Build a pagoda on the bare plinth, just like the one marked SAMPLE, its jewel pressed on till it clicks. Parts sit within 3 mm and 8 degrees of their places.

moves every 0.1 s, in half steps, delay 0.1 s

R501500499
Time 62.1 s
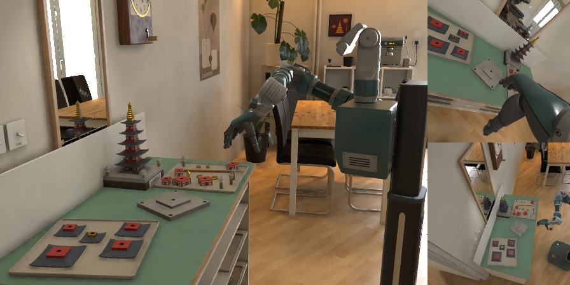C514 R518595606500600500415500553096t515488623i521606624m504606625r487607622l472604602e570541670

hold
R503502494496502498500
R505506490489504494500
R509510486481504491500
R513512482472506488500
R516514477465510483500e502532523
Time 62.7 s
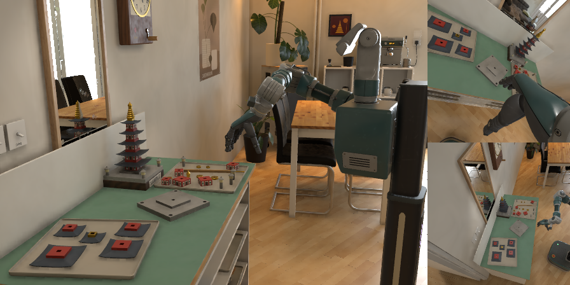C514 R519596604504599489417510554096t515488623i521606624m504606625r487607622l472604602e569544671

R518512472458514479500e503538527
R520508468451516477500e505550531
R521502467444520473500e507560534
R520494465437524468500e511564536
R518484467432528462500e516570537
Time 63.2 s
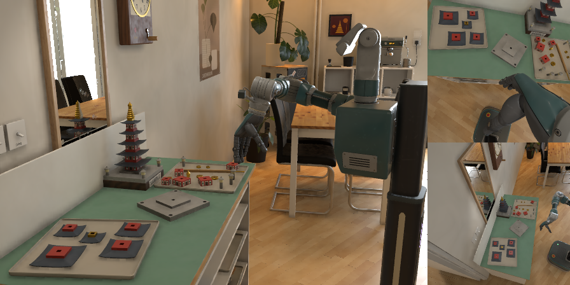C514 R525598594519582445432551552096t515488623i521606624m504606625r487607622l472604602e571556679

R514472471427532456500e523582542
R506458480421534453500e527586541
R496446496417538449500
R485436516416542442500
R472432540414544438500
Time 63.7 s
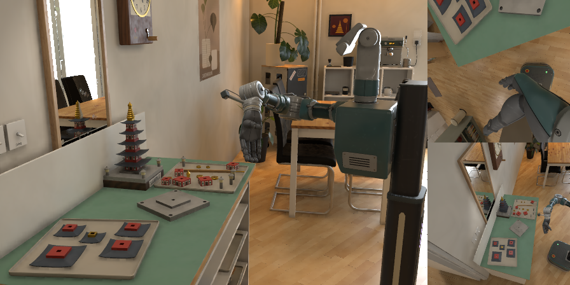C514 R526585589514515402476597511096t515488623i521606624m504606625r487607622l472604602e577577689

R459432568410546433500
R450440599408546430500
R442454631405546427500e581592523
R438474662404546426500e589584519
R438498695402546424500e596580512
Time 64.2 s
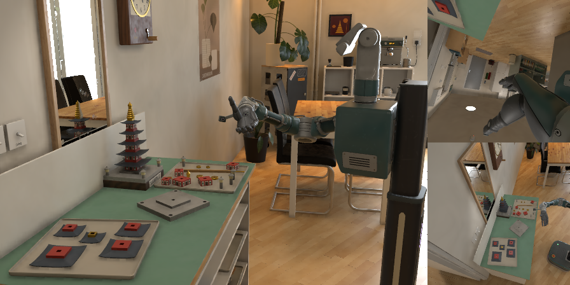C514 R511567616458444428523570432096t515488623i521606624m504606625r487607622l472604602e594602697

R438526750396556427500e610570512
R448556814396574430500e624552516
R482584859400586434500e631530517
R530598866406588443500e621508516
R559588847412586453500e589492513
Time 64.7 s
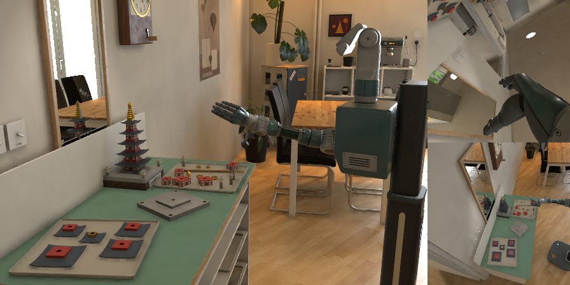C514 R499581699410465527480477405096t515488623i521606624m504606625r487607622l472604602e624616701

R570556818418584467500e543482511
R575530786420580479500
R589522751420572487500
R604524714419566496500e484472512
R616532677418560500500e483474511
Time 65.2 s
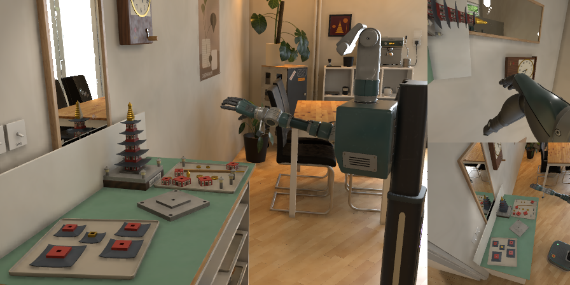C514 R523596780451531581425438478096t515488623i521606624m504606625r487607622l472604602e636609706

R616542636418552503500e483472511
R610544600422546507500e484472509
R600546566423538511500e484474509
R586544540426532514500e487472509
R573538517432526515500
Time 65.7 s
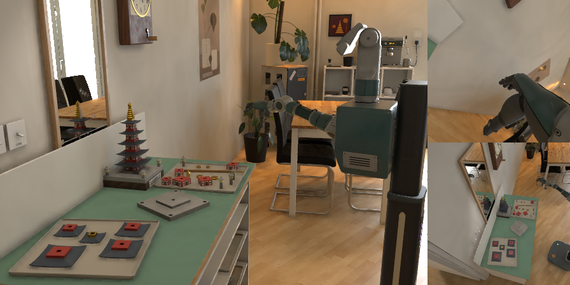C514 R553611808476582552436447555096t515488623i521606624m504606625r487607622l472604602e633602709

R561530501437520515500
R547524489443516515500
R537518481449512515500
R529512476453508514500
R523506475460504513500
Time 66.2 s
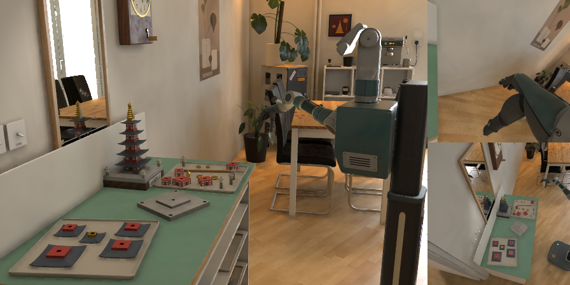C514 R566620806467594506453478586096t515488623i521606624m504606625r487607622l472604602e632596710

R516502477468504513500
R511502479476502509500
R509500483481500506500
R505496487488500505500
hold
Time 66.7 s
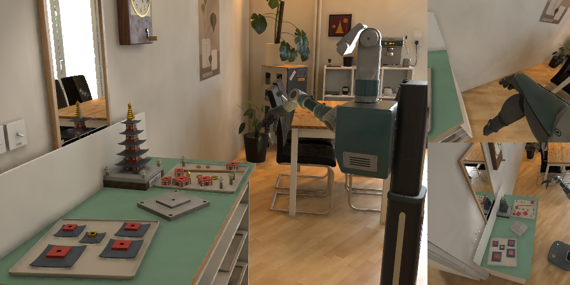C514 R569621801458589483456496590096t515488623i521606624m504606625r487607622l472604602e631593711

R502498493
hold
hold
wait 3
R503496492
R505496490
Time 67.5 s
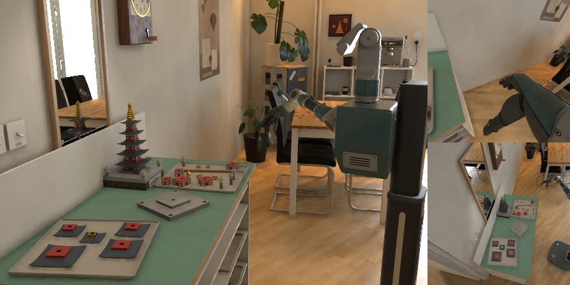C514 R569621800458589482456497590096t515488623i521606624m504606625r487607622l472604602e631593711

R503496492
hold
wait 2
Rm500497500
Ri498500500m500480498r500487501l500497502
Ri496500500m500453483r500460494l502476507
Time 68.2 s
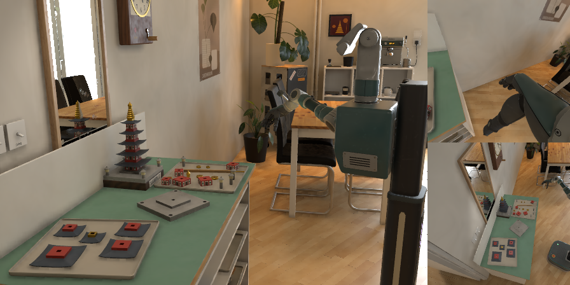C514 R569620800458589482456497590096t515488623i521606624m504606625r487607622l472604602e632594711

Ri495500500m502445459r502440468l506444494
Rm503463455r503451451l507440465
Ri498500500m502486469r503478455l504464454
Rl501493468
Rl500501487
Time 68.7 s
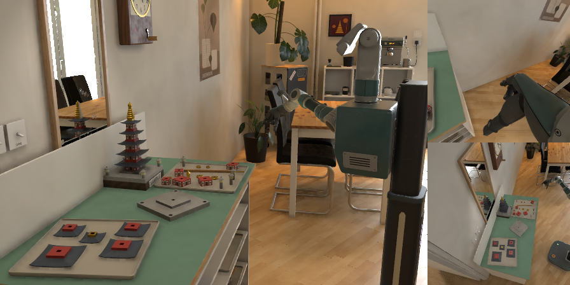C514 R569620800458589482456497590071t515488623i516604624m506544578r490540575l479537574e632594711

Rm500500499r500500498l500501496
Rr500500498l501500497 B504502504
Rr500500499 B513508515
B524516528
B534523540
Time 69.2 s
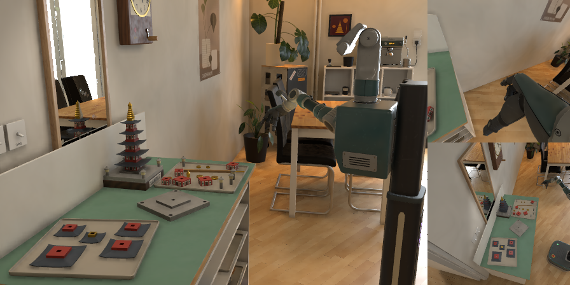C514 R565620799458589482455497589072t515488623i515606624m506544575r490540566l479539560e627594711

B542528549
B545530553
B545530553
B542529550
B537525543
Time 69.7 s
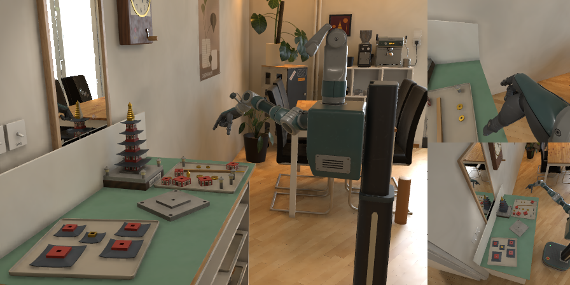C514 R500621782462589475440497580072t515488623i515606624m506544575r490540566l479539560e579594707

B529519534
B519512522
hold
hold
hold
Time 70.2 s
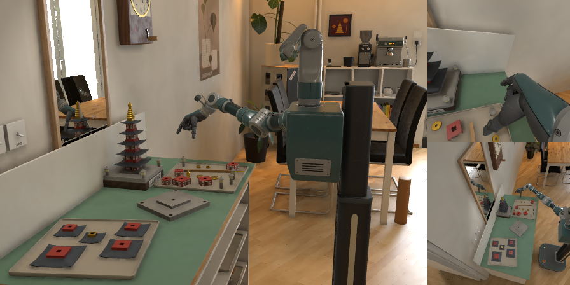C514 R463620766465589471431497573072t515488623i515606624m506544575r490540566l479539560e550594701

hold
hold
hold
hold
hold
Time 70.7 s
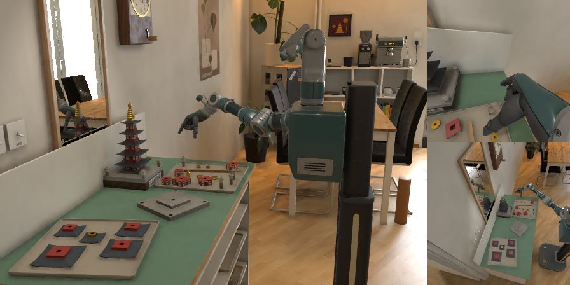C514 R465620766465589471431497573072t515488623i515606624m506544575r490540566l479539560e551594701

hold
hold
R503516497500504500500t500503501i500498501
R504536499500510500500t500508502i500492502
R503556500500516500500t500511501i500488501
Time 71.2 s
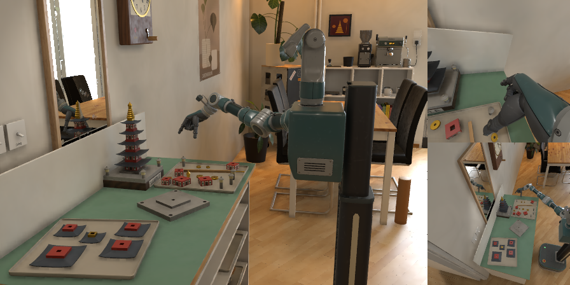C514 R465622767465589471432497574071t515488623i515605624m506544575r490540566l479539560e551595701

R504568502500522500500t500512500i500489500
R506576503500522500500t500509498i500493498
R506574503500522500500t500509493i500492490
R504560502500518500500t500511485i500488482
R501542499500512500500t501510485i501490485
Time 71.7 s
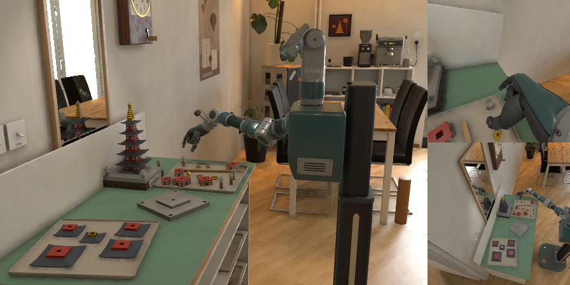C514 R465640769460589478447497585044t515506622i515587623m506544575r490540566l479539560e555605699

R501520499501506501500t501510489i501492492
R503506497t500505495i500497498
Ri501497499
Rt500501500i500499500
Rt501505499i501495499m500500498r500500498l500500498
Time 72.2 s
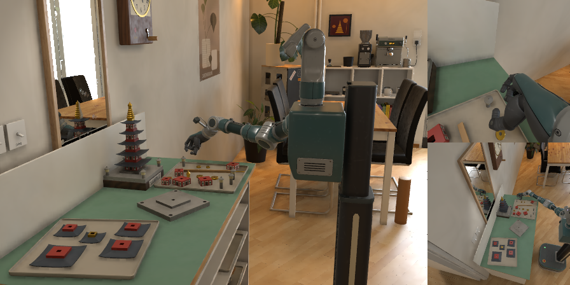C514 R465646769459589480452497587025t516519606i517574607m506544575r490540566l479539560e556608698

Rt500501500i500499500m500500499r499500500l499500500
R493500493t500504499i500496499m500500498r500500499l500500499
R475508488500502500500t500499501i500502501m500500501r500500501l500500501
R465520483i500502501
R469530485
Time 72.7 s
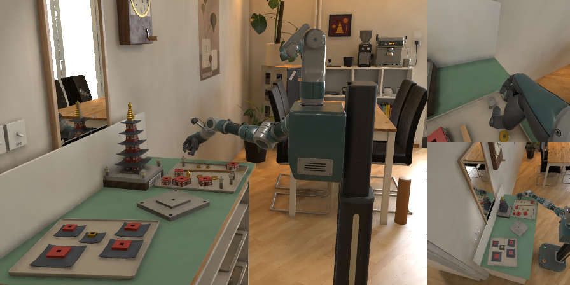C514 R462648768458589480452497588020t517522606i517572607m506544574r490540566l479539559e553607697

R485534490t500499500
R497534494
R502528496
R503518497
R502510496
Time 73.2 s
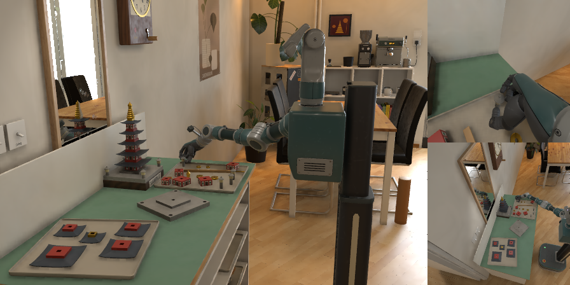C514 R458657767459589480452497588022t517521607i517573608m506544574r490540566l478539560e546608694

R503510494
R503506494
R504502496
hold
hold
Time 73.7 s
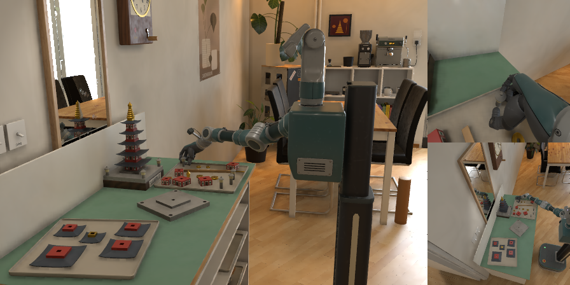C514 R458659767459589480452497588022t517521607i517573608m506544574r490540566l478539560e545608693

Rt500505500i500495500
hold
Ri500495500
Ri501495500
Rt501501500i501495500
Rt501502500i501495500
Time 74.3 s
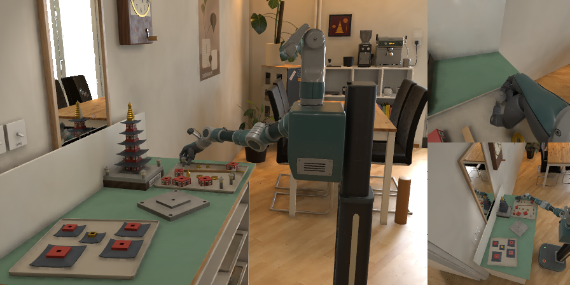C514 R458659767459589481452497588014t517526607i518566608m506544574r490540566l478539560e545608693

Rt500503500i500495500
Rt500504500i500495500
Rt500504500i500495500
Rt500504500i500495500
Rt500504500i501495500
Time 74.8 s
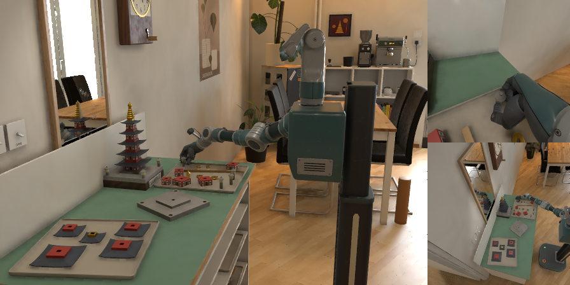C514 R458659767459589481452497588005t517531607i518558608m506544574r490540566l478539560e545608693

Rt500499499i500499499
Rt501501498i501497497m500500498r500500499l500500499
Rt501504497i501496496m500500497r500500497l501500497
Ri501496498m500500497
Ri501495498m500500497r500500497l501501497
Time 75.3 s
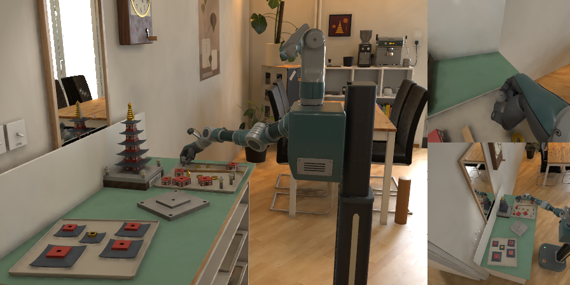C514 R458659767459589481452497588003t518532606i519557607m506544572r490540564l479539558e545608693

Rm500500497r500500497l501501497
Rm500500497r500500497
Rm500500497r500500497l500500498
hold
Rm500500497r500501497l500500498
R503494494
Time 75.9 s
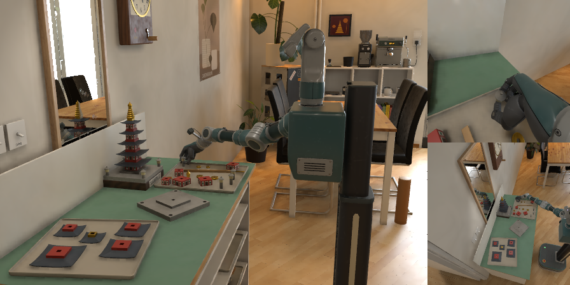C514 R458659767459589481452497588002t518533606i519558608m506544567r490540559l479540554e545608693

Rm500500497l500501498
hold
Rm500501498r499501499l500501499
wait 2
R503488494r500502499l500501500
R504474493
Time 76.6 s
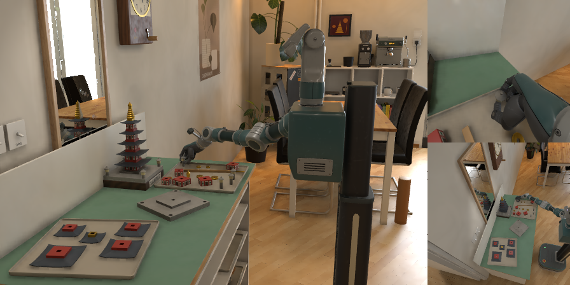C514 R458659767459589481452497588003t518533606i519558608m506545563r490542556l478541551e545608693

R504454493
R503438492
R501438480499500499500
R496448460
R490466433e539516507
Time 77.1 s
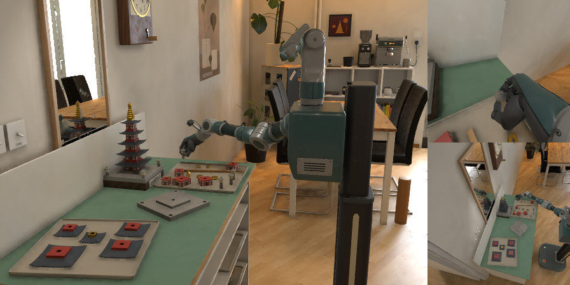C514 R458648766459589481453497588003t518533606i519558608m506545563r490543556l478542551e550608695

R486482409e544526503
R485490393
R481492389
R480494388
R481498386
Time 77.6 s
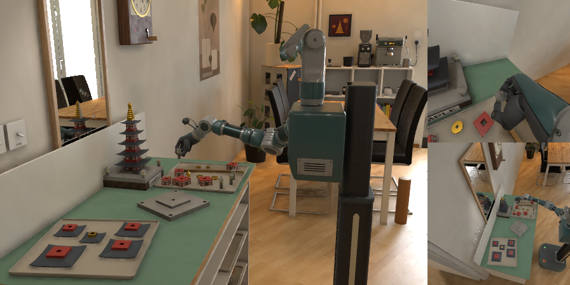C514 R454642743459589481453497588003t518533606i519558608m506545563r490543556l478542551e561614696

R481500386
R480502388
R480506388
R481508389e482526475
R481508389e478524474
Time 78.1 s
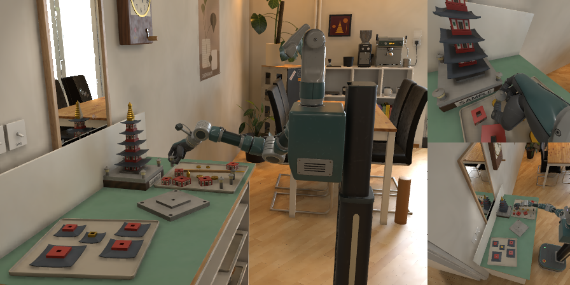C514 R448643713459589481453497588003t518533606i519558608m506545563r490543556l478542551e560622690

R481508389e473526468
R480510388e469528464
R480510388
R481508389
R481508389
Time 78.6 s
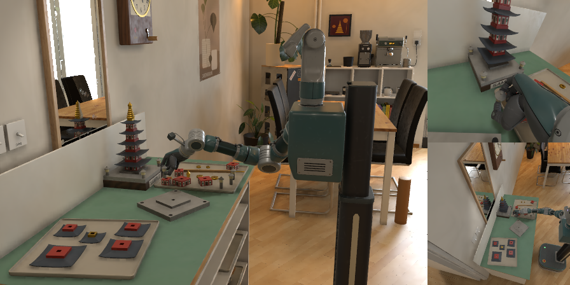C514 R442646683459589481453497588003t518533606i519558608m506545563r490543556l478542551e553630681

R481510389
R481510389e458518449
R481508392e458514449
R481508397e459512448
R486508415e468510454
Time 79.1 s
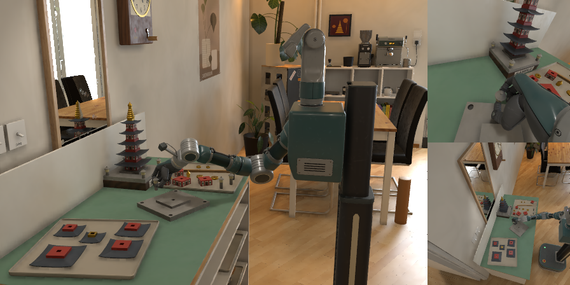C514 R437649654459589481453497588003t518533606i519558608m506545563r490543556l478542551e542636667

R491504437e477506464
R496500466497502500500e487502480
hold
R501500499500500500500
Rt499502499
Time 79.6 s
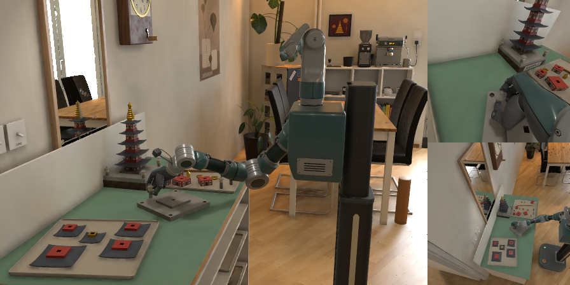C514 R434650640459589481454498589003t518533606i519558608m506545563r490543556l478542551e537638659

R499500499
R486506502503500503500
R473512506506500503500
R467516509506500503500
R466514507506500503500
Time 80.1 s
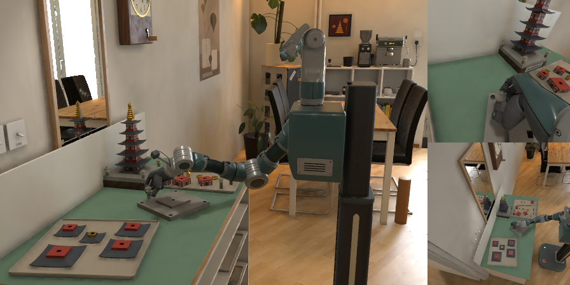C514 R431652641458589483454495588003t518533606i519558608m506545563r490543556l478542551e536637659

R474514508
R486514508
R497512506501500501500
R499508501
R501508499
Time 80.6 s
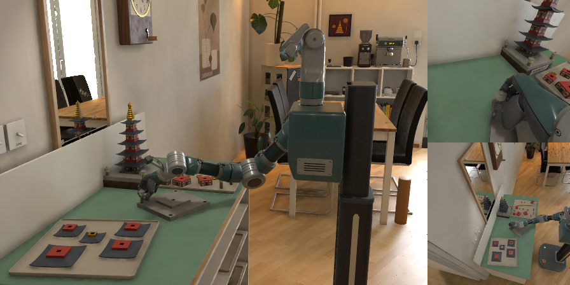C514 R425656644457589485453492588003t517533606i519558608m506545563r490543556l478542551e534636657

R500510497
hold
hold
R503498497
hold
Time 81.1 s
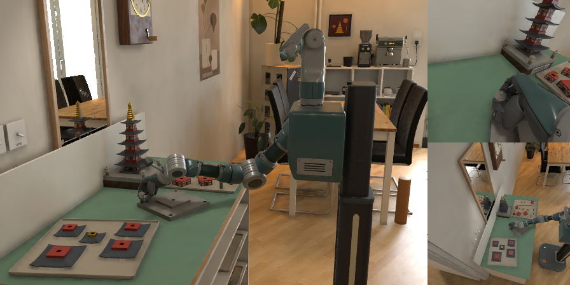C514 R424658644457589485454492588003t517533607i519558608m506545563r490543556l478542551e534637657

hold
hold
R500498500
R499500501
hold
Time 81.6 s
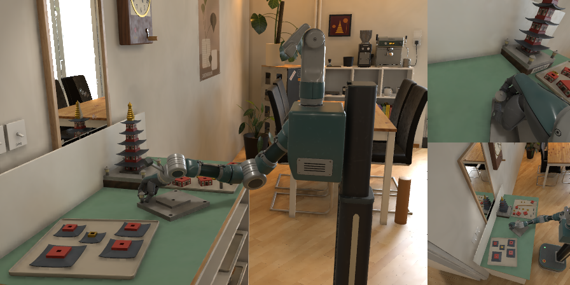C514 R425658644456589485454492588003t517533607i519558608m506545563r490543556l478542551e534637657

hold
hold
R501502499
R501506499
R501508499
R501508499t500501499
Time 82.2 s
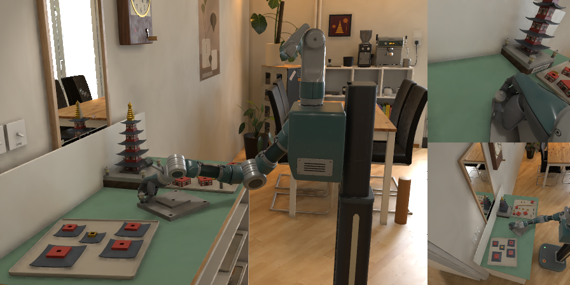C514 R424659644456589485454492588003t518533607i519558608m506545563r490543556l478542551e534637657

R501506499i500498499
Rt500499500i500501500
Ri500502500
Rt500498500i500502500
Rt500497501i500502500
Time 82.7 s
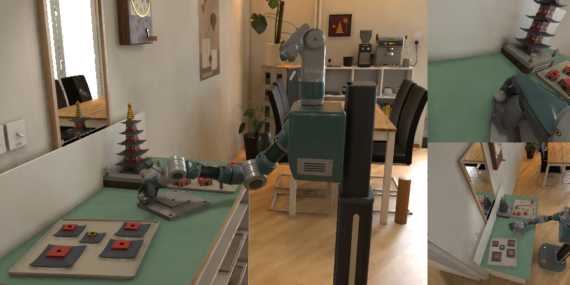C514 R424660644456589485454492588005t518532607i519559608m506545563r490543556l478542551e534637657

Rt499494501i499507500m500500502r500499501l500499501
Rt499489501i499510500m500499506r500499502l500500503
Rt498488501m500498507r500498506l500499504
Rt498490500i499504499m500499507r500499504l501498506
Rt498493499m500500505r500497504
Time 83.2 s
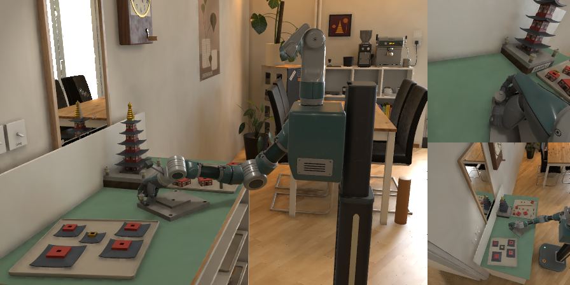C514 R424660645456589485454492588018t518523607i518569608m506543568r490542559l478541554e534637657

Rt498496499m500501504r500498503l500500502
Rt499498500r500499503l500500502
hold
Rt500501500r500500502
Rr500501502l501499501
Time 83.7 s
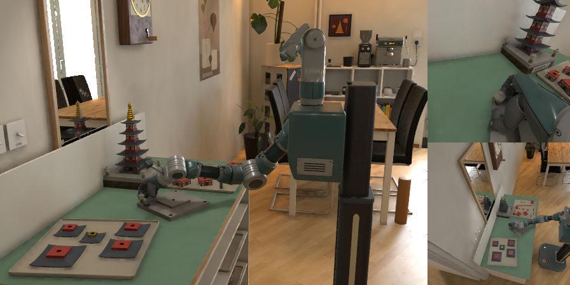C514 R424660645456589485454492588024t517518606i517570607m506544574r490539564l478540559e534637657

Rt500502500
R500500497t499498500i499505500
R500482500t498496500
R500458500t499497500i500502500e488486511
R510440507t500501500
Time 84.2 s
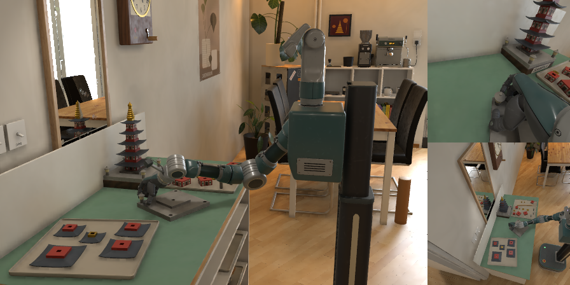C514 R424658645457589485454492588027t516517607i516574608m506544574r490540566l479539560e534637657

R521438519500502500500t501504500
R535446541
R550456560500504500500
R561460574500506500500e546492558
R565460576499506499500
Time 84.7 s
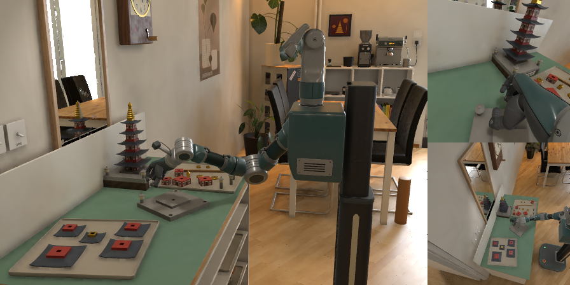C514 R433644655456589486456492590023t517520607i517573608m506544574r490540566l479539560e537634665

R567460577499506499500
R567462577499506499500
R569464577500506500500e562480555
R572470575500506500500e570478555
R578478572499506499500
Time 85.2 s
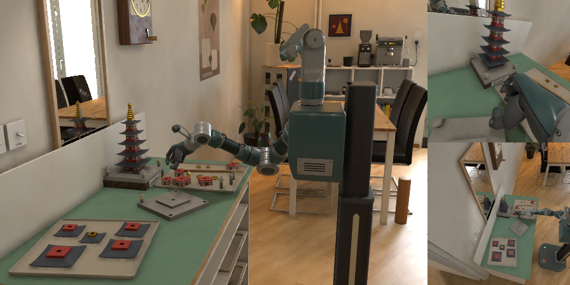C514 R451633677455589487461493592023t517521607i517573608m506544574r490540566l479539560e552631680

R584484569499506499500
R588494565499506499500
R593502561499506499500
R594512557499506499500
R594518551500506500500
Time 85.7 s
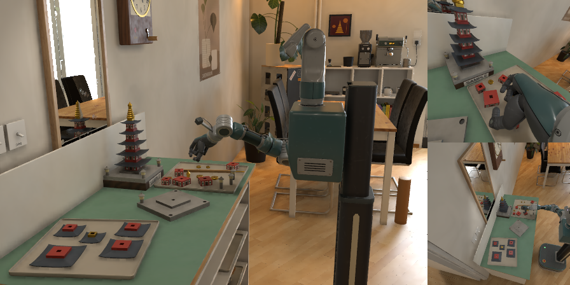C514 R475631695455589489466495594023t517521607i517573608m506544574r490540566l479539560e577625691

R596524544501506499500
R598528540500506497500
R598532540499506499500
R598536540499508499500
R598534540501508499500
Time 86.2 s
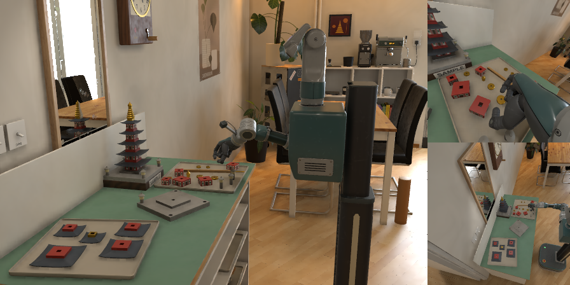C514 R501639707455589490471496596023t517521607i517573608m506544574r490540566l479539560e607621688

R593532539501506499500
R580526532500506500500e567502449
R560520523
R534512512
R513504505
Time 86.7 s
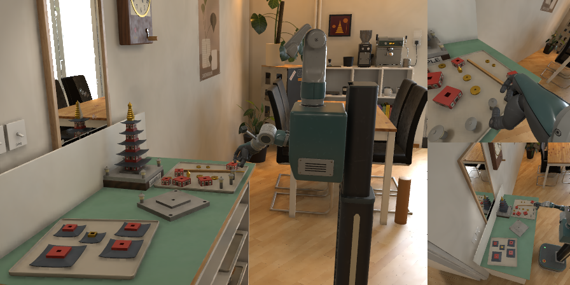C514 R522646716455589492475496597023t517521607i517573608m506544574r490540566l479539560e628624674

hold
hold
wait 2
R497500497
hold
R497500497
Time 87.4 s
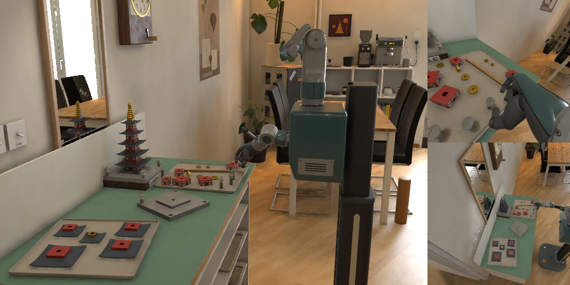C514 R522646716455589492475496597023t517521607i517573608m506544574r490540566l479539560e629624672

hold
hold
R483508497499502499500
R469520493
R473530495
R485536495
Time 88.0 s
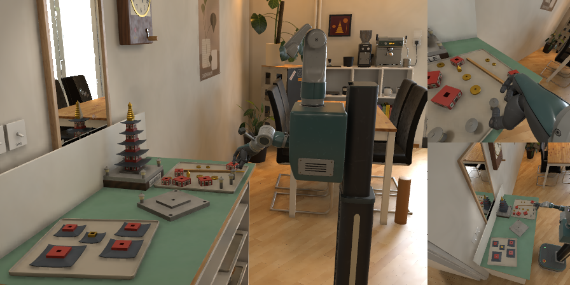C514 R519649716455589492476497597023t517521607i517573608m506544574r490540566l479539560e625625674

R494536497
R499530496e500504494
R500522497e502500496
R500514497
R500510500
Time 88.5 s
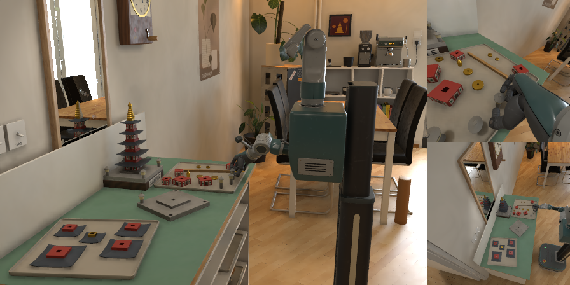C514 R517657715456589492476497597023t517521607i517573608m506544574r490540566l479539560e624627673

R500510500
hold
R500502497
Ri500497500
Rt500503500i500495500
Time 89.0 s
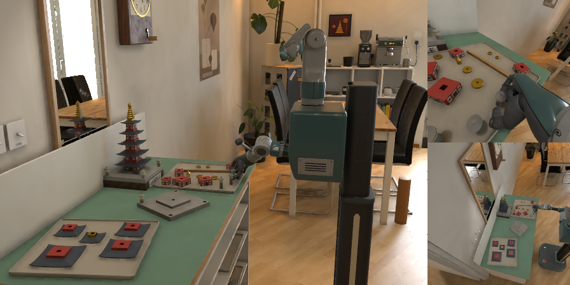C514 R517659716455589492476497597023t517521607i517573608m506544574r490540566l479539560e624628672

Ri500495500
Rt500504500i500495500
Rt501503500i501495500
Rt501503500i501495500
Rt501503500i501495500
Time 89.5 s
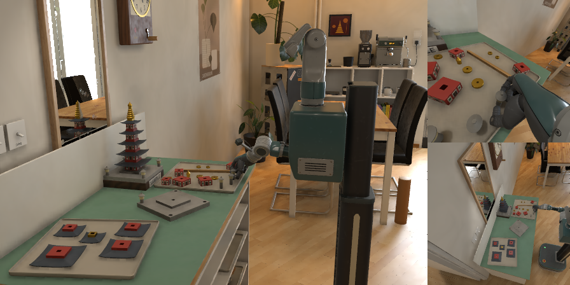C514 R516659715455589492476497597015t517525607i517566608m506544574r490540566l479539560e624628672

Rt500503500i500495500
Rt500503500i500495500
Rt500504500i500495500
Rt500504500i501495500
Rt500504500i501495500
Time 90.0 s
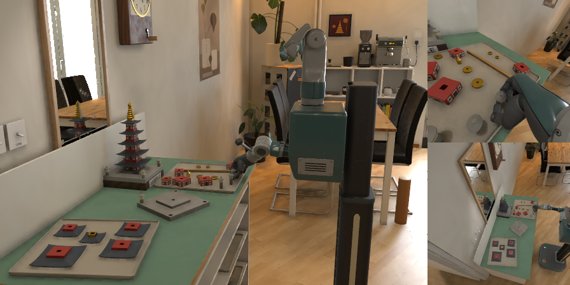C514 R517659715455589492476497597006t518530607i518558608m506544574r490540566l479539560e624628672

Rt500500499i500499499
Rt500502498i500497497m500500498r500500498l500500498
Rt501504497i501496496m500500497r500500497l501500497
Ri501496498m500500497r500500497
Rt500504499i501494498m500500497r500500497l501500497
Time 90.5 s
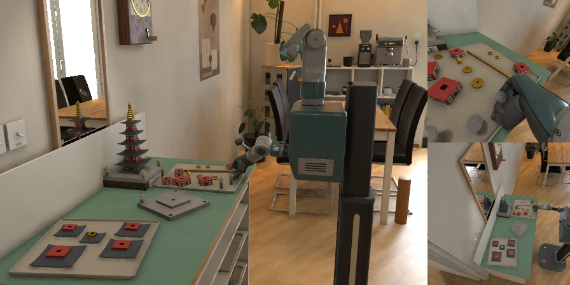C514 R517659715455589492476497597003t518532606i518557608m507544572r490540564l479539558e624628672

Rt500503499m500500497r500500497
Rm500500497r500500497l500500497
R500496497
R500490497m500500497r500500497l500500498
R501480499
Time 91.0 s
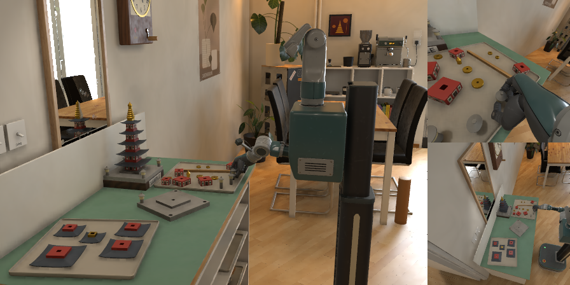C514 R517659715455589492476497597003t518533607i518557609m507544568r490540560l479539554e624628672

R500462500m500500497r500501498l500501498
R497444497
R489440491i501494496m500501498r499501499l500501499
R477444484499498499500e480482535
R454460469499494499500t499503498m500501499r500501499l500501499e463484543
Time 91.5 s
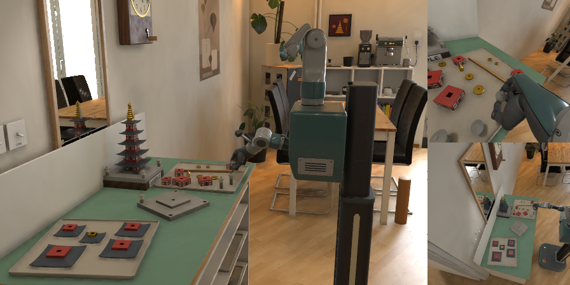C514 R516649715455589492476497597003t518533607i518557609m507544564r490541557l479540552e623625676

R435478454500492500500e448490543
R420490446500490500500e435494544
R413496442500490500500r499501499l500501500
R412504440500490500500
R413510439500488500500
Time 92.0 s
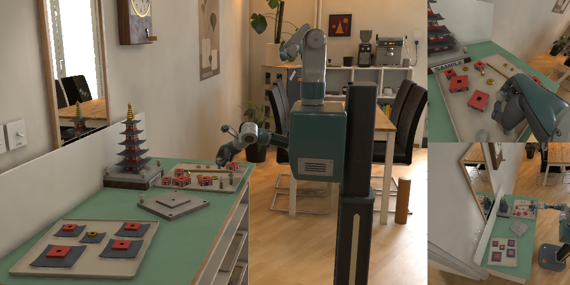C514 R498643703457589488470498595003t518533607i518557608m507545563r490542556l478541551e607623687

R413514439500488500500
R414516440500490500500
R414516440500490503500
R416516439500488503500
R417516441500490500500
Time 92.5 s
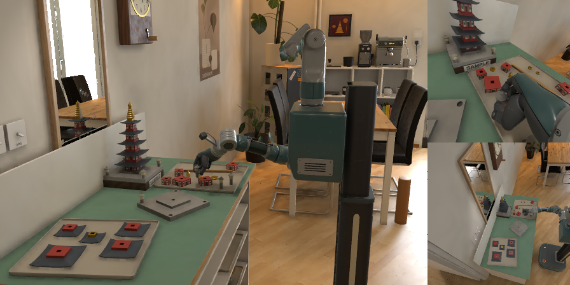C514 R474647688458590485461497592003t518533607i518557608m507545563r490542556l478542551e583631687

R421514445500490500500
R435510454501492501500
R456508467500494503500
R478504482
hold
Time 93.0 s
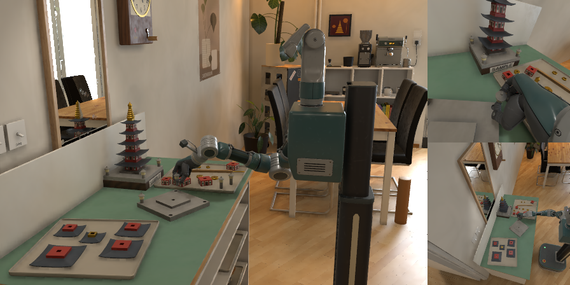C514 R455651675460590481453497588003t518533607i518557608m507545563r490542556l478542551e564637679

hold
hold
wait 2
R504498499
hold
hold
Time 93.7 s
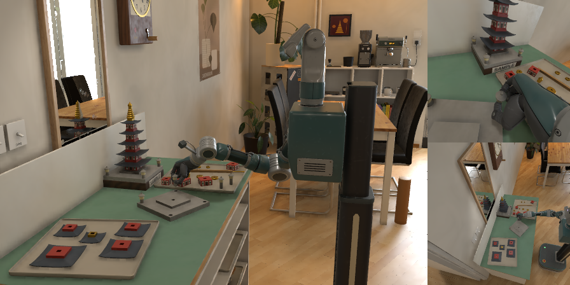C514 R455651675459589481453497588003t518533607i518557608m507545563r490542556l478542551e564637678

hold
R502508496504500502500
R502518493507500504500
R502520493505500506500e514504498
R502516496
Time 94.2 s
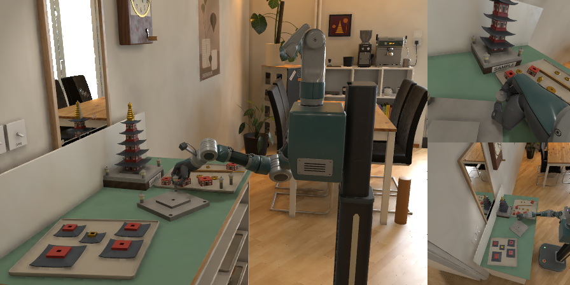C514 R455653674458589483453495588003t518533607i518557608m507545563r490542556l478542551e565638677

R501510499
R501506499501500501500
R501506499
R500508497
R500506497
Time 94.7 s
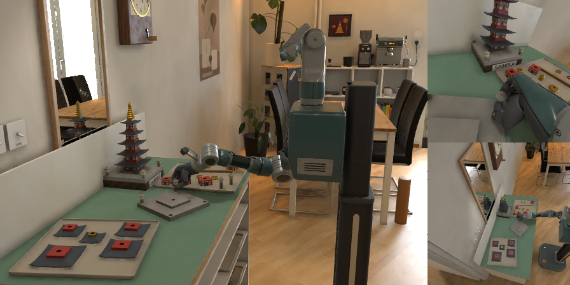C514 R455656674456588484453492588003t518533607i518557608m507545563r490542556l478542551e567638677

hold
Rt500502499r500501500
hold
R501500499
R501502499
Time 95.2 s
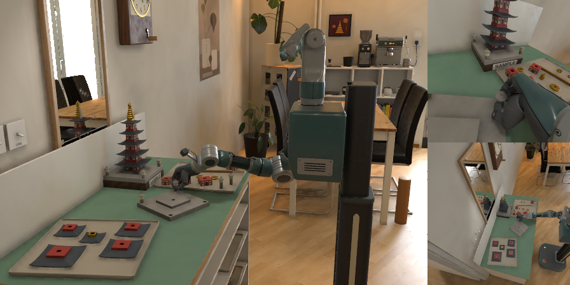C514 R455657674456588484453492588003t518533607i518557608m507545563r490543556l478542551e567639677

R501506499
R503508497
R503508497t500501499i501495497
R501504499i500498499
Rt500499500i500501500
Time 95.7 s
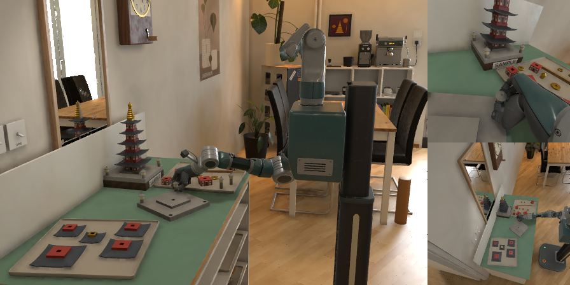C514 R455659674456588484453492588003t518533607i518557608m507545563r490543556l478542551e567639676

Rt500498500
Rt500497500i500502500
Rt500497500i500502499
Rt499495500i499507500m500499502r500499501l500499501
R500498497t499492500i499510500m500499505r500500503l500500503
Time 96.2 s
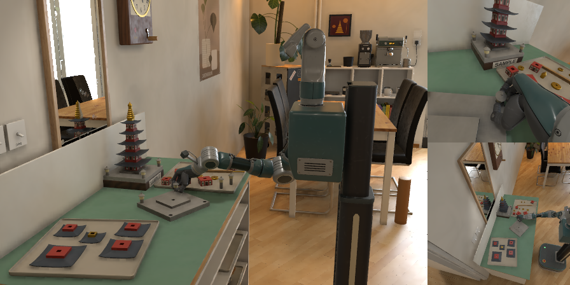C514 R455660674456589484453492588008t518530607i518560608m507545563r490543556l478542551e568639676

Rt499495500m500500506r500500504l500499504
Rm500500506r500499503l501497504
Rm500500505r500497504l501498504
Rm500499504r500498504l501499503
Rm500499503r500499505
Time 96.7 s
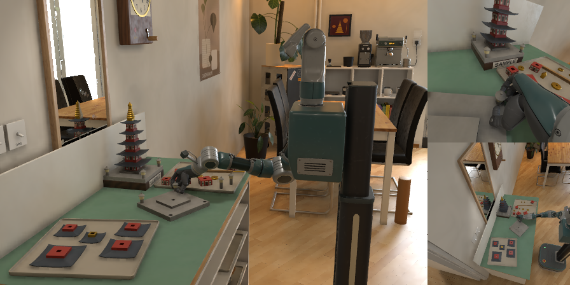C514 R455660674456588484453492588019t517523607i517570608m507544571r490541561l478539556e567639676

Rr500500502l500500502
Rr500500502
R501494499t500498499i500503499
R501474499t499496500i499505499
R503452500t500498500i500502500l501500500
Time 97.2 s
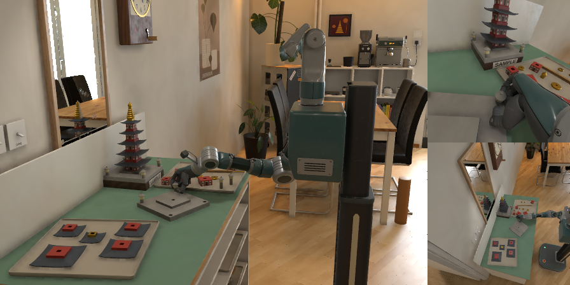C514 R455659674456588484453492588019t517523606i517570608m507543574r490540566l478539559e567639676

R515442505
R531444510499496499500i500499500
R557454523499492499500e551466546
R579464535499490499500e583454557
R593470541499488499500
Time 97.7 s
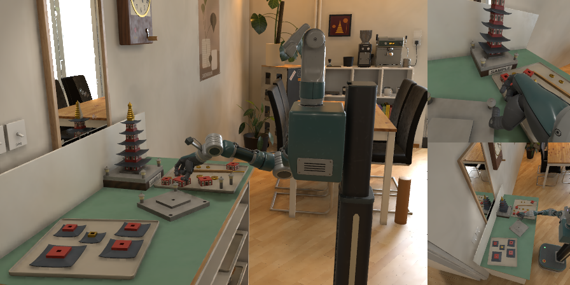C514 R461646677457589483451493587022t517521606i517573608m507543574r490540566l479539559e571634683

R599474542499486499500
R600482540499486499500e625430534
R599490542499486499500e622458501
R600500543499486499500e617480473
R600510543500488497500
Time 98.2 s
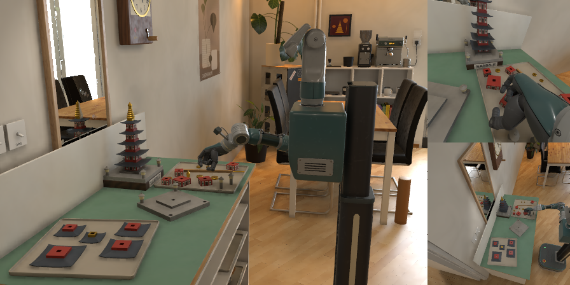C514 R487641688460589476440495580022t517521606i517573608m507543574r490540566l479539559e602619692

R599518544500488497500
R595522543499490499500
R578518537499492499500
R556512525501494499500
R528508512501496499500
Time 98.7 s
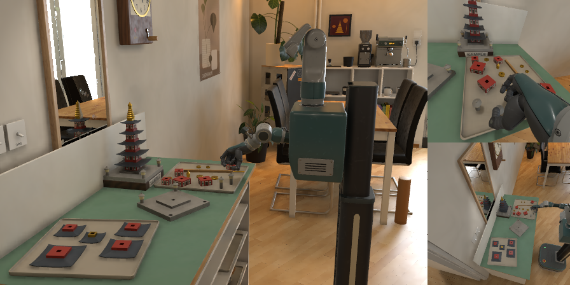C514 R513645699464589471432497573022t517521606i517573608m507543574r490540566l479539559e628616680

hold
hold
hold
hold
hold
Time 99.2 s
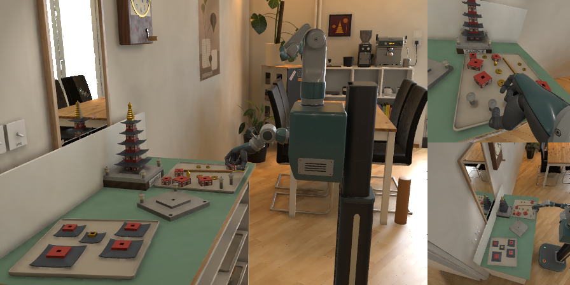C514 R516646701465589471431497572022t517521606i517573608m507543574r490540566l479539559e631616678

R499500496
hold
R497500497
hold
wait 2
R492518488
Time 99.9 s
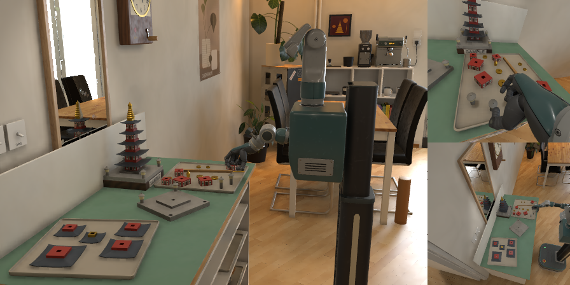C514 R516646701465589471431497572022t517521606i517573608m507543574r490540566l479539559e630616678

R484536482
R486544485
R495544494
R500534497
R501522499
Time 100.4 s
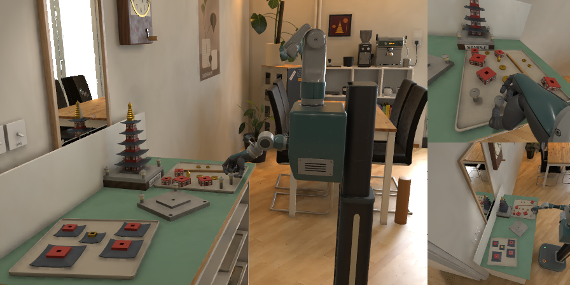C514 R513655699466589471431497572022t517521606i517573608m507543574r490540566l479539559e629619677

R500514497
R500512497
R499506499
hold
hold
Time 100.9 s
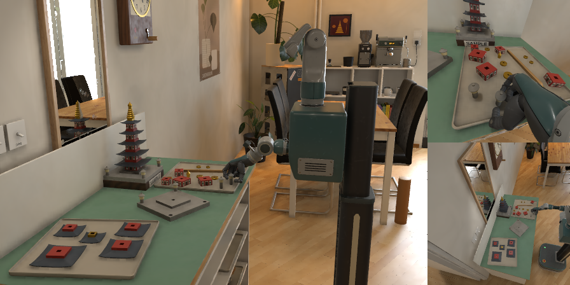C514 R514659699466589471431497572022t517521606i517573608m507543574r490540566l479539559e629620675

Rt500503500i500497500
Rt500505500i500495500
hold
R500500497t500503500i500495500
Rt500502500i500495500
Rt500502500i500495500
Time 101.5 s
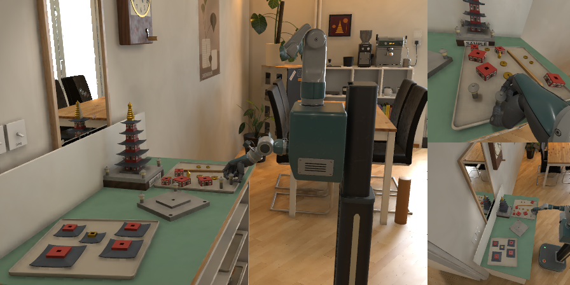C514 R514659699466589471431497572014t517526606i517567608m507543574r490540566l479539559e628620675

Rt501503500i501495500
Rt501503500i501495500
Rt500503500i500495500
Rt500504500i500495500
Rt500504500i501495500
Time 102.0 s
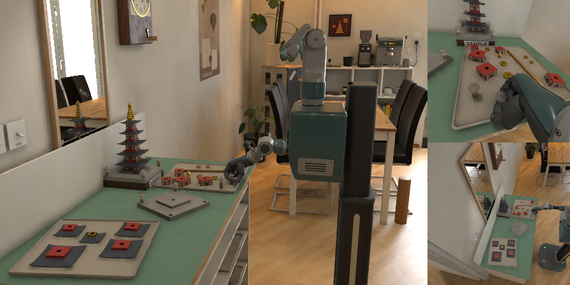C514 R514659698466589471431497572006t518530607i518559608m507543574r490540566l479539559e628620675

Rt500499499i500499499
Rt500501498i500497498m500500499r500500499l500500499
Rt501504498i501496497m500500497r500500497l500500497
Rl501500497
Rt500504499i501495498m500500497r500500497
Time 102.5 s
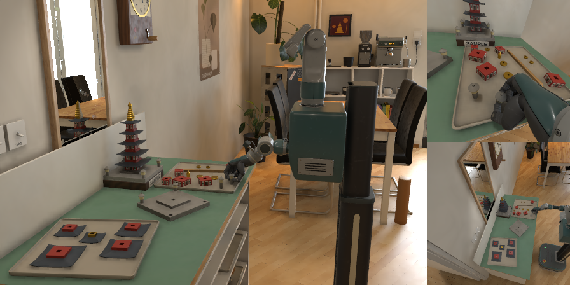C514 R514659698466589471431497572003t518532606i518557608m507543573r490540565l479539558e628621675

Rt499502499i500496498m500500497r500500497l501501498
Rt499501499m500500497l500500498
Ri501497498m500500497r500501498l500501498
hold
R501490499l500501500
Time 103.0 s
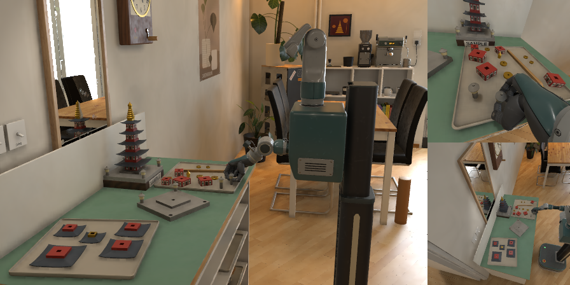C514 R514659698466589471431497572003t518533606i518558608m507544568r490540561l479540555e628621675

R501478499
R499460499
R496444496e499476520
R489436488499500499500m500500501
R477438478
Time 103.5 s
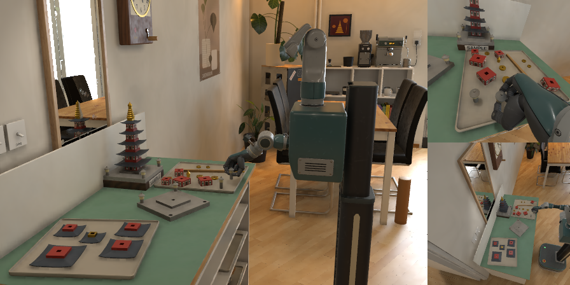C514 R513651699465589471431497572003t518533606i519558608m507544567r490541560l478541554e629618678

R456448462500504500500
R437458447500506500500
R424462437500506500500
R423464435500506500500
R431468438500506500500t500501499i500496498r500501500e413462559
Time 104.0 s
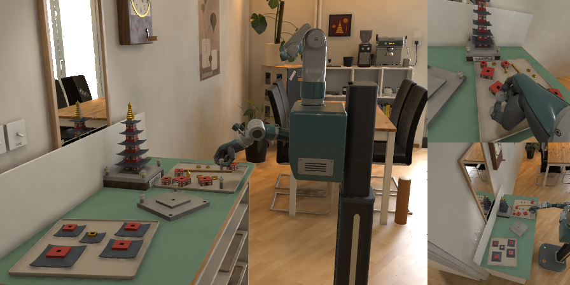C514 R500638688465589472434497575003t518533606i519558608m507544568r490541560l478541554e615615689

R441474446500506500500i500495498m500501499r500501499l500500499e418460549
R447478446500506500500t501503499m500501498r500501498e416500524
R444484437499506501500i501494497m500500497r500501498l500500498e403552492
R440488427499504501500m500500497r500501498l500501498e392572472
R441494419500506500500t500503498r500501498
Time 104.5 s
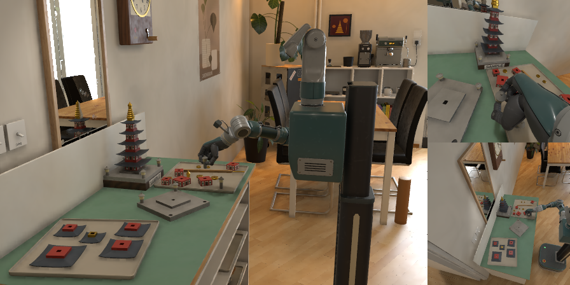C514 R484632673463589474439497579003t518533607i518557608m507544566r490542559l478541553e590614698

R442502412500508500500t500502499i501496498
R448512406501506501500t500500499i501497498m500500501r499500500l501500501
R454522404501506501500m500500502r500499502l501499502
R462532404500508500500t499501499m500500503
R468538404500508500500i500497499r500499502e437538433
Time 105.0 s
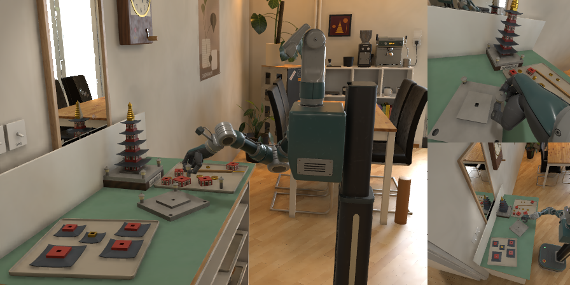C514 R468634650461589477444497583003t518532606i519557608m507544565r490542558l479541553e561631683

R469542406500508500500e446532433
R469542406500508500500e451530430
R471542407500506500500e457528428
R472540411500506500500e461522429
R478534427500506500500e470516441
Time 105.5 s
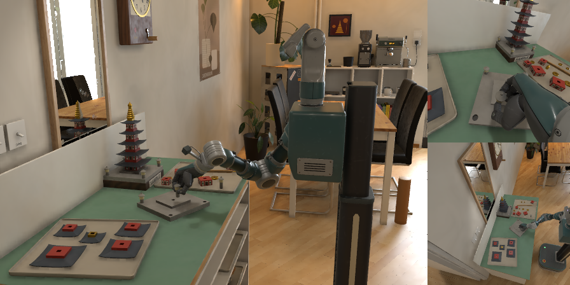C514 R459646625460589480450497586003t518533607i518558608m507544567r490541560l479541554e546641664

R485524446
R494512470
hold
R501500499
hold
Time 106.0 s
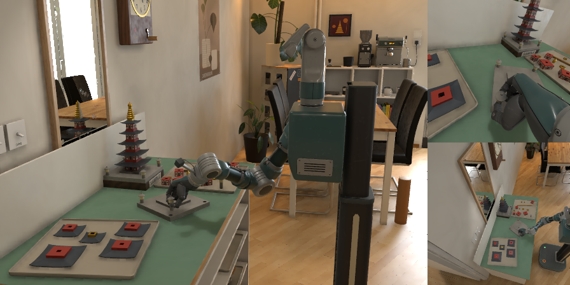C514 R455651613459589481452497588003t518533607i518558608m507544567r490541560l479541554e541643654

R500500497500502500500
hold
R500502497501500501500
R500512497505500506500
R499518496507500507500
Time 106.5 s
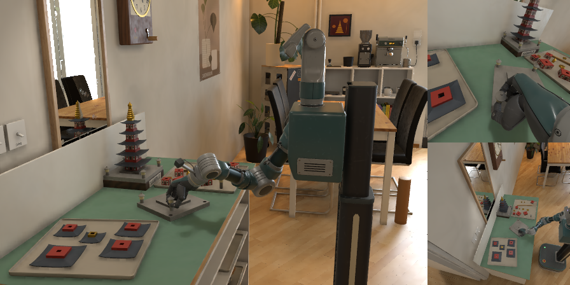C514 R455652613459589481453497588003t518533607i518558608m507544567r490541560l479541554e541643653

R499518496504500507500
R499514499
R499510501
R500506500
R501508499
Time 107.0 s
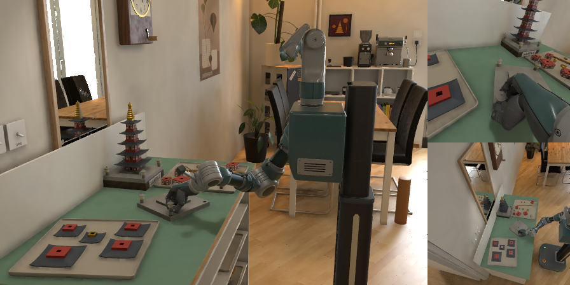C514 R454656613455588484453492588003t518533606i518558608m507544567r490541560l479541554e543644654

R503508497
hold
hold
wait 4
R503498497
hold
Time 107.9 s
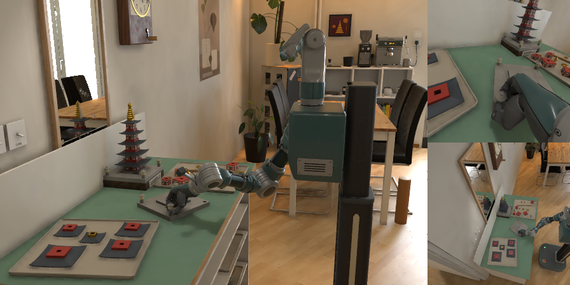C514 R455657613455588484453492588003t518533607i518558608m507544567r490541560l479541554e544645654

hold
R501502499
R501506499
R503510497
R503510497t500500499m500500501l500500501
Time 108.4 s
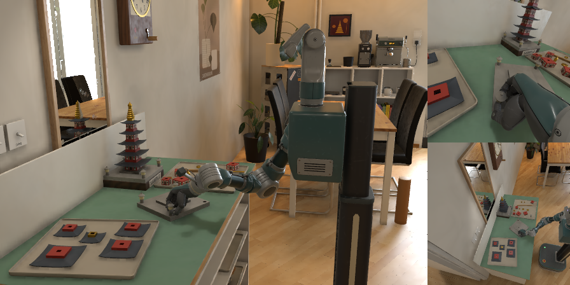C514 R455658613455588484453492588003t518533607i518558608m507544567r490541560l479541554e544645654

Rt500500499i500499500l500500501
Rt500499500i500501500m500500499l500500499
Rt500499500m500500499l500500499
Rt500498500i500502499
Rt500497501i500502500
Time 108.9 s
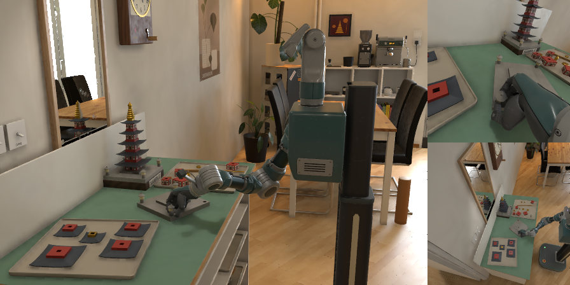C514 R455659613455588484453492588005t518531606i518559609m507544567r490541560l478540554e545645654

Rt500494500i499507499m500500502r500500501l501500501
Rt499492500i499510500m500499504r500499503l501499502
Rt499495500m500499505r500499504l501499504
Rt499499500m499500505r500499504l500499504
Rt500501500r500500502
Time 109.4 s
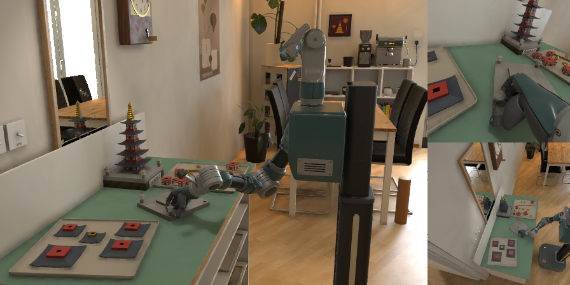C514 R455659613455588484453492588018t517523607i517569608m507543570r490540563l479539556e545645654

Rr500500502l500500502
Rm500500501
hold
hold
R500476497t499495500i499505499e487492504
R503452500t500497500i500502500e477486505
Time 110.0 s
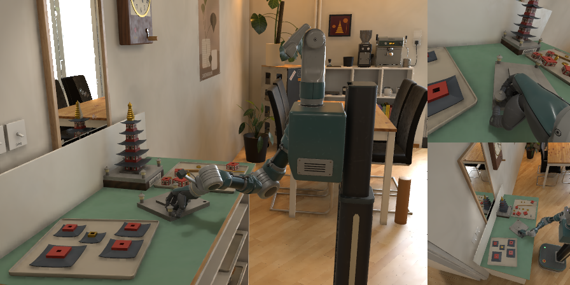C514 R455659613455588484453492588018t517524607i517570608m506544574r490540566l479539559e545645654

R508444509500502500500i500502500
R518450522500504500500
R534462545500510500500
R549476564499514499500
R558482577499516499500e545494551
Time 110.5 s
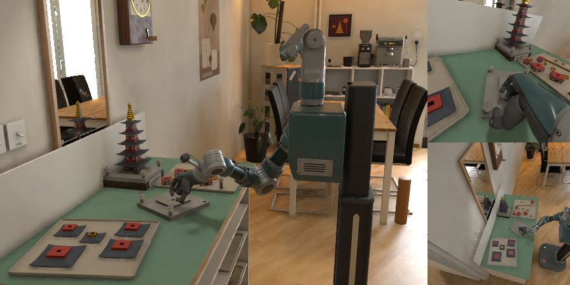C514 R460646621454588486458492590022t517521607i517573608m506544574r490540566l479539559e543643657

R562482584499518499500e550490557
R562482587500518497500e556490554
R562484584500518497500e561488550
R562484584499518499500e565484552
R564488586499518499500e570480552
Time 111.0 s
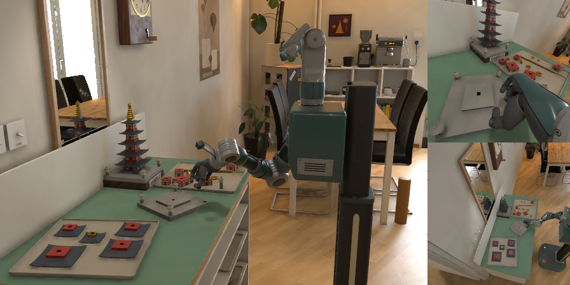C514 R477642644454588492473494596022t517521607i517573608m506544574r490540566l479539559e558641671

R564492586499518499500e579474549
R564498586499520499500e585468547
R564504586500520497500e590462547
R564510586500518497500
R564516583499518499500
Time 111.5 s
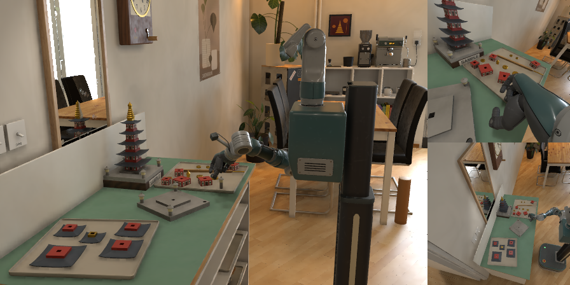C514 R494641668454589499489496599022t517521607i517573608m506544574r490540566l479539559e580633684

R558520577500518500500
R547518562500516500500e574454518
R534514545500512500500e553462513
R519508523e530480505
hold
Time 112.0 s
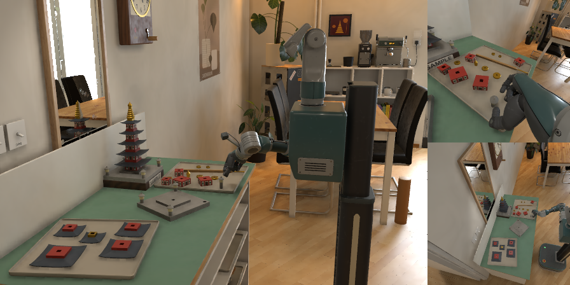C514 R506646685454589504502497600022t517521607i517573608m506544574r490540566l479539559e602622690

hold
hold
R487510504500500497500
R476522509
R477532508
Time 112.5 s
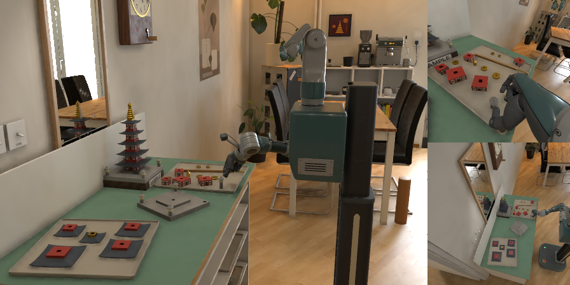C514 R505647687455589504502497600022t517521607i517573608m506544574r490540566l479539559e602622690

R487536504
R496534498
R500530497
R502522496e508496500
R501514499e507494502
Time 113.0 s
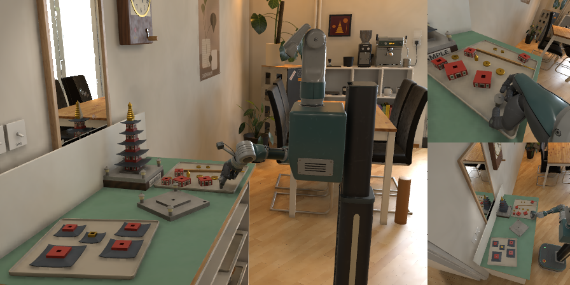C514 R502656688455589504502497600022t517521607i517573608m506544574r490540566l479539559e601626688

R501510499
R500510497
hold
hold
Rt500503500i500497500
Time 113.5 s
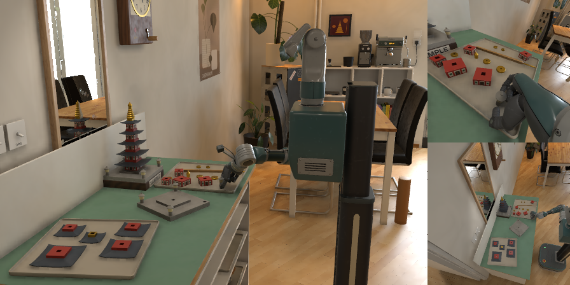C514 R502659688455589504502497600022t517521607i517573608m506544574r490540566l479539559e601626687

Rt500505500i500495500
Ri500495500
Ri500495500
Ri501495500
Rt501501500i501495500
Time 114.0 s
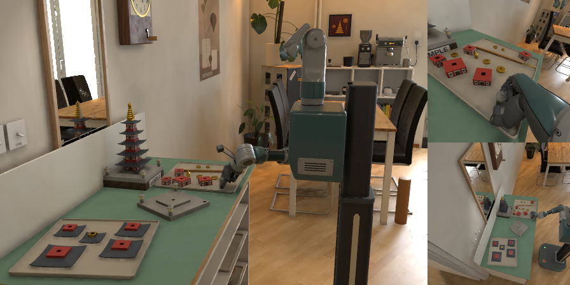C514 R502659688455589504502497600014t517526607i517567608m506544574r490540566l479539559e601626687

Rt501502500i501495500
Rt500504500i500495500
Rt500504500i500495500
Rt500504500i501495500
Rt500503500i501494500
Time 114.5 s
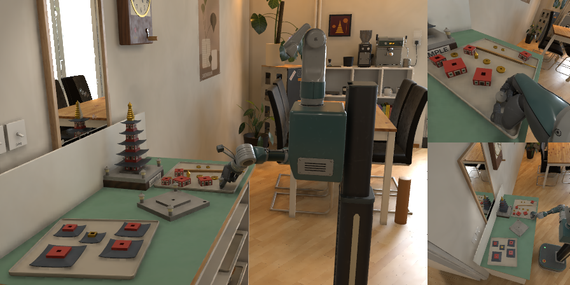C514 R502659688455589504502497600006t517530607i518560608m506543574r490540566l479539559e601626687

Rt500503500i501494500
Rt500500498i500498498
Rt501503497i501497496m500500498r500500498l500500498
Rt501504497m500500497r500500497l501500497
Rt500505498i500496498m500500497r500500497
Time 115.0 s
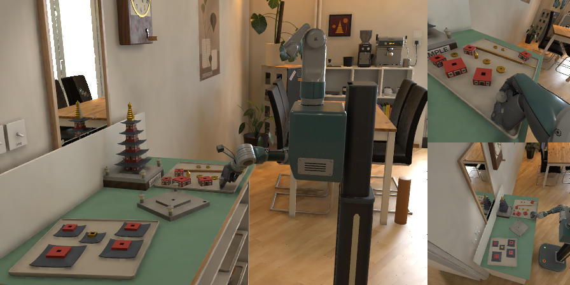C514 R502659688455589504502497600003t518532606i519557608m506544573r490540565l478539558e601626687

Rt500503499m500500497r500500497l501501497
Rt499500500i500496499m500500497r500500497
Rm500500497l500501498
Rr500501498
R501490499t500501499r500501499
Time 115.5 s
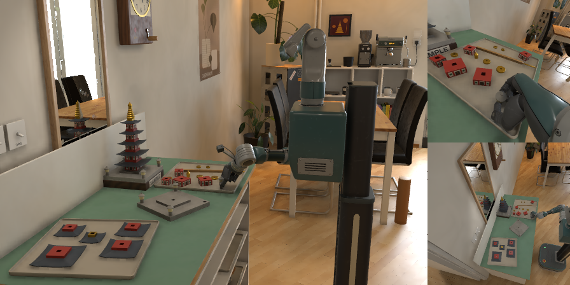C514 R502659688455589504502497600003t518532607i518557608m506544568r490540560l479540554e601626687

R501478499
R500458497
R499444496500498500500
R492444491500494500500
R482454481500490500500e477488516
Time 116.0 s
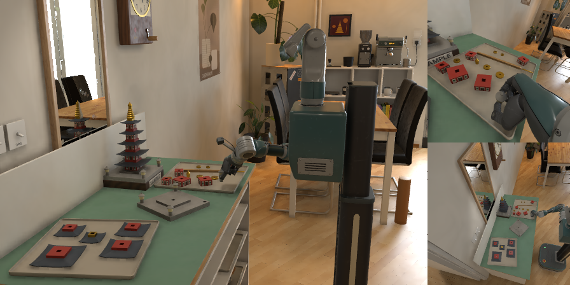C514 R502649688455589503501497600003t518532606i518557608m506544568r490541560l479540554e600624689

R467476468500482500500
R452496454500472500500
R443510444500466500500
R440512438501464501500
R449512433501464501500
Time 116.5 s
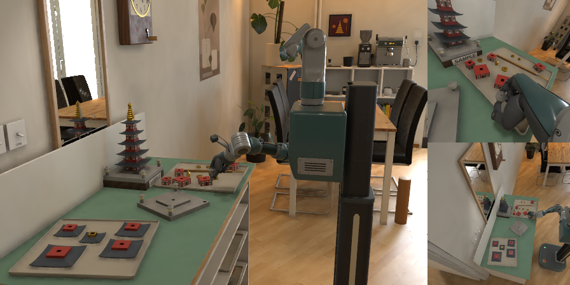C514 R490647677456590493479497598003t518532606i518557608m506544568r490541560l479540554e591626690

R461510429500464500500t500502499i501496498e475510496
R477510426500462500500m500500499r500501499l500500499
R489510423499462501500t500503498i501495497m500501498r500501498
R501508419499464501500m500500497l500501498
R511506418500466500500i501494497m500500497r499501498
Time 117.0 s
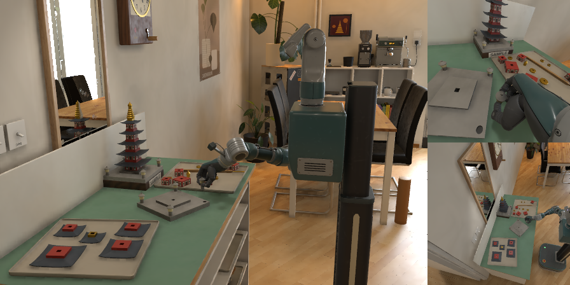C514 R482650657461590479447497585003t518533606i519557608m506544566r490542559l479541553e584629688

R514504430500472500500m500501498
R512504448499478501500t500501499i501495498m500501499
R508502473t499501499i500496498m500500501
R503500492500496500500t499500499m500499502r500499501l501499501e501492507
Ri501496498m500499503r500499502l501499502
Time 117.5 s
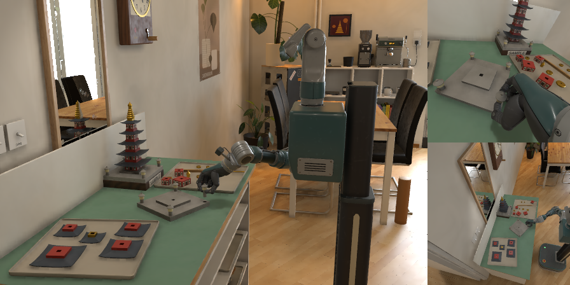C514 R485651643466590472432497573003t518533607i518557608m506544564r490542557l478541552e584631686

Rm500500503r500499502
Rr500500502
R500508497501500504500
R502518496504500507500
R502520496505500509500
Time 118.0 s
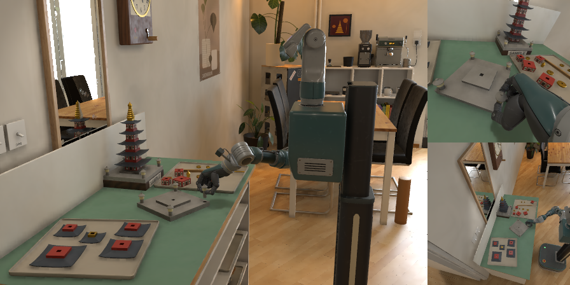C514 R485653644464589472432495573003t517532606i519557608m506544567r490541560l479540554e584631686

R500516497504500507500
R499512499
R500508500
R501508499
R501508499
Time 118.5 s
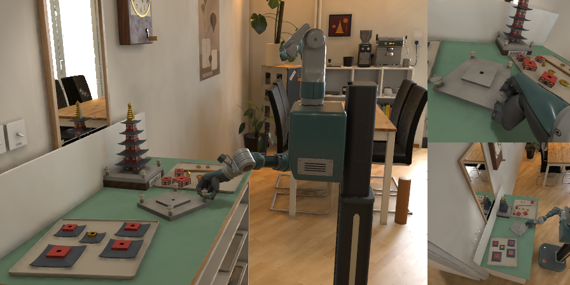C514 R484656644461588474432491573003t517532606i519557608m506544567r490541560l479541554e587632685

hold
hold
hold
R500504497
R500508497
R501508499
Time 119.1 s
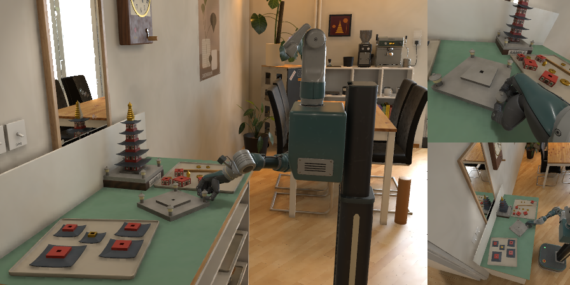C514 R484658644461588474432491573003t517532606i519557608m506544567r490541560l479541554e588632685

R501508499t500501500i500498499l500500501
Ri500499500l500500501
Rt500499500i500501500l500500499
Rt500498500i500501500l500500499
Rt500497500i500502499
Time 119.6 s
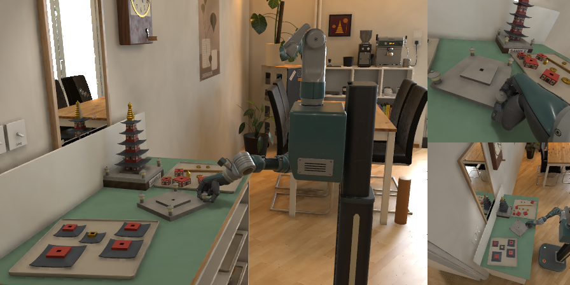C514 R484660644461588474432491573004t517532607i519558609m506544567r490542560l478540555e588633684

Rt500497500i500502499
Rt499494501i499507500m500500501r500500501l501500501
Rt499492501i498511500m500499504r500499503l500500502
Rt500496500m500499505r500498503l500500503
Rm500500504r500499503
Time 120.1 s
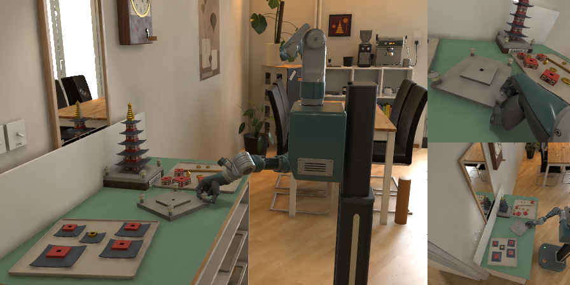C514 R484659644461588474432491573015t517524607i518565608m506544569r490541561l478540555e588633684

Rt500501499m500500503r500500502
Rr500500502l500500501
Rm500500501r500500502l500500501
hold
Rl501500501
R503496497t500497500i500503500
R503476497t500495500i500505500l501499501
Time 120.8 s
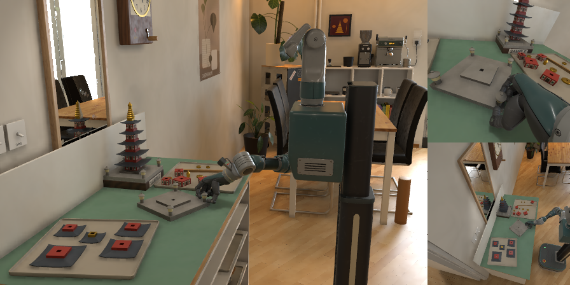C514 R484659644461588474432491573018t517523606i517571608m506543574r490540566l478540558e588633684

R503456500500502500500t500503500i500496500
R501448510500504500500i500495500l500499501e485482519
R503452524500506500500i500495500
R510466551500514500500t500503500i500497500
R513482575499520499500
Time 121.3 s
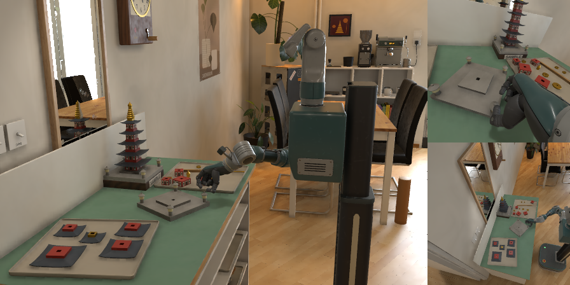C514 R485648648460588475435491575015t517525606i517568608m506543574r490540566l478539559e586630687

R515492593499524499500
R516494600500528500500t500499500i500498499e541442533
R516498602499530501500t501501499i501495498m500500498r500500498l501500498
R516502602497528500500t500499500i500499500m500500501r500501500l501500500
R518506604499528499500t501501500i500501500m500500501r500500501
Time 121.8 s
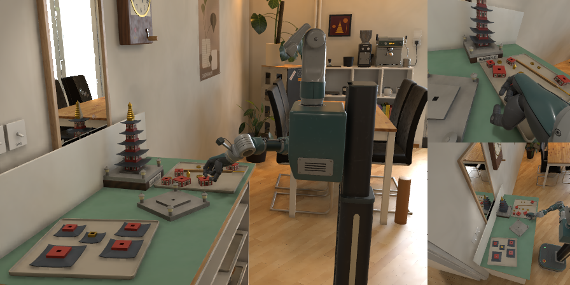C514 R489647674455588484455493589011t517527606i518564607m506543573r490540565l479539559e596617695

R518508604500528500500r500500501l500500501e526458514
R516512602500528500500t500501500i500501500e522468509
R516512602499528499500e515478505
R516512602499530499500e513488502
R516514602500530500500e507492502
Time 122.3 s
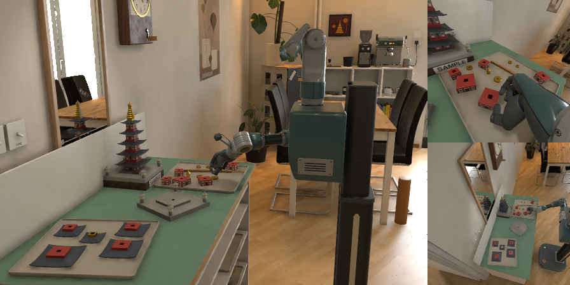C514 R493650703453588494479495598011t517528606i518566607m506543574r490540566l479539560e603607698

R516514602500528500500
R516512602500528500500
R515512598500528500500e490504501
R514510594500526500500
R511508577499522499500
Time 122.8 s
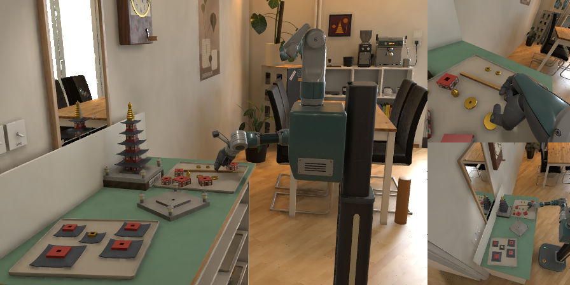C514 R497653732453588506505496600012t517528606i518566607m506543574r490540566l479539560e603607698

R511506556500516500500
R506502527
R503500506501504499500
hold
R500498497500500500500
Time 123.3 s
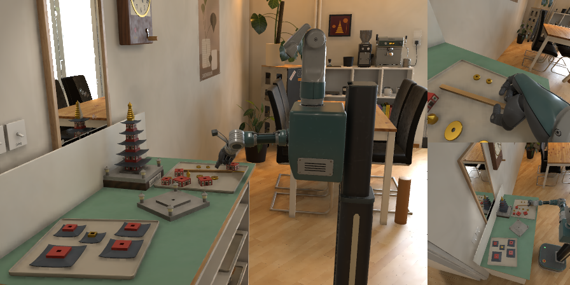C514 R499655742454588510515497599012t517528606i518566607m506543574r490540566l479539560e600608698

hold
hold
R484512504
R469526507500498500500
R467536506
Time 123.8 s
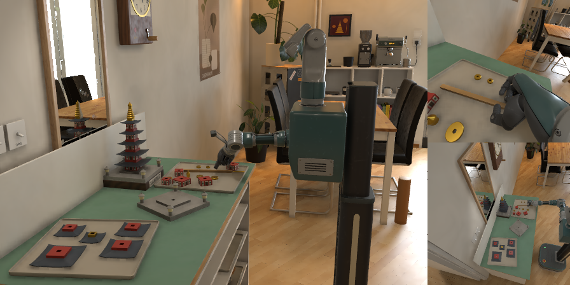C514 R497657743454588509515497599012t517528606i518566607m506543574r490540566l479539560e599610698

R480536502501498501500
R492522500
R500508497
hold
Rt500503500i500498500
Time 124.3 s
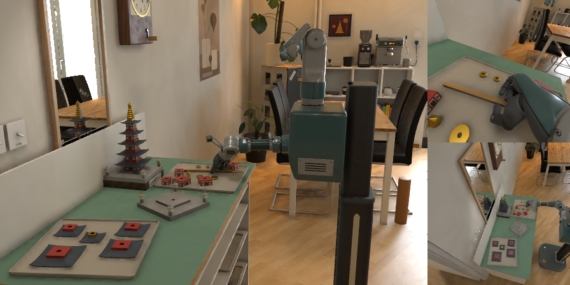C514 R493662744454588509513496599012t517528606i518566607m506543574r490540565l479539559e593615696

Rt500505500i500495500
hold
Ri500495500
Rt500497500i501495500
Ri501495500
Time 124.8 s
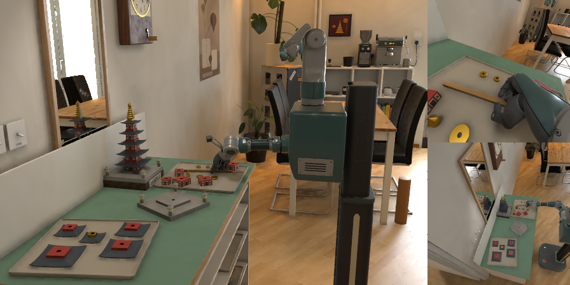C514 R493662744454588509513496599005t517531607i518560608m506543574r490540565l479539559e593615696

Ri500495500
Ri500495500
Ri500495500
Rt500502499i500499499r500500501
Rt501504498i501497497m500500498r500501499l500500498
Rt501506498i501495496m500500497r500500497l501500497
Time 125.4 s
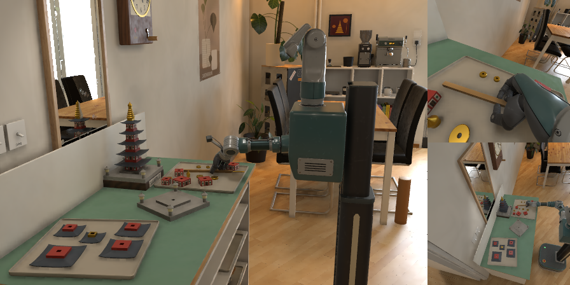C514 R493662744454588509513496599005t517529606i519555609m506543574r490540565l479539559e593615696

Rm500500497r500500497
Rm500500497r500500497l501501497
Rt500503498m500500497r500500497
R500504497500500500500m500500497l500500498
Rm500500497r500501497l500500498
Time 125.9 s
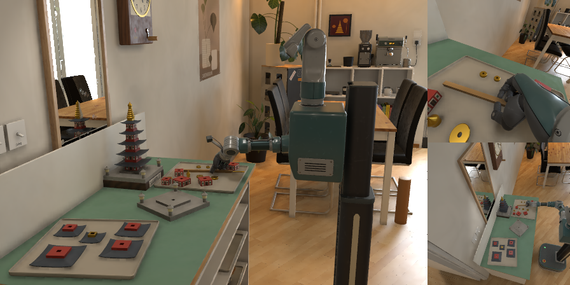C514 R493662744454588509513496599002t518533606i519556608m506543569r490541560l479540555e593616696

hold
Rm500500497r500501498l500501498
hold
R502494496t499501499i501495498m500500497r499501499l500501498
R503480497t499500499i501496498m500501498e504484507
R501456499t499499499e505472514
R500434494503498500500t499498500i500498499m500501501r500500501l500500501
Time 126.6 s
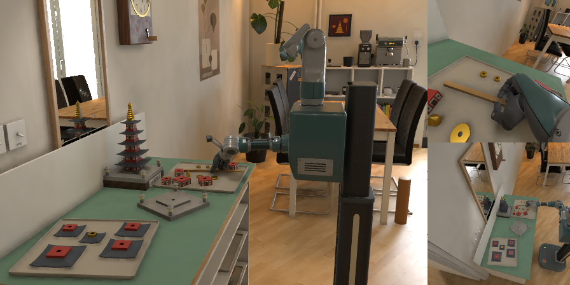C514 R493661744454588509513497599002t518532606i519556608m507544564r490542557l478541551e594614697

R496426481509492497500m500500503r500500502l501499502
R490430469516484493500t500501500i500497499r500499503l501499503
R485444457520478489500m500499503
R482458451524474488500t500502499
R482464451527472488500
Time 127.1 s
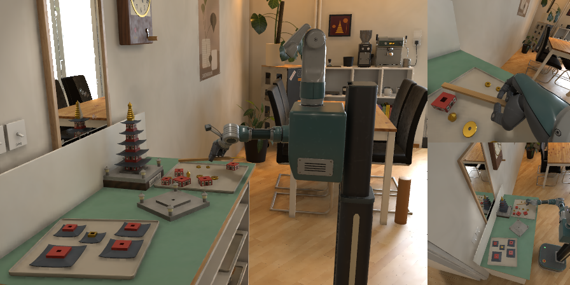C514 R491644738457589513502486599003t517531606i519555608m507544566r490541560l479540554e595606701

R482466451526472490500
R483466450526474490500r500500501e496482507
R482466448526474490500e493482507
R482466448524474488500
R482466451524472488500
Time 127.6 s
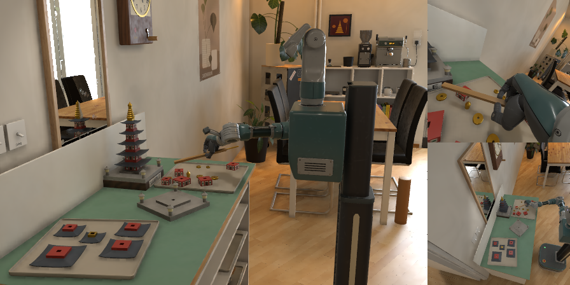C514 R486635726462589525476464590003t517531606i519555608m507543568r490541560l479540554e593602702

R482466451526472490500
R482468448526472490500
R482468448526474490500
R483470450526474490500
R483472450526472490500
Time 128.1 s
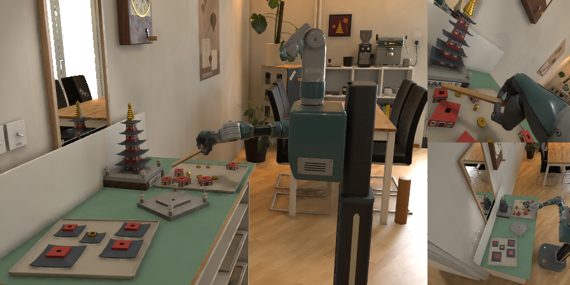C514 R481626714464586537450449570003t517531606i519555608m507543568r490541561l479540554e590601703

R483474447524472488500
R482476446526474490500
R481478447524474491500
R481480447526472490500
R483480447526472490500
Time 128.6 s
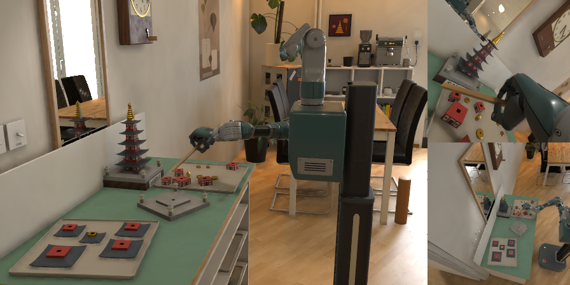C514 R475620700463579548430442542003t517531606i519555608m507543568r490541561l479540554e586603703

R484482444526474490500
R482486446524474488500
R482488446524472488500
R482490446526472490500
R484492444526472490500
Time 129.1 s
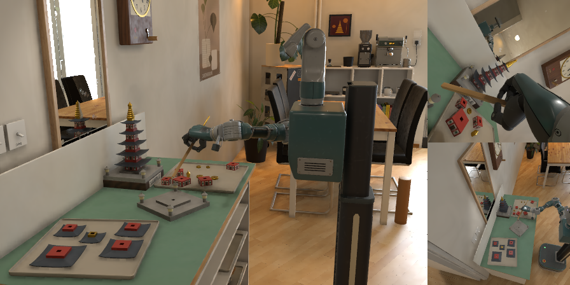C514 R470615687458571556417445509003t517531606i519555608m507543568r490541561l479540554e580606702

R482492443526474490500
R482494443524474491500
R481496444523472489500
R482500446524472488500e472496499
R482502443526474490500e468498497
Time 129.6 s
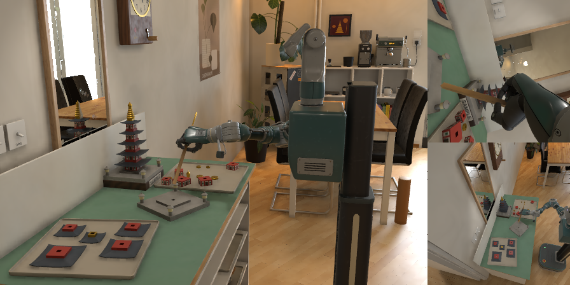C514 R464614673451562561414456475003t517531606i519555608m507543568r490541561l479540554e572608701

R482502443526474490500
R482502443524472488500
R482502443524472488500
R482502443526472490500
R482502443526474490500
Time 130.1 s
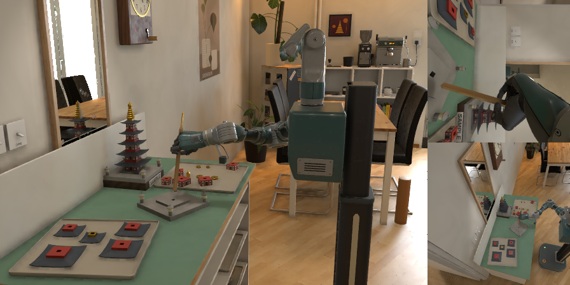C514 R459614658442554561420475446003t517531606i519555608m507543568r490541561l479540554e562609699

R482502446523474489500
R485502454519478491500
R490502466516484493500
R496500479510490496500
hold
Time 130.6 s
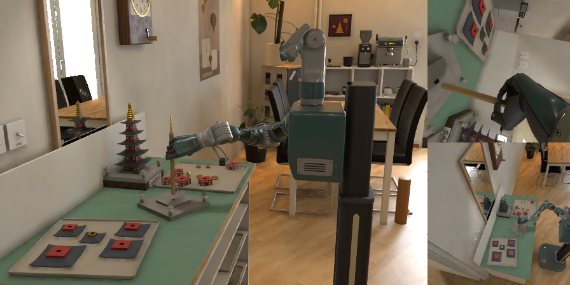C514 R454615645434547558432495427003t517531606i519555608m507543568r490541561l479540554e552608696

hold
hold
R502508496
R503516494
R504518493
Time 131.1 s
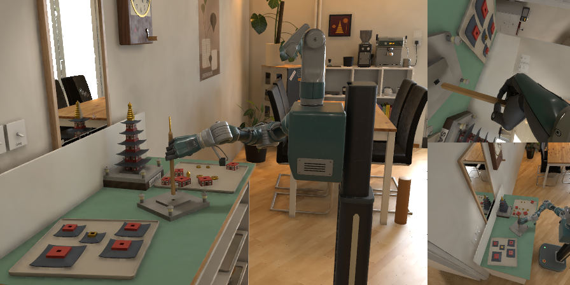C514 R453615644433547558433496426003t517531606i519555608m507543568r490541561l479540554e552608696

R503516494
R502512496
R500508497
R497504497
R496504498
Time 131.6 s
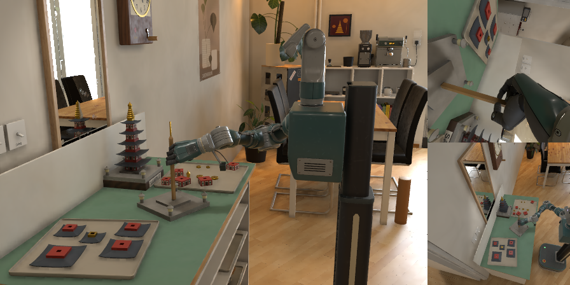C514 R454620644433547558433496426003t517531606i519555608m507543568r490541561l479540554e553610695

R499504499
R501506499
hold
hold
hold
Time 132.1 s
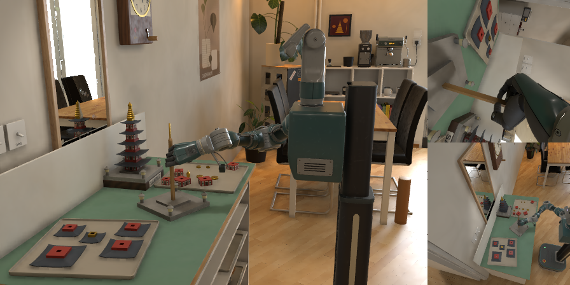C514 R453621644433547558433496426003t517531606i519555608m507543568r490541561l479540554e553611695

R501508501
R503518506
R503522509
R503520509
hold
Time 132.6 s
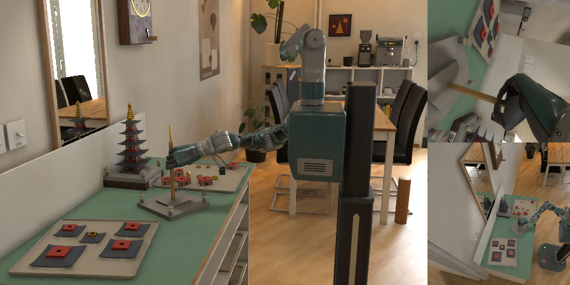C514 R453624645433547558433496426003t517531606i519555608m507543568r490541561l479540554e555612695

hold
R501500499
hold
Ri500498499
Rt500498504i499502504m500500501
Rt501488514i497519516m500500502r500500501l500500501
Rt499472518i495538517m500500504r500500502l500500502
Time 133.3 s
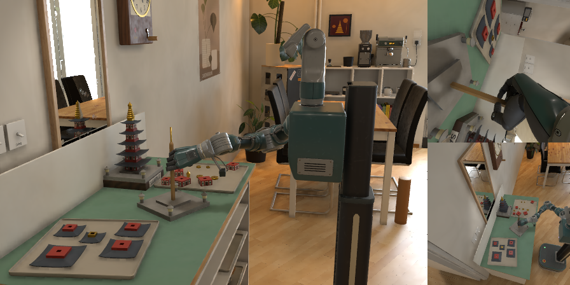C514 R453626646433547558433496426003t517531607i518556609m507543568r490541561l479540554e556612696

Rt500464513i496541509m500500505
Ri500530499m500500505r500500502l500500502
Rt498484498r500500502
Rt498493498r500500503l500500502
Rr500500503
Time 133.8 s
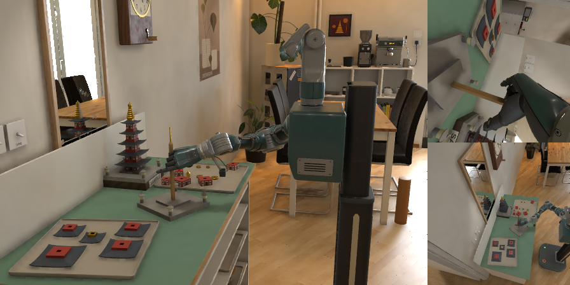C514 R453626646433547558433496426067t517492624i514604624m507543574r490541563l478540557e556612696

Rr500499503
Rr500499503l501499501
Rr500499503
hold
R507496493t500510501i500495501r500501500
R520484481i500490501r500501499
R536466469497502500500t500512501i500488501
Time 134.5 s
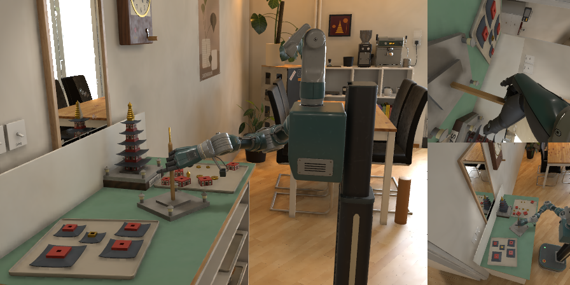C514 R454625646433546558433496426067t515491623i515603625m507543575r490540567l479539559e556612696

R544446462492506500500i500491499
R537428466486510500500t500506500i500498499e468486495
R519412479479516498500i500499500
R506400492473520498500t500508500i501494500m500500498r500500498l500500499
R500398497470522498500t499501500i500498500m499500500r500499500l500500501
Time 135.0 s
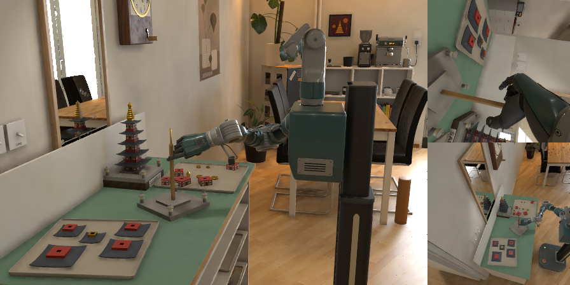C514 R462610639437553557428489432048t515504624i515591625m507543575r490540566l479539559e550610694

R500400503470522498500l500500501
R501406507470522498500t500497500m500500501r500500501
R505414517470522500500
R506426530470524500500
R508440541469524499500
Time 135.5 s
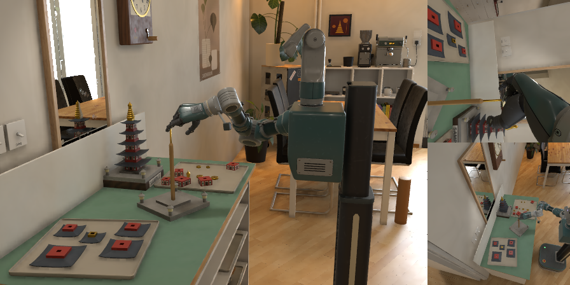C514 R463585640449569551416473453046t515505624i515588625m506543575r490540566l479539560e535602690

R511452553470522498500
R516462564472522499500
R519474576470522500500
R521484584469522499500
R522492591470522498500
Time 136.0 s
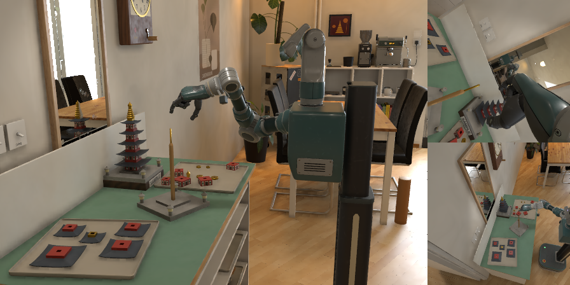C514 R467574656459583538409464481046t515505624i515588625m506543575r490540566l479539560e538598694

R524494596470524498500
R525494597470524500500
R525492597470522500500
R524492596470522498500
R524490596470522498500
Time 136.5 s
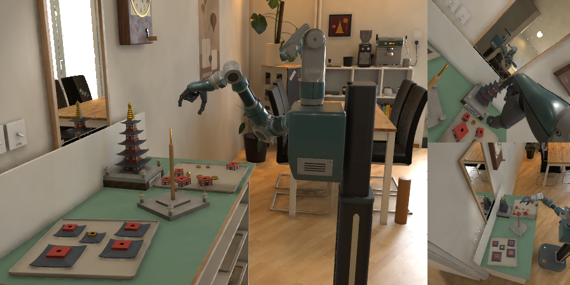C514 R473572682466592520408463511046t515505624i515588625m506543575r490540566l479539560e555600700

R524488596472522499500
R525484597470524500500
R525482597469524499500
R524482596470522498500
R525480594472522499500
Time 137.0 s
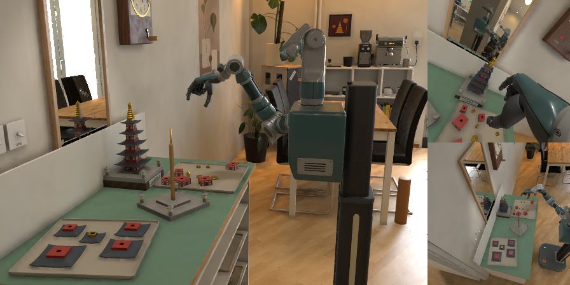C514 R480569708469595499413472540046t515505624i515588625m506543575r490540566l479539560e563597703

R525478594472522499500
R526476596472524499500
R525476594472524499500
R524478593472522499500
R521480581475520499500
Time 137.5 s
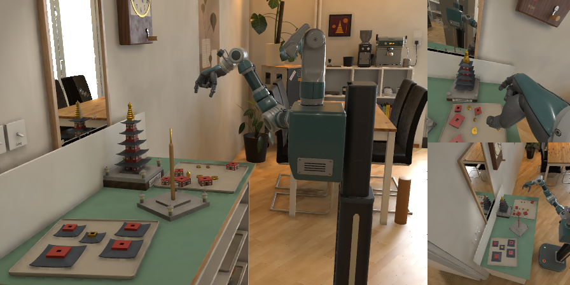C514 R487564733468592479423488563046t515505624i515588625m506543575r490540566l479539560e563589705

R519484564480516499500
R513488540489510500500
R507492516
R501496501500502500500
hold
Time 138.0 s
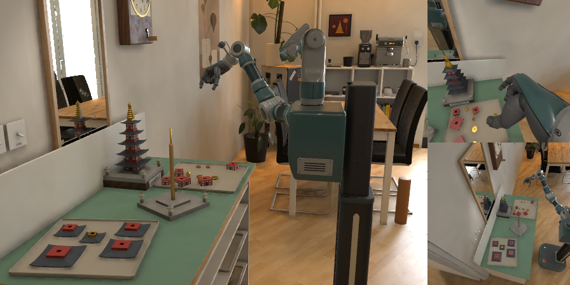C514 R491561748465588467431500572046t515505624i515588625m506543575r490540566l479539560e560581706

hold
R502496496
R502486496e503488500
R502470496e503470500
R503456497e501456499
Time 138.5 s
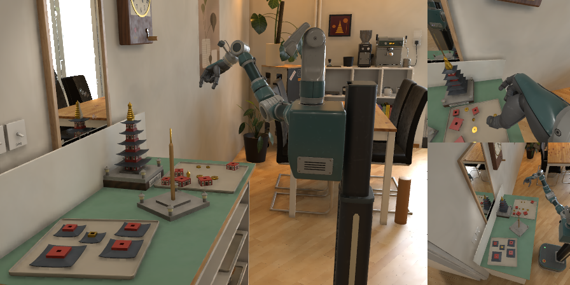C514 R490559748465588468431500573046t515505624i515588625m506543575r490540566l479539560e560580706

R503446497e497448500
R502442496e494444497
R502446496e496448498
R502452496e500454500
R502458496e500458500
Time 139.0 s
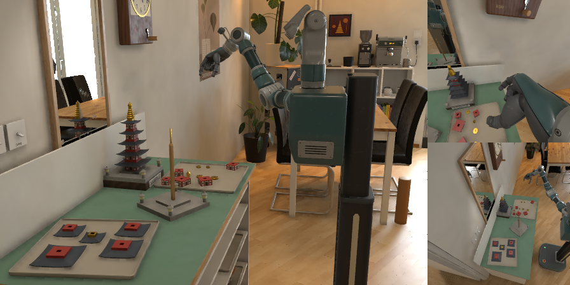C514 R490545748465588468431500573046t515505624i515588625m506543575r490540566l479539560e559566706

R503458497e500458500
R502456496e500456500
R502460496e503458500
R502470496e507468502
R503484497e504482502
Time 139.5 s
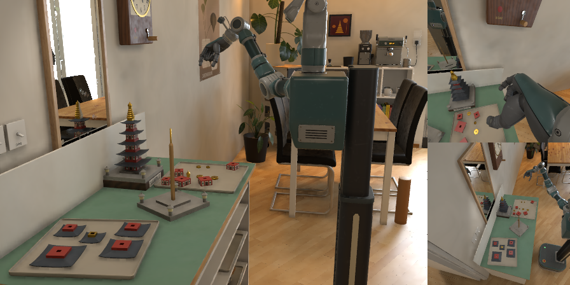C514 R490534748465588468431500573046t515505624i515588625m506543575r490540566l479539560e559555706

hold
hold
hold
hold
B501502500
B503510500
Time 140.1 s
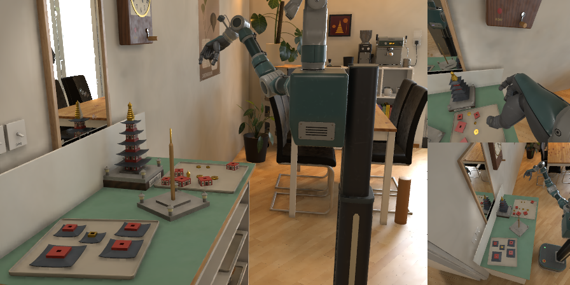C514 R490533748465588468431500573046t515505624i515588625m506543575r490540566l479539560e560553706

B508522500
B513536500
B517547501
B519554501
B520557500
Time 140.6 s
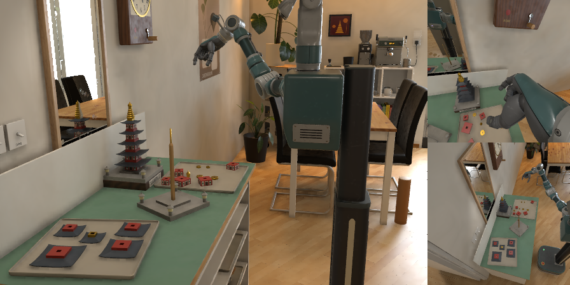C514 R482533736465588468431500573046t515505624i515588625m506543575r490540566l479539560e551553694

B521558500
B520554500
B517547500
B513538500
B509527500
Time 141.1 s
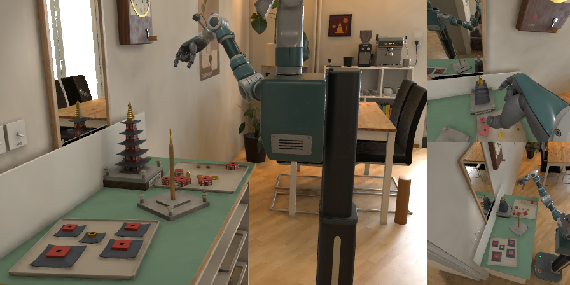C514 R464533710465588468431500572046t515505624i515588625m506543575r490540566l479539560e534553668

B505514500
hold
hold
R502498496
hold
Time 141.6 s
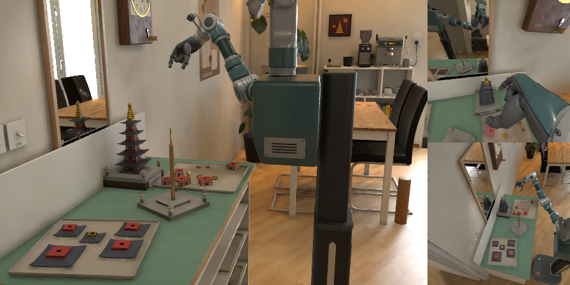C514 R460533704465588467431500573046t515505624i515588625m506543575r490540566l479539560e530553661

hold
hold
hold
hold
hold
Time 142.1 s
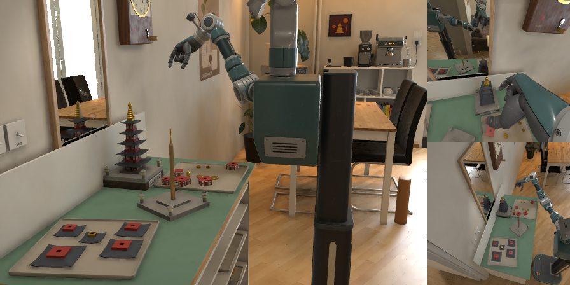C514 R460533703465588468431500572046t515505624i515588625m506543575r490540566l479539560e529553661

R502502496
R503522497
R504546499500498500500
R506574500
R506594500500498500500
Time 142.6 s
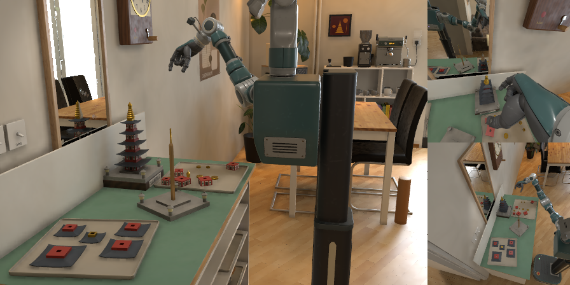C514 R460538704465588467431500572046t515505624i515588625m506543575r490540566l479539560e532557661

R507604502500496500500
R507604502
R507606502500496500500
R507606502
R507608502500498500500
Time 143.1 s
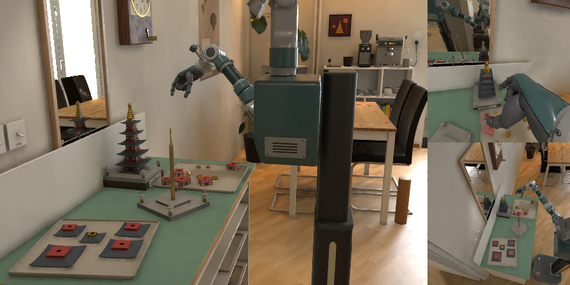C514 R461565705466588467429499570046t515505624i515588625m506543575r490540566l479539560e543574659

R506606500500496500500
R507606502
R507606502500498500500
R507606502501498499500
R506606503501496499500
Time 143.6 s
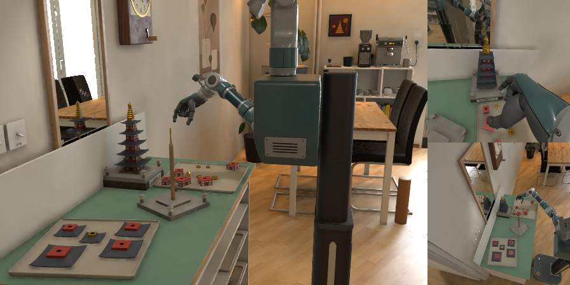C514 R462594706467588465427499568046t515505624i515588625m506543575r490540566l479539560e548589653

R506606503
R507606502500498500500
R507606502501498501500
R506604503501496501500
R504602502
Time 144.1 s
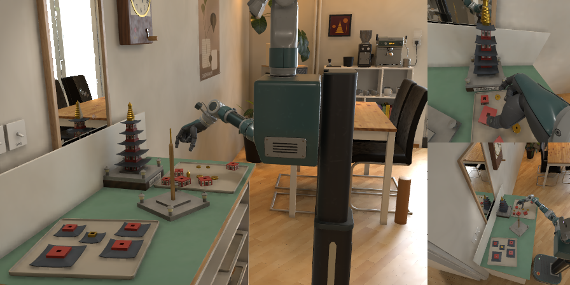C514 R464624708468588465425499566046t515505624i515588625m506543575r490540566l479539560e548599646

R504596502501498499500
R504578499
R503556497
R502528496
R500508497
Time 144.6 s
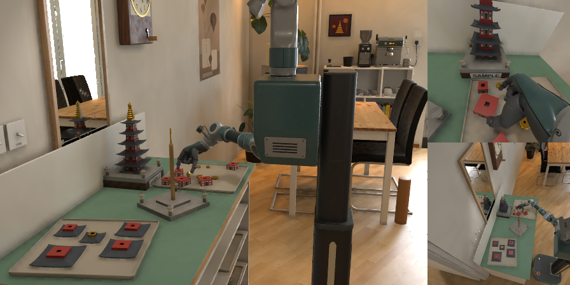C514 R464647709469588464423499564046t515505624i515588625m506543575r490540566l479539560e544603642

hold
hold
R503496497500498500500
hold
R497500491
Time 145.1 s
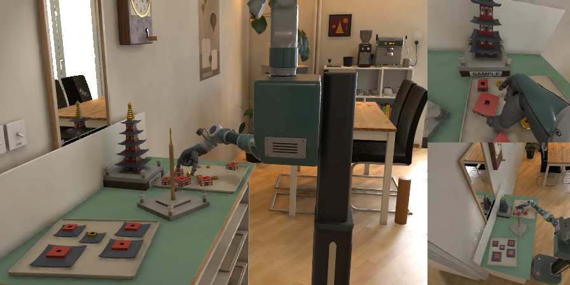C514 R464649709470588464423499564046t515505624i515588625m506543575r490540566l479539560e543603642

R491506481
R487514474
R485520473501498501500
R489524480
R495526488
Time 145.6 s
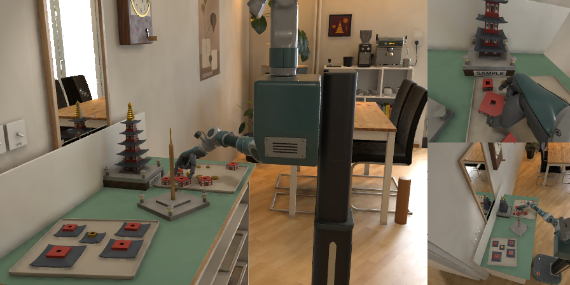C514 R462652705470588464422499563046t515505624i515588625m506543575r490540566l479539560e543605640

R500520494
R503508497
hold
hold
Rt500506500i500494500
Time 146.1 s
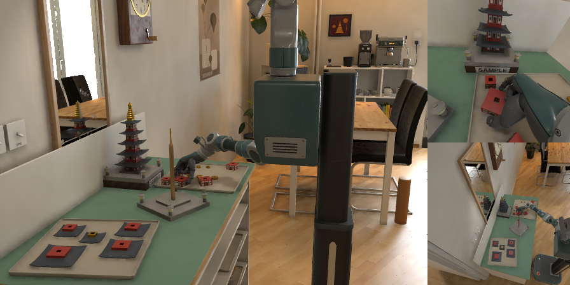C514 R461656703470588464422499563046t515505624i515588625m506543575r490540566l479539560e542606639

Rt500511500i500488500
Rt500512500i500488500
Rt500501500i500498500m500500499r500500499l500500499
Rt500504500i501495500m500500497r500500497l500500498
Rt500506500i501493500l501500497
Rt501509499i501491499m500500497r500500497
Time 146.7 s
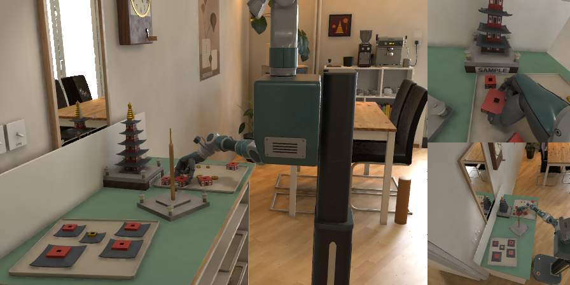C514 R461656703470588464422499563036t515511625i515581625m506543573r490540565l478539559e542606639

Rm500500497r500500497l501501497
Rt501509499i501491499m500500497r500500497
Rm500500497r500500497l500500498
Rm500500497r500500497l500500498
hold
Rm500500497r500501498l500501498
hold
R500496497
Ri500491499m500501498r499501499l500501498
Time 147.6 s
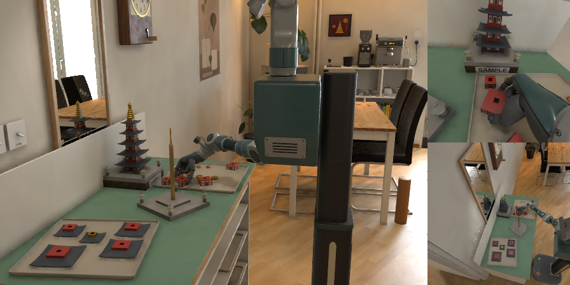C514 R461656703470588464422499563035t515512624i516580625m506543565r490541558l479541552e542606639

hold
hold
R503482497m500501499r500501499
R502466496
R502440496
R503420492
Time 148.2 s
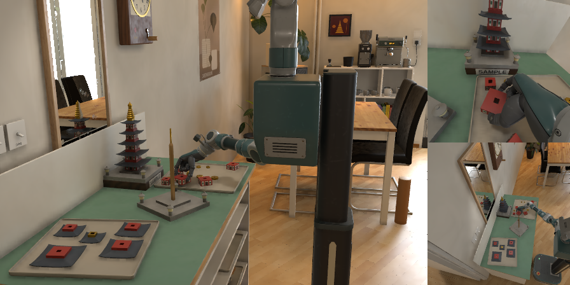C514 R461653703470588464422499563036t515512624i515580625m506545562r490542556l478542551e543606639

R505404479500502500500
R506400462
R506396454499502501500
R506400448499504501500
R508400446499504499500
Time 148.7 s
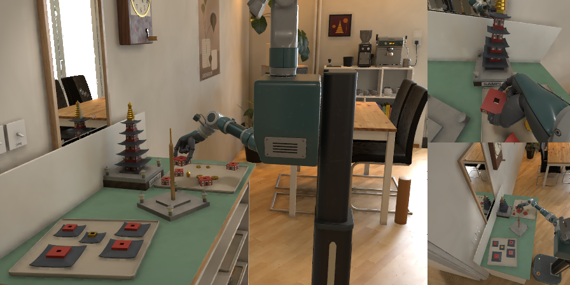C514 R461628697469588465423498564036t515512624i515580625m506545562r490542556l478542551e552605641

R508400446499504499500
R506398448
R505400446499502501500
R506400448499504501500
R508400446
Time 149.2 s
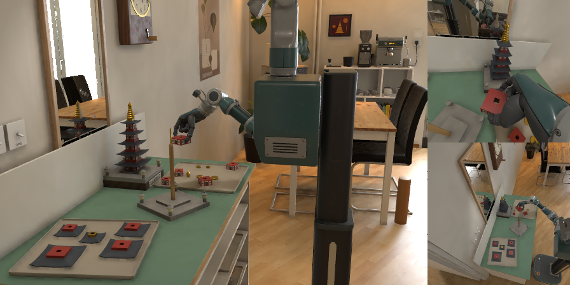C514 R463602683467588467426498567036t515512624i515580625m506545562r490542556l478542551e556602643

R506402442500502500500e487474521
R508410435500504500500
R508432421499504499500
R510456411499504499500
R508480421
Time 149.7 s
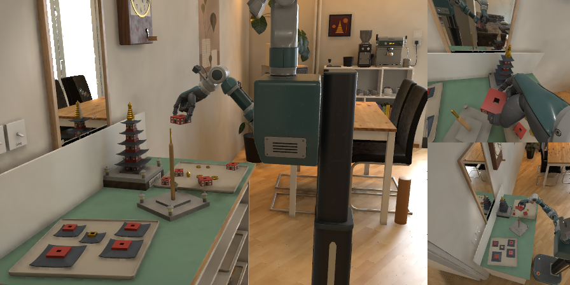C514 R464578667466588468429498571036t515512624i515580625m506545562r490542556l478542551e554596648

R508496441
R505502468499500501500
R502500487
hold
hold
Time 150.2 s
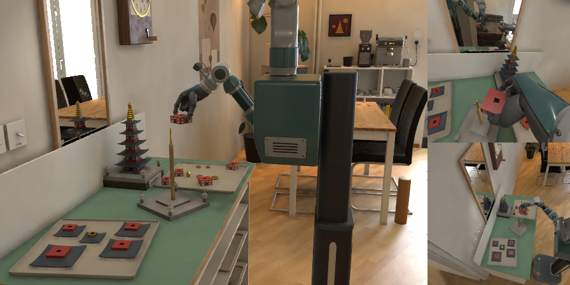C514 R466576654465588468431498572036t515512624i515580625m506545562r490542556l478542551e554597647

Rt499509500r500501499
hold
R495498488
R480498472501500499500
R467498459500500497500
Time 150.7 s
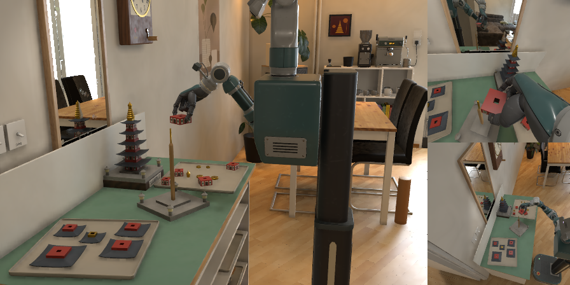C514 R464576653465588468430499572036t514512625i515580625m506545562r490543556l478542551e554597647

R463498452
R469500458
R481506471
R492514486500500500500t502510499
R500520494
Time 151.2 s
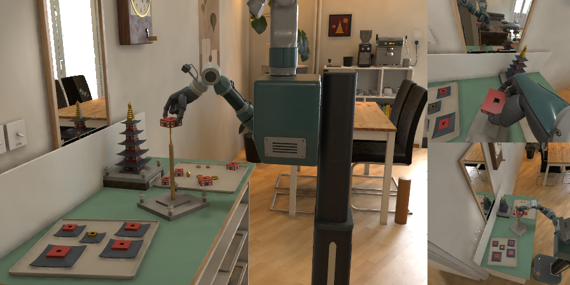C514 R456578644466589468430499572036t514512625i515580625m506545562r490543556l478542551e548595649

R501526499
R501536499
R502548496
R502554496
R502560496
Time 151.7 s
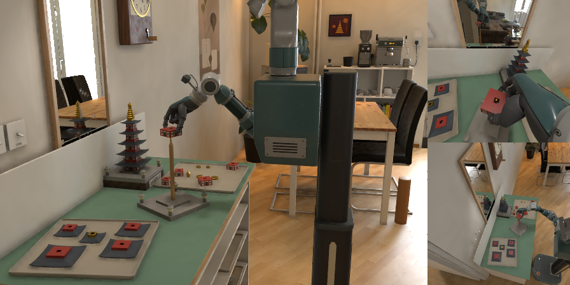C514 R456588644467589468430500572036t515512625i515580625m506545562r490543556l478542551e551600645

R501564499
R501572499500502500500
R501584499
R500592497
R502594496t500509499
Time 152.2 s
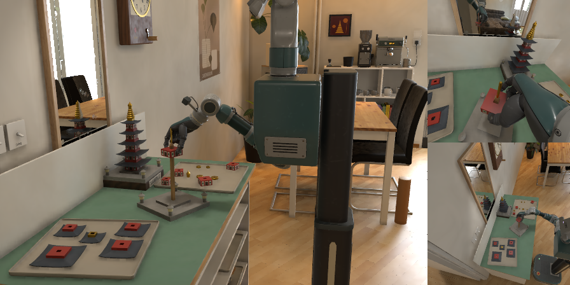C514 R456608644467589468431500572036t515512625i515580625m506545562r490543556l478542551e560609636

R502596496
R501596499
R501594499
R502594496
R502582496
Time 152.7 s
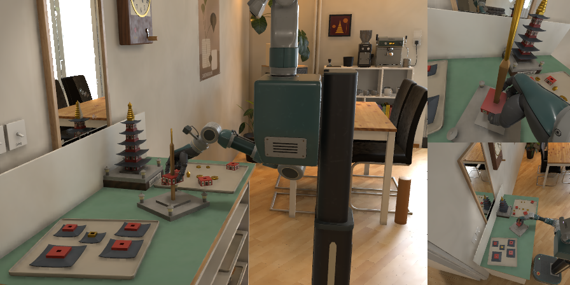C514 R456634644467589468430500572036t515512624i515580625m506545562r490543556l478542551e567616624

R501566499
R501542499
R503518497
hold
hold
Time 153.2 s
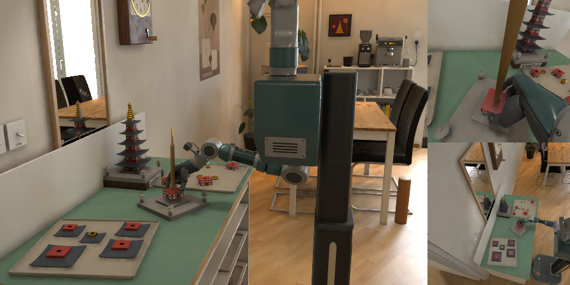C514 R456647644467589468430500572036t515512624i515580625m506545562r490543556l478542551e569619619

R500498497
R500502497
R501508499
R501514499
R501516499
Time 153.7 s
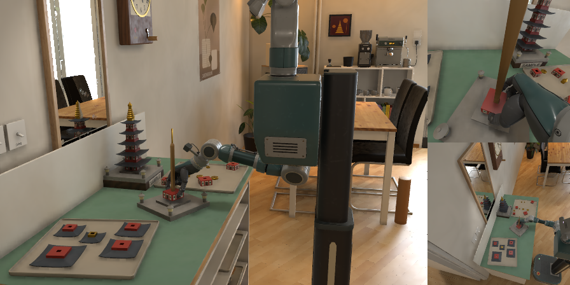C514 R456649644467589468430500572036t515512624i515581625m506545562r490543556l478542551e569619619

R501510499
R501504499
hold
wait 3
Rt500504500i500496500
Rt500501500i500500501
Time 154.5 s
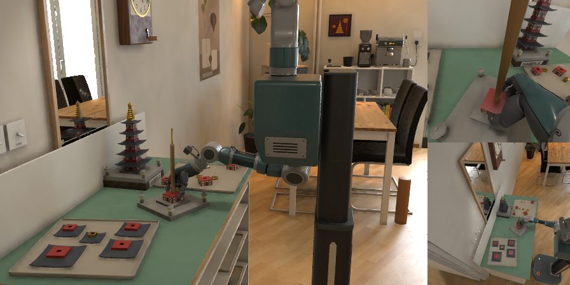C514 R456651644467589468431500572036t515512624i515580625m506545562r490543556l478542551e569619618

Rt500499500i500501500
Rt500498500i500501500
R501498499t500498500i500502500
Rt500497500i500503500
Rt500497500i500504500m500499504r500499504l500499503
Rm500498507
Rm500499508r500498507l501498506
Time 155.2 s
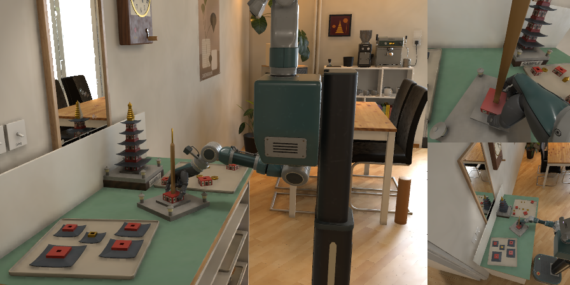C514 R457651644467589468431500572042t515507624i515586625m506544565r490542558l478541552e569619618

Rm500500506l500499503
Rm500500505r500501503
Rr500500502l500500502
Rr500500502
hold
Rr500499501l501500502
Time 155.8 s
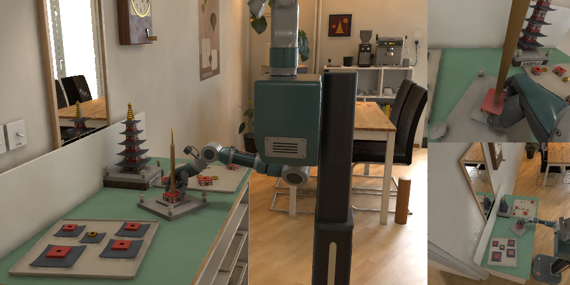C514 R457651644467589468431500572043t515507624i515587625m506543574r490541565l478539558e569619618

Rr500499501
hold
R501500499
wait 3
R510480507t500495500i500505500
R521460516
R536450530
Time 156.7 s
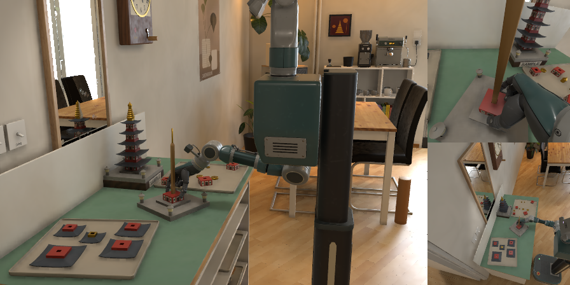C514 R458648646467589468431500572047t515504624i515589626m506543574r490540566l479539559e570619619

R550450536t500503500i500497500
R556460516500498500500t500505500
R557474488500494500500t500502500i500499500
R562488455500490500500t500502500i500498500
R567496432501488501500t501500500i500499500
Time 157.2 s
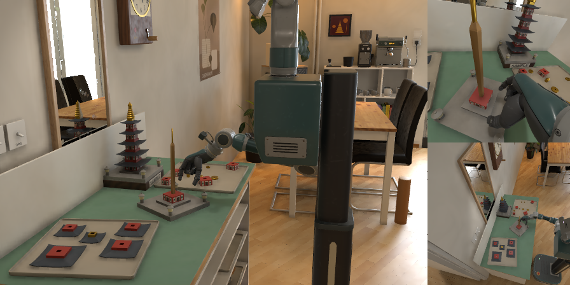C514 R471638649468589467429500570045t515506624i515588626m506543574r490540566l479539559e581612623

R561500416500488500500
R546502405500486500500
R510504403499484501500
R478506403497484500500
R449508408499484499500
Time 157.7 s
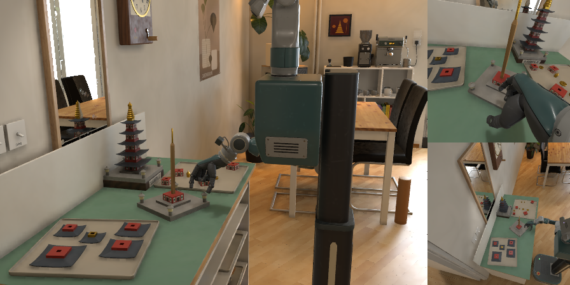C514 R482639625471589464420499560044t515506624i515587625m506543574r490540566l479539559e596610611

R434510411500486500500
R425508414500486500500
R425506414500486500500
R425508417500486500500
R424508418500486500500
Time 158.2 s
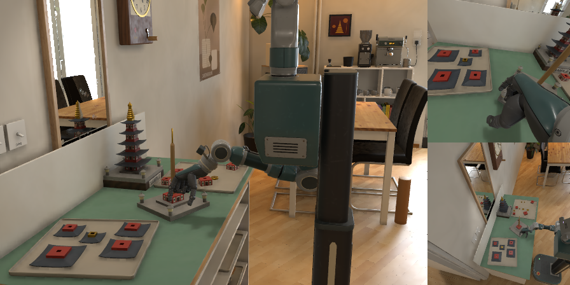C514 R464642601477589460413500549044t515506624i515587625m506543574r490540566l479539559e579621608

R421508421500488500500
R416506425499488501500
R413506428499486501500
R410506433501486501500
R409508437501486501500
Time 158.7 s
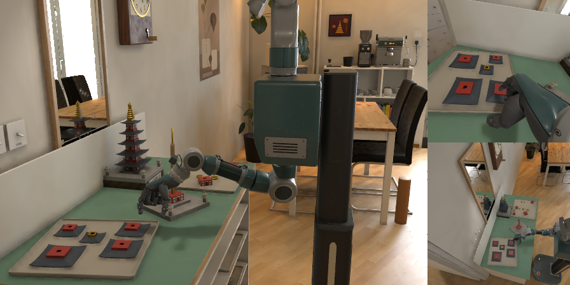C514 R441644581482588457407500538044t515506624i515587625m506543574r490540566l479539559e553628601

R407508442501486501500e401492502
R403506446499488501500e399482512
R401506453499488501500e396470518
R400506451499488501500e393460518
R400508454501488501500e392448522
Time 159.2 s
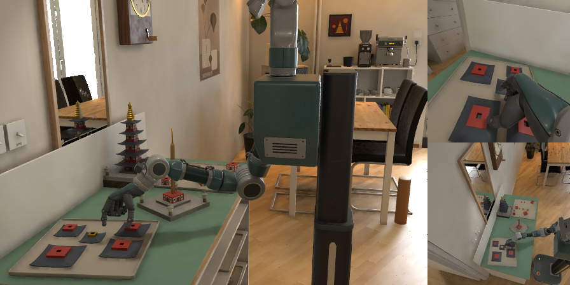C514 R414646567488589455403500526044t515506624i515587625m506543574r490540566l479539559e526625601

R400508457501488501500e392444508
R398506461499488501500e396446479
R401506458499488501500
R404504458500488503500
R421504465500492503500
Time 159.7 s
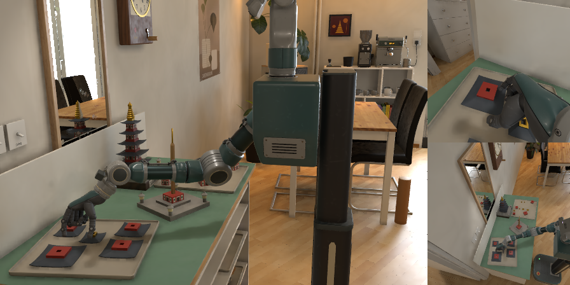C514 R387649555493589454401500514044t515506624i515587625m506543574r490540566l479539559e497611599

R444504475500494500500e439442461
R474502486e465464480
Re489486494
R503500500
hold
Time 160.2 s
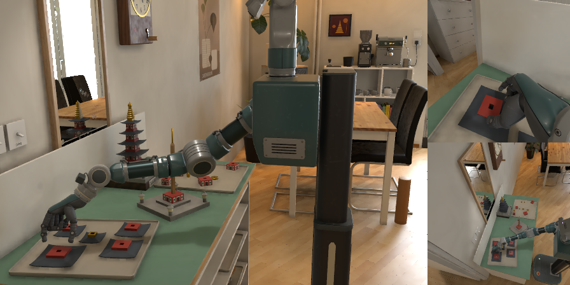C514 R377649551495589454400500509044t515506624i515587625m506543574r490540566l479539559e484600590

R503502497
R506514489500500503500e500500497
R511528482e499500499
R509536486499500501500e496496498
R505534490e493492496
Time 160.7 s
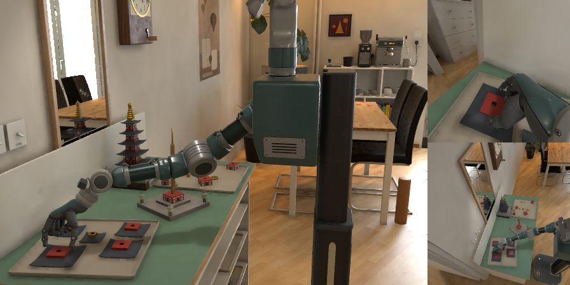C514 R378654549494588454400499509044t515506624i515587625m506543574r490540566l479539559e484600591

R503520494
hold
hold
Rt499505500i500495500
R503500500t499511500i500489500
Rt499511500i500489500
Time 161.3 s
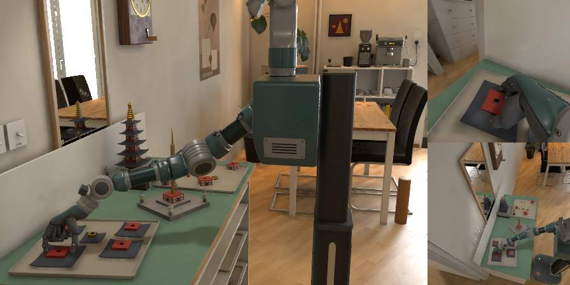C514 R378657548494588453400498510043t515507624i515586626m506543574r490540566l479539559e484599590

Rt500502500i501499500
Rt500504500i501496500m500500498r500500498l500500498
Ri501495499m500500497r500500497
R503500497t499506499i500493499m500500497r500500497l500500497
Rt499507499m500500497r500500497
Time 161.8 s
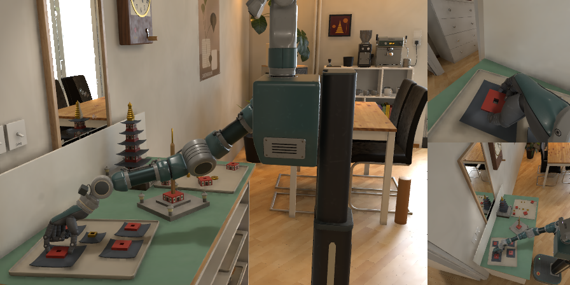C514 R378657549494588453400499510034t516512625i515580625m506544571r490540563l479540557e483599590

Rm500500497r500500497l501501498
Rm500500497r500500497l501501498
Rm500500497r500501498l500501498
R503492497
R503478497
R503452500i501493500m500501499r499501499l500500499
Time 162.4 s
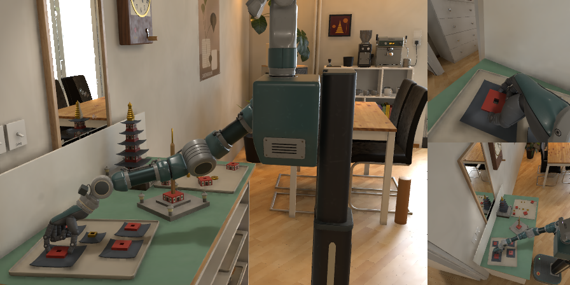C514 R378657548495588453400499509034t516513624i515580625m506544567r490541560l479541554e484599590

R504428502
R511418515500502500500
R523420536500508500500
R535424558500512500500
R543428569500512500500e534502575
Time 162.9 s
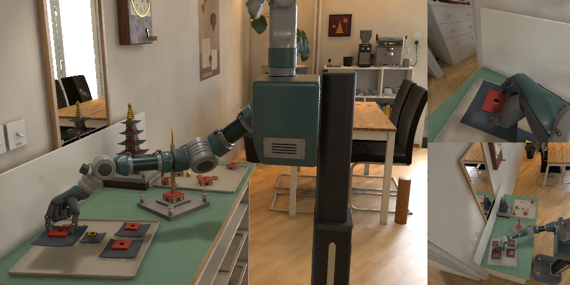C514 R380640552493588454401498513034t515513624i515580626m506545566r490541559l478541553e487600600

R547430574500514500500
R547432577499514499500
R545432575499514499500
R545430575499514499500
R545430575500514500500
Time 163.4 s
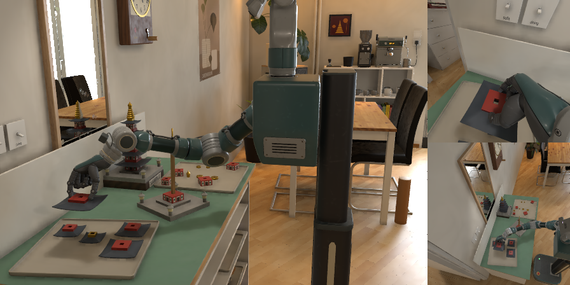C514 R392621573486588455403498526034t515513624i515580626m506545566r490541559l478541553e497600619

R545430578500514500500t502506500i500494499r500501499
R545430578500516497500
R544430577500516497500e531470553
R545430575500514500500e534468554
R545430575500514500500e534468551
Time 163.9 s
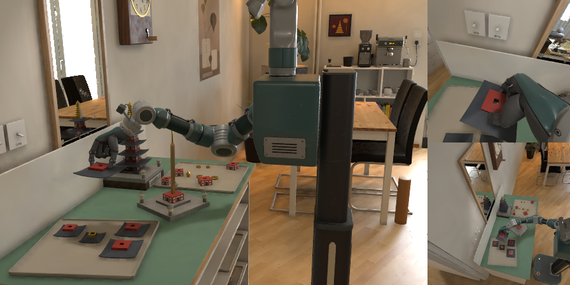C514 R403602594479588457408498540034t516513624i515580625m506545566r490542558l478541553e506595634

R547432577499514499500
R545434578500514500500
R547440582501516499500
R549446585501516499500
R551454587500516500500
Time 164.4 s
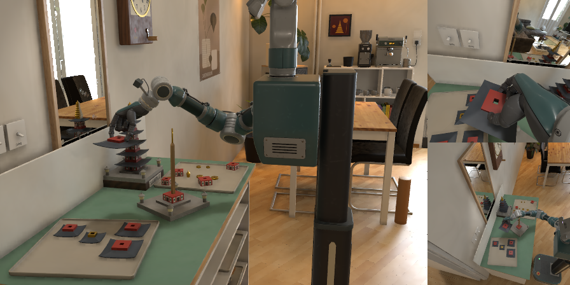C514 R416585616473588461415498553034t517513624i515580625m506545566r490542558l478541553e517587646

R553464590500516500500
R555474591500516500500t499507500
R555482594500516500500
R555492594500516500500
R555500594501516499500
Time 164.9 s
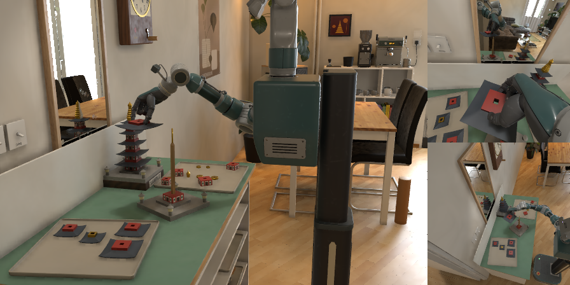C514 R430576641467588465424498565034t516513625i515580625m506545566r490542558l478541553e533580656

R549504582501514499500
R539504562500510500500
R524504538500506500500e537482507
hold
R503498500
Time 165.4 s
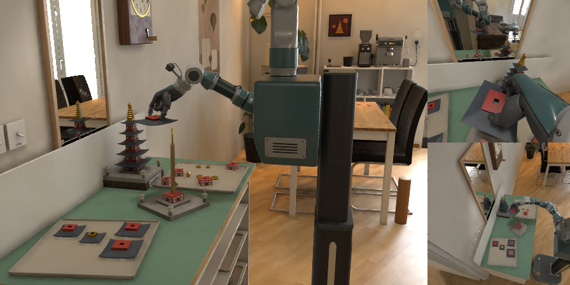C514 R441577661464588469432498573034t515513625i515580625m506545566r490542558l478541553e550574659

hold
hold
R518498481
R534498466499500499500
R544498456t501506499
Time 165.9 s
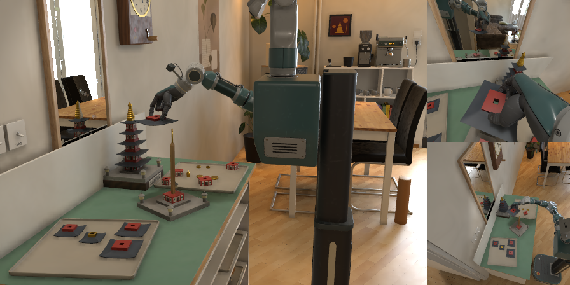C514 R442577660464588469432498573034t515513625i515580625m506545566r490542558l478541553e551573660

R547496454497502500500
R547496451
R546498452
R540500458499498499500
R532504467
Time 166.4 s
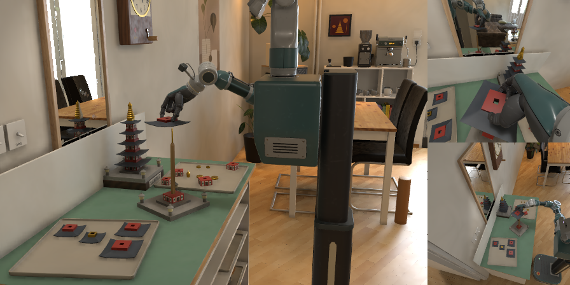C514 R454576648464587468432499574034t516513624i515580625m506545566r490542558l478541553e562572659

R518510481499500499500
R506516492
R502524496
R500530497
R500542497
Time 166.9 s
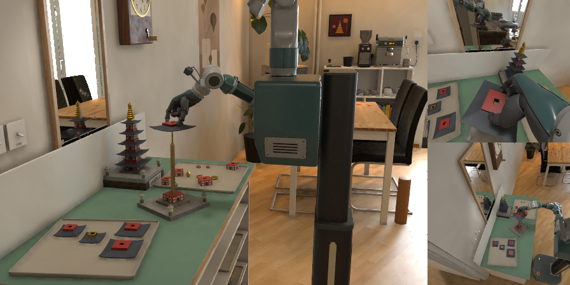C514 R458580644464587467432500574034t516513624i515580625m506545566r490542558l478541553e565578656

R499552496
R497558497
R499560499
R499570499
R499580496
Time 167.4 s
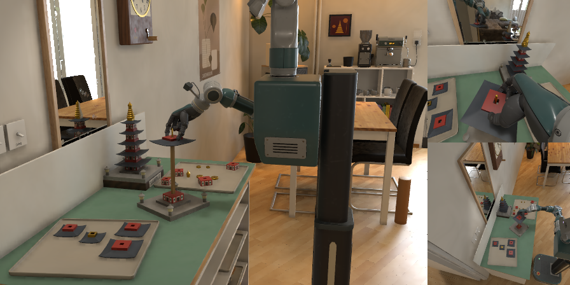C514 R458595644465587467432500573034t516513624i515580625m506545566r490542558l478541553e568587652

R499588496
R500594497
R500596497
R500596497
R499594499
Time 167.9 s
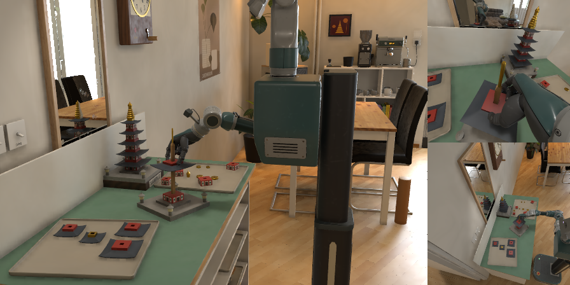C514 R457619644465588467432500573034t516513624i515580625m506545566r490542558l478541553e572598643

R499590499e509526472
R500574497
R500556497
R500536497
R501522499
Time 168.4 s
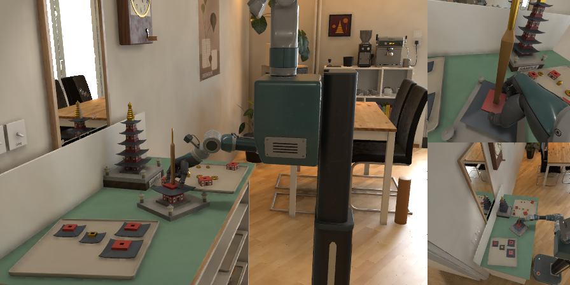C514 R457641644465588467432500573034t516513624i515580625m506545566r490542558l478541553e574605636

hold
R503502497
hold
hold
R500500497
R499500499t501505500i500495500
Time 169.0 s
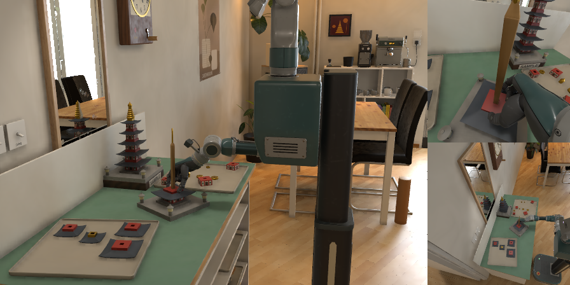C514 R457644644465588467432500573034t516513624i515580625m506545566r490542558l478541553e574606634

Rt500502500i500498500
R500500497499500501500t500499500i500501500
Rt500499500i500502500
Rt500498500i500502500
Rt500498500i500503500
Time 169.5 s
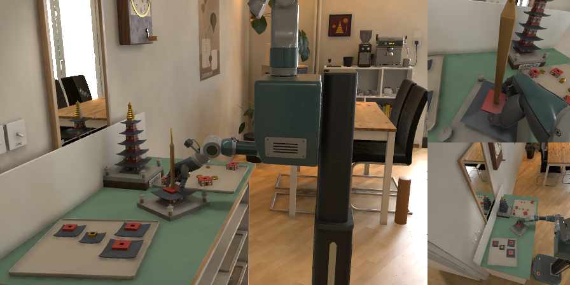C514 R456645644464587467432500573036t516511624i515581625m506545566r490542558l478541553e574606634

Rt500497500i500504500
Rt500497500i500504500
hold
Rm500499504r500500502l501499502
Rm500500506l500499504
Rm500500506r500497504
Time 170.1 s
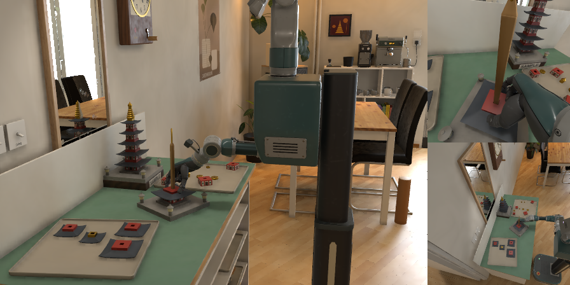C514 R456645644464587466432500573042t516507624i515586625m506544568r490542559l478540554e574606634

Rm500500504r500498504l500500503
Rt499501500m500499503
Rr500500502l501500502
R501496499t500498500i500503500m500500501r500500502
R508480506t500495500i500505500r500500502
R521464516l500499501
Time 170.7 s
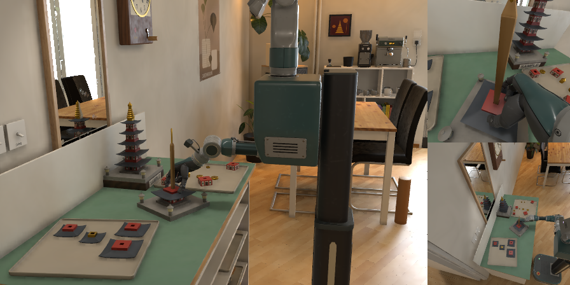C514 R456644644464587466432500573042t515507624i515587625m506543574r490540564l479540559e574606634

R538452532
R551450546501502499500t500503500i500496500
R553468560501508499500
R551492570500514500500t500507500i500492500m500500497r500501498l501501498
R550512580500520500500t500501500i500499500m499500500r500500501l501500500
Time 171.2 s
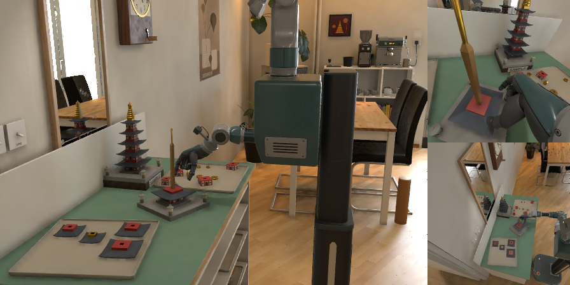C514 R466634655464588468434500575045t515506624i515587625m506543574r490540566l478539560e583596639

R547524585501524499500t500501500m500500501r500500501
R546528588501524499500i500502500
R548528589501524499500e513498493
R548528589501526499500e507500496
R548530587501526499500e502504496
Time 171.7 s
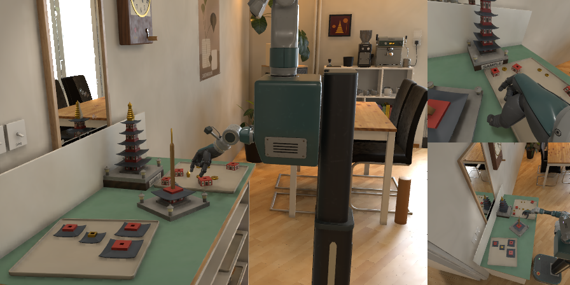C514 R479640678458588476450500587041t515508624i515586625m506544574r490540566l479539560e589595636

R547528585503524500500e497506497
R542526581503524500500e492506500
R534520566501520499500
R527516546501514499500
R513506523
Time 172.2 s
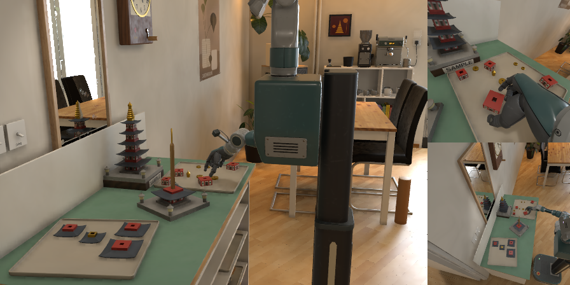C514 R491647701455588486470500595041t515508624i515586625m506544574r490540566l479539560e588596636

R505502506
R501498499501502499500
hold
hold
R486506494
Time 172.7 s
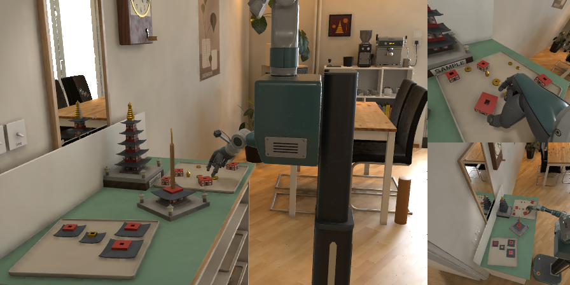C514 R493648705455588488474499596041t515508624i515586625m506544574r490540566l479539560e588597636

R473512489500498500500
R469520490
R475524491
R485526492
R495526494
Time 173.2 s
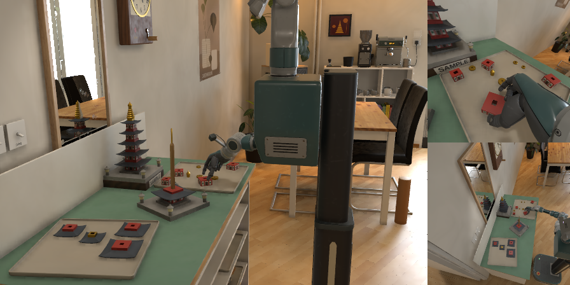C514 R487653703455588488473499596041t515508624i515586625m506544574r490540566l479539560e583600636

R499516496
R501504499501500501500
hold
Rt500502500i500496500
Rt500508500i500491500
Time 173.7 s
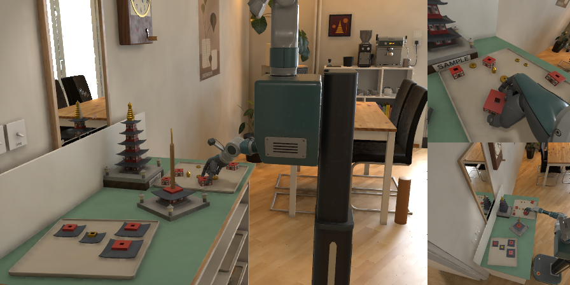C514 R486656703454588488473499596041t515508624i515586625m506544574r490540566l479539560e581602635

Rt500511500i500487500
Rt500510500i500495500
Rt500499500i500499500
Rt501503499i501495499m500500498r500500499l500500499
Rt501506499i501491499m500500497r500500497l500500497
Rm500500497l501500497
R500498497t500509499i501491499m500500497r500500497
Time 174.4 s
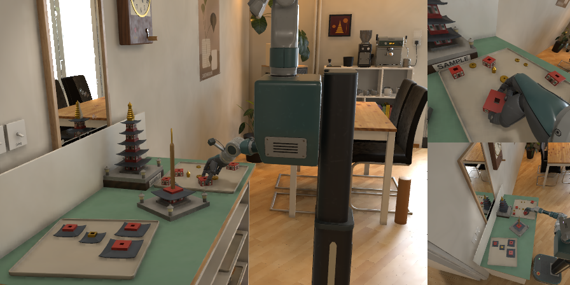C514 R486656703454588488473499596031t515514624i515577625m506544573r490540565l479539559e581602635

Rm500500497r500500497l501501497
Rm500500497
R500496497m500500497r500500497l500500498
R500484497m500500497r500501497l500500498
R500466497
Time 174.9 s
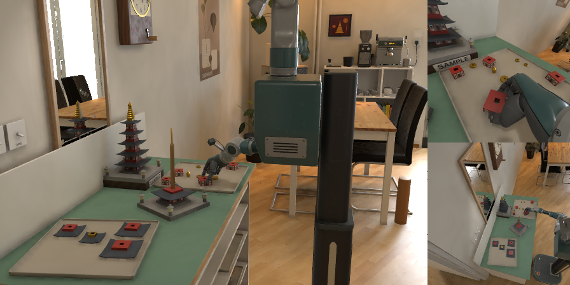C514 R486656703454588488473499596031t515514624i515577625m506544567r490540560l479539554e581602635

R500442497m500500497r500501498l500501498
R495420494500498500500
R479408484500492500500
R461406473500488500500m500501498r500501499l500501499e497460535
R450408464500484500500
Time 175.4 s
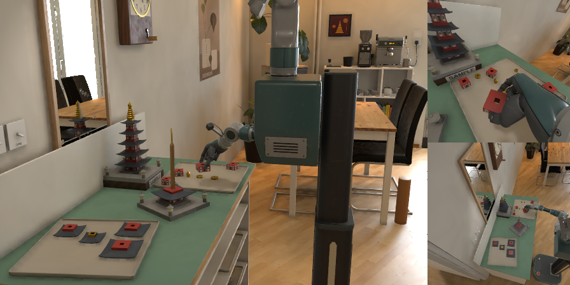C514 R483637701455588487469498595031t515514624i515577625m506544564r490541557l479541552e584597638

R445410461500482500500
R446412457500482500500r499501499
R451412450500482500500
R460412442500482500500
R468412437500482500500
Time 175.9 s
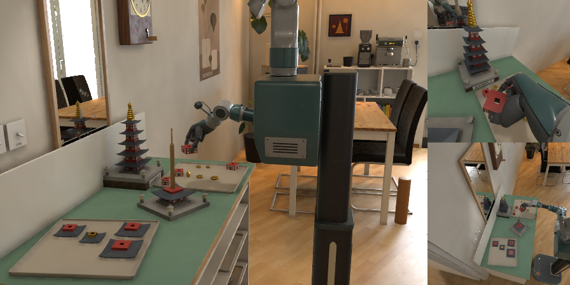C514 R469614689458588480455498589031t515514624i515577625m506545562r490542556l478541551e579587648

R478414430500482500500
R487416425499482501500e494468517
R494420421499482501500
R497424418500480500500
R499426419500482500500
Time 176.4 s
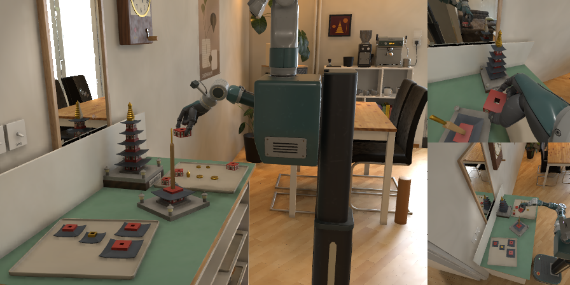C514 R465592670461588473441498581031t515514624i515577625m506545562r490542556l478541551e577579653

R500428424500484500500
R501442436500486500500
R502458452499488499500
R501476472
hold
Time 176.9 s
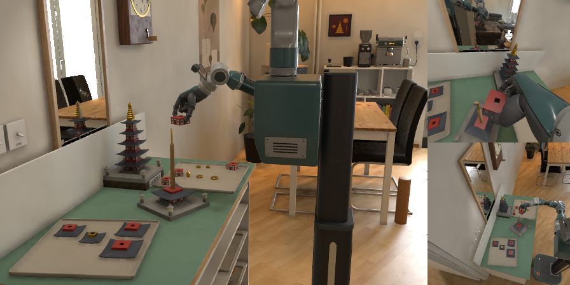C514 R464577653466589469431499573031t515514624i515577625m506545562r490542556l478541551e573572656

hold
hold
R488498481
R473498465500502500500
R466498455
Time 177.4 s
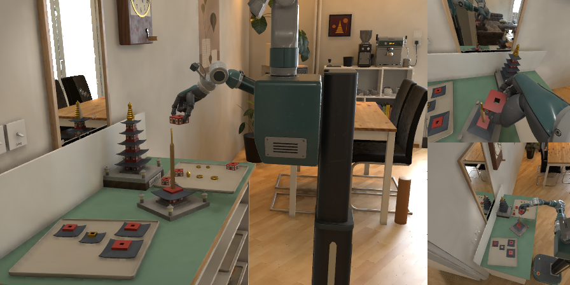C514 R462576650465588468431499573031t515514624i515577625m506545562r490542556l478541551e573569657

R469500458500502500500
R481508471
R493514484
R500520494t501509499i500491499r500501500
R502526496e504510496
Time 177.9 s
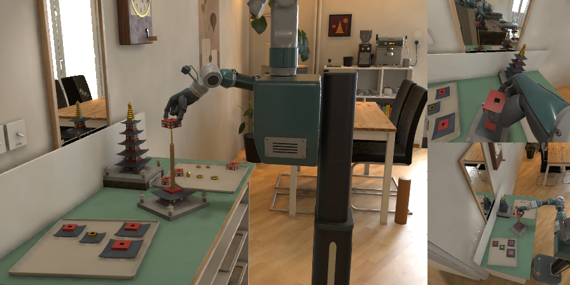C514 R457579643465588469432499573031t515514624i515577625m506545562r490542556l478541551e569557661

R500536497
R500546497
R499554499500502500500
R499558499
R499562499
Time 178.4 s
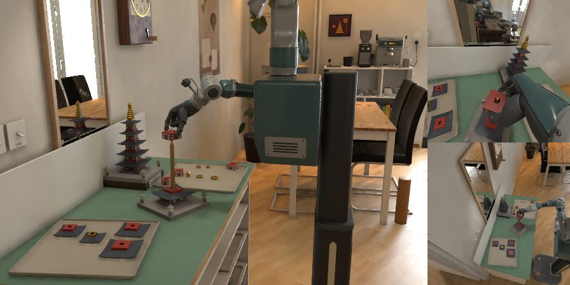C514 R456591644465588469432499574031t515515624i514577625m506545562r490543556l478541551e570560660

R500568497e507514496
R500580497
R500590497
R499592499
R497592497
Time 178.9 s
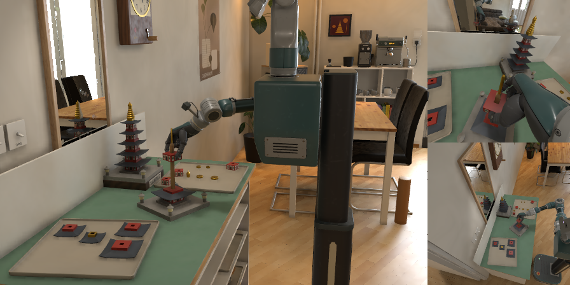C514 R456613644465589469432499574031t515515624i514577625m506545562r490543556l478541551e571563659

R499592496
R500590497
R501574499
R501554499
R501534499
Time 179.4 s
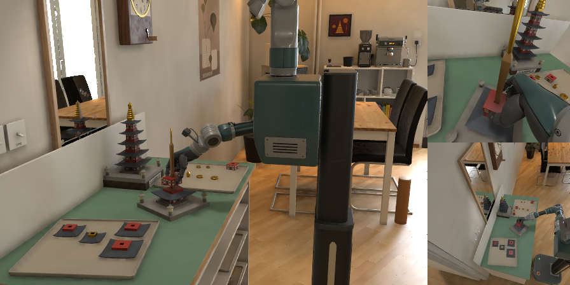C514 R456635644465589469432499574031t515515624i514577625m506545562r490543556l478541551e571580654

R500520497
R500510497
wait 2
Rt500504500i501495500
Rt499500500i500499500
Rt500499500i500501500
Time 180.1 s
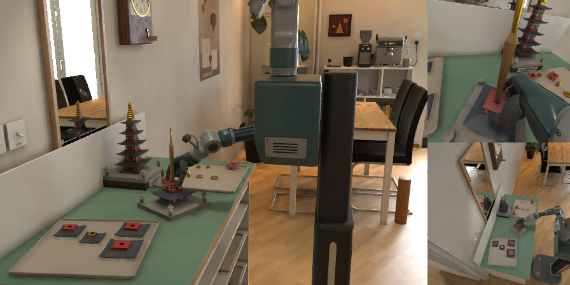C514 R456639644465589469432499574032t515514624i515577625m506545562r490543556l478541551e571585652

Rt500499500i500502500
Rt500498500i500502500
Rt500497500i500503500
Rt500496500i500504500m500500501
Rt500498500m500499505r500500503l500499504
Rm500498507r500499504l500499503
Rm500498507r500496505l501498506
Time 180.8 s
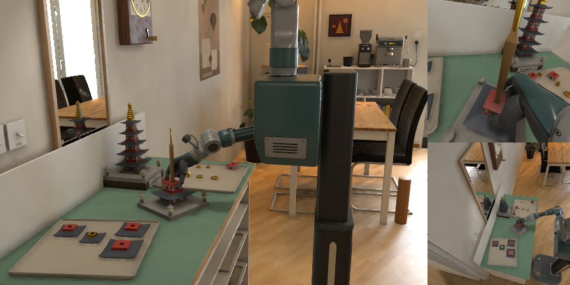C514 R456640644465589469433499574039t515509624i515583625m506544564r490543557l478541552e571585652

Rm500500506r500498505l501499504
Rm500501504r500501504l501499504
Rm500501503r500501503
Rr500500502
hold
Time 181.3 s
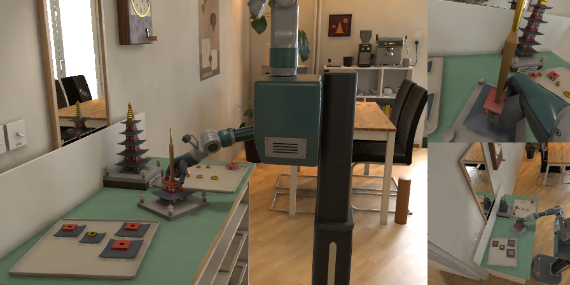C514 R456640644465589469433499574039t515509624i515583625m506543574r490541565l479539559e571585652

R507488504t500496500i501506500r500499501
R517472512
R529458522t500496500i500504500
R543450534e542432513
R551452526500498500500t500503500i500498500e557460493
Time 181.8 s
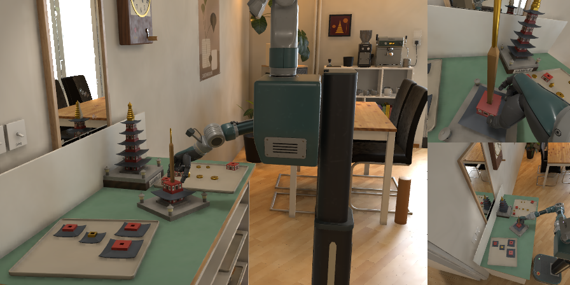C514 R460633648465589469432499574046t515505624i515589625m506544574r490540566l479539559e574577655

R556468505500494500500t500508500i500493500m500500499r500500499l500500499e562484481
R559482475500492500500t500501500i500499500m500500501r500501500l500500501e566500471
R564490448500488500500t500505500i500495500m500500499r500500499l500501500e568514458
R565496426500484500500t500499500i500501500m500500501r500500501l500500501e573534443
R561502413500482500500e567544434
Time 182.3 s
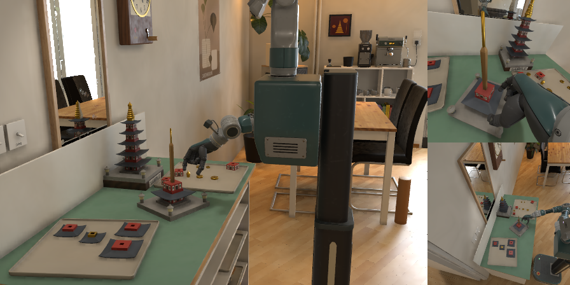C514 R476627643468588466427499568038t515511624i515583625m506544574r490540565l479539559e590573648

R543508405500480500500e546544444
R519514397500480500500e518530469
R492518395499480501500
R470520397499480501500
R457522401500482500500
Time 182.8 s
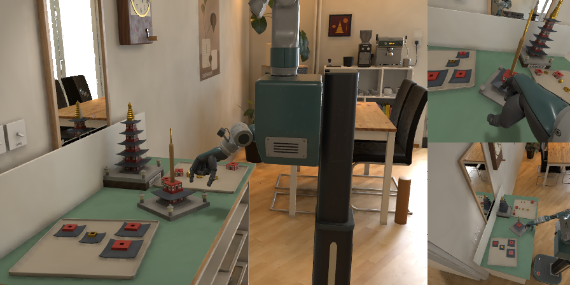C514 R482630617473588461416499554040t515509624i515585625m506544575r490540566l478539560e599584637

R451522403500482500500
R445524406500482500500
R441524410500482500500
R434524414497482500500
R426524421499482501500
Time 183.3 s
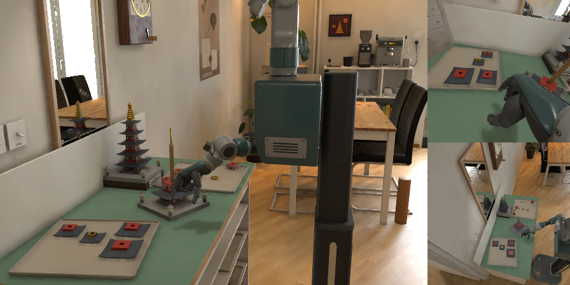C514 R468637592480588457408499540040t515509624i515585625m506544575r490540566l478539560e579603635

R420522426500482500500
R416522433500482500500
R412524440499482501500
R408524446499484501500
R408522452501484501500
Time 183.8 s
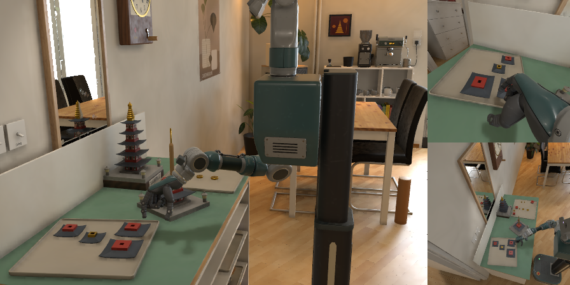C514 R445644574488588454403499523040t515509624i515585625m506544575r490540566l478539560e552618625

R408522454501484501500
R419518460499486501500
R437514468499490501500
R462510480
R486504491
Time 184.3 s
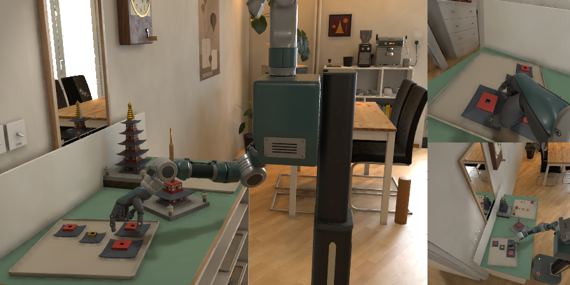C514 R424649563494588453401499511040t515509624i515585625m506544575r490540566l478539560e528619617

R500500497500500500500
hold
R500500500
R499508490
R498522474501498501500
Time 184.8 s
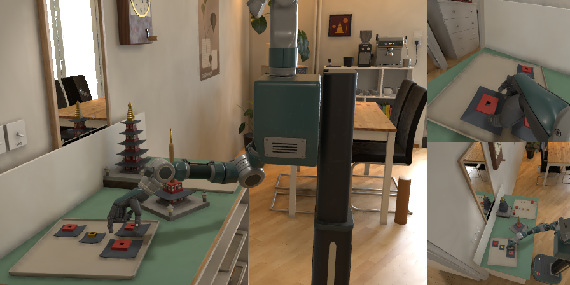C514 R423649563494588453401499511040t515509624i515585625m506544575r490540566l478539560e526620616

R500534470
R499540476500498500500
R500532486
R502516493
hold
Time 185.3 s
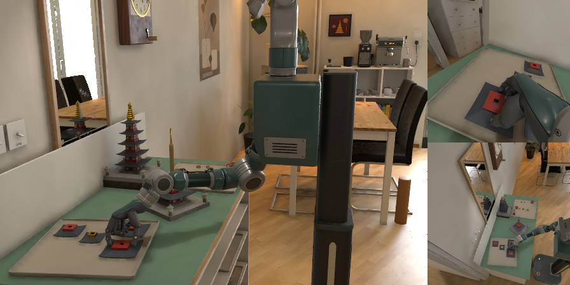C514 R423658558495588453400499509040t515509624i515585625m506544575r490540566l478539560e526621611

hold
Rt499506500i500494500
Rt499511500i500489500
Rt499512500i500488500
Rt499510500i500495500
Rt499500500m500500499
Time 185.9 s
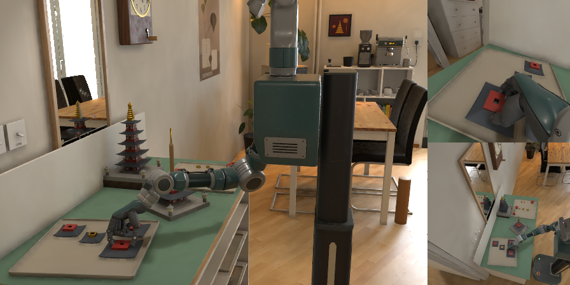C514 R423657558495588453400499509031t516515625i515578626m506544575r490540566l478539560e526622611

Rt500504499i501494499m500500497r500500497l501501498
hold
Rt499507499i501492499m500500497r500500497l501500497
Rm500500497r500500497l500500498
hold
Rm500500497r500500497l500500498
R501494499
R501480499m500500497r500501498l500501498
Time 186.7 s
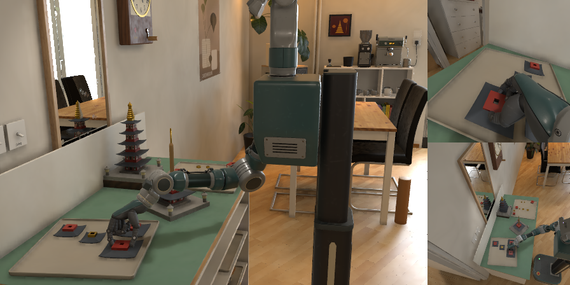C514 R423657558495588453400499509030t516515624i515577625m506544569r490540561l479540556e526622611

R501456499
R501432501
R504416516501504501500t501506499i500493499m500501499r500501499l500501499
R509410536500508500500
R514412556500512500500
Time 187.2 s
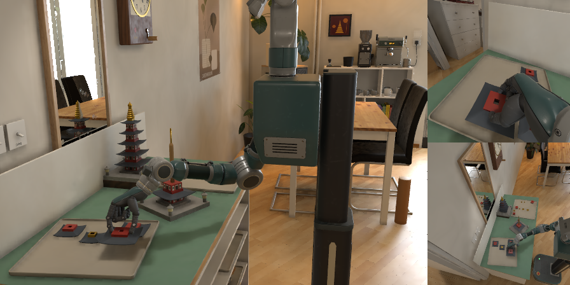C514 R423644559494588453401498511030t515515624i515576625m506544566r490541559l478541554e524620614

R515416566500514500500
R516418570500514500500
R515418571501514499500
R515418571501516499500
R513418570500516500500
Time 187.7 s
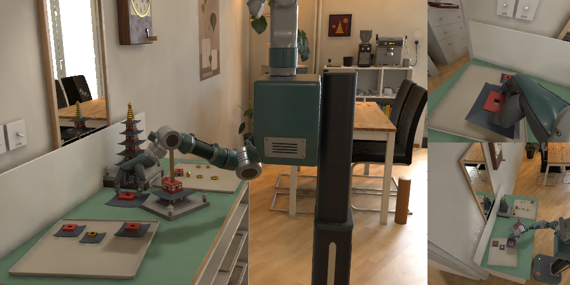C514 R426621577487588455403498523030t515515624i515576625m506545565r490542558l478541553e526614624

R515418568500516500500e497464547
R516418570500516500500
R515418571500516500500
R515418571501514499500
R516418570501514499500
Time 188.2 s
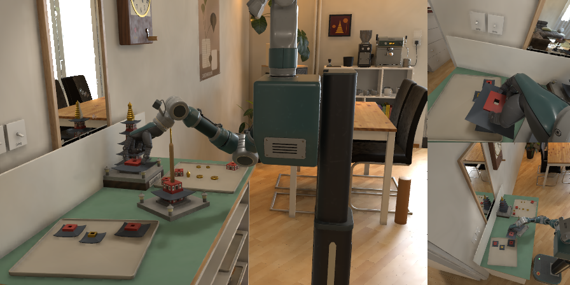C514 R430599597480588457408498538030t515515624i515576625m506545565r490542558l478541553e525605636

R516418570500516500500
R516422573500516500500
R516426578500518500500
R517438585500518500500
R518452593500518500500
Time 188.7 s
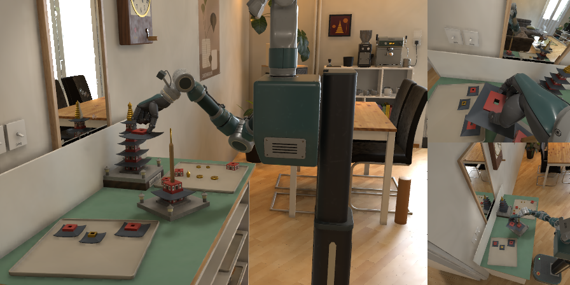C514 R434578618474588460415498552030t515515624i515576625m506545565r490542558l478541553e524594645

R521466598501520499500
R521484601501520499500
R521502601500518500500
R519518600500518500500
R517524585501516501500
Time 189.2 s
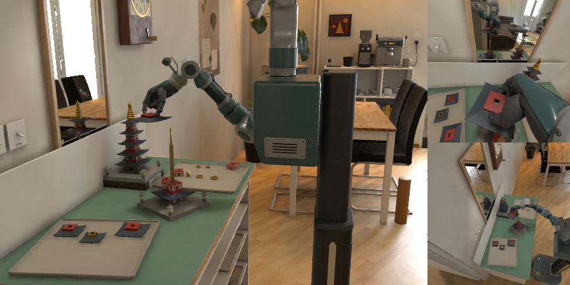C514 R439571645468588465425499566030t515515624i515576625m506545565r490542558l478541553e532587652

R513522564501512501500
R510516540500508500500t502507500
hold
hold
R502498496
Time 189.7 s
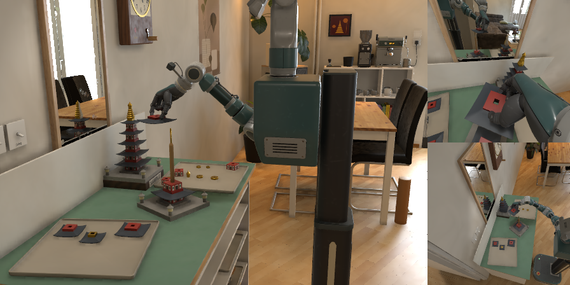C514 R442576661465588468431499573030t516515624i515576625m506545565r490542558l478541553e539588652

hold
R510498488t500506499
R525498471
R538498456501498499500
R546498449
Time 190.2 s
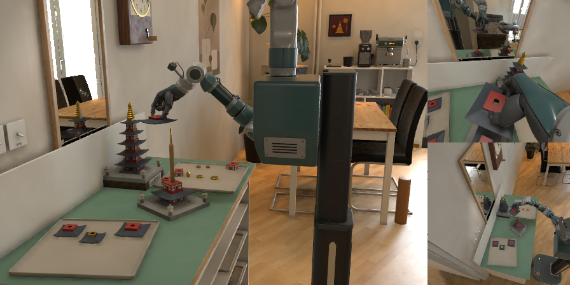C514 R444576658464588468431499573030t517515624i515576625m506545565r490542558l478541553e541589652

R546498449
R546500449500498500500t499507499
R537504457
R524510473499498499500
R510516488
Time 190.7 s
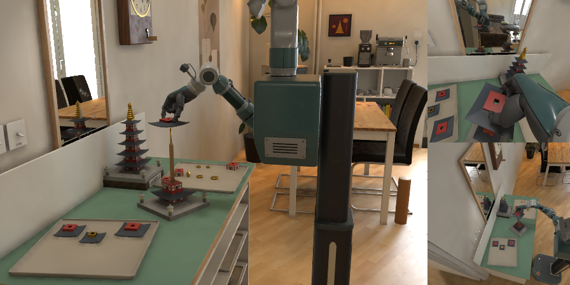C514 R455577646465588468430498572030t516515624i515576625m506545565r490542558l478541553e549593650

R504520496
R503530497
R502540496
R502552496
R500558497
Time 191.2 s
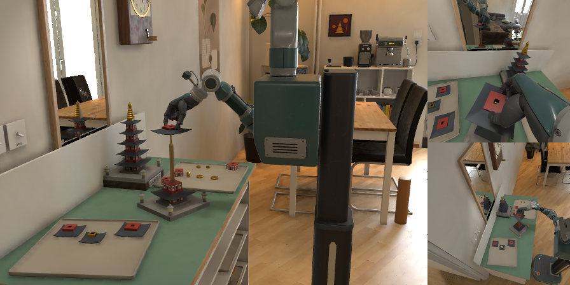C514 R456584644466588467430499571030t515515624i515576625m506545565r490542558l478541553e553597647

R500564497
R500572497
R501582499
R501592499
R500598497
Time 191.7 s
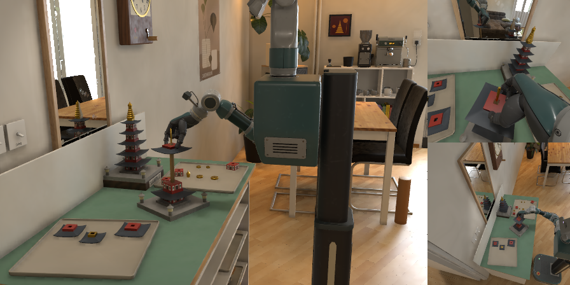C514 R456603644466588467430499571030t515515624i515576625m506545565r490542558l478541553e560606638

R500600497
R500590497
R501572499501502501500
R501550499
R500532497
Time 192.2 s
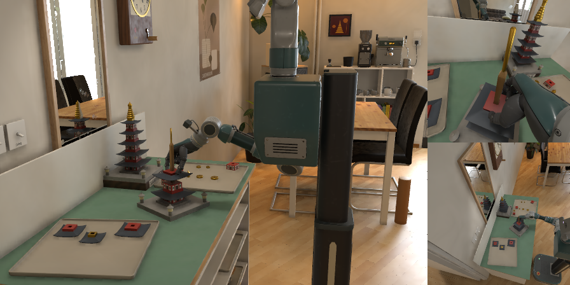C514 R456628644466588467430499571030t515515624i515576625m506545565r490542558l478541553e567614628

R500516497500500500500
R501506499
hold
hold
hold
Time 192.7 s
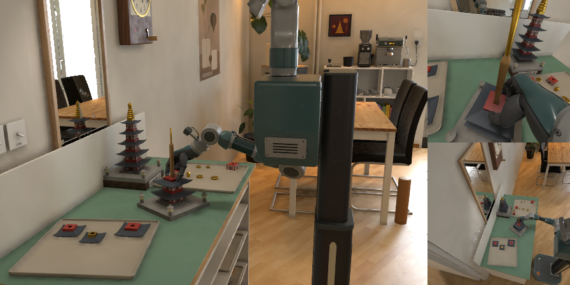C514 R456633644466588468430499571030t515515624i515576625m506545565r490542558l478541553e568615626

R502498496
R502500496t501505500i501495500
R502500496t500502500i500498500
Rt500499500i500501500
Rt500498500i500501500
Rt500498500i500502500
Rt500497500i500502500
Rt500497500i500504500
Ri500504500
Rt500499500i500503500m500500501r500500501l500499501
Rm500499505r500500502
Rm500499507l501498503
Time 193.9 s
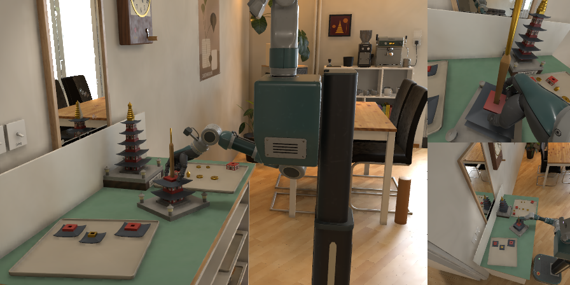C514 R456633644466588468430499571038t515510624i515582625m506545565r490542559l478541553e568615625

Rr500500502l501498503
Rm500500504r500500502l501499503
Rl500500502
Rr499500502l500500502
R501496499t499498500i500503500l500500502
R510480505t499496500i500505500r500500502
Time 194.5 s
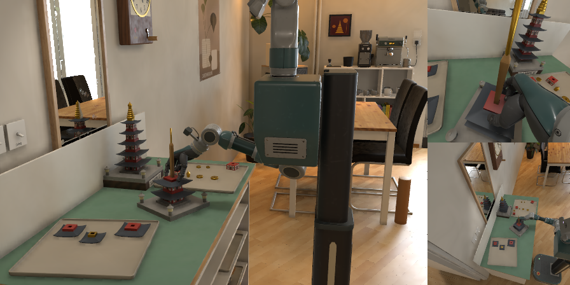C514 R456633644466588468430499571038t515510624i515582625m506544574r490541563l479539558e568615625

R521464516t500496500r500500502
R537452534
R549450550500502500500t500504500i500497500r500499502
R556468563500512500500r500499501
R556490571500520500500t500508500i500494500m500500497r500500498l500501498
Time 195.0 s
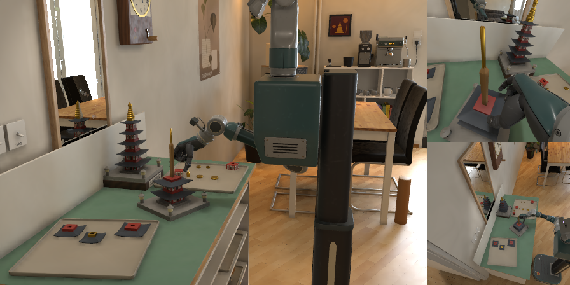C514 R463624651465588468431499572043t515507624i515587625m506544574r490541565l479539559e573611630

R554510578500528500500t500500501i501500500m500500501r500499500l501500500
R554520584500532500500t500504500i500496500m499500500r500499500
R555524585501534499500t500498500i500501500m500500502r500500501l500500501
R556524587501534499500
R555526585501534499500t500498500i500501500
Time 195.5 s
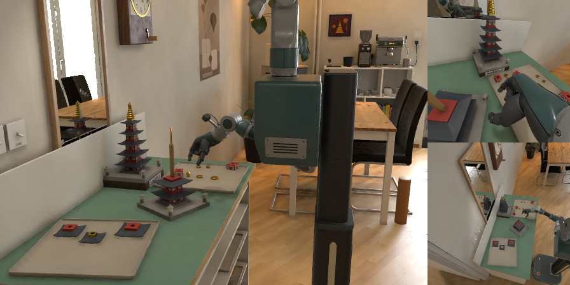C514 R478626674458588477451499587034t515513625i515581625m506544574r490540565l479539559e580610626

R555526585501536499500
R554524587501536499500
R552524585500534500500
R552524585500534500500
R552524585501536499500
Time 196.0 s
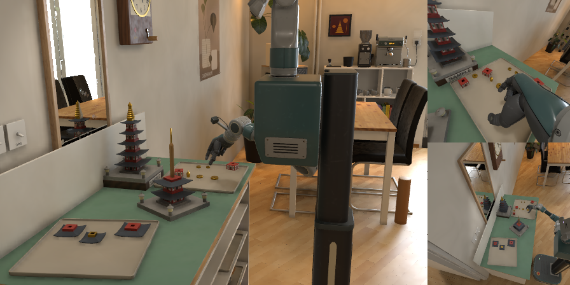C514 R492633698454588491481499598037t515511625i515583625m506544574r490540566l478539559e580612623

R552524585501536499500
R552524585501534499500e478496518
R552522585501534499500e475492523
R552522588501536499500e468492527
R551524587501536499500e462490530
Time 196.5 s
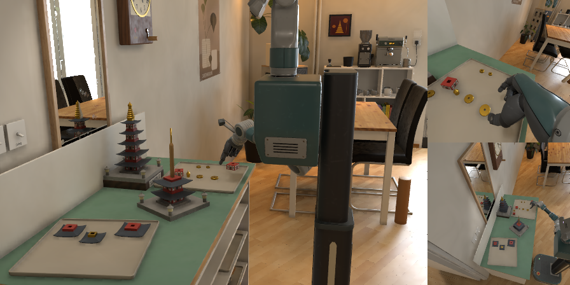C514 R507640722454588506512500599037t515511625i515583625m506544574r490540566l478539559e574612627

R551522587501534499500
R551520584501534499500
R547520579501534499500
R537516564503528500500
R527510546504520499500
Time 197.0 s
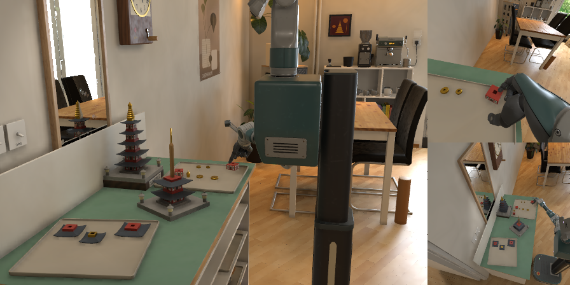C514 R521647746458589520543500590037t515511625i515583625m506544574r490540566l478539559e564608636

R516502523
R505498506501504499500
hold
R500496497500500500500
hold
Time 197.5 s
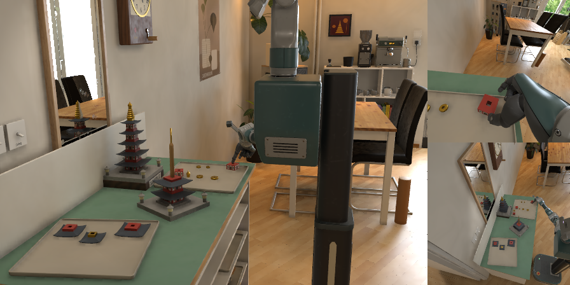C514 R525648753461588525551498586037t515511625i515583625m506544574r490540566l478539559e559606639

hold
R487510504500502500500
R474524510
R476534509
R489534502
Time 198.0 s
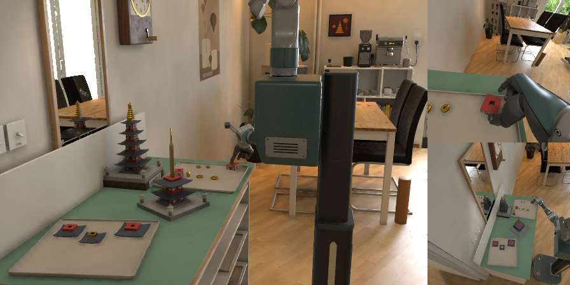C514 R522651754461589525551499586037t515511625i515583625m506544574r490540566l478539559e556604641

R497520497
hold
R502498496
Rt500503500i500497500
Rt500508500i500492500
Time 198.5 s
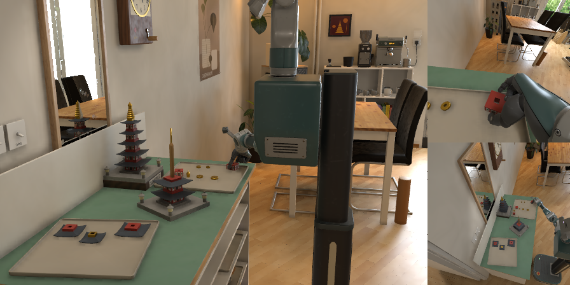C514 R520656755461589525551499586037t515511625i515582625m506544574r490540566l478539559e553604642

Rt500512500i500488500
Rt500503500i500496500
Rt501503499i501496499m500500499
Rt501507498i501492498m500500497r500500497l501500497
Ri501493499
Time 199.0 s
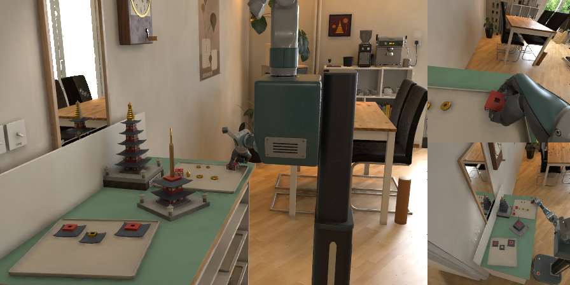C514 R520656755461589525552499586027t515517624i515575625m506544574r490540566l478539559e553604642

Rt500509499i500492499m500500497r500500497
Rm500500497r500500497l501500498
Rm500500497l501500498
Rm500500497r500500497l500500498
Rm500500497l500500498
Rm500500497r500501497l500500498
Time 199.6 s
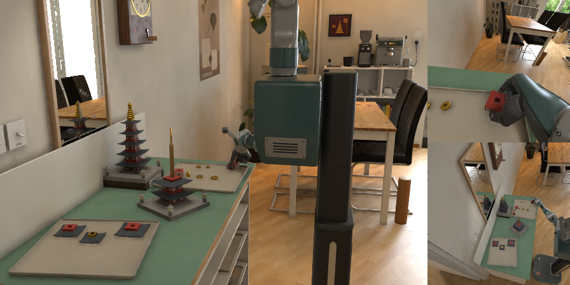C514 R520656755461589525552499586026t515518624i515575625m506544568r490540560l479540555e553604642

hold
R502496496m500500497r500501498l500501498
hold
hold
Rm500501499r499501499l500501499
hold
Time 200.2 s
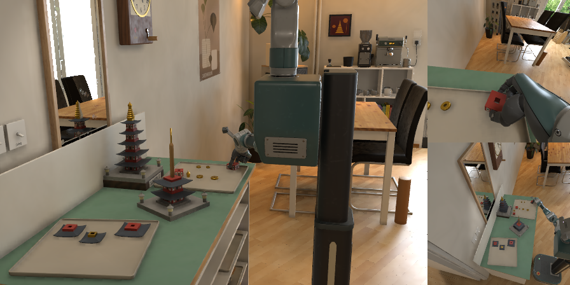C514 R520656755461589525552499586026t515518624i515575625m506544563r490541557l478541551e553604642

R502490496
R502476496
R502454496
R500432494
R492424483500494500500
R481430463500486500500e533504491
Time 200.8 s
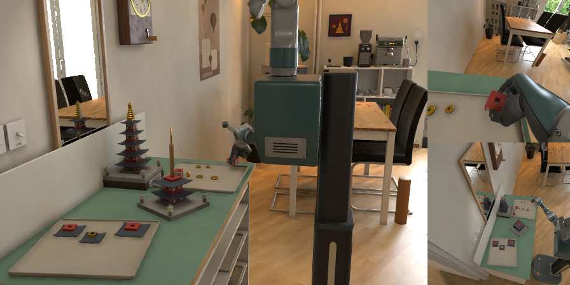C514 R520647755461589525552498586026t515518624i515575625m506545563r490542556l478541551e555604641

R472438441499480501500e540512482
R464442424499474501500e540516476
R458444414500468500500
R455446414500468500500
R455444414500468500500
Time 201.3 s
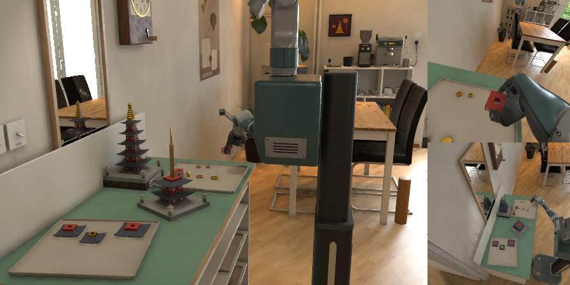C514 R512631739457589517534498594026t515518624i515575625m506545563r490542556l478541551e566608635

R455444414499468501500
R455446414499466501500
R455446414499466501500e520494498
R455446414500468500500e517490503
R454444412500468500500
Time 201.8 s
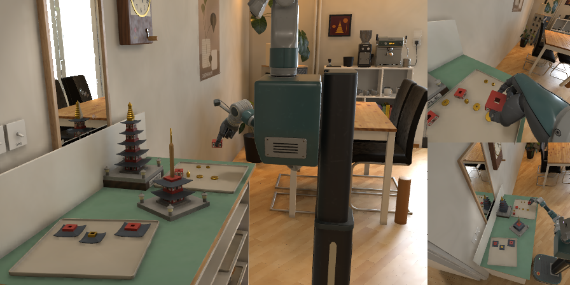C514 R499616716454588504505498600026t515518624i515575625m506545563r490542556l478541551e572609632

R454444412499468501500
R452444413499466501500
R453444415500466500500
R453444415500468500500
R452444413499468501500
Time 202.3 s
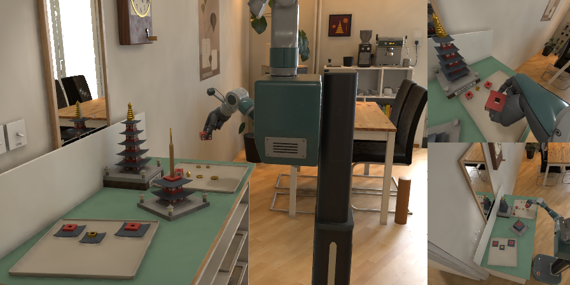C514 R487602692455589491476498597026t515518624i515575625m506545563r490542556l478541551e572607634

R452444413499468501500e483474532
R452444413499468499500
R455444414500468500500
R453444415499468501500
R455444416499468501500
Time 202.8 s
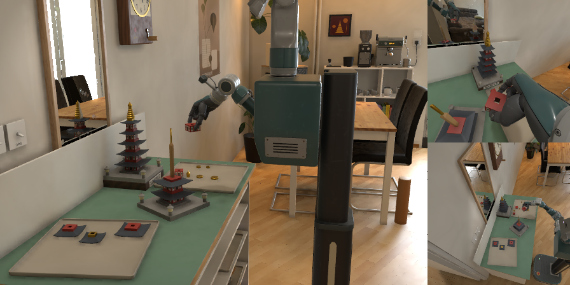C514 R474587669460589478450498586026t515518624i515575625m506545563r490542556l478541551e567600643

R460450425499472501500
R470460441499478501500
R481474463499486501500
R492488483
hold
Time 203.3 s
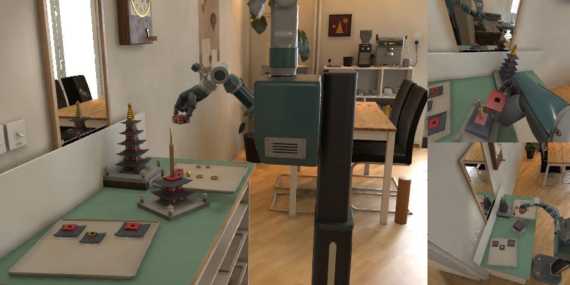C514 R465576652465589470432499573026t515518624i515575625m506545563r490542556l478541551e559591650

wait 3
R500498497
hold
R500498497t499508499i502491499r500501499
hold
hold
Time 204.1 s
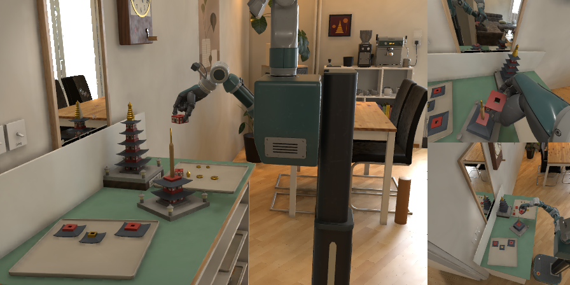C514 R464576652465588469431499573026t514518624i515575625m506545563r490542556l478541551e559591651

R485500481501500499500
R467502465
R462504459
R467506465501500499500t502509499
R482510478
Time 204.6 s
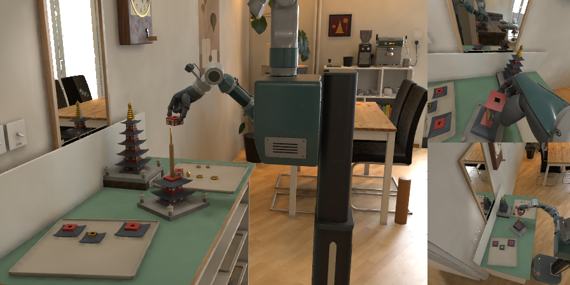C514 R459577647466589470432499573026t513518624i516574625m506545563r490543556l478541551e555588653

R495518491
R502526496
R502534496
R500546497
R500556497
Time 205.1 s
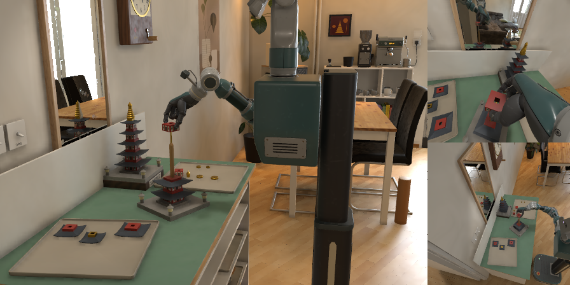C514 R456583644467589470432499573026t514518624i516574625m506545563r490543556l478541551e555591651

R502562496501502501500
R502566496
R502578496e534532469
R500590497
R500598497
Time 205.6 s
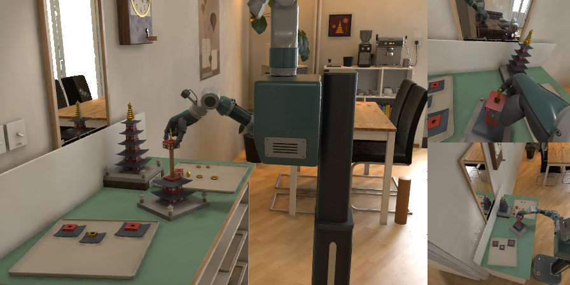C514 R456601644466589471432498573026t514518624i516574625m506545563r490543556l478541551e562600644

R500596497
R502582496t502509499i500492499
R502564496
R502544496
R500526497
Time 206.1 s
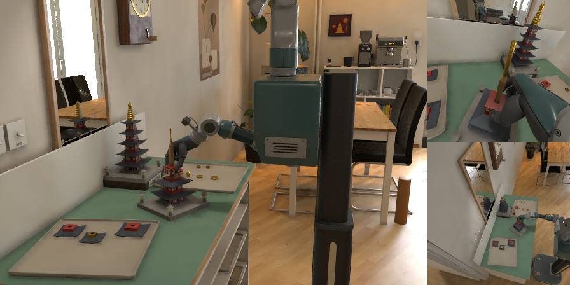C514 R456625644466589471432498573026t515518624i515575625m506545563r490543556l478541551e569608634

R501510499
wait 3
Rt500504499i500496499
R500500497t499500500i500500501
Rt500499500i500501500
Rt500498500i500501500
Rt500498500i500502499
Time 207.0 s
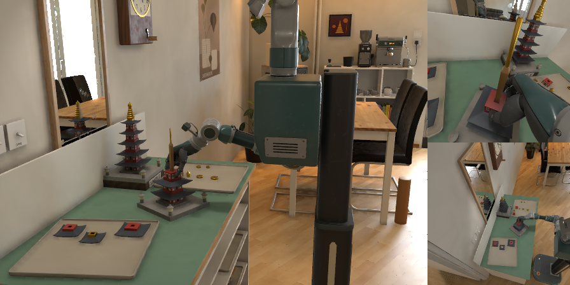C514 R456628644466589471432498573029t515517624i515576626m506545563r490543556l478541551e569609633

Rt500497500i500503500
Rt500497500i500504500m500499504r500499504l500499503
Rm500498507
Rm500498507r500498507l501498506
Rm500500506r500499504l501499504
Rm500501504r500500504l500500502
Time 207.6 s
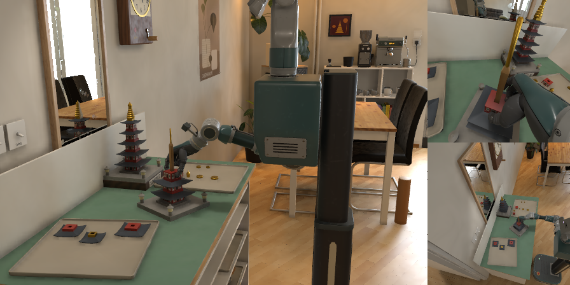C514 R456628644466589471432498573033t515513624i515581625m506542570r490541562l478539556e569609633

Rm500501503r500500502l500500502
Rr500500502
Rr500500502l501499502
hold
R506490503t500495500i500505500
R514474509l500500501
R528458521
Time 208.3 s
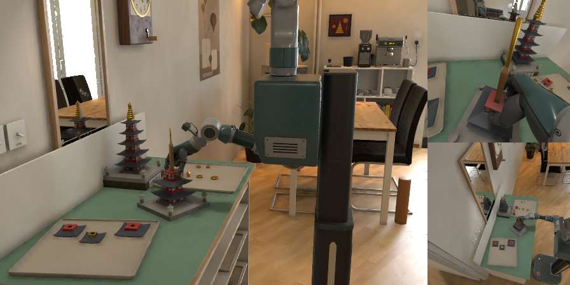C514 R456628644466589471432498573036t515512624i515582625m506544574r490541566l479539559e569609633

R541450533
R550454530500498500500t500503500i500499500
R552466509500496500500t500508500i500494500m500500499r500500499l501501499
R556480481500492500500t500503500i500498500m500500501r500499500l501500500
R560492453500488500500t500502500i500498500m500500501
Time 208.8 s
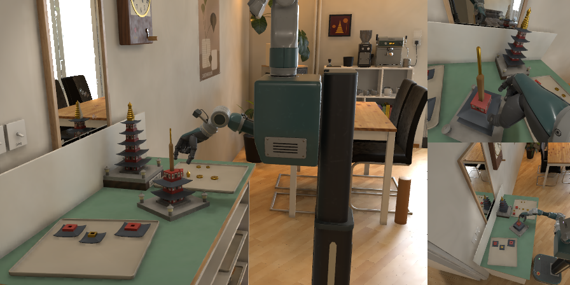C514 R467617650466589470431498572037t515512624i515583625m506544574r490541566l479539560e578602636

R563498433500486500500t500498500
R562504420497482500500
R547512412497480500500
R523522407500480500500
R493532408500480500500
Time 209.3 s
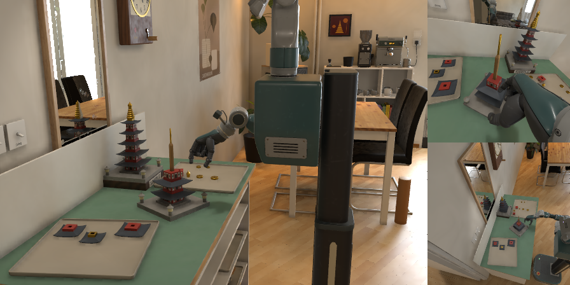C514 R482617632471589465421498562036t515512624i515582625m506544574r490540566l479539560e594603625

R466540411499482499500
R449544419499482499500
R439546426499482501500
R432544433499482501500
R424544442500482500500
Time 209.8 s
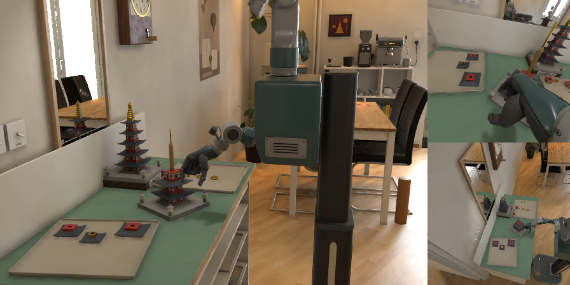C514 R474628610477589460412499547036t515512624i515582625m506544574r490540566l479539560e586610623

R415542453500484500500
R408542463499484501500
R406540473499482501500
R403538481500484503500
R404536485501484501500
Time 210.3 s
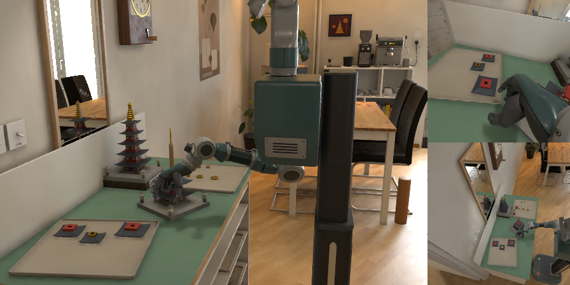C514 R451640598485589456405499532036t515512624i515582625m506544574r490540566l479539560e562618623

R406536487500484500500
R415530489499488501500
R435522489500492503500
R461514493500494503500
R485506498
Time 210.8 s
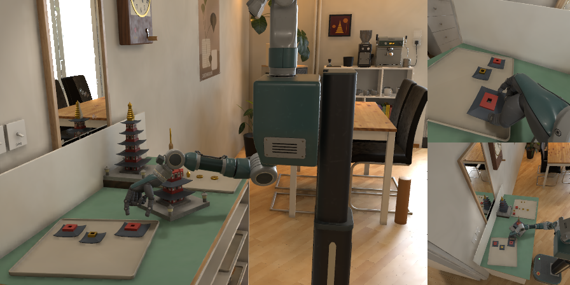C514 R428649594490588454402499519036t515512624i515582625m506544574r490540566l479539560e539620621

hold
hold
hold
R499512484
R498526472
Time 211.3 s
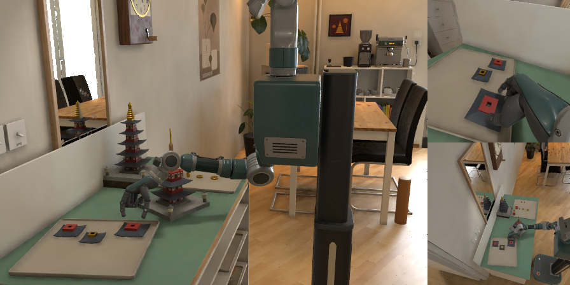C514 R426650594490588454402498518036t515512624i515582625m506544574r490540566l479539560e537620620

R500536473
R502536485501500499500
R502522493
hold
hold
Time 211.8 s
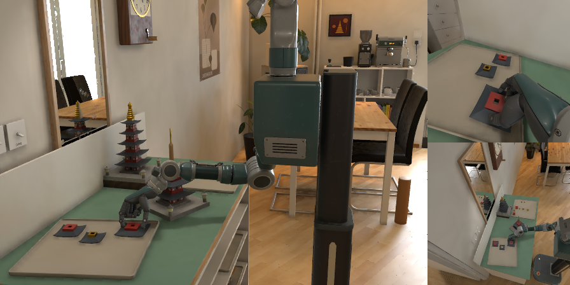C514 R426658590491588454402499518036t515512624i515582625m506544574r490540566l479539560e537622617

Rt500503500i500497500
Rt500509500i500492500
Rt500512500i500488500
Rt499511500i500495500
Rt499501500i500497500
Rt499503499i500494499m500500499l500500499
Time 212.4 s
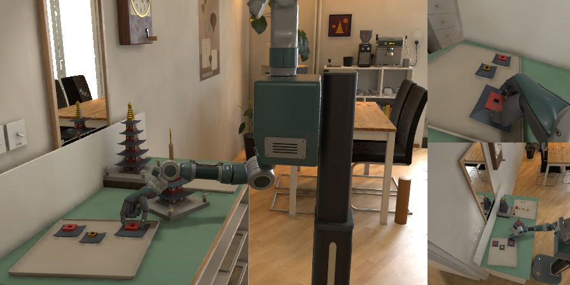C514 R426657590491588454402499518026t516518625i515575626m506544574r490540566l479539560e536622617

Rt499505499i501492499m500500497r500500497l500500498
Rl501500497
R503502497t500508499i501492499m500500497r500500497
Rm500500497r500500497l501500497
Rm500500497r500500497
R503500497
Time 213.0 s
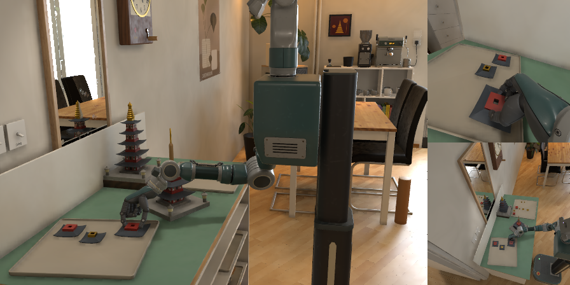C514 R426657590491588454402499518026t516518624i515573626m507544570r490540562l479539556e536622617

R503488497m500500497r500501498l500501499
R501470499t499506499
R500442500t499505499i500494499r500502499
R503420503t500505499m500500501l500501500
R506406519500506500500r500501501
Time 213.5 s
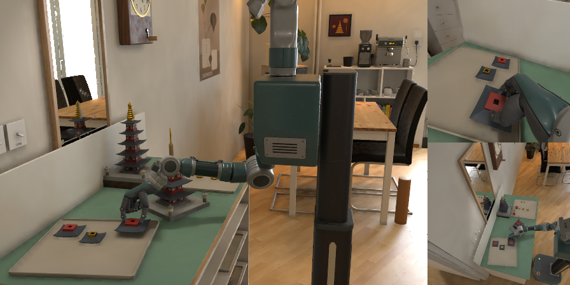C514 R426651590491588454402499518025t515518624i515573626m507544566r490541559l479540554e536621618

R511402536500510500500
R514402547500514500500
R515404551500516500500
R517406553500516500500t501507500i501494499
R517406553500516500500i501493499r499500499
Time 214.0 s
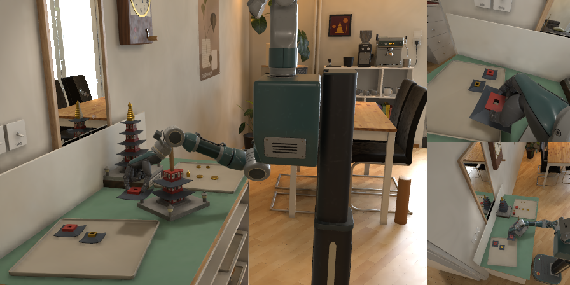C514 R428625600485588456404498528026t515517624i515573626m507544568r490542560l479540554e535616626

R515406554500516500500t501508499m500500499
R515406554501516499500l500500499
R517406553501516499500t501505499i501495499
R517406553500518500500e475466529
R517406553500518500500m500500501r500500501l501500501
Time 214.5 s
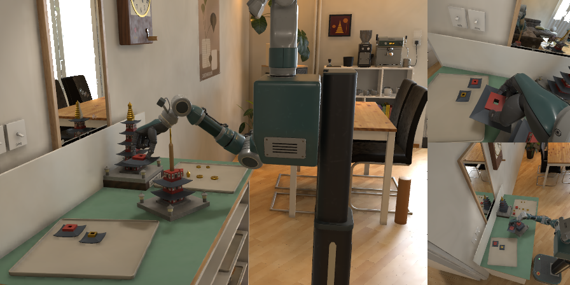C514 R432600616479589459410498543025t516518624i515573626m507544567r490542559l478541554e531607636

R515406554501516499500
R515408557501516499500
R518416563500518500500
R521434576500522500500
R525456589500524500500
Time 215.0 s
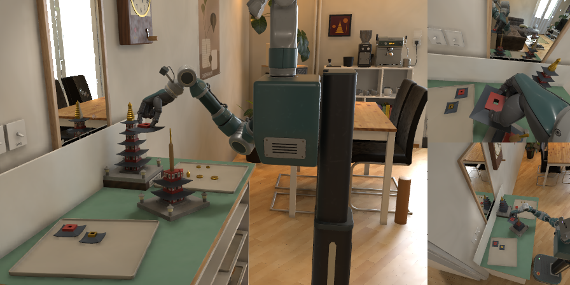C514 R436576632472589463418498558025t516517624i515573625m507544568r490541560l479541554e525596644

R525488594500522500500
R525514591500520500500
R520526571501516499500
R515526549501510499500
R508516523
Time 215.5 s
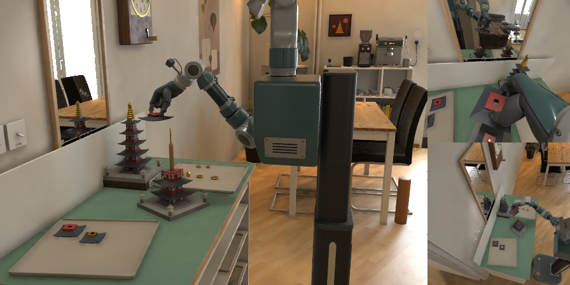C514 R442574656466588468431499572025t516517624i515573625m507544568r490541560l479541554e533592649

R504504504501502501500
R502498496501502501500
R502498496
R503500494
R515500481
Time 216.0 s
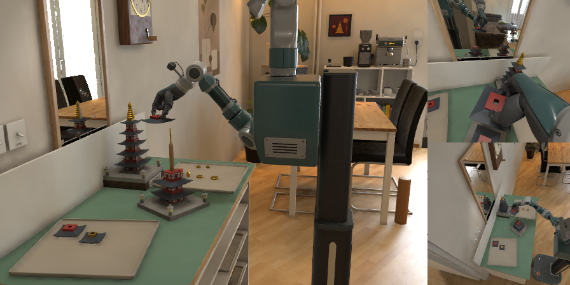C514 R443576659465589470433499574025t516517624i515573625m507544568r490541560l479541555e535593649

R530500464
R541500453
R546500449497500500500
R543502449
R537504455
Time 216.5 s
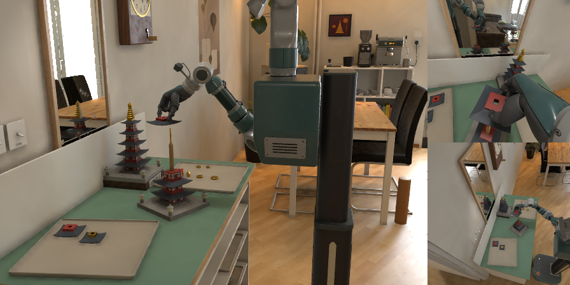C514 R451576650464588469433499574025t516517624i515573625m507544568r490541560l479541555e540597647

R524508470
R512514486
R503520494
R502526496
R503538497
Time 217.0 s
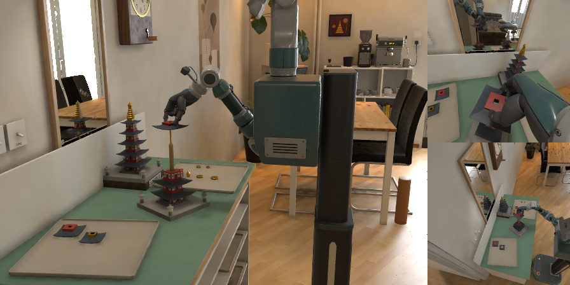C514 R456580644465588469433499574025t516517624i515573625m507544568r490541560l479541555e544601644

R503548497
R501556499
R500560497
R500568497
R501574499
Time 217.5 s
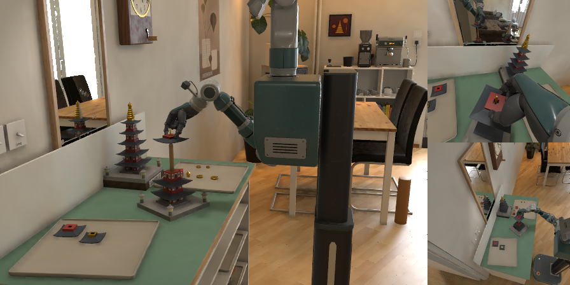C514 R456593644465588468432500574025t516517624i515573625m507544568r490541560l479541555e551608638

R503584497
R503588497
R503578497
R501560499
R500538497
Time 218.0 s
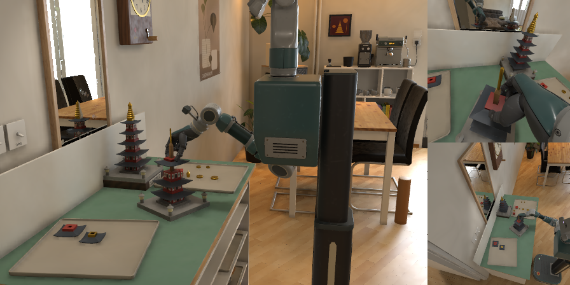C514 R456615644465588468432500574025t516518624i515573625m507544568r490541560l479541555e560616627

R500522497
R500508497
R503502497
hold
hold
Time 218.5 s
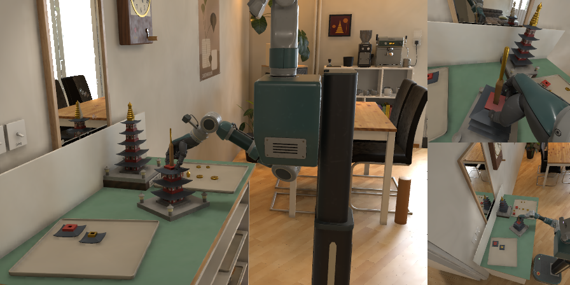C514 R456622644465588469432499574026t516518624i515573625m507544568r490541560l479541555e562617624

Rt501504500i500496500
Rt500501500i500499500
Rt500499500i500501500
R500500497t500499500i500501500
Rt500498500i500502500
Rt500497500i500503500
Rt500496500i500505500
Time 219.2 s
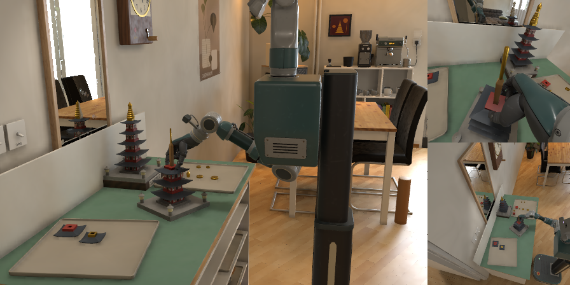C514 R456622644465588469432499574029t516515624i515575626m507544568r490541560l479541555e562617624

Rt500498500
Ri500503500m500500503r500500502l500500502
Rm500500504
Rt499501500m500500505r500500502
Rr500500502l500500502
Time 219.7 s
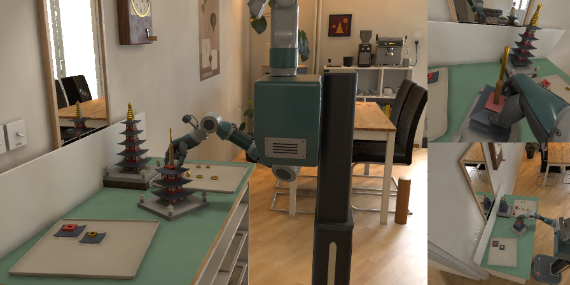C514 R456622644465588469432500574034t516513624i515580626m507544571r490541562l478540556e562617624

Rm500500502r500500502
Rr500500502
Rm500500501l500499501
R503496500t500497500i500503500r500499501
R510482505t500495500i500505500r500499501
R519464515l501500501
R533452529l501500501
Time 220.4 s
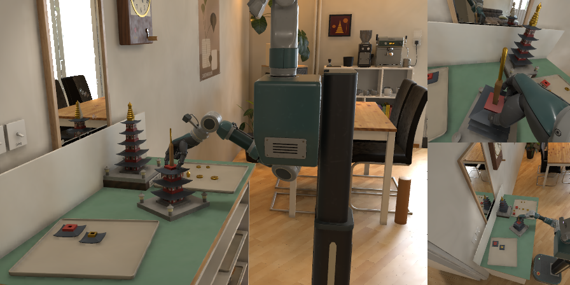C514 R457620645465588469432499574036t515511624i515583626m507544574r490541565l478539559e563617625

R544454541500502500500t500504500i500498500r500500501
R539470551500504500500i500496500
R526490558500510500500
R510514570500516500500t500502500
R500534579500522500500t500506499i500494499m500500497r500500497l500500498
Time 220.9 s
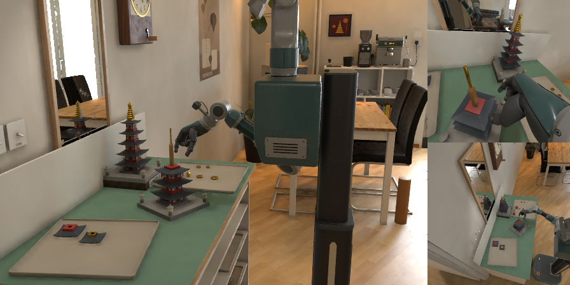C514 R465612657464588470435499576034t515513624i515581626m507544574r490540566l479539560e567613630

R496544586500524500500t500500499i500498500m499500500r500499500l500499500
R496546586500526500500t500499500i500501500m500500501r500500501
R495544589503526500500i500502500l500500501
R495546589503526500500i500501500
R495546589503526500500
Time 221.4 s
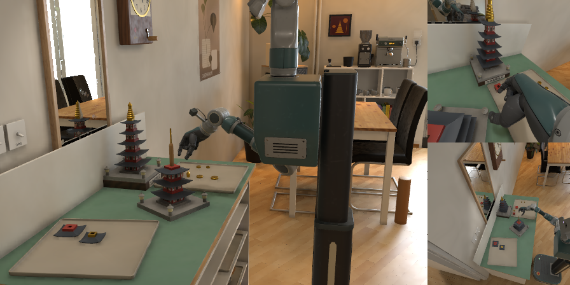C514 R465623681458588478453500588032t515514624i515580625m506544574r490540566l478539560e563613630

R495544589503526500500
R494544590503526500500
R494544590501528499500
R494544590500528500500
R494542588503526500500
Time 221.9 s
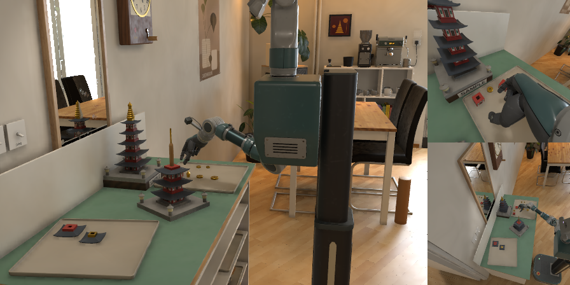C514 R463635706455588488475500597032t515514624i515580625m507544574r490540566l478539560e552612633

R494542585503526500500
R494540582503524500500
R496532566503520500500
R497522547503516500500
R499508525
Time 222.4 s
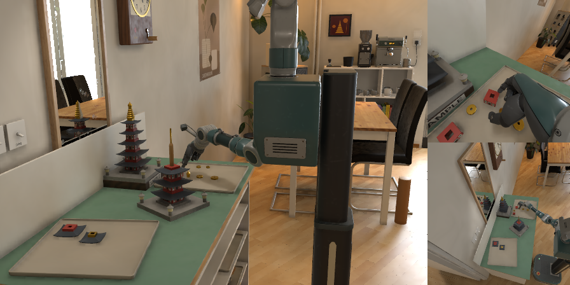C514 R462647729453588498496500600032t515514624i515580625m507544574r490540566l478539560e537606638

hold
hold
R502498496
R497500497
R483512499500498500500
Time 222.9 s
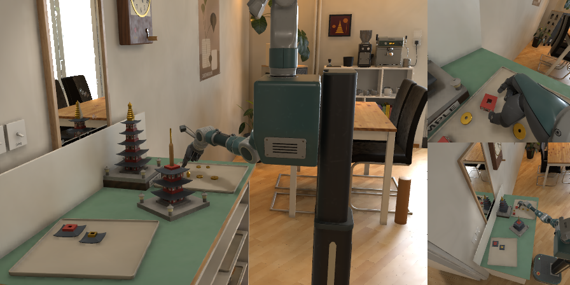C514 R461648733453588501500499600032t515514624i515580625m507544574r490540566l478539560e534605639

R470524503
R474532505501498499500
R487534501501498499500
R499522496
hold
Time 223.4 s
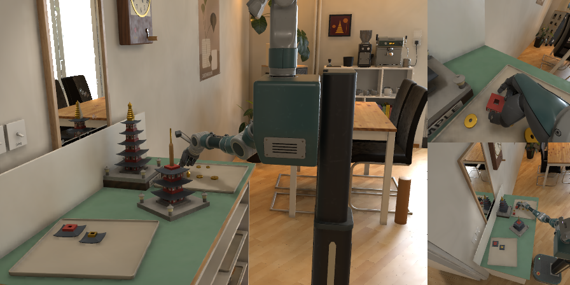C514 R456655734454589500498499600032t515514624i515580625m507544574r490540566l478539560e526601640

hold
Rt500503500i500497500
Rt500509500i500492500
Rt500512500i500488500
Rt500502500i500498500r500500499
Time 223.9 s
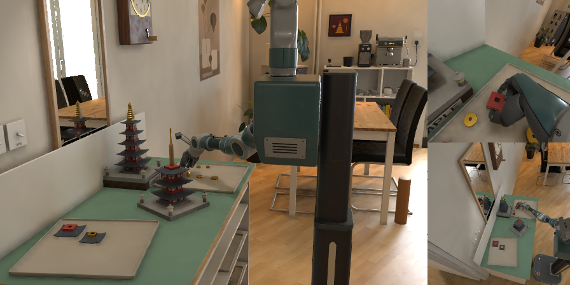C514 R456657734454589500498499600027t515517624i515576626m507544574r490540566l478539560e526601640

Rt501505499i501495499m500500498r500500498l501500498
Rt501507498i501492498m500500497r500500497
Rm500500497r500500497l501501497
Rt500508499i500491499m500500497r500500497
Rm500500497r500500497l501500498
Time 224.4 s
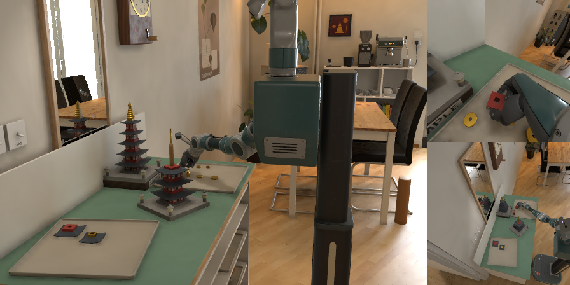C514 R456657734454589500498499600021t515521624i515572625m507544572r490540564l479539557e526601640

Rm500500497r500500497l500500498
Rm500500497r500500497l500500498
hold
Rm500500497r500501497l500501498
hold
R503496497m500500497r500501498l500501498
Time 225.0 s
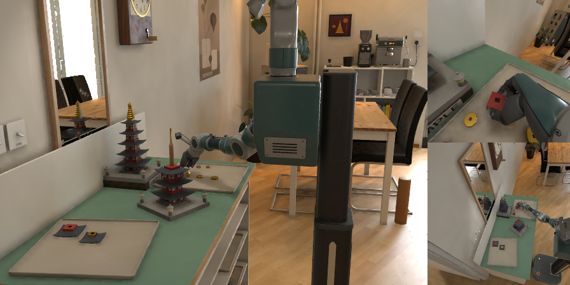C514 R456657734454589500498499600021t515521624i515572626m507544566r490541559l479540554e526601640

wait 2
Rm500501499r500501499l500501499
hold
R502488496
R502476496
R504454496
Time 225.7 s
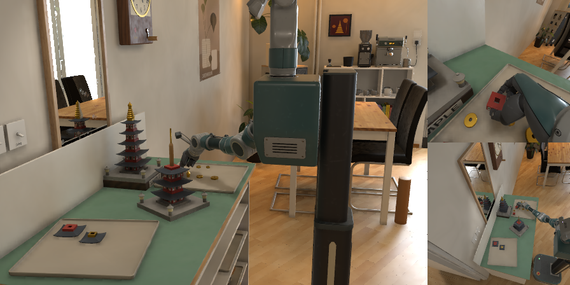C514 R456655734454589500498499600022t515521624i514572626m507545563r490542556l478542551e526601640

R506430495
R516416485500496500500
R531416469500488500500
R543418452500484500500
R550422439499480501500
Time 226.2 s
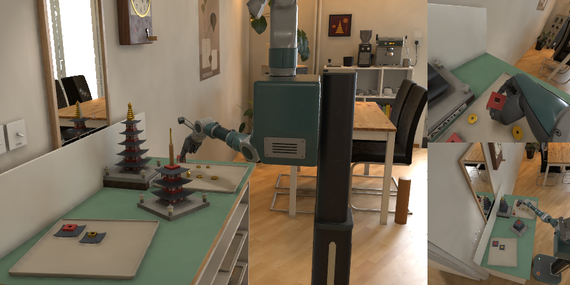C514 R461636729454589498493498600022t515521624i514572626m507545563r490542556l478542551e535604640

R546428427499478501500
R537434416500478500500e570508493
R523438407499478499500
R515442401497478500500
R511448400499478501500
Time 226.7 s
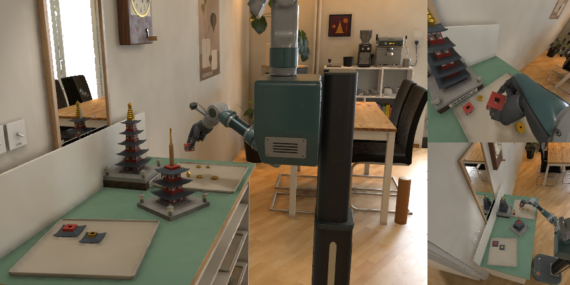C514 R470618708455589490475498597022t515521624i514572626m507545563r490542556l478542551e555608637

R511448400499478501500
R511446400499478499500
R511446400499478499500
R509446401497478500500
R506446401497478500500
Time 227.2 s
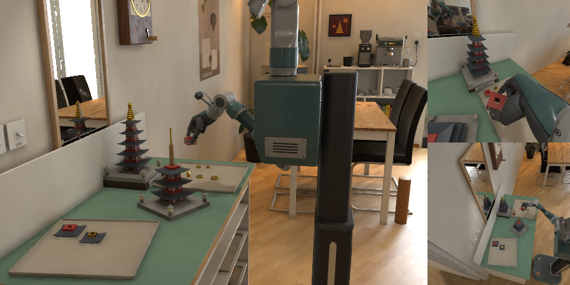C514 R472604682458589482457498590022t515521624i514572626m507545563r490542556l478542551e562610634

R499440405500478500500
R490434411500476500500
R479426419497476500500
R469422428497476500500
R465426445500480500500
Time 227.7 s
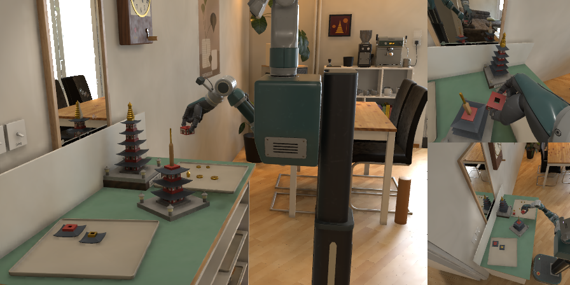C514 R470587658462589474440498580022t515521624i514572626m507545563r490542556l478542551e560606638

R467440462500484500500
R478460477499490501500
R492480488
Rt499509498i502492498r499501499
hold
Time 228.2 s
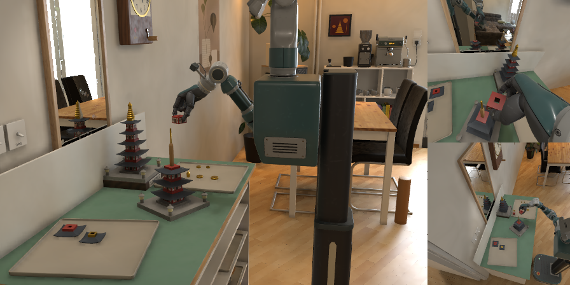C514 R464576651465589470432498574022t515521624i514572626m507545563r490542556l478542551e551597647

hold
hold
hold
R500500497t502508499
hold
hold
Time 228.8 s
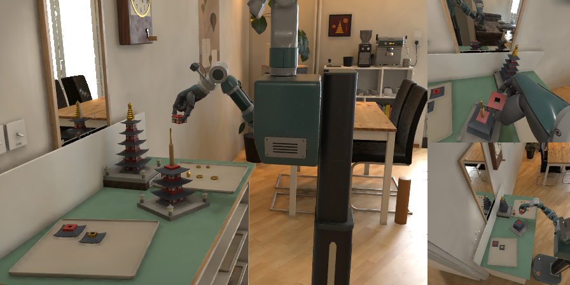C514 R464576651465589470432498574022t513522624i516572625m507545563r490543555l478542551e551598647

hold
R485500481499502499500
R469502466499504499500
R463504461499504499500
R470506465499504499500
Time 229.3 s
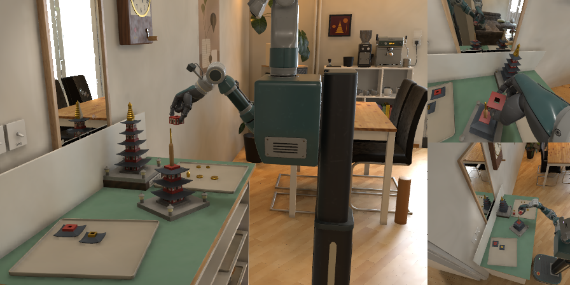C514 R460577648465589470434499575022t514521624i516572625m507545563r490543555l478542551e549597648

R484512477
R496518490
R503526497
R501532499
R500546497
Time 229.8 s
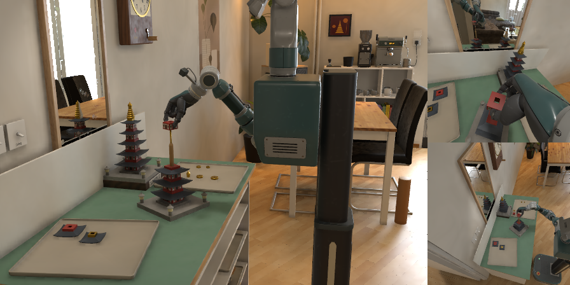C514 R456581644465589470435500576022t514521624i516572625m507545563r490543555l478542551e547598646

R500558497
R503562497
R503566497
R502576496t502509499i500492499
R502586496
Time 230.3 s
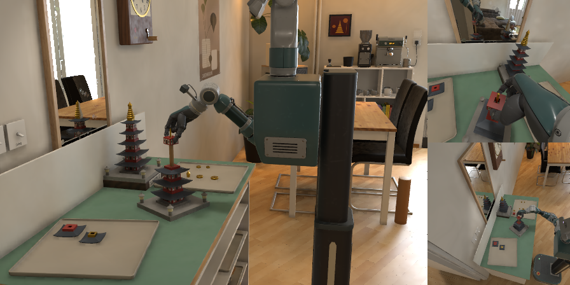C514 R456597644465589470435501576022t514521624i516572625m507545563r490543555l478542551e554606639

R502578496
R503562497
R500540497501502501500e520510484
R500524497
R501512499
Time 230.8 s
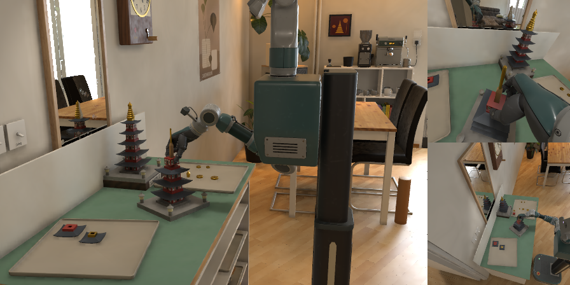C514 R456615644465589470435500576021t515522624i515572626m507545563r490543555l478542551e562613631

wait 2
R502500496
Rt500506499i501493499
Rt500502500i500498500
Rt500499500i500501500
Rt500499500i500501500
Rt500498500i500502500
R502498496t500497500i500502500
Rt500495500i500504500m500500502r500499501l500499501
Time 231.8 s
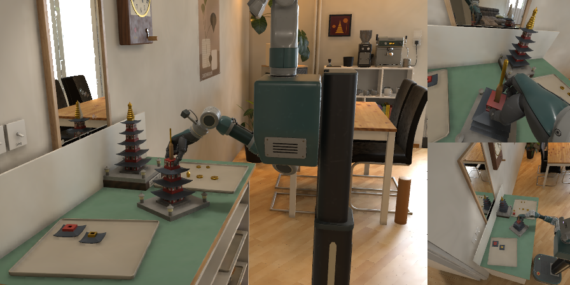C514 R456617643465589470435500576024t516520625i515574626m507545563r490543555l478542551e563613630

Rm500499506r500499502l501498504
Rr500500505l500499503
Rt499500500m500500506r500499504l501498505
Rm500500506r500498506l500500503
Rr500499505l500500503
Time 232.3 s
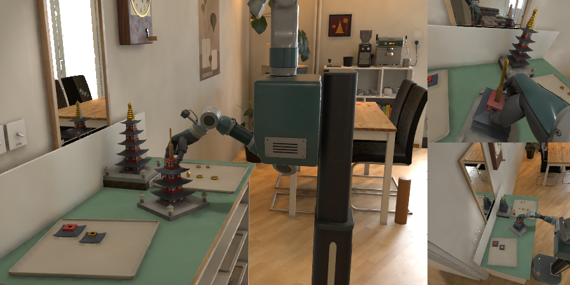C514 R456617643465589470435500576030t516515625i515578626m507544569r490542560l478540555e563613630

Rr500499504l500500502
Rr500500502
Rl501500501
R501496499t500498500i500502500r500500501l501500501
R510480505t500495500i500505500
R522462515
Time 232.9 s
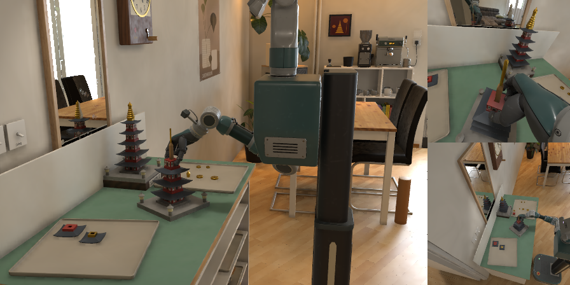C514 R456617643465589470435500576030t515516625i515579626m507544574r490540566l478540559e563613630

R539450530l500499501
R550440539t500503500i500497500
R541428533t500505500r500500499
R525416518t501509499i501493499m500500498r500500497l501501498
R508404506t501500500i500499500m500500501r500501500l501500500
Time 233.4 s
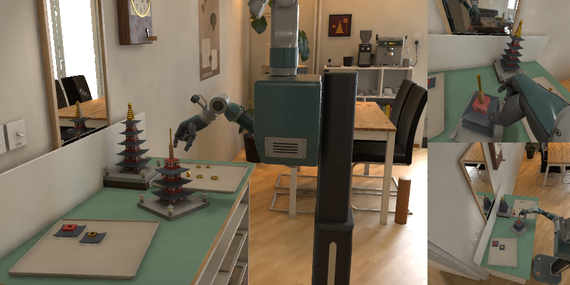C514 R465603651465589470435500576033t515514625i515580626m507544574r490540566l478539560e567607636

R497396497t500498500r500500501
R483400488
R465414478499498499500
R442438467
R421462456
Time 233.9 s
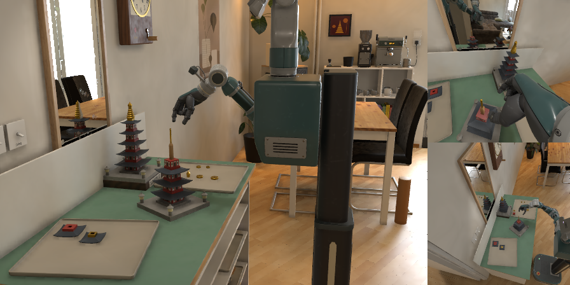C514 R462577650465589470435500576031t515515624i515579626m507544575r490540566l479539560e556592651

R410486450
R407504447
R408526446
R414544449
R422562455
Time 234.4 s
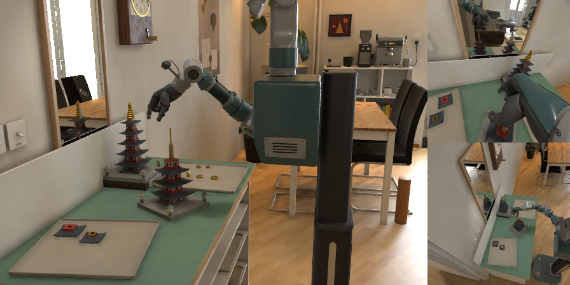C514 R439575639466589470435501576031t515515624i515579626m507544575r490540566l479539560e534584653

R433576461
R443588465
R450594467
R452596469
R452596469
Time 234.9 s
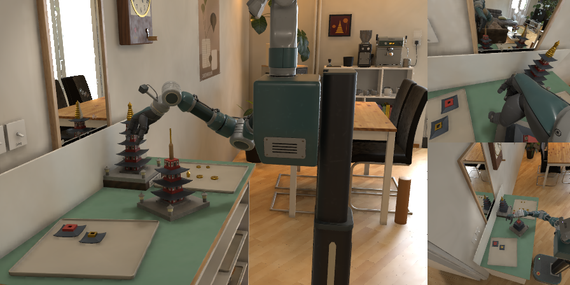C514 R421595630466589469435501576031t515515624i515579626m507544575r490540566l479539560e524595644

R450596470
R450596470
R453594470
R457588472
R464572476
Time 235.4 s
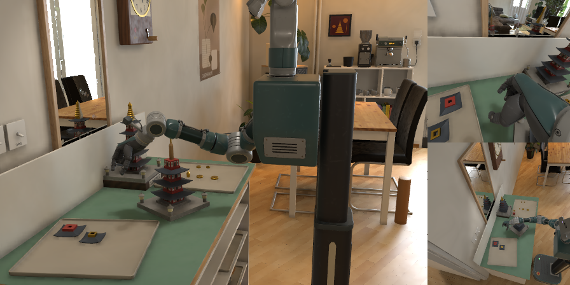C514 R408621623466589470435501576031t515515624i515579626m507544575r490540566l479539560e519604633

R474552481
R489528488
Re500500500
R501500499
R500498497
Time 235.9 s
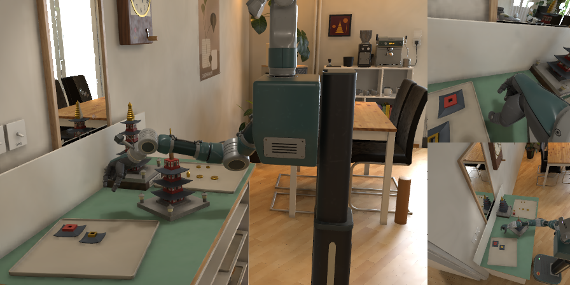C514 R402633619466589470435501576031t515515624i515579626m507544575r490540566l479539560e516608628

B500501500
B500508500
B500522500
B500538499
B500550499
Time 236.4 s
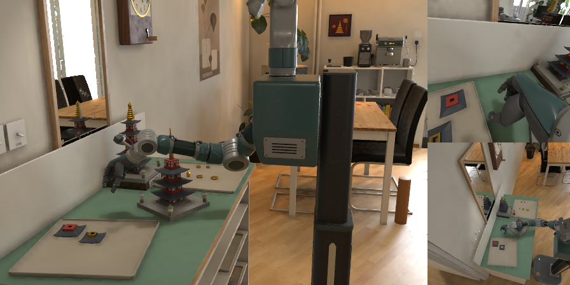C514 R401633617465589469435501576031t515515624i515579626m507544575r490540566l479539560e515607624

B500556500
B500556500
B500549499
B500538499
B500523500
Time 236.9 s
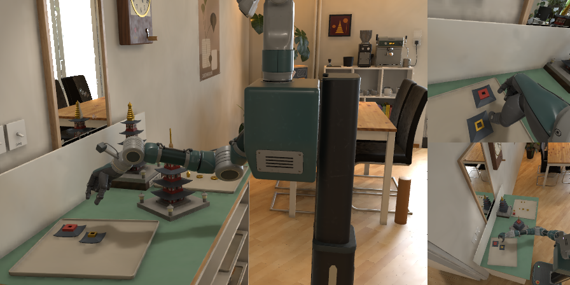C514 R394633588465589470435500576031t515515624i515579626m507544575r490540566l479539560e508607597

hold
hold
hold
hold
hold
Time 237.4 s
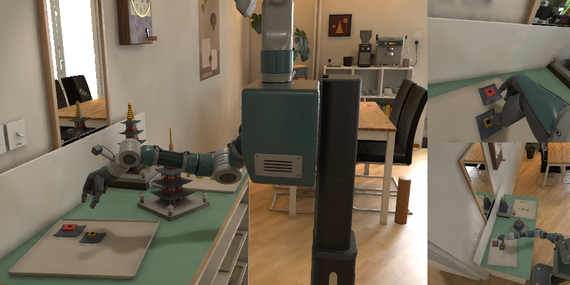C514 R393633584465589470435501576031t515515624i515579626m507544575r490540566l479539560e507607592

hold
hold
hold
hold
R497504500500510500500
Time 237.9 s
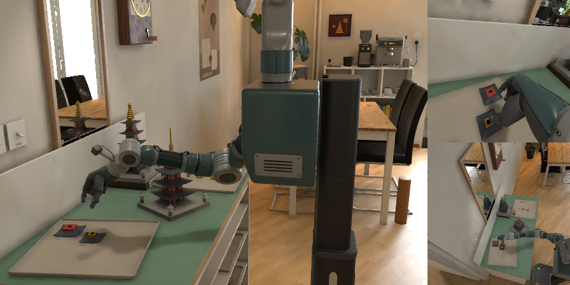C514 R392633583465589470435500576031t515515624i515579626m507544575r490540566l479539560e507607592

R492512500500520500500
R486518500501526501500
R484522501501532501500
R484524504500534500500
R483524505501536499500
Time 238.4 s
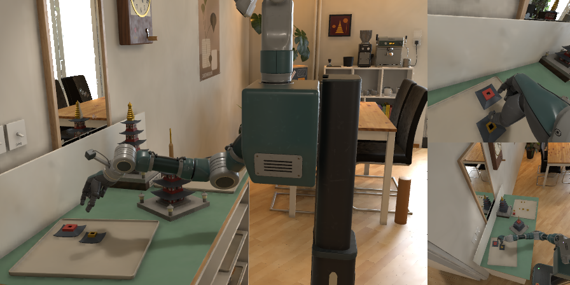C514 R389637584460589477450500587031t515515624i515579626m507544575r490540566l479539560e503610585

R481524504503536500500
R482524501501534501500
R483524502501534501500
R483522505501536501500
R481522504501536499500
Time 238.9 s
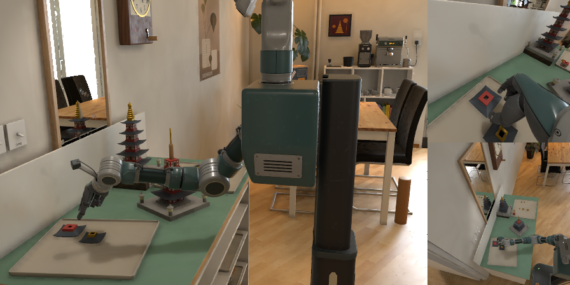C514 R384644586454588491480499598031t515515624i515579626m507544575r490540566l479539560e494611574

R483522502501534499500
R486518500501528501500
R490514501501522501500
R496508501500514500500
hold
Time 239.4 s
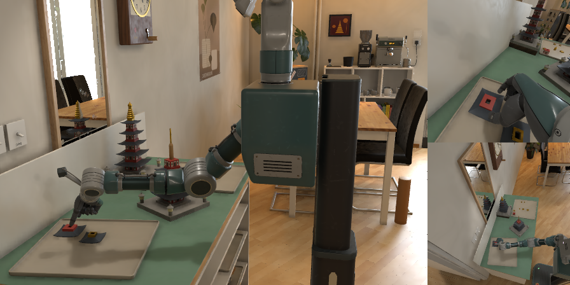C514 R380649588453588505508499600031t515515624i515579626m507544575r490540566l479539560e484607564

hold
hold
hold
R484510501501498499500
R470524503
R472530502501498501500
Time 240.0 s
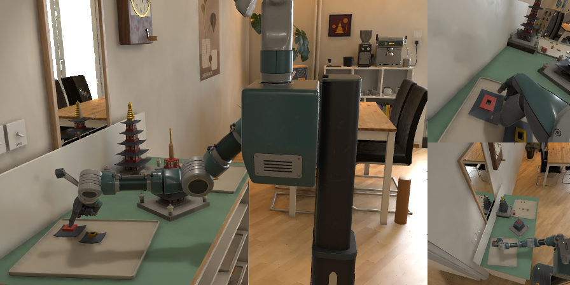C514 R378651589454589506510499599031t515515624i515579626m507544575r490540566l479539560e482605562

R484532501
R496520501
hold
hold
Rt500503500i500497500
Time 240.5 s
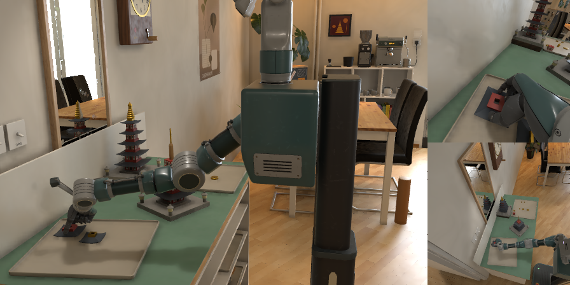C514 R374657589453588506510498600031t515515624i515579626m507544575r490540566l479539560e476601559

Rt500509500i500491500
Rt500512500i500487500
R503498497t500502500i501497500
Rt500505499i501493498m500500498r500500499l500500499
Rt500506498i501493498m500500497r500500497l500500497
Rt500508499i501492499m500500497
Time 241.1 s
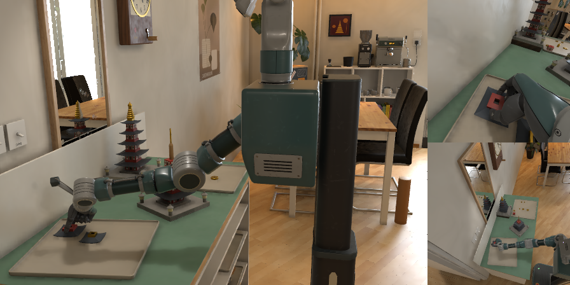C514 R374657589453588506510498600022t516521625i515572626m507544574r490540566l479539560e477601559

Rm500500497r500500497l501500497
Ri500493499m500500497r500500497l501501497
Rm500500497
Rm500500497r500501497l500501498
R503498497
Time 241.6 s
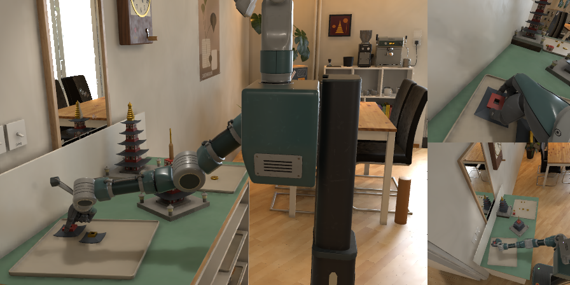C514 R374657589453588506510498600021t516521625i515571626m507544569r490540561l479540555e477601559

R503486497m500500497l500501499
R501470499
R503442500t500506499i501494499r500501499e504498521
R508422503500498500500t500505499i501495499m500500501r500501500
R522414518500492500500l500500501
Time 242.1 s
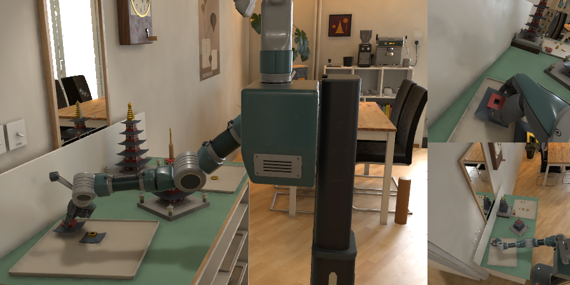C514 R374651589453588506510498600020t515522625i515571626m507544565r490541559l479541553e478601562

R537414534500486500500m500500502r500500501
R549416547500482500500
R555420553500478500500t501506499
R557420556503478500500t501507499i501494499
R559420554501478501500i501493499m500500499r500501499l501500499e551492573
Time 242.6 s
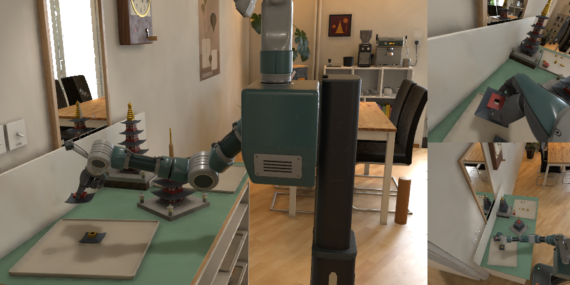C514 R384628599453588500497499600021t515522625i515571626m507544567r490541560l478541554e489606577

R558420553500478500500e548484572
R556422554500478500500e546480567
R556420554500478500500m500500499e545478562
R556420554500478500500t500506499i500494499e545472560
R558420553500478500500t500505499i500495499m499500500
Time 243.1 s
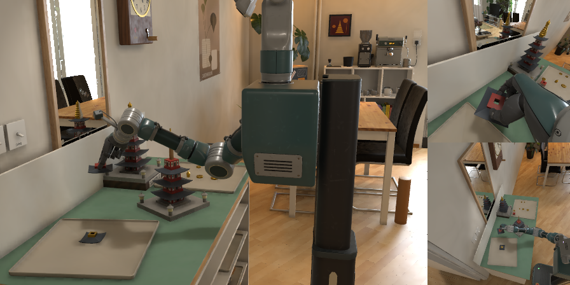C514 R399607614454588491476498597020t516522625i515571626m507544566r490542559l479541553e503602595

R558422553500480500500m500500501r499500501l500500501
R559424557500478500500m500500502
R560426559500478500500l500499501
R566434562501478501500
R569444565501478501500
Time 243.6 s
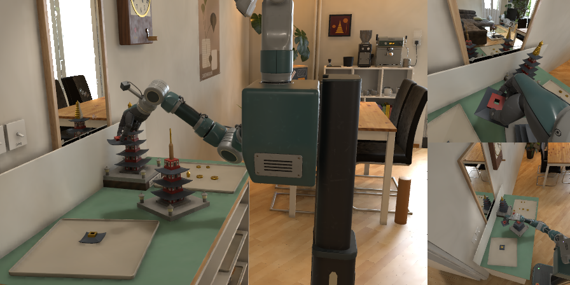C514 R415587629457588481457498590021t515521624i515571626m507544567r490542560l478541554e515593609

R573456569500476500500
R575466572500476500500
R577480573500478500500
R574490570500480500500
R562496557500484500500
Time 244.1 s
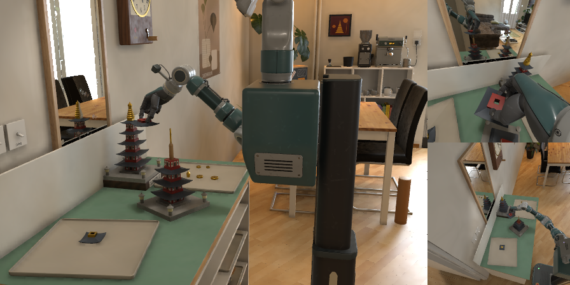C514 R434576648461588472439498579021t515521624i515571626m507544568r490542560l478540555e530585618

R545500540500488500500
R523500519t501506499i501494499
R507500504501498499500t501505499i501495499
Rt500505499
hold
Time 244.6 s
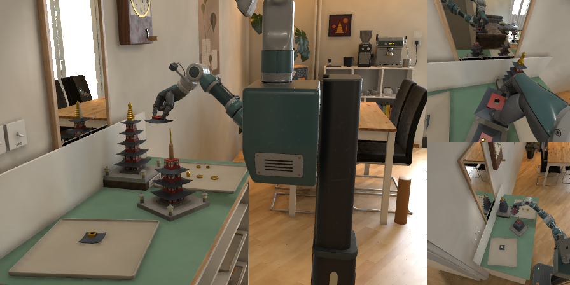C514 R444576657464588469431498573021t516521624i515571626m507544568r490542560l478540555e536583619

R506498495
R518498481
R531498466
R540500455
R543500452
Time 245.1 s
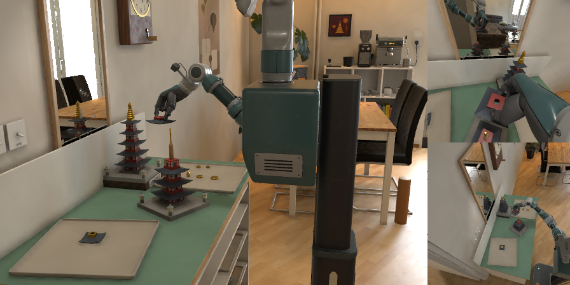C514 R447576654464588469432498573021t515521624i515571626m507544568r490542560l478540555e539585618

R540502452499500499500
R534502460
R522508474t501506499
R510516488
R503522494t501505499
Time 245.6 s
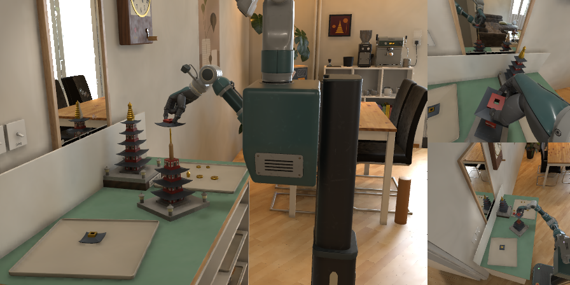C514 R456577644464588469432498573021t515521624i515571626m507544568r490542560l478540555e546592614

R500526497
R500538497
R503548497
R503556497
R503558497
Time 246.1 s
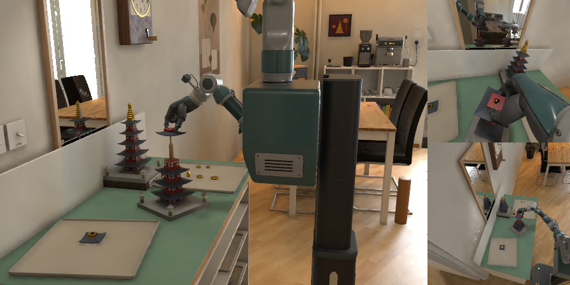C514 R457587643465588469431499573021t516521624i515571625m507544568r490542560l478540555e548597610

R503564497
R502568496
R502562496
R503550497
R503536497
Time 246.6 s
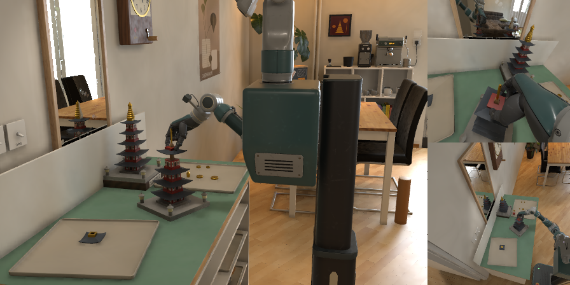C514 R457604643465588469431499573021t516521624i515571626m507544568r490542560l478540555e551606603

R503524497
hold
hold
R500500497t500504500i500497500
Rt500501500i500499500
Rt500499500i500501500
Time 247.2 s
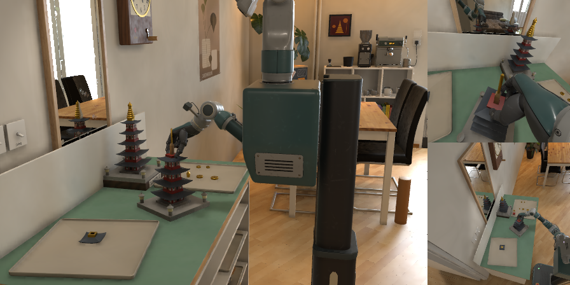C514 R457610643465588469431499573021t516521624i515571626m507544568r490542560l478540555e552608600

Rt500499500i500501500
Rt500498500i500502500
Rt500497500i500503500
Rt500496500i500504500
Rt500496500
hold
Rt499500500i500501500m500500503r500500502l500500502
Rm500500505r500498503
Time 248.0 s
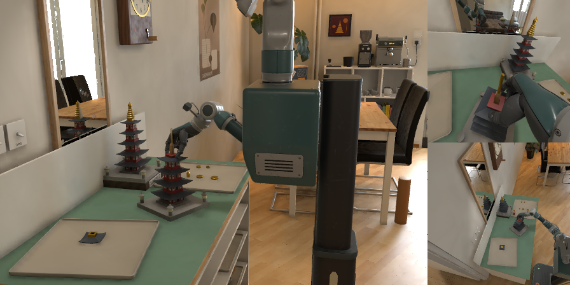C514 R457610643465588469431499573029t516516624i515576626m507544568r490542560l478540555e552608600

Rm500500505r500499504
Rr500499503l500500502
Rm500500502
Rr500500502
R504496499t500498500i500503500l501500501
R510482505t500495500i500505500
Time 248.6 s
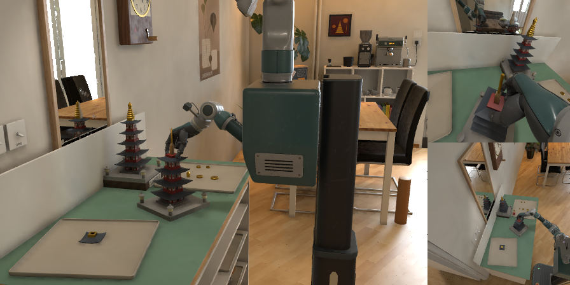C514 R457610643465588469431499573029t515516624i515577626m507544574r490540565l478540558e552608600

R518466513
R530454527t500497500l500499501
R541452535t500504500i500497500
R540458534
R530470527t500508499i500494499m500500497r500500497l501500498
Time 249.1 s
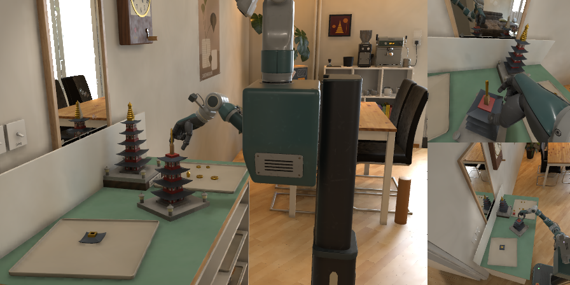C514 R463602649465588469431498573034t515513624i515581626m507544574r490540566l478539559e553604604

R517482512t500501500i500499500m499500500r501500500l501500500
Rt500504500i500495500m500500499r500500499l501500500
R501498499t500499500i500501500m500500502r500500502l500500501
Rt500499500
Ri500502500r500500501 B500499500
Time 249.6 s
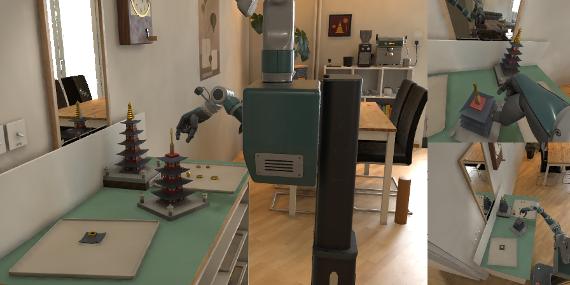C514 R467598653465588469431499573025t515519624i515575625m506544573r490540565l479539559e554601606

B500496500
B500490500
B500483500
B501475500
B501469500
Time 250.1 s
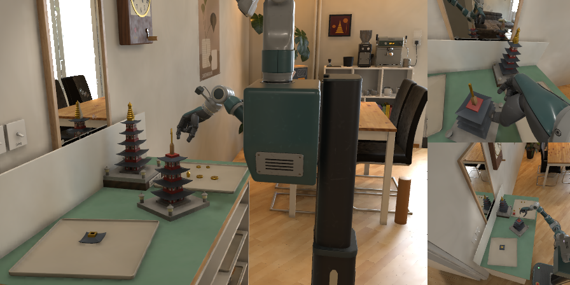C514 R468598656465588469431499573028t515517624i515577625m506544574r490540566l479539559e555601610

B501464500
R502498496 B500460500
B500457500
B500455500
B501454500
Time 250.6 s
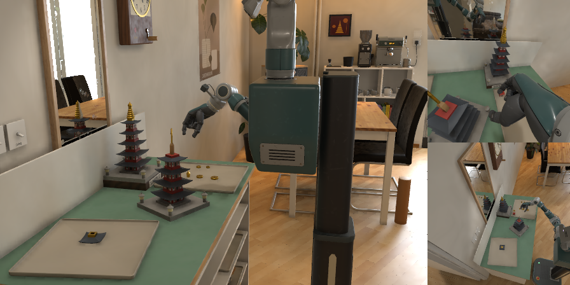C514 R473598676465588469431499573028t515517624i515577625m506544574r490540566l479539559e560601629

B501454500
B501456500
B501459500
B501462500
B500467500
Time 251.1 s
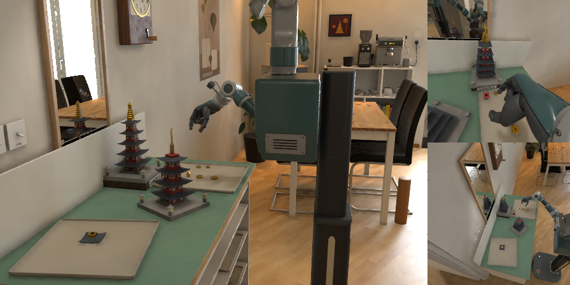C514 R478598699465588469431499573028t515517624i515577625m506544574r490540566l479539559e566601652

B500472500
B500479500
B500485500
B500493500
hold
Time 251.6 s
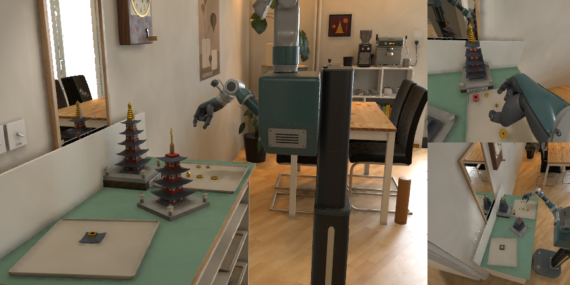C514 R482598713465588469431499573028t515517624i515577625m506544574r490540566l479539559e569601666

hold
R489514497500494500500 B500500500
R476536498500488500500
R462556497500484500500
R451566494501480501500
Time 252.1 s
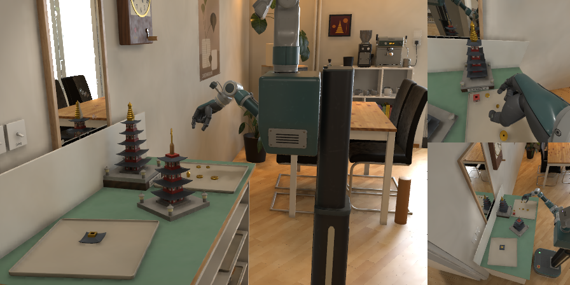C514 R479601713467588467428499570028t515517624i515577625m506544574r490540566l479539559e568602666

R444574492501476501500
R441578492501474501500
R441578492501474501500
R441578492500476500500
R441578492501476501500
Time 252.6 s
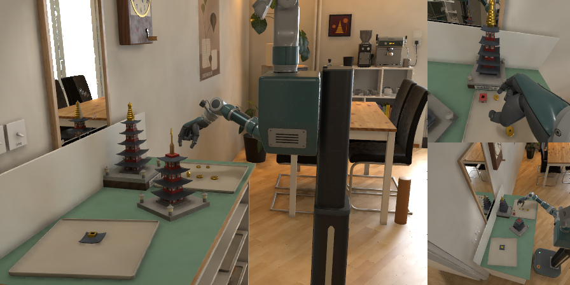C514 R464622712475588460415499552028t515517624i515577625m506544574r490540566l479539559e557603666

R441578492501476501500
R442574491501476501500
R446568492501478501500
R456556494503482500500
R470540495503488500500
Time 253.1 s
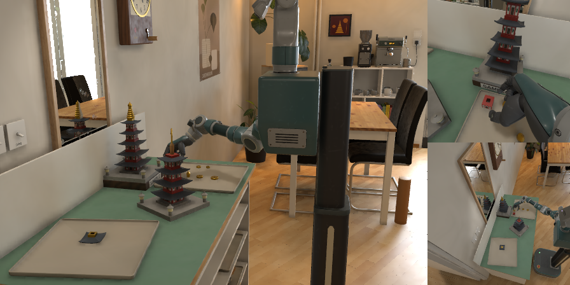C514 R449643710484588455405499531028t515517624i515577625m506544574r490540566l479539559e536600666

R486518497503494500500
R497504494
hold
R503498497500500500500
hold
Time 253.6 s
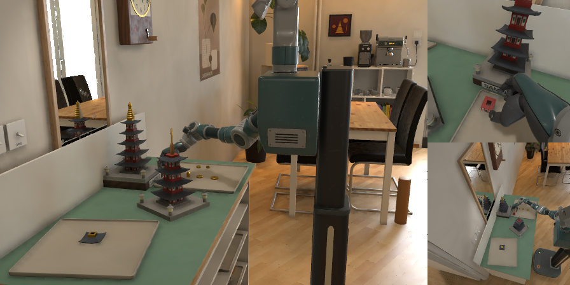C514 R445648710487588455403499525028t515517624i515577625m506544574r490540566l479539559e528597666

hold
hold
hold
R504496496
hold
hold
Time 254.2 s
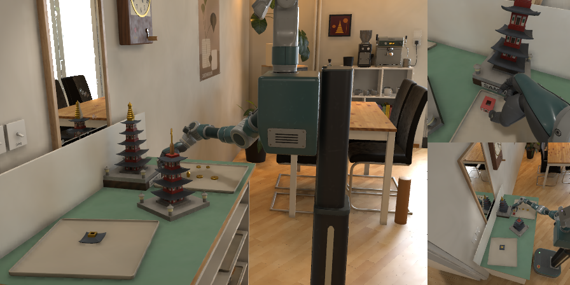C514 R445648710487588455403499525028t515517624i515577625m506544574r490540566l479539559e528597666

hold
R499508479
R494522464500502500500
R495536469
R499536484
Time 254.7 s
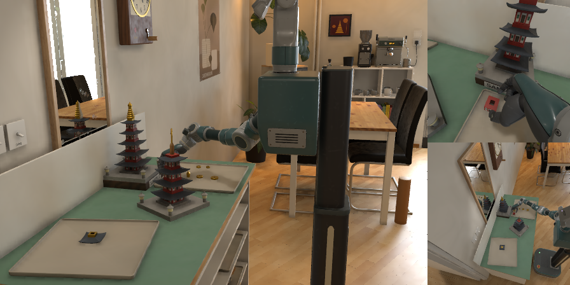C514 R444651707487588455403499526028t515517624i515577625m506544574r490540566l479539559e530600664

R502524493
hold
hold
Rt500503500i500497500
Rt500509500i500492500
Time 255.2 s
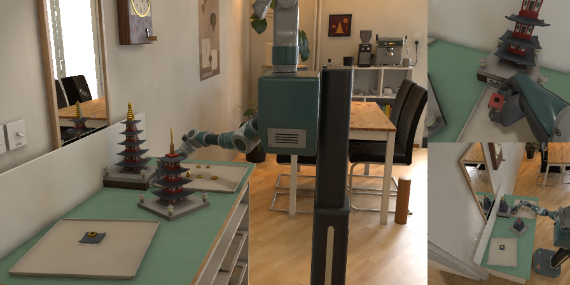C514 R444656705487588455403499526028t515517624i515577625m506544574r490540566l479539559e529601663

R502498496t500512500i500488500
Rt500501500i500498500
Rt500504499i500495499m500500498r500500498l500500499
Rt501507498i501492498m500500497r500500497l501500497
Ri501493498m500500497r500500497
Rt500509498i501491498m500500497r500500497l501501497
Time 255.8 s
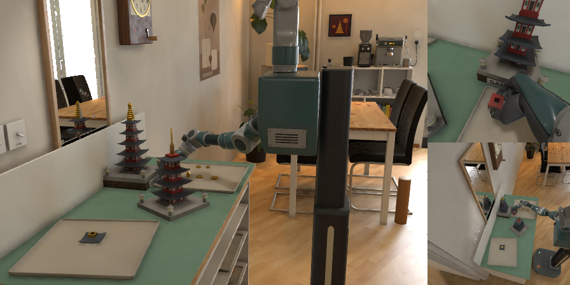C514 R444656705487588455403499526017t515524624i515570625m506544573r490540564l479539558e529601662

Rm500500497r500500497
Rm500500497r500500497l500500498
Rt501508499m500500497r500500497l500500498
R503494497
R503482497m500500497r500501497l500501498
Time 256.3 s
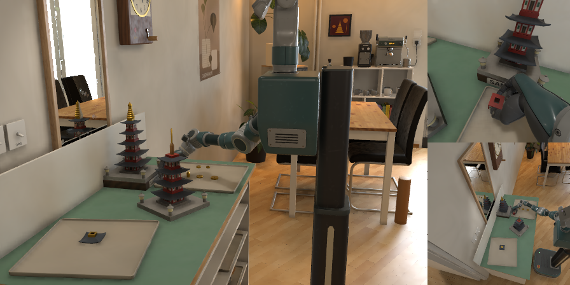C514 R444656705487588455403499526017t515525624i515569625m506544568r490540560l479540554e529601662

R503466497
R502440496m500500497l500501498
R503418492500502500500m500501498r499501499
R505404476499508501500
R509400456499514501500
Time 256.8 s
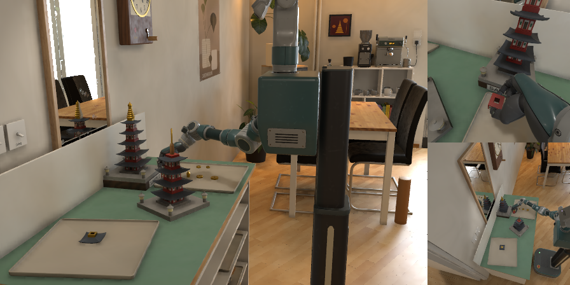C514 R444645704486588455404499527017t515524624i515569625m506544564r490541557l478541551e533602664

R510400444500516500500m500500499r500501499l500501500
R511402438500518500500
R511402438499520501500
R513404438497520500500
R516406435497518500500
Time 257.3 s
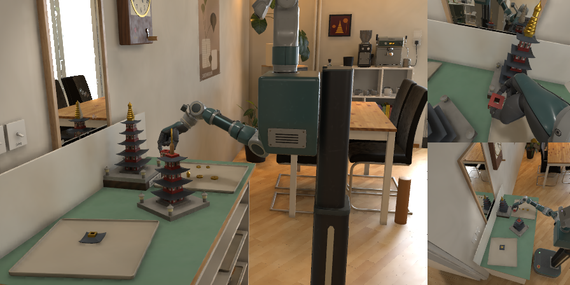C514 R446618691479589459409498542017t515524624i515569625m506545563r490542556l478542551e546605663

R521408431497518500500e506502500
R525414427499520499500e501502499
R531418425499520499500
R537424422500518500500
R541428421500518500500
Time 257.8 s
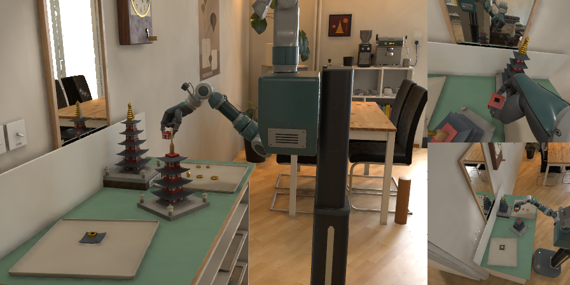C514 R451595673471588463419498559017t515524624i515569625m506545563r490542556l478542551e548605664

R545434420499518499500
R545440422499518499500e487478518
R538452435499514499500e498466530
R529466451499510499500e504460534
R516484474e505474523
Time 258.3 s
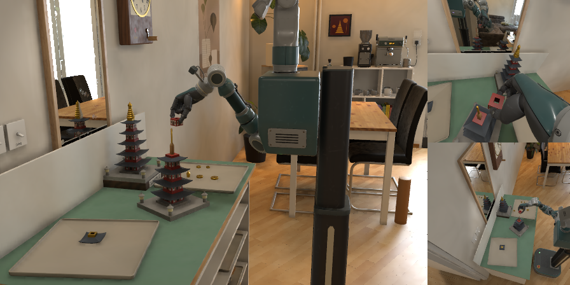C514 R462578654465588469430497572017t515524624i515569625m506545563r490542556l478542551e546601668

R506494489e503492509
Re503500500
hold
R500498494
R488500481e495486510
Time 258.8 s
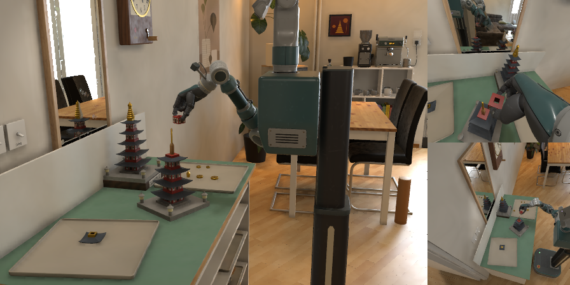C514 R464576650465588469432498573017t515524624i515569625m506545563r490542556l478542551e547597670

R474500469499500499500e488472519
R470502465e484466521
R473506468499502499500e487472515
R485510478e498488507
R496514490
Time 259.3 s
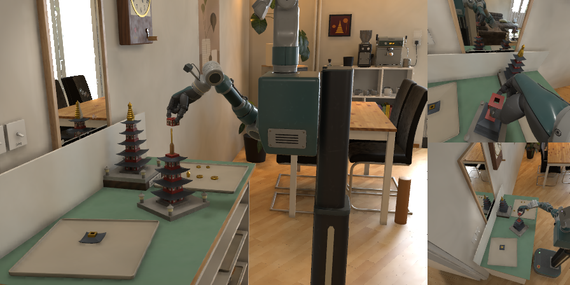C514 R458577644466588469432500574017t515524624i515569625m506545563r490542556l478542551e543591674

R502522496
R503526497
R500540497
R497556497
R496572498
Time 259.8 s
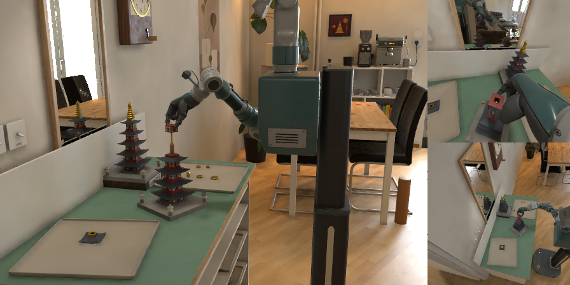C514 R457584643465588468432500574017t515524624i515569625m506545563r490542556l478542551e547593673

R496578498
R497566497
R500548497
R500532497
R500522497
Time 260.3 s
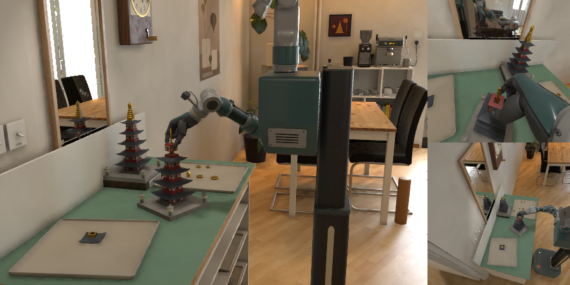C514 R456602643465588468432500574017t515524624i515569625m506545563r490542556l478542551e557600669

R500510497
hold
Rt500509498i501493499r500501500
hold
Rt500507498i501494499
Rt500502500i500498500
Rt500499500i500500499r500499500
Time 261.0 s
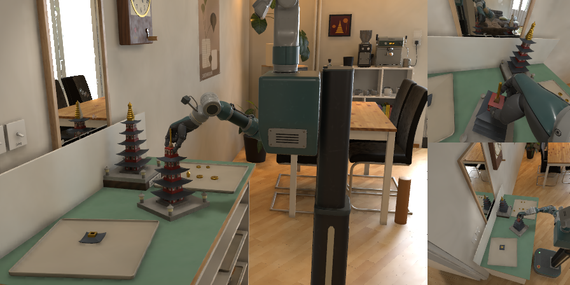C514 R456605644465588469432500574018t515524624i515570626m506545563r490543556l478542551e558601668

Rt500498500i500501500
Rt500498500i500502500
Rt500498500i500502500
R503498497t500497500i500503500
Rt500497500m500499504r500499502l500499501
Ri500502500m500499506r500499504l501498505
Rm500500507l500499503
Rm500500506r500499506l501499505
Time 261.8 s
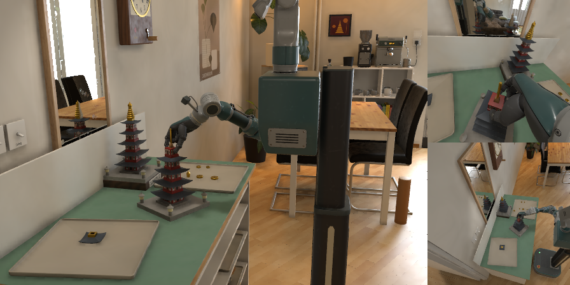C514 R456605644466588469432500574024t515519624i515574625m506544566r490541558l478541553e558601668

Rm500500505l501499504
Rr500500504
Rm500500502r500500502l500500502
Rl500500501
Rr500500501
hold
R500500497
hold
R500500497
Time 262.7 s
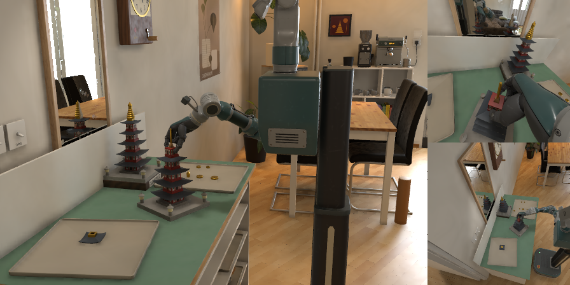C514 R456605644466588469432500574025t515519624i515574625m506544574r490540566l479539559e558601668

hold
R500498497
hold
R504490502t500495500i500505500
R512476508
R526462519
R540454531
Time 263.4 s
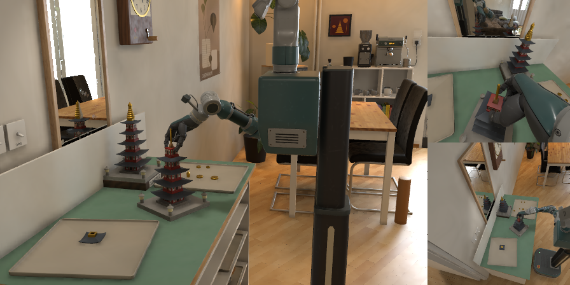C514 R456603645465588469432500574030t515516624i515578625m506544574r490540566l479539559e559600669

R541454535
R536462530
R523476519
hold
hold
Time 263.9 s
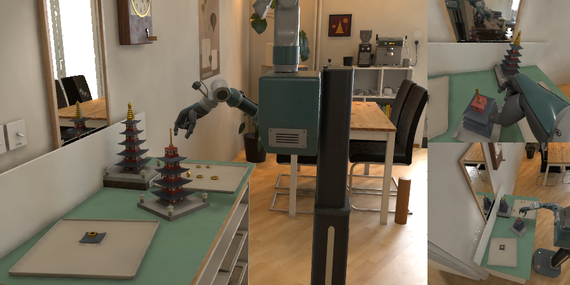C514 R466593653465588468432500574032t515514624i515579625m506544574r490540566l479539559e567593673

hold
hold
Re499512493
Re487540474
R501498499e473560459
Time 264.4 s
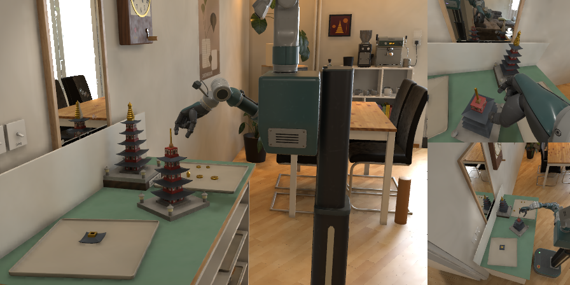C514 R466593653465588468432500574032t515514624i515579625m506544574r490540566l479539559e567594672

R500498497e466562452
Re465558451
Re462554448
Re459550448
Re462542453
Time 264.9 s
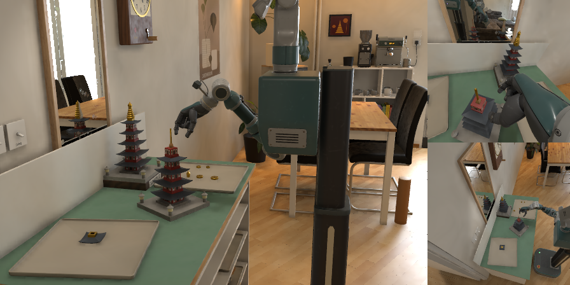C514 R466593653466588468432500574032t515514624i515579625m506544574r490540566l479539559e557609660

hold
hold
hold
R501492499
R500478497e499484496
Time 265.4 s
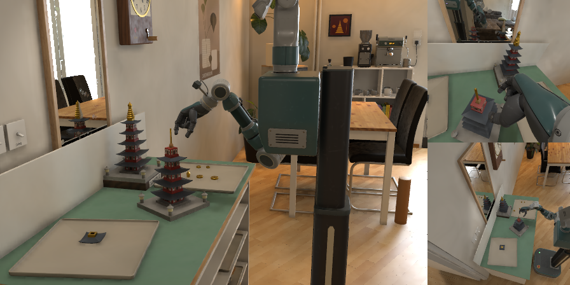C514 R466593653466588468432500574032t515514624i515579625m506544574r490540566l479539559e552614654

R500462497e502466493
R502452496501500501500e504456496
R502452496e503456500
R501458499e504458499
R501472499e506470497
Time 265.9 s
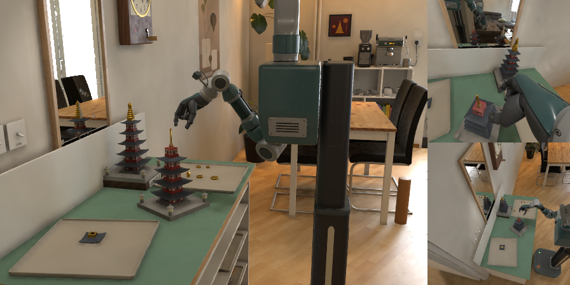C514 R466583653465588469432499574032t515514624i515579625m506544574r490540566l479539559e551606654

Re506488497
hold
hold
hold
R484494480500496500500t500503500i500499500
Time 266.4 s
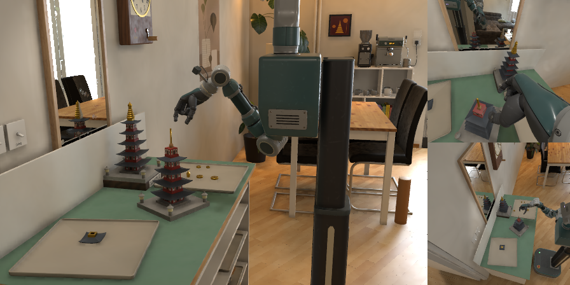C514 R466580653465588469432500574032t515514624i515579625m506544574r490540566l479539559e552602653

R465490459500492500500t500506500i500495500
R443486439500488500500t500506500
R430484425500486500500t500505500i500495500
R425484420501484501500t500501500i500499500
R424490418500484503500t500505499i500495499m500500499r500500499l500500499
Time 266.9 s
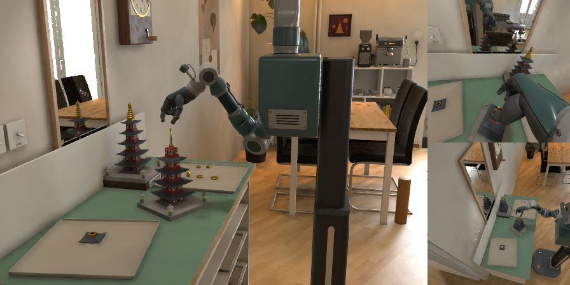C514 R452577639469589465426500567023t515521624i515574625m506544574r490540566l479539559e539600654

R424502418499482501500t499500500i500499500m500500501r499500500l500500501
R425514420500482500500t500504500i500495500m500500499r500500499l500500499
R428532422501480501500t500499501i500500501m500500501r500500501l500500501
R429546427500480503500t500503500i500498500m499500500r501500500l501500500
R436562434500482503500t500498500i500501500m500500501r500500501
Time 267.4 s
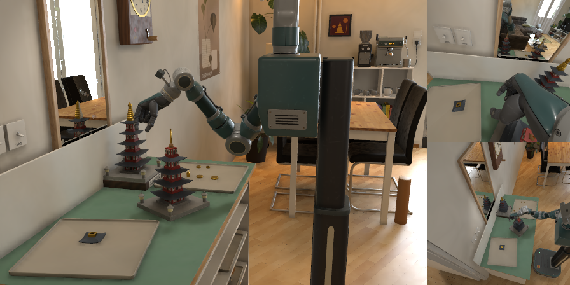C514 R431582618475589461415500553019t515523624i515571625m507543574r490540566l478539559e520598646

R444574440500482503500i500501500
R451586447499484501500
R455592452499484501500
R458596455500484503500
R458596455500484503500
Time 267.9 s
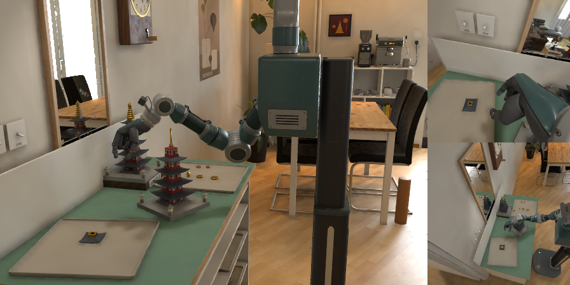C514 R417603604482588457407499538021t515522624i515572625m507543574r490540566l479539559e518602636

R459596456499484501500
R459598456499484501500
R458598455500486503500e479496484
R459596456500486503500e471486492
R459594459501486501500e465484480
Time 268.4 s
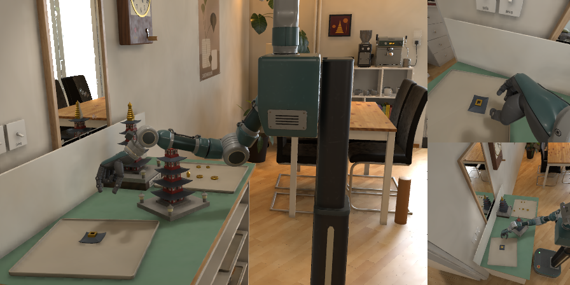C514 R405629592488588455403499523021t515522624i515572625m507543574r490540566l479539559e515604629

R462590459501486501500
R469574466499488501500
R478554477499492501500
R489530488
hold
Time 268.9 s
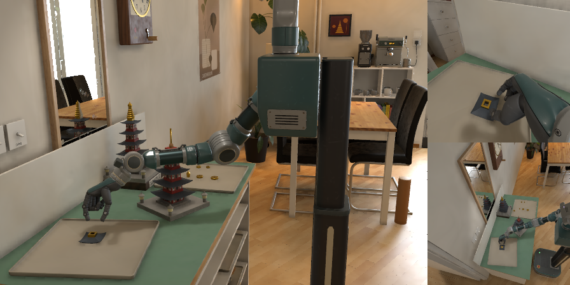C514 R396648583493588453401498512021t515522624i515572625m507543574r490540566l479539559e505599622

hold
hold
R501514480500498500500
R498530463
R498538463501498501500
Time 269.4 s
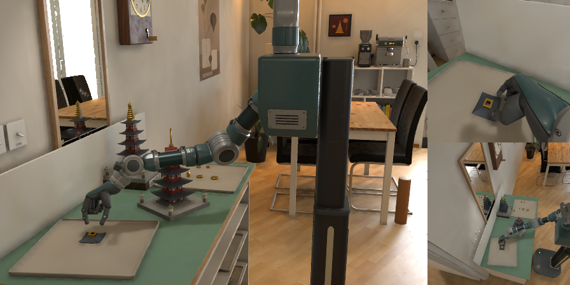C514 R396651581493588453401498511021t515522624i515572625m507543574r490540566l479539559e504599621

R499538476
R500524489
hold
hold
Rt500503500i500497500
Rt500509500i500492500
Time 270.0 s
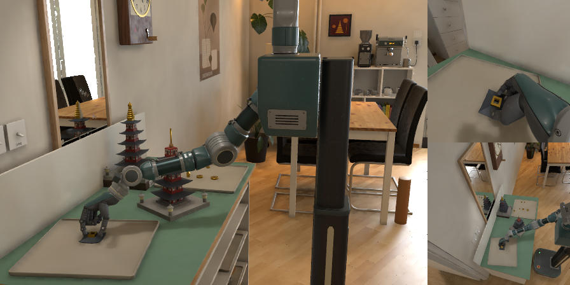C514 R396658577493588454401498510021t515522624i515572625m507543574r490540566l479539559e502599615

Rt500512500i500488500
Rt500504500i500495500
Rt500504498i501495498m500500498r500500498l500500499
Rt500502498i501497498m500500497r500500497l500500498
Rt500506499i501494499m500500497r500500497l500500497
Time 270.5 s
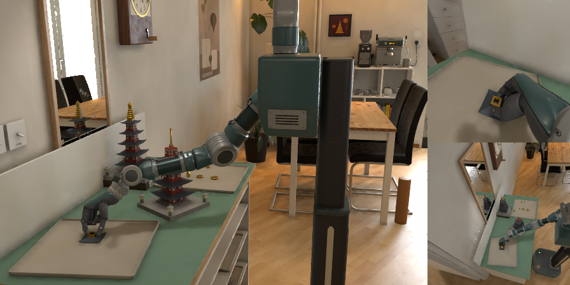C514 R396657577493588454401498511011t516529624i515565626m507544574r490540566l479539559e502599615

Rm500500497r500500497
Ri500494499m500500497l500501498
hold
Rr500501499
hold
R503488497
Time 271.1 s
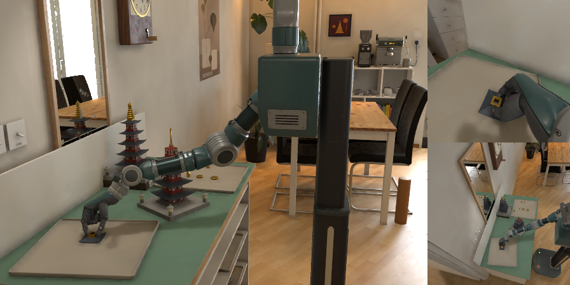C514 R396657577493588454401498511010t516529625i515564626m507544569r490540561l479540555e502599615

R503470497
R501444499
R506424503
R516416520500506500500
R527416538500510500500
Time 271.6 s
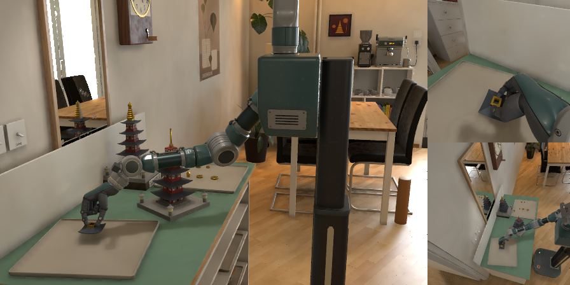C514 R396647577493588454401497511010t515529625i515564626m507544569r490541561l479540555e504600619

R535418552500514500500e528500562
R540420558499516499500e527492573
R543422561499518499500t500507498i501493498m500500499r500501499l500500499e529492566
R543422561499518499500m500500498r500501498
R542420559501518499500l500500498
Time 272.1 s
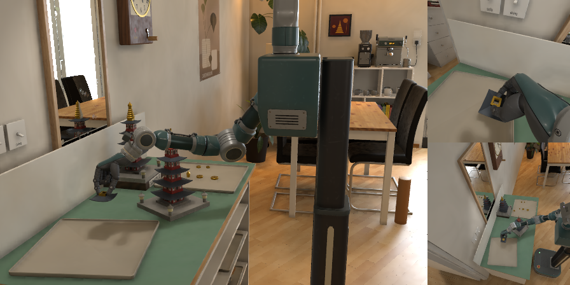C514 R405625591486588455403497525010t515529625i515564626m507544569r490541561l479540555e513600634

R542422559501516499500m500501498r500500498
R540422561500516500500
R542422562499518499500
R542422562499518499500
R540420561500518500500
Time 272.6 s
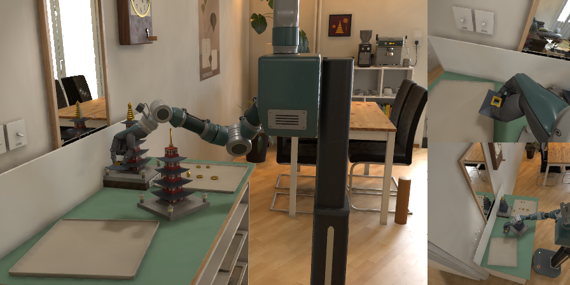C514 R416604608479588458409497541010t515529624i515564625m507545566r490542558l478540553e519598645

R542422562501518499500
R544426565501518499500
R547434571500518500500
R551444575499518499500
R552456580500520497500
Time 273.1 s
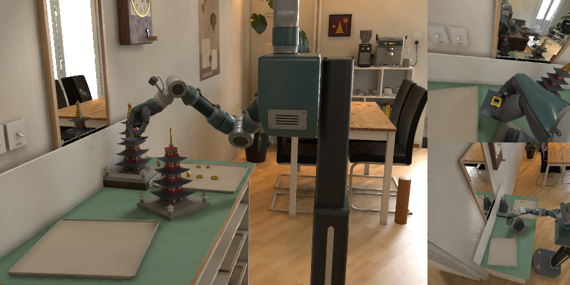C514 R427584627471588463417497556010t515529624i515564625m507545566r490542558l478540553e524593655

R555466583501520499500
R557478584500518500500
R554490581500518500500i501494499
R543498567500514500500e558488528
R532500546501510499500
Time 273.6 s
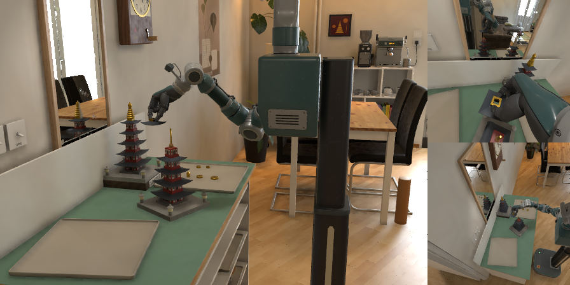C514 R442576650465588468429498570010t515529624i515564626m507545566r490542558l478540553e537589665

R519500523t501505499i501495499m500499501r499500501
R505500506l501500501
hold
Rt500505499m500500501r500500501
R504498493
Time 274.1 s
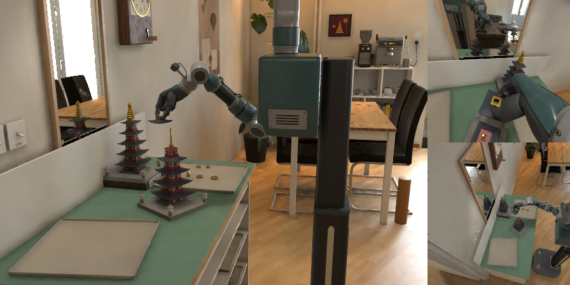C514 R446577656464588470432498573010t515529624i516564626m507544567r490542559l479540554e543587668

R516498479500502500500
R528500466
R537500455500502500500
R541500450499504501500
R537502455
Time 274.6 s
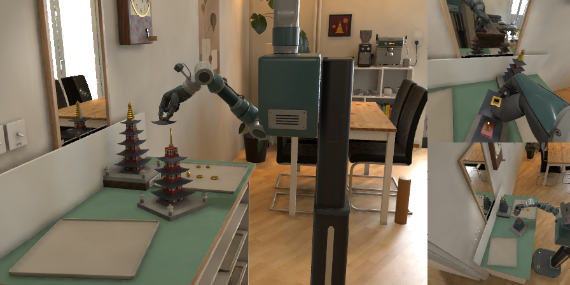C514 R451577650464588470433498574010t515529624i516564626m507544568r490542560l479540554e545589667

R530506464499502499500
R516512479
R506518492
R502524496
R500530497
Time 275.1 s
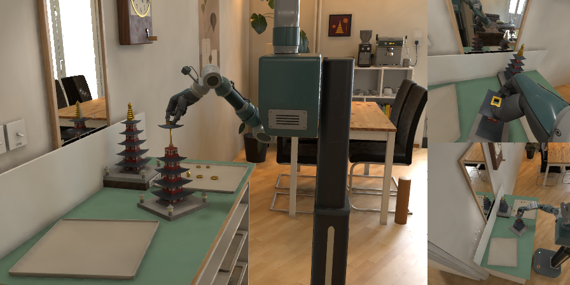C514 R457579643463588470435498576010t515529624i516564626m507544568r490542560l479540554e549592665

R499546499
R499564501
R500564500
R500550500
R500536497t502505499l500500501
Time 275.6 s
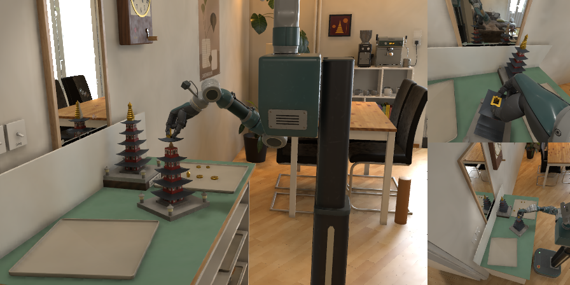C514 R456593644464588470434498575010t515529624i516564626m507544568r490542560l479540554e557596660

R500524497
hold
hold
hold
R501500499
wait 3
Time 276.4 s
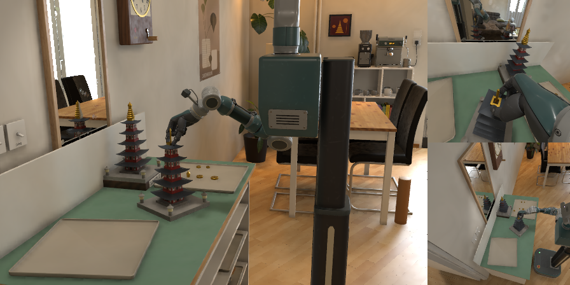C514 R456599644463588470434498575010t516529624i516564626m507544568r490542560l478540555e561598658

Rt500504499i500497499
Rt499495501i499508501m499500501r500500501
Rt499481503i499523502m499500502r500500502
Rt499467500i499532500l500500502
R503498497t499466497i500527497m500500502r500500502
R503498497t500478496i501519496m500500505r500500502
Rt500489497r500500502l500500502
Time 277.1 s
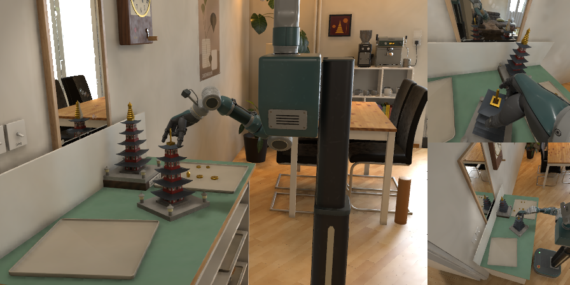C514 R456599644464588470434498575062t515494625i515598626m506544570r490542563l478540557e561598658

Rr500500502
hold
R507490502t500510502i500495502r500499502l501499501
R515472510t500511502i500489502l501499501
R529456522t500509501i500489501
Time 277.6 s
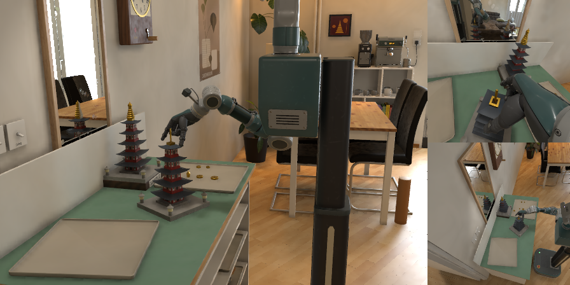C514 R457597645464588470434498575065t515493624i515603625m506544574r490541566l478540559e561597659

R541450535t500505500i500495500
R544462547501504499500t500506499i500494498
R534486554501510499500t500509494i499490490
R519516562502516496500t500512486i500487484
R507542572502522493500t501511484i501489485
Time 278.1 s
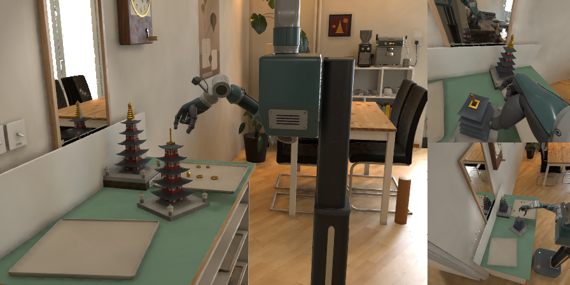C514 R466589657463589472438498579042t515507621i515584619m506544574r490541566l479539559e568592663

R503556579503526492500t500504491i501497493e519502494
R504562581503530492500t500503495i500500499e514504492
R511566580503530492500t500502499i500499500m500500499r500500499l500500499
R520568574503530492500t500502498i500499499m501500500r500499500l500500501
R532570569503532492500t500501500i500499500m500499500l501500500
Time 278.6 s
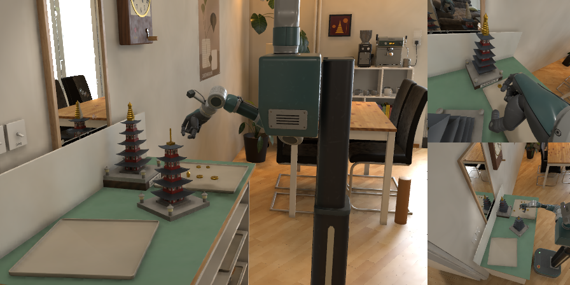C514 R468606680464592483460501591029t516516608i516577609m506544574r490540566l479539559e573593661

R540572564503532492500t500503499i500498499m500500498r500500498l500500498
R546574558503530492500t500501499i500499499m499500500r500501500l501500500
R550576554503530492500t500503499i500496499m500500499r500501499l500500499e522510480
R553576551502530490500t500499500i500501500m500500502r500500501l500500501
R555576550502528490500i500501500
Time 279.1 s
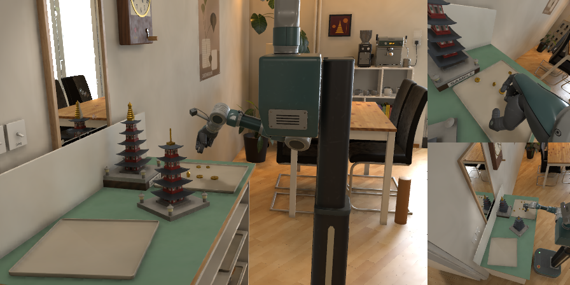C514 R480626697468595494487502599025t516519606i516574607m506543573r490541565l479539559e578597655

R555576550503528492500m500500501
R555574550505530490500
R555574550503530492500
R551572548503528492500e492510488
R545564543503524492500e489506494
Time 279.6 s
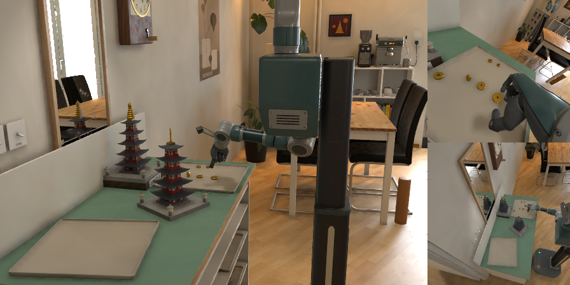C514 R495647711476597503514500599027t516517607i516576607m506543574r490540566l479539559e579601648

R534548534503520494500e486506497
R523530519502514496500
R511512506
hold
hold
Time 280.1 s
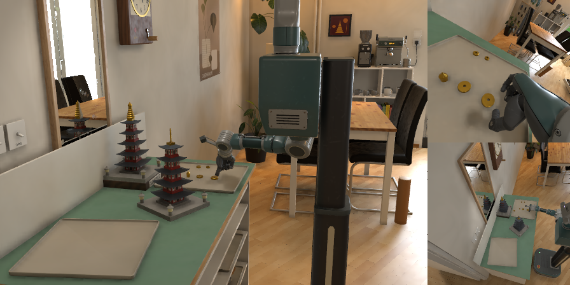C514 R502656718480598507526498597027t516517607i516576607m506543574r490540566l479539559e577602647

R486510502
R472524505
R473534503
R484534501
R494522500
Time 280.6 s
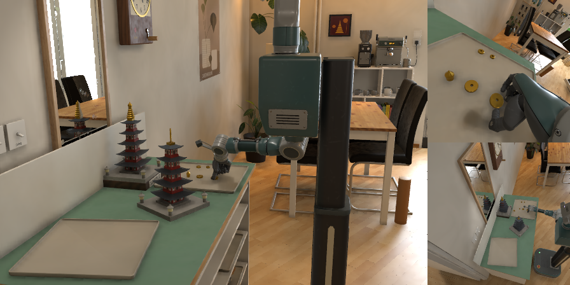C514 R497662719481598507526498597027t516517607i516576607m506543574r490540566l479539559e572604647

Rt499500500
Rt501506500i500495500
Rt501511500i501489500
Rt500503500i500499500
Rt500504499i500499499m500500497r500500498l500500498
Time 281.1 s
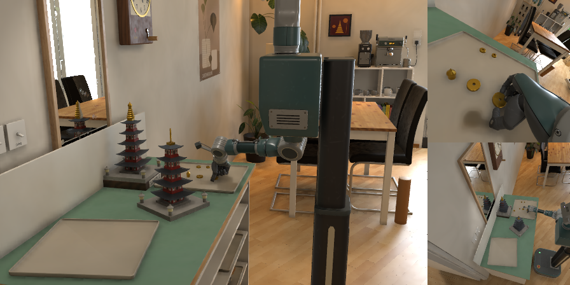C514 R496663719480598507526498597019t516522606i517569608m506543574r490540566l479539559e570605647

Rt500504499i500499499r500500497l501500497
Rm500500497r500500497
Rm500500497r500500497l501501498
Rt500504500i500498500m500500497r500500497l500500498
Rm500500497r500500497l500500498
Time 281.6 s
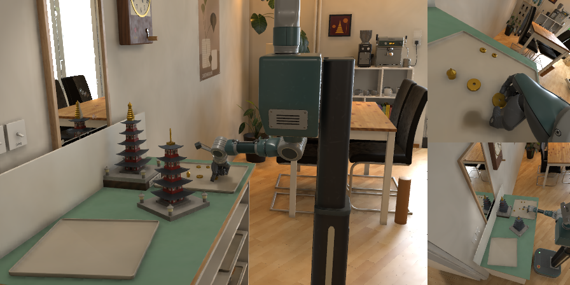C514 R496663719480598507526498597018t516523605i517569607m506544570r490540562l479540556e570605647

Rt500505500m500500497r500500497l500500498
Ri500497499m500500497r500501498l500501498
hold
Rm500501498r500501499l500501499
R503498500t501505499r500501499
R503488500
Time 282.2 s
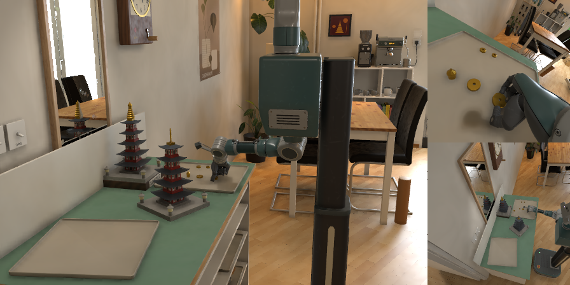C514 R496663719480598507526498597017t517524606i517569607m506544565r490541558l478541553e570605647

R503468500r499501499
R502440496t500503500i500498500m500500501r499501500
R498420486501494501500t500502500m500500502r500500501l500500501e522482518
R488410470500486500500r500500502e528478521
R480408453500478500500m500499502l501499502e526480519
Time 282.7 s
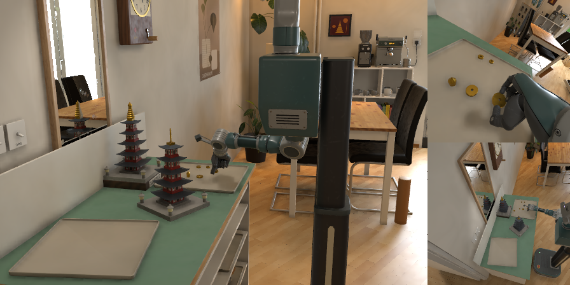C514 R496652719480598507525498597017t517525607i517570608m506544565r490542558l478541553e573603649

R474410440500470500500t500503499i501496499e523482516
R470414430500466500500t500504499l501500500e519480518
R467414427500466500500i501496498m500501499r500500499e512480522
R466418425500466500500t500505498m500501498l500501498e505480523
R466420425500466500500r500500498e498480524
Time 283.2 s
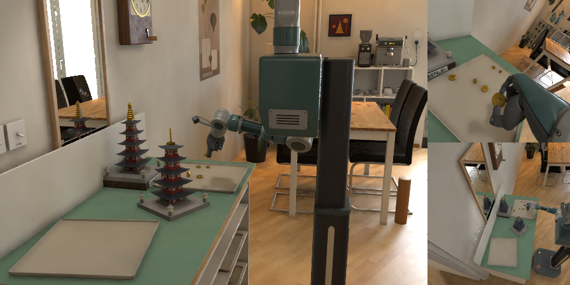C514 R489629703479598502499497600016t517525607i517569608m506544567r490542559l479541554e579598653

R466420422497466500500e489480527
R465422421497466500500t500504499m500500499r500501499e481482529
R463422422500464500500e473482530
R463422422500464500500e464480531
R463422419499466501500e454480532
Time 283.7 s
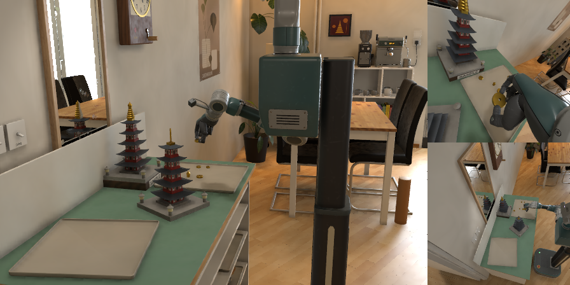C514 R479608683479598496468497595017t517525606i517569607m506545565r490542558l478541552e575593661

R463422419499466501500
R465422421500466500500
R464422424500466500500
R468432431499470501500
R475446444499476501500e452466525
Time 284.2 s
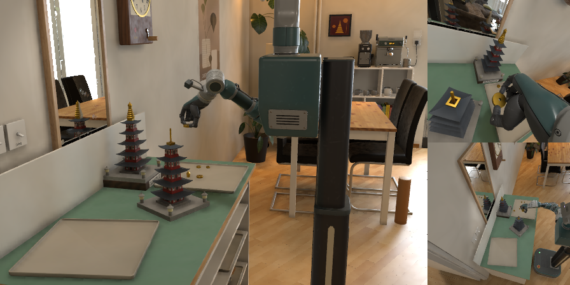C514 R469588662482598490441497580017t517525606i517569607m506545565r490543558l478541552e559587669

R486464464500484500500e476460527
R496482484e495476515
Re503496503
hold
R500500497
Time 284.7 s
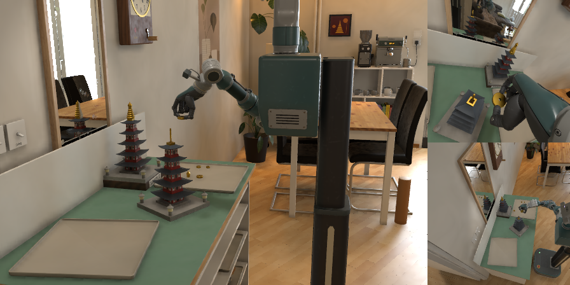C514 R466580654483598488431497573017t517525606i517569607m506545565r490543558l478541552e552581673

hold
R497500494
R488502481497500500500
R474506467497500497500
R465510456496500496500e453492500
R463514455496500496500e455490501
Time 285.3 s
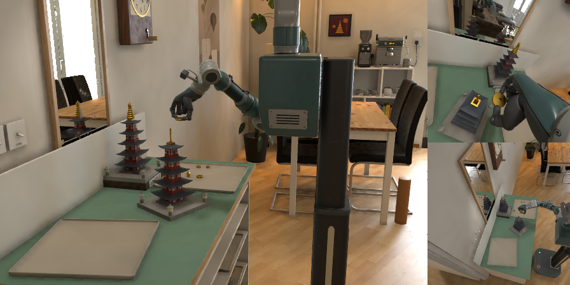C514 R463581651484598486431499573017t517525606i517569607m506545565r490543558l478541552e547582672

R472514464497500497500e463502493
R478514471e475510488
R488514484
R497512494
R501512499
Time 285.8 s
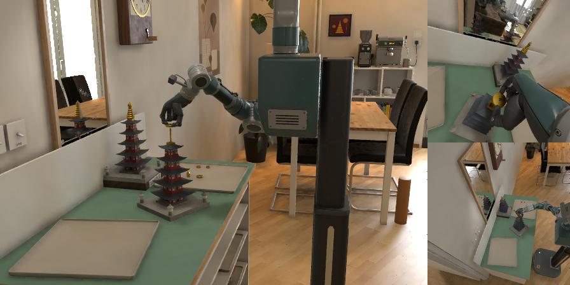C514 R455585643486598484431502573017t517525606i517569607m506545565r490543558l478541552e538583670

R500508500
R500508497499500499500
R502508496
hold
hold
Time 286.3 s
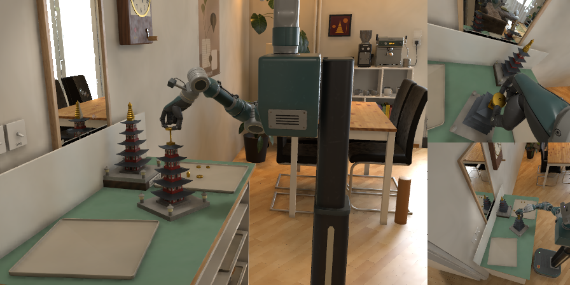C514 R455588643487598483431504573017t517525606i517569607m506545565r490543558l478541552e539584670

hold
R501516499
R503534497
R502542496
R502540496
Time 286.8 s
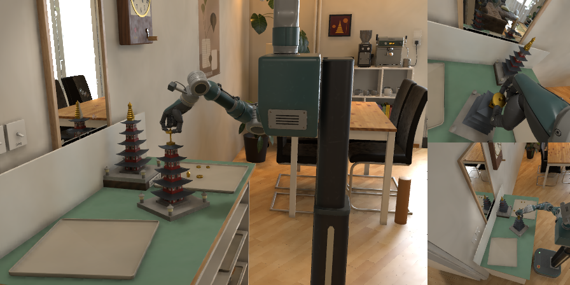C514 R455592643487598483431504572017t517525606i517569607m506545565r490543558l478541552e542585669

R502534496
R503526497i500497499
R503514497t500501500i500499500
Rt500499500i500501500
Rt500498500i500501500
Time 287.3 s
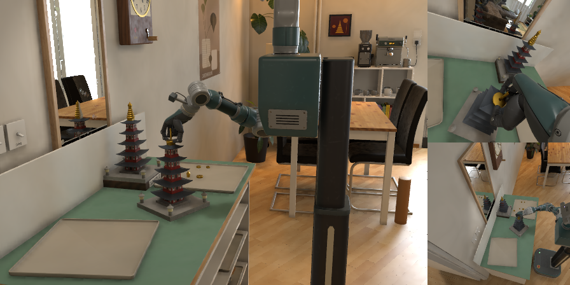C514 R456600643487598483431503572017t517525606i517570607m506545565r490543558l478541552e546587668

Rt500498500i500502500
R500500497t500497500i500502500
Rt499495500i499505500m500500501r500499501l500500501
Rm500499505r500500503l500500503
Rt500497500m500499507r500498506
Rm500500506l501498504
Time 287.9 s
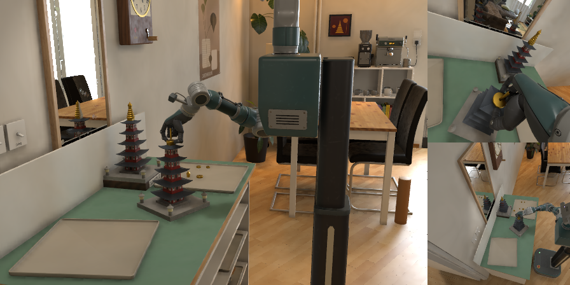C514 R455601643487598483431503573025t516519606i516575608m506544566r490542559l478541554e546587668

Rm500500504r500499504
Rl500500502
Rm500500502r500500502l500500502
hold
hold
R514482509t500498500i500502500
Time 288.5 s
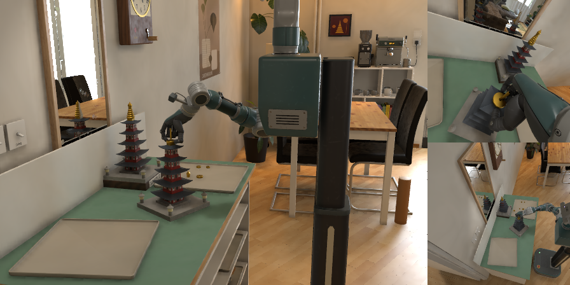C514 R455601643487598483431503573027t516518606i516576607m506544574r490540566l479539559e546587668

R527466524t500501500i500498500
R538464541500502500500t500503500m500500499
R541474552500506500500t500502500i500498500m500499500l500500501
R528498562501512501500t500502500i500499500m500500499
R507524570501520501500t500499500m500500501
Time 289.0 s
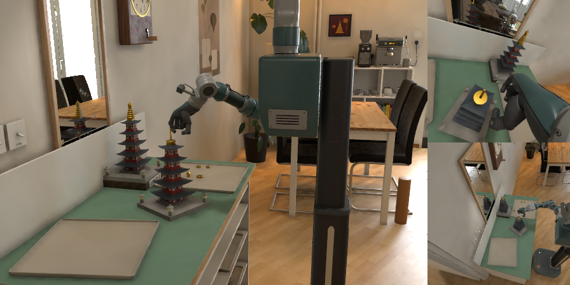C514 R463594653486598484434503575024t516519607i516574608m506543574r490540566l478539559e554581673

R494544582501528499500t500499500e527494502
R490554589501532499500
R495560592503532500500
R503564588504534502500
R513568584504534502500t500501500
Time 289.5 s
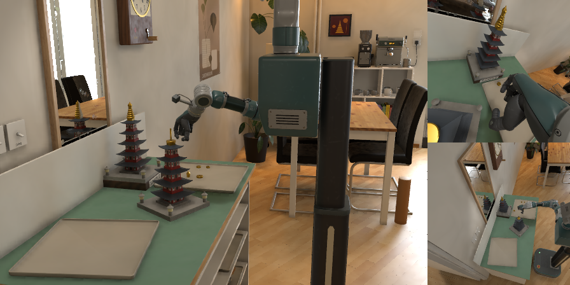C514 R462607677483598489455502589025t516519607i516574608m506543575r490540566l478539560e561580673

R520572580501534501500
R530574576501534501500
R536576571503534500500e519516485
R542576568503534500500e516516485
R544578565503534500500e512518483
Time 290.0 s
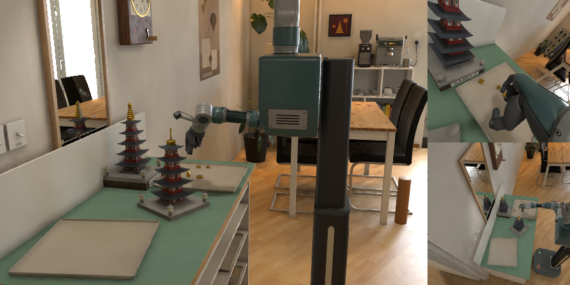C514 R469627698480598496485501599024t516520607i516574608m506543575r490540566l478539560e566585669

R544578565503532500500
R543576564503532500500
R542574562503532500500
R540572561503532500500
R534558551503526500500
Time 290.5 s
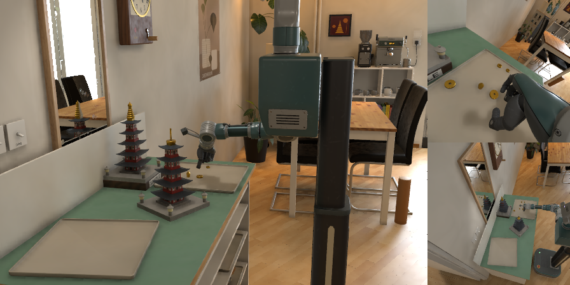C514 R481648717480598504515500599024t516520607i516574608m506543575r490540566l478539560e567591664

R523542536503518500500
R514520517503510500500
hold
R501498499
hold
R499500499
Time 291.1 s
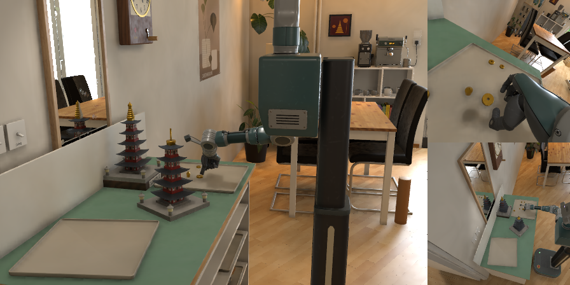C514 R485656724480598507526498596024t516520607i516574608m506543575r490540566l478539560e564594662

R486510502
R473524506
R473534503
R484534501
R494520500
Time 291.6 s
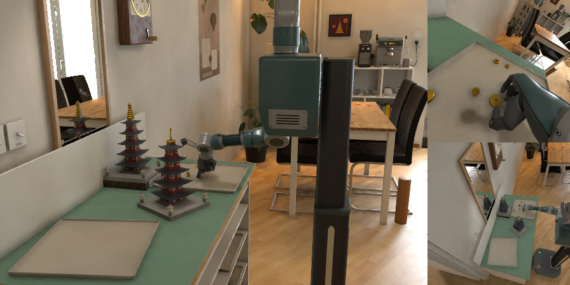C514 R481661725481598507526498596024t516520607i516574608m506543575r490540566l478539560e557596660

hold
Rt501504500i501495500
Rt501510500i501489500
Rt501511500
Rt501510501i500501500
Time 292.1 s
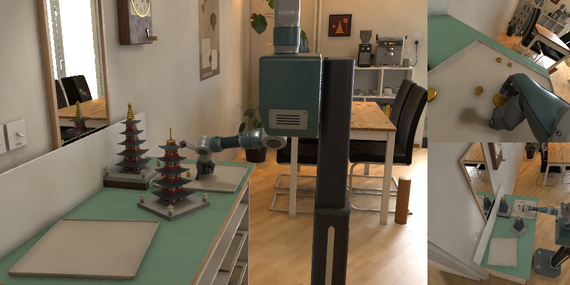C514 R480663725480598507526498597020t516521606i517569608m506543575r490540566l478539560e555597660

Rt500500501i500499500m500500499
Rt500499499i500496498m500500498r500500498l501500498
Rt500499499i501494498m500500497r500500497
Rt500503500i501495499m500500497r500500497l501500497
Rm500500497r500500497
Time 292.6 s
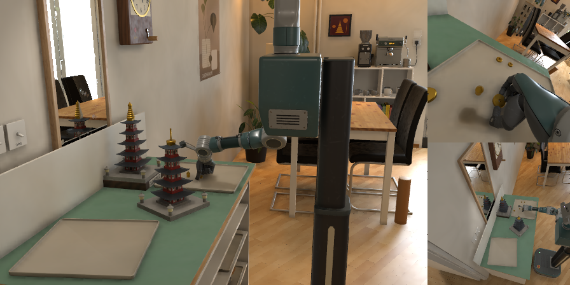C514 R479663725480598507526499597016t517523605i518565607m506543573r490540564l479539558e555597660

Rm500500497r500500497l500500498
Rm500500497r500500497l500500498
R503500500m500500497r500500497l500500498
R503490500e505492509
R503470500m500500497r500501498l500501498
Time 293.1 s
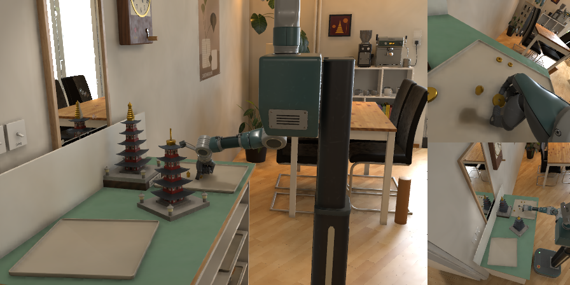C514 R480663725480598507526499597015t517525606i518566608m506544568r490540560l479540555e555597660

R501442499t500501499m500501498
R500420486500494500500t500500499i500497499m500501499r499502500
R498408466500486500500m500500501l500500501
R492406447500478500500m500500502r500500502
R488410432500470500500t500501499e542466524
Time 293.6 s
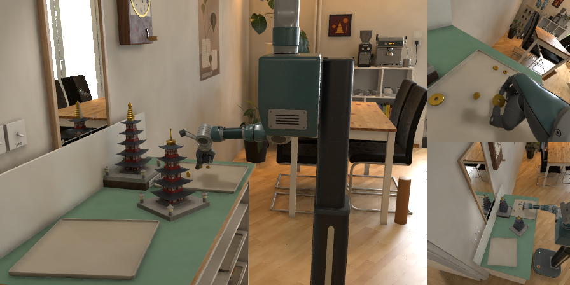C514 R479648723480598506522498598015t517524606i517565608m506544565r490542559l478541553e562592664

R487414425500466500500i501496498
R486416420500466500500t500503499i501495498r500501499
R486418417499466499500m500500499l500500499
R485418416497466500500t500503499m500500498r500501498
R485420416499466501500l500501499e511466523
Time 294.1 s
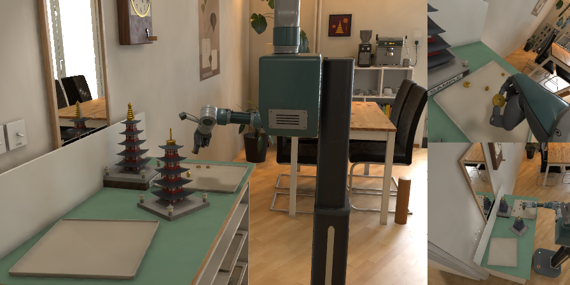C514 R475625703479598501493498600015t517525607i518565608m506544567r490542559l478540554e571584669

R485420416500466500500
R485422413499464499500
R483422412499464501500
R483422415499466501500
R483422415500466500500
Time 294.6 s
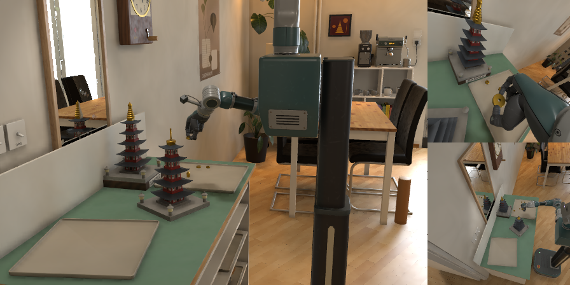C514 R471604680480598494462498593014t517525607i518566608m506544565r490542558l478541553e570577674

R483422415500466500500
R483424415497466500500
R486432423497470500500
R488446440500476500500
R493464460500484500500
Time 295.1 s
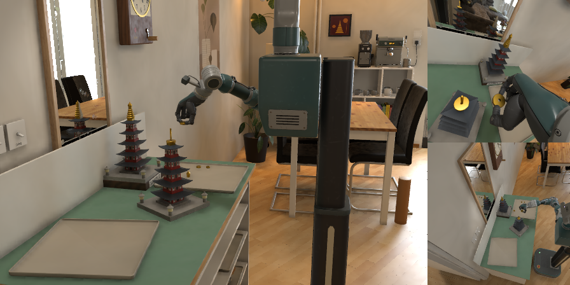C514 R466585659483598488437498578014t517525607i518566608m506544565r490542558l478541553e558574678

hold
Rt499501498i500496499m500500501
R500498497r500499501l501499501
Rm500500502r500499502
Rt500501499l501499501
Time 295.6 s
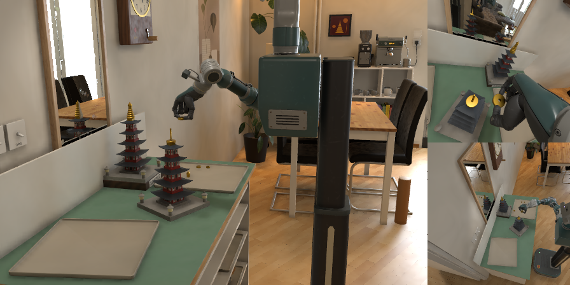C514 R465580654484598487432499573015t517525606i517566608m506544566r490542558l478541553e554573678

hold
R500500494
R489504483499500499500
R476506468
R465510456497500497500
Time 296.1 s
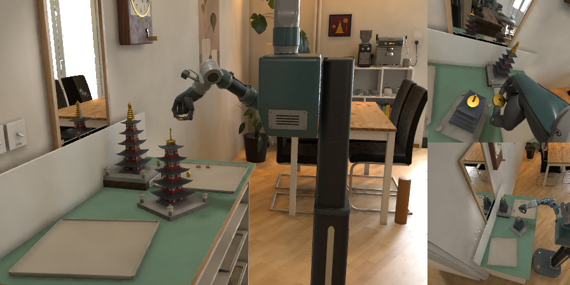C514 R464581653484598486432499573015t516525606i517566608m506544567r490541560l479540554e552574677

R462512453497498497500
R470512462
R481514474499500499500
R492514486
R497512494
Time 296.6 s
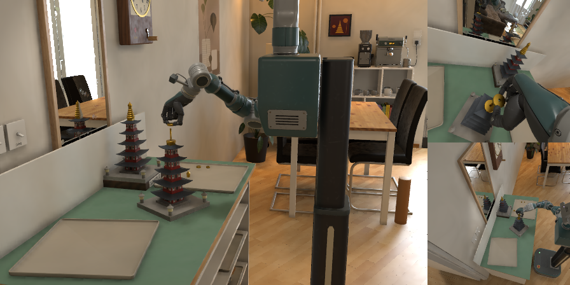C514 R456585643486598484431502573015t517525606i517566608m506544567r490541560l479540554e539580672

R500510497
R501508499
R501508499
R501508499
R502504496
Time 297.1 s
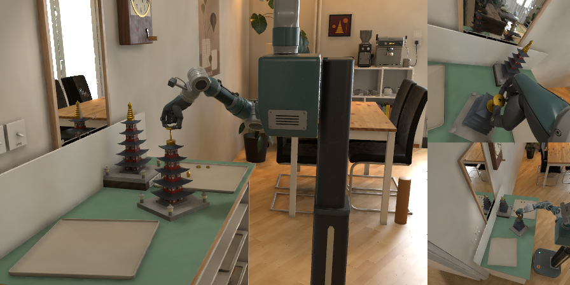C514 R455588643486598484431503573015t517525606i517566608m506544567r490541560l479540554e540581672

R502500496
hold
hold
R501514499
R501528499
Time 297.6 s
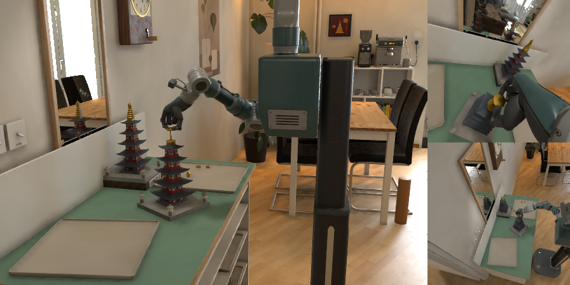C514 R455589643486598484431502573015t517525606i517566608m506544567r490541560l479540554e540581672

R503536497e525504501
R502534496e523502501
R500528497
R500520497t500501500i501497499m500500501l500500501
R503510497i500499500m500500501l500500501
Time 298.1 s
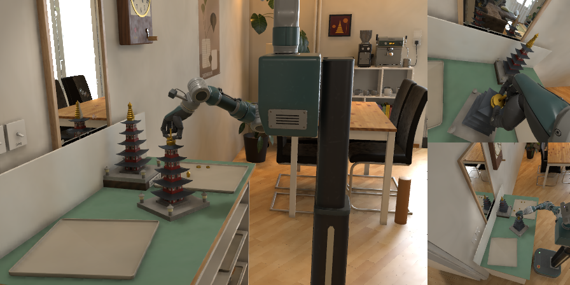C514 R455598643487598484431503572015t517525606i517566608m506544567r490541560l479540554e545583671

Rt500499500i500501500m500500499l500500499
Rt500498499m500500499l500500499
R500502497t500497500i500502500
Ri499503500
Rt499495500i499508500m500500501r500500501l500500501
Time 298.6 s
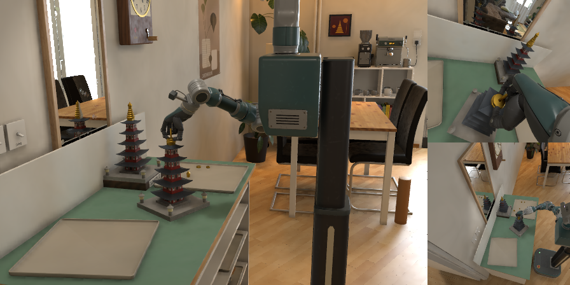C514 R455598643486598484431502573018t517522606i517567608m506544567r490541560l478540554e546583671

Rt500497500i499510500m500499504r500499503l501499503
Rt500499500m500499505r500498503l501499504
Ri499503500m500500505r500499503l500499504
Ri500498500r500500502l500500502
Rm500500502r500500502l500500502
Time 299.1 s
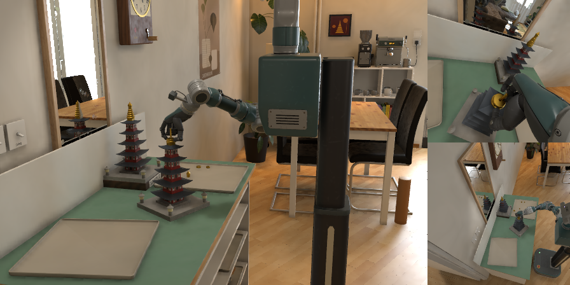C514 R455599643487598484431502573025t516520606i516576608m506543573r490540564l479539558e546583671

Rr500500502
hold
hold
R514482509t500496500i500504500
R526466522t500502500i500498500
R537464537500502500500t500502500l500500499
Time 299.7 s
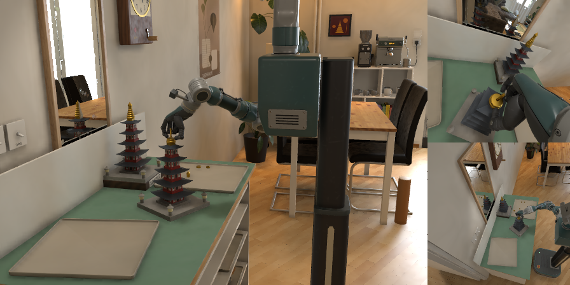C514 R457596645486598484431502573026t516518607i516576608m506543574r490540566l479539560e546582672

R538472547500504500500t500502500i500498500l500501500
R518494554500508500500i500499500
R494518561500514500500t500503499i500497499m500500498r500501498l500500498
R473538571500520500500t500499500i500499500m500500501r499500500l500499500
R465550579503522500500t500502499i500497499m500500499r500500499l500500499
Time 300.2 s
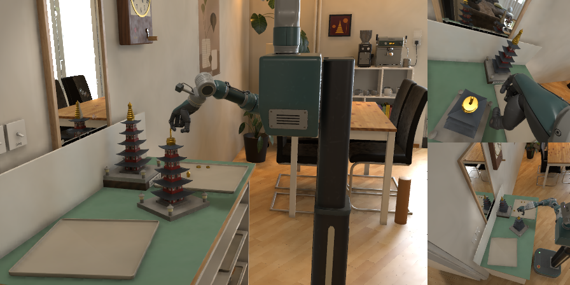C514 R461595660485598485437503578020t516522606i517571607m506543573r490540565l478539558e556576677

R465558582503524500500t501500500i500501500m500500501r500500501l501500501
R467562582503526503500
R473566580503526503500t500499501i500502501
R480572576503526500500
R487576575503526500500e488520487
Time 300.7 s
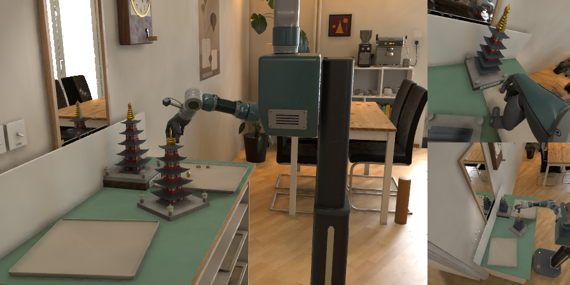C514 R452611683482598490456501590021t517522606i517572607m506543574r490540566l479539559e554581674

R492580573504526502500e488520487
R498582571504526502500
R500584568504524502500
R502584567504524502500
R502584567501526501500
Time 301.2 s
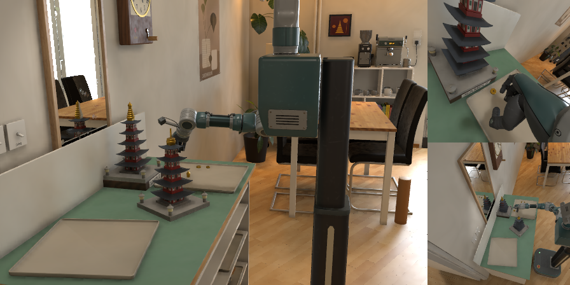C514 R451634703480598496478499598021t517521607i517572608m506543574r490540566l479539559e550587669

R502584564501526501500
R502580561504524502500
R501566548504518502500
R500546535503514500500
R501524518
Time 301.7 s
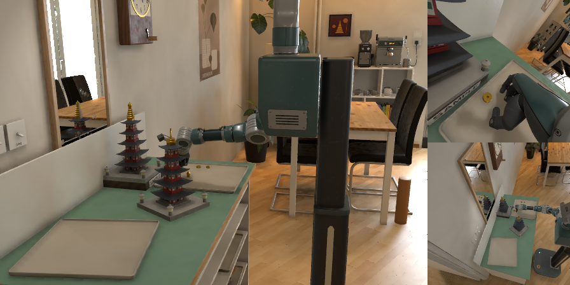C514 R451654719479598501498499600021t517521607i517572608m506543574r490540566l479539559e540592663

hold
hold
hold
R483510497501502501500
R468524495
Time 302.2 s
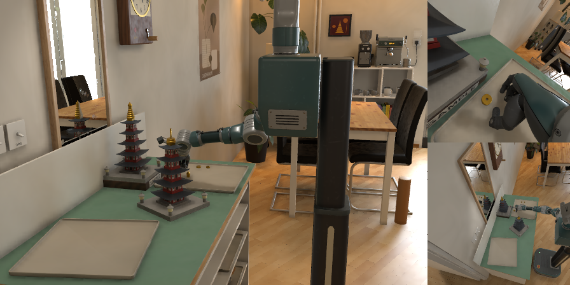C514 R451656721479598502500498600021t517521607i517572608m506543574r490540566l479539559e537592662

R469534493
R482534495
R493520496
hold
Rt501505500i500494500
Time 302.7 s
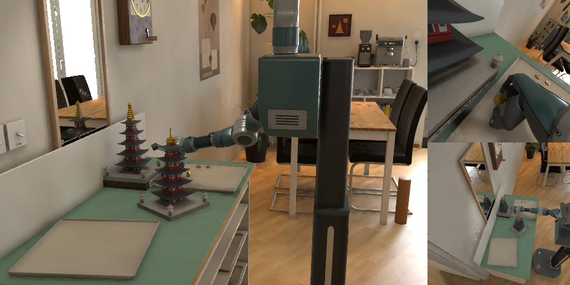C514 R445663721479598502501498600021t516522606i517572608m506543574r490540566l479539559e527593657

Rt501511500i501489500
Rt501503500i500499499
Rt501504499i501499498m500500497r500500498l500500498
Ri500499498r500500497
Rm500500497r500500497l500500497
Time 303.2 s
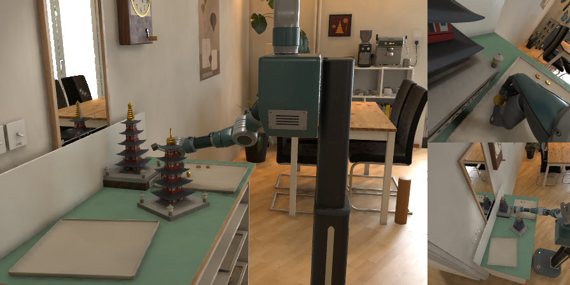C514 R445663720479598502500498600014t517526605i518567607m506543572r490540565l479539558e527593657

Rt500503500i500498500m500500497r500500497
Rt500503500i500497500m500500497r500500497l501501498
Rm500500497r500500497l501501498
Rt500503500m500500497r500500497l500501498
Rt500504499i500497499m500500497r500501498l500500498
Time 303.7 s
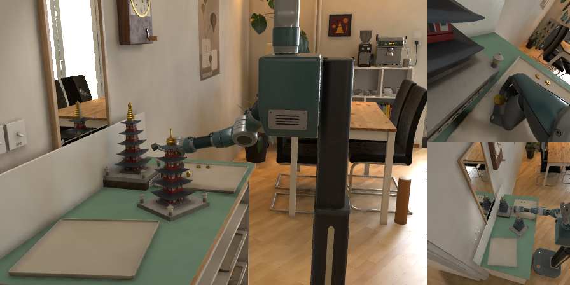C514 R445663720479598502501498600012t517528606i517566607m506543568r490540560l479540555e527593657

Rm500501498r500501498l500501498
Rm500501498
R503496500
R504486502r499501499
R504466499t500503499e514490515
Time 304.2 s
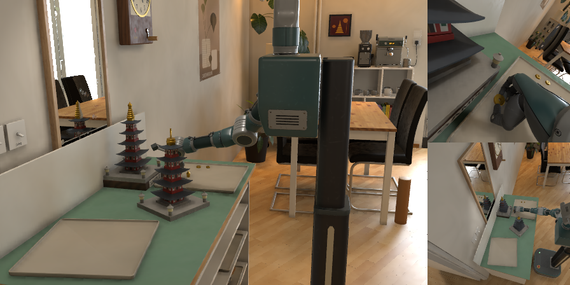C514 R445663721479598502501498600012t517528606i517566607m506544564r490541558l479541552e527593657

R503442497t500501500i500498500m500500502r500501501l500500501
R505420487500496500500r500500502
R507406469500490500500m500500503l500499502
R509400451500484500500t500502499i500497499
R509404437500478500500
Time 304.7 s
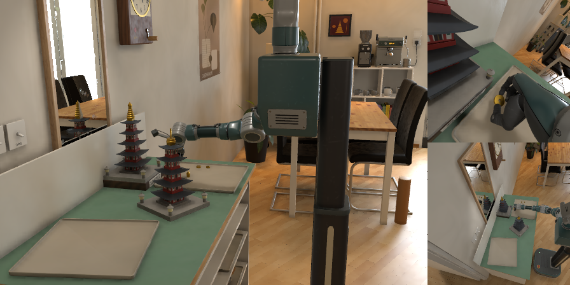C514 R446645717478598502496497600011t517528606i517565608m506544567r490542559l478541554e535591663

R509406431499474499500t501503499r500500501e544478530
R508408430499474499500e539474530
R510408428500474500500t501504499i501496499m500500499r500500499l501500499e533474527
R514410427499474501500i501496498m500500498
R518412426497474500500r500501498l500501498
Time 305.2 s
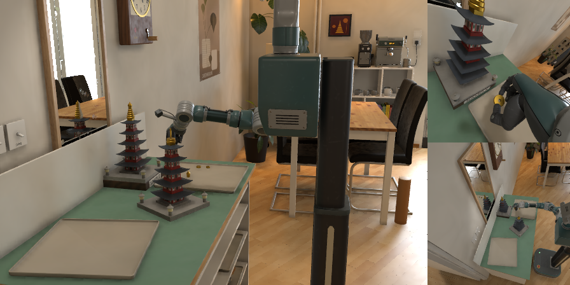C514 R448620699478598498474496596011t518528607i518565608m506544567r490542559l479540554e547585670

R521416423499474499500t500505498m500500498
R524418420500474500500
R528420419500474500500
R533424418499474499500
R536428415499474499500e515470519
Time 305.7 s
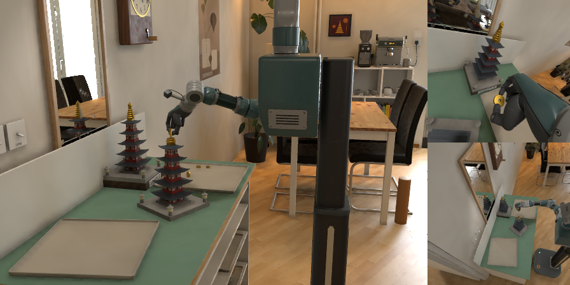C514 R454598678479598493452496588011t517528607i518565607m506544565r490543558l478541552e553579675

R540434414497474500500
R544438415497476500500
R541448424499478499500
R530458439500482500500
R520474460500488500500
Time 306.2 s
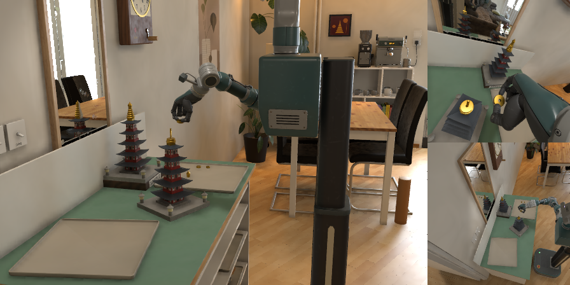C514 R464583657482598488435497576011t517528607i518565607m506544565r490543558l478541552e556573678

R509488481t500504498i500497499
hold
R500498497t500503499m500500502r500499501l501499501
hold
R493500490497500497500m500500502r500499502l501499502
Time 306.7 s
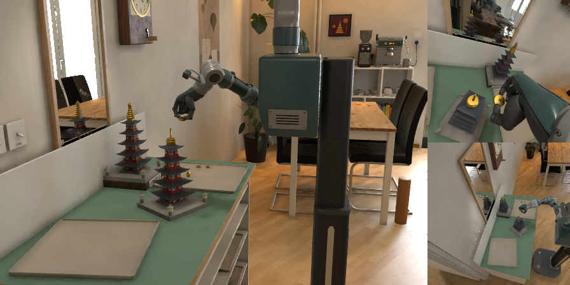C514 R466580653482598487432497573011t517528607i517565607m506544566r490542559l478541553e555572679

R481504477490500493500m500500502
R467506465486500488500
R460508458485500484500e430504489
R463510458486498485500e441486498
R473510465489498488500e462482503
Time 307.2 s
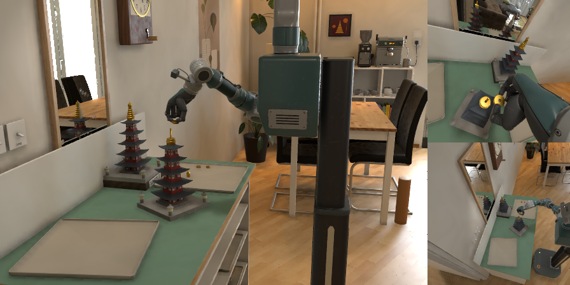C514 R459582646492597477433512573011t517528607i517565607m506544568r490541560l479540555e543575676

R485512478492500494500e483488502
R495512491t500503498e501496501
R501514499499500499500e507500502
R501510501
R500508500
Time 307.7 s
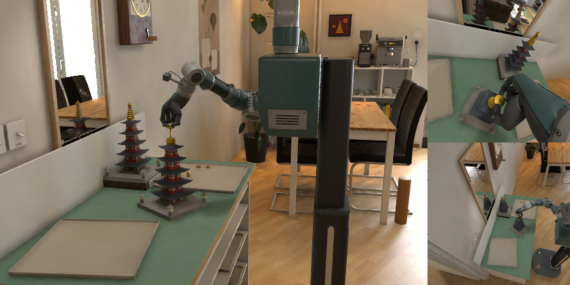C514 R456586643497596472433518572011t517528606i517565608m506544568r490541560l479540555e537573676

R500508497
R502506496
hold
hold
hold
R500512497
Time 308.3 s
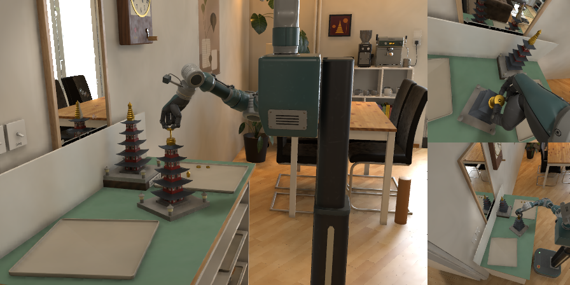C514 R455588643497596472433518572011t517528606i517565608m506544568r490541560l479540555e538573676

R500524497
R503528497
R503526497
R502522496
R500516497t499502499i500498499
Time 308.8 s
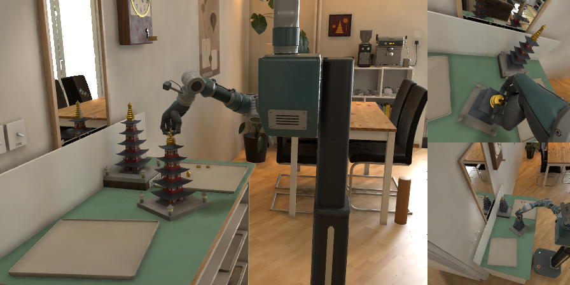C514 R456594643497596472433518572011t517528606i517565608m506544568r490541560l479540555e541575676

R500508497t500501500i500499500
Rt500499500i500501500
Rt500498500
Rt500497500i500503500
Rt500497500i500503500
Rt500495500i499506500m500500501r500500501l500500501
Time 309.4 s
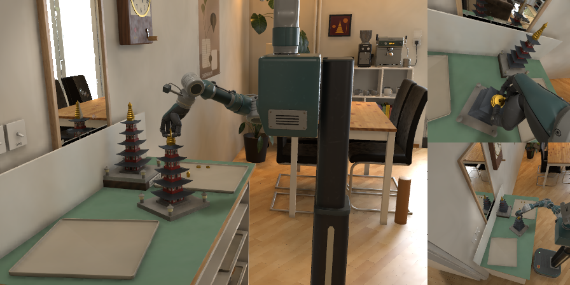C514 R455596643497596472433518572015t517526606i517567607m506544568r490541560l479540555e541576676

Rm500499503r500500502l500500502
Rm500499505
Rr500500502l500500502
Rm500500503r500500502
Rr500500502l500500502
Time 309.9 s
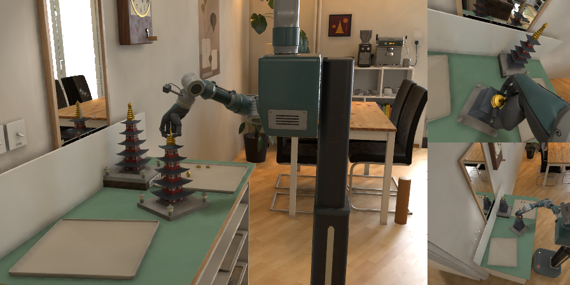C514 R455596643497596472433518572021t517521606i517573607m506543573r490541563l478540557e541576676

Ri500499500r500500502
hold
Rr500499501l500500501
R504496499t499497500i499503500r500499501
R510486505t499495500i499505500l501499501
R518476511t499496500
R530470521
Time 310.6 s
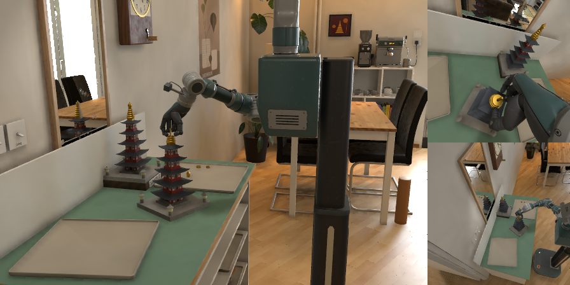C514 R456594644496596472433518572026t516518606i516575607m506543574r490540566l479539560e542575676

R540468531t500503500i500497500
R537472528t501505500i501495500
R528478521t501505500
R515488510i501497500
Rt500502500i500498500
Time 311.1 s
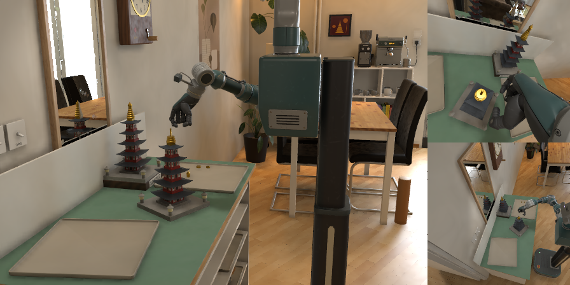C514 R465587651496596472433518572021t517522607i517572607m506543574r490540566l479539560e552567681

Rt500498500
Rt500501499i500496499m500500497r500500497l500500498
Rt500500499i500499500m500500501r499500500l500501500 B500499500
Rt500501500i500501500m500500501r500500501 B500494500
Rl500500501 B500484500
B500473500
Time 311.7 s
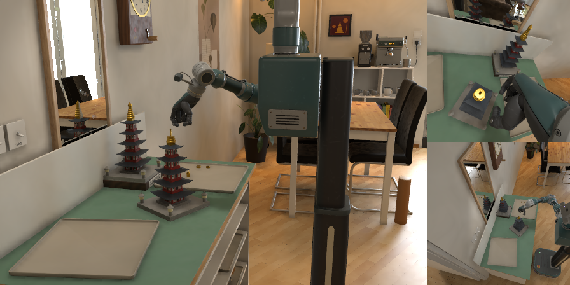C514 R465587651497596472433518572018t517523606i517569607m506543574r490540565l479540559e553566682

B499464501
B499460501
B500461501
B500466500
B500474500
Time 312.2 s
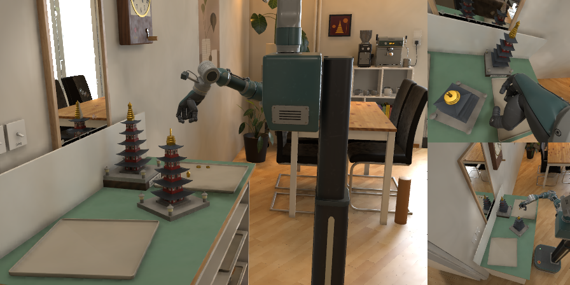C514 R470587670497596472433518572019t517523606i517570607m506543574r490540566l479539560e558566700

B500485500
hold
hold
hold
hold
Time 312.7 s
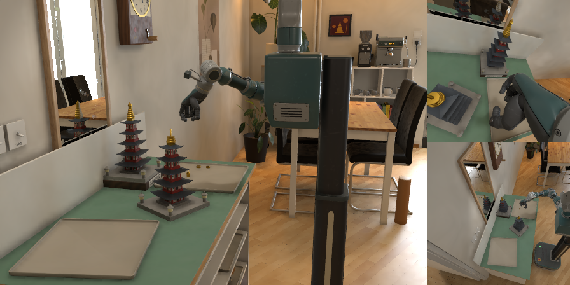C514 R472587676497596472433518572019t517523606i517570607m506543574r490540566l479539560e559567707

R503500503
hold
hold
hold
R497510517501502501500
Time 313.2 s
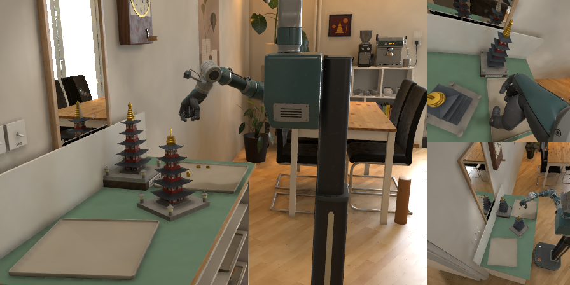C514 R472587676497596472433518572019t517523606i517570607m506543574r490540566l479539560e559566707

R494522541
R491536563504504502500
R486544579506506503500
R487550586504508504500
R491552587504508504500
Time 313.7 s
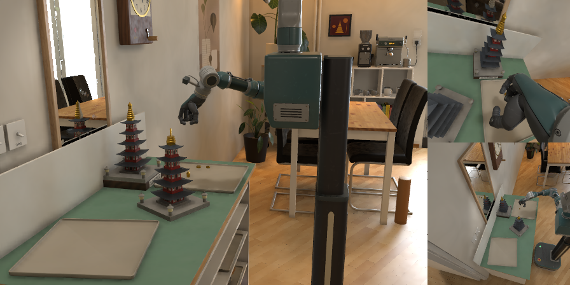C514 R469594689495597475435516574019t517523606i517570607m506543574r490540566l479539560e565564707

R494554588507506504500
R497558588507506504500
R503562585507508504500
R508562585507508504500
R513564581505508506500
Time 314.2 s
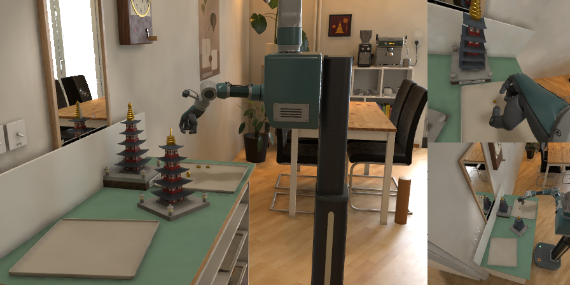C514 R468610714491597479439511578019t517523606i517570607m506543574r490540566l479539560e571564707

R517566580504508504500
R521568576506506503500
R524570576507506504500
R527570573507508504500
R527568573506508503500
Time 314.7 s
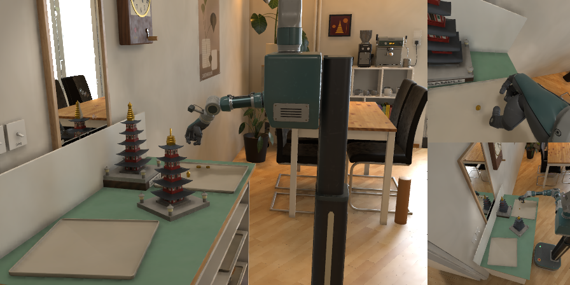C514 R472628736486598484443505582019t517523606i517570607m506543574r490540566l479539560e574568705

R527570573506508503500
R527570573507506504500
R527568570507506504500
R526564566506506503500
R521552554506506503500
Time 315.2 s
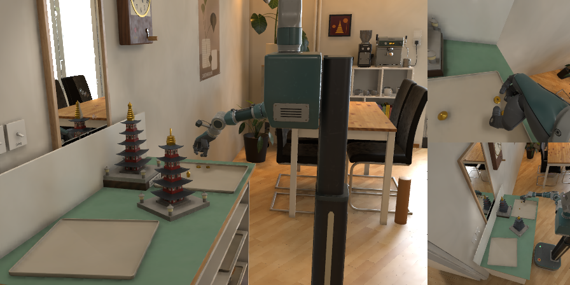C514 R480647757483598489448500585019t517523606i517570607m506543574r490540566l479539560e571576702

R514536539
R506518519503502503500
R503502503501502501500
R502496496
hold
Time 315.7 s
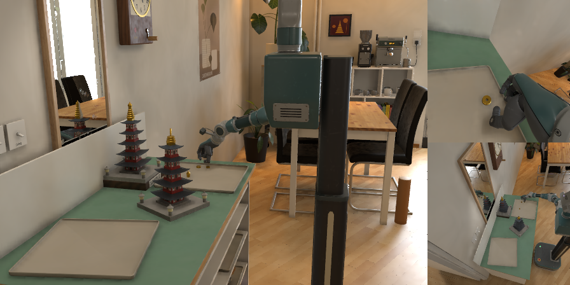C514 R483656766481598492450498587019t517523606i517570607m506543574r490540566l479539560e565580700

hold
hold
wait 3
R486510485
R474522475
R475534477
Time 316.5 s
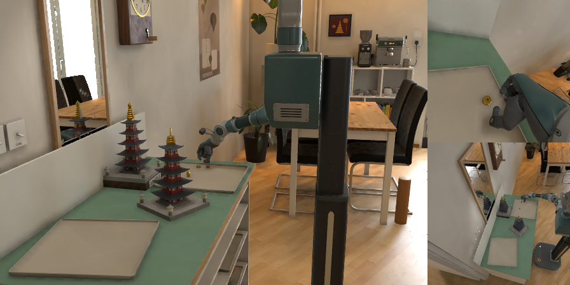C514 R482657766481598492451497587019t517523606i517570607m506543574r490540566l479539560e564581699

R485534487
R495522491
hold
Rt501505501i501495501
Rt501510501i501489501
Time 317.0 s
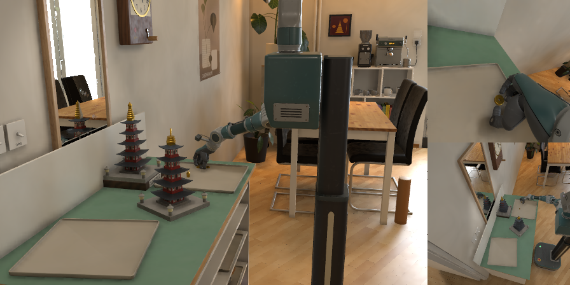C514 R478663763481598492451498587018t517524605i517570607m506543574r490540566l479539560e558585696

Rt501511501i501489500
Ri501494499
Rt500499499i501498498
Rt500500498i501496497m500500497r500500498l500500498
Rr500500497l501500497
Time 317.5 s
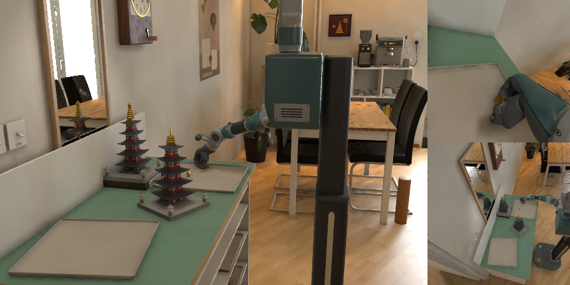C514 R478663762481598492451498587010t517528607i518563609m506543574r490540566l479539560e558585696

Rt500503500i500496499m500500497
Rm500500497r500500497l501501497
Rm500500497r500500497
Rm500500497r500500497l500500498
R500498497m500500497r500500497l500500498
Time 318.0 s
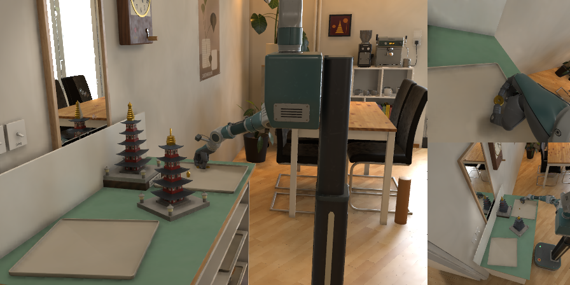C514 R478663762481598492451498587010t517528606i518562608m506543569r490540562l479540555e558585696

R500490497
R501472499m500501498r499501498l500501498
R503448497m500501498e526474519
R512430495t500500499i501497499m500501500r499502500l500501500
R524418491m500500501r500501501l500500501
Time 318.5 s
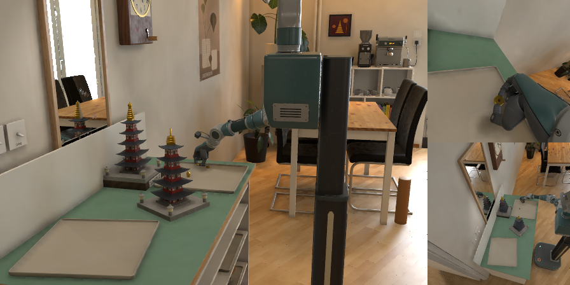C514 R477658763481598492451498587010t517528607i518562608m506544565r490541558l479541553e562582698

R533424488m500499502
R537442487t500502499i500496498r500500501l501499501
R530466488t500503500i500497499m500500501
Rt500501501i499500501m500500508r500499507l501498506
Rt500504501i500501501l500499506
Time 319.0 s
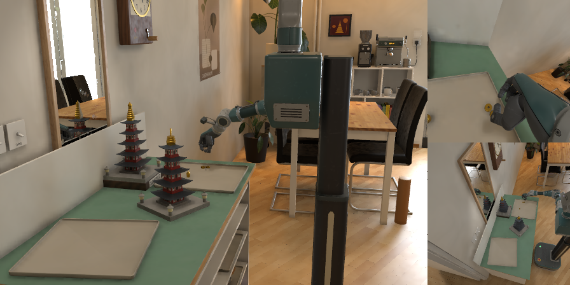C514 R485642761481598493451497587006t517529606i519558607m506544567r490541560l479540554e576570704

R500498497t500505501
Rt500505500
Rt500501499i500498499m500500499r500500499l500500499
Rt500498499i499500500m500500499r500500499l501500500
Rt500499500i500499500r500499500
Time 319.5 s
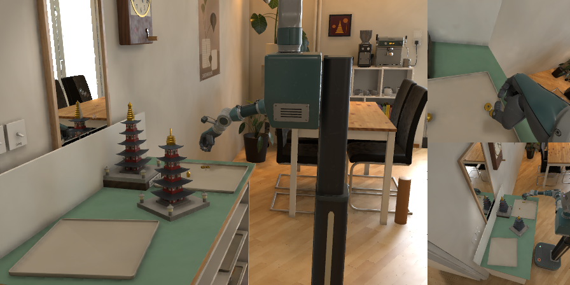C514 R485641761481598492451497587001t517534606i518558607m506543574r490540566l478539559e576569704

R504508499500506500500t500498500i500502500m500500501r500500501
R508524500500514500500t500495501i499507500
R513542502500520500500t500491500i499511500
R515554505500526500500t500491501i499510500
R515552505500526500500t500495500
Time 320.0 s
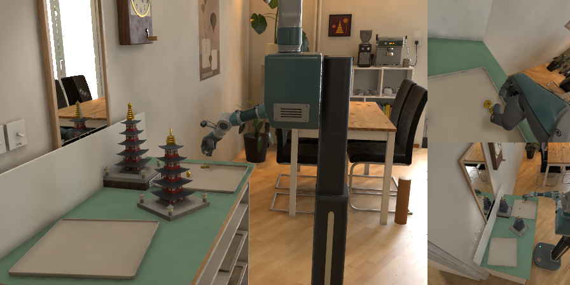C514 R487648762480598494461498592014t517526606i518567608m506543574r490540566l479539560e575574702

R513542502501522499500
R508524500501514499500
hold
R503498497
hold
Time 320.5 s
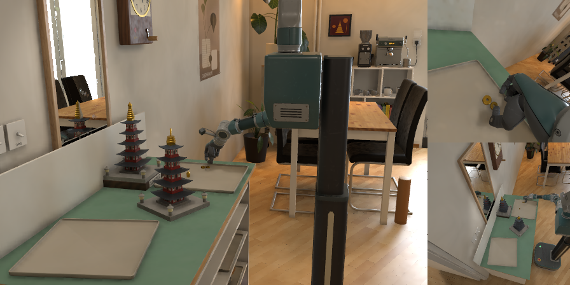C514 R489656763480598497474498596018t517523607i517571607m506543575r490540566l479539560e572582698

hold
R489506494501500501500
R473520489
R471532486
R479536489
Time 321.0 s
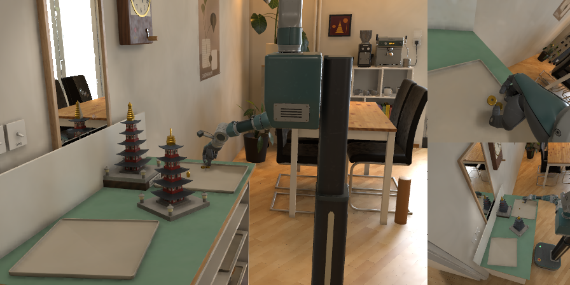C514 R485659762479598497474497596018t517523607i517571607m506543575r490540566l479539560e569584696

R492526494
R499510496
hold
Rt500501501i500499500
Rt500506500i500494500
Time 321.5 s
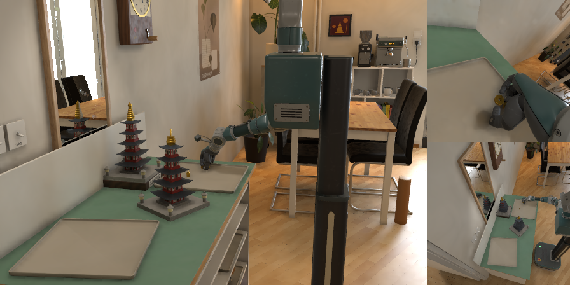C514 R483663761479598497474497596018t517524606i517571607m506543575r490540566l479539560e565587694

Rt500511501i501488501
Rt500502500i500499499m500500499r500500499
Rt500504499i500498498m500500497r500500497l500500498
Rl500500497
Rm500500497r500500497
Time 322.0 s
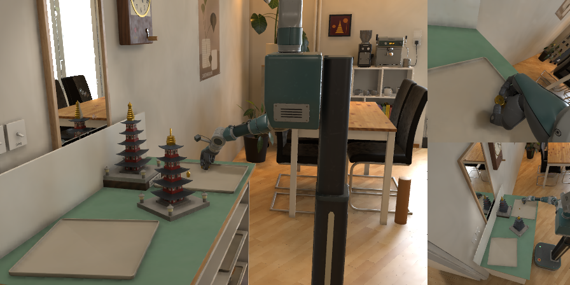C514 R483663761479598497474497596011t517527605i518564607m506543572r490540564l479539559e565587694

Rt500504500i500498500m500500497r500500497l501500497
Rm500500497r500500497
Ri500497499m500500497r500500497l500500498
Rm500500497r500501497l500500498
Rt500503500m500500497l500501498
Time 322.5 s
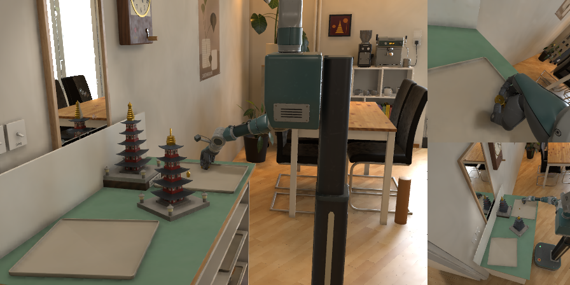C514 R483663761479598497474497596009t517529606i518564607m506544568r490540560l479539555e565587694

R504498499
R504488499m500501498r499501499l500501499
R504468499
R503444497i500497499r500501499
R512426495t500502499i500498500m500500501r500501501
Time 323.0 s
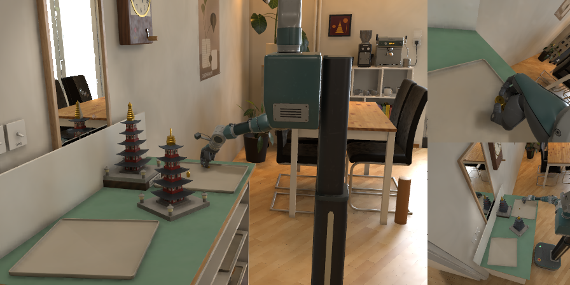C514 R483659761479598497474497596009t517530606i518564607m506544564r490541558l478541553e566586695

R524418491m500500502r500500502l500500501e550446530
R534428490m500499503
R537446490t500503499i500497499l501500502
R526470490m500500501l501500501
hold
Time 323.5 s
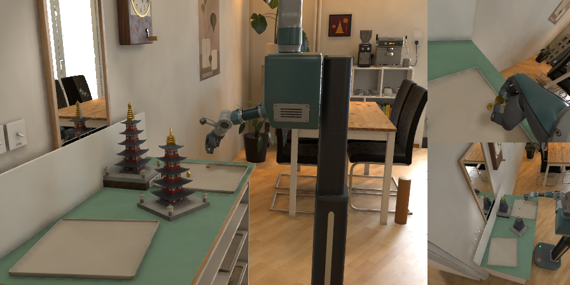C514 R490642759479598498474496596008t517530606i518564608m506544567r490542560l479541554e579574701

R502496496t500502499
R501498499
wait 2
R503498497
hold
R503498497
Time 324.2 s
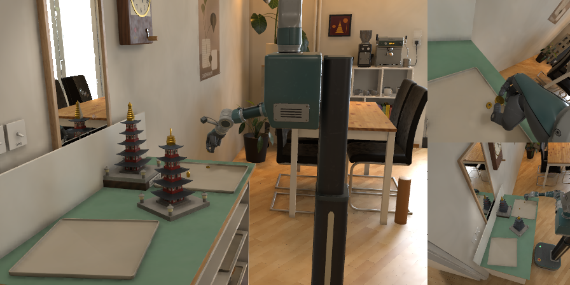C514 R491641759479598497474497596009t517530606i518564608m506544567r490542560l479541554e581572702

hold
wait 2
B494500500
B481500500
B467500500
B458500500
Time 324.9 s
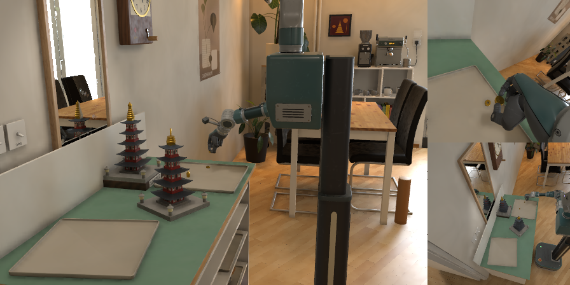C514 R495642758480598497474497596009t517530606i518564608m506544567r490542560l479541554e584572701

B459500500
B469500500
B486500500
hold
hold
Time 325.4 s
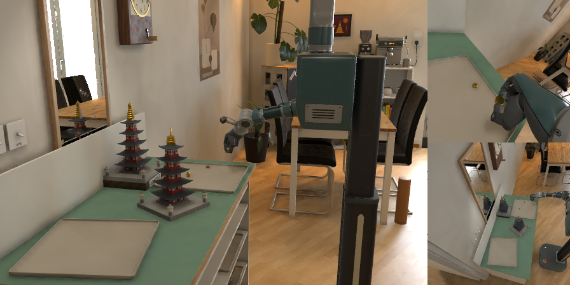C514 R512641754479598498474497596009t517530606i518564608m506544567r490542560l479541554e601572696

hold
hold
hold
hold
hold
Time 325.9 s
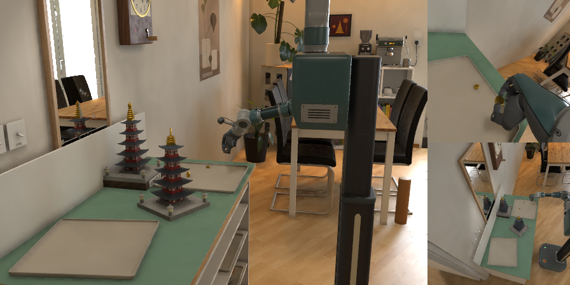C514 R510641754479598497474497596009t517530606i518564608m506544567r490542560l479541554e600572697

hold
R495482480500498500500
R487464460500494500500
R478446441500492500500
R473438430500490500500
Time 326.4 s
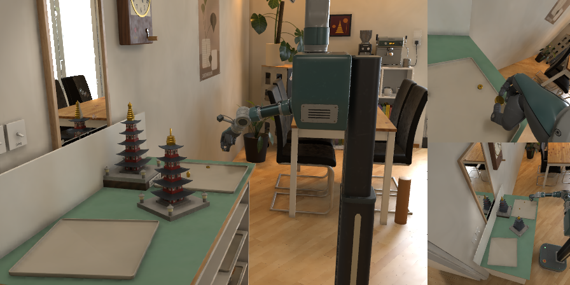C514 R508637749479598497471497596009t517530606i518564608m506544567r490542560l479541554e601570697

R467430424500488500500
R467428421500488500500
R466428420500488500500e494470514
R466430420499488499500t500503499i501496498
R466428420499488499500t500504499m500500499r500500499l500500499
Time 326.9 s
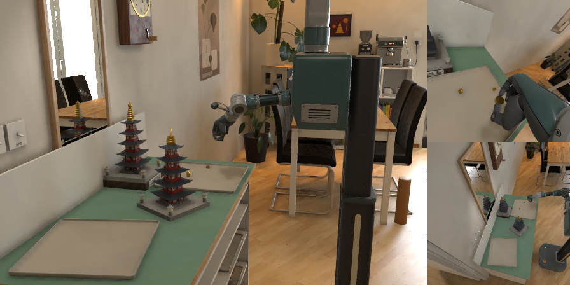C514 R499618728479598495462496592009t517530606i518564608m506544567r490542560l479541554e602563700

R467428421500488500500m500500498
R467428421499486501500r500501498l500500499
R466430420497486500500t500504498m500500498l500501499
R465430418500488500500
R465430418500488500500
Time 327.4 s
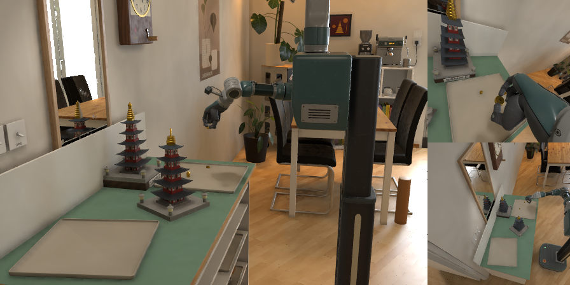C514 R489599707480598492451497587009t517530607i518564608m506544565r490542558l478541553e595562702

R465436415500488500500
R463442411500486500500
R462450407500486500500
R459458404500488500500
R458468402500488500500
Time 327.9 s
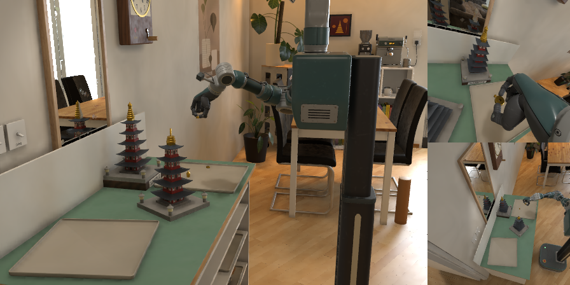C514 R479584684481598491442497581009t517530606i518564608m506544565r490542558l478542553e575571700

R458476399500486500500
R458486399500486500500
R462492404499488501500t500503499i500497499
R470498421499492501500m500500501r500500501l501499501e442508467
R478502441500494500500m500500502r500499501
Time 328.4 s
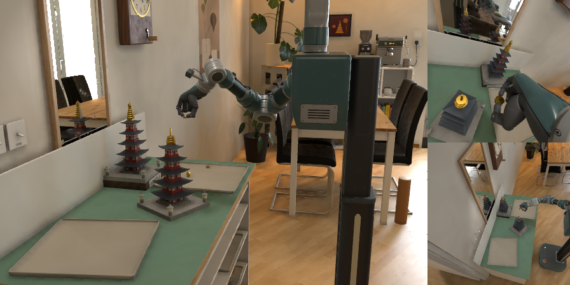C514 R468580658482598488433497574009t517530606i518564608m506544565r490542558l478542553e550577690

R488502470500496500500m500500503r500499502
R498500489l500500501
hold
hold
R488502481
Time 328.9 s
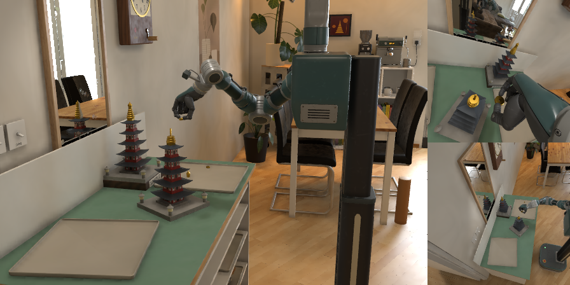C514 R465580653483598488432497573009t517530607i518564608m506544568r490541560l478541554e545578686

R474508467
R463512458
R463512458
R472512464503500500500
R482514475
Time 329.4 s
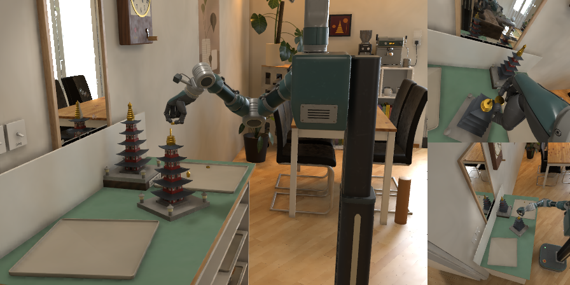C514 R457583645483598488431497573009t517530607i518564608m506544568r490541560l478541554e537580680

R492514488
R497514497
R500510500
R501508499
R501506499
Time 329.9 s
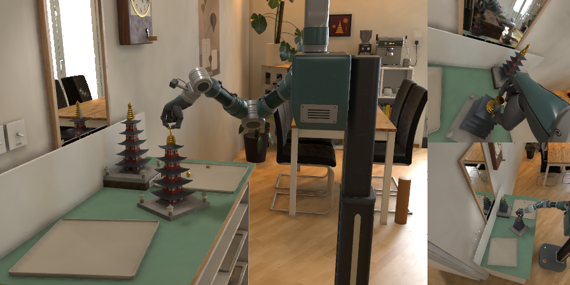C514 R455587643483598489431496573009t517530607i518564608m506544568r490541560l478541554e536581677

R503506497
R503504497
hold
hold
hold
R501514499
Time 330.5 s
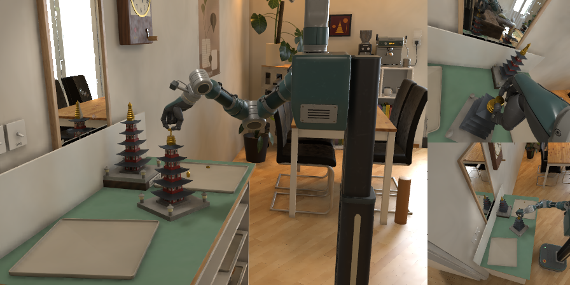C514 R455588643483598489431496573009t517530607i518564608m506544568r490541560l478541554e536582678

R501528499
R501530499
R500520497t500502499i500498499
R502512496t500501500i500499500
Rt500499500i500501500
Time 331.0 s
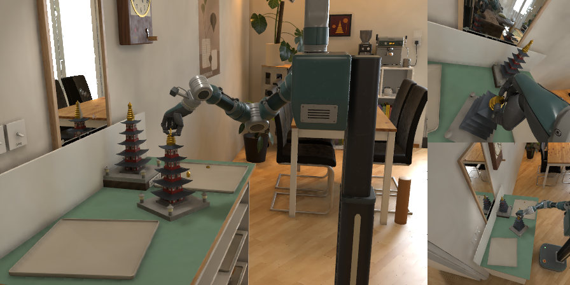C514 R455594643483598489431496573009t517530607i518564607m506544568r490541560l478541554e539584677

Ri500502500
Rt500498500i500502500
Rt500497500i500503500
Rt499494501i499505500m500500501r500500501l500500501
Rt499494501i499504500m500500504r500499503l500499502
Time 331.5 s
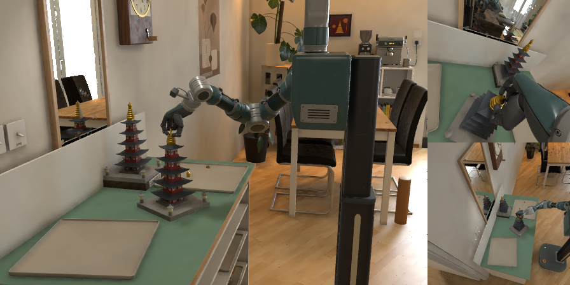C514 R455594643483598489431496573013t517527606i518567608m506544568r490541560l478541554e539584677

Rt500496500m500499505r500498503l501498503
Rt500500499r500499503l501499503
Rm500500503r500500502
Rt500501500r500500502l500500502
R501498499r500500502
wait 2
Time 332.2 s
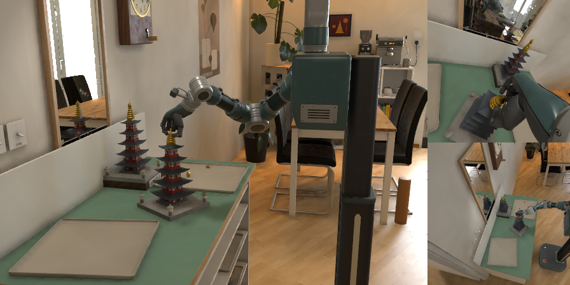C514 R455594643483598489431496573018t517524606i517570608m506544574r490540566l479539559e539584677

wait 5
R512482510t500495500i500505500e505488514
R525468523t500502500i500498500e515482527
R538464541t500503499i500497499e528480536
R543472552499502499500t500502500i500498500e544482541
R530494568i500499500
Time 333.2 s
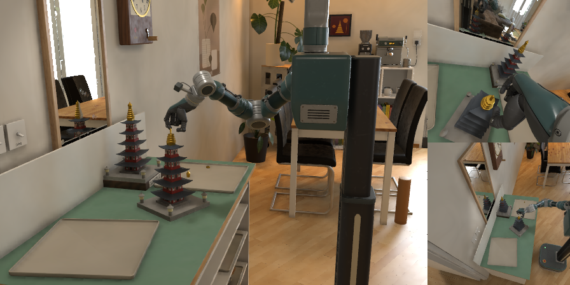C514 R460589648483598489431496573018t517524606i517570608m506544574r490540566l479539559e542581682

R513520578500504500500t500502499i500497499m500500498r500500498l500500499
R503538588500506500500t500499500i500499500m499500500r499500500l501500500
R498544595500506500500t500502499i500497499m500500499r500500499l501500499
R498548598500506500500t501500501i500501501m500500501r500500501l500500501
R502548596501506501500
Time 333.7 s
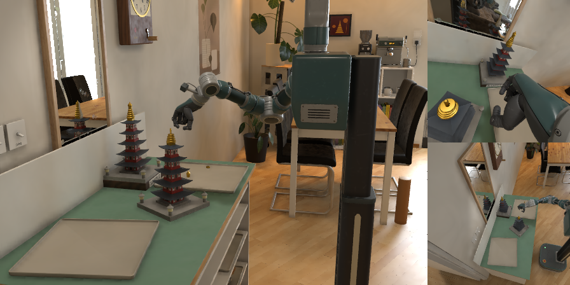C514 R463595671483598489434497575016t517525606i517568607m506544573r490540565l479539559e558579692

R508550597501506501500e554484523
R512552595
R517554594500506500500
R522556591499506501500
R528558589501506501500
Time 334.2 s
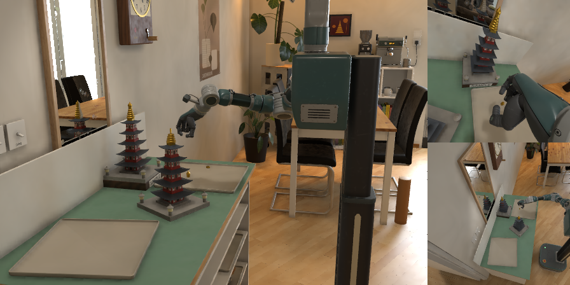C514 R466609698483598489438498578016t518525607i517568608m506544574r490540566l478539560e571575697

R534558586501506501500
R537558583501506501500
R540558583501506501500
R540562581500506500500e521492505
R540560583500506500500
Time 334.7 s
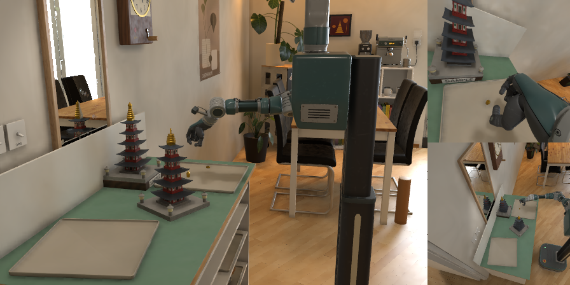C514 R474625722482598490442497581016t518525607i517569608m506544574r490540566l478539560e581574698

R540558583501506501500
R541560582501506501500
R540560581501506501500
R540560581500506500500
R540558581500506500500
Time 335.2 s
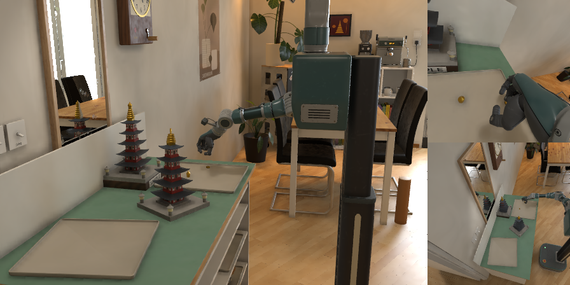C514 R485642745481598491446497584016t518525607i517569608m506544574r490540566l478539560e583574698

R537554578503506500500
R530544562503506500500
R521532543
R512516522
hold
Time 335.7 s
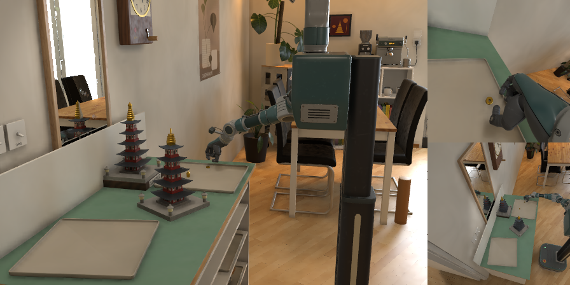C514 R494656764481598491450498586016t518525607i517569608m506544574r490540566l478539560e573579695

hold
R502496496
hold
hold
hold
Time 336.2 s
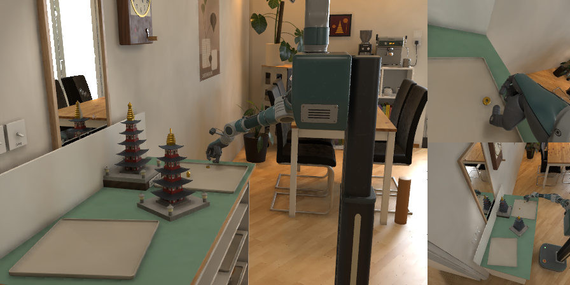C514 R494656765481598492450497586016t518525607i517569608m506544574r490540566l478539560e572579695

hold
R502494493
hold
hold
hold
R491510484
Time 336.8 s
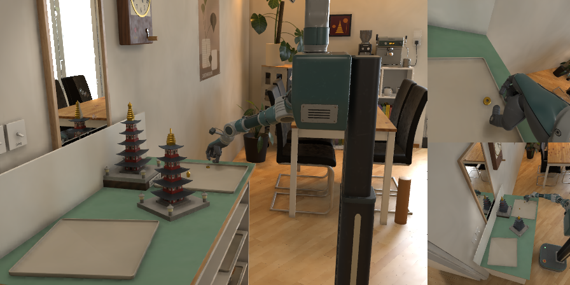C514 R494656765481598492450497586016t518525607i517569608m506544574r490540566l478539560e573579695

R478524474501502501500
R478534477
R486532485
R496520490
hold
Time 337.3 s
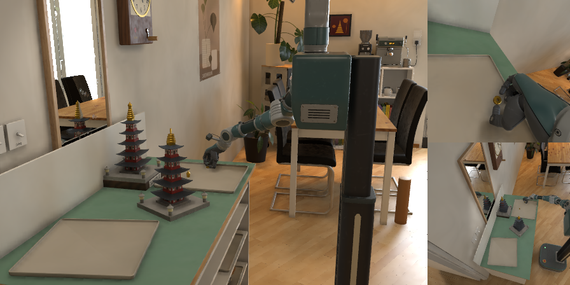C514 R490663761480598492450497587016t518525607i517569608m506544574r490540566l478539560e567582691

Rt500505500i500495500
hold
Ri501495500
Ri501495500
Ri501495500
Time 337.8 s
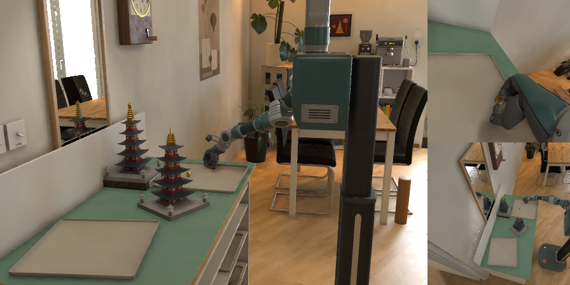C514 R490663761480598492450497587011t518527606i518564608m506544574r490540566l478539560e566583691

Rt500503501i501495500
Ri500499500
Rt500502499i500498498r500500499l501500499
Rt500503498i500496497m500500497r500500497l501500497
hold
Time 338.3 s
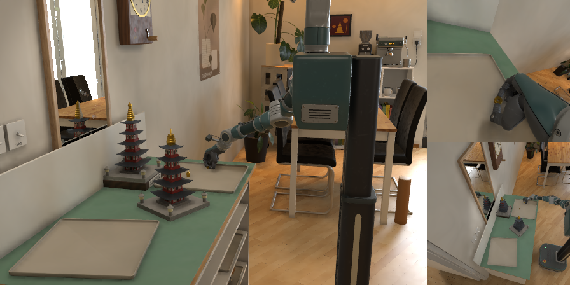C514 R490663761480598492450497587008t518529606i518560608m506544574r490540566l479539560e566583691

Rt500503499i501495498m500500497r500500497l501500497
Rm500500497r500500497l501500497
Rm500500497
Rt499502499m500500497r500500497l500501498
hold
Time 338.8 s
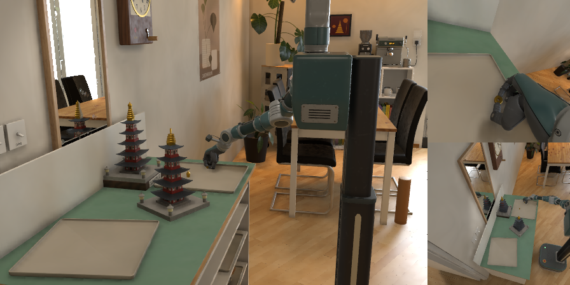C514 R490663761480598492450497587006t518531606i518560608m506544569r490540561l479539555e566583691

R502498496m500500497r500501498l500501499
R502488496
R503468497m500501498r500501499l500501499
R503442497i501496498r499501499
R499424487t500501499
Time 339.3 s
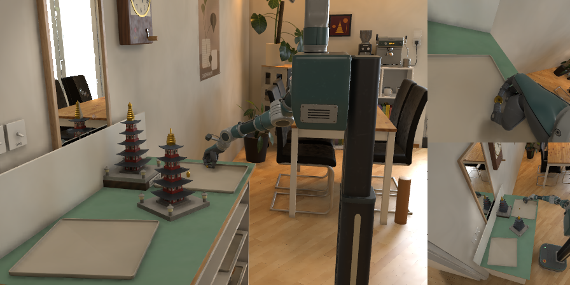C514 R489661761480598492450497587006t518531606i518560608m506544565r490541559l479540553e569582692

R485416473500498500500i500496499m500500502r500501501l500500501e534464525
R470416457500496500500
R457422442499494499500i500495498
R451426430499494499500t500502499m500500499
R453426426500494500500r500500499l500500499
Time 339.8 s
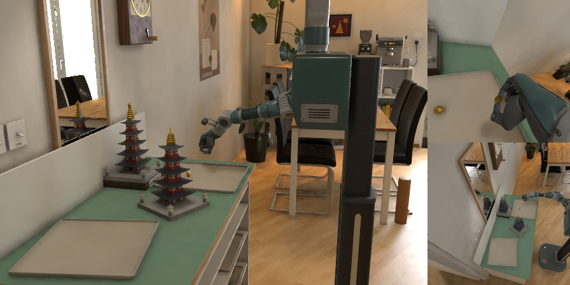C514 R484640753481598492449497586007t518530606i518560609m506544567r490542559l478541554e578574698

R460428422499494501500
R466432417499494501500m500500499
R475436411500494500500r500501499
R482440405499494499500
R488442402499494499500
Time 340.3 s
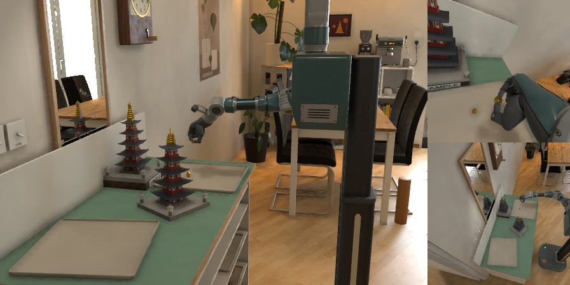C514 R473622732481598491444496583006t518531607i518560608m506545565r490542558l478541553e578571700

R492446401500494500500e498492504
R495448401500494500500e496492504
R496448399497494500500
R494446399497494500500
R494448399500494500500
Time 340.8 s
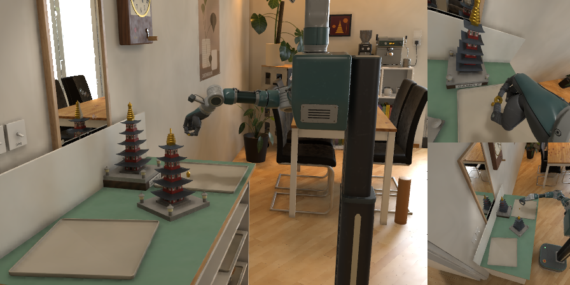C514 R470607706481598490441496580006t518531607i518560608m506544565r490543558l478541553e577569700

R495448398500494500500
R496448399499494499500
R495448401499494499500
R494448399500494500500
R495448401500494500500
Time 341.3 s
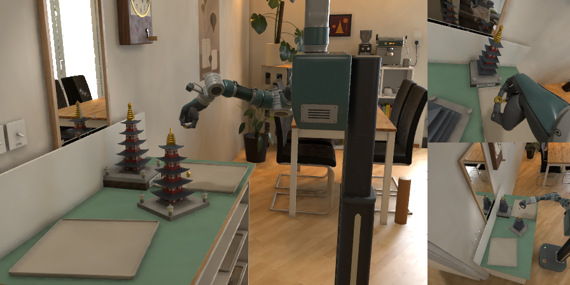C514 R468594679481598489437497577006t518531607i518560608m506544565r490543558l478541553e566574697

R496448402500494500500e430504475
R496454414499494499500e433498475
R497464432
R500478456501496499500
R501490480t500501498i501497498
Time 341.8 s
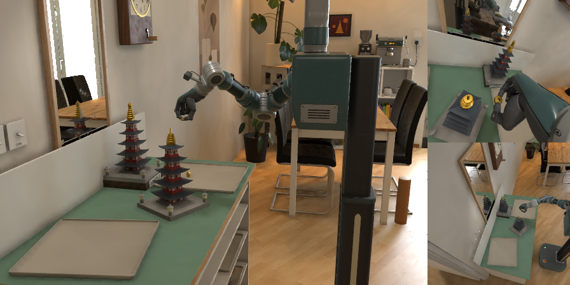C514 R466581656482598488433497575006t518531607i518560608m506544565r490543558l478541553e548575690

Ri501497499m500500502r500499501l501500501
Rr500499502
Rm500499502
Ri500496498l500499501
hold
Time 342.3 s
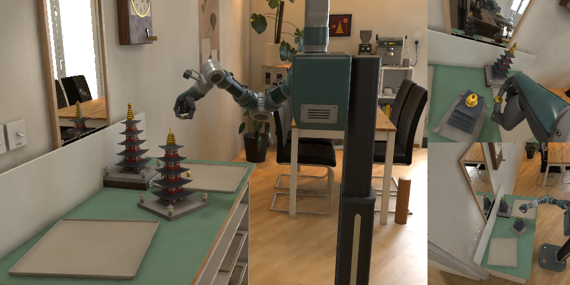C514 R466580654482598488433497574007t518531606i518561609m506544567r490542559l479541554e546575689

R501502499
hold
hold
hold
R488502481497500500500
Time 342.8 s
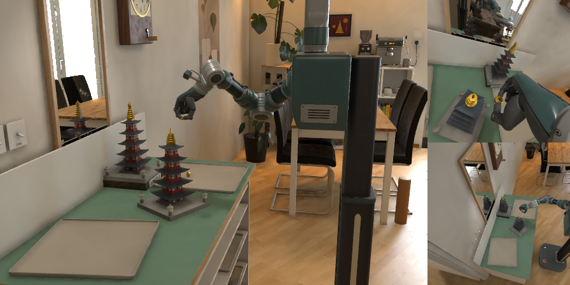C514 R466581654482598488432497574006t518531606i518560608m506544567r490542560l478540554e546575689

R471508466496500498500
R462510456497500497500
R462510456497500497500
R470514462497500497500
R478514474
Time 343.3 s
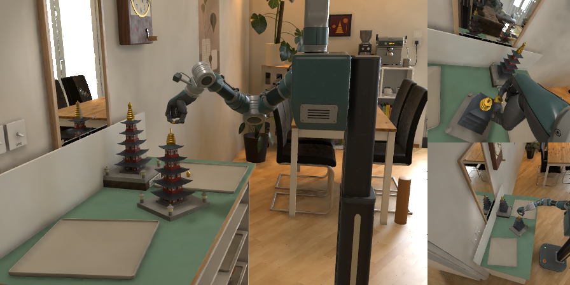C514 R458583645485598485432501574006t518531606i518560608m506544567r490542560l478540554e538577682

R491514487
R499512496
R500510500
R500508500
R501508499
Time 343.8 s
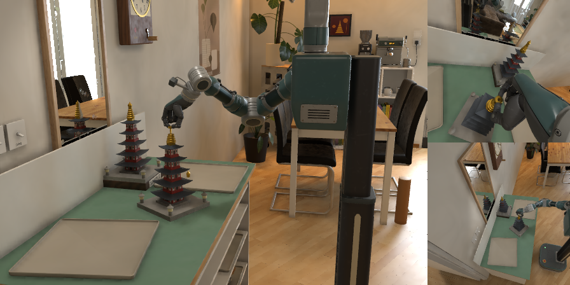C514 R456587644485598485432501574006t518531606i518560608m506544567r490542560l478540554e536579680

R503508497
hold
R502502496
hold
hold
R501506499
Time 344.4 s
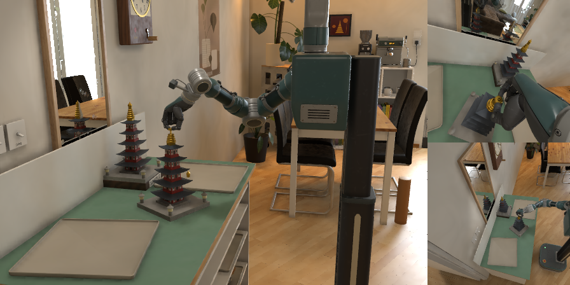C514 R456589644485598485433501574006t518531606i518560608m506544567r490542560l478540554e537579680

R501514499
R500518497
R500516497t500501500i501497499m500500501r500500501
Rt500501500i500499500m500500501r500500501
Rt500499500i500501500m500500499r500500499
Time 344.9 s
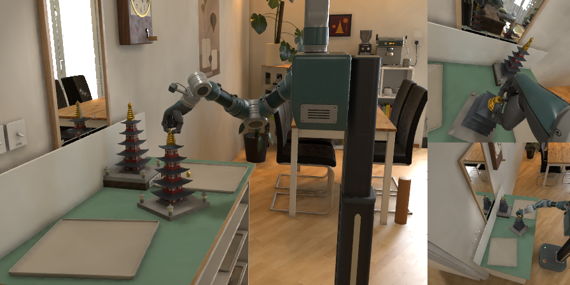C514 R455592644485598485432501574006t518530606i518560608m506543567r490542560l478540554e538581679

Rt500498500m500500499r500500499
Rt500497500i500502500
Rt500497500i500503500
Rt499496500i499507500m500500501r500500501l500500501
R502500496i499508500m500500504r500500502l500500502
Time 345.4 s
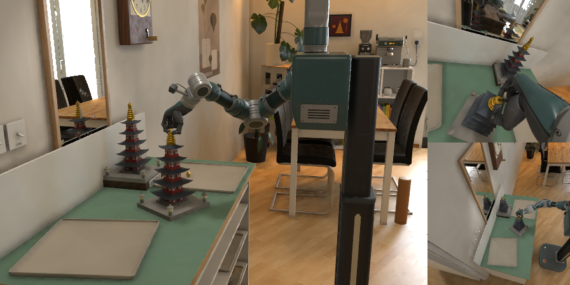C514 R455592644485598485432501574010t518527606i518562608m506543567r490542560l478540554e538581680

Rt500499500i499505499m500500506l500500503
Rt500501500i499501499r500500502
Ri500499500m500500503r500500502
Rl500500502
Ri500499500m500500501r499500502
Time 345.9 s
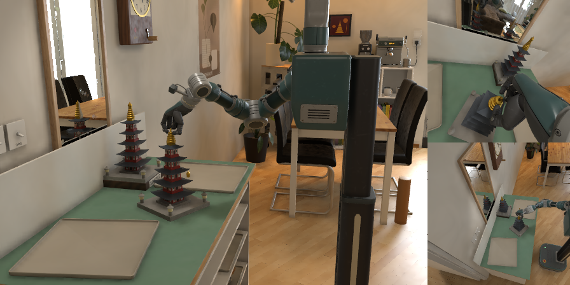C514 R455593643485598485432501574015t517526606i517569608m506543574r490542563l478540558e538581679

hold
Rr500500502
R503496500t500497500i500503500r500499501l501499501
R514484509t500495500i500505500r500499501
R525470521r500499501e515482525
R537466534
R541470547t500502500i500497500
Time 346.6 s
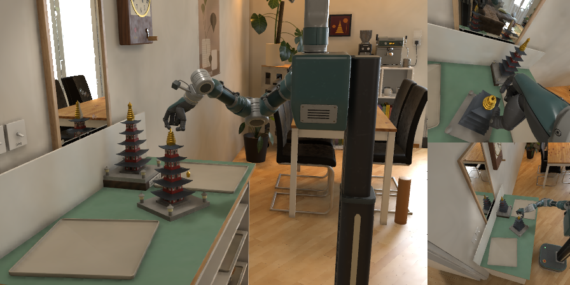C514 R459588647485598485433501574021t517522606i517573608m506543574r490540566l479539560e540579682

R529494558500498500500r500500499l500500499
R511518564500494500500t500502500i500498500r500500501
R497540573500492500500t500501500i500499500r500500499
R491550582501492501500t500503499i500497499m500500497r500500498l500501498
R491556587501492501500t500499500i500499500m500500501r500500501l501500500
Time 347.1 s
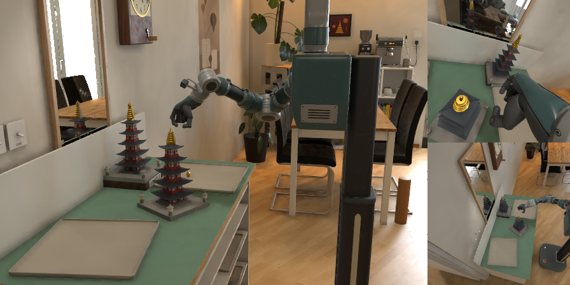C514 R463592665486598484429501571017t517524606i517570608m506543574r490540565l478539559e553577691

R490556589501492501500t500499500i500501500m500500501r500500501e554488523
R488556587500492503500e545486519
R487556589500492503500l500500501
R490556589503492503500
R491558587503492503500
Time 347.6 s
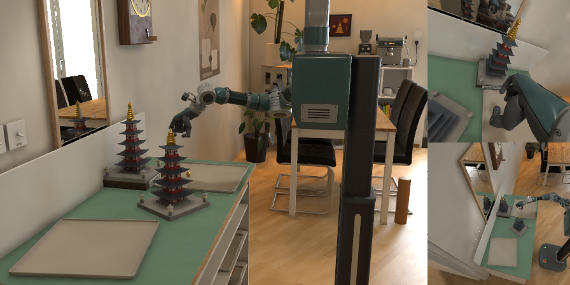C514 R460607690486598483424500565018t517524606i517570607m506543574r490540566l479539559e566574696

R494560585501492501500
R497564582501492501500
R503570579503492503500
R509574574503492503500
R516578570503492503500
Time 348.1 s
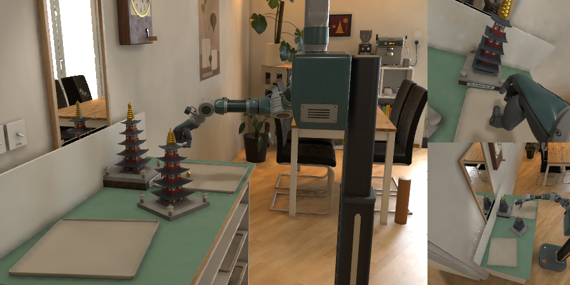C514 R459625713487598483419499558018t517524606i517570607m506543574r490540566l479539560e569575697

R520582563503492503500
R526584555501492501500
R530580546501494501500
R528564536503496503500
R522546523501496501500
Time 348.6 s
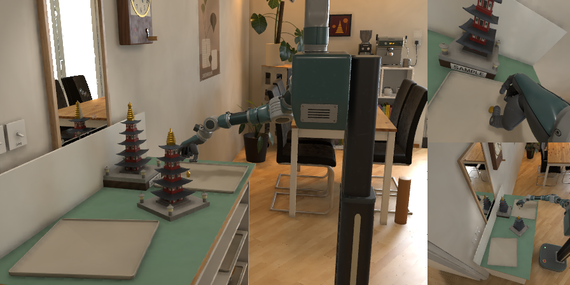C514 R466647729487598483415497552018t517524606i517570607m506543574r490540566l479539560e567579694

R512522510
hold
hold
hold
R503498497
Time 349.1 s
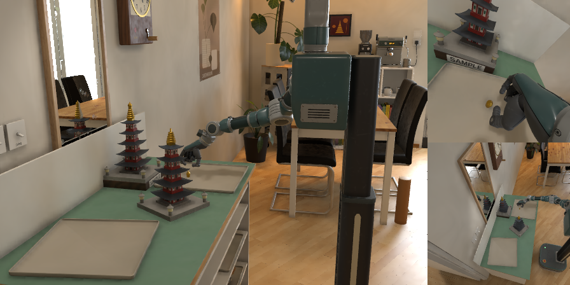C514 R468651731486598483414497551018t517524606i517570607m506543574r490540566l479539560e566581692

R500504492
R495516483503500500500
R494528479503498500500
R498534483
R499536490
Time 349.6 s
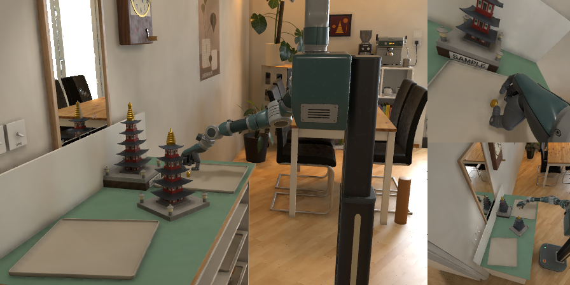C514 R466656728487598484413496550018t517524606i517570607m506543574r490540566l479539560e565583691

R502532496
R502522496
R502508496
hold
hold
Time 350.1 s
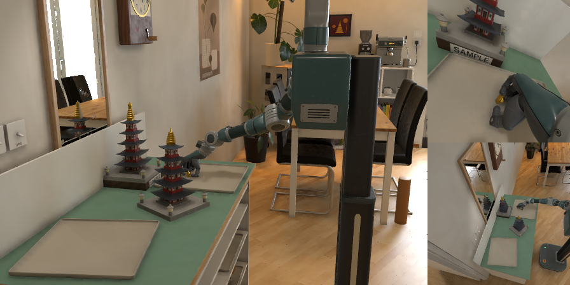C514 R466663728487598484413496550018t517524606i517570607m506543574r490540566l479539560e562586687

Rt500504500i500495500
hold
Rt501504500i501495500
Ri501495500
Rt500502500i500495500
Rt500502500i500495500
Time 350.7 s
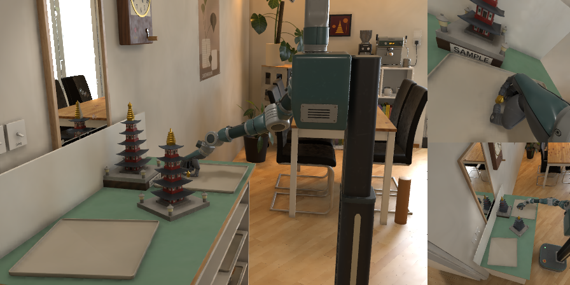C514 R466663728487598484413496550010t518528606i518563608m506543574r490540566l479539560e562586687

Rt500503500i500495500
Rt500504500i501495500
Rt500499500i500499500
Rt500502499i500498498m500500499r500500499l500500499
Rt501504498i501496497m500500497r500500497l501500497
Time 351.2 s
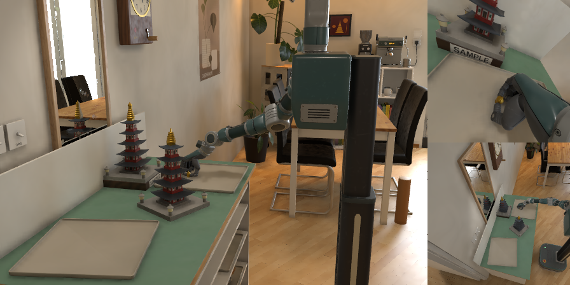C514 R466663728487598484413496550006t517530606i518559608m506543574r490540566l479539560e562586687

hold
Rt500504499i501495498m500500497r500500497l501501497
Ri501494498m500500497r500500497l501500497
Rm500500497r500500497l500500498
Rt500503498m500500497r500500497l500500498
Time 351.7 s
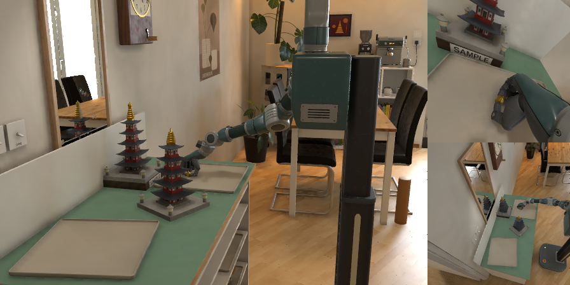C514 R466663728487598484413496550004t518532606i519559608m506543569r490540561l479539555e562586687

hold
Rm500500497r500501497l500501498
hold
R501494499m500500497l500501498
Rm500501498r500501499
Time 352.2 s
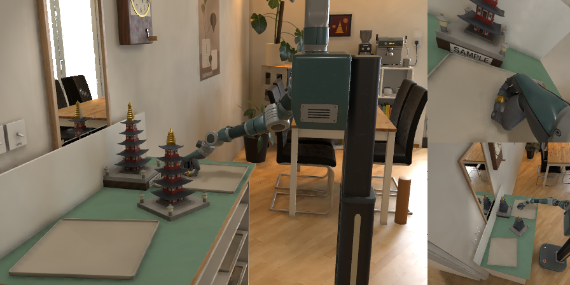C514 R466663728487598484413496550004t518533606i519559608m507543565r490541558l479540552e562586687

hold
hold
R502488496m500501499r499501499l500501499
R503476494
R504458496
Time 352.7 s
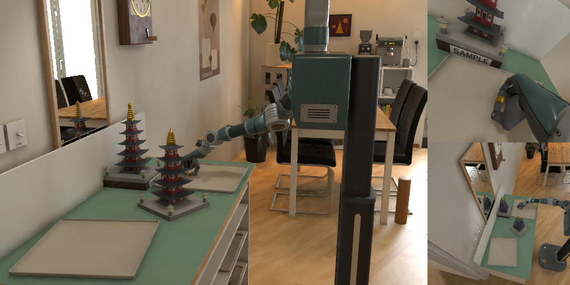C514 R466661728487598484413496550004t518533606i519559608m506545563r490542556l478541551e562585688

R502440496e522474526
R493418487500502500500
R482406475500504500500
R473404462500506500500
R465408453500508500500
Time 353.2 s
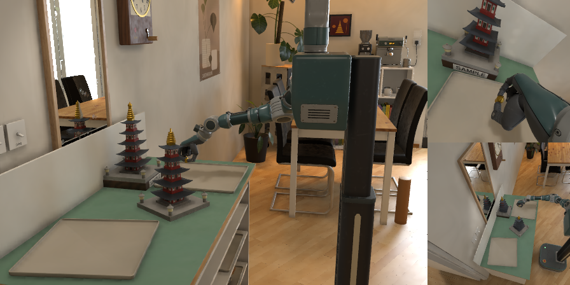C514 R464642725486598485415496552004t518533606i519559608m506545563r490542556l478542551e568579694

R468412442500508500500
R477416434499508499500
R491420426499508499500
R503426421500508500500
R511432415500508500500
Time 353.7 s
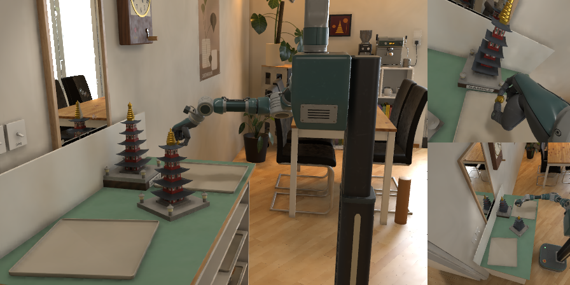C514 R457619708485598486419496559004t518533606i519559608m506545563r490542556l478542551e568575697

R516436411499508499500
R514438410499508499500e491494503
R514438410500508500500
R516436411499508499500
R514436410499506499500
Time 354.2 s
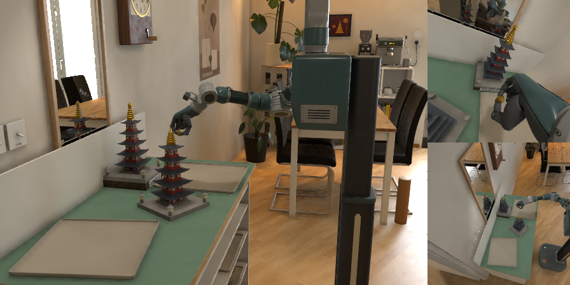C514 R461602686483598488425495566004t518533606i519559608m506545563r490542556l478542551e567573697

R514436410499506499500
R514438410500508497500
R514438413500508497500
R514442416499506499500
R512452431500504500500
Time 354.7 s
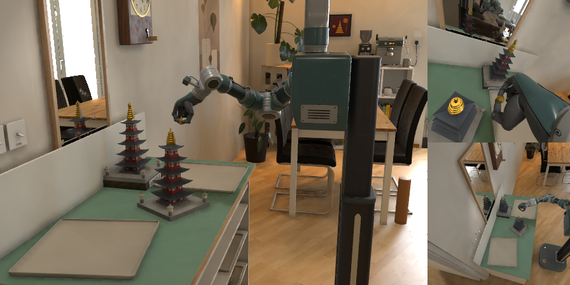C514 R464585663482598488430496572004t518533606i519559608m506545563r490542556l478542551e554575693

R510466449501504499500
R505482470
hold
hold
hold
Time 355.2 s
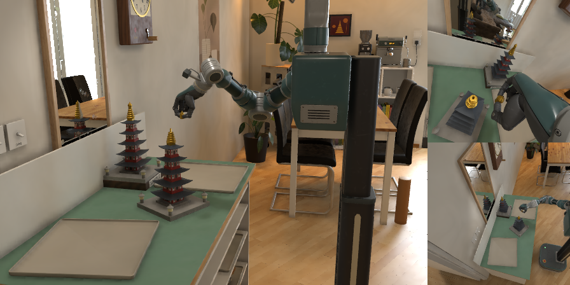C514 R466579654482598489432496573004t518533606i519559608m506545563r490542556l478542551e545575688

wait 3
R500500497
hold
R502500496
hold
hold
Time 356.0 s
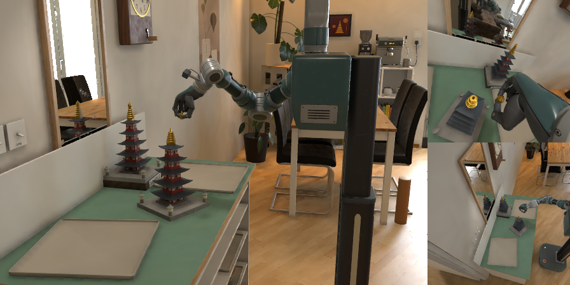C514 R465580654483598489432496573004t518533606i519559608m506545563r490542556l478542551e545575688

R488504481
R474510467
R465512456503500500500
R466514455e464502473
R473514462
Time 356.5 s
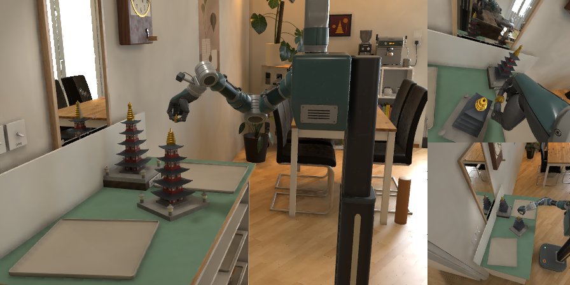C514 R459582647483598490432496573004t518533606i519559608m506545563r490542556l478542551e539576684

R481516474
R491516487
R499514496
R501510499
R501508499
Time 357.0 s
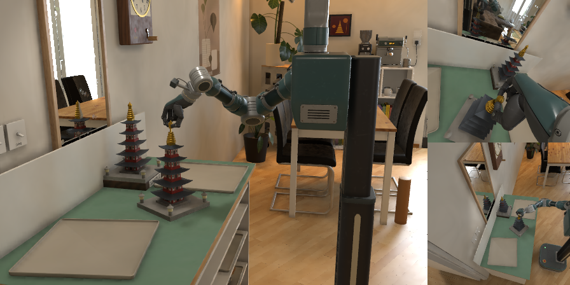C514 R456586643483598490432495573004t518533606i519559608m506545563r490542556l478542551e535578680

R501510499
R501512499
hold
Rt500502500i501493496r500501500
hold
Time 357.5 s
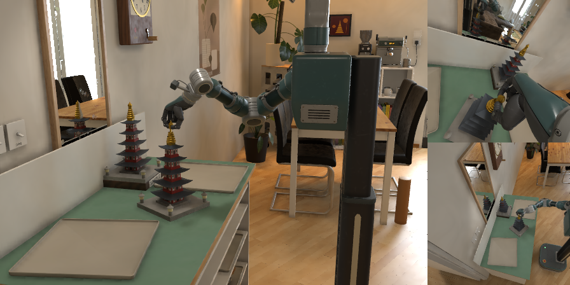C514 R456587643482598490432495573003t518533606i519558608m506545563r490542556l478542551e536578680

hold
hold
R503496497
R503490497
R502484496i500496499
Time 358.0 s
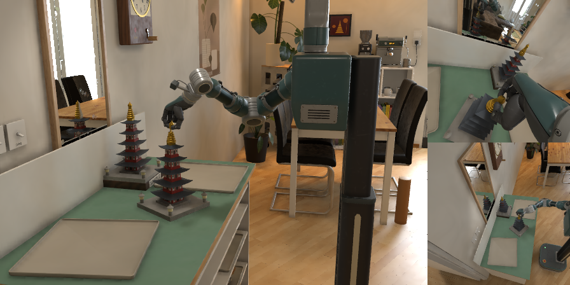C514 R456587643483598490432495573004t518532607i519558607m506545563r490543556l478542550e536578680

R503480497t499501499i500498499m500499502r500500501l501500501
R507482502m500499503r500499502l501499503
R515484510m500499504r500499503
R529486528l500499502
R541488538
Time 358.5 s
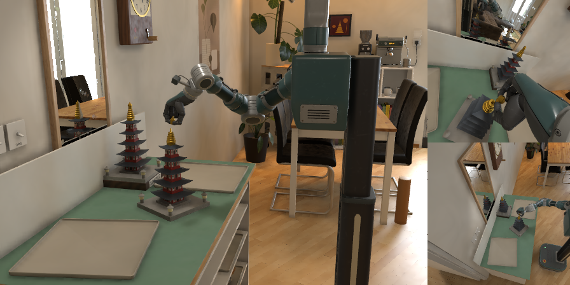C514 R458583645482598490432495573004t518532607i518558608m506544566r490542559l479541553e536577681

R542490540
R536490532
R521494516
hold
hold
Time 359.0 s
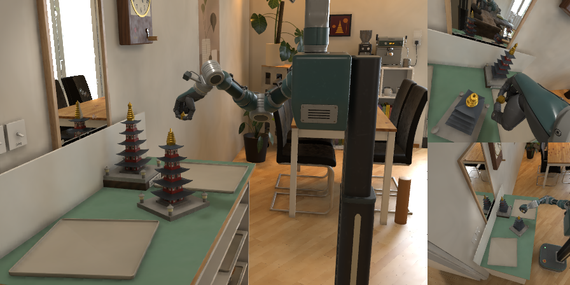C514 R466581654482598490432495573004t518532607i518558607m506544567r490542559l478540554e545576688

R486504483503500497500m500500501r500499501l501500501e482494492
R473508468506500495500
R462512456507500493500
R461514455507500493500
R469514464507500496500
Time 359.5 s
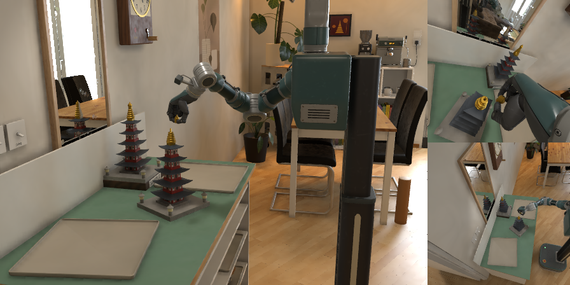C514 R459583647487599494432495573004t518532607i518558607m507544568r490541560l479540554e538575684

R480514475504500499500
R492514488501500499500
R497512497
R500510500
R500508500
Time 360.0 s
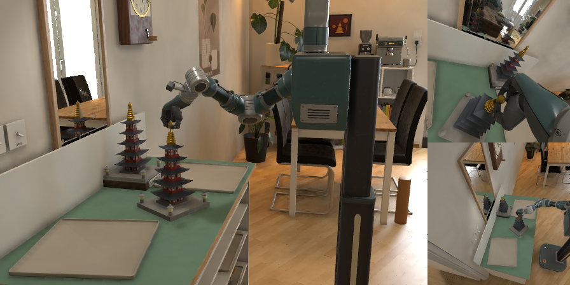C514 R455587644489599496432495573004t518532607i518558607m507544568r490541560l479540554e532576678

R501508499
R503508497
hold
hold
hold
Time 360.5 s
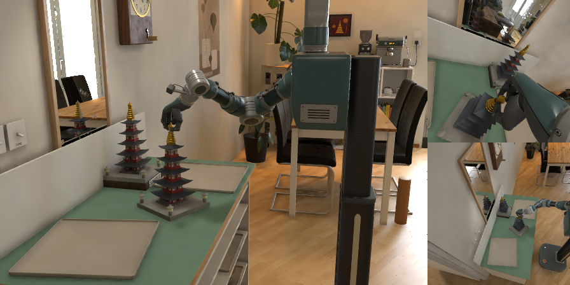C514 R455589644489599496432495573004t518532607i518558607m507544568r490541560l479540554e533577678

Rt501503498i501496499
Rm500500498r500501498l500501499
Rt500504498i501495498m500500497l500501498
R500500497r500501497
R500504497i501494497m500501498l500501498
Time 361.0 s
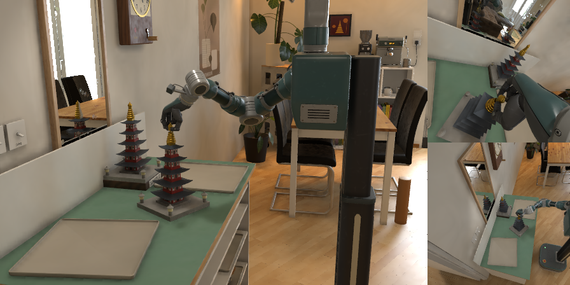C514 R455589644489599496432495573003t518533606i519558608m507544565r490542559l478541553e533577679

R503506497
R503510497
R501510499m500500499r500501499
R500508497
Rt500505498i500494498
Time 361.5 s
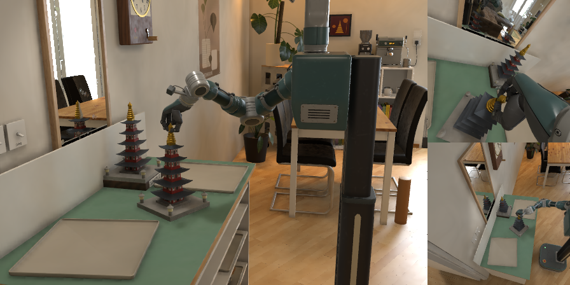C514 R455590644488599496432495573002t518534606i519557607m506545563r490543557l478542551e534578678

R503506497i501494498
Rt500507497i501493497
Rt500508496i501492496
R503504497t500509496i501491496
R503500497
R503496497
R503492497
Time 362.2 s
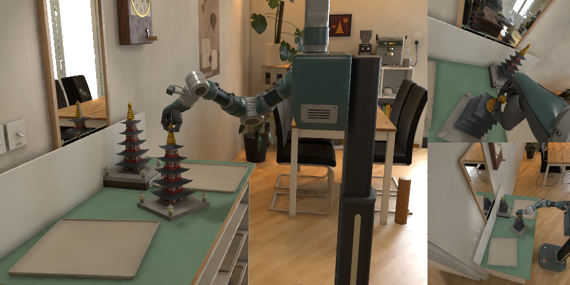C514 R455590644488599496432495573002t518534606i519556607m506545563r490543556l478542551e534578678

R503490497t500507496i501493496l500500499
R501490499t500504497i501496498m500500499r500500499
R500492497t500503498i501497499
Rt500504498i501496498
Rt500505497i501494497
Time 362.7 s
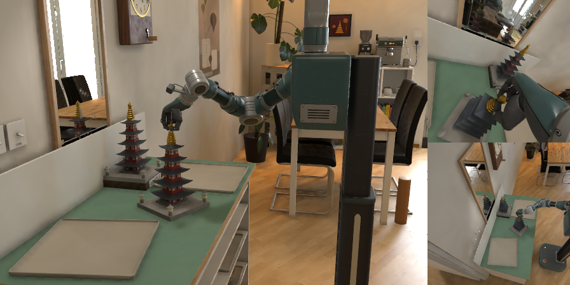C514 R455589644489599496432495573002t518534606i519557608m507545562r490543556l478542550e533577678

R503496497t500506496i501493496
Rt500507495i501492495
R503500497t501508495i502491495
R501506499
R501508499t501508496
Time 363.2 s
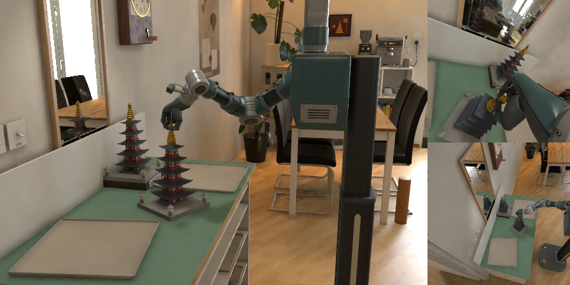C514 R455589644489599496432495573001t518535606i519556607m506545562r490543556l478542550e533577678

R503508497t500506497i500493497
Rt500502499i500498499
Rt500499500i500501500
Rt500498500i500501500
Rt500498500i500502500
Rt500497500
Rt500494501i499507499m500500502r500499501l500499501
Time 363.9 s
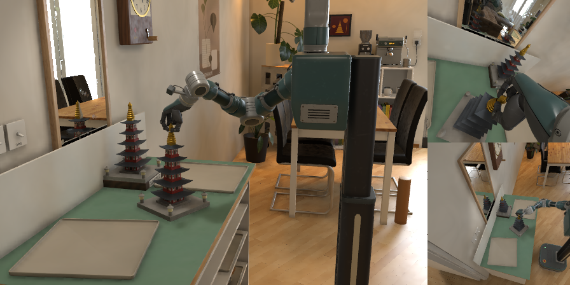C514 R455590644488599496432495573004t518533606i520558608m506545562r490543556l478542550e534578678

Rt499491502i498510500m500499505r500499502l501497503
Rt499495500i498508500m500499510r500498506l500499504
Rt499499499r500499504l501498504
Rt500501499m500500507l501499505
Rt500501500m499501508r500498503
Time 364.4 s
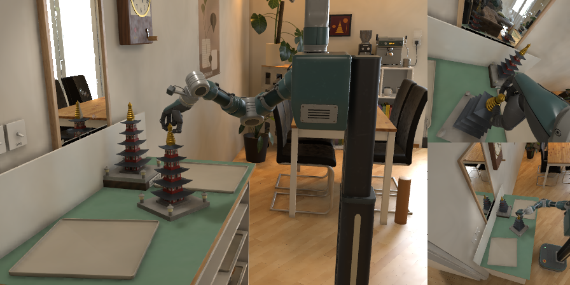C514 R455591644489599496432495573016t517525606i518568608m506544570r490541561l478540554e534578678

Rm499501508r500498503l500501503
Rm500501506r500499503l500500502
Rm500501504
Rt500503500i500497500m500500498r500501502
Rt500505500i500495500m500499495
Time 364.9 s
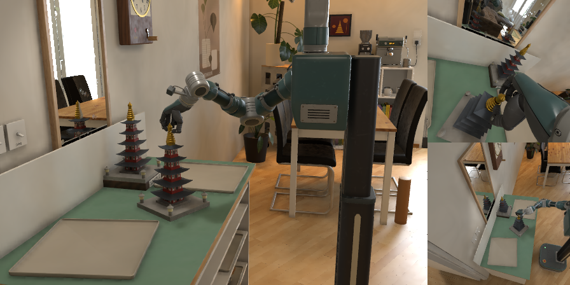C514 R455591644489599496432495573016t517526606i518568608m506545580r490539565l479539559e534578678

Ri500495500m500499495
Ri500495500m500499497
Rt500499500i500495500
Rt500496500i501495500
Ri501495500
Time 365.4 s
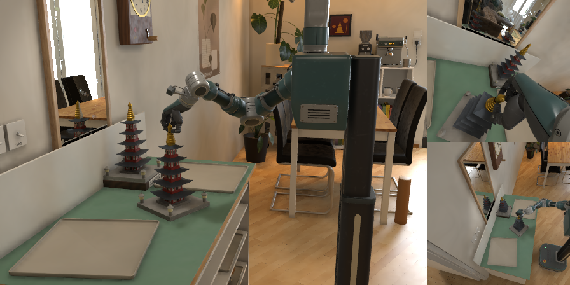C514 R455591644489599496432495573008t517529607i518561608m506543574r490540566l479539559e534578678

Rt500498500i501495500
Ri500499500
Rt500503499i500499498m500500499
Rt500506498i500496497m500500497r500500498l500501498
Rt501508497i501494496r500500497l501500497
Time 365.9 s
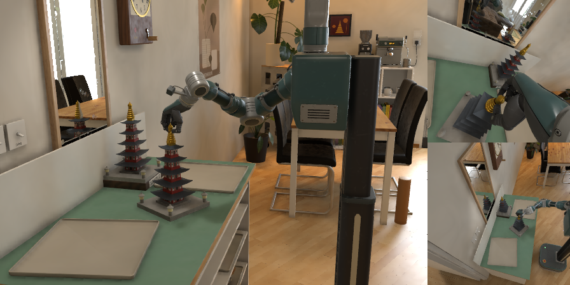C514 R455591644489599496432495573007t517528606i519557607m506543574r490540566l479539559e534578678

Rt501505498i501495497m500500497l501501497
Rt500505498i501492497m500500497r500500497l501501497
Rm500500497r500500497
Rm500500497l500500498
R500500497m500500497r500500497l500500498
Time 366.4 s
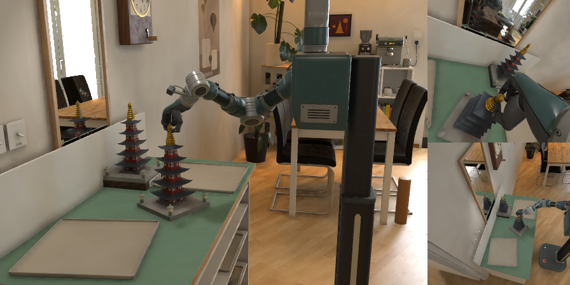C514 R455590644489599496432495573003t518532607i518557608m506543569r491540561l479540555e534578678

hold
Rm500500497r499501497l500501498
Rt500504497i502491495m500500497
R503500497l500501498
R506500497m500501498r500501499
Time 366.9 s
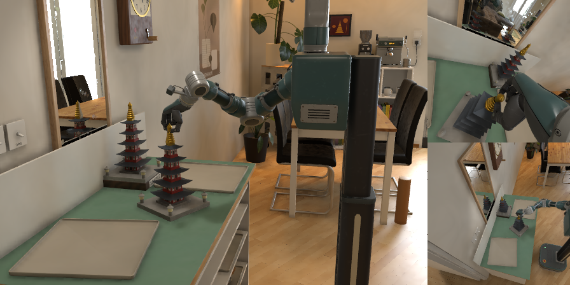C514 R455590644489599496432495573003t518532607i518558608m506543564r490541557l479541552e534578678

R507500499l500501499
R507500499t500503498i501493497
Rt500501499i500498499m500500501
Rt500499500i500501500m500499501r500499500l500499501
Rt500498500i500501500
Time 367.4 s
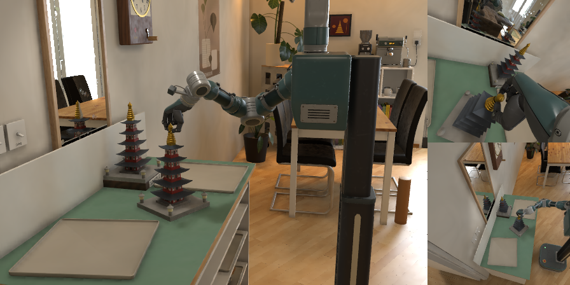C514 R456590644489599496432495573004t518532607i518558608m506544563r490541556l478542551e534578679

Rt500497500i500502500
Rt500497500i500502500
Rt499495500i499508500m500500502r500500502l501500501
Rt499495500i498510500m500500506r500500504
Rt499498500i498509500m500500506r500500507l501498505
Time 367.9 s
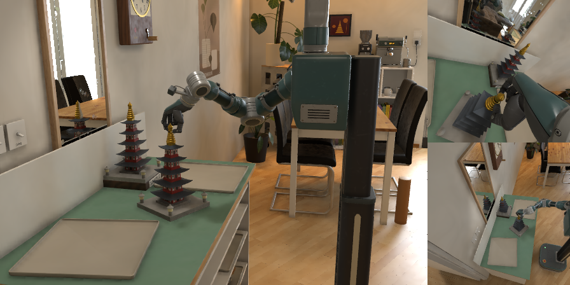C514 R456591644489599496432495573012t517527607i518564608m506543565r490540558l478541552e534578679

Ri500503500m500500506
Ri500499500m500500505r500500504l500499503
Rr500500502l500500502
Rr500500502l500500502
hold
Rl500500502
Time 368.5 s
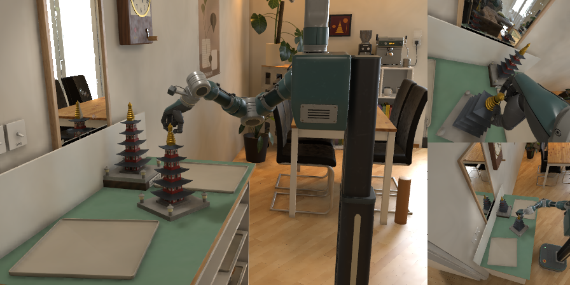C514 R456591644489599496432495573015t517526607i517568608m506543574r490540566l479539558e534578679

hold
hold
hold
R503498497
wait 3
R499498496
R496498496
R495498494
R497496494
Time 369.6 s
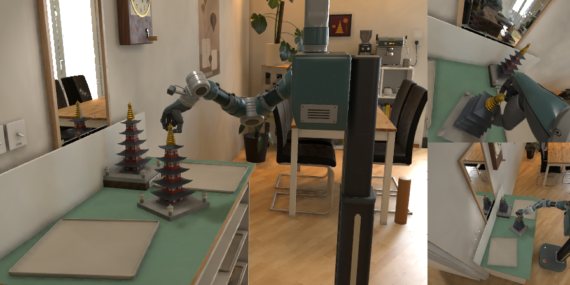C514 R456590644489599496432495573015t517526607i517568608m506543574r490540566l478539560e534578678

R499496496m500500501
R500498497
hold
Rt501503500i501497500
Rt501505500i501495500
Ri501495500
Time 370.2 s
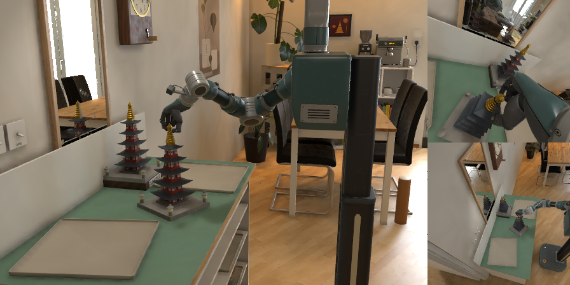C514 R455590643489599496432495573012t517527607i518567608m506543574r490540566l478539560e533578678

Ri500495500
Ri500495500
Rt500501500i501495500
Rt500502500i501494500
Rt500500499i500499499
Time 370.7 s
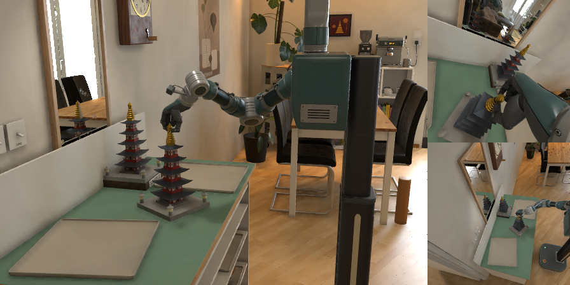C514 R455590643489599496432495573005t518531607i518560609m506543574r490540566l478539560e533578678

Rt500502498i500497498m500500499r500500499l501500499
Rt501506496i501495496m500500497r500500497l501500497
Rt501508497i502493496
Rt500506497i501493496m500500497r500500497l501500497
Rt500507498i501492497m500500497r500500497l501500497
Rt500507497m500500497r500500497
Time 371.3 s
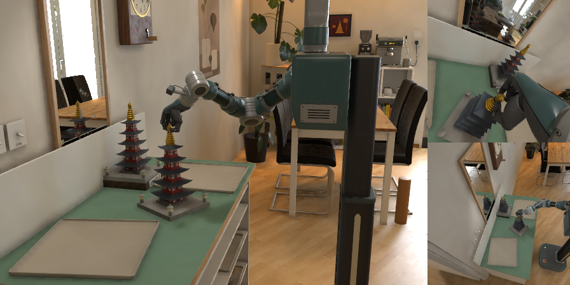C514 R455590643489599496432495573003t518533606i519558607m506543571r490540563l479539557e533578678

Rm500500497r500500497l500500498
Rt501504498i501494497m500500497r500500497l500500498
Rt501502499i501496498m500500497l500501498
Rr499501499
R503500500m500501498l500501500
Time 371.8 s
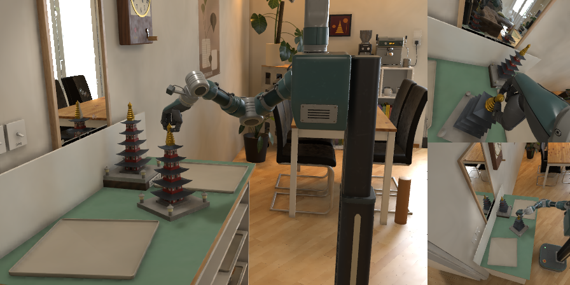C514 R455590643489599496432495573002t518533606i518558608m506543566r491540558l479540553e533578678

R506500503m500501499r499502500l500501500
R508498503
R508498503
hold
hold
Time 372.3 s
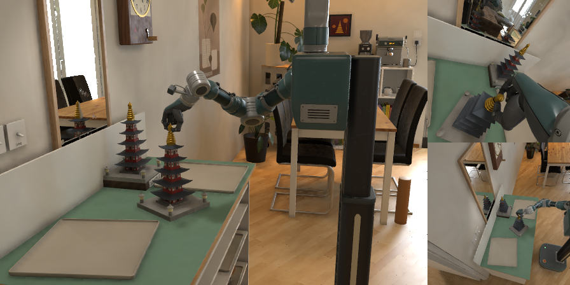C514 R456590644489599496432495573003t518533606i519559608m506544565r490542558l478541553e535578679

R503500497
hold
Rt500503499i500496499m500500501
Rt500502499i500497499
Rt500501500i500499500m500500499
Rt500499500i500501500m500500499
Rt500498500i500502500
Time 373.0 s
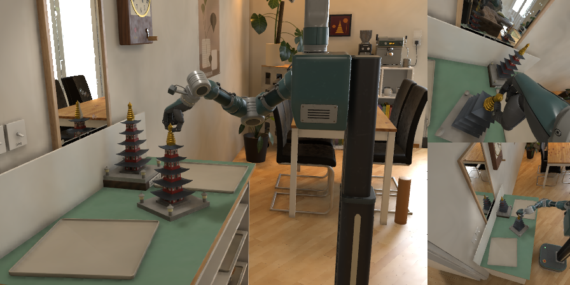C514 R456590645489599496432495573002t518533606i518558608m506544565r490542558l478541553e535578679

Rt500497500i500502499
Rt500497501i500502500
Rt500494501i500507500m500500502r500500502l500499501
Rt499495500i499508500m500499506r500500503l501498503
Rt499497499m500499507r500500504l501498503
Rm500500506r500500503l501498503
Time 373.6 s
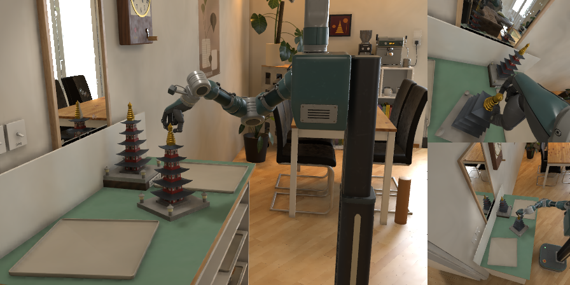C514 R456590645489599496432495573014t518526607i518566608m506543568r490541560l479539555e535578679

Rm500500504l500500502
Rr500500502l500500502
Rr500500502
Rl501500502
Rr500499501
R503496500t499497500i499503500r500499501
R512482508t499495500i499505500r500499501e507488516
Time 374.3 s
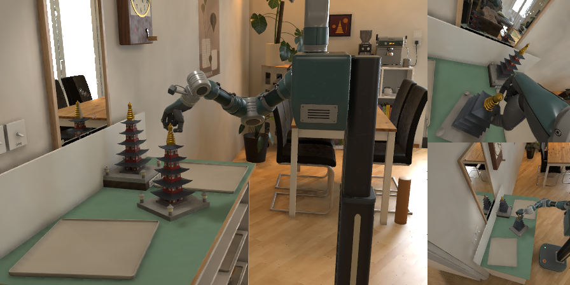C514 R456590645489599496432495573015t517526606i517568608m506543574r490541565l479539559e535578679

R525468521
R545460540m500500501r500500501
R563458556
R573466566
R577476571
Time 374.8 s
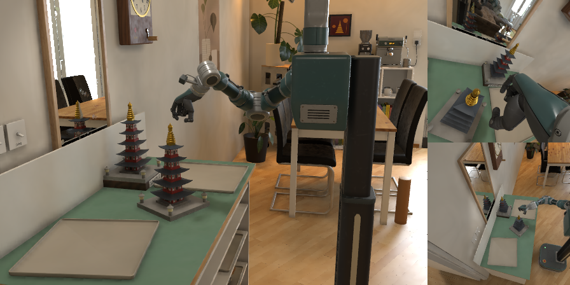C514 R467581655488599496432495573022t517521606i517573608m506543574r490540566l479539559e542574687

R577480571e600466557
R573482566
R559486552
R543490537
R522492518
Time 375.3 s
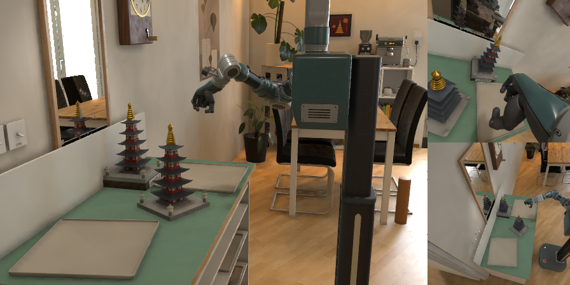C514 R486577672488599496432495573022t517521606i517573608m506543575r490540566l479539559e567566701

R507496504
hold
hold
hold
hold
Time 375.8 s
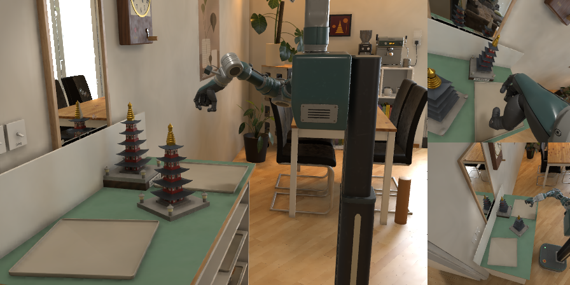C514 R487576674489599496431495573022t517521606i517573608m506543575r490540566l479539559e571564702

hold
hold
hold
hold
hold
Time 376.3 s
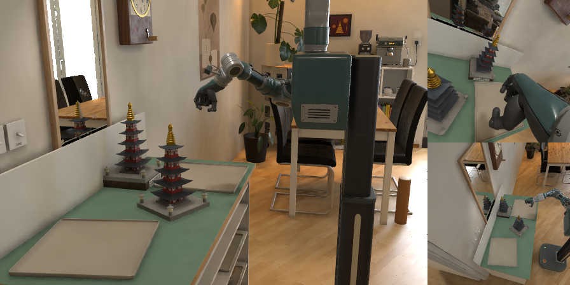C514 R487576674489599496432495573022t517521606i517573608m506543575r490540566l479539559e571564702

done
